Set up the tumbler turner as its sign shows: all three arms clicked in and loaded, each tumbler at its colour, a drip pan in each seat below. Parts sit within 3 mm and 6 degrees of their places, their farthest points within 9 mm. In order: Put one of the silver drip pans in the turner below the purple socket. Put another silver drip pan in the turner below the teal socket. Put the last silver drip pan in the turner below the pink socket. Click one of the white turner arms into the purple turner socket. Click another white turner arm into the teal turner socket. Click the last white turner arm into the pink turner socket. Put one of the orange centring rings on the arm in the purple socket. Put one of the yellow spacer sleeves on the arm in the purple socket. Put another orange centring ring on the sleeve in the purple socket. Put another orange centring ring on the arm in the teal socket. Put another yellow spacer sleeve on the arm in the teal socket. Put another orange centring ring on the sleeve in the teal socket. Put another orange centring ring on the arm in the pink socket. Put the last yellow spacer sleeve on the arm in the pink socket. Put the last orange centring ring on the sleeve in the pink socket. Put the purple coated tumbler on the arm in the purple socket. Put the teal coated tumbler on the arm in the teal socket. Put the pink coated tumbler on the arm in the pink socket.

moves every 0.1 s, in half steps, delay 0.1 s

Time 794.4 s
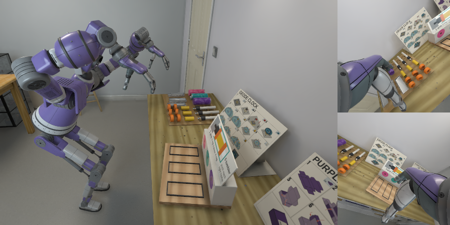C530 R471577434500600500600500493096t515488623i521606624m504606625r487607622e382557411 L487590554500600500400500507096t515512623i521394624m504394625r487393622e433580613

hold
Lm500502500
Li498500500m500519499r500511501
Li496500500m500544485r500542494
Li495500500m501556462r502564467
Lm502542456r503552448
Li498500500m502519468r503525455
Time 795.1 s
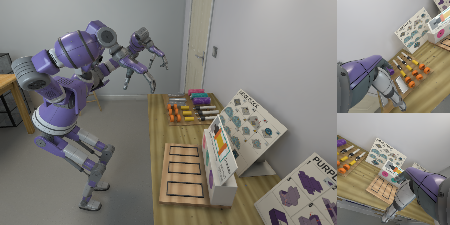C530 R471577434500600500600500493096t515488623i521606624m504606625r487607622e382557411 L487590554500600500400500507076t515512623i517395624m505447600r488449604e433580613

Lr501503475
Lm501501494r500500492
Lm500500495r500499496
Lr500500498 B500501499
B501504495
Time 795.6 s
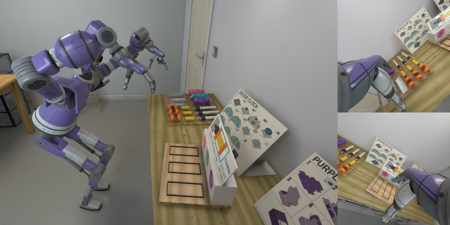C530 R471577434500600500600500493096t515488623i521606624m504606625r487607622e382557411 L487590554500600500400500507072t515512623i516395624m506457575r490460567e433580613

B502508490
B503513485
B503517480
B504521476
B505524473
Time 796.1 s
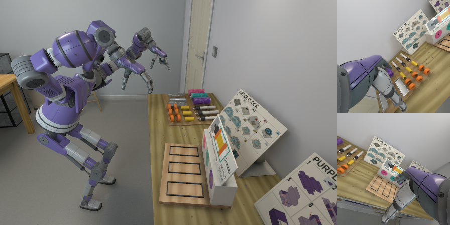C530 R468577434500600500599500488096t515488623i521606624m504606625r487607622e378557415 L490590553500600500401500512072t515512623i516395624m506457574r490460566e439580614

B507528468
B507530464
B508532462
B508534460
B508536458
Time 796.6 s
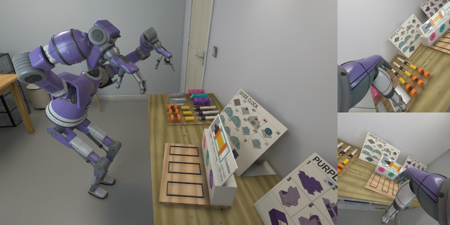C530 R462577435500600500597500475096t515488623i521606624m504606625r487607622e370557427 L499589550500600500403500525072t515512623i516395624m506457574r490460566e455580618

B509538456
B509538456
B509537456
B509536456
B509536456
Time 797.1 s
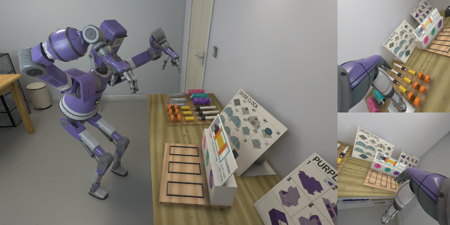C530 R453577438500600500591500459096t515488623i521606624m504606625r487607622e362557445 L509590545500600500409500541072t515512623i516395624m506457574r490460566e477580619

B509535458
B508534460
B507533462
B506529466
B506526470
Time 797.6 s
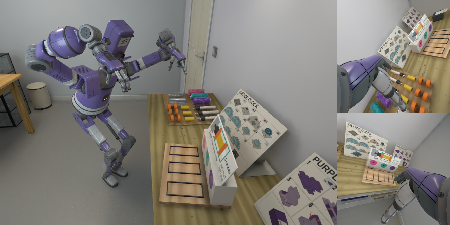C530 R447577442500600500584500446096t515488623i521606624m504606625r487607622e357557462 L518590539500600500416500554072t515512623i516395624m506457574r490460566e498580617

B506523473
B505520477
B503516481
B502512486
B501508491
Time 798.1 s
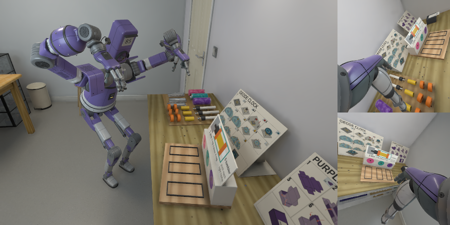C530 R443577444500600500579500438096t515488623i521606624m504606625r487607622e356557473 L522590534500600500421500562072t515512623i516395624m506457574r490460566e510580614

hold
hold
hold
hold
hold
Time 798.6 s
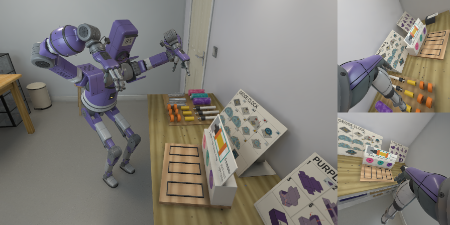C530 R442577444500600500578500438096t515488623i521606624m504606625r487607622e355557475 L523589534500600500422500562072t515512623i516395624m506457574r490460566e512580613

L500510512500504500500t500498500i500501500
L499522528500508500500t500493502i500507502
L500536549500512500500t500488501i500511501
L501550565500516500500t500485501i500515501
L501558575500520500500i500512500
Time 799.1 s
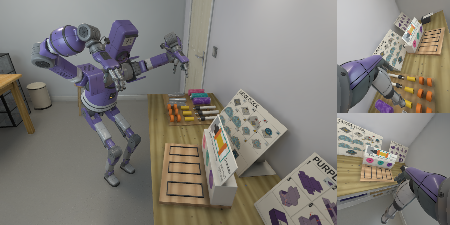C530 R442577444500600500578500438096t515488623i521606624m504606625r487607622e355557475 L523595542500600500426500568058t515503625i516404626m506457574r490460566e512585620

L500562579500522500500t500496500i500505500
L500564583500522502500t501477498i501524498m500500498r500500498
L500564583500520502500t500494500i500506500m500499500r499500500
L500562581502520500500t501476497i501521497m500500498r500500498
L500564583502522500500t499510500i499488500m500500501r500500501
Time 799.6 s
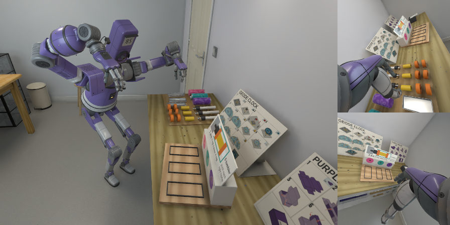C530 R442577445500600500578500438096t515488623i521606624m504606625r487607622e355557475 L523613563500600500441500581029t516484624i516424625m506456573r490460565e505599646

L500562581500522502500
L500562581500522502500
L500564583500522500500
L500564581500522500500e423524556
L500564581502522500500
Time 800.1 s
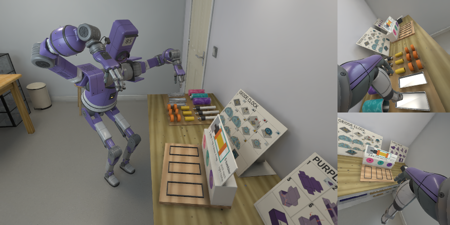C530 R442577445500600500578500438096t515488623i521606624m504606625r487607622e355557475 L523630586500600500459500591042t515493624i515414625m506456574r490460566e485607669

L500564583502522500500
L500562583500522500500
L500562579500522500500
L501558575502520500500e456518517
L500552569502518500500
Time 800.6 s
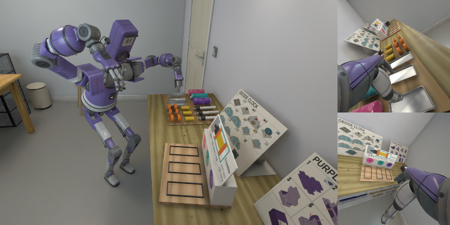C530 R442577445500600500578500438096t515488623i521606624m504606625r487607622e356557475 L522647608500600500478500598043t515493624i515414625m506456574r490460566e466611678

L500538549500514498500
L500526533502508498500
L501512516502504500500
L501504506
hold
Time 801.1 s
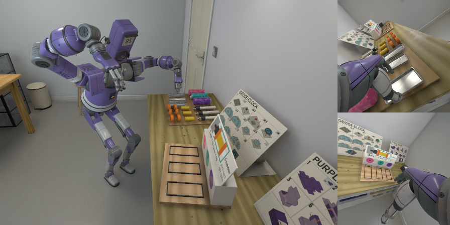C530 R442577445500600500578500438096t515488623i521606624m504606625r487607622e355557475 L522654618500600500487500599043t515493624i515414625m506456574r490460566e460614680

hold
hold
L499514496500498500500
L497528495500494500500
L498534498
L500532500
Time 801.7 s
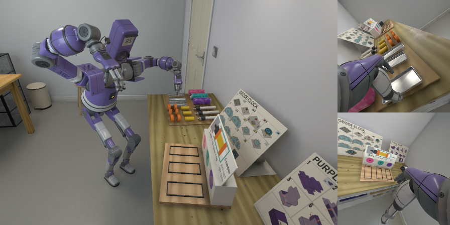C530 R442577444500600500578500438096t515488623i521606624m504606625r487607622e355557475 L522658617500600500484500599043t515493624i515414625m506456574r490460566e460614680

L500526500
L500518500
L500510500
hold
hold
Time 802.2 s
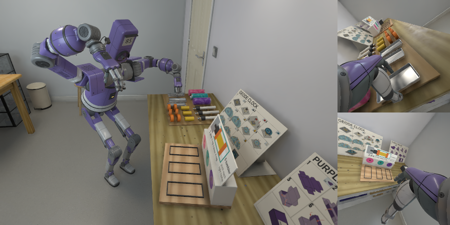C530 R442577445500600500578500438096t515488623i521606624m504606625r487607622e355557475 L522664617500600500484500599043t515493624i515414625m506456574r490460566e459614680

hold
Lt500494500i500506500
hold
Lt500494500i500506500
Lt500501500i500501500
Lt501496500i501505500
Lt501490500i501510500m500500497r500500497
Lt501486499i501513499
Lm500500497r500500497
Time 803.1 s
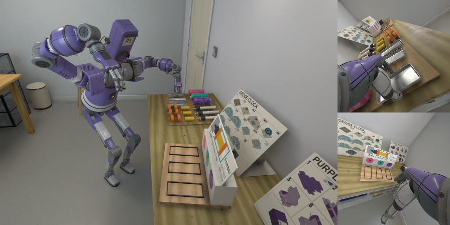C530 R442577445500600500578500438096t515488623i521606624m504606625r487607622e355557475 L522663617500600500484500599035t515488625i515420625m506456572r490460564e459614680

Lt501486498i501514498m500500497r500500497
Lm500500497
Lm500500497r500500497
Lt500486499m500500497r500499497
hold
L500492500m500500497r500499497
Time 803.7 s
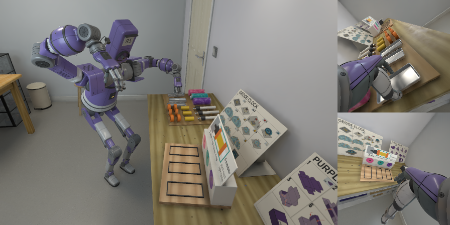C530 R442577445500600500578500438096t515488623i521606624m504606625r487607622e355557475 L522664617500600500484500599035t515488624i515420625m506456567r490460559e459614680

L500476500
L499460496e500504500
L498448489m500499498r500499499
L499448473
L499454449
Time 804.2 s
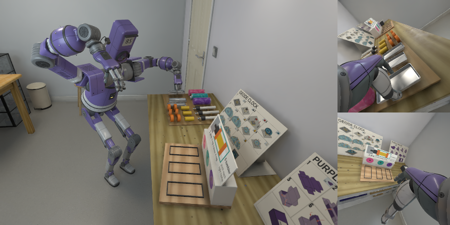C530 R442577444500600500578500438096t515488623i521606624m504606625r487607622e356557475 L522656616500600500484500599035t515488624i515420625m506456564r490458556e460614680

L498464429502500502500
L497474414
L496482406502502502500
L495486400
L496488396502502500500
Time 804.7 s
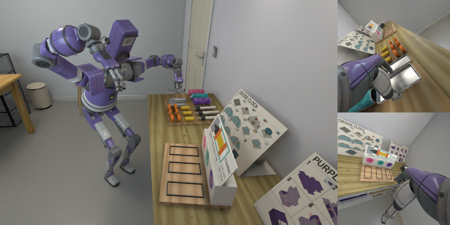C530 R442577445500600500578500438096t515488623i521606624m504606625r487607622e356557476 L521647597499600502485498599035t515488624i515420625m506455563r490458556e474610675

L496490394
L496490394502500502500
L494490395
L494490393500502500500
Re498500500 L496490392502502500500e570484415
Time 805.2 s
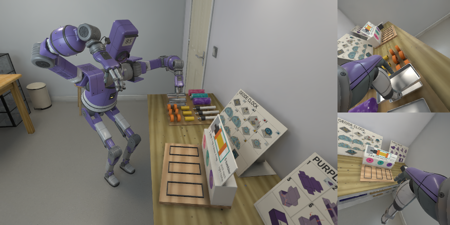C530 R442577445500600500578500438096t515488623i521606624m504606625r487607622e356557476 L520644568497600504485496599035t515488624i515420625m506455563r490458556e496607659

L496490396502502502500e562476411
L496488394e553480406
L496490394500500500500e548484401
L496492396502500500500
L496492394502502502500
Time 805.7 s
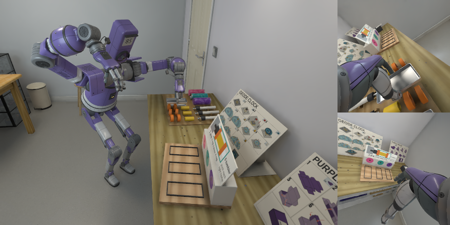C530 R442577444500600500578500438096t515488623i521606624m504606625r487607622e356557475 L519641539496600506487494599035t515488624i515420625m506455563r490458556e512602634

L495494391
L495504398502500500500
L496516406502500500500
L499526427
L499528457500502500500
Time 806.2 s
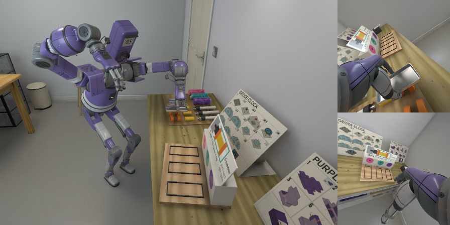C530 R442577444500600500578500438096t515488623i521606624m504606625r487607622e356557476 L517642511494599509488491599035t515488624i515420625m506455563r490458556e518601605

L501522480
L501510494e499496494
hold
hold
hold
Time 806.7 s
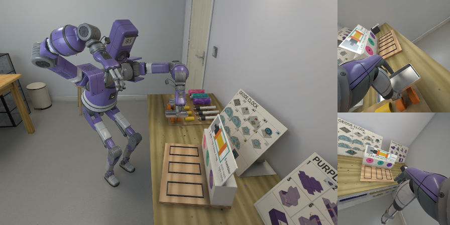C530 R442577445500600500578500438096t515488623i521606624m504606625r487607622e355557476 L517646505494599509489490599035t515488624i515420625m506455563r490458556e517601599

hold
hold
B503497499
B509493497
Lt502486499i501513499r500499500 B516488495
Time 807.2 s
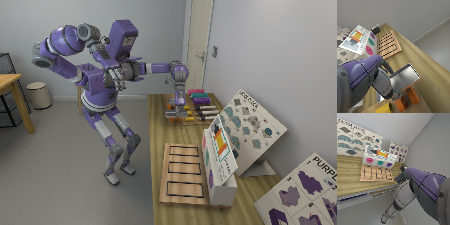C530 R442577444500600500578500438096t515488623i521606624m504606625r487607622e355557475 L517646504494599509489491599035t515488624i515420625m506455563r490458556e518601599

B523484493
B529479491
B534475490
B539472488
B543468487
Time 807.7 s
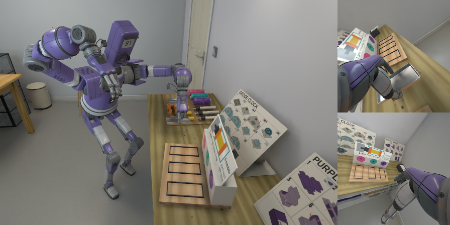C530 R443577425500600500576500435096t515488623i521606624m504606625r487607622e357557461 L520646483494599509492491599035t516488625i515420625m506455563r490457556e522601580

B546466486
B549464485
B550463484
B550462484
B550463485
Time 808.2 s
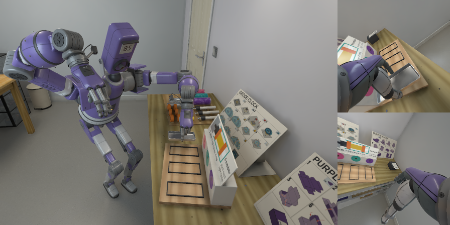C530 R442577390500600500572500431096t515488623i521606624m504606625r487607622e358557432 L522646444495599510498490600035t516488625i515420625m506455563r490457556e530601542

B551462484
B548464485
Lt500487498 B545466486
B543469487
B538472488
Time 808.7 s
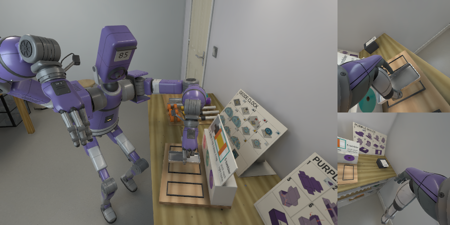C530 R439577356500600500568500427096t515488623i521606624m504606625r487607622e357557402 L522646405495599510504490599035t515488624i515420625m506455563r490457556e535601501

B534475489
B529479491
B523483493
B516488495
B510493497
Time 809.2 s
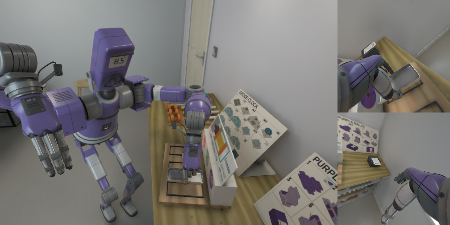C530 R436577335500600500566500425096t515488623i521606624m504606625r487607622e356557382 L521646381496599510507490599035t515488624i515420625m506455563r490457556e538601475

hold
hold
hold
hold
hold
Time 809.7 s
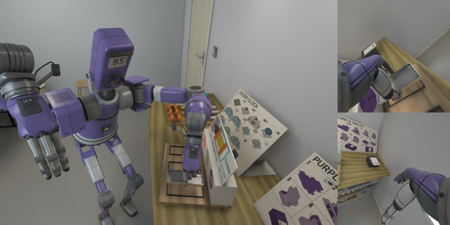C530 R436577334500600500565500424096t515488623i521606624m504606625r487607622e356557380 L520646380496599510507491599035t515488624i515420625m506455563r490457556e538601472

hold
hold
L500510502
L502524502
L501540504
L503546507
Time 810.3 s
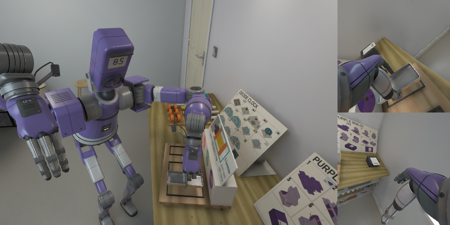C530 R436577333500600500565500424096t515488623i521606624m504606625r487607622e356557380 L520648380496599510507490599035t515488624i515420625m506455563r490457556e538603472

L501540504
L502526502
L500514502
hold
hold
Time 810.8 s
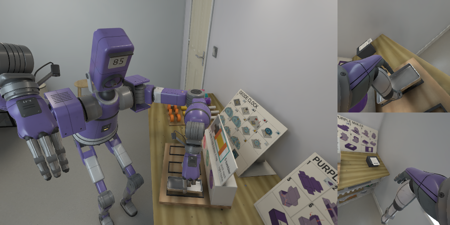C530 R436577333500600500565500424096t515488623i521606624m504606625r487607622e356557380 L521657381496599510507491599035t515488624i515420625m506455563r490457556e539607473

L500500500
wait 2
L500506500500500502500
L500510500
L500512500
L500510500
L502506498
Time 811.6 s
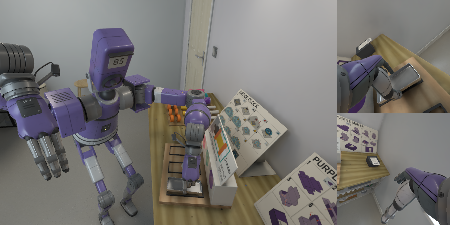C530 R436577333500600500565500424096t515488623i521606624m504606625r487607622e356557380 L521659381495599510507491599035t515488624i515420625m506455563r490457556e539608473

L503502496
L505500493498500500500t499487499i501514498
L507500493496500499500
L504504499492500497500
L500506502489500494500
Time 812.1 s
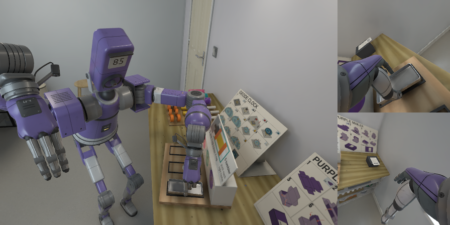C530 R436577333500600500565500424096t515488623i521606624m504606625r487607622e356557380 L522660379495600508507492599035t514488624i515420625m506455563r490457556e539609473

L497506504489500494500e504500521
L499506504490500496500
hold
L500502502498500500500
hold
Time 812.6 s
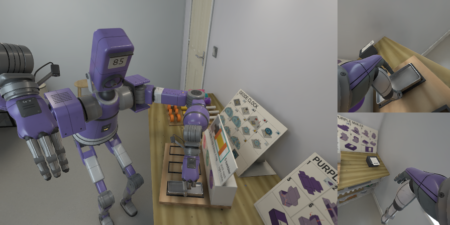C530 R436577333500600500565500424096t515488623i521606624m504606625r487607622e356557380 L522661380499600500507500600035t515488624i515421625m506455563r490457556e539610477

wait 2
Lt500493500i501507500
Lt501500500i500501500
Lt500501500i500499500
Lt500502500i500498500
Lt500502500i500498500
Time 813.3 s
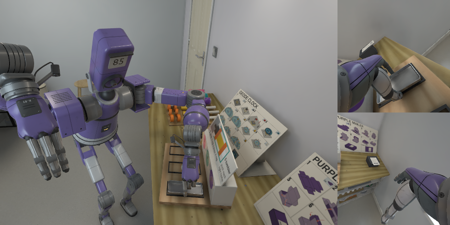C530 R436577333500600500565500424096t515488623i521606624m504606625r487607622e356557380 L522661380499600500507500600038t515490624i515419625m506455563r490457556e539610477

Lt500502500i500497500
Lt500506500i500492500m500501504r500502504
Lt500505500m500502507r500501505
Lm500502508r500501505
Lm500500506r500501505
Lm500499504r500501505
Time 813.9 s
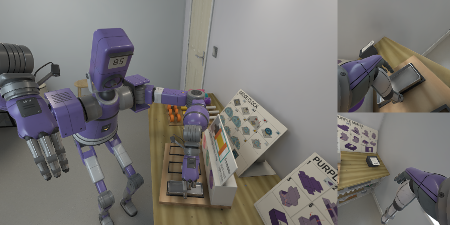C530 R436577333500600500565500424096t515488623i521606624m504606625r487607622e356557380 L522661380499600500507500600047t515496625i515410625m506457569r490458561e539610477

Lm500499503r500501504
hold
hold
L500484500
L500466500
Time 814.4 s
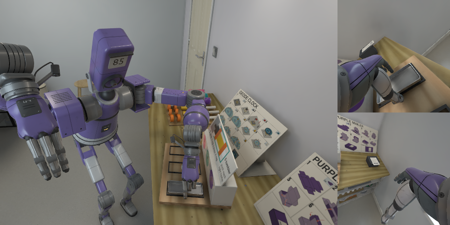C530 R436577333500600500565500424096t515488623i521606624m504606625r487607622e356557380 L522661380499600500507500600048t515497624i515410625m506456574r490459566e539610477

L501450504
L502446513
L504452537
L507464562e506482560
L510480583e504490580
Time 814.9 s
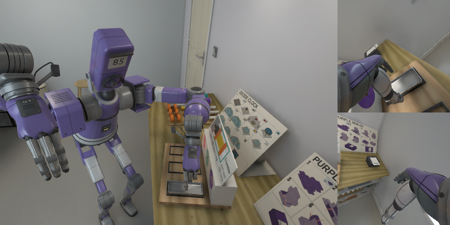C530 R436577333500600500565500424096t515488623i521606624m504606625r487607622e356557380 L522650384499600500507500600048t515497624i515410625m506456574r490459566e540605481

L510490593500498500500e500498593
L511496601e494502606
L512500606
L513502610502498500500
L513502610
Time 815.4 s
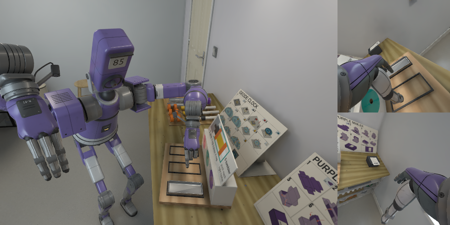C530 R436577333500600500565500424096t515488623i521606624m504606625r487607622e356557380 L525647409500600499506501600048t515497624i515410625m506456574r490459566e539605507

L511502610
L512502608
L514502608502498500500
L513502610
L511500612
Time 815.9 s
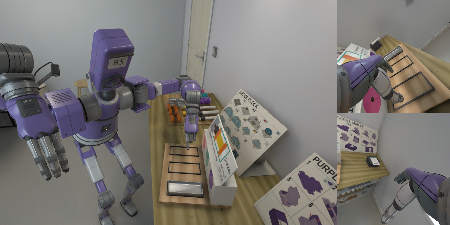C530 R436577333500600500565500424096t515488623i521606624m504606625r487607622e356557380 L528647439500600499504501600048t515497624i515410625m506456574r490459566e526608536

L509500611
L507502611502498500500e410514576
L507502609e410524563
L505502609
L505502611502498502500
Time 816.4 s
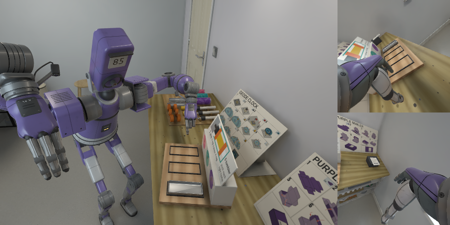C530 R436577333500600500565500424096t515488623i521606624m504606625r487607622e356557380 L531647469500600499503501600048t515497624i515410625m506456574r490459566e502612558

L503500610
L503502610502498500500e423520525
L501502612
L499502611
L499502611502498500500
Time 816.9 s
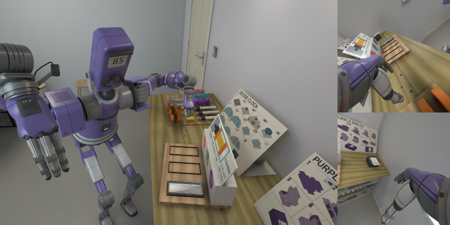C530 R436577333500600500565500424096t515488623i521606624m504606625r487607622e356556380 L531648499500600499502501600048t515497624i515410625m506456574r490459566e479617567

L499500609e448508505
L497500611502498500500e459510501
L495502611
L493502612502498500500
L491500610
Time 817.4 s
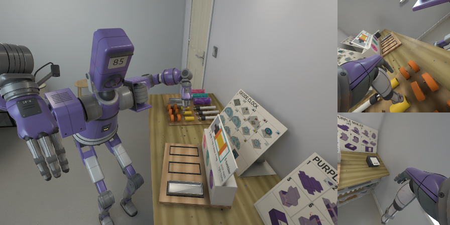C530 R436577333500600500565500424096t515488623i521606624m504606625r487607622e356557380 L530648529500600499500501600048t515497624i515410625m506456574r490459566e465619568

L491500610502498500500
L493502610
L493502612e504474503
L493502612502498500500e510460504
L491504612e514446502
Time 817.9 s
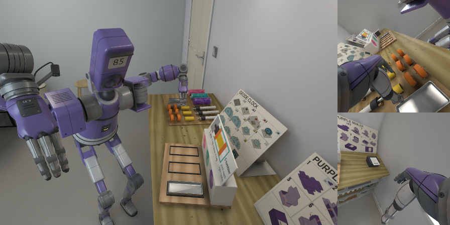C530 R436577333500600500565500424096t515488623i521606624m504606625r487607622e356557380 L527648558500600499499501600048t515497624i515410625m506456574r490459566e461616569

L492508606504498501500e526442501
L494514603504498501500e545450500
L496522593e555470497
L499526565504498501500
L502524537
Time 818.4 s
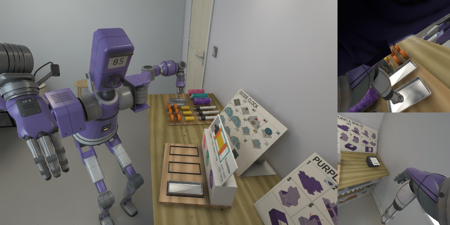C530 R436577333500600500565500424096t515488623i521606624m504606625r487607622e356557380 L524651586500600498497502600048t515497624i515410625m506456574r490459566e470604569

L501516516
L503508505
hold
hold
hold
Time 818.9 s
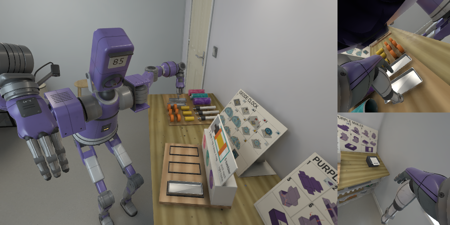C530 R436577333500600500565500424096t515488623i521606624m504606625r487607622e356557380 L524655591500600500496500600048t515497624i515410625m506456574r490459566e474606568

L500514500t500496500i500504500
L500528500
L500532500t500499500i500502500
L502530500t500499500i500502500
L502524500t500494500i500507500m500500499r500500499
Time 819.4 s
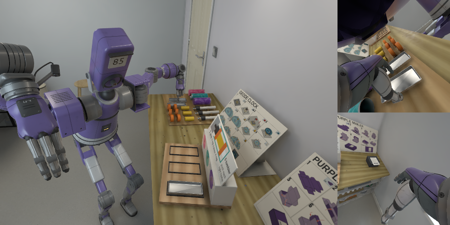C530 R436577333500600500565500424096t515488623i521606624m504606625r487607622e356557380 L524660591500600500496500600043t515493624i515414625m506456574r490459566e474608568

L500518500t500499500i500502500m500500501r500501500
L500510500t500494500i500506500m500500499r500500499
Lt500502500i500496500m500500501r500500501
hold
hold
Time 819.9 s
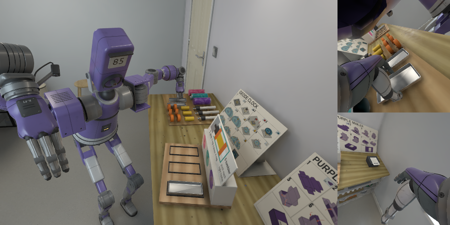C530 R436577333500600500565500424096t515488623i521606624m504606625r487607622e356557380 L525664591500600500496500600038t515490625i515418626m506456574r490460565e474610568

Lt500498500i500503500
Lt500496500
Li500505500
Lt500496500i500505500
Lt500501500i500501500
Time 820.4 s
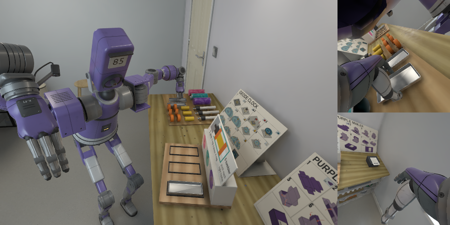C530 R436577333500600500565500424096t515488623i521606624m504606625r487607622e356557380 L525664591500600500496500600037t515489625i515419626m506456575r490460566e474610568

Lt500495500i500505500m500500499r500500499
Lt501490499i501509499m500500497r500500497
Lt501486499i501512499
Lm500500497r500500497
Lt501486498i501514498m500500497r500500497
Lm500500497
Lm500500497r500500497
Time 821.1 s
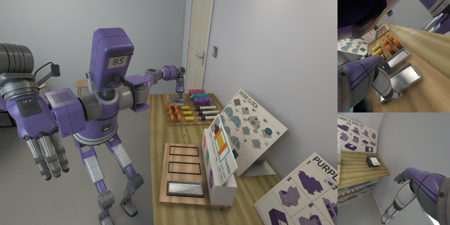C530 R436577333500600500565500424096t515488623i521606624m504606625r487607622e356557380 L525664591500600500496500600034t515488624i515420625m506456570r490460562e474610568

Lm500500497r500499497
L500498500
L500482500m500500497r500499497
L500464500
L498452500m500500497r500499498
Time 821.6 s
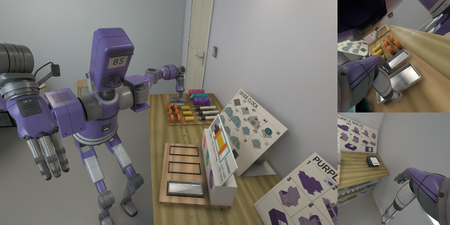C530 R436577333500600500565500424096t515488623i521606624m504606625r487607622e356557380 L525661591500600500496500600035t515488624i515420625m506456566r490458557e474609568

L499444496
L501442484
L500444467m500499499r500499499e475468502
L500452443e457468501
L499466423
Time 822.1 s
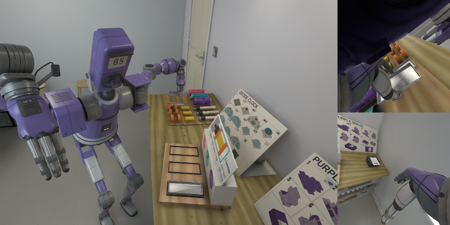C530 R436577333500600500565500424096t515488623i521606624m504606625r487607622e356557380 L525646586500600501496499600035t515488624i515420625m506456563r490457556e471602569

L500482407500502502500
L500492396e459524503
L499498388500502502500e473578503
L499502386e489598502
L501502389500502500500e502578498
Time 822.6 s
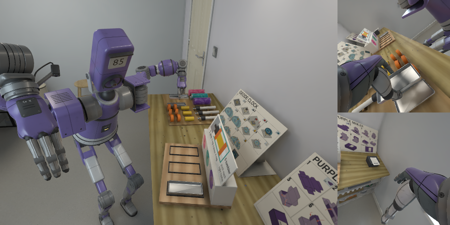C530 R436577333500600500565500424096t515488623i521606624m504606625r487607622e356557380 L524643559498600502498498600035t515488624i515420625m506455563r490457555e459606569

L501500387
L499502386500502500500
L499502388e516516499
L501502389500502502500e531518499
L501502387e539506499
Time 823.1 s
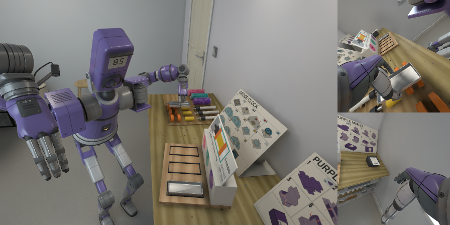C530 R436577333500600500565500424096t515488623i521606624m504606625r487607622e356557380 L524643529498600504499496600035t515488624i515420625m506455563r490457555e461616569

L501502387e545494498
L499502386500502500500e553490497
L501502389e568488492
L501502387500502500500e575474489
L501502387
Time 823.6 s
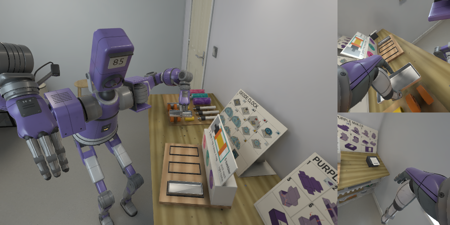C530 R436577333500600500565500424096t515488623i521606624m504606625r487607622e356557380 L524643499497600505501495600035t515488624i515420625m506455563r490457555e475615568

L500502384500502502500
L501500389
L501502387500502500500
L502500385
L502500385500502500500
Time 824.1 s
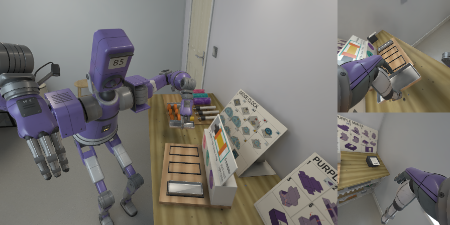C530 R436577333500600500565500424096t515488623i521606624m504606625r487607622e356557380 L524644469496600507503493600035t515488624i515420625m506455563r490457555e501607559

L502502385
L501502387500502500500
L499502386
L499506386500502500500e574502391
L501512389e557498394
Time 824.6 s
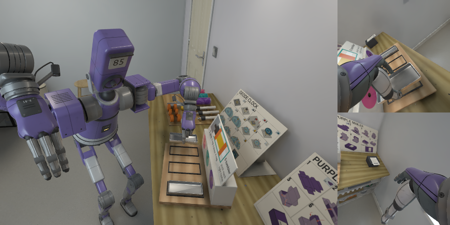C530 R436577333500600500565500424096t515488623i521606624m504606625r487607622e356557380 L523645438495600508505492600035t515488624i515420625m506455563r490457555e528608534

L502522393500502500500
L501538403
L502548417500502500500
L502546443
L503536470
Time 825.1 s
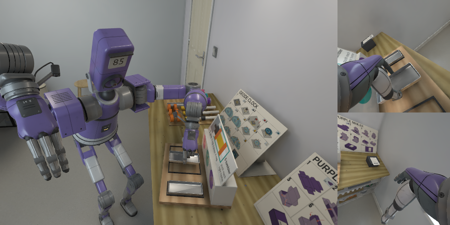C530 R436577333500600500565500424096t515488623i521606624m504606625r487607622e356557380 L523653413494599510507491599035t515488624i515420625m506455563r490457555e539610507

L502522488500500498500
hold
hold
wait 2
L500508498t499486499
L499514496
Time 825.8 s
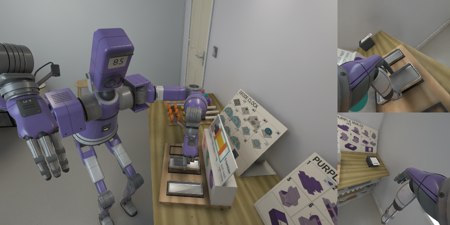C530 R436577333500600500565500424096t515488623i521606624m504606625r487607622e356557380 L523657410495599510507490599035t515488624i515420625m506455563r490457555e540612503

L498514498
L500512498
Lt502486499
L503502496498500500500
L505500493
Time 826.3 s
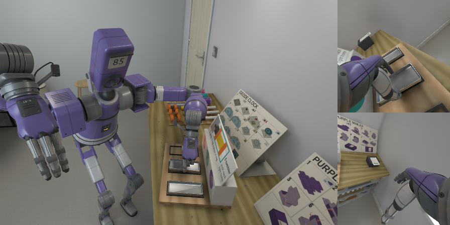C530 R436577333500600500565500424096t515488623i521606624m504606625r487607622e356557380 L523660410495599510507490599035t513488624i515420625m506455563r490457555e540613502

L507502493496500499500
L502504498492500497500
L499506504489500494500
L499506504489500494500
L499504504490500496500
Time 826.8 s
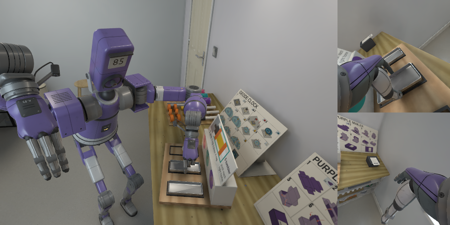C530 R436577333500600500565500424096t515488623i521606624m504606625r487607622e356557380 L524661409497600504507496600035t515489625i515421625m506455563r490457555e539614504

L500502502
L500502500
L500502500498500500500
hold
hold
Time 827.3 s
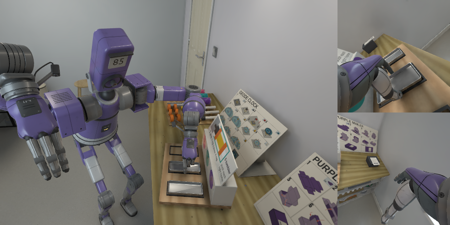C530 R436577333500600500565500424096t515488623i521606624m504606625r487607622e356557380 L524662409499600500507500600035t515489625i515421625m506455563r490457555e539614507

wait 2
Lt500489499i501509499
Lt500496500i500503500
Lt500501500i500499500
Lt500502500i500499500
Lt500502500i500499500
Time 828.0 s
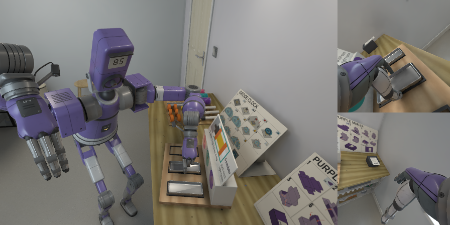C530 R436577333500600500565500424096t515488623i521606624m504606625r487607622e356557380 L524662409499600499507501600037t515489625i515419625m506455563r490457555e539614507

Lt500503500i500498500
Lt500506500i500494500m500500502r500501502
Lt500508500i500492500m500501506r500501505
Lr500501505
Lt500502500m500500506r500501505
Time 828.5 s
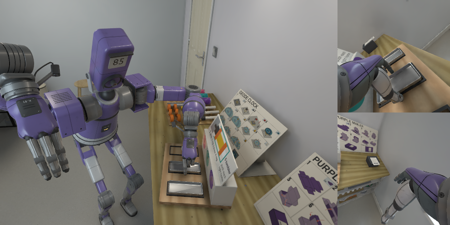C530 R436577333500600500565500424096t515488623i521606624m504606625r487607622e356557380 L524662409499600499507501600048t515497625i515412625m506456567r490458558e539614507

Lt500499500m500500506r500501505
Lr500501505
Lr500501504
Lm500500501
Lm500500501
L500498500
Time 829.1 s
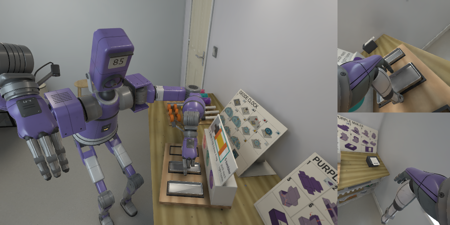C530 R436577333500600500565500424096t515488623i521606624m504606625r487607622e356557380 L524662409499600499507501600049t515497625i515410625m506456574r490460566e539614507

L500488500
L500476500
L500462500
L500454500
L500460500
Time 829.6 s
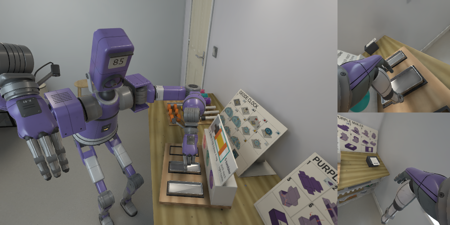C530 R436577333500600500565500424096t515488623i521606624m504606625r487607622e356557380 L524655409499600499507501600049t515497625i515410625m506456574r490460566e539613507

L500472500e501484496
hold
L500496500
hold
hold
B497502501
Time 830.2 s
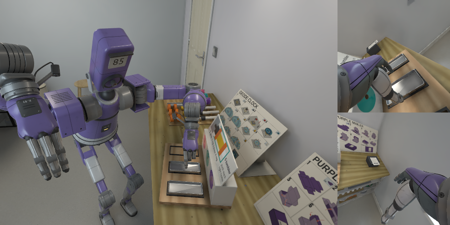C530 R436577333500600500565500424096t515488623i521606624m504606625r487607622e356557380 L524650409499600499507501600049t515497625i515410625m506456574r490460566e539610507

B490506504
B480513509
B470519514
B461525518
B455529521
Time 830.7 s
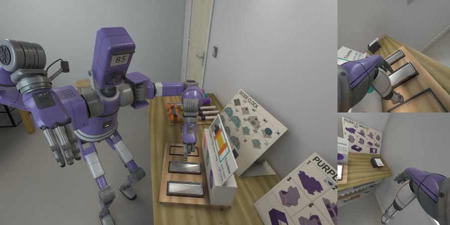C530 R439577345500600500568500427096t515488623i521606624m504606625r487607622e357557387 L524651424499600499503501600049t515497625i515410625m506456574r490460566e537610519

B451531523
B447533524
B447533524
B449531523
B453529522
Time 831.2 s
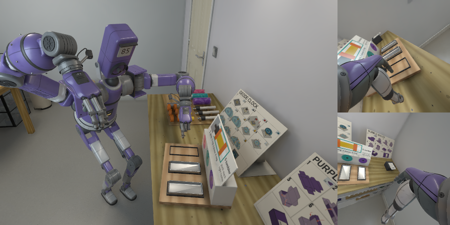C530 R444577381500600500574500433096t515488623i521606624m504606625r487607622e359557414 L523650467499600499495501600049t515497625i515410625m506456574r490460566e527610561

B459526519
B469520515
B477514511
B488508506
hold
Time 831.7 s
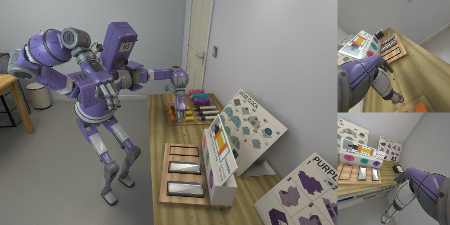C530 R446577404500600500578500437096t515488623i521606624m504606625r487607622e360557435 L520650494500600499489501599049t515497625i515410625m506456574r490460566e518610592

hold
hold
hold
hold
hold
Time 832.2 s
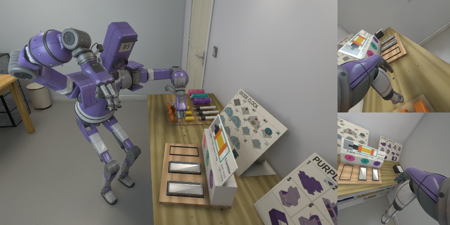C530 R446577404500600500578500437096t515488623i521606624m504606625r487607622e360557435 L520650494499600499489501599049t515497625i515410625m506456574r490460566e517610593

hold
hold
hold
L499484504
L500470514
L501468539
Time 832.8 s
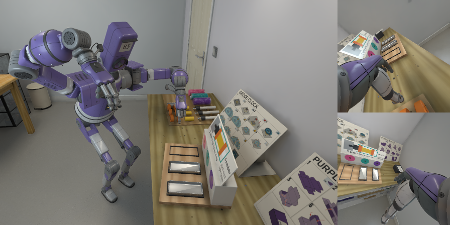C530 R446577404500600500578500437096t515488623i521606624m504606625r487607622e360557436 L520648495500600499489501599049t515497625i515410625m506456574r490460566e517610593

L501472563
L502480584
L502490594
L503496600502500500500
L504496604
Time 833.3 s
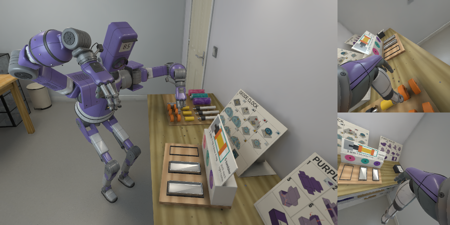C530 R446577404500600500578500437096t515488623i521606624m504606625r487607622e360557435 L520643515500600499489501599049t515497625i515410625m506456574r490460566e508608609

L504498608
L504500608
L502500604e418500561
L502502604502500500500
L504512606
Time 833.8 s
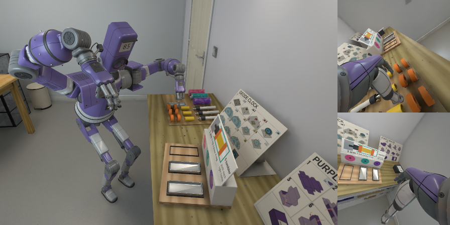C530 R446577404500600500578500437096t515488623i521606624m504606625r487607622e360557435 L521642544500600499488501599049t515497625i515410625m506456574r490460566e487606630

L502524604
L502538592
L503546576e448510517
L503542551
L501532527
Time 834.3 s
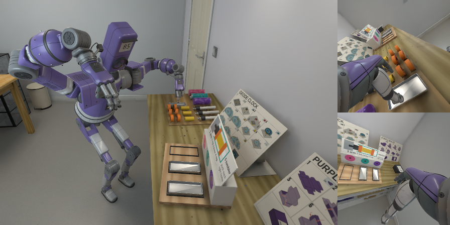C530 R446577404500600500578500437096t515488623i521606624m504606625r487607622e360557435 L522651568500600499488501599049t515497625i515410625m506456574r490460566e467607639

L500518510
hold
L500502500
hold
L500500500
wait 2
L500514498i500501500
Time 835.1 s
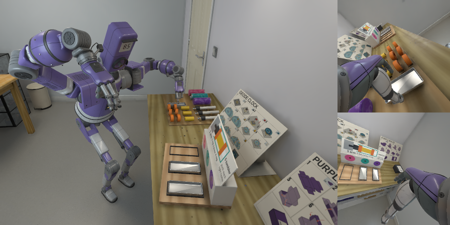C530 R446577404500600500578500437096t515488623i521606624m504606625r487607622e360557436 L522655570500600500488500599049t515497625i515410625m506456574r490460566e464608640

L498528498t500496500i500506500m500500499r500500499
L498534498t500499500i500503500m500501500r500501500
L498530498t500498500i500503500m500501500r500501500
L500526500t500498500i500499500m500500501r500500501
L500518500
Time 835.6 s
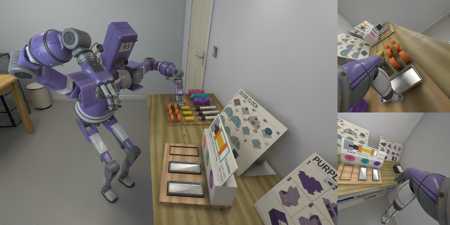C530 R446577404500600500578500437096t515488623i521606624m504606625r487607622e360557436 L521661570500600500488500599044t515495625i515414625m506457574r490460566e465608640

L500508500
L500502500
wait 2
Lt500496500i500505500
hold
Li500505500
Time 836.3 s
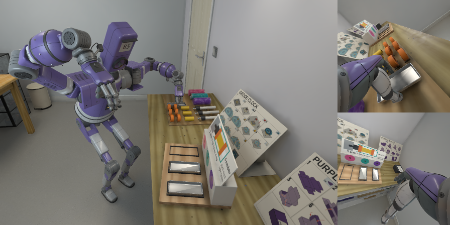C530 R446577404500600500578500437096t515488623i521606624m504606625r487607622e360557436 L522663570500600500488500599042t515492625i515414625m506457575r490460567e465608640

Lt500497500i500505500
Lt500497500i500505500
Lt501500500i500502500m500500499
Lt501494500i501506500m500500498r500500498
Lt501489499i501510499m500500497r500500497
Lt500487499i501512499m500500497
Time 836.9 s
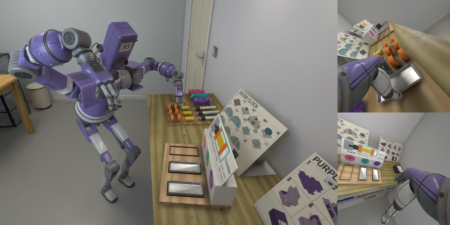C530 R446577404500600500578500437096t515488623i521606624m504606625r487607622e360557436 L522663570500600500488500599037t515490625i515420625m506456574r490460566e465608640

Lt500486498i501513498m500500497r500500497
Lt500486498i501514498m500500497r500500497
Lm500500497
Lm500500497r500500497
L500490500
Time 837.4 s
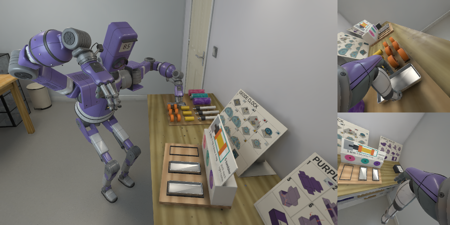C530 R446577404500600500578500437096t515488623i521606624m504606625r487607622e360557436 L522663570500600500488500599035t515488624i515421625m506456569r490460561e465608640

L500474500t501486499m500500497r500499497
L500454500
L500436500m500500497r500499498e500502500
L500428500e504506499
L500428500m500499498r500499498
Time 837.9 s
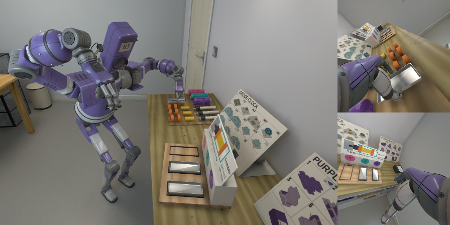C530 R446577404500600500578500437096t515488623i521606624m504606625r487607622e360557436 L521652570500600500488500599035t515488624i515421625m506456565r490459558e464607640

L500434500
L500446498
L500466500
L500486500
hold
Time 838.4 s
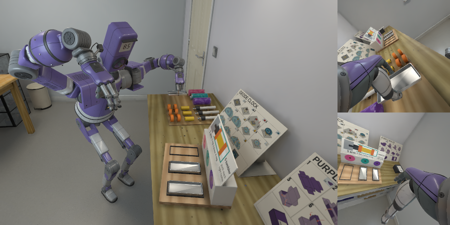C530 R446577404500600500578500437096t515488623i521606624m504606625r487607622e360557436 L521638570500600500488500599035t515488624i515421625m506455563r490458556e466607639

hold
hold
B501498501
B503494502
B506490503
B508486504
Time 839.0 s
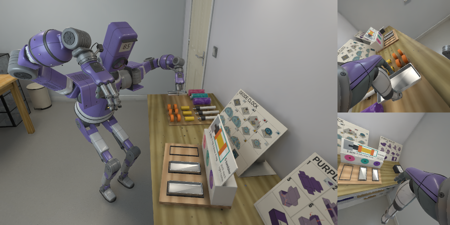C530 R447577403500600500578500438096t515488623i521606624m504606625r487607622e360557434 L521638569500600500488500599035t515488624i515421625m506455563r490458556e466607638

B510482506
B512478507
B514476508
B516473509
B518469510
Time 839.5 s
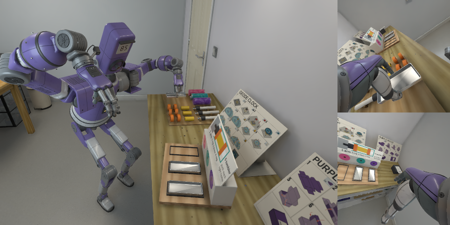C530 R448577391500600500580500440096t515488623i521606624m504606625r487607622e360557422 L518638559500600500486500599035t515488624i515421625m506455563r490458556e462607628

B519467511
B520466511
B521464512
B521462512
B521462512
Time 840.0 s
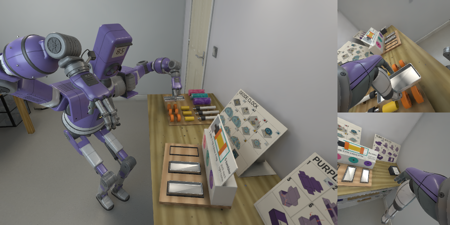C530 R451577372500600500582500443096t515488623i521606624m504606625r487607622e362557400 L515638543500600500481500598035t515488624i515421625m506455563r490458556e455607610

B522461513
B522463513
B522463512
L500500500 B521464511
B520465511
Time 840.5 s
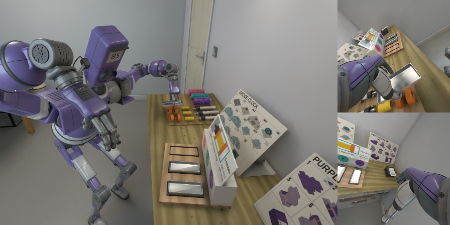C530 R456577351500600500585500447096t515488623i521606624m504606625r487607622e366557375 L511638525500600500477500597035t515488624i515421625m506455563r490458556e449607589

B519467511
B518469511
B516472510
B514475508
B512478507
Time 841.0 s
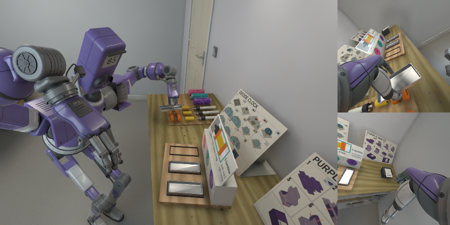C530 R460577335500600500587500450096t515488623i521606624m504606625r487607622e369557354 L508638510500600500473500596035t515488624i515421625m506455563r490458556e444607572

B510482506
B508486505
B506489503
B504493502
hold
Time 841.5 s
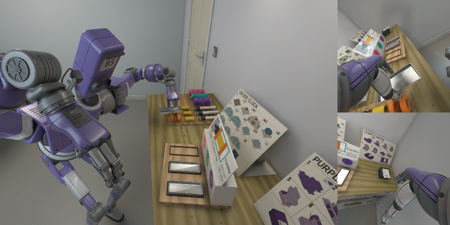C530 R462577326500600500588500452096t515488623i521606624m504606625r487607622e371557343 L507638503500600500471500596035t515488624i515421625m506455563r490458556e441607562

hold
hold
hold
hold
L504504487500502500500
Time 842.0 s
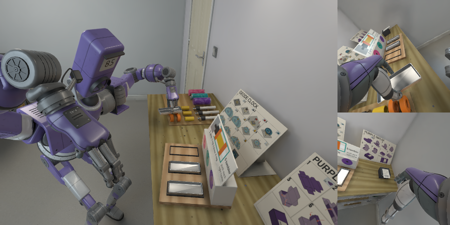C530 R463577326500600500588500452096t515488623i521606624m504606625r487607622e372557342 L507638503500600500471500596035t515488624i515421625m506455563r490458556e441607561

L509510469502504500500
L516516446502508502500
L519520428502512502500
L523524417504514503500
L524526411504514503500
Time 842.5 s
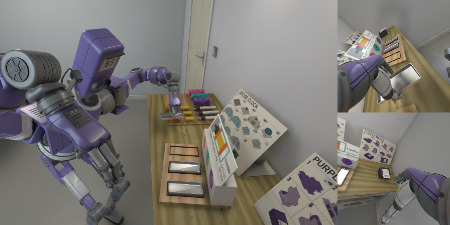C530 R463577326500600500588500452096t515488623i521606624m504606625r487607622e372557342 L511642490498600502478498598035t515488624i515421625m506455563r490458556e451606560

L526528407504514503500
L526526407502514502500
L526526407502516502500
L526526409504516503500
L526526407504514501500
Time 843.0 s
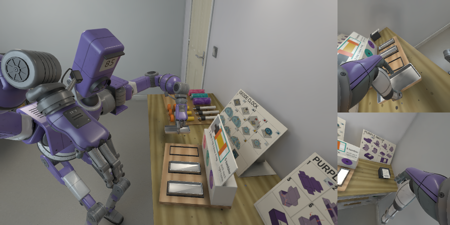C530 R463577326500600500588500452096t515488623i521606624m504606625r487607622e372557342 L518650465495600505493494600035t515488624i515421625m506455563r490458556e477608548

L524526407504514501500e575510430
L521526412502514500500
L521520426502512500500
L516518446502508502500
L510510465502504500500
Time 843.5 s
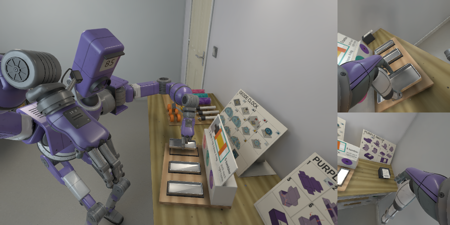C530 R463577326500600500588500452096t515488623i521606624m504606625r487607622e372557342 L524656442494599509505491599035t515488624i515421625m506455563r490458556e497611529

L505504483500502498500
hold
hold
hold
hold
L498506500
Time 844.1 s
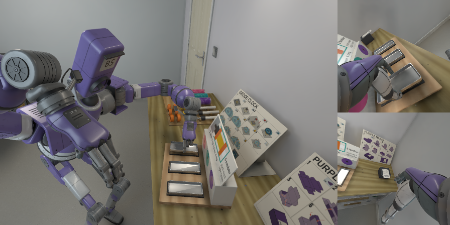C530 R463577326500600500588500452096t515488623i521606624m504606625r487607622e372557342 L525657439495599510506490599035t515488624i515421625m506455563r490458556e500612524

L498510500500500502500
L500512500
L500510500
L502506498
L503502496
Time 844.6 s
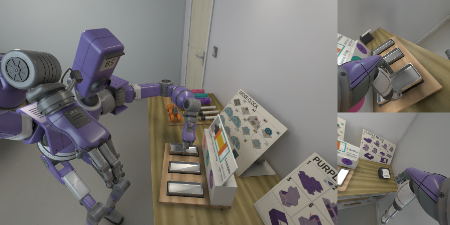C530 R463577326500600500588500452096t515488623i521606624m504606625r487607622e372557342 L525660439494599510506491599035t515488624i515421625m506455563r490458556e499613524

L505500493498500500500
L505502493496500499500
L504504499492500497500
L500506502489500494500t499486499r500499500
L497506504489500494500
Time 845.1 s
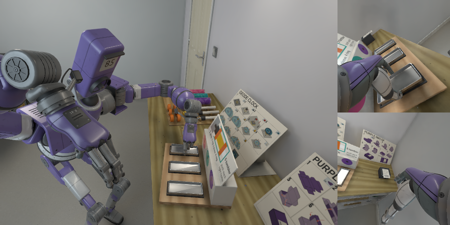C530 R463577326500600500588500452096t515488623i521606624m504606625r487607622e372557342 L526660438496600505506495600036t515489624i515421625m506455563r490458556e499613524

L497504504490500496500
L500502502494500497500
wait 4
L500502500t500493500i501506500
Lt500501500i500501500
L500500500i500499500
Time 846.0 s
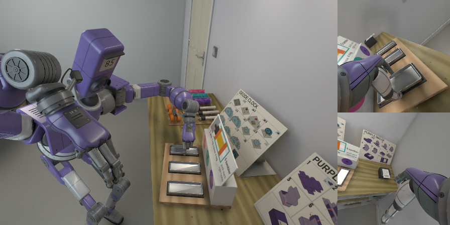C530 R463577326500600500588500452096t515488623i521606624m504606625r487607622e372557342 L526661438499600500506500600036t514489624i515421625m506455563r490457556e497614528

Lt500502500i500499500
Lt500502500i500498500
Lt500503500i500497500
Lt500507500i500491500m500501504r500501504
Lt500504500m500500506r500501505
Lm500500506r500501505
Lt501500500m500500506r500501505
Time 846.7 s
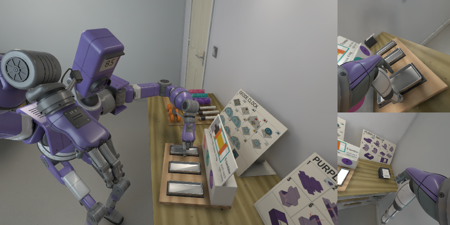C530 R463577326500600500588500452096t515488623i521606624m504606625r487607622e372557342 L526661438499600500506500600048t514497625i515411625m506456568r490458560e497614528

Lm500501505r500501505
Lr500501504
Lm500500502
hold
hold
L500486500
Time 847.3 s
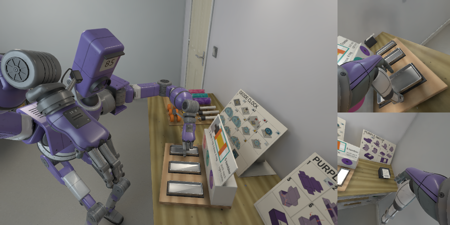C530 R463577326500600500588500452096t515488623i521606624m504606625r487607622e372557342 L526661438499600500506500600048t515497625i515410625m506456574r490459566e497614528

L500468500
L500450500
L500442500
L500450500
L500464500e503484496
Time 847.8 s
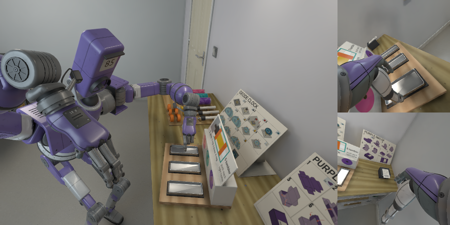C530 R463577326500600500588500452096t515488623i521606624m504606625r487607622e372557342 L526650438499600500506500600048t515497625i515410625m506456574r490459566e497612527

L500482500
hold
L500500500
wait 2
Lt500501500i501497500m500500504
Lt500506500i503492500m499496522
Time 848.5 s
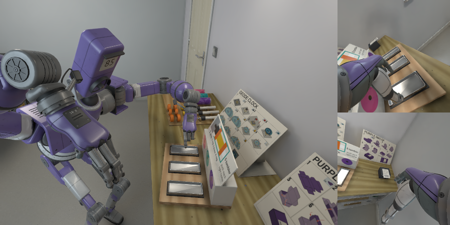C530 R463577326500600500588500452096t515488623i521606624m504606625r487607622e372557342 L526647438499600500506500600048t515497625i515410625m506456574r490459566e498610527

Lt500512500i506487500m498473544
Lt500514499i507488499m500448545
Li506492499m501444528
Lm502463507
Lm501482500
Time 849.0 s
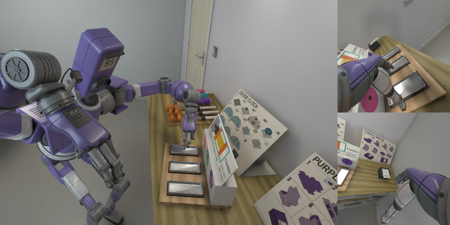C530 R463577326500600500588500452096t515488623i521606624m504606625r487607622e372557342 L526647438499600500506500600096t515512623i523395625m506404626r490459566e498610527

hold
hold
hold
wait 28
R515504507500498498500t500504501i500496501m500496500r500496500 L501500508500494500500t500490502i500508502m500505500
R534508516498496498500t500510501i500490501m500490500r500490500 L501500516500486500500t500485502i500514502m500510500
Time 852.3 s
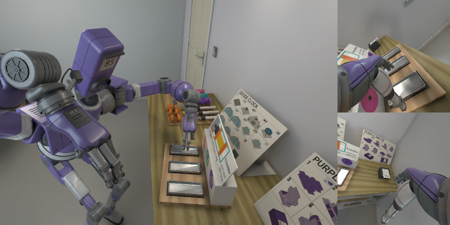C530 R463577326500600500588500452096t515488623i521606624m504606625r487607622e372557342 L526647438499600500506500600096t515512623i524394624m506394625r490459566e498610527

R556514528497494495500t500511501i500488501m500488500r500488500 L503500529500478500500t500484501i500515501m500512500
R574518539495492493500t500513500i500488500m500488500r500488500 L503500539502470500500t500489500i500510500m500512500
R586522543495490491500t500512500i500489500m500488500r500488500 L504500545502466500500t500490500i500509500m500512500
R590522544496488489500t500512500i500489500m500488500r500488500e562494503 L504500545502464502500t500488500i500510500m500512500
R594524545498488489500t500513500i500489500m500488500r500488500e568506496 L504500545502462502500t500487500i500509500m500512500
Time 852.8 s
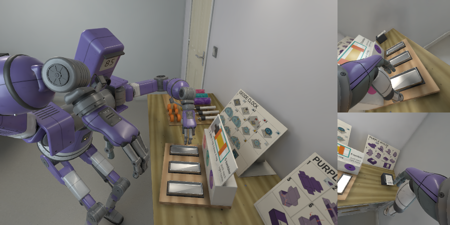C530 R479581334505600497590494458071t515504624i521589626m504590625r488590622e382553344 L526647447499600501484499599067t515493625i524412626m506410625r490459566e491609535

R596526545498490489500t500512500i500489500m500488500r500488500e577514491 L504498545502462500500t500489500i500509500m500512500
R594524545496490489500t500506500i500494500m500493500r500494500e579522489 L506498546502464500500t500501500i500503500m500505500
R593524547496488489500t501512498i500493499m500496499r500495500e581530490 L508500548502462502500t500497499i500504499m500502499
R594524545498488489500t500499500i500497500m500498500e582528498 L508502546502462502500t500500499i500504500m500502500
R592522544498490489500t500502500i500497500m500497500r500497500e584538498 L509500544502464500500t500496500i500506500m500505500
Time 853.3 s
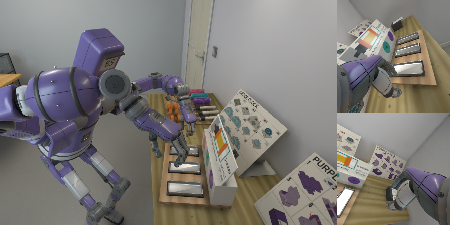C530 R504587346514599495594485468041t515519624i521575625m504576625r488576622e402557342 L528647459497600501451497587044t515482625i524423626m506423625r490459566e482608544

R571518537497492491500t501517496i500489498m500493499e576560485 L508500536502472500500t500497500i500504500
R545514522499494494500t500501500i500499500m500498500e568586471 L506500525502480502500t500498500m500501499
R521506506t501512497i500493498m500496499e543568477 L505500519502484502500t500493499i499504499m500503499r500500499
Rt499491502i500506501m500502501e516534489 L505500519500484500500t500499500i500501500m500501500r500501500
Ri500504501 L504500515500488500500t500496500i500503500m500503500r500500499
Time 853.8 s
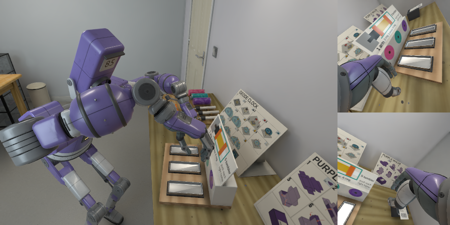C530 R521592354520598495594479474027t516528623i521568625m504571625r488573622e421573338 L530647468495600502431495572034t515477624i524429625m506428625r490459566e477607548

L501500506500494500500t500503501i500498501m500500501r500500501
Li500498500
hold
hold
R490504498499500496500 L501500504500496500500
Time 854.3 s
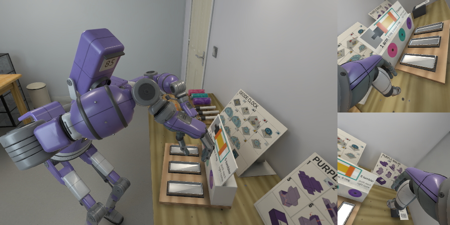C530 R521591354520598495594479474035t515522624i521572626m504572625r488573622e421574338 L530647470495600501427496568033t515477625i524429625m506429626r490460566e475607549

R475510492497498491500 L507500509500490500500
R452520484496494485500 L511500518502482500500
R427530477496492477500 L516500527502474502500
R409538472495490471500 L519500534502468502500
R402542471493488468500 L520498538502464502500
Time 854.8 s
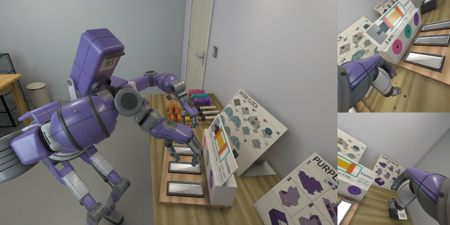C530 R512595351532595493592467478036t515522624i521572626m504572625r488573622e408579330 L532647474494600501419495558034t515478625i524428625m506429626r490460566e474607550

R401544473495488469500 L522498538500464500500
R401544473495488469500 L524500539500464500500
R400546470495488469500 L522500538502462502500
R400546468497488469500 L522500538502464502500
R406546469497488469500 L522500536500464502500
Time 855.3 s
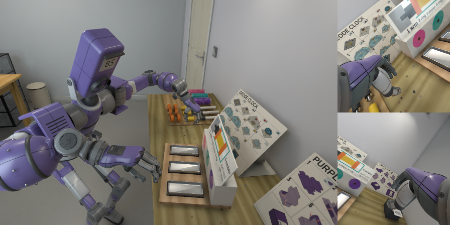C530 R486606343560580492579440490036t515522624i521572626m504572625r488573622e369600323 L538647484492600499404493527034t515478625i524428625m506429626r490460566e473607551

R407552472498490467500 L522500538500462502500
R427556477499494469500 L518500536502468502500
R459556489498498475500 L517500529502474500500
R482558497499498480500 L516500525500476500500
R505552507501500484500 L514500523500476500500
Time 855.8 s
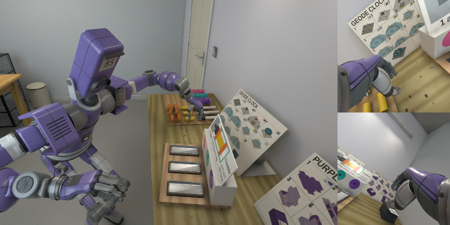C530 R466619337580559495559420497036t515522624i521572626m504572625r488573622e339618337 L543647494491600497400491496034t515478625i524428625m506429626r490460566e473607550

R531546518501504494500e533570498 L514500525500476502500
R553540523500506500500 L516500527500476502500
R561530525500508502500 L516500525500476502500
R562522527499508504500 L514502525500476500500
R564516527501506506500 L514502525500476500500
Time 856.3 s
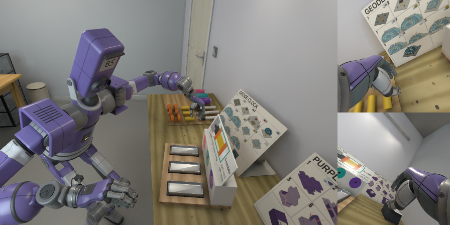C530 R475630342584554493553416495036t515522624i521572626m504572625r488573622e349637337 L547646500491599494404490474034t515478625i524428625m506429626r490460566e474607550

R567510524501506508500 L514500527500476502500
R569502524502506511500 L514500527500476502500
R571496526502504513500 L516500527500474500500
R578486528501504516500 L517500529500470500500
R588472532502502521500 L520500534500466502500
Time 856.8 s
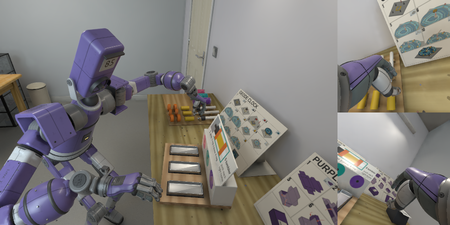C530 R493632349579560489559420491036t515522624i521572626m504572625r488573622e373644330 L551647507492599492413489452034t515478625i524428625m506429626r490460566e476607548

R593456535504500523500 L522500538500464502500
R593446535504498525500 L521500540498464502500
R586440531504498525500 L522500538498464500500
R584436529504498525500e626430520 L520500538500464500500
R584436529503498527500 L520500536500464502500
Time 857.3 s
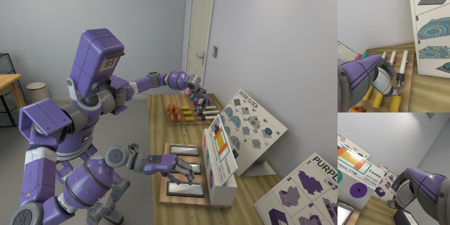C530 R517621358565576490575434489036t515522624i521572626m504572625r488573622e411638331 L557646517494599488434487426034t515478625i524428625m506429626r490460566e480608546

R587438527504496525500 L520500538498464502500
R590442530504496523500e560456531 L520502538498464500500e519494485
R594450531504498523500 L520504538500464500500
R598462531502500523500 L520504534500464500500
R598478533503500519500 L519508534498464500500
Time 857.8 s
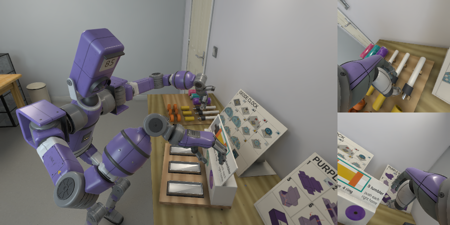C530 R541606366546589494588454489036t515522624i521572626m504572625r488573622e441616343 L563647527498599485463485408034t515478625i524428625m506429626r490460566e486608541

R583508527504500515500 L517508533498462500500
R558536516502500511500 L517510531498462500500
R533556508 L516514527500464500500
R512562500 L513518520500468500500
R500560498 L508518514500474498500
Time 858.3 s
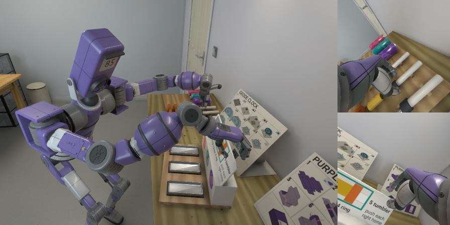C530 R558610372534594496593466489036t515522624i521572626m504572625r488573622e454606360 L568650536503599483496483401034t515478625i524428625m506429626r490460566e492608535

R496554499 L505512509500482498500
R492544501 L503508507500490500500
R488524500
R488508500
L500500500
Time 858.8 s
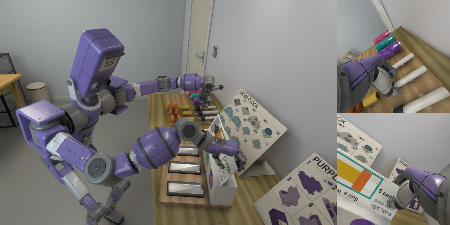C530 R557622373534594496593465489036t515522624i521572626m504572625r488573622e452616357 L569653538506598484511483402034t515478625i524428625m506429626r490460566e494609532

R498500500
hold
hold
L500502500
L500516500
L502530502498498500500
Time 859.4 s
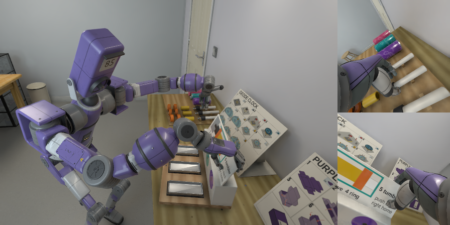C530 R556622372534594496593465489036t515522624i521572626m504572625r488573622e452617356 L569653538506598484511483402034t515478625i524428625m506429626r490460566e494609532

L502536502
L502534500
L500528498
L500518498
L500510500
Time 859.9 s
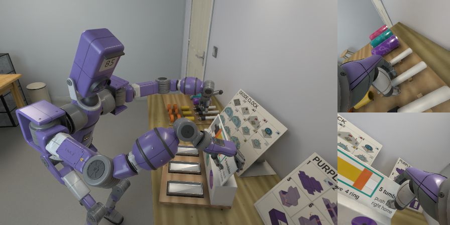C530 R556622372534594496593465489036t515522624i521572626m504572625r488573622e452616356 L569662539506598483511482402034t515478625i524428625m506429626r490460566e494612532

hold
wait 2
Lt500494500i500505500m500505500
hold
Lt500494500i500505500m500506500
Lt500494500i500505500m500506500
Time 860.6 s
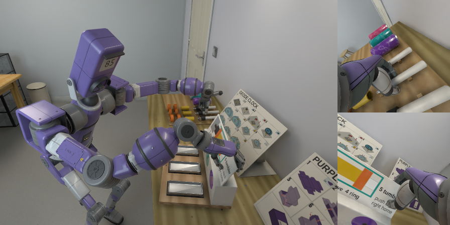C530 R556622372534594496593465489036t515522624i521572626m504572625r488573622e452616356 L569662539506598483512482402027t515474625i524432625m506432626r490460566e494612532

Li500505500m500506500
Lt500495500i500505500m500506500
Lt500500499i500505500m500500499
Lt500494498i500502499m500503498
Lt501486496i499504498m500506497r500500498
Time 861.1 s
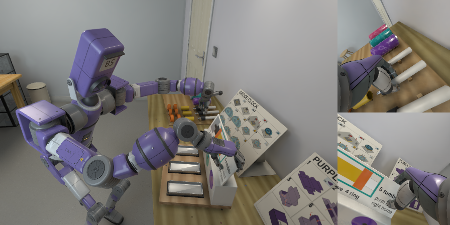C530 R556622372534594496593465489036t515522624i521572626m504572625r488573622e452616356 L569662539506598483512482402018t515471625i524438626m506438626r490460566e494612532

Lt501479493i499507497m500509496r500500497
Lt502480493i499508497m500510496
Li499509497r500500497
Lt501482494r500500497
hold
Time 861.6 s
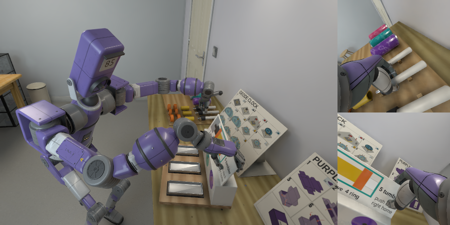C530 R556622372534594496593465489036t515522624i521572626m504572625r488573622e452616356 L569662539506598483512482402015t516468624i524438625m507438625r490459563e494612532

Lr500500497
L500490500
L500472500
R500498500 L498456500t502482494r500499497
L498444498500502500500
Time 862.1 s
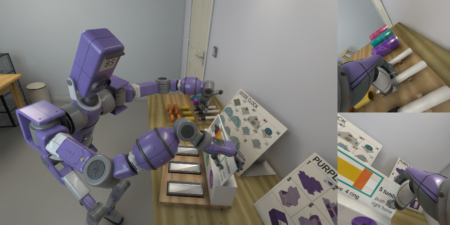C530 R556622372534594496593465489036t515522624i521572626m504572625r488573622e452616356 L570661539506598483512482402015t516468624i524438625m507438625r490459559e494612532

L492440490500508500500
L481438478502514500500r500499499e485480518
L470444464502522500500e477482526
L460454452502532500500e470486535
L455468445502536500500e468494533
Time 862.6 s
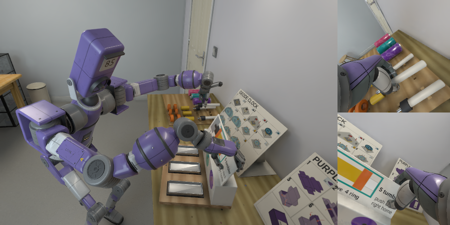C530 R556622372534594496593465489036t515522624i521572626m504572625r488573622e452616356 L566644534505598483501483401015t516468624i524438625m507438625r490458556e492607535

L451480443502538500500
L451488443502538502500
L451492441500540502500
L452492439500540500500
L451494441502538500500
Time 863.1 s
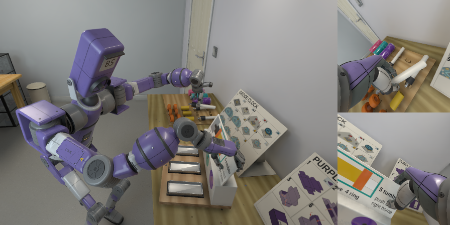C530 R556622372534594496593465489036t515522624i521572626m504572625r488573622e452616356 L553639519499599485467486407015t516468624i524438625m507438625r490458556e484606543

L453494441502538500500
L453494441500538502500
L455494441500538502500
L460494440502540500500
L462496437502540500500
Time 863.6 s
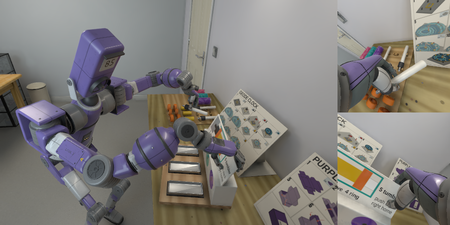C530 R556622372534594496593465489036t515522624i521572626m504572625r488573622e452616356 L540637503495599488436487424015t516468624i524438625m507438625r490458556e480606546

L465496435500538500500
L469494436500538498500
L471494436500538498500
L473496434500538500500
L477498433500538500500
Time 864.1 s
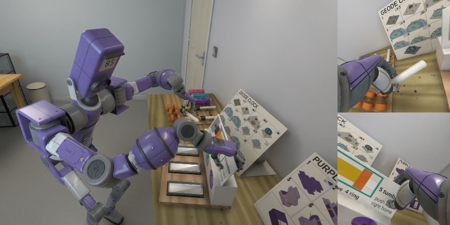C530 R556622372534594496593465489036t515522624i521572626m504572625r488573622e452616356 L530636486493599492413490452015t516468624i524438625m507438625r490458556e482606544

Re500500500 L479498431500538500500e524492478
L481496432500538498500
L483496432500538498500
L486498431500538498500
L490498429500538498500
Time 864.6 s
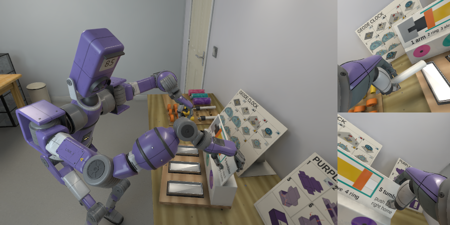C530 R556622372534594496593465489036t515522624i521572626m504572625r488573622e452616357 L524635468492600496401491486015t516468624i524438625m507438625r490458556e489605537

L492498428500538498500
L492498428498538498500
L496498428498538498500e527496460
L499498427498540498500e526492458
L499498425498538498500
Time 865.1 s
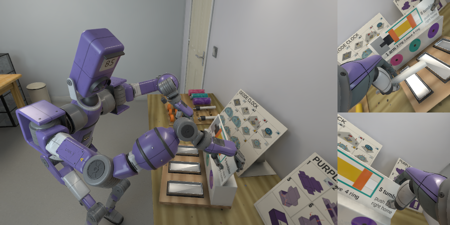C530 R556622372534594496593465489036t515522624i521572626m504572625r488573622e452616356 L522635448493600499403493521015t516468624i524438625m507438625r490458556e498605527

L501500425498538498500
L503500423500538498500
L505498426498538498500
L505500426498538498500
L505500424498538498500
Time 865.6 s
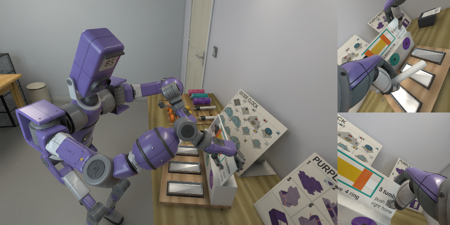C530 R556622372534594496593465489036t515522624i521572626m504572625r488573622e452616357 L523634428495600502417494555015t516468624i524438625m507438625r490458556e505605514

L505500424498538500500
L503500423498538500500e515500448
L505500426496538497500e513500447
Re498494498 L504502428496538497500e513504447
R500500500 L504506432498538498500
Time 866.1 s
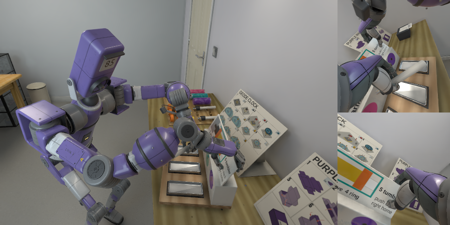C530 R556622372534594496593465489036t515522624i521572626m504572625r488573622e452617356 L524634407496600502442496581015t516468624i524438625m507438625r490458556e509606498

L503510436498538498500
R500504500500498502500 L505516438496538499500
L506520442496538499500
L505526448498538500500
L504530454498538498500
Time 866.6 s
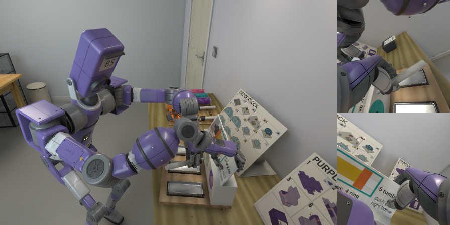C530 R556622372534594496593466490036t515522624i521572626m504572625r488573622e452615356 L526638390498600501474498597015t516468624i524438625m507438625r490458556e511609483

L504534464496534497500
L502532474496528499500
L503526482498520500500
L502514490500512500500
hold
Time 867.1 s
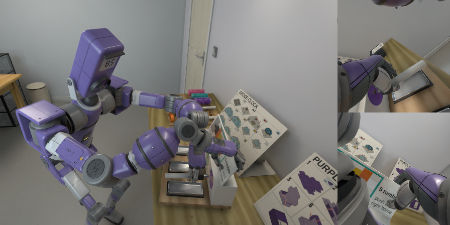C530 R556622372534594496593466490036t515522624i521572626m504572625r488573622e452615356 L527646380499600500502500600015t516468624i524438625m507438625r490458556e510614473

Lt503481494r500499500
L500500500
hold
hold
L502500500500502498500
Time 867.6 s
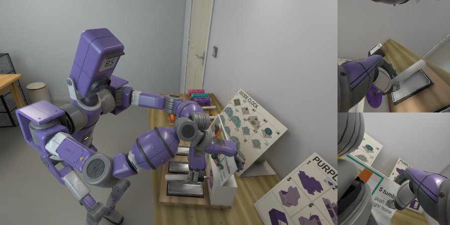C530 R556622372534594496593466490036t515522624i521572626m504572625r488573622e452615356 L527647380499600500505500600015t517468624i524438625m507439625r490457556e510615472

R500500502 L506498501
L510498500
L510498500500502500500
L510500500t501481494m499508497
L512500500
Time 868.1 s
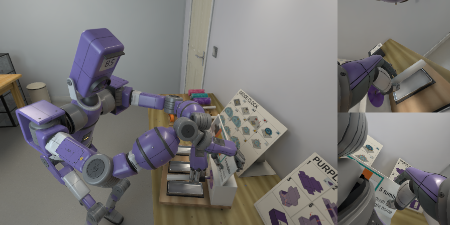C530 R556622373534594496593466490036t515522624i521572626m504572625r488573622e452615356 L528647380500600500506500600015t517468624i524438625m507439625r490457556e510615472

L512500500
L514500500
L518500501
L500500502t498483494i498511497
hold
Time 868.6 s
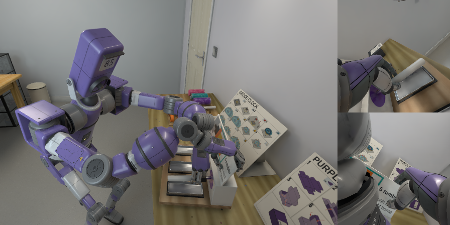C530 R556622373534594496593466490036t515522624i521572626m504572625r488573622e451615356 L530647379499600501507499600014t520467624i525437625m507438625r490457556e510615470

hold
hold
hold
hold
L496498501
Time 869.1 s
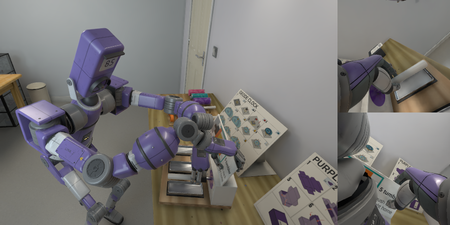C530 R556622373534594496593466490036t515522624i521572626m504572625r488573622e452615356 L530647380500600500506500600014t517468624i524438625m507438625r490457556e510615471

L489498502498498500500t498482494i498509497
L487500502
L490500500
L494500499500500502500
L496500499
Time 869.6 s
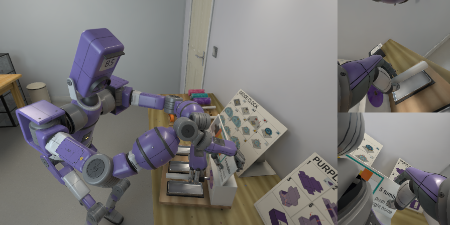C530 R556622373534594496593466490036t515522624i521572626m504572625r488573622e452615356 L527647380500600500505500600014t516468624i524438625m506438626r490457556e510615473

hold
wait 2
L502500500500498500500
R498502500 L504500501502494502500
R496502499 L508500499501494504500
L511500498
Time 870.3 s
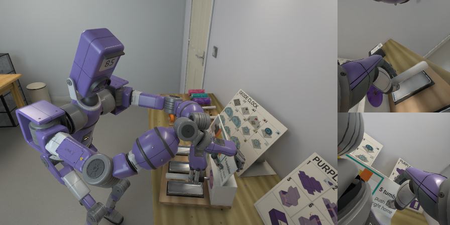C530 R556622373534594496593466490036t515522624i521572626m504572625r488573622e451616356 L527647380498600500503500600014t516468624i524438625m506438626r490457556e510615473

R500500500500502500500 L510500500500498500500
L510498500
L512498500
L513500498
L512500500
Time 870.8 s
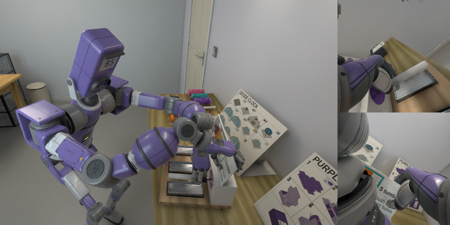C530 R556622373534594496593466489036t515522624i521573626m504572625r488573622e451616356 L530647380497600500501500600014t516468624i524438625m507438626r490457556e510615471

L510498500
L510498500
L511500498
L508500499
hold
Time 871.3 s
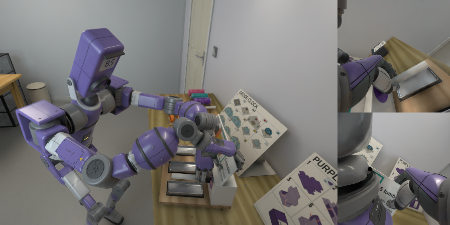C530 R556622373534594496593466489036t515522624i521573626m504572625r488573622e451616356 L533647380497600500501500600014t516468624i524438625m507438626r490457556e509615470

hold
hold
L504500499t500474490i498513495m499514494
L508500499t501469486i498515494m499517492
L510500500t501468486i498516494
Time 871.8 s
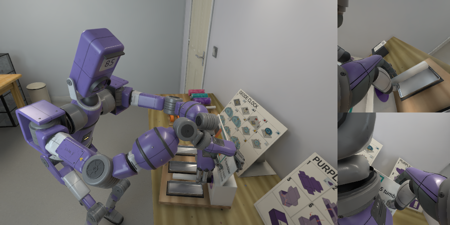C530 R556622373534594496593466489036t515522624i521573626m504572625r488573622e451616356 L534647379497600500501500600014t516467624i524439625m506438626r490457556e509615469

L514500500m499517492
R498500500 L516500501
R496500499 L520500501
R492500499i500497499 L522500502
R490500500i500495499 L524498502
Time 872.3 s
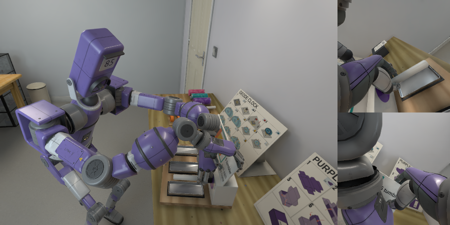C530 R555622373534594496593466489038t515522624i521577626m504572625r488575622e451616356 L536647379497600500502500600013t518467624i525439625m507438625r490457556e509615468

R488500500i500492499r500496499 L526498502t501467485
R484500501t501497500i499490499r500493499 L526498501
R482498501t501495501i499487499r500491499 L528498501
R477498502t501493501i499483499m500496499r500488499 L530498501
R498498500500500498500t501490502i499480499r500486498 L498498500500498500500
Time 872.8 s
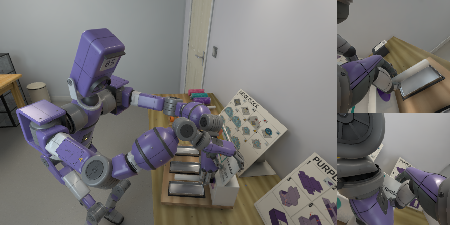C530 R555622373532595496594468489037t514528623i521584625m504577626r487582622e451616355 L538647379496600500504500600013t521467624i525439625m508439625r490457556e509614466

R498498500500500500500t502488502i499477498m500493499r501484498 L496496501500496498500
Rt502491501i499478497m500495499r501486498
Rt501495500i500480496m500498499r501488498
Ri500480496r501488498
R486502500i500480497
R488502500i499480497r501488498
R498502500t501497500 L496498501
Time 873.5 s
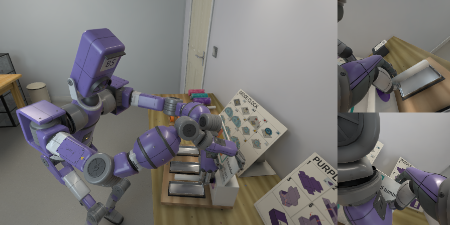C530 R556622372531595496594469490038t515520624i521575625m504571625r487574622e452614356 L537647379497600500503500600013t520467624i525439625m507439625r490457556e509614467

R510502500i499479496m500500501 L491498503
R511502498t500501500m500501501 L487498502
R506502499t499503500r500495499 L486498500
Ri500493499m500501500r500500499 L486498500t503468485i497515494
R498500500i500498500r499506501
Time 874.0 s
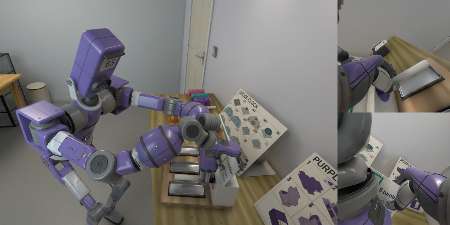C530 R559622372531595496594469489032t516519624i521560623m504572625r488563620e453613359 L537647379498600500502500600013t518467624i524439625m507439625r490457556e509615468

Rt500501500i500501501r499509502
Rt500501500i499503501r500508502
Ri499505501 Lt503475490i498512496m499513494
R498498500500500498500i500506501r500502500 Lt501491498i499504499m500505499
R498496500501500496500i500507501 L490498500t500501500i500499500m500499500
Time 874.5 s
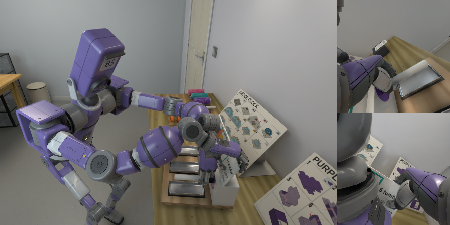C530 R559622372532595496594468489032t515521624i520563625m504572625r488572622e453614359 L537647379498600500501500600013t517466624i524439625m507438626r490457556e509615468

R498496502499500496500i501507501 L492498499t500501500
R500496502499500496500 L496498499t501502499i500499499m500499499
Lt501502500i500498500m500498500
Lt501505500i500494500m500494500r500501501
Lt500509500i500491500m500492499r500501505
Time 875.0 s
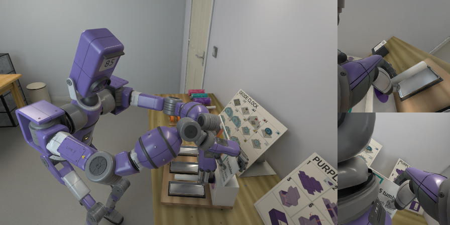C530 R559622372535594496593465490036t515521624i521572626m504572625r487573621e453615358 L536647379497600500502500600019t516470624i524436625m507436626r490457556e509615468

Lt499507500i500494500m500494499r500503507
Lt499504500i500498500m500498500r500502507
Lt499500500r500501505
L502502500r500500503
R502500500
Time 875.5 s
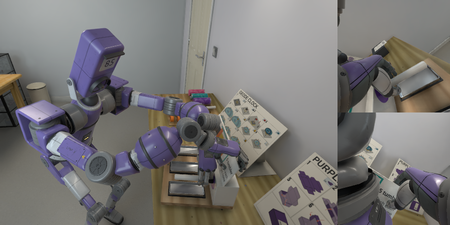C530 R559622372535594496593465490036t515521624i521572626m504572625r487573621e453615358 L536647379497600500502500600033t516478624i524429625m507429625r490460564e509615468

Lm499500500
hold
hold
L500482500t499501500i500499500m500499500
L500464502500498500500
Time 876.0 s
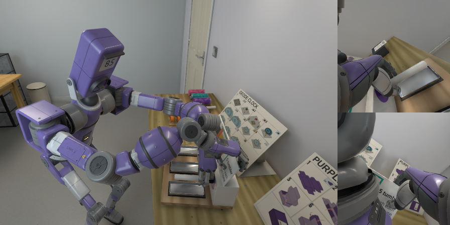C530 R559622372535594496593465490036t515521624i521572626m504572625r487573621e453615359 L536647379497600500502500600033t516477624i524430625m506429626r490460565e509615468

L498450510500494500500
L498448522500490500500
L498452546500480500500
L499462567500468500500e508484581
L495476578500464500500e507484590
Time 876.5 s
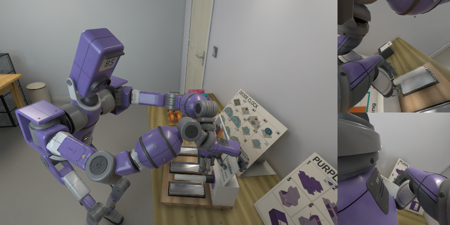C530 R559622372534594496593466490035t515522624i521572626m504572625r487573621e453614359 L535634386498600500491500600034t515478624i524429625m506428626r490460565e510610473

L492488582500462502500
L494498582500462502500
L494498582500462502500
L493500584500460502500
L494500582502462502500
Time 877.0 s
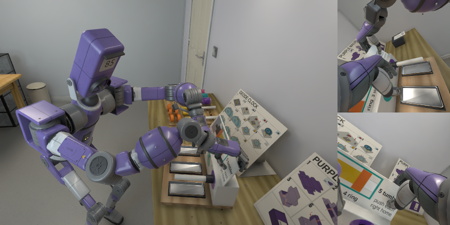C530 R559622372535594496593465490036t515521624i521572626m504572625r487573621e453615358 L534632408498600498456500590034t515478624i524429625m506428626r490460565e510609498

L494502582502462502500
L494502580500462502500
L496500583500462500500
L498500583502462500500e468490566
L500502583502462502500
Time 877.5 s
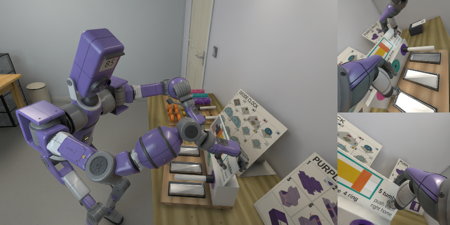C530 R559622372535594496593465490036t515521624i521572626m504572625r487573621e453615358 L532632431498600497427500568034t515478624i524429625m506428626r490460565e503609517

L500502579500462502500
L503504578500462500500
L507504578502462500500
L508506581502462502500
L511506579500462500500
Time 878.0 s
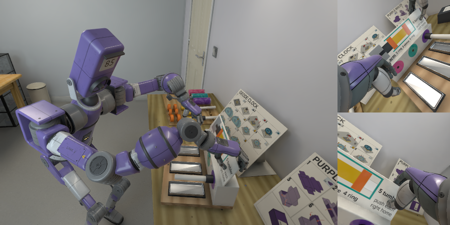C530 R559622372535594496593465490036t515521624i521572626m504572625r487573621e453615358 L533633452498600497407500538034t515478624i524429625m506428626r490460565e494607533

L513506579500462500500
L513506579502462500500
L515508578502462500500
L517508576500462500500
L521508579500460500500
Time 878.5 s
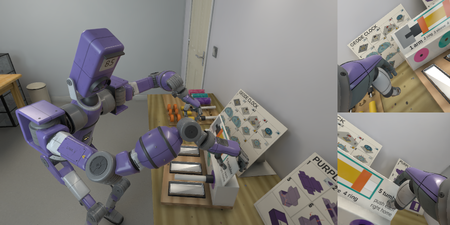C530 R559622372535594496593465490036t515521624i521572626m504572625r487573621e453615358 L537635474500600496400500503034t515478624i524429625m506428626r490460565e484607543

L521510579500460500500
L523510579500462500500
L523510575500464500500
L525510575502462500500
L527512576502460500500
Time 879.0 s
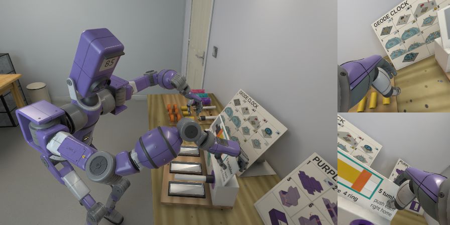C530 R559622372535594496593465490036t515521624i521572626m504572625r487573621e453615358 L543637495501600495406500467034t515478624i524429625m506428626r490460565e476606549

L529512578500460500500
L529512576500462500500
L531512577500462500500
L532512575500462500500
L531512577502462498500
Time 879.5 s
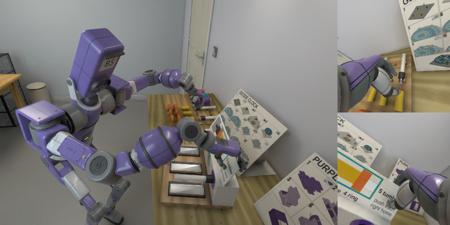C530 R559622372535594496593465490036t515521624i521572626m504572625r487573621e453615358 L551641516502600496424499435034t515478624i524429625m506428626r490460565e474606550

L530514574502462498500
L532512575500460498500
L530512572500462500500
L528514570502462500500
L527514566502462498500
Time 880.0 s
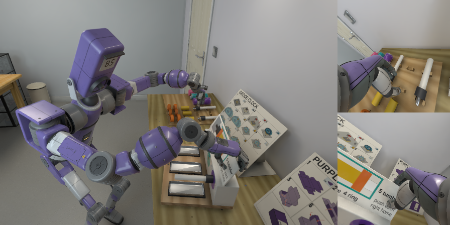C530 R559622372535594496593465490036t515521624i521572626m504572625r487573621e453615358 L559644536503600497451499413034t515478624i524429625m506428626r490460565e477607548

L526516561500462498500
L523516555500460498500e530502477
L520518546502462500500e533500473
L517518540502462500500
L513520529502464498500
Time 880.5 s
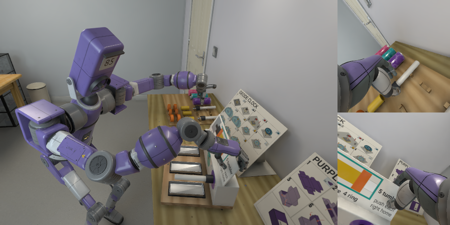C530 R559622372535594496593465490036t515521624i521572626m504572625r487573621e453614359 L565649551504600499486499401034t515478624i524429625m506428626r490460565e485609542

L509520520502468498500
L504516513500476500500
L503510507500486500500
L502506502502492500500
hold
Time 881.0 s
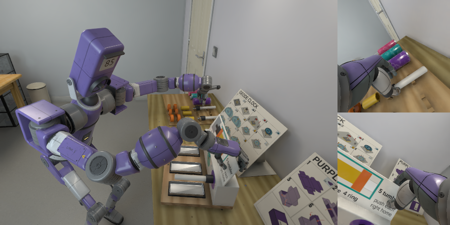C530 R559622372535594496593465490036t515521624i521572626m504572625r487573621e453614359 L567653556505600500509500400034t515478624i524429625m506428626r490460565e492611535

hold
hold
hold
L502514500
L502528500498498498500
L502534500
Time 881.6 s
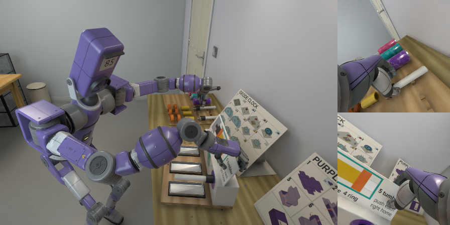C530 R559622372535594496593465490036t515521624i521572626m504572625r487573621e453614359 L567655556505600501510500401034t515478624i524429625m506428626r490460565e492611534

L500532500
L500526500
L500518500
L500510500
hold
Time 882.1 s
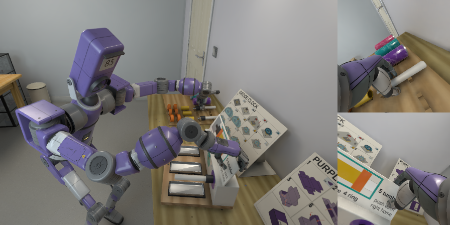C530 R559622372535594496593465490036t515521624i521572626m504572625r487573621e453614359 L567662556506600500511500401034t515478624i524429625m506428626r490460565e492613534

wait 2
Lt500495500i500504500m500506499
hold
Li500504500m500505500
Lt500496500i500504500m500504500
Lt500496500i500504500m500504500
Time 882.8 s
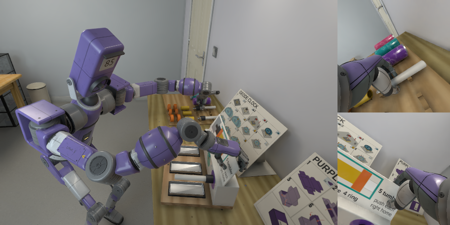C530 R559622372535594496593465490036t515521624i521572626m504572625r487573621e453614359 L568662556506600500511499401025t515473624i524432625m506434625r490460565e492613534

Li500504500m500505500
Lt500496500i500504500m500505500
Lt500501500i500504500m500499500
Li500505500m500499500
Lt500495499i500501500m500503499
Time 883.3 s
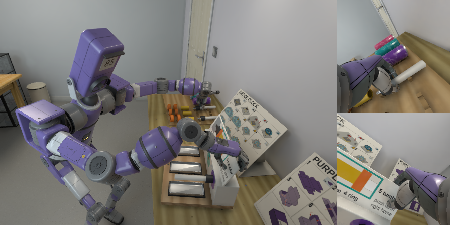C530 R559622372535594496593465490036t515521624i521572626m504572625r487573621e453614359 L568662556506600500511499401018t515471625i524438625m506438626r490460565e492613534

Lt501486497i499504499m500507498r500500498
Lt502480494i499507497m500510496r500500497
Lt502481494
Lt502481494i499509497m499511496r500500497
Lr500500497
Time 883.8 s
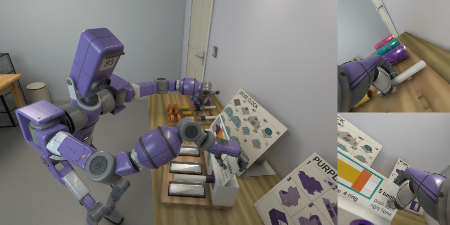C530 R559622372535594496593465490036t515521624i521572626m504572625r487573621e453614359 L568662556506600500511499401015t515469624i524438625m507439625r490460563e492613534

hold
Li498509497r500500497
R501500508 L500490500
R500500522 L500474500
R499500538 L495460493500506500500m500510496r500499498
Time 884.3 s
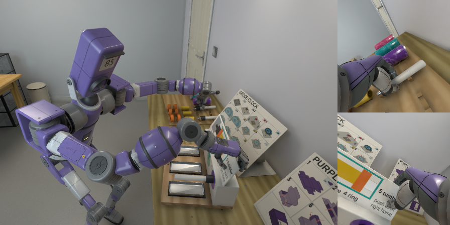C530 R559622373535594496593465490036t515521624i521572626m504572625r487573621e453614359 L568661556505600500511499401015t515469624i524438625m506439626r490459559e492613534

R501500553 L488452478500516500500
R503500565502500500500 L480454462500526500500
R505500566 L476464451500532502500t501481494r500499499
R504500568 L473470445500538502500
R505498566e515488529 L471474442500540500500
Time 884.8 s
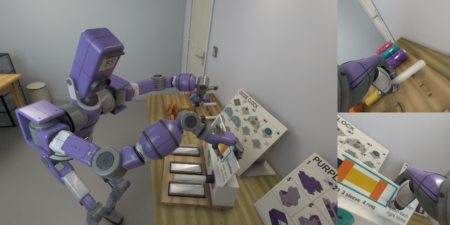C530 R560622387534594497593466489036t515521624i521572626m504572625r487573621e456615365 L564650548505600499494500400015t515469624i523438625m507439626r490458557e486610540

R499498553e509482516 L471478442500538500500
R492500533e504486503 L473480445500538502500
R491500515500500500500e499492496 L473480443500538502500
R495500505 L472480440500538502500
L472480440498540502500
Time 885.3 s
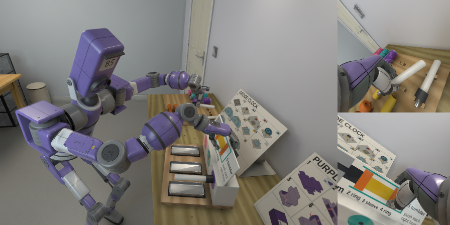C530 R559622399534594496593465489036t515521624i521572626m504572625r487573621e458612368 L556644533504600499459501409015t515469624i523438625m507439626r490458556e478608547

L473480445500540502500
L473480443500538500500
Ri500500499 L471480442500538500500
L473480443500538502500
L473480443500540502500
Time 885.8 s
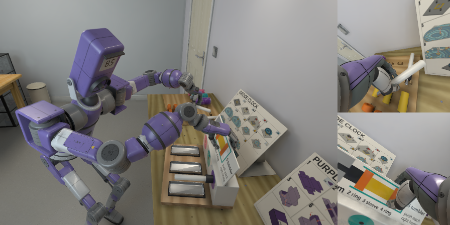C530 R559622399534594496593465489036t515521624i521572626m504572625r487573621e458612368 L549639517503600498429501430015t515469624i523438625m507439626r490458556e474606550

L473482443500538502500
L475484443500536500500
Ri500500501 L478482441498538500500
L478484441500540502500
L478484441500540502500
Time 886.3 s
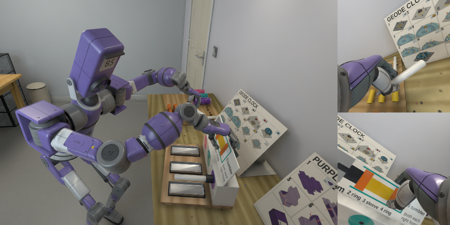C530 R559622399534594496593465489036t515521624i521572625m504572625r487573621e458612368 L542634501502600497409500460015t515469624i523438625m507439626r490458556e473605551

L478484441500538500500
L480486440500538500500
L482486440500538500500
L482488442500538500500
L482488440500538500500
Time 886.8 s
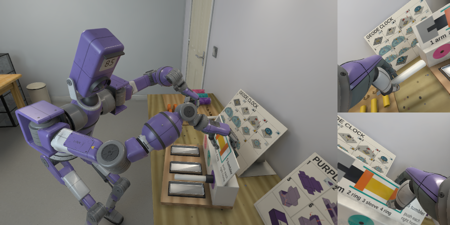C530 R559622399534594496593465489036t515521624i521573626m504572625r487573621e458612368 L536630485500600498400500495015t515469624i523438625m507439626r490458556e476606548

L484490440500538502500
Re500502500 L486490439500538500500e523496482
L488490439500538500500
L489490437500540500500
L489496437500540500500
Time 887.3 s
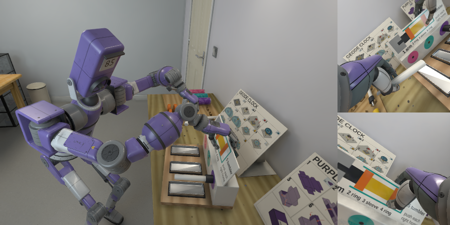C530 R559622399534594496593465489036t515521624i521572626m504572625r487573621e458612368 L532627469500600498405500531015t515469624i523438625m507439626r490458556e483606543

L491496437498540500500
L495496438498538500500
L497498437500538500500
L497500435500538500500
L497500435500538500500e534498457
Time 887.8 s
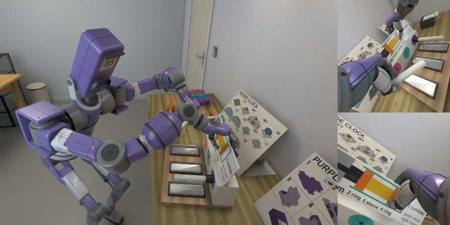C530 R559622399534594496593465489036t515521624i521572626m504572625r487573621e458612368 L530626452499600499422500563015t515469624i523438625m507439626r490458556e492606535

L497500437500538500500e529494460
L498502439500538500500e530500455
L498508439500538500500
L498514439498538500500
L500516441498538498500
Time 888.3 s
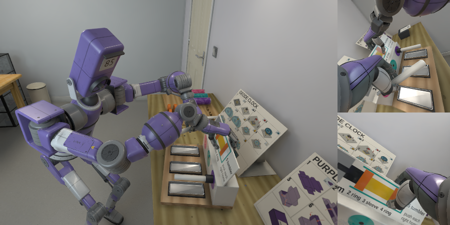C530 R559622399534594496593465489036t515521624i521572626m504572625r487573621e458612368 L529627434498600500450499587015t515469624i523438625m507439626r490458556e501607522

L500522441500538498500
L500530441500538500500
L499540445500538500500i499508497m499511495r500499499
L501548449498536498500
R500500500 L500556451498536498500
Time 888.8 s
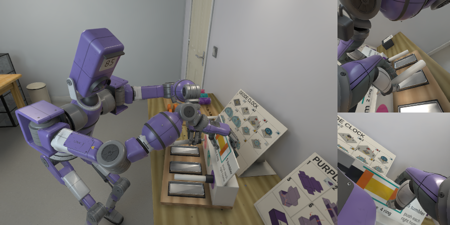C530 R559622399534594496593465489036t515521624i521572626m504572625r487573621e458612368 L529634418499600500484500599015t515469624i524439625m507439626r490457556e507611509

L501550462500530500500e508518463
L502538474500520500500
L502522486500510500500
L501510494500504500500
L500502498
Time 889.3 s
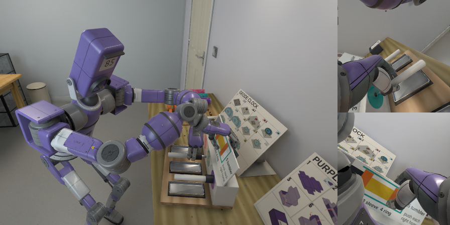C530 R559622399534594496593465489036t515521624i521572626m504572625r487573621e458612368 L529646409499600500508500600015t515469624i524439625m507439625r490457555e509616500

hold
hold
hold
L500500500500502498500
R500502498 L504500499501502496500
L507500497
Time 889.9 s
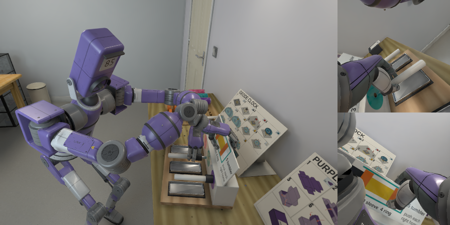C530 R559622399534594496593465489036t515521624i521572626m504572625r487573621e458612368 L529646409500600500509500600015t515469624i524439625m507439625r490457555e509616499

R500502498 L509500497498502498500
L511500498
L510500500500500500500
L510500500
L510500500
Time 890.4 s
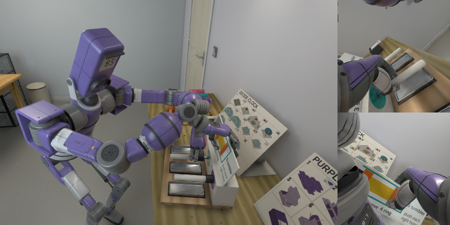C530 R559622399534594496593465489036t515521624i521572626m504572625r487573621e458612368 L532646408502600500510500600015t515469624i524439625m507439625r490457555e509616498

L510500500
L510500500
L510500500
L509498497
L509498497
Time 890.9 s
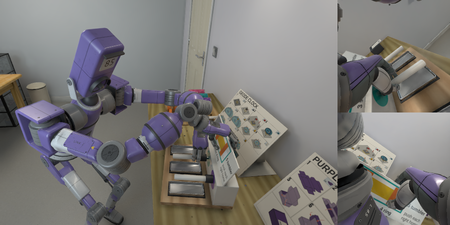C530 R559622399534594496593465489036t515521624i521572626m504572625r487573621e458612368 L535646408502600500510500600015t515469624i524439625m507439625r490457555e509616497

L508500499
L508500501
hold
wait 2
L502500498t502473489i498512496m499515492r500500501
L506500499t502468486i498514495m499517491
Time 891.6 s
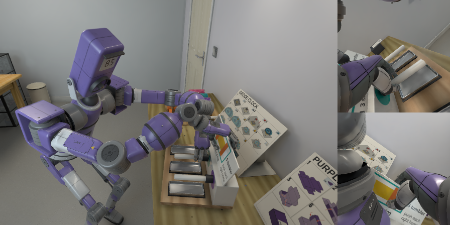C530 R559622399534594496593465489036t515521624i521572626m504572625r487573621e458612368 L536646408502600500510500600015t515469624i524439625m507439625r490457555e510616496

L510500500t503467486i498515495m498518491
L512500500
R500500500 L516500499
R500502500 L520500499
R496502501i500499499 L522500500t500467485m502516491
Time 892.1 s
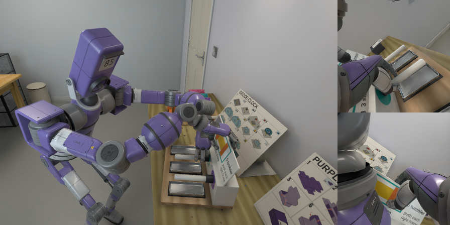C530 R559622399534594496593465489037t515521624i521573626m504572625r487573621e458612368 L538646408501600500510500599014t517469624i525439625m503440625r490457556e510616495

R494502501 L524500502
R492500501i499495499 L526500502t501467485i496516494m502516493
R487500502i499493499r500497500 L528498501
R486500502i499490499r500494500 L529500499
R483498503i499487499r501492499 L528500501
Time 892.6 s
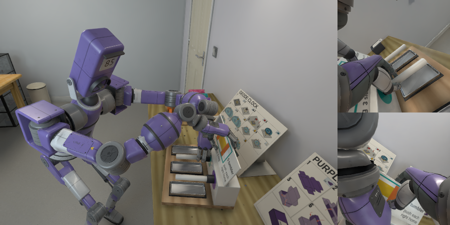C530 R558622399534594496593466489040t515522624i521581625m504574626r487579622e458613367 L540646408500600500511500599014t521468624i524439625m506440625r490457556e510616493

R479498504i499484499m500496499r501489499 L530500501
R477498504t501496500i499480499m500494499r501486498 L533500500
R500498500500500498500t501494500i499476498r501483498 L498498500500498498500
R498500500500500500500t502492501i499473498m500491498r501481498 L498498500500500500500
Ri499475496m500493498r501483497
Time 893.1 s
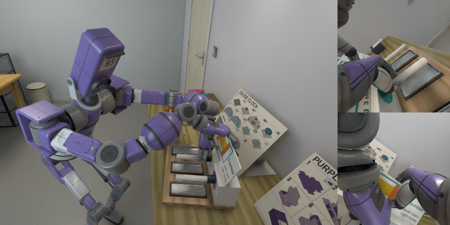C530 R558622399531595497594468490040t515523624i521582626m504575626r487579622e458612368 L541646408501600500512500599014t522468624i523439625m507440625r490457556e510616493

Rt500500501i499477496
Ri499476496r501486497
Rt499502500i499476496
R492502499i499476495r500486497 L500500498
R502504498i499475495 L496500497
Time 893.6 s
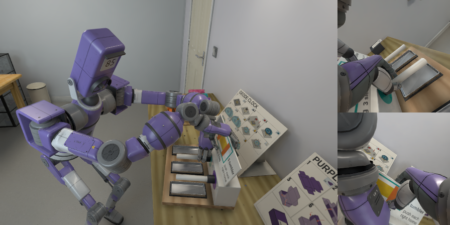C530 R559622398532595497594468491039t515521625i521577625m504571625r488574622e458611368 L541646408499600500513500599014t521469624i523439625m506440625r490457556e510616492

R511504498i499476495e501492504 L492500499
R509504497m500501501r501491498e500486500 L488500498
R504504499i500486497m500503501r501495499e498490498 L486500498t500467485m499516492
Ri500492498m500503501r501500500
Ri501497499r500503501
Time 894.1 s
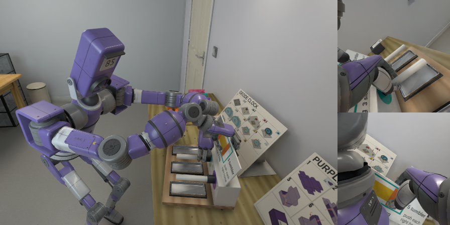C530 R562622398532595496594468490028t515522625i520559623m504570625r488562619e459608370 L540646408500600500512500599014t519469624i523439625m505440625r490457556e510616493

Ri501500500m500501500r499509502
Ri500502500m500501500r499509502
R496500501500500498500i500504501r500507501 Lt501479493i499509497m501510496
R498498502i500505501 L492500497t500496499i500502499m500502499
R500498502501500496500i500505501e499492494 Lt500501500i500499500m500499500
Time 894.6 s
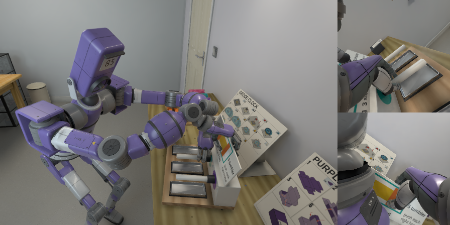C530 R562622398532595496594468490031t515522625i521563624m504572625r487571621e459608370 L540646408500600500512500599014t519469624i523439625m505440625r490457556e510616493

R501498504501502496500i500506501r500501500e497486493 L496500499t500501500i500498500m499498500
R502498502499502496500i500506501 Lt501500499i500497500m500497500
Lt501501499i500497500m500497500
R500502498500500500500 Lt500505499i500493500m500492500r500501503
R500502498i500501500 Lt498507500i500493500m501492500r500501505
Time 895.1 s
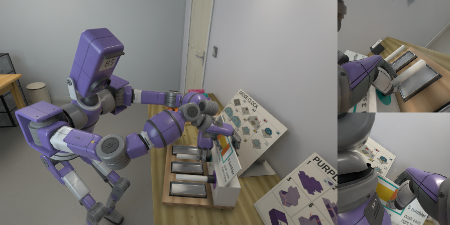C530 R562622399535594496593465489036t515521625i521571625m504572625r488573621e458607369 L539646408500600500513500599020t518472624i523436625m505437626r490457556e510616493

Lt497505500i501495500r500501505
L500500500t497502500r500501505
L500486500r500501504
L500470500500498500500t499499500r500502504
L500462512500490500500
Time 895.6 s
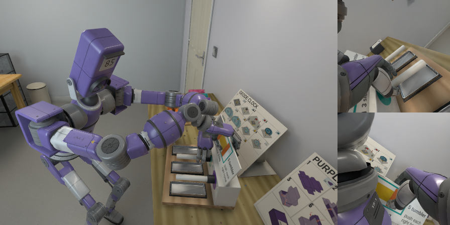C530 R562622399535594496593465489036t515521625i521572625m504572625r488573621e459607369 L539645408500600500513500599033t515478624i524430625m506429626r490459563e510616493

L497466528502480498500
L497476542504472499500
L495486550504466501500
L495492554504462503500e485486562
L495494554506462503500
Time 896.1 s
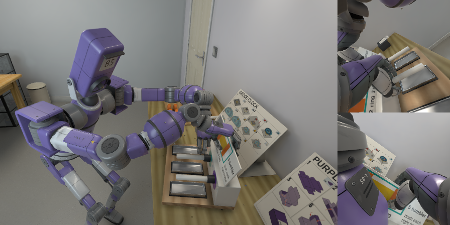C530 R562622399535594496593465489036t515521625i521572625m504572625r488573621e459607369 L538638416500600502492498600033t515477624i524430625m506429626r490460566e509613502

L495496552506464503500
R500500500 L495498552504462503500
L495500554504462503500
L495500552506464503500
L495500552506464503500
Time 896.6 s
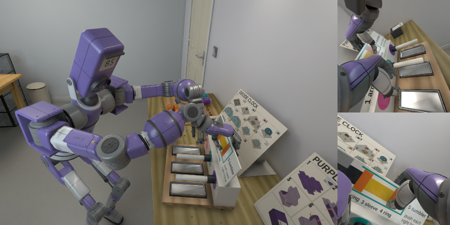C530 R562622399535594496593465489036t515521625i521572625m504572625r488573621e459607369 L537637431497600505458494590033t515477624i524430625m506429626r490460566e504610516

L495500554504462503500
L495500552504464503500
L497500552503464505500
L497500552503462505500
L499500555503462505500
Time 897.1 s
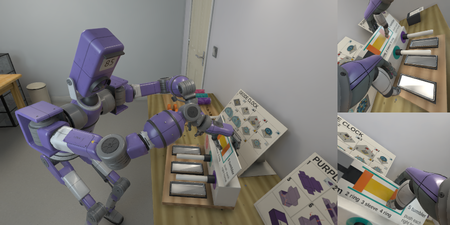C530 R562622399535594496593465489036t515521625i521572625m504572625r488573621e459607369 L535637445492599507430489571033t515477624i524430625m506429626r490460566e498609526

L499500553504462503500
L501500551503464505500
L503502551501464504500
L503502553501462504500
L503502551501462504500
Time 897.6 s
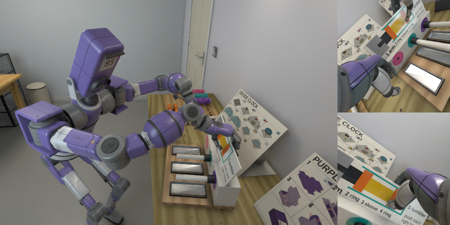C530 R562622399535594496593465489036t515521625i521572625m504572625r488573621e459607369 L535637459486599505410485542033t515477624i524430625m506429626r490460566e493608534

L508502550501464504500
L510504548501464504500
L510504550501462506500
L510504548501464506500
L514504549501464504500
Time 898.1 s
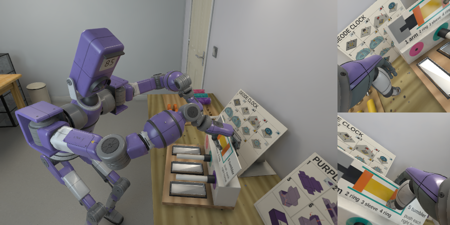C530 R562622399535594496593465489036t515521625i521572625m504572625r488573621e459607369 L537638473481598499402481508033t515477624i524430625m506429626r490460566e488608539

L516506547499462504500
L516506545499462504500
L518506546499464504500
L522506547499464504500
L525506545499464504500
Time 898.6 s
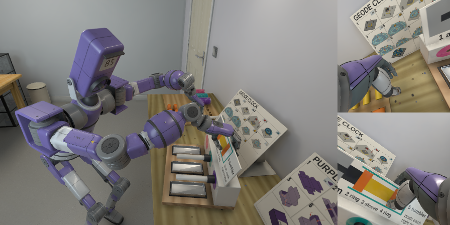C530 R562622399535594496593465489036t515521625i521572625m504572625r488573621e459607369 L541639485478597491406476474033t515477624i524430625m506429626r490460566e485608542

L527508545499462504500
L527508543497462504500
L531508542498462502500e502496498
L533510542498462502500e507494497
L534510540497464504500
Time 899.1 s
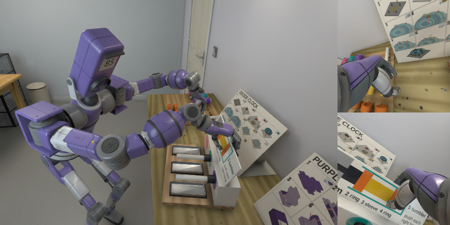C530 R562622399535594496593465489036t515521625i521572625m504572625r488573621e458607369 L548641497479596481422472444033t515477624i524430625m506429626r490460566e485608542

L534510540497464504500
L536510541498462502500
L534512538498462502500
L532512538498464502500
L528512535496464499500
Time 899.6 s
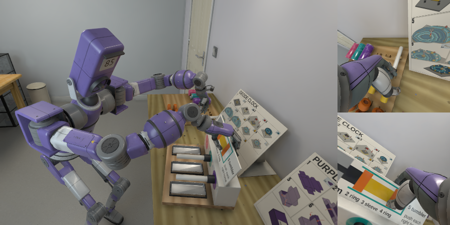C530 R562622399535594496593465489036t515521625i521572625m504572625r488573621e459607369 L557643507484595473444469423033t515477624i524430625m506429626r490460566e488608538

L529512533496462499500
L527514533496462499500
L525516531498464502500
L522516526498464502500
L520518524496464499500
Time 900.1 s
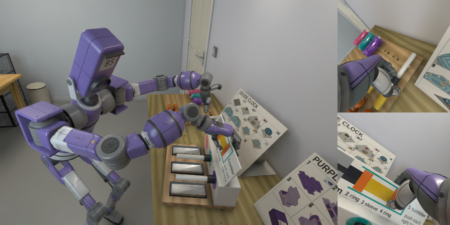C530 R562622399535594496593465489036t515521625i521572625m504572625r488573621e459607369 L566647517495593465477465409033t515477624i524430625m506429626r490460566e492609534

L515518521496464497500
L512518514496468497500
L507514509498476500500
L503510505500484500500
L502504502500492500500
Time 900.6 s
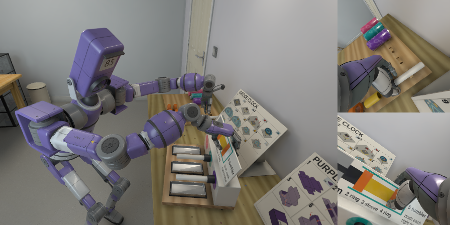C530 R562622399535594496593465489036t515521625i521572625m504572625r488573621e459607369 L570652521507592462505461408033t515477624i524430625m506429626r490460566e495610531

hold
L500500500
hold
hold
L504514501494500499500t500498500i500502500m501502500
L506528503490500498500t500496500m500503499
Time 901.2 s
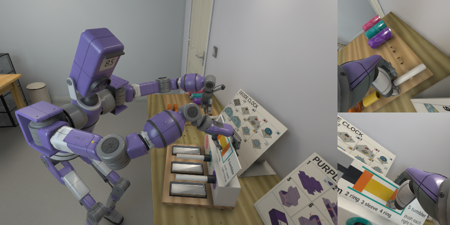C530 R562622399535594496593465489036t515521625i521572625m504572625r488573621e459607369 L571653521508592462508461408033t515477624i524430625m506429626r490460566e495610530

L504536503492500499500t501486497i499507499m500507498r500499498
L502538500496500499500t500497500i500501500m500502500r500499500e495504505
L500530500t500502501m500499501r500500501
L500520502
L500512500m500498500
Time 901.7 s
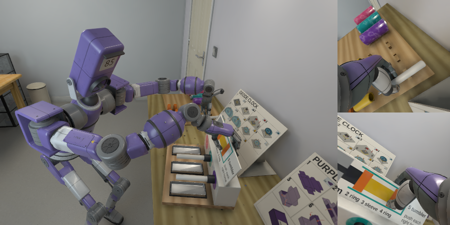C530 R562622399535594496593465489036t515521625i521572625m504572625r488573621e459607369 L571661522509590457508456410024t515472624i524433625m506433625r490460566e495612531

L500504500
hold
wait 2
Lt500496500i500502500m500503500
Lt500494500i500504500m500505500
Lt500494500i500504500
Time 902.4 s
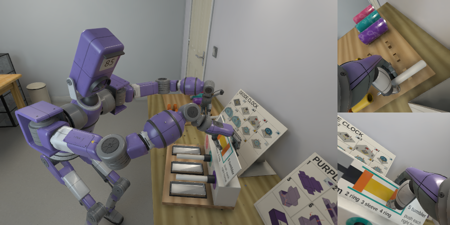C530 R562622399535594496593465489036t515521625i521572625m504572625r488573621e459607369 L571662522509590457508456410024t515473625i524433625m506433625r490460566e494612531

Lt500494500i500505500m500505500
Lt500500499i500505500m500505500
Lt500498499i500501500m500501500
Lt501490497i499502499m500502498r500500499
Lt501482495i499505498m500504497r500500497
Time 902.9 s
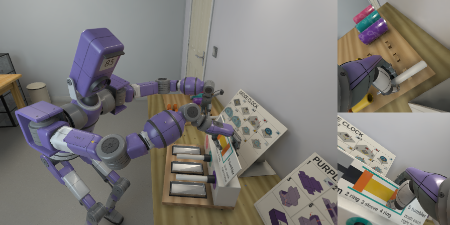C530 R562622399535594496593465489036t515521625i521572625m504572625r488573621e459607369 L571662522509590457508456410018t515470625i524437626m506437626r490460566e494612531

Lt502479493i499508497m500508496
Lt502481494i499509497r500500497
Lt502482494r500500497
Lr500500497
Lr500500497
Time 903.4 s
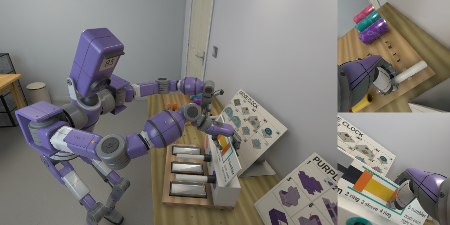C530 R562622399535594496593465489036t515521625i521572625m504572625r488573621e459607369 L571662522509590457508456410015t515467624i524437625m507437625r490460562e494612531

R500500502 L500498500
R500500514e501492504 L500484500r500499497
R501500531e506480513 L500466500
R502498549e506466521 L500452500
R503498563e510462534 L500444500r500499498
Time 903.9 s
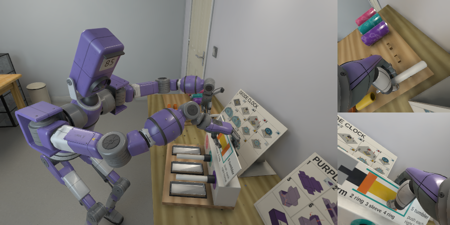C530 R562622403535594496593465489036t515521625i521572625m504572625r488573621e459605370 L571657522509590457508457410015t515467624i524437625m507437625r490459558e495611531

R504498568e511464542 L500440500
R505500566e510466546 L500442500
R503500563e510474548 L500442500r500499499
R502500561 L500442500
R498500548 L500442500
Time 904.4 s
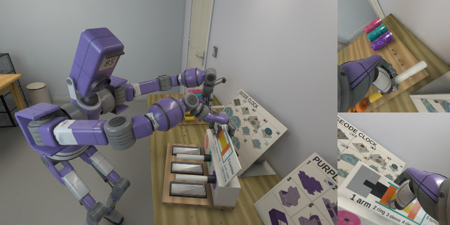C530 R563622421535594496593465489036t515521625i521572625m504572625r488573621e462596381 L571641522509590457508456410015t515467624i524437625m507437625r490458556e496606529

R491502527 L500444498
R492498511 L499436496500504500500
L493436493500508500500
L488436488502516500500e495458495
L481434482504522501500e485448505
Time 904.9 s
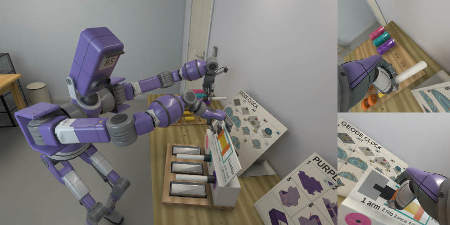C530 R562622426535594496593465489036t515521625i521572625m504572625r488573621e462595385 L570625521507590457504456410015t515467624i524437625m507437625r490457555e498600525

L474444477504530499500e483456515
L470458473504536501500e478472519
L470474473504538501500e480484521
L470482473504538499500t503483494m499509496e484492522
L469488470504538499500e482500523
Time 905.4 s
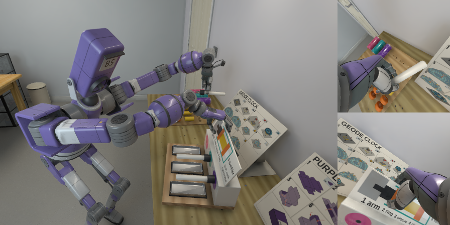C530 R562622426535594496593465489036t515521625i521573625m504572625r488573621e462596385 L563613514494592461476461411015t515467624i524437625m507437625r490457555e494590529

Ri499499500 L469494470504538499500e484504522
L469498470504536499500
L469498470504536499500
L469500470504538499500
R500500500 L469500470505538497500
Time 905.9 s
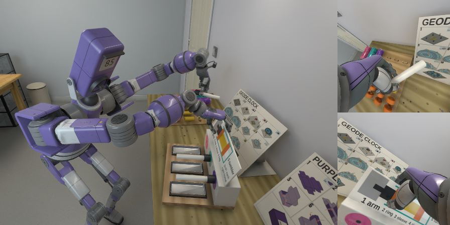C530 R562622426535594496593465489036t515521625i520572625m504572625r488573621e462596385 L554612506483594469446465423015t516467624i524437625m506437624r490457555e490592535

L469500470503538496500
Ri501500500 L469498470502538498500e494518511
L469498470502538498500
L469500470503536496500
L469500468503536496500
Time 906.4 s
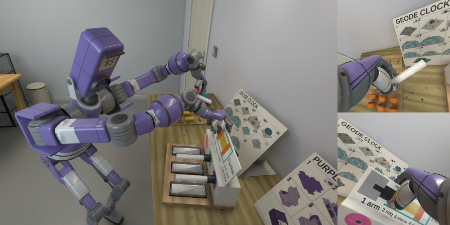C530 R562622426535594496593465489036t515521625i521572625m504572625r488573621e462596385 L545612498477595480421470446015t516467624i524437625m506437624r490457555e487595538

L471502469503538496500
L471502469503538496500
L473502469501536496500
L473504467501538496500
L475504467501538496500
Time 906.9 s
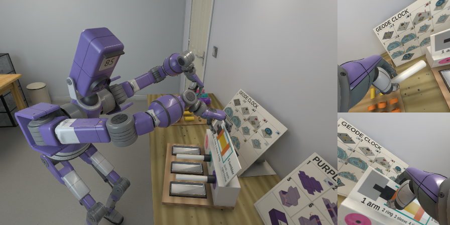C530 R562622426535594496593465489036t515521625i521572625m504572625r488573621e462596385 L537613490476597490406475476015t516467624i524437625m506437624r490457555e485597541

L475504467501538494500
L477506468501538494500
L477508468499536496500
L480508466499536496500
L482508464499538496500
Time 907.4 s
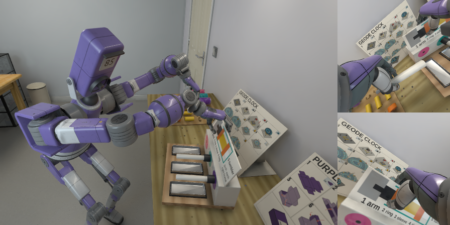C530 R562622426535594496593465489036t515521625i521572625m504572625r488573621e462596385 L530615482479598499403480510015t516467624i524437625m506437624r490457555e484598542

L486510465499538496500t501483495i498510497m500508498
L488512465499536496500
L488514463497536495500
L490514462497538495500
L494516462497536495500
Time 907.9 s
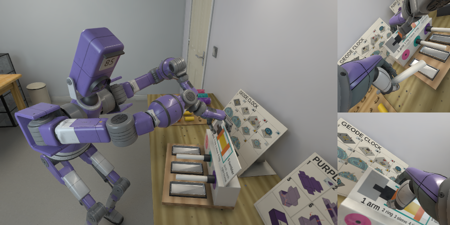C530 R562622426535594496593465489036t515521625i521572625m504572625r488573621e462596385 L527618472485599505412484544015t516468625i523437625m507437625r490457555e484599542

L499520461497536495500
L501522462497538495500
L505524460497538495500
L509526459497536495500
L511528457496538497500
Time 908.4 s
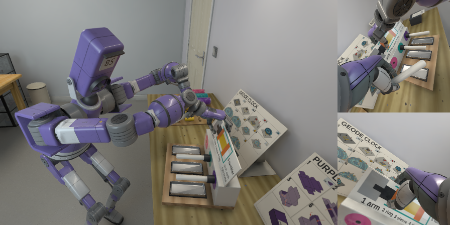C530 R562622426535594496593465489036t515521625i521572625m504572625r488573621e462596385 L527624461491599507432489572015t516468625i523437625m507437625r490457555e487600540

L511530461494536497500
L509530461494536497500
L509532461494538497500e516502480
L509534461494538497500e516500478
L510534463494536497500
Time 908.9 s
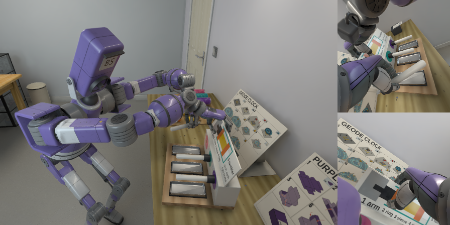C530 R562622426535594496593465489036t515521625i521572625m504572625r488573621e462596385 L530632450496600505461494592015t516468625i523437625m507437625r490457555e491601535

L510534465494536497500
L508538467494536499500
L507540469494536499500
L507538473496532499500
L505528483496524499500
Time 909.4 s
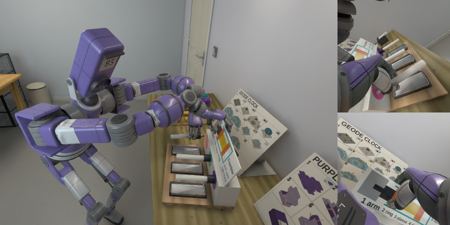C530 R562622426535594496593465489036t515521625i521572625m504572625r488573621e462596385 L533643441498600501494499600015t516468625i523437625m507437625r490457555e497604528

L502518490498514500500
L501508494498506498500
L500504498
L500500500500502500500
hold
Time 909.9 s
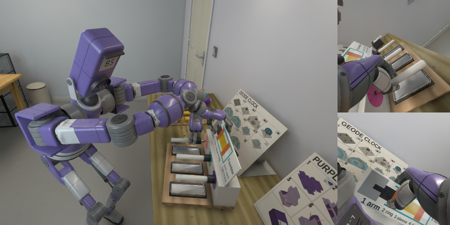C530 R562622426535594496593465489036t515521625i521572625m504572625r488573621e462596385 L533646439499600500504501600015t516468625i523437625m507437625r490457555e499606525

L500500500
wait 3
L502500500
R502502500500500502500 L504500499501502496500
L507500497
R500502502 L511500498
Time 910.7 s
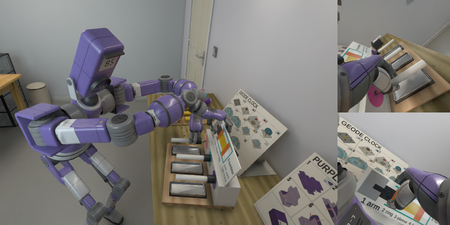C530 R562622426534594496593466489036t515521625i521572625m504572625r488573621e462596386 L534647438501600500505500600015t516468625i523437625m507437625r490457555e499606524

L512500500t500482494i499509497m499508496
L510500500
L511500498
L511500498
L510498500
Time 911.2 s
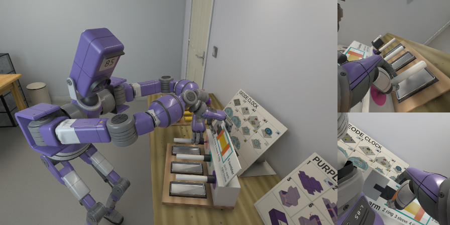C530 R562622426534594496593466489036t515521625i521572625m504572625r488573621e463596386 L537647438501600500505500600015t515467624i524437625m506437625r490457555e500606523

L510498500500500498500
L512500500
L510500500
L506500499
hold
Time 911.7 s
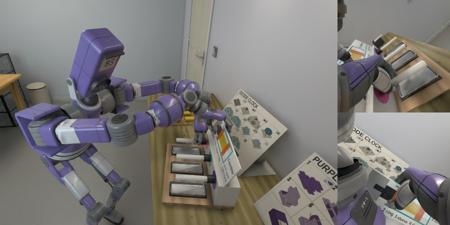C530 R562622426534594496593466489036t515521625i521572625m504572625r488573621e463596386 L540647438502600500505500600015t515467624i524438625m506437625r490457555e501606521

hold
hold
L504500501t503474490i498513496m499512495r500500501
L508500499t504469486i498515494m499515493
L512500500t504468486i498516494m499516493
R502500500500498500500 L514500500i498517494
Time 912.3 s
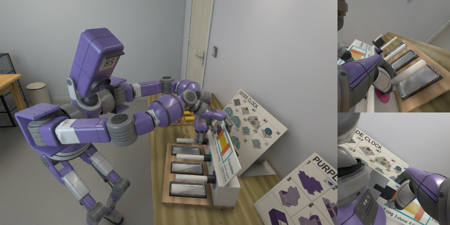C530 R562622426534594496593466489036t515521625i521572625m504572625r488573621e462596386 L540647438501600500506500600014t516467624i524438625m505437625r490457556e501606521

R500500500 L518500499r500500499
R498502500 L520500499
R494502501 L520500499e503492492
R491502503i499497500 L522500500t500468485i496516494
R489500502i499494499 L524500500498498498500
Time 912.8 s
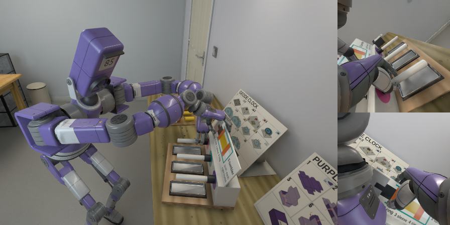C530 R561622426534594496593466490039t515521625i522578626m504572625r488575622e462596385 L542647438500600500507499600014t518467625i526438625m505438625r490457555e502606519

R487500504i499490499r500496500 L526500501t501467484m500515493
R483500505i499486499 L528498501
R481498505i499482499m500497500r500491499 L528498501
R477498506i499478499m500494500r500487499 L528498501
R498498500500500498500i499474498m500492499r500484498 L496500499500498498500
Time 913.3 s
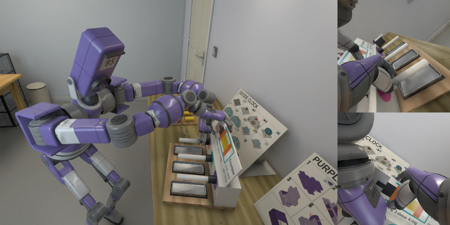C530 R561622426532595496594468490047t515521625i522588625m504579626r487583622e462596384 L545647438499600500508500600014t521467624i525438625m507437625r490457555e503606517

R496498499500500500500i499469497m501489498r500481498 L492500501
Ri499470496m501491498r500483498 L496500501
Ri498472495r500485498
Ri498471494m500494498r500485497 L496500499500498498500
Ri498471494
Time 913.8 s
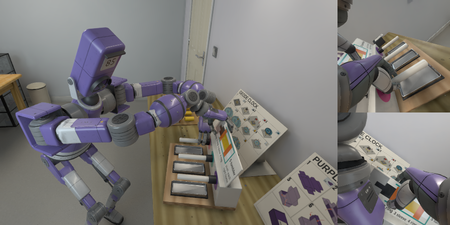C530 R563622425531595497595469491039t514521625i521579625m505572626r487575622e462595386 L545647438500600500507500600014t518467624i524438625m506437625r490457555e503606518

R487502502i499471494r501486497 L494500501
R500502500i499471494r501486497 L492500501
R508502499i499472494 L489500502t502467485
R508504499m499500500 L486500502
R504502501m500504501r500496499 L486500502
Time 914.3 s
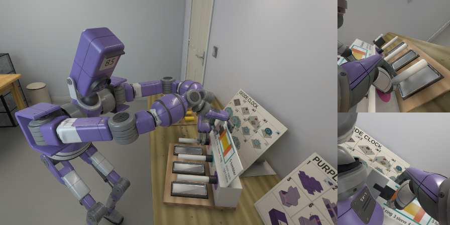C530 R565622425531595497595469491029t515522625i521563624m504567624r488564620e463596388 L544647437501600500506500600014t518466624i524437625m505437625r490457555e502606519

Ri499489497r500501500
Ri499495499m500504501r500508502
Ri499499500r500510502
R496500499i500502501r500508502
Ri500505501r500505501
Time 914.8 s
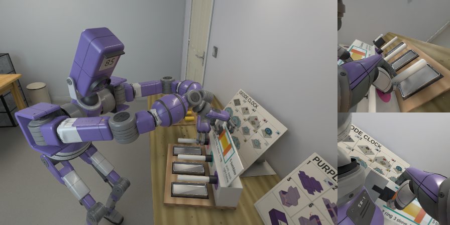C530 R565622425532595496594468490028t515522625i520557623m504572625r488570621e463596390 L543647437501600500506500600014t518466624i524437625m505437625r490457555e502606519

Ri500507501
Ri500508501
Ri501509501
R500500502500500498500i501508501 Lt501483494i499509497m500508497
L498500502t499500500i500501500m500501500
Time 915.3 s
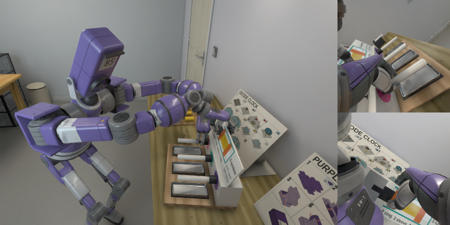C530 R565622425532595496594468490034t515521625i520568624m504573625r488573622e463596389 L543647437501600500506500600014t518466624i524437625m505437625r490457555e502606519

R500500502501502496500 L500500502t500501500i500499500m500499500
R500498502 Lt500502500i500499500m500499500
R502500500498502498500 L502502500t500502500i500498500m500498500
R502500500 Lt500502500i500498500m500498500
R500500500500500498500 Lt499508500i500493500m500492500r500501504
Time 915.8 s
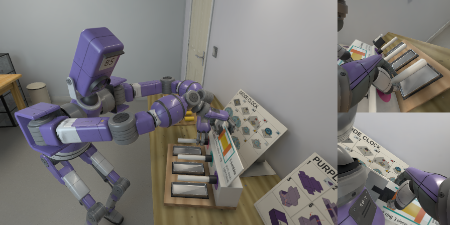C530 R565622425535594496593465489036t515521625i521572625m504573625r488573622e463596389 L543647438501600500506500600020t518469624i524434626m505435625r490457555e502606519

Lt498508500m500491500r500503506
Lt498506500i500497500m501491500r500503507
Lt498503500m501498500r500501506
L500492500m501503500r500500505
L500478500m500504500
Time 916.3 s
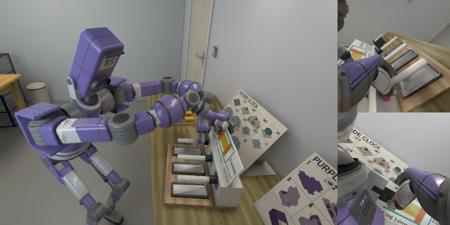C530 R565622425535593496593465489036t515521625i521572625m504573625r488573622e463597388 L543647438501600500506500600035t516477624i524429626m506425625r490460564e502606519

L500460500t499500500
L500444500
L500444500
L500454500
L500470500e500482498
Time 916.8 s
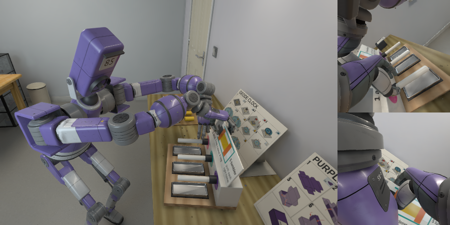C530 R565622425535593496593465489035t514522625i521572625m504573625r488573622e463597388 L543635438501600500506500600033t515477624i524429626m506429625r490460566e503603518

Rt502499500 L500484498
hold
Rt502498500
Rt502498500
R499502506 Lt500501500i499498500m500501500
Rt502498500 Lt500508502i498490502m499510494
Lt500520501i496477501m499524477
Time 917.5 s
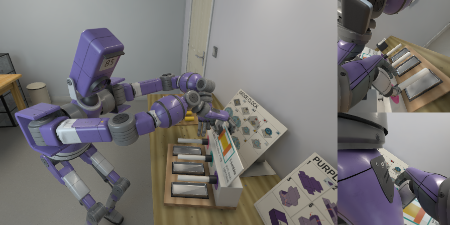C530 R566622425535594497593465489035t514522624i521572625m504573625r488573622e463597388 L543632438501600500506500600033t515477624i524429626m506429625r490460566e502601518

Rt502497500 Lt500529499i494471498m500524462
Lt500527497i494476496m502515462
Li495487497m501505475
Rt502498500 Lm500502489
Lm500501494
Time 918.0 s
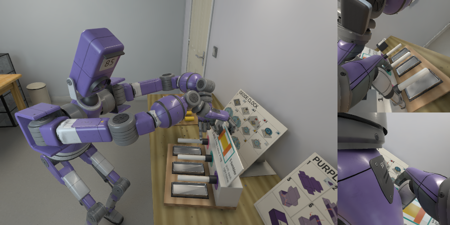C530 R566622425535594497593465489036t515521624i521572625m504573625r488573622e463597388 L543632438501600499506501600070t515510624i516395624m506456581r490460566e502601518

Lm500500496
R499492506 L501500506t500495501i499505501
R499476506498500502500e500478512 L498500522t500489502i499510502
R499454504e495460519 L492500545t500488501i500512501
R500432498t499501500e494452523 L488502571t500487500i500513500
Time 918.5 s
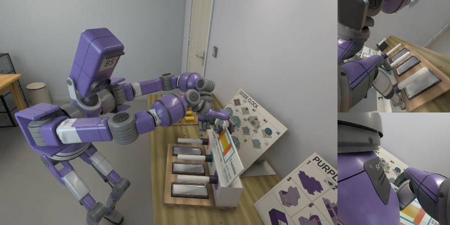C530 R565620425534594496593466490038t516520624i521572625m504573625r488573622e463595389 L543632440501600500506500600064t515507624i515400625m506456575r490460566e502601519

R486424485500502500500e490454498 L485504589t500490500i500511500
R465432466502506502500e485464459 L479506598500498500500t500497500i500501500
R445450444501506506500t499501500 L477508597500498498500t501490500i501510500m500500498r500500499
R431470431501508508500 L475514599501498496500t500498500i500502500m500500499r500500501
R422484424503508509500 L473518599501496494500t500497500i500504500
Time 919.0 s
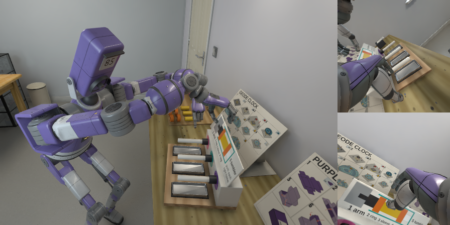C530 R559603419532595495594468487037t516521624i521572625m504573625r488573622e459584383 L538633463502600500505500600044t515494625i515413626m506456574r490460566e490603536

R422490425503508509500 L473522595499494492500t500491499i500509499r500500499
R418492421503510509500e451492408 L471526596500492490500t500499500i500500499m500500501r500499500
R420492423501510508500e445488417 L467530594502492490500i500498500
R420490421500508510500 L465534593502492490500r500500501
R422490424502508511500 L466534590500492490500
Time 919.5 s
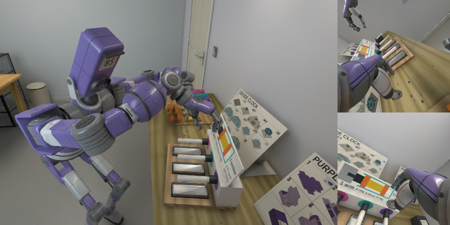C530 R537599398526596494594474478036t515521624i521572625m504573625r488573622e447582357 L530640490511599500499500600035t515488625i515419625m506456574r490459566e469607553

R418490421503508509500 L468534590500492488500
R418490421503508509500e434498438 L470530582502492488500e419516524
R420490421502510511500e433500444 L474526567501494492500
R422492424502510511500e432500450 L484518546501496496500
R422492422503508509500 L492510525
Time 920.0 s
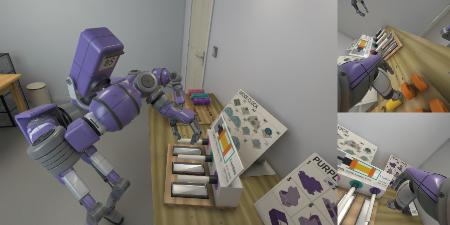C530 R515596377518598494594481470036t515521624i521572625m504573625r488573622e430582340 L522648512521598501492501600038t515490625i515417625m506456575r490460566e446610561

R420490421503508509500 L496504511502500498500
R420490423503508509500
R418488421503510509500
R420490421503510509500e424506473
R422490424503508509500
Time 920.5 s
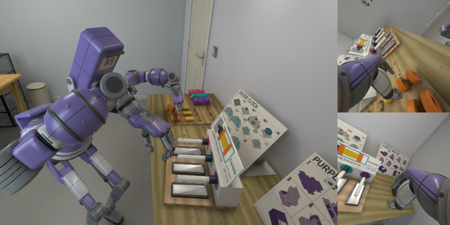C530 R493594356511599496592488462036t515521624i521572625m504573625r488573622e411584328 L521649516522597502492500600038t515490625i515417625m506456575r490460566e443610561

R422490424505508509500
R422490424505508509500
R424490426503508509500
R425490428503508507500
R437492440503508507500e450504497
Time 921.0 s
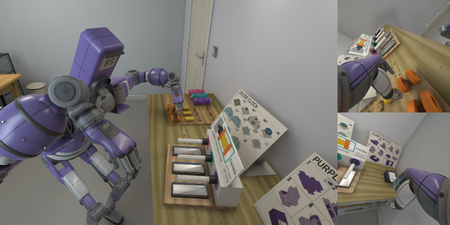C530 R472591335504600498589496455036t515521624i521572625m504573625r488573622e392588323 L521649516522597502492500600038t515490625i515417625m506456575r490460566e443611561

R457494456501506504500
R478496476
R492500490
hold
hold
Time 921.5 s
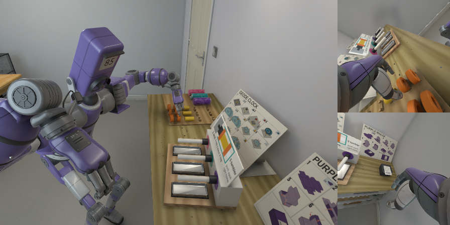C530 R461590325501600500588499452036t515521624i521572625m504573625r488573622e383589323 L521649516522597502492500600038t515490625i515417625m506456575r490460566e443611561

L500512498500498500500
L502524498500496500500
L502532498500496500500
L502536500
L500532500500498500500
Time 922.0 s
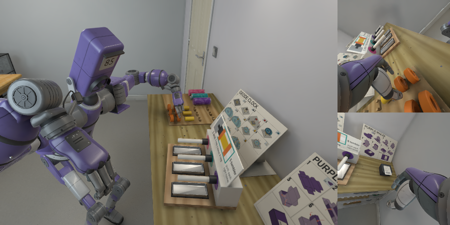C530 R461590325501600500588499452036t515521624i521572625m504573625r488573622e383589323 L521654515522598503490500599038t515490625i515417625m506456575r490460566e443610561

L500524500
L500518500
L500514500
hold
hold
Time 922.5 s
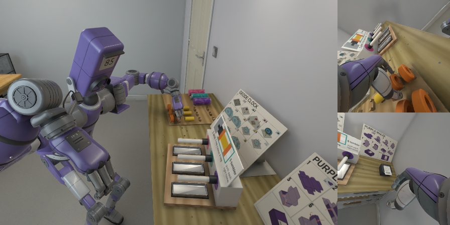C530 R461590325501600500588499452036t515521624i521572625m504573625r488573622e383589323 L521660515522598503489500599038t515490625i515417625m506456575r490460566e442611561

L500500500
hold
Lt500497500i500503500
Lt500495500i500505500
Lt500495500i500505500
Lt500496500i500505500
Lt500497500i500505500
Lt500496500i500505500
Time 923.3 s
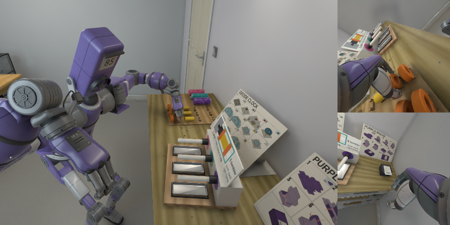C530 R461590325501600500588499452036t515521624i521572625m504573625r488573622e383589323 L522660515522598503489500599031t515485625i515422625m506456575r490460566e442611561

hold
Lt501487498i502513498m500500497r500500497
Lt502477495i503523495
Lt502475493i503525493m500500497r500500497
Lt502473493i503527492m500500497r500500497
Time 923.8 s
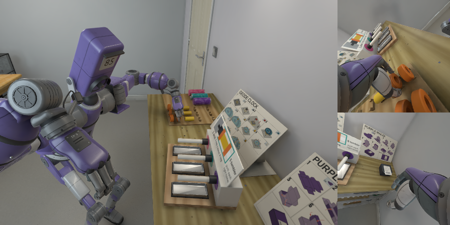C530 R461590325501600500588499452036t515521624i521572625m504573625r488573622e383589323 L522660515522598503489500599026t515482624i516425626m506456572r490460564e442611561

Lm500500497r500500497
Lm500500497r500500497
Li502526493m500500497r500500497
hold
L500498500m500500497r500499497
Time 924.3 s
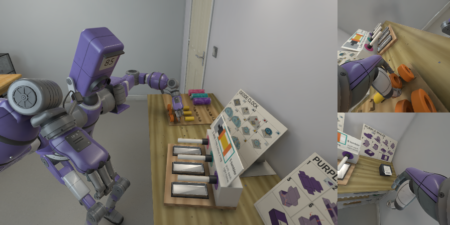C530 R461590325501600500588499452036t515521624i521572625m504573625r488573622e383589323 L522660515522598503489500599026t515482624i515426625m506456567r490460559e442611561

L500482500
L500466500m500500497
L500450500m500499498r500499499
L498442498e506504499
L497438493
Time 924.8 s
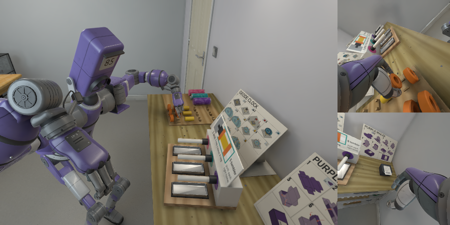C530 R461590325501600500588499452036t515521624i521572625m504573625r488573622e383589323 L521652515522598503489500599026t516482624i514426625m506456564r490458557e442610561

L496436485m500499499r500499499
L491438470
L486442455500502500500
L479452433500504500500
L474466418
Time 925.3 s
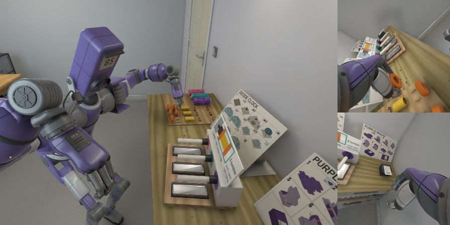C530 R461590325501600500588499452036t515521624i521572625m504573625r488573622e383589323 L519635507522597503490499599027t516482624i514426625m506454563r490457556e446609561

L470482403498504500500e532498493
L467496399e538502490
L468500395498504500500
L468502393
L470502391500504502500
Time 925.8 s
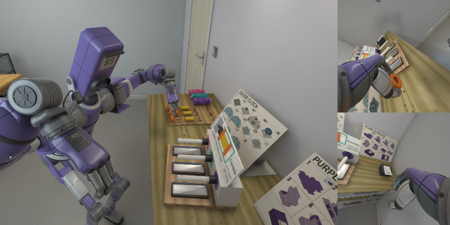C530 R461590325501600500588499452036t515521624i521572625m504573625r488573622e383589323 L510632480523597502493500600027t516482624i514426625m506454563r490457556e455608558

R500500500 L472502392500504502500
L476502390498504500500t500473493
L480502391498504500500
L485500390498504500500
L487502386498504500500
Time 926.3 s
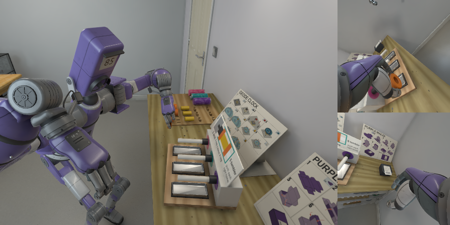C530 R461590325501600500588499452036t515521624i521572625m504573625r488573622e383589323 L504633451522598501496499600027t514482624i514426625m506454563r490457556e479605547

Re500502500 L491502387498504500500e588490402
L495502391500504500500e577488398
L499502388500504500500e567490392
L503502389498504500500e554492390
L503502387e543494392
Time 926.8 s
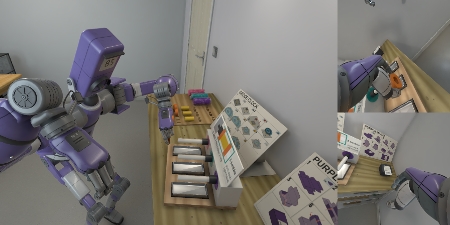C530 R461590325501600500588499452036t515521624i521572625m504573625r488573622e383589323 L502633420522598501500499600027t514482624i514426625m506454563r490457556e502602519

L505506389498504500500e533498392
L507514388e524502395
L510524394498504498500t503473493e514506397
L515538403498504498500
L518550422498504500500
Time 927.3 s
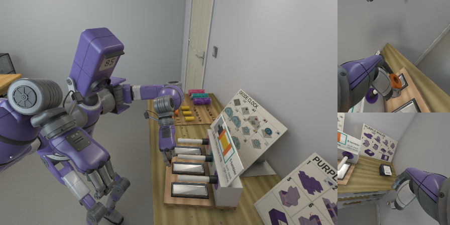C530 R461590325501600500588499452036t515521624i521572625m504573625r488573622e383589323 L504637390522597499504500600027t514482624i514426625m506454563r490457556e510602489

L517548448
L513536472
L508520489
hold
hold
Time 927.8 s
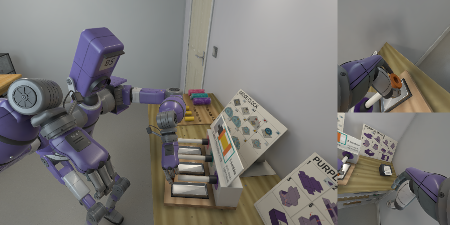C530 R461590325501600500588499452036t515521624i521572625m504573625r488573622e383589323 L507646380522598498505500600027t514482624i514425625m506454563r490457556e511607478

hold
hold
L506502499
L513504498502500502500
L516504499
L518502499
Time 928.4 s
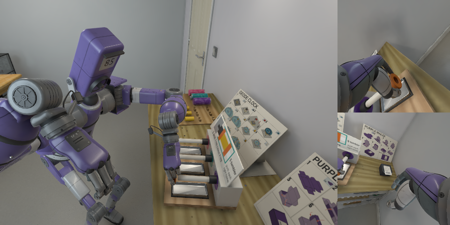C530 R461590325501600500588499452036t515521624i521572625m504573625r488573622e383589323 L509647380521598499505500600027t514482624i514425625m506454563r490457556e511608478

L520500499
L525500498
L537500498
L551500499
L559500498e500496500
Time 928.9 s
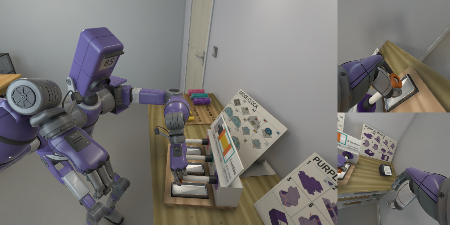C530 R461590325501600500588499452036t515521624i521572625m504573625r488573622e383589323 L514647379521598499505500600027t517482624i514425625m506454563r490457556e511608477

L561500498
L561500498
L562500496t498474494
L562500496
L559502498
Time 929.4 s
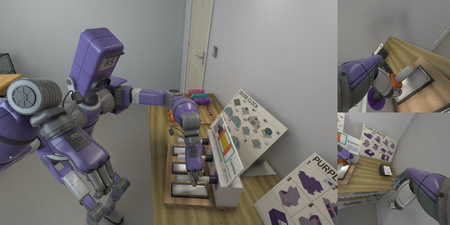C530 R461590325501600500588499452036t515521624i521572625m504573625r488573622e383589323 L530647379521598499505500600027t517482624i514426625m506454563r490457556e510609475

L551502499
L543500499
L535500500
L529502499
L518502501
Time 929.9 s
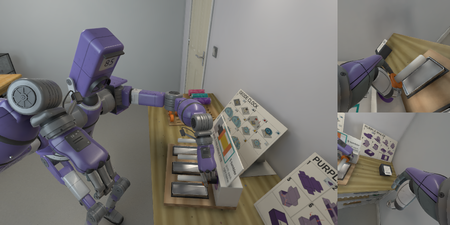C530 R461590325501600500588499452036t515521624i521572625m504573625r488573622e383589323 L540647378521598499505500600027t516482624i514426625m506454563r490457556e510609472

L510500502
hold
Lt498473493
Lt498479496i502520496
L506502501t499493499i501507499
L504502501t500501500i500499500
L500502502t500501500i500499500
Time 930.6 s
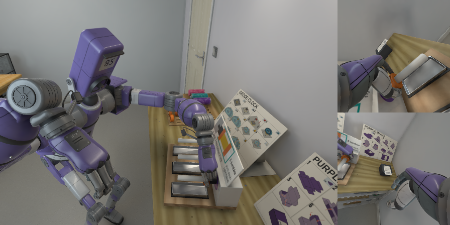C530 R461590325501600500588499452036t515521624i521572625m504573625r488573622e383589323 L541647378521598499505500600028t516483625i515425625m506454563r490457556e510609471

L496500501t500502500i500499500
L496500501t500502500i500499500
Lt500505500i500495500m500501502r500501502
Lt500507500i500491500m500501505r500501505
Lt499506500m500500506r500501505
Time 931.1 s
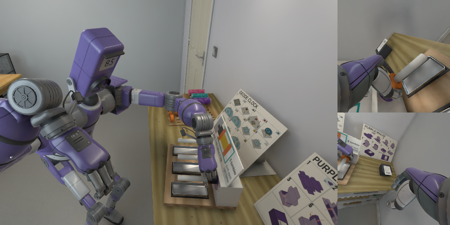C530 R461590325501600500588499452036t515521624i521572625m504573625r488573622e383589323 L541647378521598499505500600034t516487625i515420625m506455564r490458557e510610472

Li500496500m500500506r500501505
L500488500t499501500m500500506r500501505
L500470500i500501500m500501505r500501505e498478502
L499454506
L499446516m500501502
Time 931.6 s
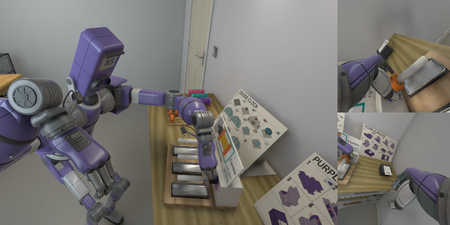C530 R461589325501600500588499452036t515521624i521572625m504573625r488573622e383589323 L541643378521598499505500600041t515492625i515415625m506456573r490459565e510607471

L499452538500498500500
L501460563
L501476587500496500500
L499486599500496500500
L500496606e493500596
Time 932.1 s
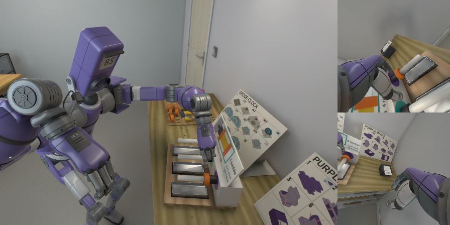C530 R461590325501600500588499452036t515521624i521572625m504573625r488573622e383589323 L540633394522598499502501600040t515492625i515415625m506457574r490459566e511603484

L501500612502496500500e484498605
L501500614
L499498613500496502500
L499504611
L501502612502496500500
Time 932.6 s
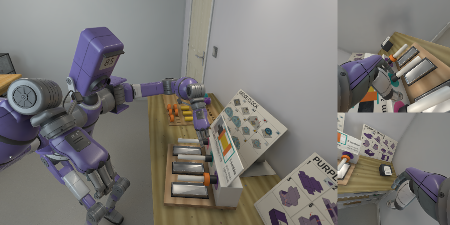C530 R461590325501600500588499452036t515521624i521572625m504573625r488573622e383589323 L540632424522598499499501600040t515492625i515415625m506457574r490459566e506604511

L501502614502496500500
L499500613
L499500611500496500500
L501500612
L501500612502496500500
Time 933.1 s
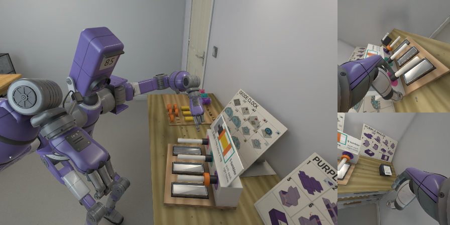C530 R461590325501600500588499452036t515521624i521572625m504573625r488573622e383589323 L540632454522597500496501600040t515492625i515415625m506457574r490459566e492606534

L501502614
L499502613500496502500
L499502609500496502500
L500506608502496500500
L501514612502496500500e445500535
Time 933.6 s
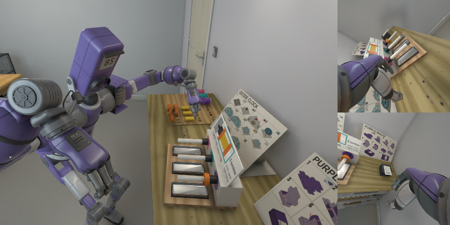C530 R461590325501600500588499452036t515521624i521572625m504573625r488573622e383589323 L540633485522598501493501600040t515492625i515415625m506457574r490459566e475605549

L500530608500496500500e450506528
L501546600
L499560585502498500500
L499570573502496500500
L499562551
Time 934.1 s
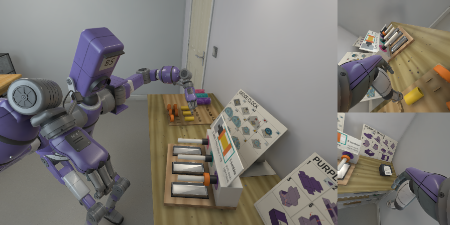C530 R461590325501600500588499452036t515521624i521572625m504573625r488573622e383589323 L540644511522597502490500599040t515492625i515415625m506457574r490459566e462606556

L501544531
L502524514
L501510504
hold
L500500500
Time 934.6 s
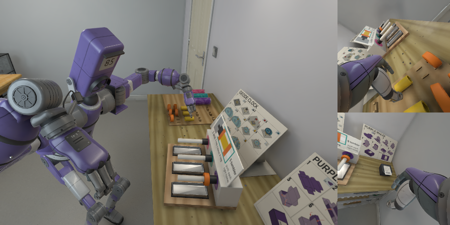C530 R461590325501600500588499452036t515521624i521572625m504573625r488573622e383589323 L540653517522597502489500599040t515492625i515415625m506457574r490459566e459605557

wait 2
L498516500t500497500i500504500
L498532500t500492500i500505500
L498540502t500491500i500505500
L500538500t500497500i500505500
L500530500t500497500i500505500
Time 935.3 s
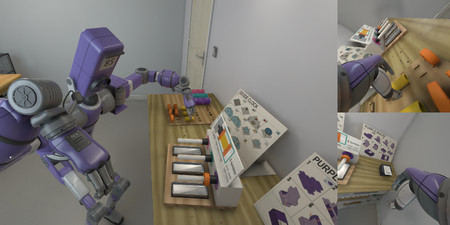C530 R461590325501600500588499452036t515521624i521572625m504573625r488573622e383589323 L540658517522597502489500599032t515485625i515420625m506457574r490459566e459606557

L500520500t500500499i500502500
L500510500t501490499i501510499m500500498r500500499
L500504500t500500499i500501500m500499500r500501500
Lt501491499i501510498m500500499r500500499
Lt499503500i499496500m500500501r500500501
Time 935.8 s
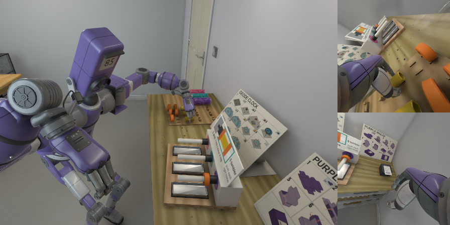C530 R461590325501600500588499452036t515521624i521572625m504573625r488573622e383589323 L540663517522597502489500599021t516479624i516428625m506457573r490460565e459606557

Lt499500501i499501501
Lt499498501i499501501
hold
Lt500495500i500506500
Lt500495500i500506500
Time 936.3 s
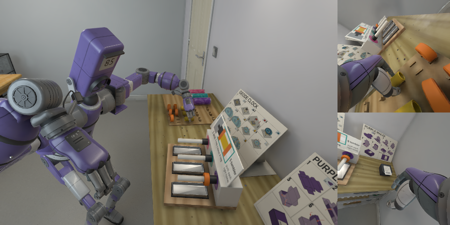C530 R461590325501600500588499452036t515521624i521572625m504573625r488573622e383589323 L540663517522597502489500599019t515477624i515430626m506457574r490460566e459606557

Lt500495500i500506500
Lt500499500i500503499
Lt501494498i501509497m500500499r500500499
Lt501487496i502515495m500500497r500500497
Lt502482495i503518495
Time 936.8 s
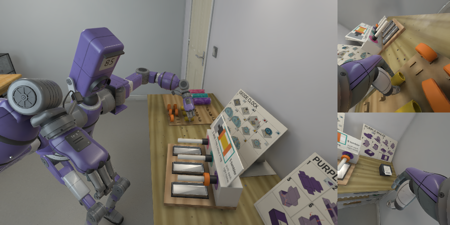C530 R461590325501600500588499452036t515521624i521572625m504573625r488573622e383589323 L540663517522597502489500599014t515475625i515434625m506457574r490460566e459606557

Li502516495m500500497r500500497
Lm500500497r500500497
Lm500500497r500500497
Lt501483495m500500497r500500497
hold
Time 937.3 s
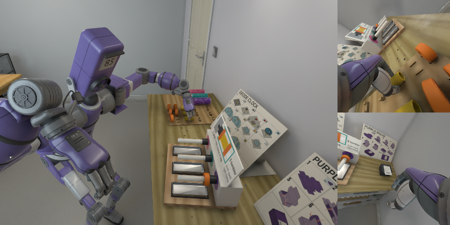C530 R461590325501600500588499452036t515521624i521572625m504573625r488573622e383589323 L540663517522597502489500599013t515474624i515436625m506456569r490460561e459606557

L500496500m500500497r500499497
L500482500
L500466500
L498450498i503516495m500499497r500499498
L497442493
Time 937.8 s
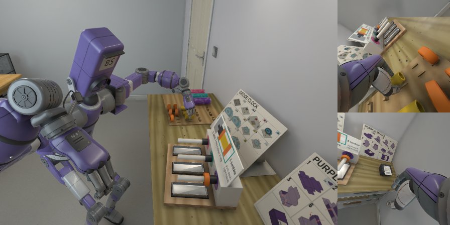C530 R461590325501600500588499452036t515521624i521572625m504573625r488573622e383589323 L540658518522597502489500599012t515473624i515435625m506456565r490459558e459605557

L494438479
L488440463
L481448444500502500500e509504497
L477458425
L473468410500504500500
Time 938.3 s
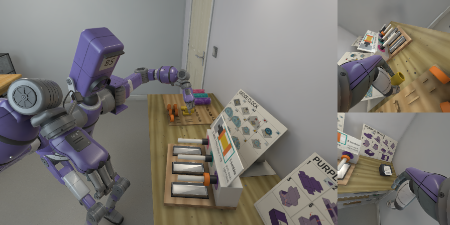C530 R461590325501600500588499452036t515521624i521572625m504573625r488573622e383589323 L536642508522597502490500599013t515473624i516435625m506455563r490458556e459605557

L468480403
L466484395498504500500
L466486393498504500500
L466488393500504500500
L466490395500504502500
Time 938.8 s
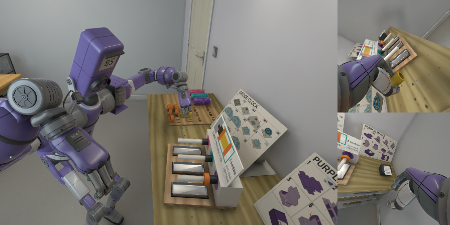C530 R461590325501600500588499452036t515521624i521572625m504573625r488573622e383589323 L528637480523597502493500600013t515473624i516435625m506455563r490458556e466605554

L464488392498506502500
L466486393
L466488395500504500500e572504448
L466488395500504500500e574496438
L466486395498504500500
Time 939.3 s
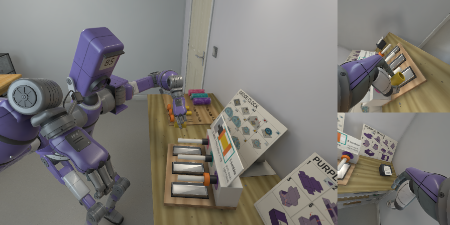C530 R461590325501600500588499452036t515521624i521572625m504573625r488573622e383589323 L518634451522597501497499600013t515473624i516435625m506455563r490458556e483606543

L466486393498504500500
L468488395498504500500
L466488395500504500500e560486403
L466488395500504500500e552484401
L466488393498504500500e543484394
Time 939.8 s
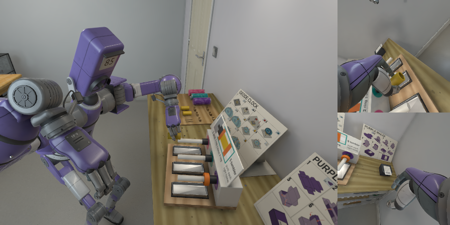C530 R461590325501600500588499452036t515521624i521572625m504573625r488573622e383589323 L509630422522597501501499600013t515473624i516435625m506455563r490458556e502604520

L468496391498504500500e535490390
L472504394498504500500e525492393
L479524399500504500500e516502397
L487542402500504500500t503483495r499499500e510516408
L497560414498504500500e504526428
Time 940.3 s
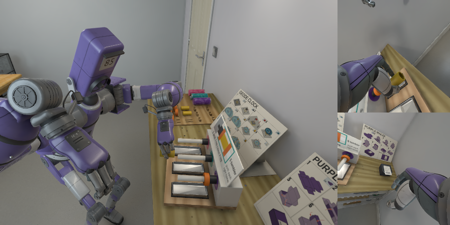C530 R461590325501600500588499452036t515521624i521572625m504573625r488573622e383589323 L502633394522598500504499600013t515473624i516435625m506455563r490458556e510602491

L503568434e500534443
L508558457498502498500
L506542477
L506522491
L503508496
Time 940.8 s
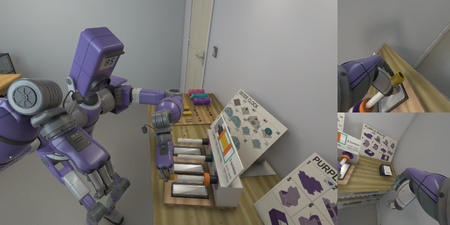C530 R461590325501600500588499452036t515521624i521572625m504573625r488573622e383589323 L502646380523597499506500600013t516473624i516435625m506455563r489457556e510609477

hold
hold
hold
L508500501500502500500
L514502500t501484495
L518502501
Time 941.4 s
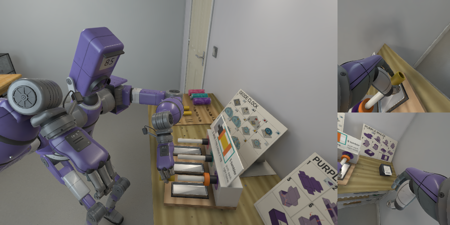C530 R461590325501600500588499452036t515521624i521572625m504573625r488573622e383589323 L503647380523597499507500600013t516473624i516435625m506455563r489457556e510609477

L518500499
L523498498
L529500499
L539500499
L547500498
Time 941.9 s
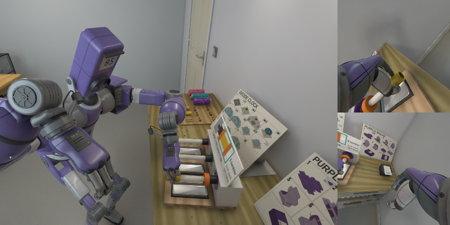C530 R461590325501600500588499452036t515521624i521572625m504573625r488573622e383589323 L509647380523597499507500600013t516473624i516435625m506455563r489457556e510610477

L551500497
L551500499
L551500499
L547500498e499498492
L541500497e499496492
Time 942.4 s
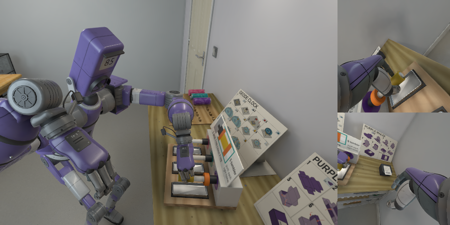C530 R461590325501600500588499452036t515521624i521572625m504573625r488573622e383589323 L522647379523597499507500600013t516473624i516435625m506455563r489457556e510611477

L535500498e499498492
L527500499e500496498
L520500499e501498496
L512500500
Lt500484496
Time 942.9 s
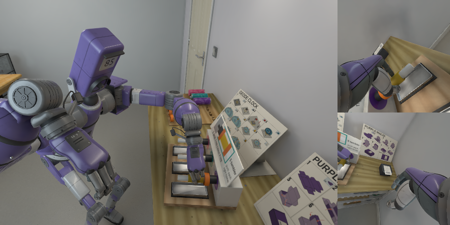C530 R461590325501600500588499452036t515521624i521572625m504573625r488573622e383589323 L531647379523597499507500600013t516473624i516435625m506455563r489457556e510610475

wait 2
L502500500500500500500t500492498i501508498
L500500500t500500499i500500501
Lt500501500i500499500
L498500500t500501500i500499500
Lt500502500i500498499
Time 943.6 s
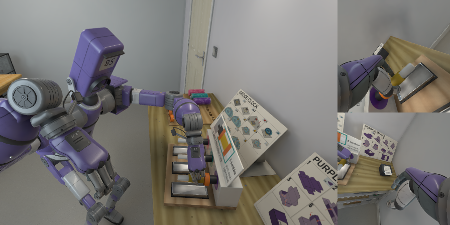C530 R461590325501600500588499452036t515521624i521572625m504573625r488573622e383589323 L531647378523597499507500600015t517475624i516434626m506455563r489457556e510610475

Lt500502500i500498500
Lt500507500i500492500m500501504r500502504
Lt499505500m500502507r500501505
Lt498500501i499498500m500501509r501501505
L500490502t498503501i499496500r501501505
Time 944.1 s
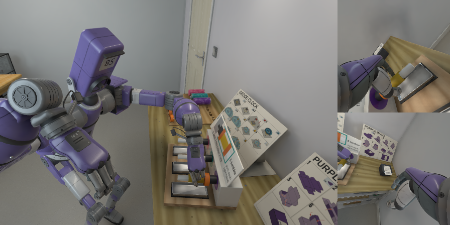C530 R461590325501600500588499452036t515521624i521572625m504573625r488573622e383589323 L531647378523597499507500600024t517480624i516427626m506457566r489458559e510610475

L500474502t499509500i499491500m500499504r500501505
L499458508r500501504
L497448520m500500502
L493452541500498500500
L491462565
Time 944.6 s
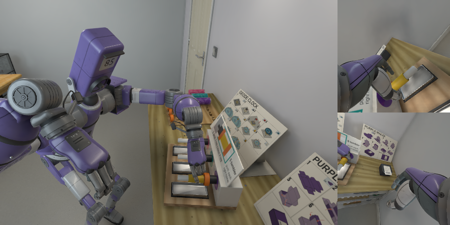C530 R461590325501600500588499452036t515521624i521572625m504573625r488573622e383589323 L530639380523597498507500600037t515489624i515417626m506456573r490460566e511607476

L490474583500496500500
L486488593e494496590
L485498601500496502500e487496599
L484502603502496502500
L483504607502496502500
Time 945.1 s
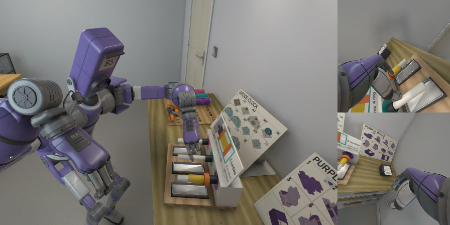C530 R461590325501600500588499452036t515521624i521572625m504573625r488573622e383589323 L527633403523597499504501600038t515490624i515417626m506457574r490460566e509605498

L484506605502496502500
L486506605500496500500
L485506607500496500500
L485504607502496502500
L484504605502496502500
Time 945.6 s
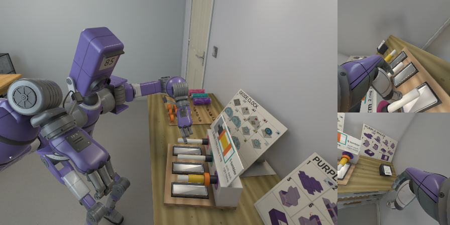C530 R461590325501600500588499452036t515521624i521572625m504573625r488573622e383589323 L523634431523597499500501600038t515490624i515417626m506457574r490460566e499607525

L483504607
L483506607502496500500
L485504607
L485504607502496502500
L486504605500496502500e403494556
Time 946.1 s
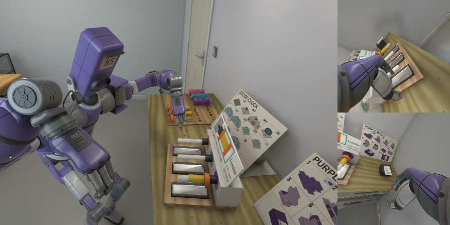C530 R461590325501600500588499452036t515521624i521572625m504573625r488573622e383589323 L518635460523597501497500600038t515490624i515417626m506457574r490460566e477606548

L485504607500496500500e403502546
L484506605502496500500
L484508605502496502500
L486514605502496502500
L486522601500496500500
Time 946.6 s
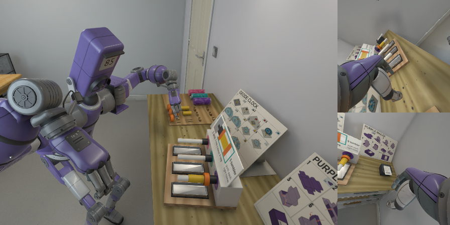C530 R461590325501600500588499452036t515521624i521572625m504573625r488573622e383589323 L514637489523597501493500600038t515490624i515417626m506457574r490460566e451605560

L488534593500494500500
L488546579e444514505
L490548557502496500500
L494538533
L499522516
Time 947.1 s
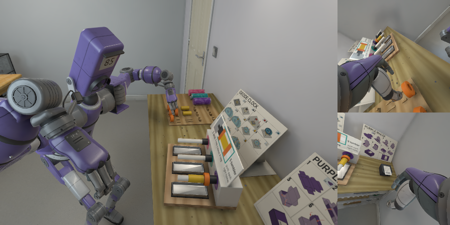C530 R461590325501600500588499452036t515521624i521572625m504573625r488573622e383589323 L511646512523597502489501599038t515490624i515417626m506457574r490460566e433607562

L501510506
hold
hold
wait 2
L500502500
L500512498
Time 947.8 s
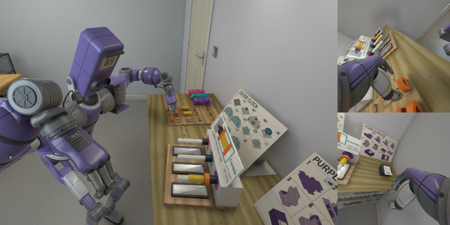C530 R461590325501600500588499452036t515521624i521572625m504573625r488573622e383589323 L510650514522597502489500599038t515490624i515417626m506457574r490460566e432607562

L498522498
L498530500
L500534500
L500532500
L500524500
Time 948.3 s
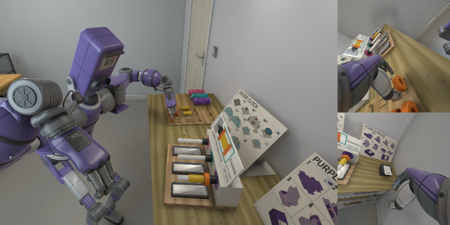C530 R461590325501600500588499452036t515521624i521572625m504573625r488573622e383589323 L510656514522597502489500599038t515490624i515417626m506457574r490460566e431607562

L500518500
L500514500
hold
L500502500
hold
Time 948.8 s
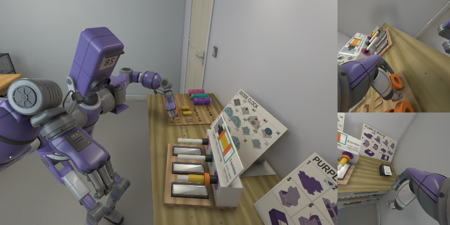C530 R461590325501600500588499452036t515521624i521572625m504573625r488573622e383589323 L510660514522597502489500599038t515490624i515417626m506457574r490460566e432608562

hold
Lt500494501i500505500
hold
Lt500495500
Lt500496500i500505500
Li500506500
Lt500501500i500501500
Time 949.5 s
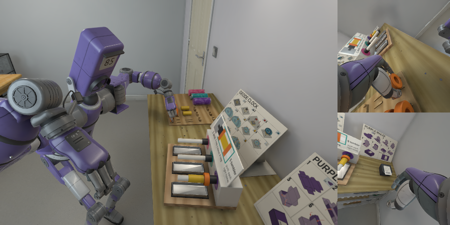C530 R461590325501600500588499452036t515521624i521572625m504573625r488573622e383589323 L510660514522597502489500599030t515484625i515422626m506457574r490460566e432608562

Lt501491499i501509499m500500499r500500499
Lt502480496i503518496m500500497r500500497
Lt502473494i503525494
Lm500500497r500500497
Lt502473493i503526493m500500497r500500497
Lm500500497
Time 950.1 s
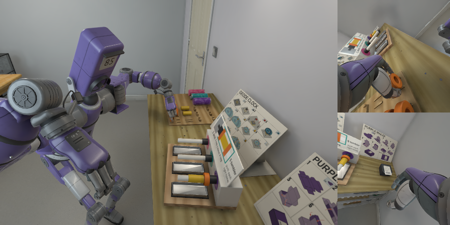C530 R461590325501600500588499452036t515521624i521572625m504573625r488573622e383589323 L510660514522597502489500599026t515482624i515425625m507457571r490460562e432608562

Lm500500497r500500497
Lm500500497r500499497
hold
L500490500i502527493m500500497r500499498
L500474500
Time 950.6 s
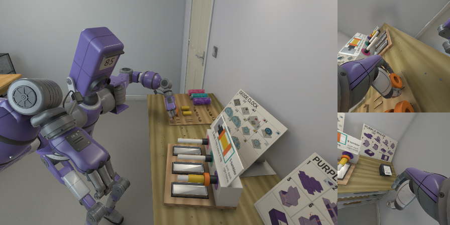C530 R461590325501600500588499452036t515521624i521572625m504573625r488573622e383589323 L510660514522597502489500599025t515481624i516425625m507457566r490459558e432608562

L500462490m500499497r500499498
L497458469500502502500
L496460442e527498499
L495470422500502500500
L496476408500504498500
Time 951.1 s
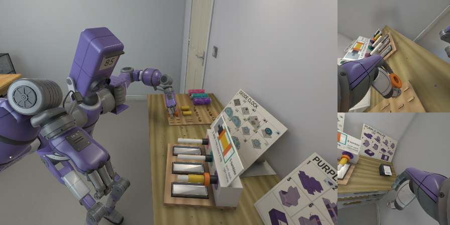C530 R461590325501600500588499452036t515521624i521572625m504573625r488573622e383589323 L510650505522598502489500599026t515481624i514425625m507456563r490458556e434606562

L495482400
L494486393500504500500
L495486389498504500500
L495486388498504500500
L495486389498504500500
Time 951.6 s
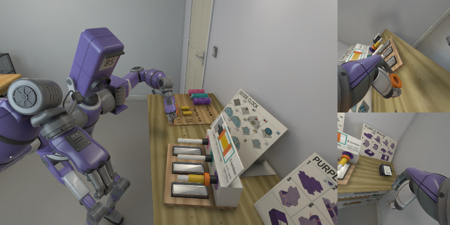C530 R461590325501600500588499452036t515521624i521572625m504573625r488573622e383589323 L509646477523597502493500600026t515481624i514425625m507456563r490458556e452604559

L493486389500504500500
L493486391500504500500
L493486391498504500500
L495484391e602504416
L495484391498504500500e591494406
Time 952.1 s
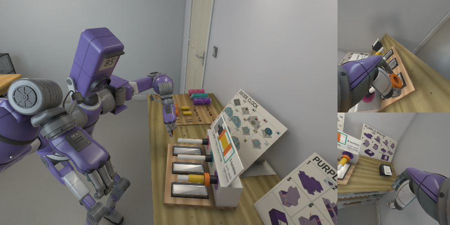C530 R461590325501600500588499452036t515521624i521572625m504573625r488573622e383589323 L507642447522597501497500600026t515481624i514425625m507456563r490458556e482607544

L495486391
L493488389500504500500
L493486387500504500500
L493484387498504498500e552492387
L493488391498504498500e538486389
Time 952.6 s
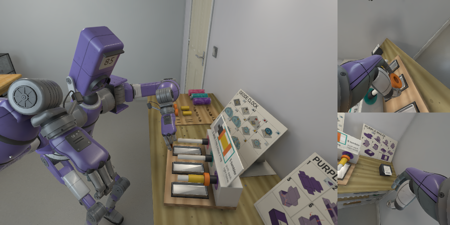C530 R461590325501600500588499452036t515521624i521572625m504573625r488573622e383589323 L505638417522598501500499600026t515481624i514425625m507456563r490458556e504607515

L495492389498504500500e527488389
L499502390498504500500
L504520397498504500500
L510538408498504500500
L514546431498504498500
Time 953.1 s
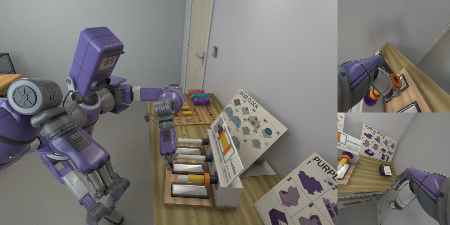C530 R461590325501600500588499452036t515521624i521572625m504573625r488573622e383589323 L505639388522597500503500600026t515481624i514425625m507456563r490458556e511605486

L513540460
L509526483498502500500
L505514495
hold
Lt501474494m500499499r500499500
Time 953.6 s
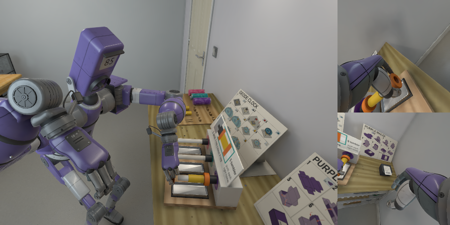C530 R461590325501600500588499452036t515521624i521572625m504573625r488573622e383589323 L507647380523597499505500600026t515481624i514425625m507456563r490458556e510610477

hold
hold
L506500501
L512502500500502500500
L516502501
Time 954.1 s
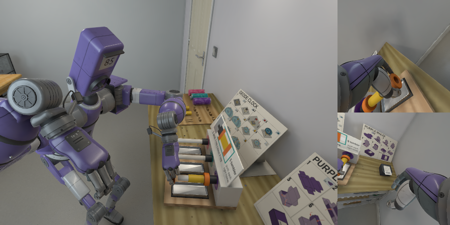C530 R461590325501600500588499452036t515521624i521572625m504573625r488573622e383589323 L508647380523597498506500600027t514482624i514425625m507455562r490457556e510610477

L518500501
L518500501
L520500499
L529500497e500494498
L541500497
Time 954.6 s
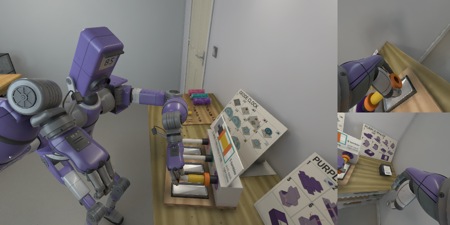C530 R461590325501600500588499452036t515521624i521572625m504573625r488573622e383589323 L512647380523597498507500600027t515482624i515425625m507455562r490457556e510610478

L541500499
L536500500
L531500499
L524500500
L516500501
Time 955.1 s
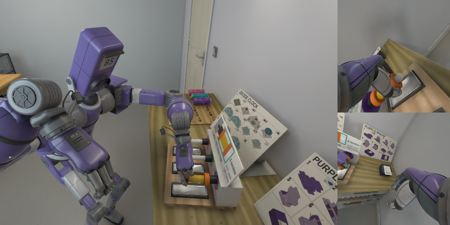C530 R461590325501600500588499452036t515521624i521572625m504573625r488573622e383589323 L521647379523597498507500600027t516482624i515425625m507455562r490457556e510610477

Lt499474493
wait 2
L506500501t499487498i502514498
L502500500t500501500i500501500
L500500502i500499500
L498502502t500501500i499499500
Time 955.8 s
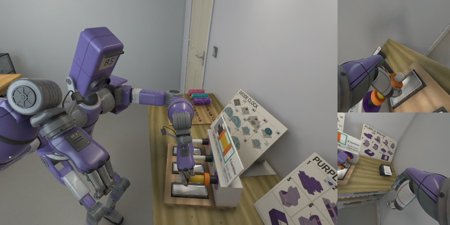C530 R461590325501600500588499452036t515521624i521572625m504573625r488573622e383589323 L521647379523597498507500600028t517482625i516424626m507455562r490457556e510610477

Lt500502500i500499500
Lt500503500i500498500
L498500500t499508500i500492500m500501504r500502504
Li500492500m500501506r500503506
Lt499505500i500495500r500503507
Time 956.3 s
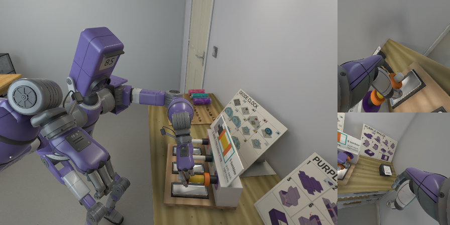C530 R461590325501600500588499452036t515521624i521572625m504573625r488573622e383589323 L521647379523597498506500600034t517486625i515420626m507455563r490457557e511610477

L500490500t499502500m500500506r500501505
L500474500m500500506r500500504
L499458504m500501505
L500448512r500500502
L500450533m500500501
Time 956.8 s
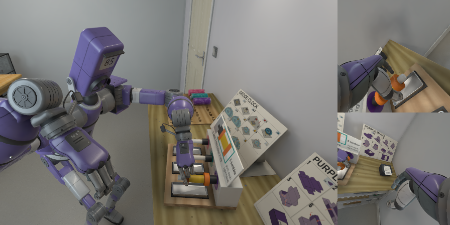C530 R461590325501600500588499452036t515521624i521572625m504573625r488573622e383589323 L521642380523597498506500600041t515492625i515415626m507456573r490460565e511608477

L498460557502498500500e501476551
L499476577e499486573
L498488591500498500500e495500588
L497496601500496500500e487502595
L496502605
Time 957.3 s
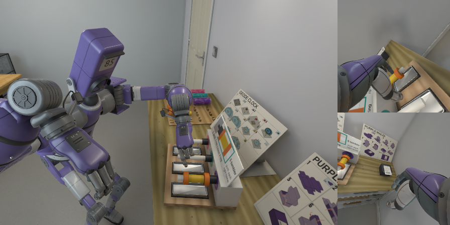C530 R461590325501600500588499452036t515521624i521572625m504573625r488573622e383589323 L520633396523597499505500600041t515492625i515415626m507456574r490460566e510604492

L498504607502498502500
L498508607502498502500
L500506608502496502500
L498506607502496502500
L498504607500496500500
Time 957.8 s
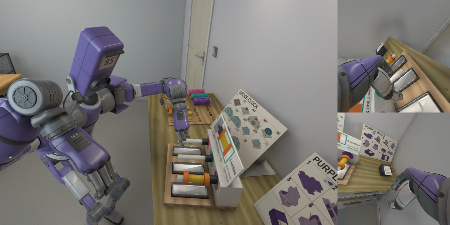C530 R461590325501600500588499452036t515521624i521572625m504573625r488573622e383589323 L520634425523597499502500600041t515492625i515415626m507456574r490460566e502606519

L498504607
L498504607502498500500
L498504605502496502500
L498504607
L498504607502496500500e412494564
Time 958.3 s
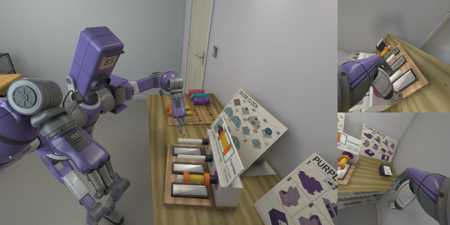C530 R461590325501600500588499452036t515521624i521572625m504573625r488573622e383589323 L519635454523597500499500600041t515492625i515415626m507456574r490460566e483606543

L498504605e416500552
L498506607500496502500
L498506607500496502500
L498512605
L499518599502498500500
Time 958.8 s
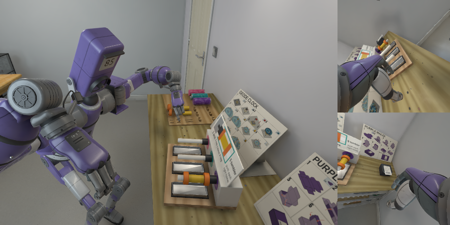C530 R461590325501600500588499452036t515521624i521572625m504573625r488573622e383589323 L518636483523597500495501600041t515492625i515415626m507456574r490460566e459605557

L499528589502496500500e438506516
L498532569
L499530542500498500500
L501522520502498500500
hold
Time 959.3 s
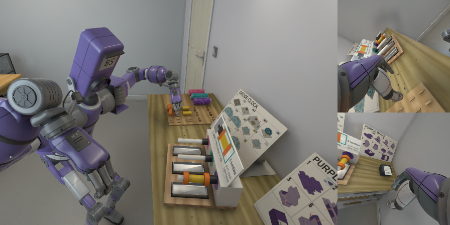C530 R461590325501600500588499452036t515521624i521572625m504573625r488573622e383589323 L517643503523597501493501600041t515492625i515415626m507456574r490460566e444605561

hold
hold
hold
hold
L498500498
hold
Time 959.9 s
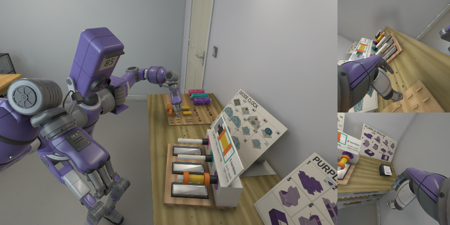C530 R461590325501600500588499452036t515521624i521572625m504573625r488573622e383589323 L517644504522597502493499600041t515492625i515415626m507456574r490460566e444605561

hold
hold
B499502499
B495507497
B490513493
B485519489
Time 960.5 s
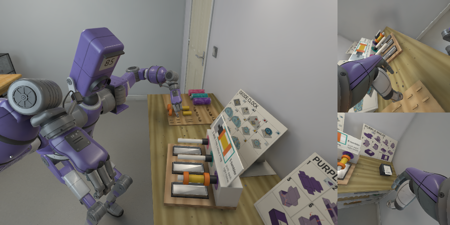C530 R460590327501600500587499451036t515521624i521572625m504573625r488573622e383589324 L517644505522597502493499600041t515492625i515415626m507456574r490460566e444605562

B480525485
B477529483
B474533481
B473535480
B473536479
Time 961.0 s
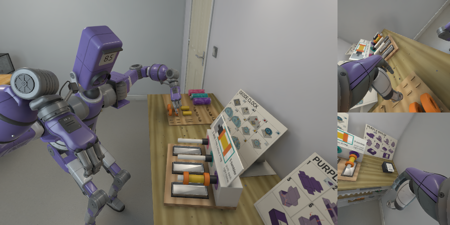C530 R449590342501600500584499446036t515521624i521572625m504573625r488573622e373589342 L517644516522597501499499600041t515492625i515415626m507456574r490460566e447605576

B473535479
B473534480
B476531482
B479527484
L502500498 B483522487
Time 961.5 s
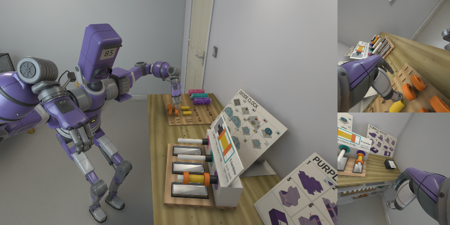C530 R438589361501600499580499440036t515521624i521572625m504573625r488573622e361589367 L519644530523597499507500600041t515492625i515415626m507456574r490460566e453605595

B487516491
B492510494
hold
hold
hold
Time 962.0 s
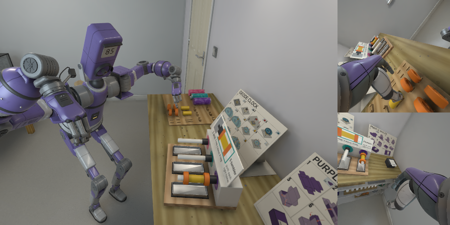C530 R434590368501600499578499438036t515521624i521572625m504573625r488573622e357589378 L519644534522597498509500600041t515492625i515415626m507456574r490460566e456605602

hold
hold
hold
hold
L500510500
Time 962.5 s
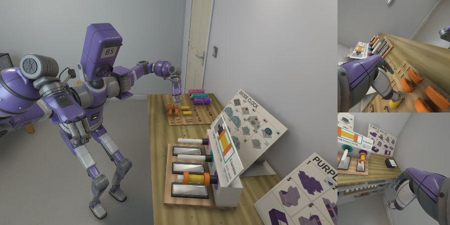C530 R434590367501600500578499438036t515521624i521572625m504573625r488573622e357589378 L519644534522597498509499600041t515492625i515415626m507456574r490460566e456605602

L498522500
L498524500
L500518500
L500512500
L500506500
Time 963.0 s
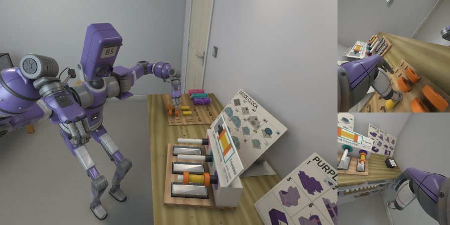C530 R434590367501600500578499438036t515521624i521572625m504573625r488573622e357589378 L519649534522597498509499600041t515492625i515415626m507456574r490460566e456605602

hold
hold
hold
L500512500i500499500
L498524500t500493500i500506500r500500499
L498534500t500499500i500501500r500500501
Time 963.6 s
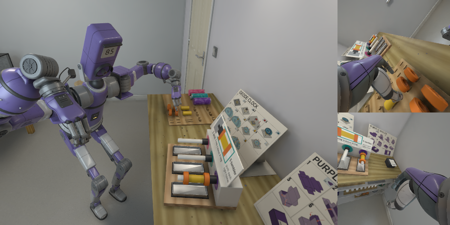C530 R434590367501600500578499438036t515521624i521572625m504573625r488573622e357589378 L519651534522597498509499600041t515492625i515414626m507456574r490460566e456605602

L500536500t500495500i500504500r500500499
L500532500t500502500i500499500r500500501
L500524500t500501500
L500518500498500500500
L500514500
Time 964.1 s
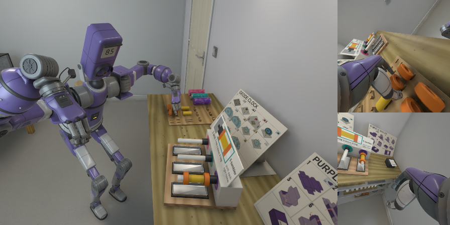C530 R434590367501600500578499438036t515521624i521572625m504573625r488573622e357589378 L519659534522597498509500600037t515489625i515417626m507456574r490460566e456605602

hold
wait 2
Lt500496500i500504500
hold
Lt500496500i500504500
Lt500496500i500505500
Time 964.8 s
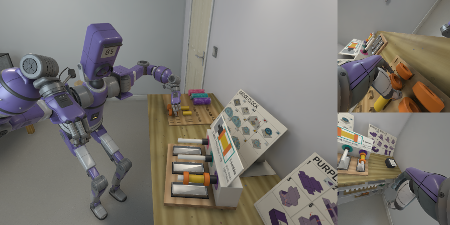C530 R434590367501600500578499438036t515521624i521572625m504573625r488573622e357589378 L519660534523597498509500600034t515487625i515420626m507456574r490460567e456605602

Lt500496500i500505500
Lt500496500i500506500
Li500505499r500500499
Lt501487498i502514497m500500498r500500497
Lt502477495i503523494m500500497
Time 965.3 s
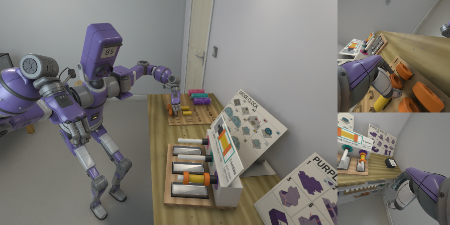C530 R434590367501600500578499438036t515521624i521572625m504573625r488573622e357589378 L519660534523597498509500600029t515484625i515424626m507456574r490460566e456605602

Lt502473493i503525493m500500497r500500497
Lt502473493i503526493m500500497r500500497
Lm500500497r500500497
Lm500500497r500500497
Lm500500497r500500497
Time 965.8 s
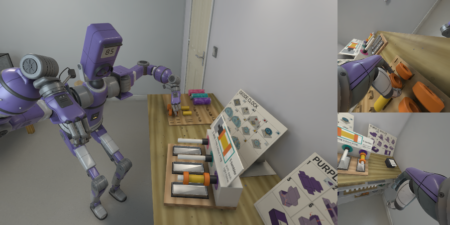C530 R434590367501600500578499438036t515521624i521572625m504573625r488573622e357589378 L519660534523597498509500600026t515482624i516426625m507456569r490460562e456605602

hold
L500492500m500500497r500499497
L500474500
L500456500m500500497
L498446498m500499498r500499499e500504500
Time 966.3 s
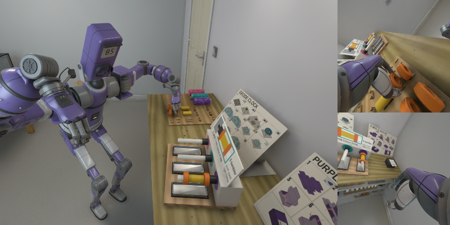C530 R434590367501600500578499438036t515521624i521572625m504573625r488573622e357589378 L519658534522597498509500600026t515482624i516426625m507456565r490459557e456605603

L496442485
L491440468
L485450447
L478466427
L473480410500498502500
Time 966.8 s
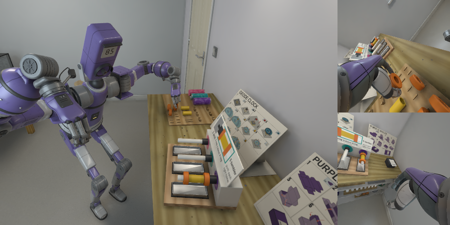C530 R434590367501600500578499438036t515521624i521572625m504573625r488573622e357589378 L517643527523597498509500600026t515482624i516426625m507455563r490458556e459605601

L470494401
L469502395
L468506391500500502500
L470508391500498502500
L474508392
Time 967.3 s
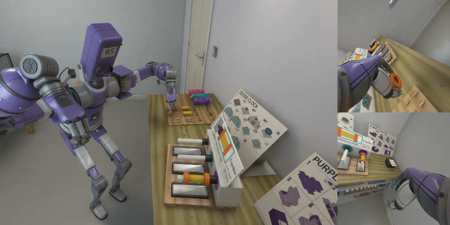C530 R434590367501600499578499438036t515521624i521572625m504573625r488573622e357589378 L509641501521598499508499600026t515482624i516426625m507455563r490458556e476604592

L479506389
L483506389498498502500e584514403
L485506386
L491506389t503474494r500499499
L493506387
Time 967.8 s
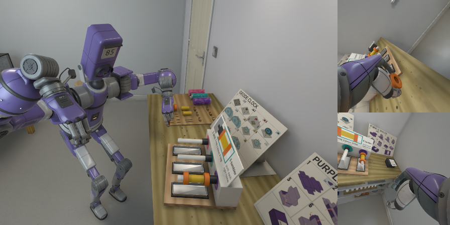C530 R434590367501600500578499438036t515521624i521572625m504573625r488573622e357590378 L504643471520598499507500600026t515482624i516426625m507455563r490458556e500608568

L499508390500498502500
L501508387
L504508385
L505506387500498500500
L507506390
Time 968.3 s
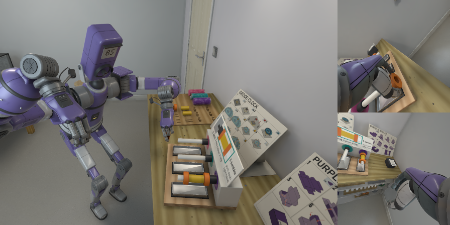C530 R434590367501600499578499438036t515521624i521572625m504573625r488573622e357590378 L503645440519598499506500600026t516482624i516426625m507455563r490457555e510611536

L511506392e493496397
L516508397498500500500e487496409
L520506418
L524506453
L522500477
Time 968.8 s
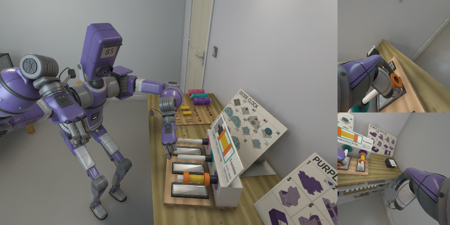C530 R434590367501600500578499438036t515521624i521572625m504573625r488573622e357589378 L506647412518598500505499600026t516482624i516426625m507455563r490457555e508611509

hold
L504500499
hold
L502500500500498500500
hold
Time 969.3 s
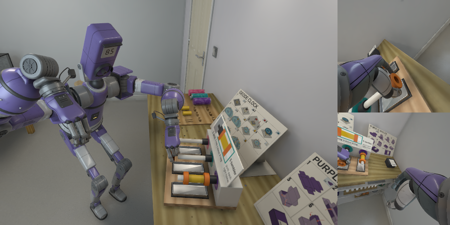C530 R434590367501600500578499438036t515521624i521572625m504573625r488573622e357589378 L509647409519598499505500600026t516482624i516426625m507455563r490457555e508611507

L500500500
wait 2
L506500501
L512502500500500498500
L518502499
L518500499
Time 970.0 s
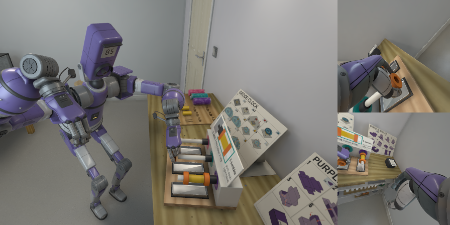C530 R434590367501600500578499438036t515521624i521572625m504573625r488573622e357589378 L511647409519598499504500600026t516482624i516426625m507455563r490457555e508611507

L522498500
L527500499
L537500498
L551500499
L559500500
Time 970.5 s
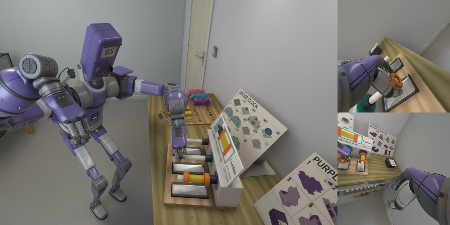C530 R434590367501600500578499438036t515521624i521572625m504573625r488573622e357589378 L518647409519598499505500600026t519482624i517426625m507455563r490457555e507611506

L559500498
L561500498
L561500498498498498500
L559500500
L559500500
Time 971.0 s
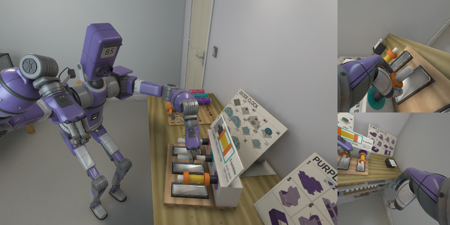C530 R434590367501600500578499438036t515521624i521572625m504573625r488573622e357589378 L532647408519598499504500600026t519482624i517426625m507455563r490457555e506612503

L551500499t498474493
L541500499
L535500500
L528500501
L518500501
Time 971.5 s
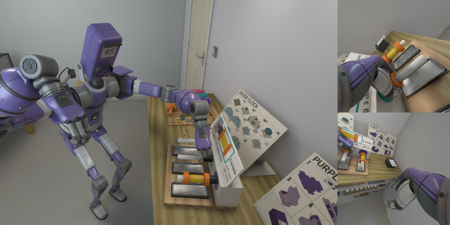C530 R434590367501600500578499438036t515521624i521572625m504573625r488573622e357589378 L542647408520598499504500600026t519481624i517426625m507455563r490457555e505611498

L510500502
hold
Lt498475493
Lt498481496i501521495
L504500501t499493499i500507499
L502500502t500501500i500499500
L500500502t500501500i500499500
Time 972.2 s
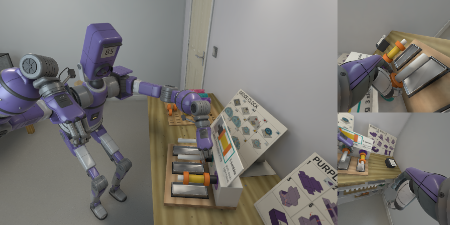C530 R434590367501600500578499438036t515521624i521572625m504573625r488573622e357589378 L543647408520598499504500600027t518482624i517425626m507455563r490457555e504611497

L498500502t500502500i500499500
Lt500502500i500499500
Lt500506500i500495500m500500502r500501502
Lt498508500i499491500m500501505r500501505
Lm500500506r500502508
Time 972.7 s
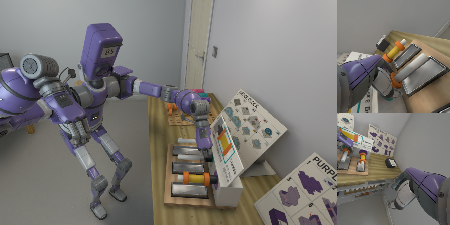C530 R434590367501600500578499438036t515521624i521572625m504573625r488573622e357589378 L543647408520598499504500600034t518487624i517420626m507455564r490457556e505611497

Lt497503500i498497500m500500506r500502507
L500490500m500500506r500501505e502484498
L500474500m500501505e500480498
L499458506r500500502e502478500
L498448514e505474507
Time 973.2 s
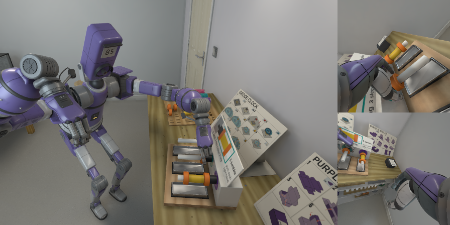C530 R434590367501600500578499438036t515521624i521572625m504573625r488573622e357589378 L543643408520598499504500600041t515491624i515415626m507456573r490459565e505608497

L500450535
L498462560500498500500
L498476583
L497490597502498500500
L496502603502496500500
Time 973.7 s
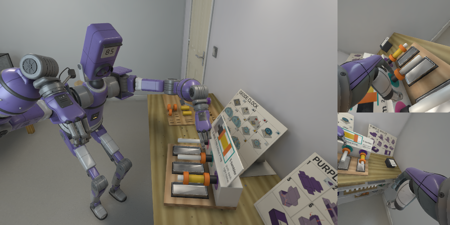C530 R434590367501600500578499438036t515521624i521572625m504573625r488573622e357589378 L542633423521598499503500600041t515491624i515415626m507456574r490460566e509605510

L495506609500496500500
L495508613500496500500e498510615
L495508611e489506610
L495510609502498502500e482506604
L497510611502496502500e477504599
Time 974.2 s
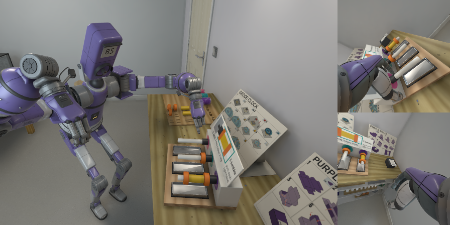C530 R434590367501600500578499438036t515521624i521572625m504573625r488573622e357589378 L541635452522598500499500600041t515491624i515415626m507456574r490460566e510608540

L497508611e469502598
L497508613500496500500
L495508611
L495508613502498500500
L497506611502496500500
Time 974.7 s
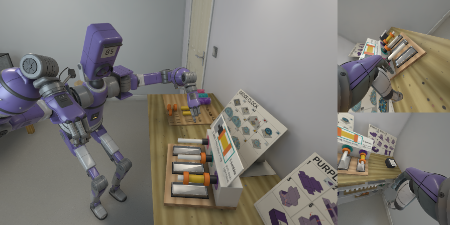C530 R434590367501600500578499438036t515521624i521572625m504573625r488573622e357589378 L540637482522598500496501600041t515491624i515415626m507456574r490460566e500609567

L497508609
L495508611500496500500
L495510613
L495516609502496500500
L498524607e433490549
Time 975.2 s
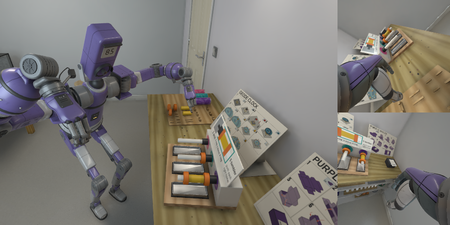C530 R434590367501600500578499438036t515521624i521572625m504573625r488573622e357589378 L538639512523597501493500600041t515491624i515415626m507456574r490460566e482605588

L497534599500496500500
L497548585
L499552567
L499542540502498500500
L499526518
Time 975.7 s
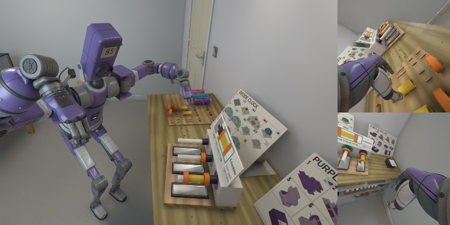C530 R434590367501600500578499438036t515521624i521572625m504573625r488573622e357589378 L538650535523597502490500600040t515491624i515415626m507456574r490460566e467603598

L499512506
hold
L500500500
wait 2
L502516500t500495500i500504500
L502534498500498500500i500510500
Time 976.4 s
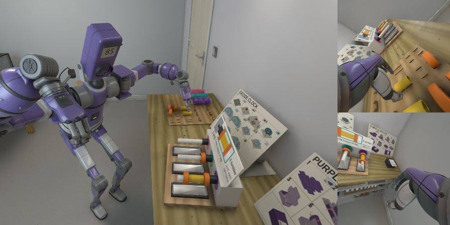C530 R434590367501600500578499438036t515521624i521572625m504573625r488573622e357589378 L538653536523597503490500599040t515491624i515415626m507456574r490460566e465603599

L502540498
L500538500t500496500i500504500
L500530500i500502500
L500520500t500497500
L500510500t500501500
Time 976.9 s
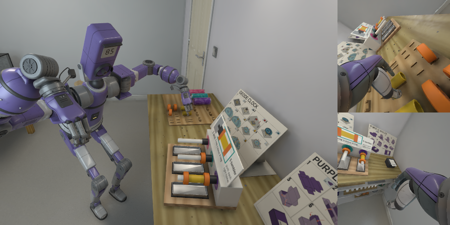C530 R434590367501600500578499438036t515521624i521572625m504573625r488573622e357589378 L538662536522597503489500599029t515485624i515424626m507456574r490460566e466603598

L500504500t500494500i501507499m500500499r500500499
Lt500497500i500500499m499500500r500501500
Li500499500r500501500
Lt500498500i500502500m500500501r500500501
Lt500496500
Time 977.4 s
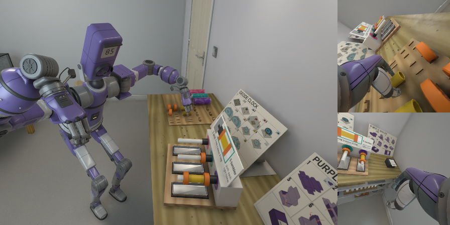C530 R434590367501600500578499438036t515521624i521572625m504573625r488573622e357589378 L538663536522597503489500599025t515481624i515426625m506457574r490460566e467603598

Lt500495500i500505500
Lt500495500i500504500
Lt500495500i500504500
Lt500496500i500505500
Lt500496500i500502500
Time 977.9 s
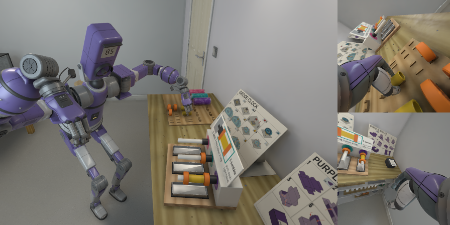C530 R434590367501600500578499438036t515521624i521572625m504573625r488573622e357589378 L538663536522597503489500599015t515475625i515432625m506457574r490460567e467603598

Lt500497499i500503499r500500499
Lt500491498i501509498m500500498r500500498
Lt501485496i502516496m500500497r500500497
Lt501484495i502517495m500500497r500500497
Lt501483495i502517495m500500497r500500497
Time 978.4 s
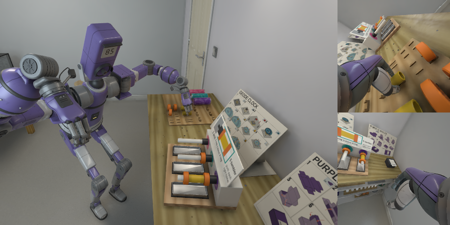C530 R434590367501600500578499438036t515521624i521572625m504573625r488573622e357589378 L538663536522597503489500599013t515473624i516434625m506457572r490460564e467603598

Lt501483495m500500497r500500497
Lm500500497r500500497
Lm500500497r500500497
L500498500
L500484500m500500497r500499497
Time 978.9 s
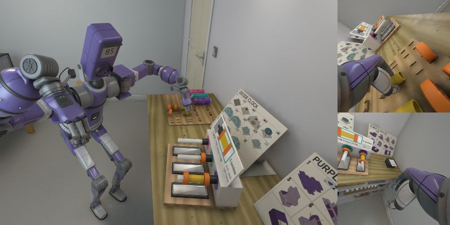C530 R434590367501600500578499438036t515521624i521572625m504573625r488573622e357589378 L538663536522597503489500599012t515472624i515434625m507456568r490460560e467603598

L499468496
L495458483m500500497
L489454468500502500500r500499499
L483458446e513506494
L478466429500502500500m500499499r500499499
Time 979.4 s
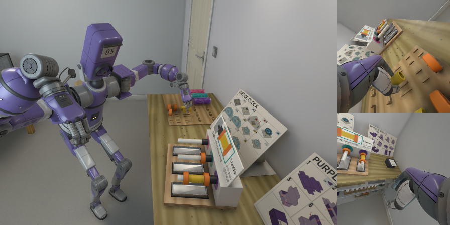C530 R434590367501600500578499438036t515521624i521572625m504573625r488573622e357589378 L536653531523597503490500599012t515472624i515434625m507456564r490458557e467602598

L472472416500504500500
L469476407
L470478405498504500500
L468478401498504500500
L466478401498504500500
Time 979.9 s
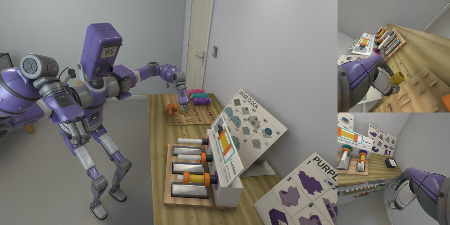C530 R434590367501600499578499438036t515521624i521572625m504573625r488573622e357589378 L529646507523597502493500600012t515472624i515434625m507455563r490458556e476604593

L468478403500504500500
L468478403
L466476401498504500500
L468478403498504500500e559508427
L468478405500504500500e557502419
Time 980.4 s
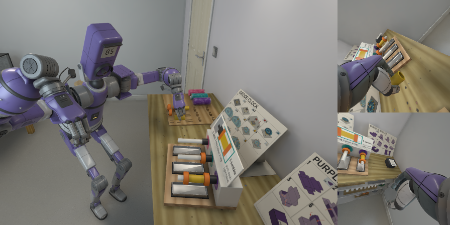C530 R434590367501600499578499438036t515521624i521572625m504573625r488573622e357589378 L520640481523597501496500600012t515472624i515434625m507455563r490458556e493608577

L468476403500504500500e555502408
L468478403e547500405
L468478403498504500500e538494399
L468476401e532492400
L468480401500504500500e524488395
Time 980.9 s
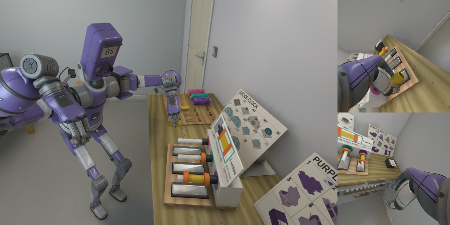C530 R434589367501600499578499438036t515521624i521572625m504573625r488573622e357589378 L511634454523597500500500600012t515472624i515434625m507455563r490458556e507608552

L468480401500504500500
L470488401498504498500
L474500402498504498500
L482520404
L488540407498504500500
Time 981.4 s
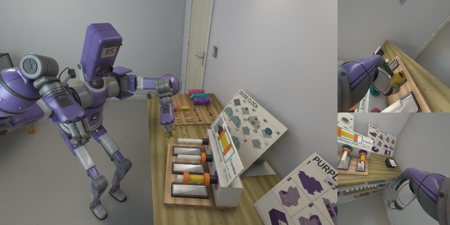C530 R434590367501600499578499438036t515521624i521572625m504573625r488573622e357589378 L503631427523597499503500600012t515472624i515434625m507455563r490458556e511606524

L499556425e490520441
L506564440
L508552463498502500500
L506536479
L504518490
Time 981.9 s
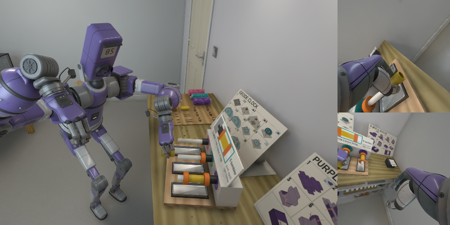C530 R434590367501600499578499438036t515521624i521572625m504573625r488573622e357589378 L503645411523597499505500600012t515472624i515434625m507455563r490458556e508611507

L502508498
hold
hold
hold
L506500499
L514502500502500500500
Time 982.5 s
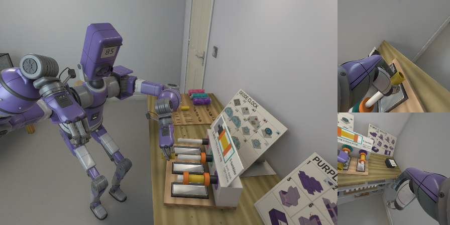C530 R434590367501600500578499438036t515521624i521572625m504573625r488573622e357589378 L504647410523597498505501600012t515472624i515434625m507455563r490458556e508613507

L518502499
L518500499
L520500499
L527500499
L539500499
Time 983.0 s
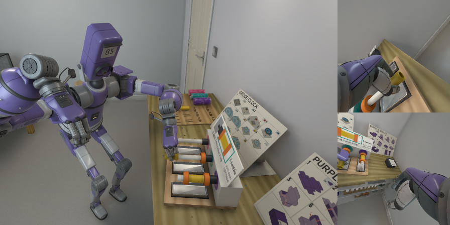C530 R434590367501600500578499438036t515521624i521572625m504573625r488573622e357589378 L508647410523597499505500600012t515472624i515434625m507455563r490458556e508613507

L547500498
L551500499
L551500497
L553500497
L551500499
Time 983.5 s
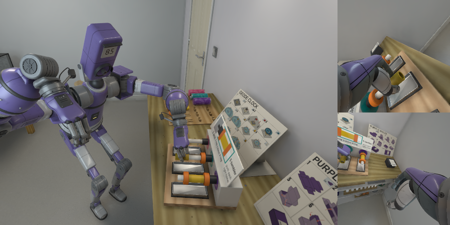C530 R434590367501600500578499438036t515521624i521572625m504573625r488573622e357589378 L521647409523597499505500600012t515472624i515434625m507455563r490458556e507613506

L543500499
L537500498
L529500499
L522500500
hold
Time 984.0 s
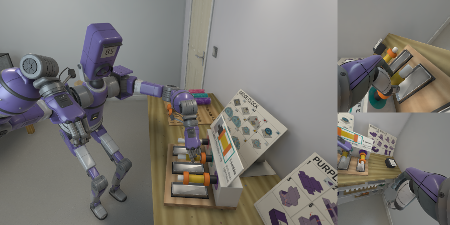C530 R434590367501600500578499438036t515521624i521572625m504573625r488573622e357589378 L532647408523597499505500600012t515472624i515434625m507455563r490458556e507613503

L506500501500500498500
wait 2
L504500501t500488497i502513496r500499500
L502500500t500496499i501505499r500499500
L500500500t500501500i500499500r500501500
L500500502t500501500i500499500r500501500
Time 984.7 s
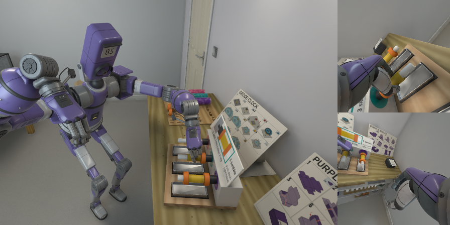C530 R434590367501600500578499438036t515521624i521572625m504573625r488573622e357589378 L533647408524597499505500600013t516473624i516434625m507455563r490457556e506613503

Lt500501500i500498500
Lt500502500i500498500
Lt500506500i500495500m500500502r500500502
Lt500507500i500493500m500501506r500501505
Lt499502500i499498500m500502507r500501505
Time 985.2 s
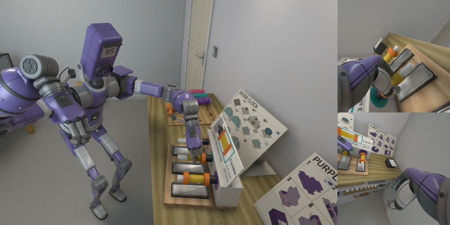C530 R434590367501600500578499438036t515521624i521572625m504573625r488573622e357589378 L533647408524597499505500600018t516476624i515430626m507455564r490458556e506613503

L498490500t499504500i499497500m500501507r500501506e502486502
L498474500t499508500i500493500m500500505r500501505
L497456508t500510500i501491500r500501504
L492448521i500493500m499499502
L487452542r500500501
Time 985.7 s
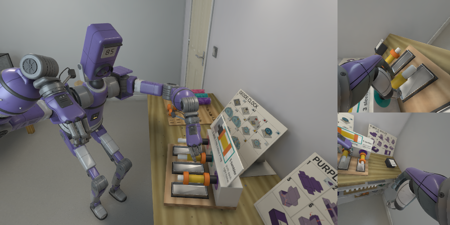C530 R434590367501600500578499438036t515521624i521572625m504573625r488573622e357589378 L532642409524597499505500600032t515486624i515420626m507457573r490460565e507609503

L479466561m500500501
L474478579
L470492588
L467502596
L464508601500502502500e500506606
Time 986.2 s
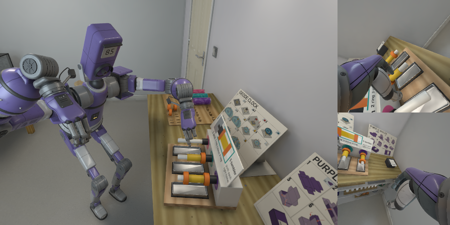C530 R434590367501600500578499438036t515521624i521572625m504573625r488573622e357589378 L526634426524597499505500600038t515489624i515417626m506456574r490460566e510608521

L466510604e492502604
L466510604e484502603
L468510600502500502500
L472512605
L476512603
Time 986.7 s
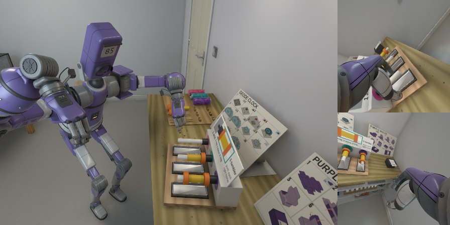C530 R434590367501600500578499438036t515521624i521572625m504573625r488573622e357589378 L517636454524597498506501600038t515490624i515417626m506456574r490460566e507609550

L476510603
L480510604
L484510605
L488510605
L490510604502502502500e412480586
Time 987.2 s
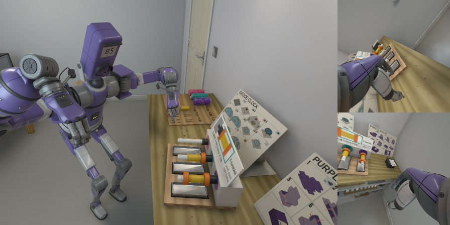C530 R434590367501600500578499438036t515521624i521572625m504573625r488573622e357589378 L511638482524597498506501600038t515490624i515417626m506456574r490460566e492607578

L493510608e403484579
L496512607
L498512605
L498516605
L499520597
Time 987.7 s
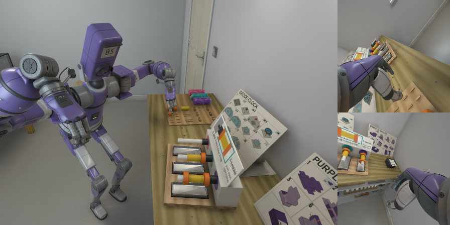C530 R434590367501600500578499438036t515521624i521572625m504573625r488573622e357589378 L509641511523597498507500600038t515490624i515417626m506456574r490460566e465602599

L499526589e425504523
L496528568e447510513
L496528544
L499520520
L501510506
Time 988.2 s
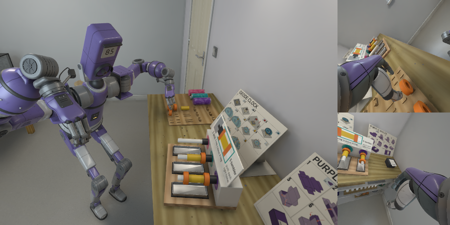C530 R434590367501600500578499438036t515521624i521572625m504573625r488573622e357589378 L509648532523597498507501600038t515490624i515417626m506456574r490460566e447603604

hold
hold
hold
L498512502
L497524504
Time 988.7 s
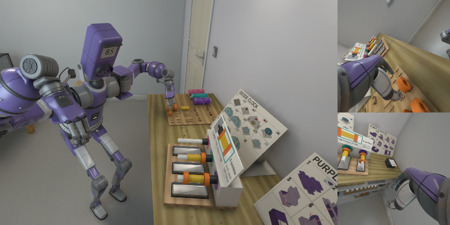C530 R434590367501600500578499438036t515521624i521572625m504573625r488573622e357589378 L509649533523597498507500600038t515490624i515417626m506456574r490460566e447603605

L500534502
L500536500
L500532500
L500524502
L500520500
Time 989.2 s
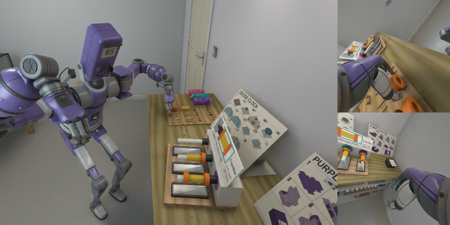C530 R434590367501600500578499438036t515521624i521572625m504573625r488573622e357589378 L508658533523597498507500600038t515490624i515417626m506456574r490460566e446603605

L500514500
L500508500
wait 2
Lt500496500i501502500
Lt500494500i501505500
Li500505500
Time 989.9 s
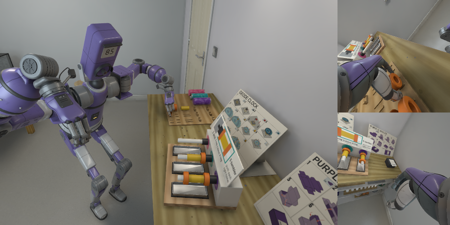C530 R434590367501600500578499438036t515521624i521572625m504573625r488573622e357589378 L508661533523597499507500600037t515489624i515417626m506456574r490460566e447603605

Lt500496500i500505500
Lt500497500i500505500
Lt500497500i500505500
Lt500496500i500505499
Lt501486498i501514497m500500497r500500498
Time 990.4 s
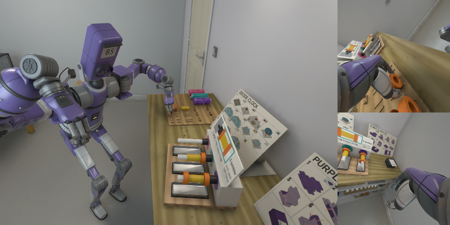C530 R434590367501600500578499438036t515521624i521572625m504573625r488573622e357589378 L508661533523597498507500600029t515484624i515424626m506456574r490460566e447603605

Lt502476495i503523494r500500497
Lt502474494i503524494m500500497
Lt502473494i503525494m500500497r500500497
Lm500500497r500500497
Lm500500497
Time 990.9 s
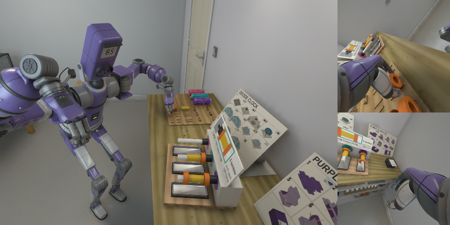C530 R434590367501600500578499438036t515521624i521572625m504573625r488573622e357589378 L508661533523597498507500600026t515482624i515426625m506456571r490460563e447603605

Lm500500497r500500497
hold
L500496500i503526493m500500497r500499497
L500482500
L499466496m500500497
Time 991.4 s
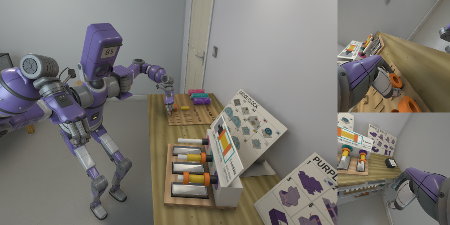C530 R434590367501600500578499438036t515521624i521572625m504573625r488573622e357589378 L508660533523597499507500600025t515481624i515425625m507456566r490459558e447603605

L498458477m500499498r500499499
L500456455
L500466431e555502485
L499474415m500499499r500499499e571506480
L497478400
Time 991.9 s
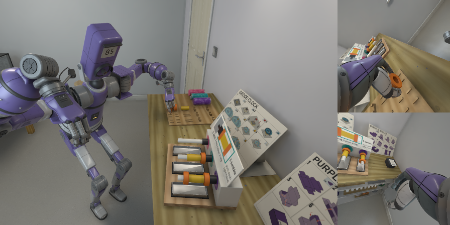C530 R434590367501600499578499438036t515521624i521572625m504573625r488573622e357589378 L508650522523597499507500600026t515481624i515426625m507455563r490458556e453602603

L496482392
L495484389
L495484389
L495484388498498498500
L497486388
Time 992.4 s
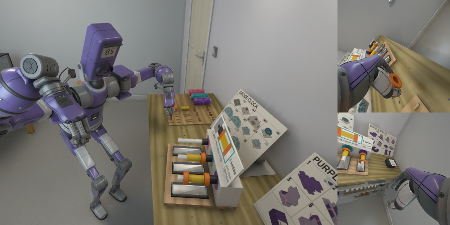C530 R434590367501600499578499438036t515521624i521572625m504573625r488573622e357589378 L507645493523597499507499600026t515481624i515426625m506455562r490457556e479605590

L497486390
L497484388e580514388
L496484386e569506384
L495484388
L495484388498498498500
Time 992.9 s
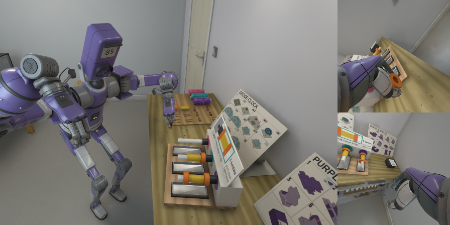C530 R434590367501600499578499438036t515521624i521572625m504573625r488573622e357589378 L506641462523597499506500600026t515481624i515426625m506455562r490457556e503610562

L497484390
L495486388
L497488388500500498500
L501498391e501490389
L503510389498500498500e494494395
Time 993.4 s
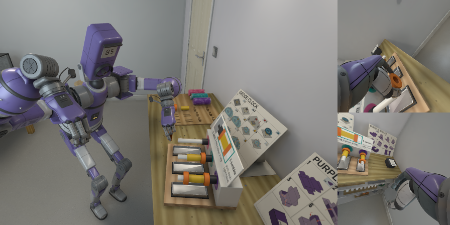C530 R434590367501600499578499438036t515521624i521572625m504573625r488573622e357589378 L506637432524597500505499600026t515481624i515426625m506455562r490457556e511610530

L509526400
L512542417
L513544447
L511536471
L506522489
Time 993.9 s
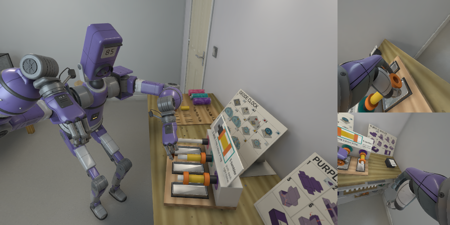C530 R434590367501600500578499438036t515521624i521572625m504573625r488573622e357589378 L508645410525597499504499600026t515481624i515426625m506455562r490457556e508611508

L505508497
hold
L500500500
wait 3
L506500501500498498500
L512500500
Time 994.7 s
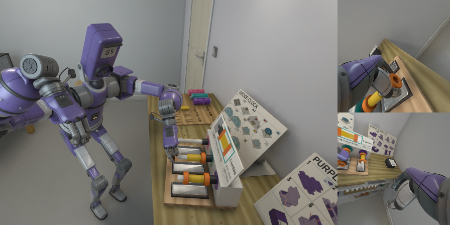C530 R434590367501600500578499438036t515521624i521572625m504573625r488573622e357589378 L509647409525597499505500600026t515481624i515426625m506455562r490457556e508613507

L516500499500498498500
L516500499
L516498499
L521498498
L531500497
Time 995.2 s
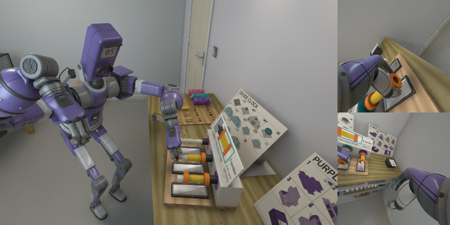C530 R434590367501600500578499438036t515521624i521572625m504573625r488573622e357589378 L513647409527596499503500600026t515481624i515426625m506455562r490457556e508613506

L541500499
L540500501
L535500500
L529500499
L524500500
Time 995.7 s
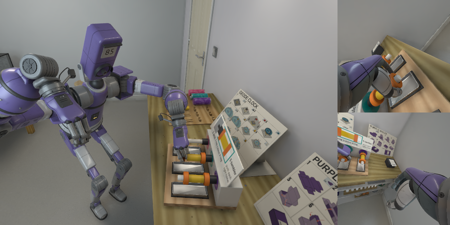C530 R434590367501600500578499438036t515521624i521572625m504573625r488573622e357589378 L520647409526596499504500600026t517481624i516426625m506455562r490457556e507613506

L516500501
Lt499474493
hold
hold
L506502501t499487498i501513498
L502500500t500501500i500501500
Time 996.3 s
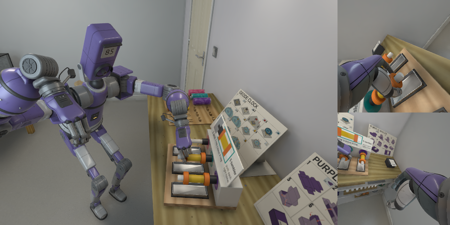C530 R434590367501600500578499438036t515521624i521572625m504573625r488573622e357589378 L523647409527596499504500600026t517481624i516426625m506455562r490457556e507613505

L500500502t500501500i500499500
L498502502t500501500i500499500
Lt500502500i500498500
Lt500503500i500498500
Lt499508500i499492500m500501504r500501504
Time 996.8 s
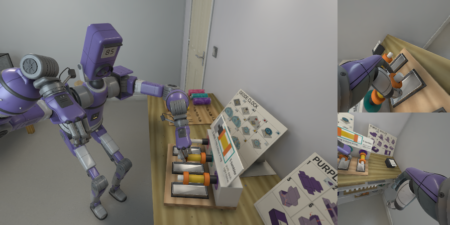C530 R434590367501600500578499438036t515521624i521572625m504573625r488573622e357589378 L522647409527596499503500600030t517484624i516423626m506455562r490457556e507613506

Lm500502507r500503506
Lt498505500m500501508r500503507
L500490500i500499500m500501507r500501506
L500474500m500500505r500500504e500482498
L499458504e502472502
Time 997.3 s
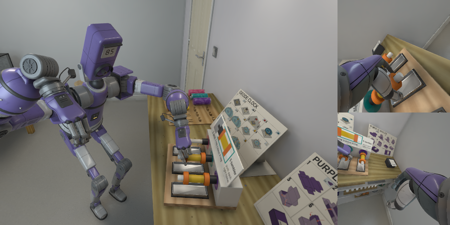C530 R434590367501600500578499438036t515521624i521572625m504573625r488573622e357589378 L522647409527596500503500600041t516491624i515415626m507456571r490460563e507613506

L500448514r500500502
L498450536500498500500r500500501
L498462560
L498480583500498500500m500500501
L497492597500498502500
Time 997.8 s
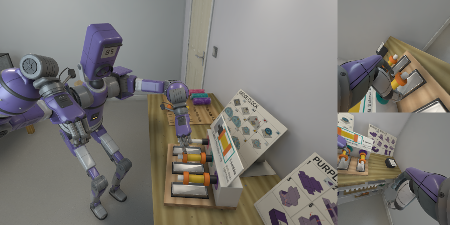C530 R434590367501600500578499438036t515521624i521572625m504573625r488573622e357589378 L522635416527596499502500600041t515492624i515415626m506456574r490460566e509607512

L498502605500496502500
L497508609e498502605
L497510611502498502500
L495510609502498502500
L497512611502496502500
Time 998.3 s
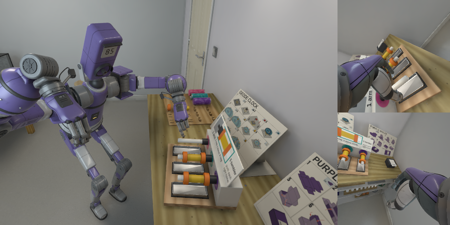C530 R434590367501600500578499438036t515521624i521572625m504573625r488573622e357589378 L521635445527596499500501600041t515492624i515415626m506456575r490460566e510608540

L497510611502496502500
L497510613502496502500
L497510609
L497510611502498502500
L497508609502498502500
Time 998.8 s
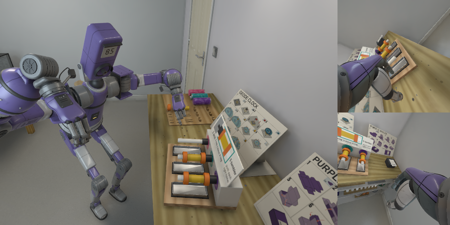C530 R434590367501600500578499438036t515521624i521572625m504573625r488573622e357589378 L520637475526597500497500600041t515492624i515415626m506456575r490460566e498609570

L497510613502496502500
L497508609
L497508613500496502500e402484574
L497510611e402490562
L497510609502498502500e406492551
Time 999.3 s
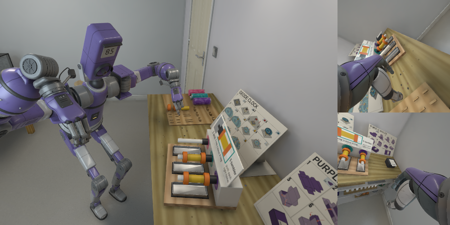C530 R434590367501600500578499438036t515521624i521572625m504573625r488573622e357589378 L519640505525597501494500600041t515492624i515415626m506456575r490460566e475603594

L497510611502496502500e410494539
L497510611e413500532
L497512613502498502500e421502523
L498518607502496502500e434506515
L497524599502496502500
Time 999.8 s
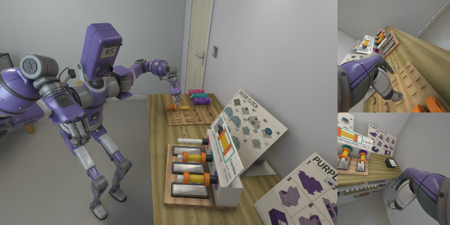C530 R434590367501600500578499438036t515521624i521572625m504573625r488573622e357589378 L518642535524597502491501600041t515492624i515415626m506456575r490460566e450603604

L499528577
L500530549502498502500
L500522522
L500510510
hold
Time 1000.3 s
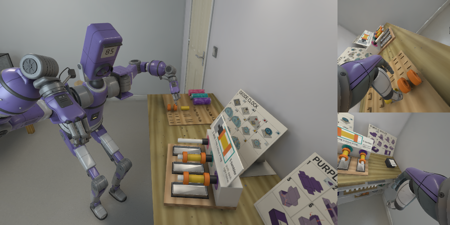C530 R434590367501600500578499438036t515521624i521572625m504573625r488573622e357589378 L517649553522598502489500599041t515492624i515415626m506456575r490460566e441605606

L500500500
hold
hold
L500512498500498500500t500498500i500501500
L501524496t500490499i500510499m500500498r500500499
L498532498t500498500i500502500m500500499r500499500
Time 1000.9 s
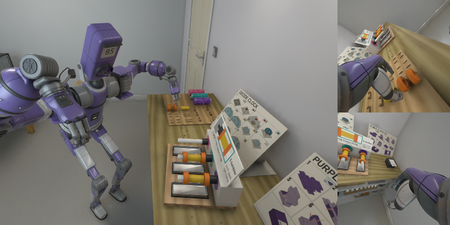C530 R434590367501600500578499438036t515521624i521572625m504573625r488573622e357589378 L517651553522597503488500599040t515491624i515415626m506456575r490460566e441605606

L498534498t501488499i501512499m500500498r500500498
L500530500t500504500i500495500m500500501r500500501
L500524500
L500518500
L500514500
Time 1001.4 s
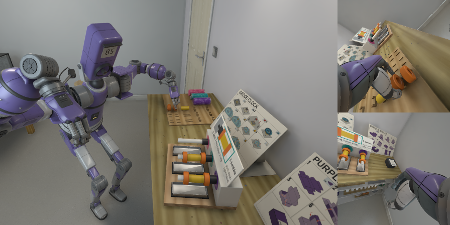C530 R434590367501600500578499438036t515521624i521572625m504573625r488573622e357589378 L517659553522597503488500599034t515487624i515419625m506456574r490460566e441605606

hold
L500502500
hold
hold
Lt500494500i500505500
hold
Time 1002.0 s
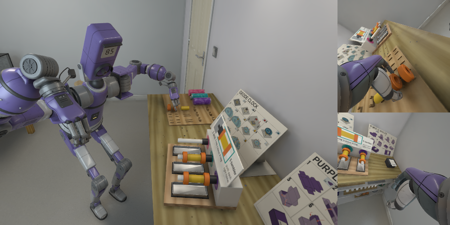C530 R434590367501600500578499438036t515521624i521572625m504573625r488573622e357589378 L517660553522597503488500599038t515489624i515417625m506456574r490460566e441605606

Lt500494500i500505500
Lt500496500i500505500
Li500505500
Lt500501500i500501500
Lt501491499i501509499m500500499r500500498
Lt501481497i502518497m500500497r500500497
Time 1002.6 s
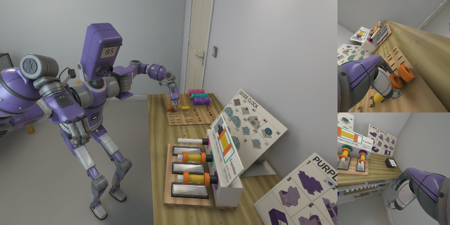C530 R434590367501600500578499438036t515521624i521572625m504573625r488573622e357589378 L517660553522597503488500599030t515485624i515423625m506456574r490460566e441605606

Lt502474494i503525494
Lm500500497r500500497
Lt502473493i503526493m500500497r500500497
Lt502474494i502526493m500500497
Lm500500497r500500497
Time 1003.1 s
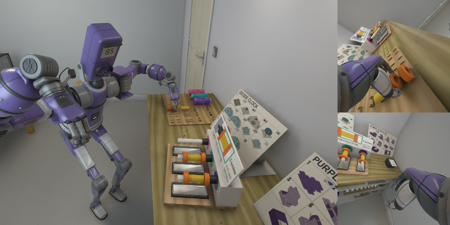C530 R434590367501600500578499438036t515521624i521572625m504573625r488573622e357589378 L517660553522597503488500599026t515481624i516425625m507456570r490460561e441605606

Lm500500497
Lm500500497r500499497
L500490500
L500474500m500500497r500499498
L500458500
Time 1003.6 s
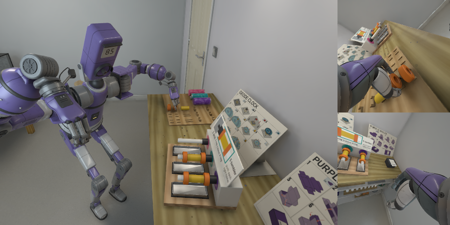C530 R434590367501600500578499438036t515521624i521572625m504573625r488573622e357589378 L517659553522597503488500599026t515482624i514425625m507456565r490459558e441605606

L498446498m500499498r500499498e496500501
L498440486
L498442467500502500500
L495452444
L493466424500502500500
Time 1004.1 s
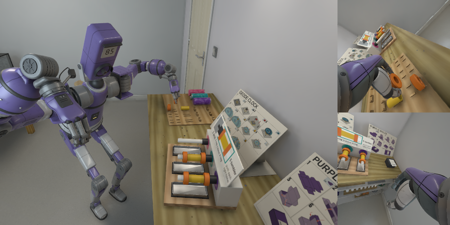C530 R434590367501600500578499438036t515521624i521572625m504573625r488573622e357589378 L517644548522597503489500599026t515482624i514425625m507455563r490458556e442604605

L491482409500504500500
L490494397498506500500
L489502390e571500480
L491506391500504500500e582506474
L491506391500506498500e589510465
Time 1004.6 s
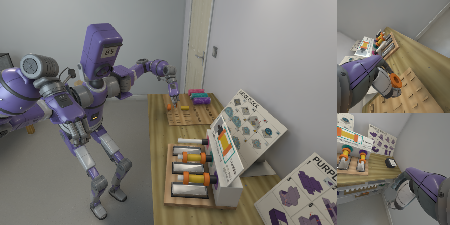C530 R434590367501600499578499438036t515521624i521572625m504573625r488573622e357589378 L514641524522597502492500600026t515482624i514425625m507455563r490458556e456601602

L489508390
L489508388498504500500t501474493r500499500
L489508386498504500500
L489508388498504500500
L487506388498504500500
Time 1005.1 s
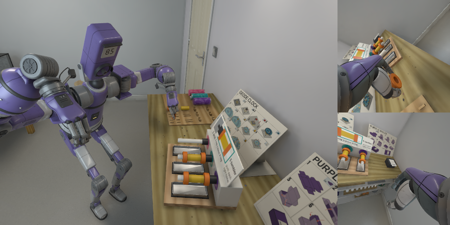C530 R434590367501600499578499438036t515521624i521572625m504573625r488573622e357589378 L511643491523597501496499600026t515481624i514425625m507455563r490457556e482605588

L489506388498506500500
L491508391
L489508390500504498500e560518391
L489506386500506498500e550512385
L493506391e538510389
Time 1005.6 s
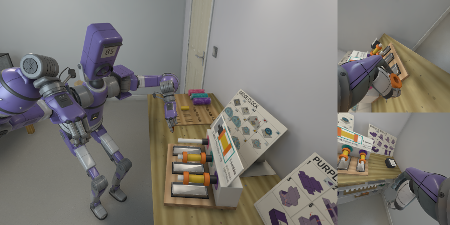C530 R434590367501600499578499438036t515521624i521572625m504573625r488573622e357589378 L509645460523597500501499600026t515481624i514425625m507455563r490457556e503613560

L497508398498504500500
L504504419498504500500
L513502449
L516502476
L510500492
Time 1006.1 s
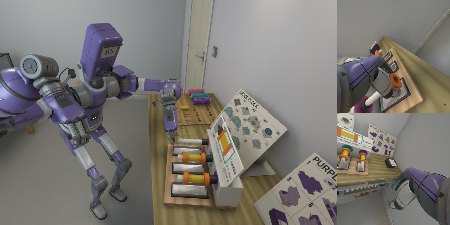C530 R434590367501600499578499438036t515521624i521572625m504573625r488573622e357589378 L510647439523597500504500600026t515481624i514425625m507455563r490457556e510615536

L502500498
hold
hold
hold
L506500499500502502500
L514500500
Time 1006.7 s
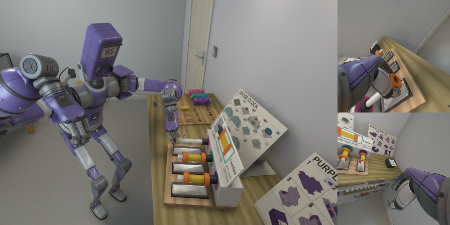C530 R434590367501600500578499438036t515521624i521572625m504573625r488573622e357589378 L510647439523597499504500600026t515481624i514425625m507455563r490457556e510615535

L518500499500502502500
L520500499
L522500500
L527500499
L541500499t499475494
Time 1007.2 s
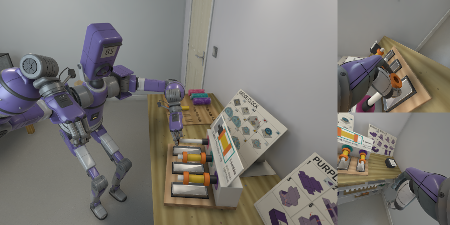C530 R434590367501600500578499438036t515521624i521572625m504573625r488573622e357589378 L515647439522598499505500600026t516481624i515425625m507455563r490457556e510615536

L553500497
L559500498
L559500498
L559500498
L561500498
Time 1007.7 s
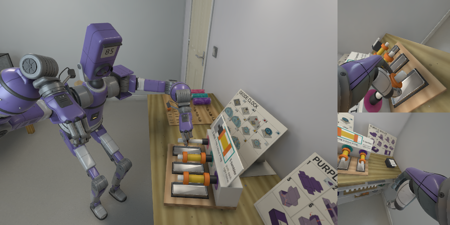C530 R434590367501600500578499438036t515521624i521572625m504573625r488573622e357589378 L528647438521598499506500600026t517482624i515425625m507455563r490457556e510616534

L559500498e503490484
L557500498t497474493i504526493
L551500499
L541500499
L533500500
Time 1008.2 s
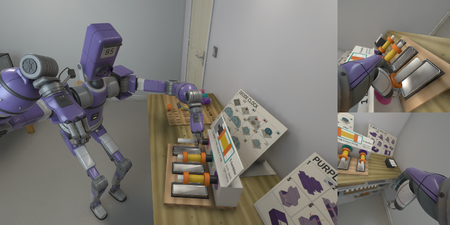C530 R434590367501600500578499438036t515521624i521572625m504573625r488573622e357589378 L541647437521598499505500600026t515481624i517425625m507455563r490457556e510615530

L529500499
hold
hold
hold
L506500501t498480496i500520496
L504500501t499493499i500507499
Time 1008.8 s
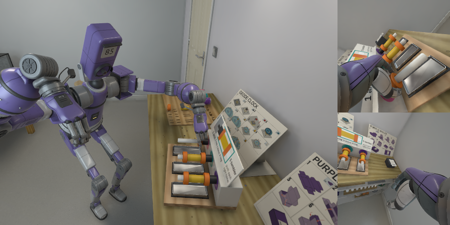C530 R434590367501600500578499438036t515521624i521572625m504573625r488573622e357589378 L544647437521598499505500600026t516481624i517425625m507455563r490457556e510615528

L500500500t500501500i500499500
L498500502t500501500i501499500
Lt500502500i501499500
Lt500502500i500499500
Lt500506500i500495500m500500502r500501502
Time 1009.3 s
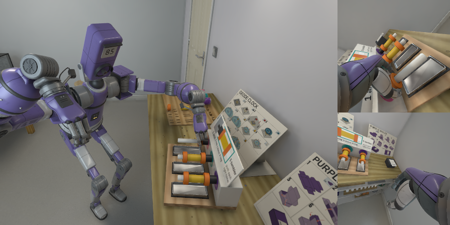C530 R434590367501600500578499438036t515521624i521572625m504573625r488573622e357589378 L544647437522598499505500600030t516484624i518422626m507455563r490457556e510615529

Lt499508500i498491500m500501506r500501505
Lt499506500i498493500m500500506r500503507
L500490500i498498500m500500506r500502507
L500474500m500500505r500501505
L499458504m500501504r500500503
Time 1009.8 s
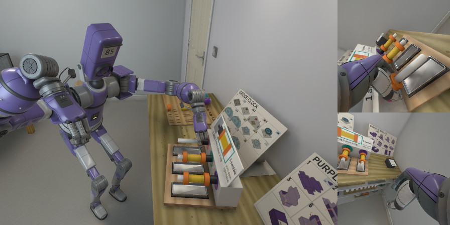C530 R434590367501600500578499438036t515521624i521572625m504573625r488573622e357589378 L544645437522598499505500600041t515491624i515415626m507456570r490460563e510614529

L500448514m500501503
L498452534502498500500r500500501
L496466560
L494482582500498502500
L493496596500496502500e486498591
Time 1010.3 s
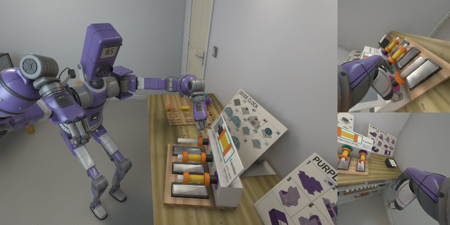C530 R434590367501600500578499438036t515521624i521572625m504573625r488573622e357589378 L543634447522598499504500600040t515492624i515415626m506457574r490460566e510610534

L492506604500496500500e479496600
L492512606500496500500
L493514608
L493514608502496500500
L493514608502496500500
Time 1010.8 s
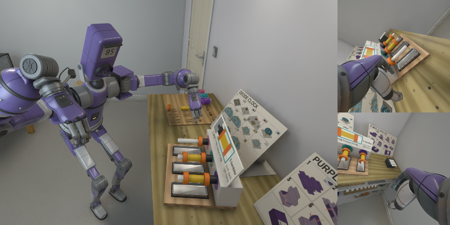C530 R434590367501600500578499438036t515521624i521572625m504573625r488573622e357589378 L541636475522597500501500600040t515492624i515415626m506457574r490460566e504610560

L493514608500496502500
L493514610500496502500
L493514610
L491514608502496500500
L493514608
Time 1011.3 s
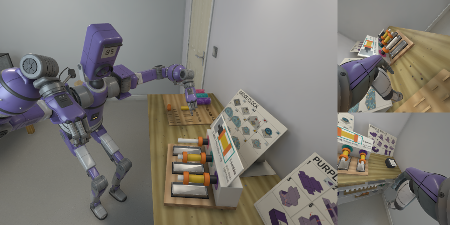C530 R434590367501600500578499438036t515521624i521572625m504573625r488573622e357589378 L539640505522597500497500600040t515492624i515415626m506457574r490460566e487607584

L493514610500496500500
L493514608500496500500e429480545
L493516608500496500500e435492537
L493518608502496500500e440492530
L492522604502496502500e447492523
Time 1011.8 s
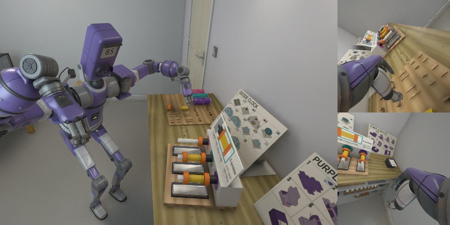C530 R434590367501600500578499438036t515521624i521572625m504573625r488573622e357589378 L537644535523597501493501600040t515492624i515415626m506457574r490460566e468601597

L493528596502496502500
L495530574500496500500
L498530548500496500500
L498522524
L501512508
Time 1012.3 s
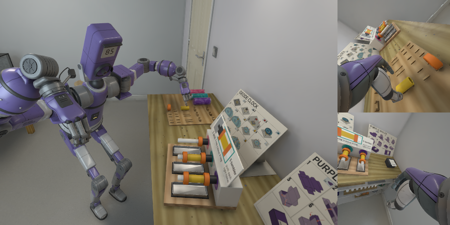C530 R434590367501600500578499438036t515521624i521572625m504573625r488573622e357589378 L536651554522597502490501599040t515492624i515415626m506457574r490460566e457600602

hold
L500500500
hold
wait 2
L500516498t500495500i500505500
L500534498i500509500
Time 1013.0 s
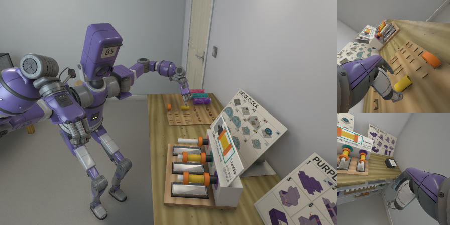C530 R434590367501600500578499438036t515521624i521572625m504573625r488573622e357589378 L536652555522597502490500599040t515492624i515416626m506457574r490460566e457600602

L500542498500498500500t500495500i500504500
L500538498t500496500i500505500
L500530500t500497500
L500520500t500497500
L500510500t500499500i500503499
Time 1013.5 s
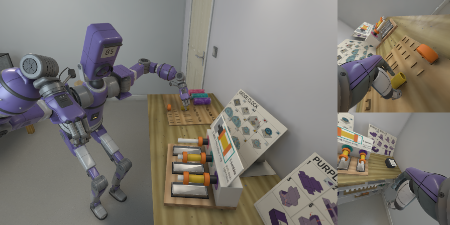C530 R434590367501600500578499438036t515521624i521572625m504573625r488573622e357589378 L536662555522598502489500599029t515485624i515424626m506457574r490460566e458601602

Lt501490499i501511498m500500499r500500499
Lt500499500i500502500m500499500r500500501
L500500500t500499500i500497500
Lt499500501i499499501m500500501r500500501
Lt500496500i500504500
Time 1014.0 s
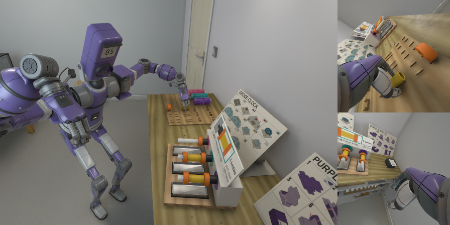C530 R434590367501600500578499438036t515521624i521572625m504573625r488573622e357589378 L536663555522597502489500599024t515481624i515427625m507456574r490460566e458602602

Lt500495500i500504500
Lt500494500i500505500
Li500504500
Lt500496500i500504500
Lt500500499i500501500
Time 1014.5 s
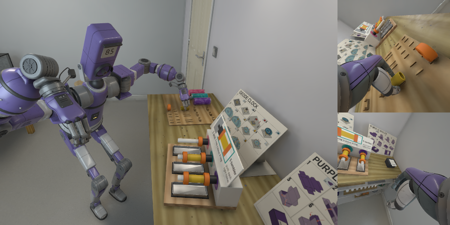C530 R434590367501600500578499438036t515521624i521572625m504573625r488573622e357589378 L536663555522597502489500599015t515475625i515432626m507457574r490460567e458602602

Lt501494498i501507498m500500499r500500499
Lt501487497i502513496m500500497r500500497
Lt501483496i502517495
Lt501483496m500500497r500500497
Lm500500497r500500497
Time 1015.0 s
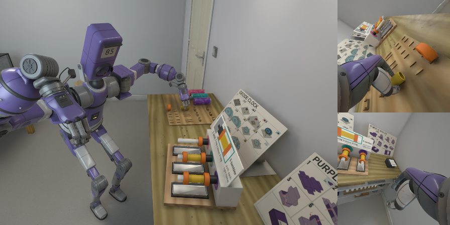C530 R434590367501600500578499438036t515521624i521572625m504573625r488573622e357589378 L536663555522597502489500599012t515473624i515434625m507457572r490460564e458602602

Lm500500497r500500497
Lm500500497r500500497
Lm500500497r500500497
L500498500
L500484500m500500497r500499497
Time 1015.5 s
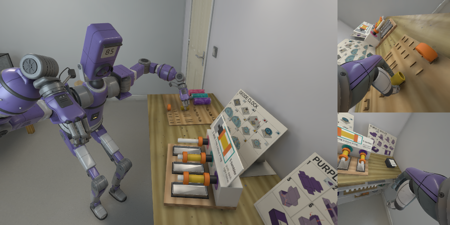C530 R434590367501600500578499438036t515521624i521572625m504573625r488573622e357589378 L536663555522597502489500599012t515473624i515434625m507457567r490459559e458602602

L499468496
L493460481500502500500
L488460461m500499498r500499499
L482468440500502498500
L477480421500504500500
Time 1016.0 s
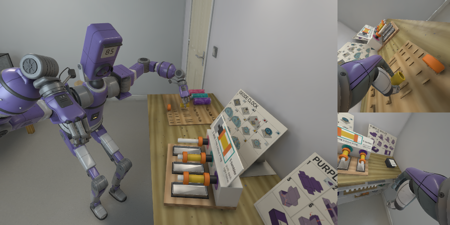C530 R434590367501600500578499438036t515521624i521572625m504573625r488573622e357589378 L534654549522597502490500599013t515473624i515434625m507456564r490458556e457600602

L475488410500504500500
L472492402500504500500e528506491
L469494399500504500500
L469494399498504500500
L471496400498504500500
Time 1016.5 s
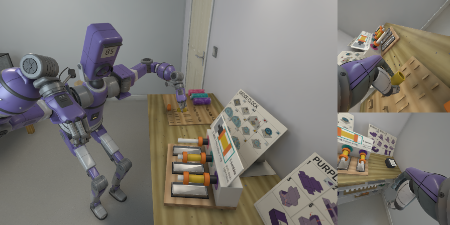C530 R434590367501600499578499438036t515521624i521572625m504573625r488573622e357589378 L526651523523597502493499600013t515473624i515434625m507456563r490458556e464600599

L469494395498504500500
L469494395500504500500
L469494397500504500500
L468494395498504500500
L468494395498504500500
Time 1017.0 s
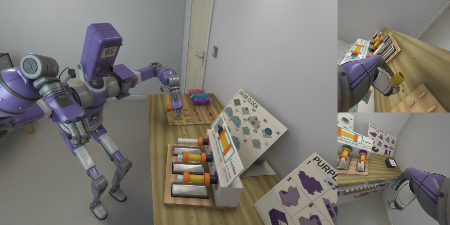C530 R434590367501600499578499438036t515521624i521572625m504573625r488573622e357589378 L518650496523597501497499600013t515473624i515434625m507456563r490458556e480604590

L469494397500504500500
L471494398500504500500e570530413
L471494400498504500500
L469494397498504500500
L469496397500504500500
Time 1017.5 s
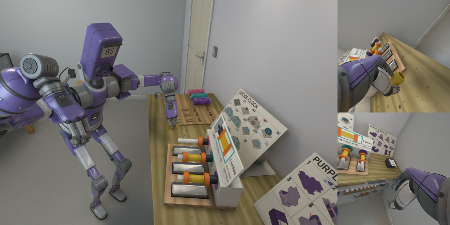C530 R434590367501600499578499438036t515521624i521572625m504573625r488573622e357589378 L510648468523597500501500600013t515473624i515434625m507456563r490458556e500613567

L471496398500504498500
L478494405498504498500e528506399
L483494412498504500500e520498410
L496496440e509500437
L508498467500502500500
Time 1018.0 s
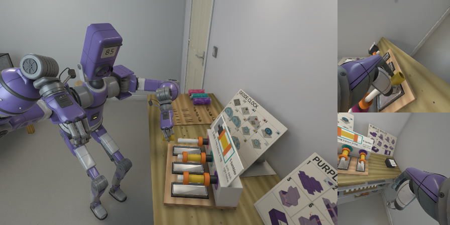C530 R434590367501600500578499438036t515521624i521572625m504573625r488573622e357589378 L504647442523597499504500600013t515473624i515434625m507456563r490458556e509617539

L510500488
L505500497
hold
hold
L500500500
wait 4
L500500500500502498500
hold
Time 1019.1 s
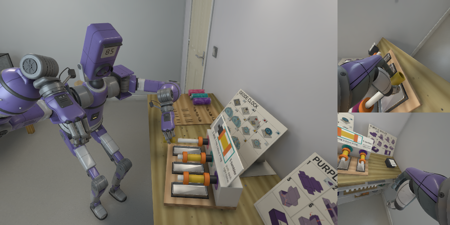C530 R434590367501600500578499438036t515521624i521572625m504573625r488573622e357589378 L505647439523597499505500600013t515473624i515434625m507456563r490458556e510617534

L500500500500500500500t500484495r500499499
hold
hold
L504500501
L508500499
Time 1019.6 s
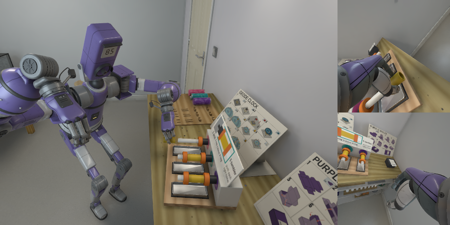C530 R434590367501600500578499438036t515521624i521572625m504573625r488573622e357589378 L505647439524597499505500600013t514472624i515434625m507456563r490457555e510617534

L510500500
L510500500
L510500500
L508500499
L508500499
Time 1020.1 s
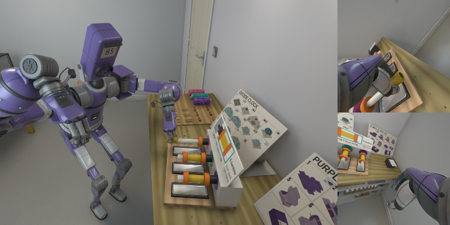C530 R434590367501600500578499438036t515521624i521572625m504573625r488573622e357589378 L508647439524597499505500600013t514472624i515434625m507456563r490457555e510617535

L508500499
hold
hold
hold
L514500498
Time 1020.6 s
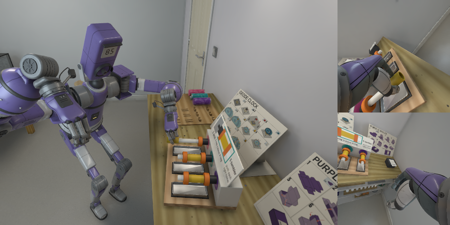C530 R434590367501600500578499438036t515521624i521572625m504573625r488573622e357589378 L509647439524597499505500600013t514473624i515434625m507456563r490457555e510617535

L531500499498500500500t502485496i503516495
L541500499
L549498498
L549498496
L549500496
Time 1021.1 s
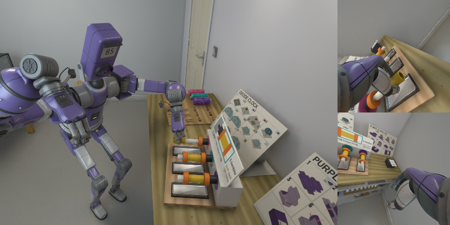C530 R434590367501600500578499438036t515521624i521572625m504573625r488573622e357589378 L519647438524597498505500600013t515473624i516434625m507456563r490457555e510617535

L549500498
L547500498
L541500497
L533500498
L527500499
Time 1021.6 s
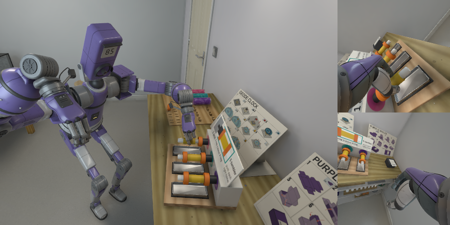C530 R434590367501600500578499438036t515521624i521572625m504573625r488573622e357589378 L531647438524597498505500600013t515473624i516434625m507456563r490457555e510617533

L520500499
L512500500
hold
L504500501
hold
Lt500488497i501512497
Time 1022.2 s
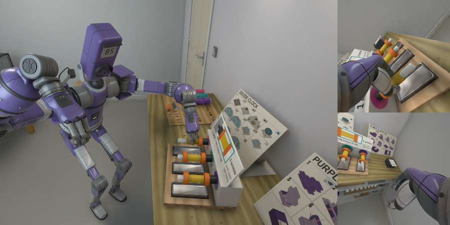C530 R434590367501600500578499438036t515521624i521572625m504573625r488573622e357589378 L534647437524597498506500600013t516473624i516434625m507456563r490457555e510617532

L502500500t500496499i500504499
Lt500501500i500499500
L500500500t500501500i500499500
L498500502t500502500i500498500
Lt499502500i500498500
Lt499506500i500494500m500500502r500501502
Li500494500m500501506r500501505
Lm500502507r500501506
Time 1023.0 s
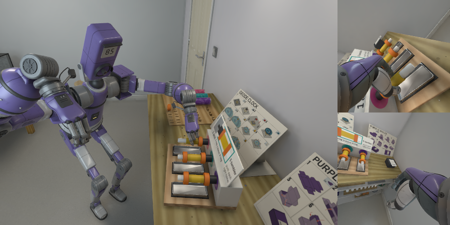C530 R434590367501600500578499438036t515521624i521572625m504573625r488573622e357589378 L534647438524597498505500600019t516477624i516430625m507456563r490457556e510617532

Lt499501500i499499500m499501507r500501505
L500490500t499505500i499495500m499500505r500501505
L500474500t500509500i500491500m500499504r500501504e503482496
L497458508i500492500r500501503e504472503
L494448523i500495500r500501502e502474514
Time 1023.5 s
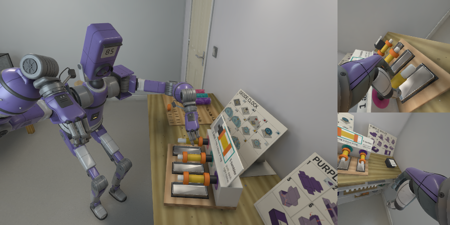C530 R434590367501600500578499438036t515521624i521572625m504573625r488573622e357589378 L534644437524597498506501600030t515484624i515422625m506457573r490459564e510616532

L490452545502498500500
L485466564
L479482584500496502500
L478496594500496502500
L476504601500496502500
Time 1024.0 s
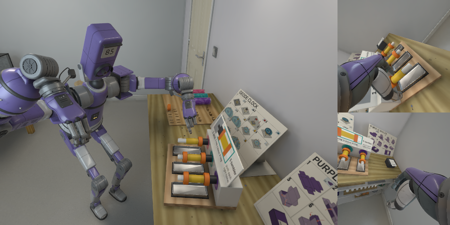C530 R434590367501600500578499438036t515521624i521572625m504573625r488573622e357589378 L531634451524597499504500600038t515490624i515417625m507456574r490460566e509612544

L475508599500496502500
L474512603502496500500
L474512605502496500500
L476512605502496502500
L476510603500496502500
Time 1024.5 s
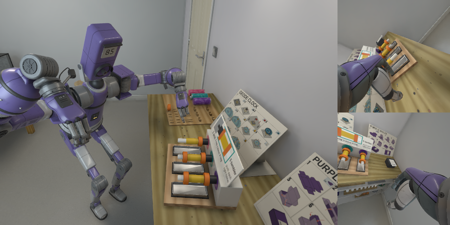C530 R434590367501600500578499438036t515521624i521572625m504573625r488573622e357589378 L524636479524597500500500600038t515490624i515417625m507456574r490460566e497610572

L474510605500496502500
L474510603
L476512601502496502500e399470570
L476512601e399480556
L476510603500496502500e392488550
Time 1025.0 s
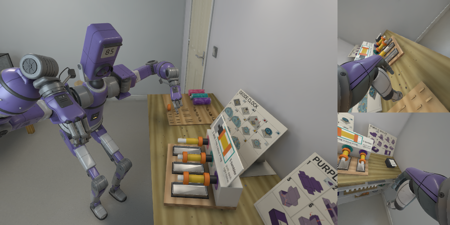C530 R434590367501600500578499438036t515521624i521572625m504573625r488573622e357589378 L517639507523597501496500600038t515490624i515417625m507456574r490460566e472601595

L476510603502496500500
L476512603502496500500
L474516603502496502500
L477522599502494502500
L479526588
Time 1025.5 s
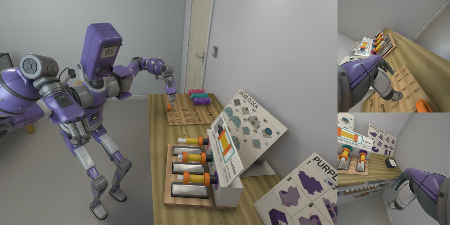C530 R434590367501600500578499438036t515521624i521572625m504573625r488573622e357589378 L510642536523597501492500600038t515490624i515417625m507456574r490460566e443599605

L484528568502496500500
L491528541
L497520520500498500500
L499508506
L500502502
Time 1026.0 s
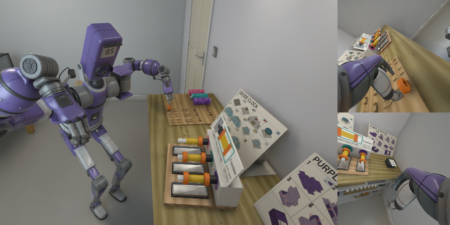C530 R434590367501600500578499438036t515521624i521572625m504573625r488573622e357589378 L506649551523597502489501599038t515490624i515417625m507456574r490460566e430601606

hold
hold
L500502500
L500512500
L500524500
L502532502e506510499
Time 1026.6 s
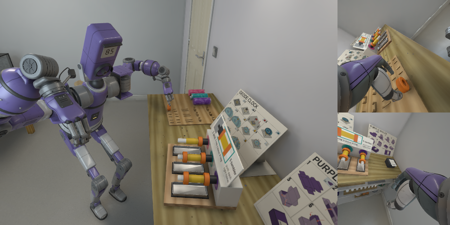C530 R434590367501600500578499438036t515521624i521572625m504573625r488573622e357589378 L506651551523597502489500599038t515490624i515417625m507456574r490460566e430601606

L500534502502498502500e504512501
L500530500e504508501
L500524498500500500500e502504500
L500518500
L500514500
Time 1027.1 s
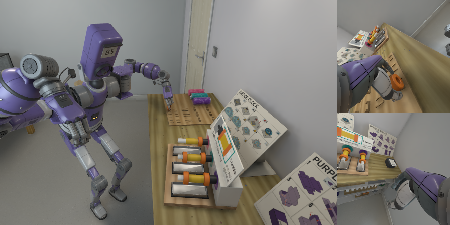C530 R434590367501600500578499438036t515521624i521572625m504573625r488573622e357589378 L506659551522598503488500599038t515490624i515417625m507456574r490460566e430603606

L500508500
hold
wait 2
Lt500494500i500505500
hold
Li500505500
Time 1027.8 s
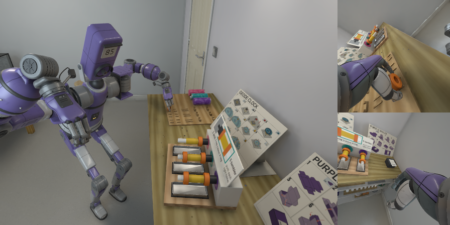C530 R434590367501600500578499438036t515521624i521572625m504573625r488573622e357589378 L506661551522598503488500599037t515489624i515418625m507456574r490460566e430604606

Lt500496500i500505500
Li500505500
Lt500501500i500501500
Lt500492499i501509499m500500499r500500499
Lt501482497i502518497m500500497r500500497
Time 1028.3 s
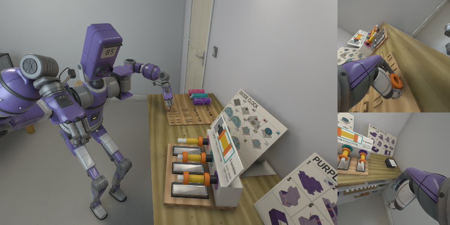C530 R434590367501600500578499438036t515521624i521572625m504573625r488573622e357589378 L506661551522598503488500599029t515484624i515423625m507456574r490460566e430604606

Lt502474495i503525494
Lm500500497r500500497
Lt502473494i503526493m500500497r500500497
Lm500500497
Lm500500497r500500497
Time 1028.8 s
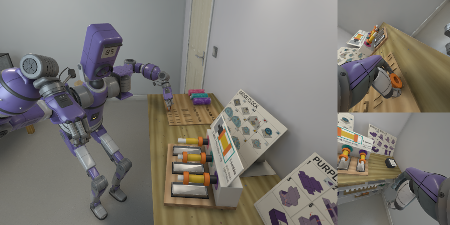C530 R434590367501600500578499438036t515521624i521572625m504573625r488573622e357589378 L506661551522598503488500599026t515482624i515425625m507456570r490460562e430604606

Lm500500497r500500497
hold
L500490500m500500497r500499498
L500474500
L502462488
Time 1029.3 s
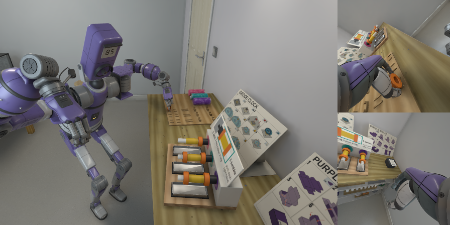C530 R434590367501600500578499438036t515521624i521572625m504573625r488573622e357589378 L506660551522598503488500599026t515482624i515425625m507456566r490460558e430604606

L505460468500502500500m500499498r500499499
L512466443
L516476422500504500500
L520486408r499499499
L520492398500504500500
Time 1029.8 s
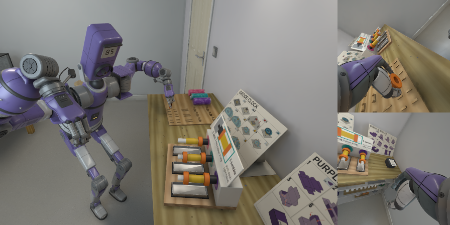C530 R434590367501600499578499438036t515521624i521572625m504573625r488573622e357589378 L508651540522598503490499600026t515482624i515425625m507455563r490458557e438600605

L521496392498504500500e601506479
L519496390498504500500
L517496389498504498500
L513498391500504498500
L507496388500504500500
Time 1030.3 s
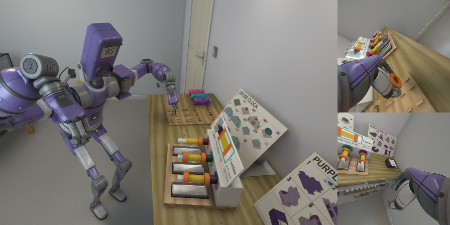C530 R434590367501600499578499438036t515521624i521572625m504573625r488573622e357589378 L514649512522598502494500600026t515482624i515425625m507455563r489457556e466601598

L503496387498504500500
L499496390498504500500
L493496389498506500500
L489496388
L484496392500504498500e566522400
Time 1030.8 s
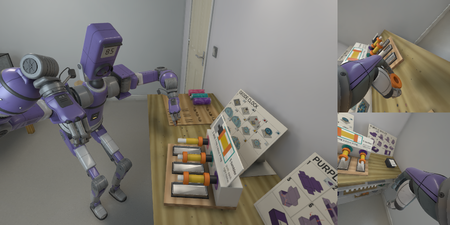C530 R434590367501600499578499438036t515521624i521572625m504573625r488573622e357589378 L514648481522598501498500600026t515482624i515425625m507455563r489457556e493610577

L480496391500506498500e557514392
L479494389e549512393
L482496393498504500500
L487496398498504500500
L496496418498504500500
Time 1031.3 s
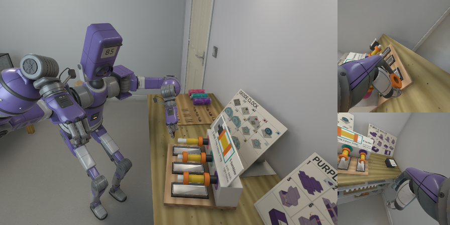C530 R434590367501600500578499438036t515521624i521572625m504573625r488573622e357589378 L509647452522598500502499600026t515482624i515425625m507455563r489457556e508614548

L507498450
L512500476
hold
L502500498
hold
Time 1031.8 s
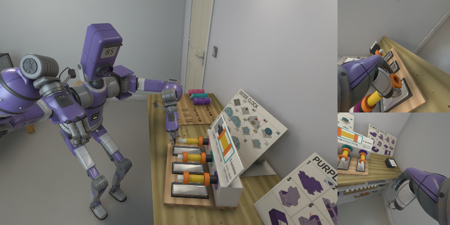C530 R434590367501600499578499438036t515521624i521572625m504573625r488573622e357589378 L510647439522598499504500600026t515482624i515425625m507455563r489457556e510615535

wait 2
L506500501
L512500500
L516500499
L518500499
L518500499
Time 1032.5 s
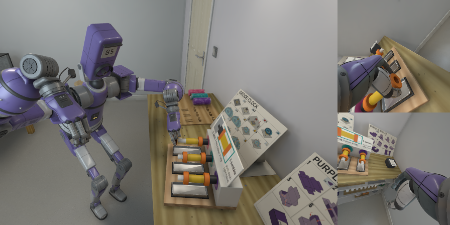C530 R434590367501600500578499438036t515521624i521572625m504573625r488573622e357589378 L513647439522597499504500600026t515482624i515425625m507455563r489457556e510615535

L520500499
L531500499
L541500499500500500500
L541500499
L533500498
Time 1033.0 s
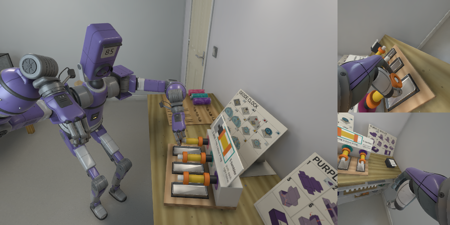C530 R434590367501600500578499438036t515521624i521572625m504573625r488573622e357589378 L519647438522598499504500600026t518482624i515425625m507455563r489457556e510616535

L527500499
L524500500t499473493
L518500499
hold
hold
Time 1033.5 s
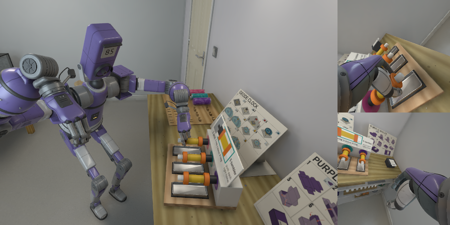C530 R434590367501600500578499438036t515521624i521572625m504573625r488573622e357589378 L524647438521598499505500600026t518482624i516426625m507455563r489457556e510616534

Lt498474493
Lt498480496i502519496
L506500501t499493499i500507499
L502500500t500501500i500499500
L500500500t500501500
L498500502t500501500i500498500
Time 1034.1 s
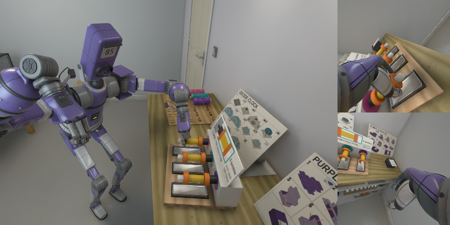C530 R434590367501600500578499438036t515521624i521572625m504573625r488573622e357589378 L524647438522598499504500600028t518483625i516425625m507455563r489457556e510616534

Lt500502500i500498500
Lt500506500i500495500m500500502r500501502
L498500500t499507500i500492500m500501506r500501505
Lt498506500i499494500
Lt498503500m500500506r501501506
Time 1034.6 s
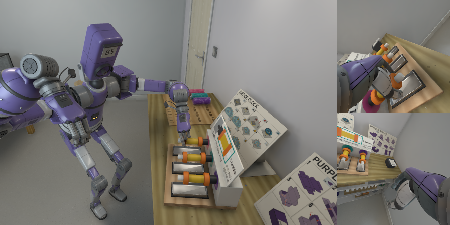C530 R434590367501600500578499438036t515521624i521572625m504573625r488573622e357589378 L524647438522598499504500600036t517489625i516419625m507456565r489458558e510616534

L500500500m500500506r501501505
L500492500r501501504
L500478500r500501503e502480500
L500460500e503472496
L500444500e502474490
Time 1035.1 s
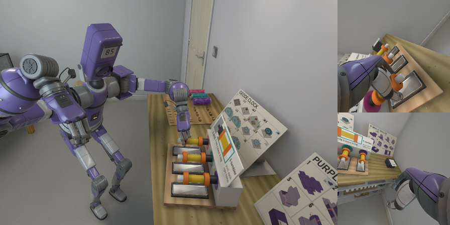C530 R434590367501600500578499438036t515521624i521572625m504573625r488573622e357589378 L524645438522598499504500600041t515492625i515416625m507456573r490460565e510614534

L500444500
L500456500
L500472500m500500501
hold
hold
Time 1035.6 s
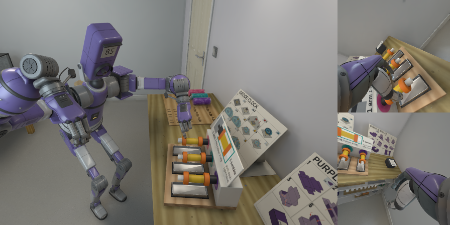C530 R434590367501600500578499438036t515521624i521572625m504573625r488573622e357589378 L524633438522598499504500600041t515492625i515416625m507456574r490460566e511609532

hold
Li500498500
Lt500504500i502493501m499499511
Lt500512500i505486500m498490532
Lt500518499i506483499m499461547
Lt500516498i507486498m500441538
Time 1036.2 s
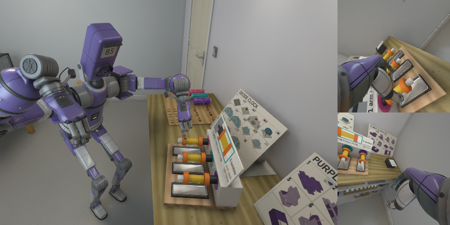C530 R434590367501600500578499438036t515521624i521572625m504573625r488573622e357589378 L524632438522598499504500600055t515499625i518405626m505453597r490460566e511609532

Lm502453518
Lt500504499m502471502
hold
Lm500494500
hold
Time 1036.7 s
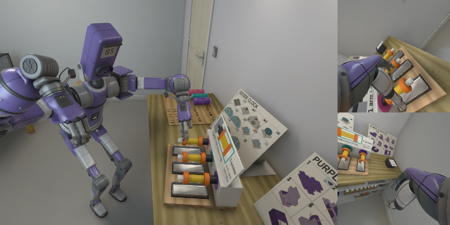C530 R434590367501600500578499438036t515521624i521572625m504573625r488573622e357589378 L524632438522598499504500600096t515513623i524394624m507395625r490460566e511609532

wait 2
B499503501
B498507503
B497512505
B496517507
B495521508
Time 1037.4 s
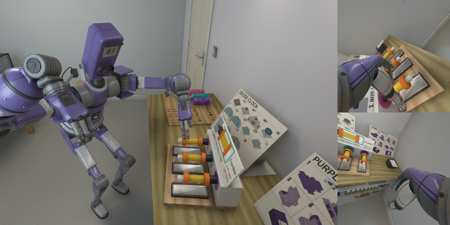C530 R436590370501600500579499438036t515521624i521572625m504573625r488573622e359589380 L525632442522598499503500600096t515512623i524394624m506393625r490460566e511609536

B494525509
B492528511
B491531512
B491534513
B491536514
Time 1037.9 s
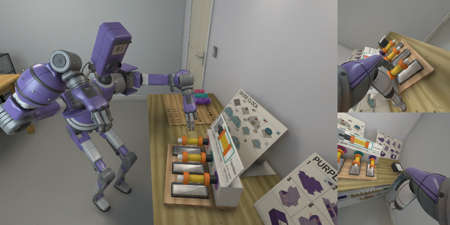C530 R446590383501600500581499441036t515521624i521572625m504573625r488573622e369589392 L532633458522598500500500600096t515512623i524394624m506393625r490460566e516609554

B490537515
B490537515
B490536514
B491536514
B491535514
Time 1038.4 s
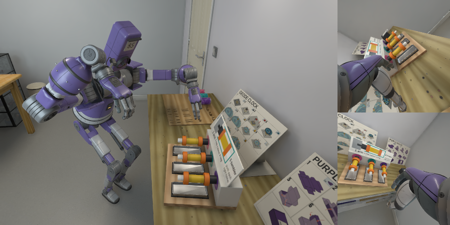C530 R461590408501600500584499446036t515521624i521572625m504573625r488573622e383589411 L543632488522598501494500600096t515512623i524394624m506393625r490460566e521609580

B491533513
B492531512
B493527511
L500500498 B493524510
B494520508
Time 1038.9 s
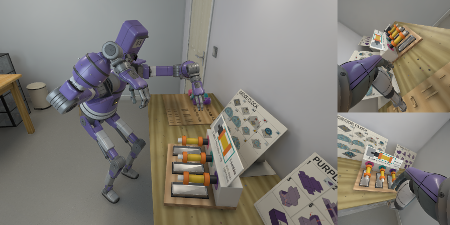C530 R473590429501600500587499450036t515521624i521572625m504573625r488573622e395589427 L551632512522598502489500599096t515512623i524394624m506393625r490460566e524609603

B496516506
B497512504
B499507503
hold
hold
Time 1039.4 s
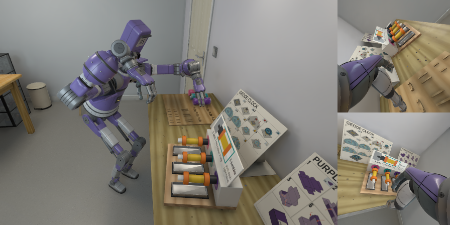C530 R478590438501600500588499452036t515521624i521572625m504573625r488573622e400589435 L554632523522598502487500599096t515512623i524394624m506393625r490460566e525609614

hold
hold
hold
hold
hold
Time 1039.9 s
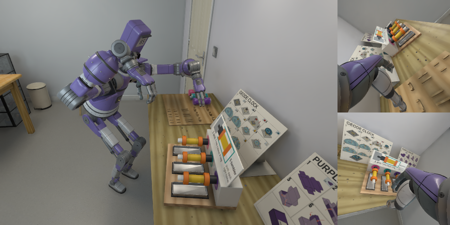C530 R478590438501600500588499452036t515521624i521572625m504573625r488573622e400589435 L554632523522598503487500599096t515512623i524394624m506393625r490460566e525609614

L502504514500500502500t500496501i500507501m500504500
L505508531501500504500t500491501i500513501m500510500
L507514554503500507500t500489501i500514501m500512500
L508520572503500509500t500487500i500511500m500512500
L512524585505502509500t500493500i500505500m500510500
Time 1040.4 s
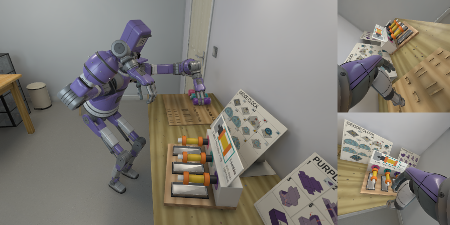C530 R478590438501600500588499452036t515521624i521572625m504573625r488573622e400589435 L555635532518598504487499599081t515502624i524408626m506404625r490460566e524610619

L513526591504502511500t500494500i500503500m500505500
L512526593504500511500t500497500m500501500
L512526595504500511500t500490500i500504500m500502500r500499499
L512526595506500511500t500498500i500501500r500499500e468496553
L513526591506500511500e469494547
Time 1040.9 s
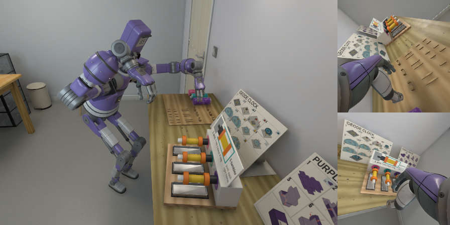C530 R478590438501600500588499452036t515521624i521572625m504573625r488573622e400589435 L558642557509599507488494599064t515491624i524414625m506411625r490460566e516612636

L512522585504500511500
L509522577504500511500i500499500
L507514556503500507500r500501500
L506510536501498504500
L503504517
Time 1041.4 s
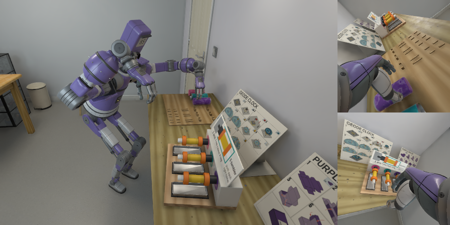C530 R478590438501600500588499452036t515521624i521572625m504573625r488573622e400589435 L560647576501600510489490599065t515493624i524413626m506413625r490460566e509612646

L501502506502500500500
hold
hold
hold
L500514500
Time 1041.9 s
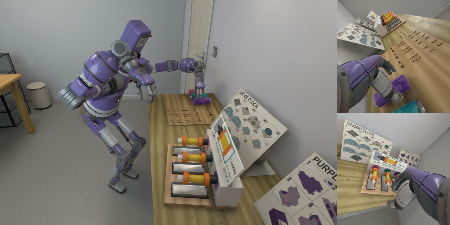C530 R478590438501600500588499452036t515521624i521572625m504573625r488573622e400589435 L560647578500599511489489599065t515493624i524413626m506413625r490460566e508612647

L498526502500502500500
L498536502
L500538500
L500536500
L500528500
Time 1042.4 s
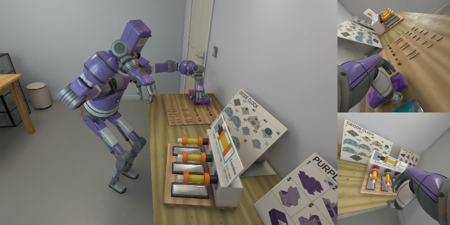C530 R478590438501600500588499452036t515521624i521572625m504573625r488573622e400589435 L560655578500599511490489599065t515493624i524413626m506413625r490460566e508613647

L500520500
L500514500
L500510500
hold
hold
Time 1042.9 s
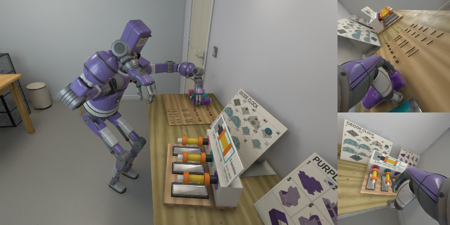C530 R478590438501600500588499452036t515521624i521572625m504573625r488573622e400589435 L560660578500599511490489599065t515493624i524413626m506413625r490460566e507615648

hold
Lt500495500i500505500m500505500
hold
Lt500495500m500505500
Lt500495500i500505500m500505500
Li500505500m500505500
Lt499496500i500505500m500501500
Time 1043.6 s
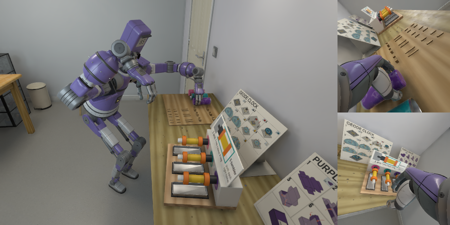C530 R478590438501600500588499452036t515521624i521572625m504573625r488573622e400589435 L560660578500599511490489599055t516488624i524418626m506418625r490460566e507615648

Lt500493499i499503499m500503499
Lt501477496i499510498m500510497r500500498
Lt503463490i498517497m500517495r500500497
Lt504461489i498519497m499519495
Lt504460488i498521496m499521494r500500497
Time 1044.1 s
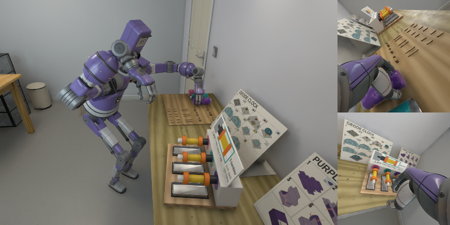C530 R478590438501600500588499452036t515521624i521572625m504573625r488573622e400589435 L560660578500599511490489599050t515485624i524420625m506420625r490460564e507615648

Lr500500497
hold
Li499521496r500500497
hold
L500490500r500499497
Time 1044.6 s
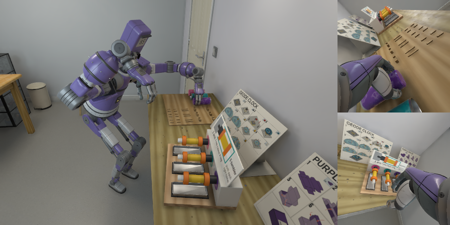C530 R478590438501600500588499452036t515521624i521572625m504573625r488573622e400589435 L560660578500599511490489599049t515485624i523421625m506421625r490460560e507615648

L500474500
L495460491
L488452474500498500500r500499499
L480452452498498500500e513488486
L471458434498496498500
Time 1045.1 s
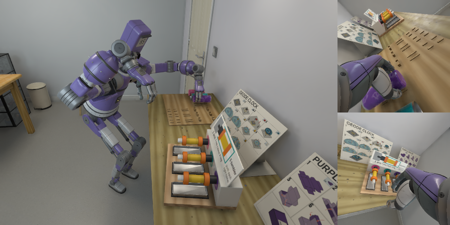C530 R478590438501600500588499452036t515521624i521572625m504573625r488573622e400589435 L559652576500599511489490599049t515485624i524421625m506421625r490459557e508613646

L465466421498496498500m500520495r500499499
L461470410496496497500
L460470406496496497500
L458472405496494497500e534492445
L454472401496494497500e535490437
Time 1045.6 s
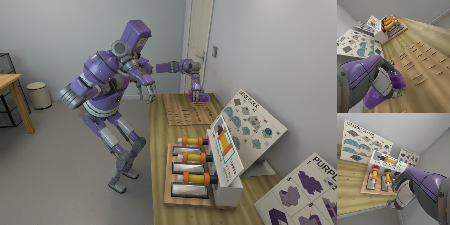C530 R478590438501600500588499452036t515521624i521572625m504573625r488573622e400589435 L550643554502600509485492599049t515485624i524421625m507421625r490458556e515612637

L456472401496496497500e535490429
L458472401496496497500e531488424
L458472403496494497500e528486422
L456474403496494497500e523484413
L456474403496496497500e519484412
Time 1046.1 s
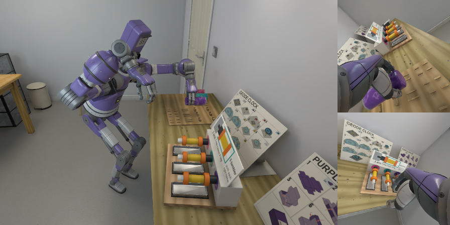C530 R478590438501600500588499452036t515521624i521572625m504573625r488573622e400589435 L538636527504600506480495598049t515485624i524421625m507421625r490457556e524609618

L456472403496496497500e513478411
L458474403498494498500
L456470401497494495500
L458474405497496495500
L458474405496496497500
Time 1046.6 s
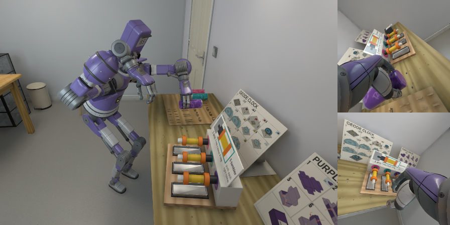C530 R478590438501600500588499452036t515521624i521572625m504573625r488573622e400589435 L526628500506600505475497597049t515485624i524421625m507421625r490457556e527604592

L461474408496496497500e481468413
L468478425496496497500e480476429
L476484449e484484453
L487492471498498498500
hold
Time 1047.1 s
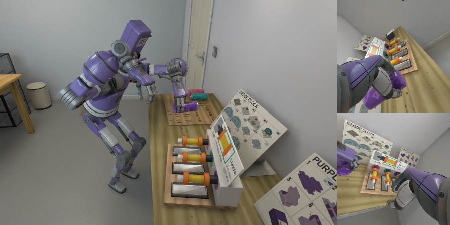C530 R478590438501600500588499452036t515521624i521572625m504573625r488573622e400589435 L517623479508600503472499596049t515485624i524421625m507421625r490457556e522597571

hold
hold
hold
B501499499
B504495495
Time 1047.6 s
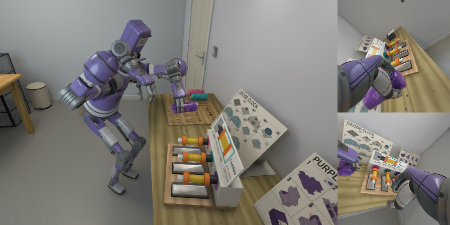C530 R478590438501600500588499452036t515521624i521572625m504573625r488573622e400589435 L516622478508600502471500596049t515485624i524421625m507421625r490457556e522597570

B509489489
B515483483
B519477477
B522473473
B525469469
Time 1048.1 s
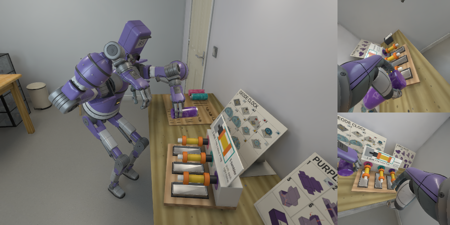C530 R473590423501600499585499447036t515521624i521572625m504573625r488573622e396589427 L513622461508600502477500597049t515485624i524421625m507421625r490457556e524597555

B528466466
Lt505459487r500499500 B529464464
B530463462
B530464462
B530464463
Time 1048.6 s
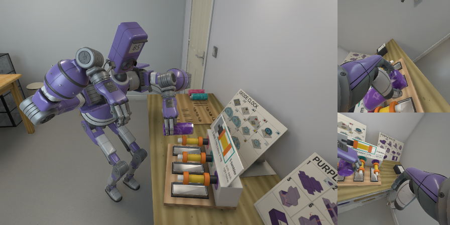C530 R457590391501600500577499436036t515521624i521572625m504573625r488573622e381589406 L502622423509600501490500599049t517485624i524421625m507421625r490457556e525597517

B529465465
B526468468
B522472472
B519476475
B516482481
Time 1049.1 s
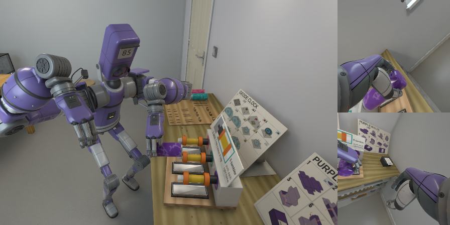C530 R439590364501600500569499427036t515521624i521572625m504573625r488573622e365589387 L488622390509600500502500600049t517485624i524421625m507421625r490457556e522597479

B512487486
B506492493
hold
Lt502459487m498520493
hold
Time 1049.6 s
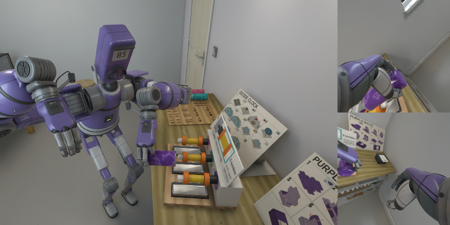C530 R433590357501600500566499425036t515521624i521572625m504573625r488573622e359589381 L482622381509600499506500600049t517485624i524421625m507421625r490457556e519597466

hold
hold
hold
hold
L496514499
L492532499
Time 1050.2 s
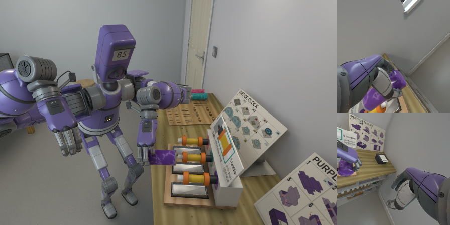C530 R433590357501600499566499425036t515521624i521572625m504573625r488573622e359589381 L483622382509600499506500600049t516485624i524421625m505421625r490457556e519597466

L490556500
L492572501
L498580500
L506578499
L511560498e507528509
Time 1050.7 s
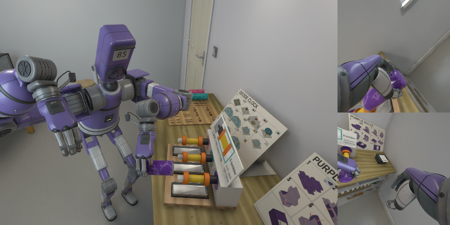C530 R433590357501600499566499425036t515521624i521572625m504573625r488573622e359589381 L481638381509600499506500600049t516485624i524421625m505421625r490457556e520606466

L510534500t501459487m500519494
L506516501
L502508500
hold
hold
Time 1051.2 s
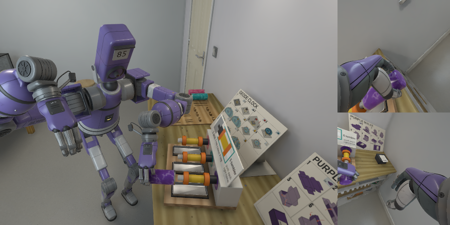C530 R433590357501600499566499425036t515521624i521572625m504573625r488573622e359589381 L483647381509600499506500600049t515485624i524421625m506421625r490457556e522610468

hold
hold
L510496500500498500500
L520496499500498502500
L526496501
L529498499
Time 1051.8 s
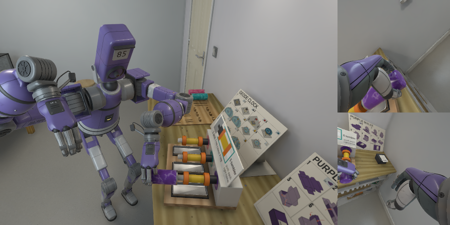C530 R433590357501600499566499425036t515521624i521572625m504573625r488573622e359589381 L486647381508600499505500600049t514485624i524421625m506421625r490457556e522611469

L529498499
L527500499
L529500499
L533500498
L545500498
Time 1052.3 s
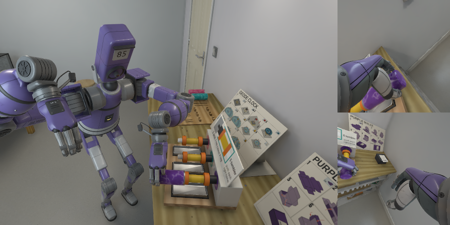C530 R433590357501600499566499425036t515521624i521572625m504573625r488573622e359589381 L493647381507600499505500600049t516485624i524421625m506421625r490457556e524611471

L559502498
L567502498
L565502499
L553500499
L541500499
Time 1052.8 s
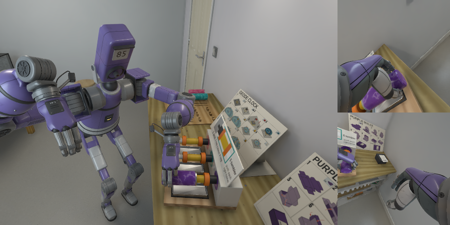C530 R433590357501600499566499425036t515521624i521572625m504573625r488573622e359589381 L505647380507600499506500600049t517485624i525421625m507421625r490457556e526612474

L526500501
L516500501
hold
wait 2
L514498502
L516498501
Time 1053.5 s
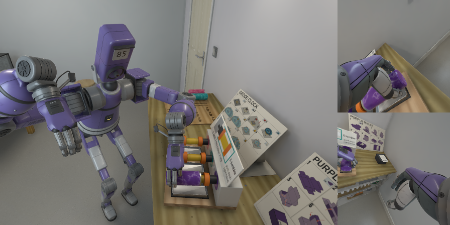C530 R433590357501600499566499425036t515521624i521572625m504573625r488573622e359589381 L508647380507600499505500600049t517485624i524421625m507421625r490457556e526612475

L520496501
L520498501
L522498502
L522500502
L522500502
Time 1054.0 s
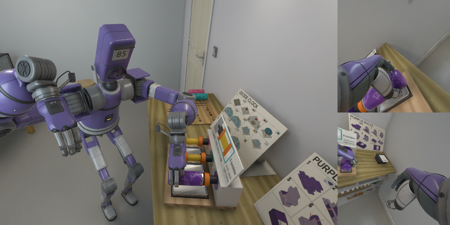C530 R433590357501600499566499425036t515521624i521572625m504573625r488573622e359589381 L510647380507600499506500600049t517485624i524421625m507421625r490457556e527612475

L522500500
L524500500e504490503
L522500502t499460487i498520497m499520494
L522500502
L522500500
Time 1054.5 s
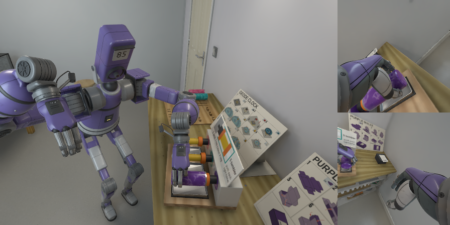C530 R433590357501600500566499425036t515521624i521572625m504573625r488573622e359589381 L513647380507600499506500600049t517485624i525421625m507421625r490457556e527611476

L522500500
L522500502
L522500502
L522500500
L520500499
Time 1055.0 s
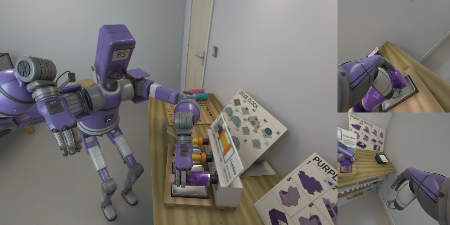C530 R433590357501600499566499425036t515521624i521572625m504573625r488573622e359589381 L516647379507600499505500600049t517485624i525421626m507421625r490457556e527611476

L520500501
L520500501
L522500500
L524500500
L526500501
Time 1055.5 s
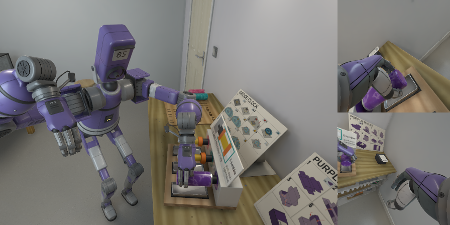C530 R433590357501600499566499425036t515521624i521572625m504573625r488573622e359589381 L519647379507600499506500600049t518485624i525421626m507421625r490457556e527611476

L500500502500498498500t501460488i496521496
hold
hold
L504500501
hold
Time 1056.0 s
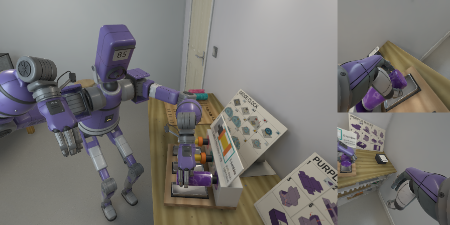C530 R433590357501600499566499425036t515521624i521572625m504573625r488573622e359589381 L519647379507600499506500600049t518485624i524421626m506421625r490457556e527611476

hold
L504500503t500479496i499511499m500511498
L502500502t499500500i500501500m500501500
L500502502t500501500i500499500m500499500
L498502502t500501500i500499500m500499500
L498502502502498500500t500501500i500498500m500498500
Lt500502500i500498500m500498500
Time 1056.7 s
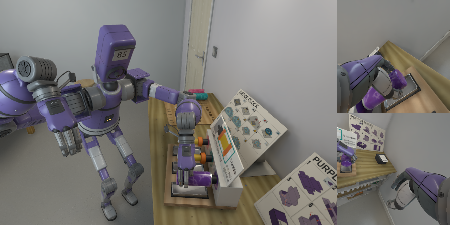C530 R433590357501600499566499425036t515521624i521572625m504573625r488573622e359589381 L518647379508600499505500600054t518487624i524418626m506418626r490457556e527611476

Lt499509500i499492500m500492500r500502504
Lt498509500i499490500m500490500r500503506
Li499494500m500493500r500503507
Lt499502500i500500499m500499500r500501505
Lt499500500m500503500r500500504
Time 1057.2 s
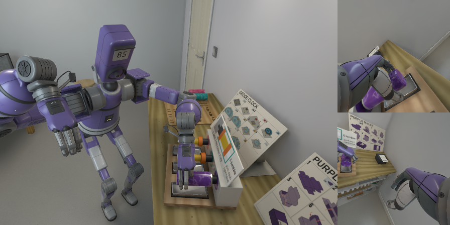C530 R433590357501600499566499425036t515521624i521572625m504573625r488573622e359589381 L518647380507600500504500600072t516496625i523409626m506409626r490460562e527611476

Lt499499500i500502500
hold
Lr500500501
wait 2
L498482500
L498464500498502500500
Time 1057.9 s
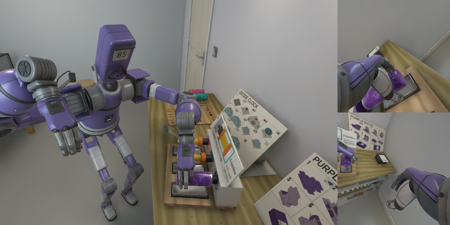C530 R433590357501600499566499425036t515521624i521572625m504573625r488573622e359589381 L518647380507600500504500600069t515495624i523411626m506411626r490460566e527611476

L500448502498500500500
L503442509
L506442523500492500500
L511444541500484500500
L518456562500474500500e524470551
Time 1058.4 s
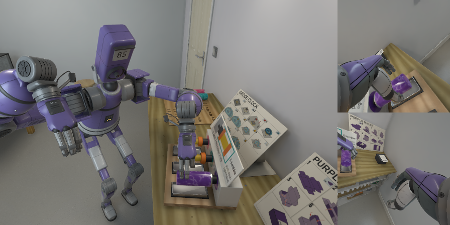C530 R433590357501600499566499425036t515521624i521572625m504573625r488573622e359589381 L519634382508600499502501600069t515495624i523412626m506411626r490460566e528605477

L522472581500468502500
L526488594500464502500
L528502596502462502500
L528506598502460502500
L528508598502462502500
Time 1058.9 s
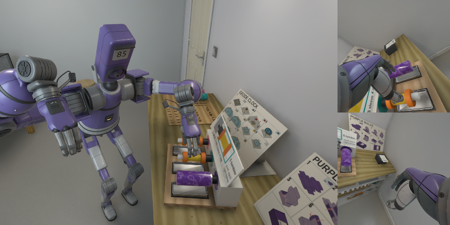C530 R433590357501600499566499425036t515521624i521572625m504573625r488573622e359589381 L525627404507600501473501596069t515495624i523412626m506411626r490460566e535602496

L527508600502462500500e512498583
L527508600502460500500e506496580
L527506600502460502500e502500582
L526504596500462502500e497502577
L526508596500462502500e493502578
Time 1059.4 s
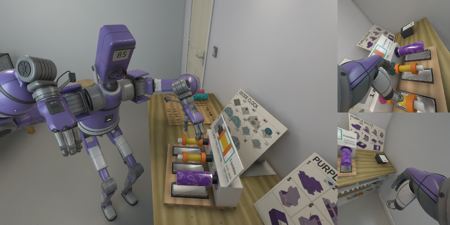C530 R433590357501600499566499425036t515521624i521572625m504573625r488573622e359589381 L532629431505600503440501580069t515495624i523412626m506411626r490460566e538602518

L528508598502462500500
L528506596502462500500
L528506598500462500500
L527508600500462502500
L527508600502460502500
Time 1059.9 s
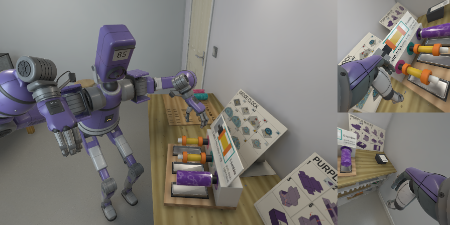C530 R433590357501600500566499425036t515521624i521572625m504573625r488573622e359589381 L539631457503600503416501554069t515495624i523412626m506411626r490460566e534604540

L528506596502462500500
L528506596500462500500
L528508598500462500500
L526508598500462500500
L527506600500460500500
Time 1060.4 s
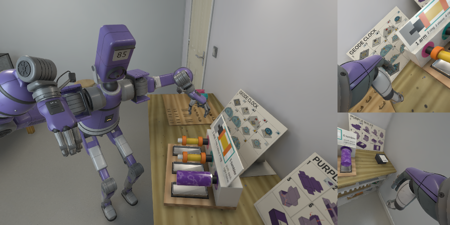C530 R433590357501600499566499425036t515521624i521572625m504573625r488573622e359589381 L546633484501600503402501520069t515495624i523412626m506411626r490460566e524605560

L528506598500460500500
L527508600500460500500e448506552
L526508598500462500500e449510546
L528506596500462500500e453508538
L528506596500462500500e453502535
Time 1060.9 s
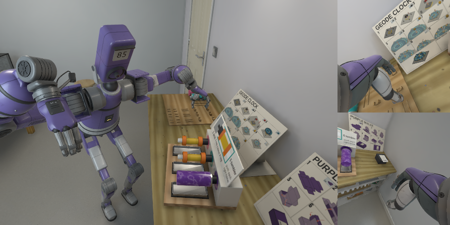C530 R433590357501600499566499425036t515521624i521572625m504573625r488573622e359589381 L553635511500600502401501483069t515495624i523412626m506411626r490460566e509606576

L527506600500462500500e454502531
L525506600500462500500e457500527
L526508598500462500500e461504524
L526508596500462498500e466498519
L528508596500462498500e471482513
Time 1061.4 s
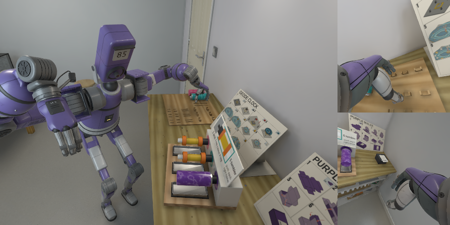C530 R433590357501600499566499425036t515521624i521572625m504573625r488573622e359589381 L561637537499600501414500450069t515495624i523412626m506411626r490460566e497607584

L528508598500460500500e476482512
L526506598500462500500
L525506600500462498500
L528506598500462498500
L526506596500462498500
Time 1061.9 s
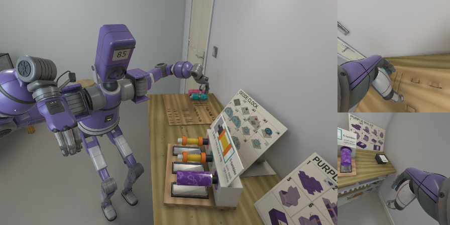C530 R433590357501600499566499425036t515521624i521572625m504573625r488573622e359589381 L567638561499600500435499424069t515495624i523412626m506411626r490460566e491604587

L525508592500460498500
L524510585500462498500e520506491
L523512577502462498500e524506488
L521514569502462498500
L516516558500462498500
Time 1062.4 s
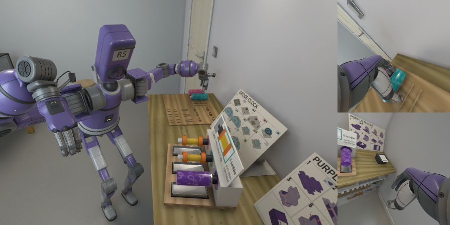C530 R433590357501600499566499425036t515521624i521572625m504573625r488573622e359589381 L574641589500600499469499405069t515495624i523412626m506411626r490460566e495604586

L512518547500462498500
L510520534502464498500
L506518521502468498500
L504514513500476500500
L501510506500484500500
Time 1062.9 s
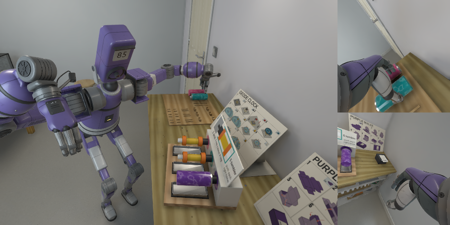C530 R433590357501600499566499425036t515521624i521572625m504573625r488573622e359589381 L578646600501600500503500400069t515495624i523412626m506411626r490460566e503604581

L502506502
L502502500500498500500
L500500500500498500500
hold
hold
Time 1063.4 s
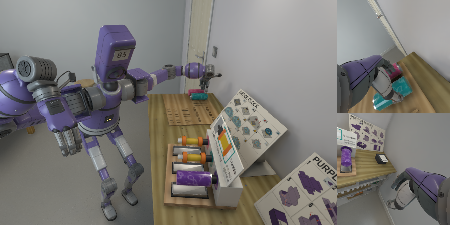C530 R433590357501600499566499425036t515521624i521572625m504573625r488573622e359589381 L578647601501600500511500401069t515495624i523412626m506411626r490460566e505604579

L500512498t500498500i500501500m500501500
L503526496500500498500t500491500i500504500m500504499r500500499
L503534496t500499500i500501500m500501500r500501500
L500538498t500489500i500505500m500506499r500500499
L500534500t500503500i500499500m500499500r500500501
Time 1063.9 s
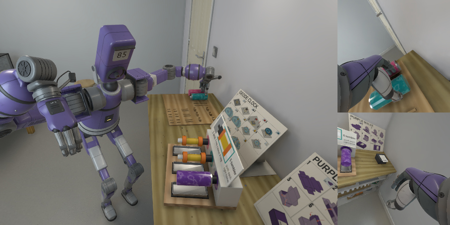C530 R433590357501600499566499425036t515521624i521572625m504573625r488573622e359589381 L578652601502600500512500401061t515490625i523414626m506414625r490460566e505605580

L500526500
L500520500
L500516500
hold
Lt500501500m500497500
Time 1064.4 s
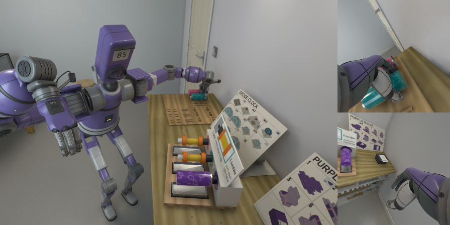C530 R433590357501600499566499425036t515521624i521572625m504573625r488573622e359589381 L578658600502600501512500401064t515493625i523413626m506415625r490460566e505605580

hold
Lm500496500
Lt500498500i500502500m500502501
Lt500496500i500504500m500504500
Lm500505500
Lt500496500i500504500m500505500
Lt500496500i500505500m500505500
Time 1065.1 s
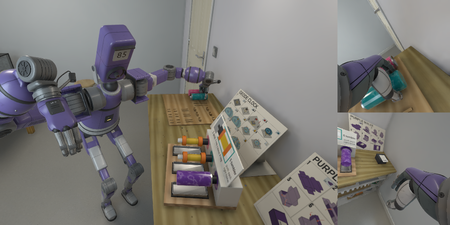C530 R433590357501600499566499425036t515521624i521572625m504573625r488573622e359589381 L578659601502600501512500401058t515491625i523416626m506419625r490460566e505606580

Lt500496500m500499500
Lt500501500i500505500m500499500
Lt500494499i500503499m500504499r500500499
Lt501479497i499510499m500512498r500500497
Lt503464492i499516497m499518495
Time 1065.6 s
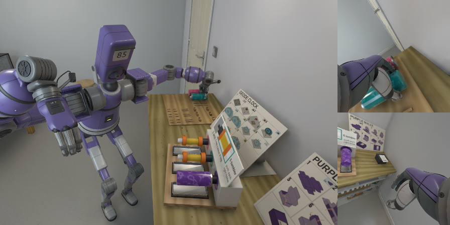C530 R433590357501600499566499425036t515521624i521572625m504573625r488573622e359589381 L578659601502600500512500401054t515489625i524421626m506420625r490460566e505606580

Lt504460489i498519496m499520494r500500497
Lt504459488i498521495m499521493r500500497
Li498521496r500500497
Lm500521494r500500497
Li499521496r500500497
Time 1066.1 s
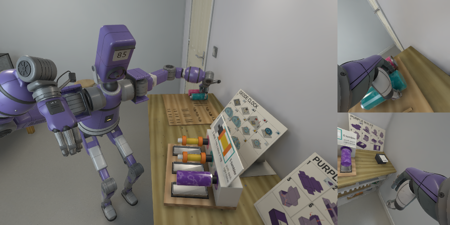C530 R433590357501600499566499425036t515521624i521572625m504573625r488573622e359589381 L578659601502600500512500401050t515487624i523422625m506422625r490460561e505606580

L500498500
L500484500r500499497
L499466496500502500500
L496456479500510500500
L491454460500518500500r500499499e484498511
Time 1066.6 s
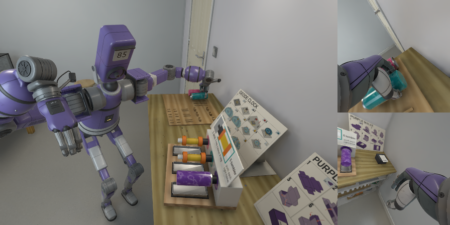C530 R433590357501600499566499425036t515521624i521572625m504573625r488573622e359589381 L578656600502600500511500401050t515486624i524422625m507422625r490459557e504605580

L488462439500526502500e480502513
L485472422500534502500e480498513
L484480414500538502500e482498511
L483486414500538502500e484500509
L485486412500538502500e489498506
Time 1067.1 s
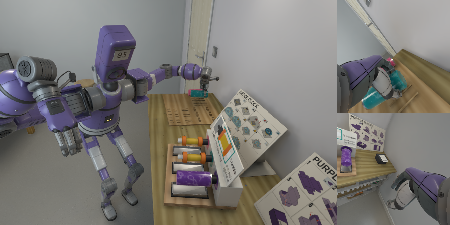C530 R433590357501600499566499425036t515521624i521572625m504573625r488573622e359589381 L575647583501600500485500401050t515487624i524422625m507422625r490458556e499604583

L484488414500538502500e498500502
L484488414500538502500e500502500
L485486412500540502500e504504499
L484488414500538502500
L485488412500538502500
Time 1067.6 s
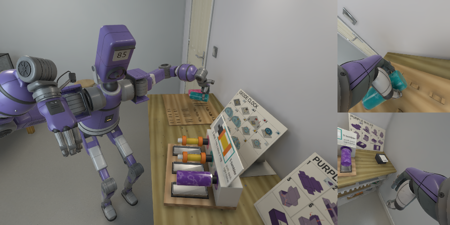C530 R433590357500600499566499425036t515521624i521572625m504573625r488573622e359589381 L571643560501600501451501413050t515487625i524422625m507422625r490458556e498605584

L483488414500538502500
L480486415500538502500
L478488417500538500500
L476488415500538500500
L476486417500538502500
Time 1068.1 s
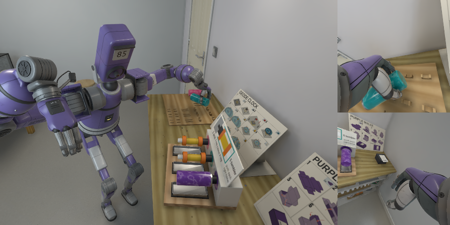C530 R433590357501600499566499425036t515521624i521572625m504573625r488573622e359589381 L565640536500600501423501436050t515487625i524422625m507422625r490458556e503604581

L474486414500538502500e530506479
L470486416500538502500e533510475
L468488417500538502500
L466488417500538500500
L465488419500538500500
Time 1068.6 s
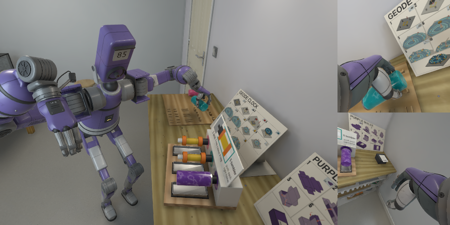C530 R433590357501600499566499425036t515521624i521572625m504573625r488573622e359589381 L558636513500600501405500468050t515487625i524422625m507422625r490458556e511605575

L461486418500538500500
L459486418500538502500
L458486418502538500500
L454488417502538500500
L451488418500538500500
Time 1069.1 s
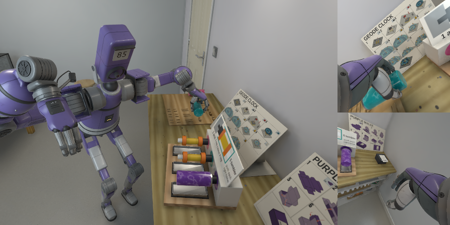C530 R433590357501600499566499425036t515521624i521572625m504573625r488573622e359589381 L547633491501600502400501503050t515487625i524422625m507422625r490458556e521605564

L449488418500540500500
Re500500500 L447486420500538500500e535492437
L445486421500538502500e532488431
L443486421500538500500e529488424
L441488421500538500500e526490419
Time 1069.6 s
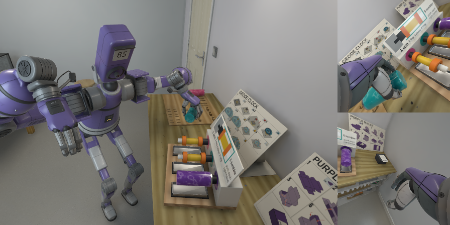C530 R433590357501600499566499425036t515521624i521572625m504573625r488573622e359589381 L533629469502600502408501539050t515487625i524422625m507422625r490458556e532603546

L439488420500538500500e523490417
L439488420500538500500e518488418
L441486421500538500500
L439486420500540500500
L439486418500540500500
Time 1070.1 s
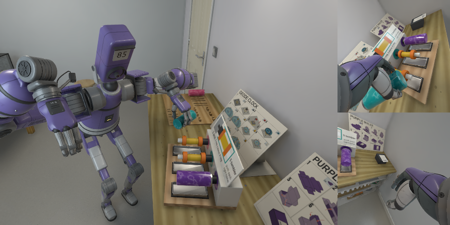C530 R433590357500600499566499425036t515521624i521572625m504573625r488573622e359589381 L517626447503600502427500568050t515487625i524422625m507422625r490458556e537601524

L441488421500538500500
L442490425500538500500
L447492432500538500500e489494433
L452496437500538500500e490498443
L457502442498538500500e490504454
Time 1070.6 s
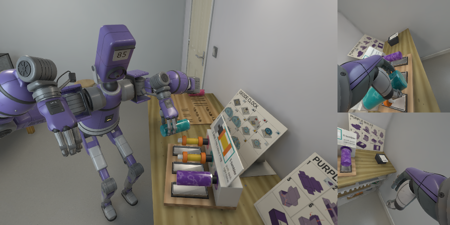C530 R433590357501600499566499425036t515521624i521572625m504573625r488573622e359589381 L501623426504600502457500590050t515487625i524422625m507422625r490458556e536599502

L464508451498538498500e492510464
L474512461500536498500e494512475
L481518470500536500500e496516485
L488520478498534500500
L492516486498526500500
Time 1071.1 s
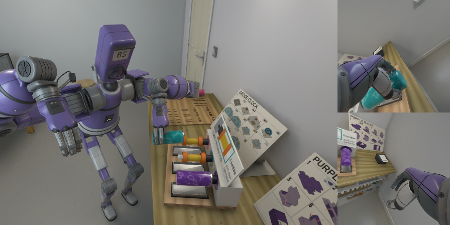C530 R433590357501600499566499425036t515521624i521572625m504573625r488573622e359589381 L492626414505600501490499600050t515487625i524422625m507422625r490458556e534601492

L495512493500516500500
hold
hold
hold
hold
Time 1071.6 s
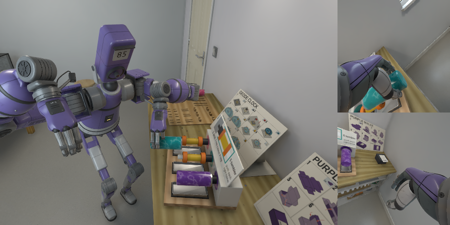C530 R433590357501600499566499425036t515521624i521572625m504573625r488573622e359589381 L491629412505600500504500600050t515487625i524422625m507422625r490458556e534604492

hold
B497495500
B493488500
B491484500
B493486500
hold
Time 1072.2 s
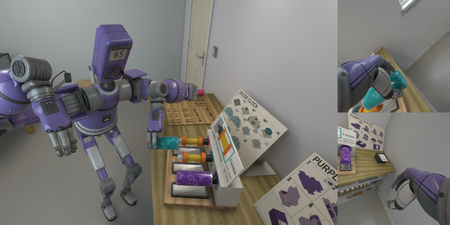C530 R428590356501600499566499425036t515521624i521572625m504573625r488573622e354589380 L486629411505600500504500600050t515487625i524422625m507422625r490458556e530604491

hold
hold
hold
hold
hold
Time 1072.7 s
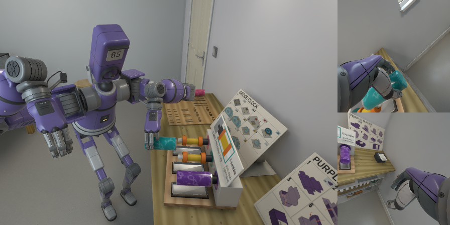C530 R427590356501600499566499425036t515521624i521572625m504573625r488573622e353589380 L485629410505600500504500600050t515487625i524422625m507422625r490458556e528604491

hold
L494516501
L487536502
L490558500
L496572501
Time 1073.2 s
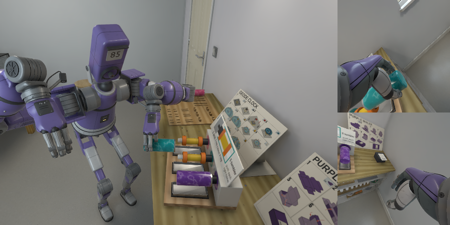C530 R427590356501600499566499425036t515521624i521572625m504573625r488573622e353589380 L483632410505600500504500600050t515487625i524422625m507422625r490458556e528606491

L504564501
L510542500
L510520500
hold
L502500500
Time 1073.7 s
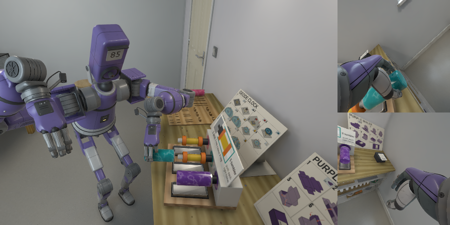C530 R427590356501600499566499425036t515521624i521572625m504573625r488573622e353589380 L484646410505600500504500600050t515487625i524422625m507422625r490458556e528614493

L500500500
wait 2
L508498499500502502500
L518498499499500504500
L524500500
L526500501502500502500
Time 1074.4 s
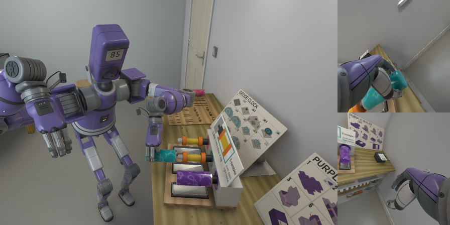C530 R427590356501600499566499425036t515521624i521572625m504573625r488573622e353589380 L486646410504600500504500600050t515487625i524422625m507422625r490458556e529615495

L525498498
L525498498
L525500498
L527500499
L531498499e504494515
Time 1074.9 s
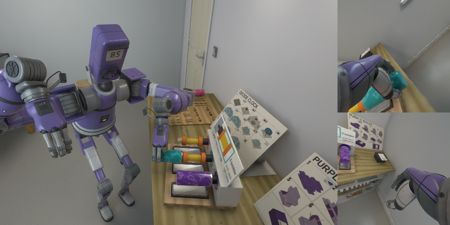C530 R427590356501600499566499425036t515521624i521572625m504573625r488573622e353589380 L493646410502600500504500600050t515487625i524422625m507422625r490458556e530615498

L537498498e504492515
L549500498
L555502499
L557502498
L553500497
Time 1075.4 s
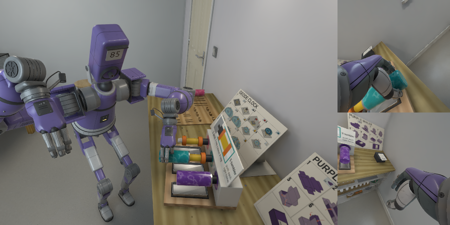C530 R427590356501600499566499425036t515521624i521572625m504573625r488573622e352589380 L502646409502600500505500600050t517486625i525422625m507422625r490458556e530615501

L543500499
L533500500
L520500501
L512500502
L508500501t500460488r500499499
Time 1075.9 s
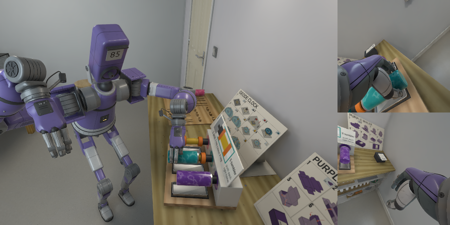C530 R427590356501600499566499425036t515521624i521572625m504573625r488573622e353589380 L510646409502600500505500600050t517486625i525422625m507422625r490458556e531615503

hold
hold
hold
L510498502
L514496502
L516496501
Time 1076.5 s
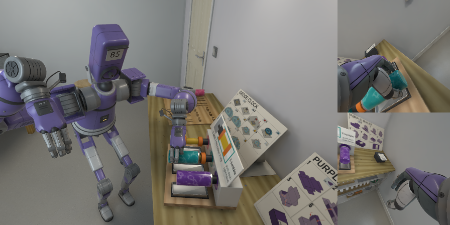C530 R427590356501600499566499425036t515521624i521572625m504573625r488573622e353589380 L511646409502600500505500600050t517486625i524422625m507422625r490457555e531615503

L518498501
L518500501
L518500501
L518498501
L518498501
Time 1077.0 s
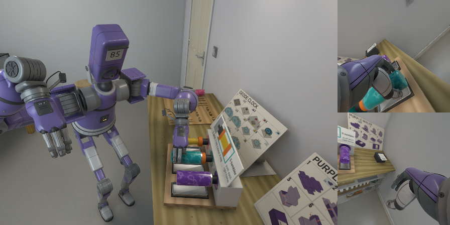C530 R427590356501600499566499425036t515521624i521572625m504573625r488573622e353589380 L514646409502600500505500600050t517486625i524422625m507421625r490457555e531615504

L518498501
L518500501
L520500501
L518498501
L518498501
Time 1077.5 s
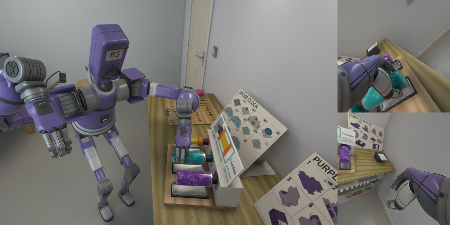C530 R427590356501600499566499425036t515521624i521572625m504573625r488573622e353589380 L517646409502600500505500600050t517486625i524422625m507421625r490457555e531615504

L518498501
L520498501
L520500501t500460488m499522493
L520500501
L518498501
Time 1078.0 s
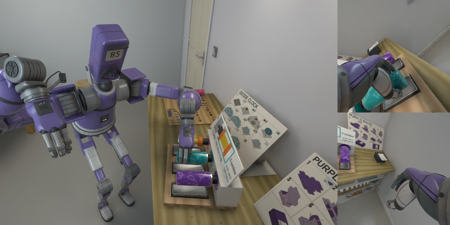C530 R427590356501600499566499425036t515521624i521572625m504573625r488573622e353589380 L520646409502600500505500600050t517486625i525422625m508421625r490457555e531615504

L520498501
L522498500
L502500500500500500500
L502500502498498498500t500459488
hold
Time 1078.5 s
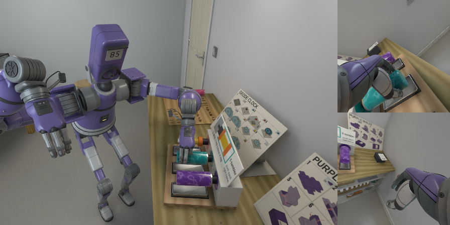C530 R427590356501600499566499425036t515521624i521572625m504573625r488573622e353589380 L520646409502600500506500600050t517486625i524422625m508422625r490457555e531615504

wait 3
L504498501t502461489i498520496m498520494
L504498503t500481497i499510499m499510498
L502498502t500501500i499500500m500501500
Li500499500m500499500
L500500502t500501500i500499500m500499500
Lt500501500i500498500m500499500
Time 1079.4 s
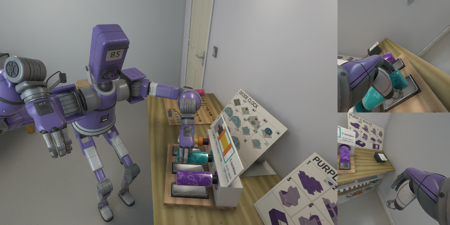C530 R427590356501600499566499425036t515521624i521572625m504573625r488573622e353589380 L520646409502600500505500600053t518488625i524420626m508420626r490457555e531615505

Lt500503500i500497500m500498500
Lt499508499i500491499m499492499r500502504
Lt498508500i499491500m498488499r500503506
Lt498505500i499495500m498493499r500502508
L498492500t498501500i499500500m499499500
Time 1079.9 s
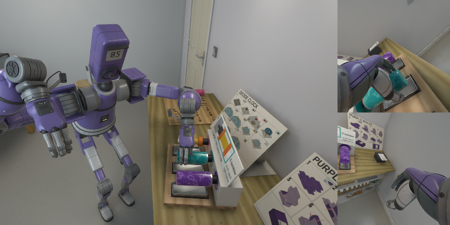C530 R427590356501600499566499425036t515521624i521572625m504573625r488573622e353589380 L520646409503600500505500600071t516496624i524410625m507409625r490459560e531615505

L498482500t499499500r500500505
L500466500i500501500
L500454500m500501500
L500446500
L500446500
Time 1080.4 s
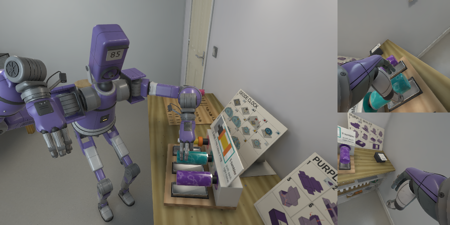C530 R427590356501600499566499425036t515521624i521572625m504573625r488573622e353589380 L520638409503600500505500600070t515496624i524411625m506411625r490460566e531612504

L498454500
L498464500
L500480500
hold
hold
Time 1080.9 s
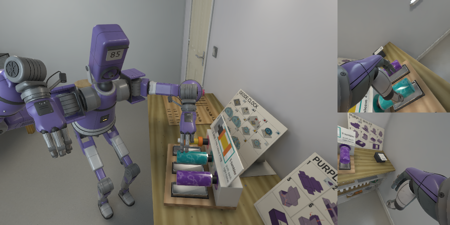C530 R427590356501600499566499425036t515521624i521572625m504573625r488573622e353589380 L520628409502600500505500600070t515496624i524411625m506411625r490460566e531608501

hold
B498501500
B495505500
B490510500
B484514500
B478519500
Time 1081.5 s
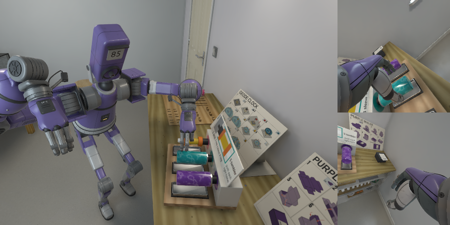C530 R427590359501600500566499425036t515521624i521572625m504573625r488573622e353589383 L520629413503600500505500600070t515496624i524411625m506411625r490460566e531608504

B474523500
B470527500
B466530500
B463533500
B461535500
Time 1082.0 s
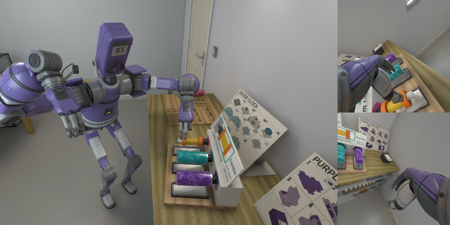C530 R427590380501600500566499425036t515521624i521572625m504573625r488573622e353589402 L520629434503600500505500600070t515496624i524411625m506411625r490460566e531608523

B459537500
B458537500
B458538500
B459537500
B460536500
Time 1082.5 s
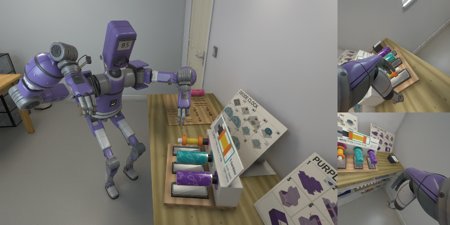C530 R427590411501600499566499425036t515521624i521572625m504573625r488573622e353589432 L520628464503600500505500600070t515496624i524411625m506411625r490460566e531608553

B462534500
B465531500
B468529500
B471526500
B474523500
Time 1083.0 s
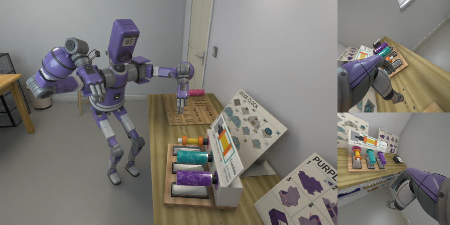C530 R427590437501600499566499425036t515521624i521572625m504573625r488573622e353589459 L521628490503600500505500600070t515496624i524411625m506411625r490460566e531608580

B478519500
B484514500
B490510500
B495505500
hold
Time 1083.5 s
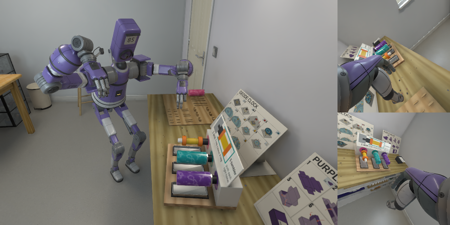C530 R427590450501600499566499425036t515521624i521572625m504573625r488573622e353589473 L521628503503600500505500600070t515496624i524411625m506411625r490460566e531608595

hold
hold
hold
hold
hold
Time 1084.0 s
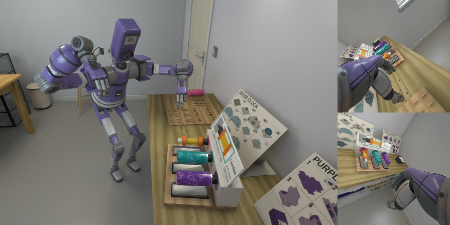C530 R427590449501600499566499425036t515521624i521572625m504573625r488573622e353589473 L521628503503600500505500600070t515496624i524411625m506411625r490460566e531608595

hold
L505502517
L512504537500498500500
L520506562
L524510583500498502500
L528512596500496502500
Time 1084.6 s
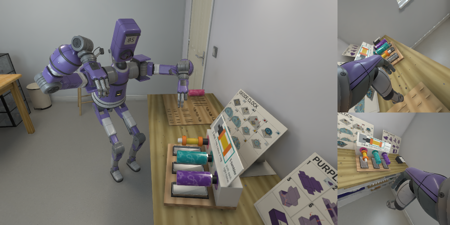C530 R427590449501600499566499425036t515521624i521572625m504573625r488573622e353589474 L523629510503600500504500600070t515496624i524411625m506411625r490460566e532609603

L531512603502496500500
L531510603502496500500
L531510603502496502500
L531512605502496502500
L531512603500496500500
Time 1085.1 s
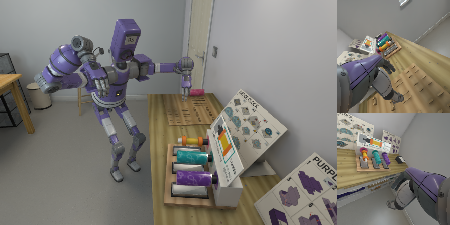C530 R427590449501600500566499425036t515521624i521572625m504573625r488573622e353589474 L531632537502600500500500600070t515496624i524411625m506411625r490460566e529610631

L533512603500496500500
L532512605502496502500
L532510605502496502500
L531510603500496500500e438474577
L531512603502496500500e440484565
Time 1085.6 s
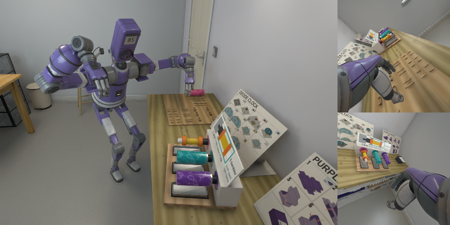C530 R427590449501600500566499425036t515521624i521572625m504573625r488573622e353589474 L540635566501600500496500600070t515496624i524411625m506411625r490460566e515604657

L531512603502496500500e442482553
L532514605502496502500e445484545
L531512601502496502500e451492538
L531512601500496500500
L531518603500496500500
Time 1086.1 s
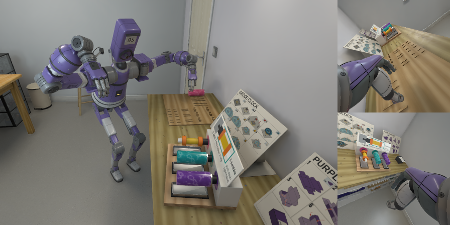C530 R427590449501600499566499425036t515521624i521572625m504573625r488573622e353589474 L548639594500600500493500600070t515496624i524411625m506411625r490460566e499600671

L528524596502496500500
L524528581502496500500
L518530558502496500500
L511526532
L504516513500498500500
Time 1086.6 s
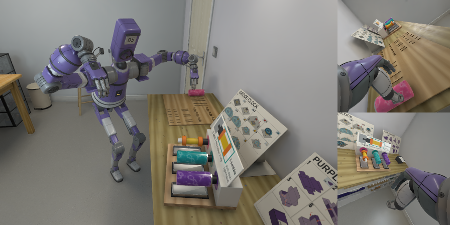C530 R427590449501600499566499425036t515521624i521572625m504573625r488573622e353589474 L555645617500600500489500599070t515496624i524411625m506411625r490460566e491599676

hold
L500502500
hold
L500500500
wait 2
L500512500t500498500i500501500m500502500
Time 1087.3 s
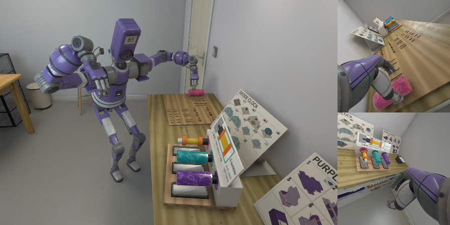C530 R427590449501600499566499425036t515521624i521572625m504573625r488573622e353589474 L555647619500600500488500599070t515496624i524411625m506411625r490460566e491600677

L500526500502502500500t500492500i500504500m500504500r500500499
L500536500t500498500i500501500m500501500r500500501
L500538500r500500501
L500534500i500499500m500499500r500500501
L500528500
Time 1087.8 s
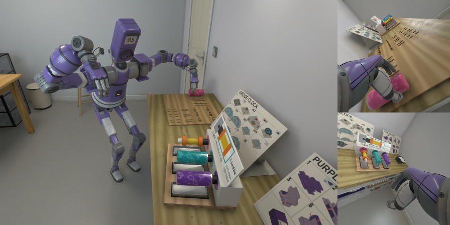C530 R427590449501600499566499425036t515521624i521572625m504573625r488573622e353589474 L555655619500600501489499599065t515493624i524413625m506413625r490460567e491600676

L500520500
L500516500
hold
hold
hold
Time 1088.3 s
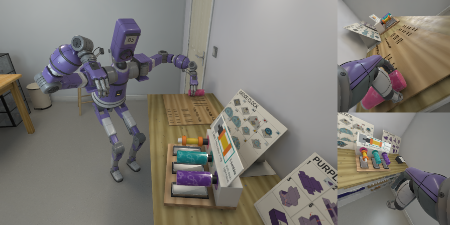C530 R427590449501600499566499425036t515521624i521572625m504573625r488573622e353589474 L555659619500600501489499599066t515493624i524413625m506413625r490460567e492601676

hold
Lt500497500i500503500m500503500
Lt500495500i500505500m500505500
Li500505500m500505500
Lt500495500i500505500m500505500
Lt500496500i500505500m500505500
Lt500496500i500505500m500505500
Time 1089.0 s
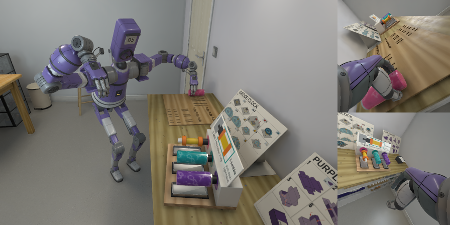C530 R427590449501600499566499425036t515521624i521572625m504573625r488573622e353589474 L555659619500600501489499599055t515488624i524418625m506418625r490460567e492601676

Lt500493500i500503500m500503500r500500499
Lt501477497i499510499m500509498r500500497
L500502500t503463490i499517497m499516495
Lt503461488i498519496m499519494r500500497
Lt503460488i498522496m499521494r500500497
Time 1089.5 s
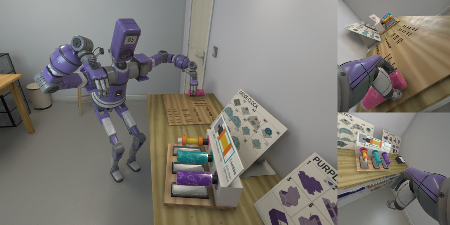C530 R427590449501600499566499425036t515521624i521572625m504573625r488573622e353589474 L555659619500600501489499599050t515485624i524420625m506420625r490460564e492601676

Lr500500497
Lt504460488r500500497
Lr500500497
hold
L500498500t504459487r500499497
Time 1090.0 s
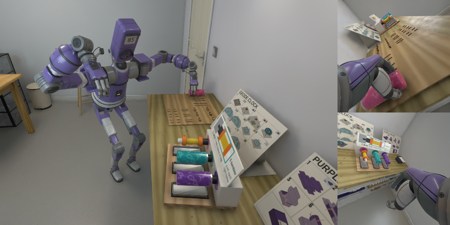C530 R427590449501600499566499425036t515521624i521572625m504573625r488573622e353589474 L555659619500600501489499599050t515486625i523421625m506421625r490460559e492601676

L500488500
L500476500
L500462500r500499499
L500454500
L500460500
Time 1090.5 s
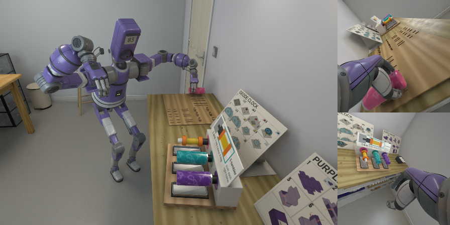C530 R427590449501600499566499425036t515521624i521572625m504573625r488573622e353589474 L555653618500600501489499599050t515485625i523421625m506421625r490458557e491600676

L500470500r500499499
L500484500
hold
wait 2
B501499500
B502495500
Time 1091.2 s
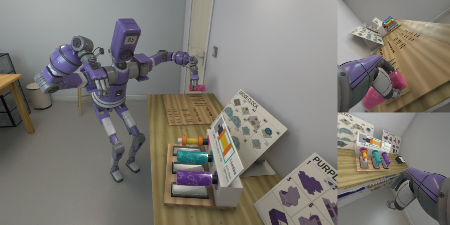C530 R427590449501600499566499425036t515521624i521572625m504573625r488573622e353589474 L555648619500600501489499599050t515485625i523421625m506421625r490457556e491599676

B504489500
B507484500
L498498498500500500500 B510479500
B512475500
B513471500
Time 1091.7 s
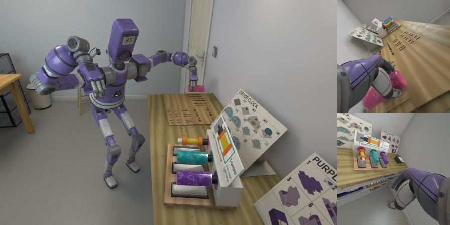C530 R425590443501600499566499425036t515521624i521572625m504573625r488573622e350589467 L552648612500600500489500599050t515485625i523421625m506421625r490457556e488599670

B514468500
B515465500
B515464500
B515464500
B516464501
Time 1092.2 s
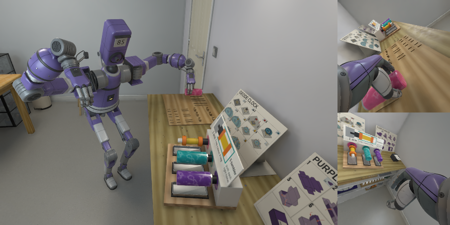C530 R416590425501600500566499425036t515521624i521572625m504573625r488573622e342589450 L544648594500600500489499599050t515485625i523421625m506421625r490457556e480599653

B516464501
B515467500
Lt502460487m500520494 B514469500
B512473500
B510476500
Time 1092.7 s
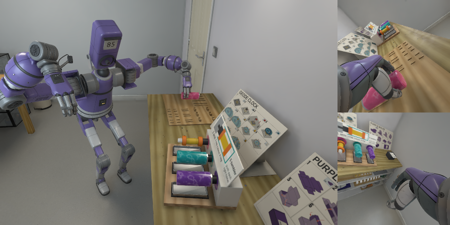C530 R408590407501600500566499425036t515521624i521572625m504573625r488573622e334589431 L536648576500600501489499599050t515485625i523421625m506421625r490457556e472599634

B508481500
B506487500
B504492500
hold
hold
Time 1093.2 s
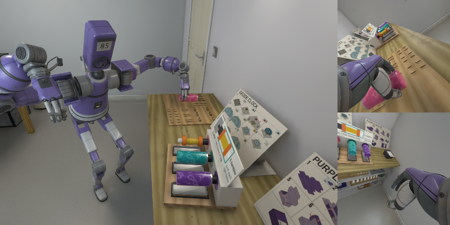C530 R404590398501600500566499425036t515521624i521572625m504573625r488573622e330589422 L532648567500600501489499599050t514485624i523421625m506420625r490457556e467599625

hold
hold
Lt504460487
hold
hold
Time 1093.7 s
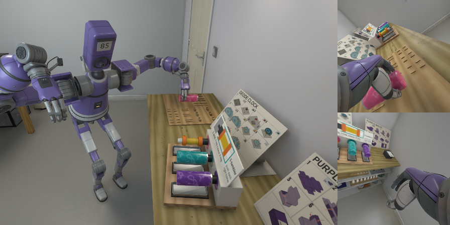C530 R404590398501600499566499425036t515521624i521572625m504573625r488573622e330589422 L532648567500600500489500599050t514485624i523421625m506420625r490457556e467599625

L491498484
L480498466
L466498441500502498500
L455498423500504498500
L446498412500504498500
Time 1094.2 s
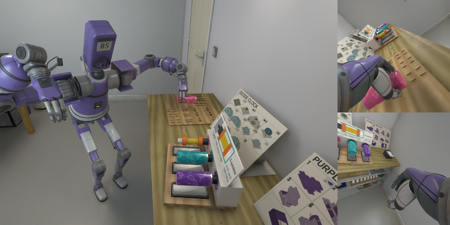C530 R404590398501600499566499425036t515521624i521572625m504573625r488573622e330589422 L526648558500600501489499599050t514485624i523421625m506420625r490457556e467598625

L443498405498504498500
L444498403498504498500
L446498401498504500500t505460488e541510475
L448498402498504500500e551516466
L450498402498504498500e556516459
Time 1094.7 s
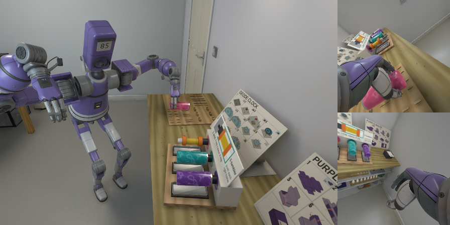C530 R404590398501600499566499425036t515521624i521572625m504573625r488573622e330589422 L511647532502600501493500600050t515485624i523421625m506421625r490457556e474598621

L450498400500504498500e566524447
L454498401500504498500
L457496399498504498500
L459498399498504500500
L459498397498504500500
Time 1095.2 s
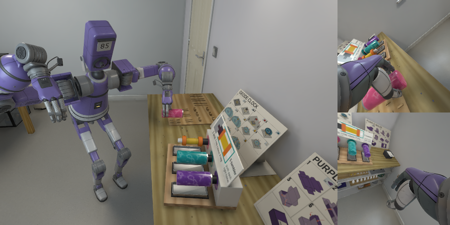C530 R404590398501600499566499425036t515521624i521572625m504573625r488573622e330589422 L499647505504600501497500600050t516486624i523421625m506421625r490457556e492606605

L463498396500504498500e558536390
L468496395
L470496393498504498500
L472498394498504498500
L474498394498504498500
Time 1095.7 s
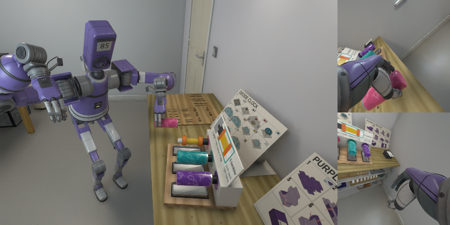C530 R404590398501600499566499425036t515521624i521572625m504573625r488573622e330589422 L490647476504600500501499600050t516486624i523421625m506421625r490457556e506615573

L476498392498504498500e504506385
L478498391498504498500
L483498398498504498500
L490498407498504498500
L503498436
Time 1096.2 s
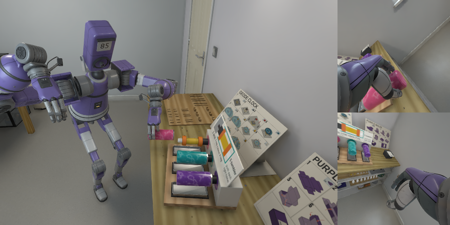C530 R404590398501600499566499425036t515521624i521572625m504573625r488573622e330589422 L484646448506600500504499600050t516486624i523421625m506421625r490457556e507618542

L512500464498502498500
L513500486
L505498495
L502498498
hold
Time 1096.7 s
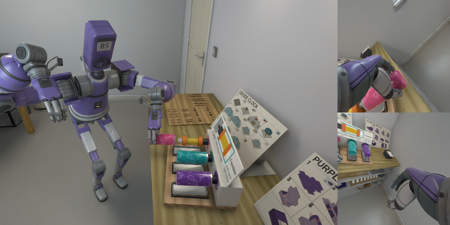C530 R404590398501600499566499425036t515521624i521572625m504573625r488573622e330589422 L486646440507600500505500600050t516486624i523421625m506421625r490457556e504618533

Lt502459488
hold
hold
hold
hold
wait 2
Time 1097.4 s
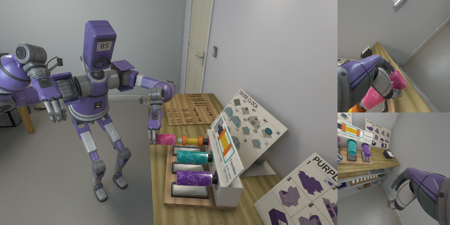C530 R404590398501600499566499425036t515521624i521572625m504573625r488573622e330589422 L486646440507600500505500600050t515486624i523421625m506421625r490457556e504618534

L512500500500498502500
L522500500501498506500
L526500501
L529500499
L527500499
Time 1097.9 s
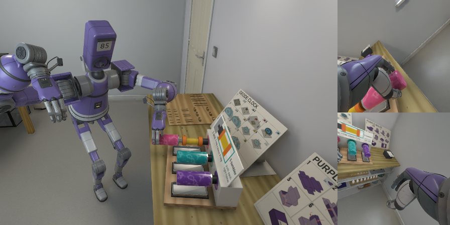C530 R404590398501600499566499425036t515521624i521572625m504573625r488573622e330589422 L490646440504600500504500600050t515486624i523421625m506421625r490457556e505618534

L529498499
L531498499t504459487
L533498500
L545500500
L559502498
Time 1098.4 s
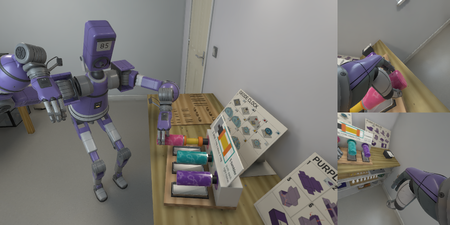C530 R404590398501600499566499425036t515521624i521572625m504573625r488573622e329589422 L497646439503600500505500600050t516486624i524421625m507421625r490457556e505618535

L565502499e502492502
L563502499e502488502
L553500501e500494498
L538500501e498500498
L526500502e500498500
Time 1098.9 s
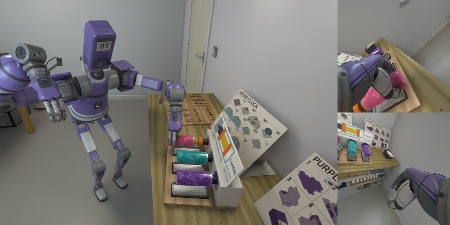C530 R404590398501600499566499425036t515521624i521572625m504573625r488573622e330589422 L510647439503600500505500600050t517485624i524421625m507421625r490457556e505617534

hold
L512500502
hold
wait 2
L510498502t500460488
L514496502
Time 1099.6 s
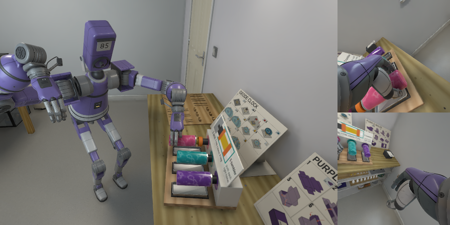C530 R404590398501600499566499425036t515521624i521572625m504573625r488573622e330589422 L512647439503600500505500600050t517485624i524421625m507421625r490457556e505616534

L518496503
L520498503
L520500503
L520500503
L520500501
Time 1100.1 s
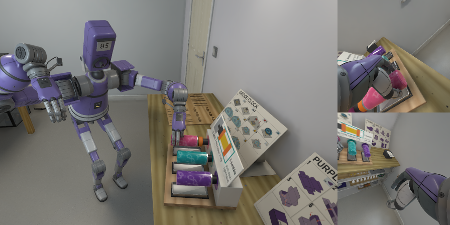C530 R404590398501600499566499425036t515521624i521572625m504573625r488573622e330589422 L514646439503600500505500600050t516485624i524421625m507421625r490457556e505616533

L520500501
L520498503
L520498503
L522500502
L522500502
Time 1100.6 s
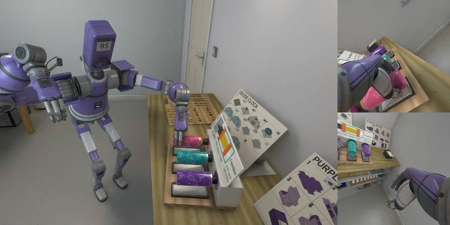C530 R404590398501600499566499425036t515521624i521572625m504573625r488573622e330589422 L517646439503600500505500600050t516485624i524421625m507421625r490457556e504616533

L520500503
L520500503
L520500501
L520500501
L520500503
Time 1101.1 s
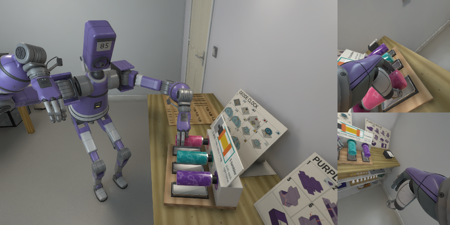C530 R404590398501600499566499425036t515521624i521572625m504573625r488573622e330589422 L520646438503600500505500600050t516485624i524421625m507421625r490457556e504616532

L520500503
L520500501
L520500501
L522500504
L524500502t498460488m499520495
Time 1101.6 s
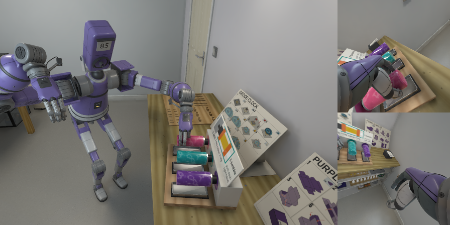C530 R404590398501600499566499425036t515521624i521572625m504573625r488573622e330589422 L522646438503600500506500600050t518485624i524421625m507421625r490457556e504615531

L502500500500500500500
L500500502500498498500t500459487m498520494
L502500502
hold
hold
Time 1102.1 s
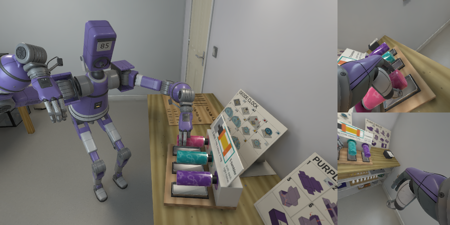C530 R404590398501600499566499425036t515521624i521572625m504573625r488573622e330589422 L522646438503600500505500600050t517485624i524421625m506421625r490457556e504615531

hold
L503500505498498500500t502471493i499515497m500515496
L501500504t500491499i500504499m500504499
L499500504t500501500i500499500m500499500
Lt500502500i500499500
L498500502t500502500i500499500m500499500
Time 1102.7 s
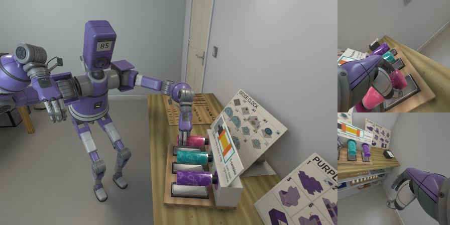C530 R404590398501600499566499425036t515521624i521572625m504573625r488573622e330589422 L522646439504600499505501600053t517487624i524418625m507418626r490457556e504616532

Lt500502500i500499500m500499500
Lt500507500i500495500m500495500r500501502
Lt499510500i499489500m499490500r500501505
Lt498507500i500491500r500501506
Lt498503500i500497500m500497500r500501505
Lt499500500i500503500m500502500r500501505
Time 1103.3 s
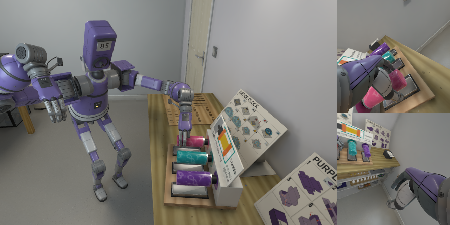C530 R404590398501600499566499425036t515521624i521572625m504573625r488573622e330589422 L521646439504600499504500600072t516496625i523408625m506409626r490458560e504616532

Lr500501504
Lt500499500r500501503
hold
Lr500500501
hold
L498492500
L498478500
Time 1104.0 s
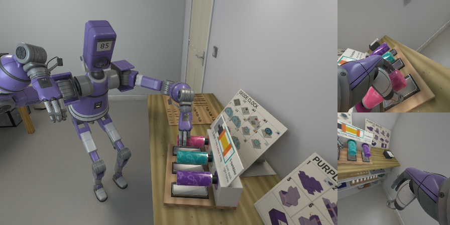C530 R404590398501600499566499425036t515521624i521572625m504573625r488573622e330589422 L521646439504600499504500600070t515496624i524411625m506411626r490460566e504616532

L500462498
L500446498
L496436499
L494432501
L481432503
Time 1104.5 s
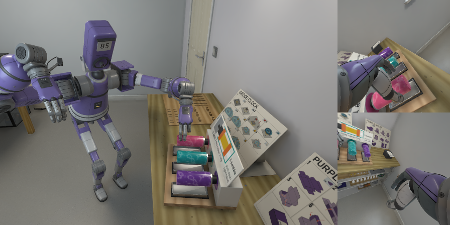C530 R404590398501600499566499425036t515521624i521572625m504573625r488573622e330589422 L521635438504600499504500600070t515495624i524411625m506411626r490460566e504610530

L467432502502500500500
L451442502e498468500
L437464501
L438482504
L453494502
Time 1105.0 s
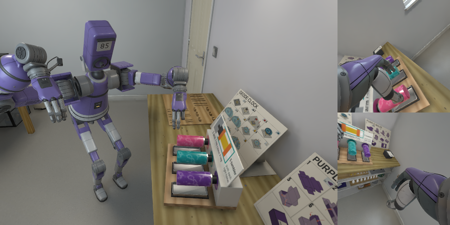C530 R404590398501600499566499425036t515521624i521572625m504573625r488573622e330589422 L511620439504600500504500600070t515495624i524411625m506411626r490460566e503603529

L473498501500502500500
hold
L498500500
hold
hold
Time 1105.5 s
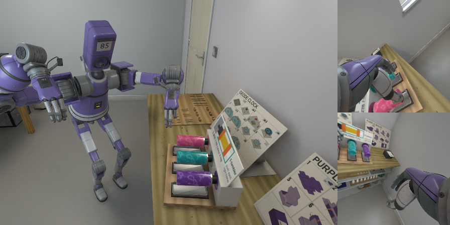C530 R404590398501600499566499425036t515521624i521572625m504573625r488573622e330589422 L504619440504600500505500600070t515495624i524411625m506411626r490460566e504603529

hold
hold
hold
hold
hold
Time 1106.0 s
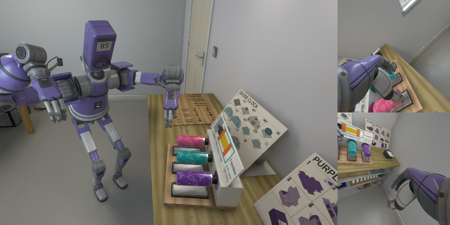C530 R404590398501600499566499425036t515521624i521572625m504573625r488573622e330589422 L504619439504600500505500600070t515495624i524411625m506411626r490460566e504603529

hold
hold
hold
hold
hold
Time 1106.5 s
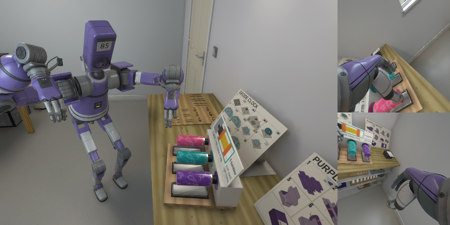C530 R404590398501600499566499425036t515521624i521572625m504573625r488573622e330589422 L504619439504600500505500600070t515495624i524411625m506411626r490460566e504603529

done
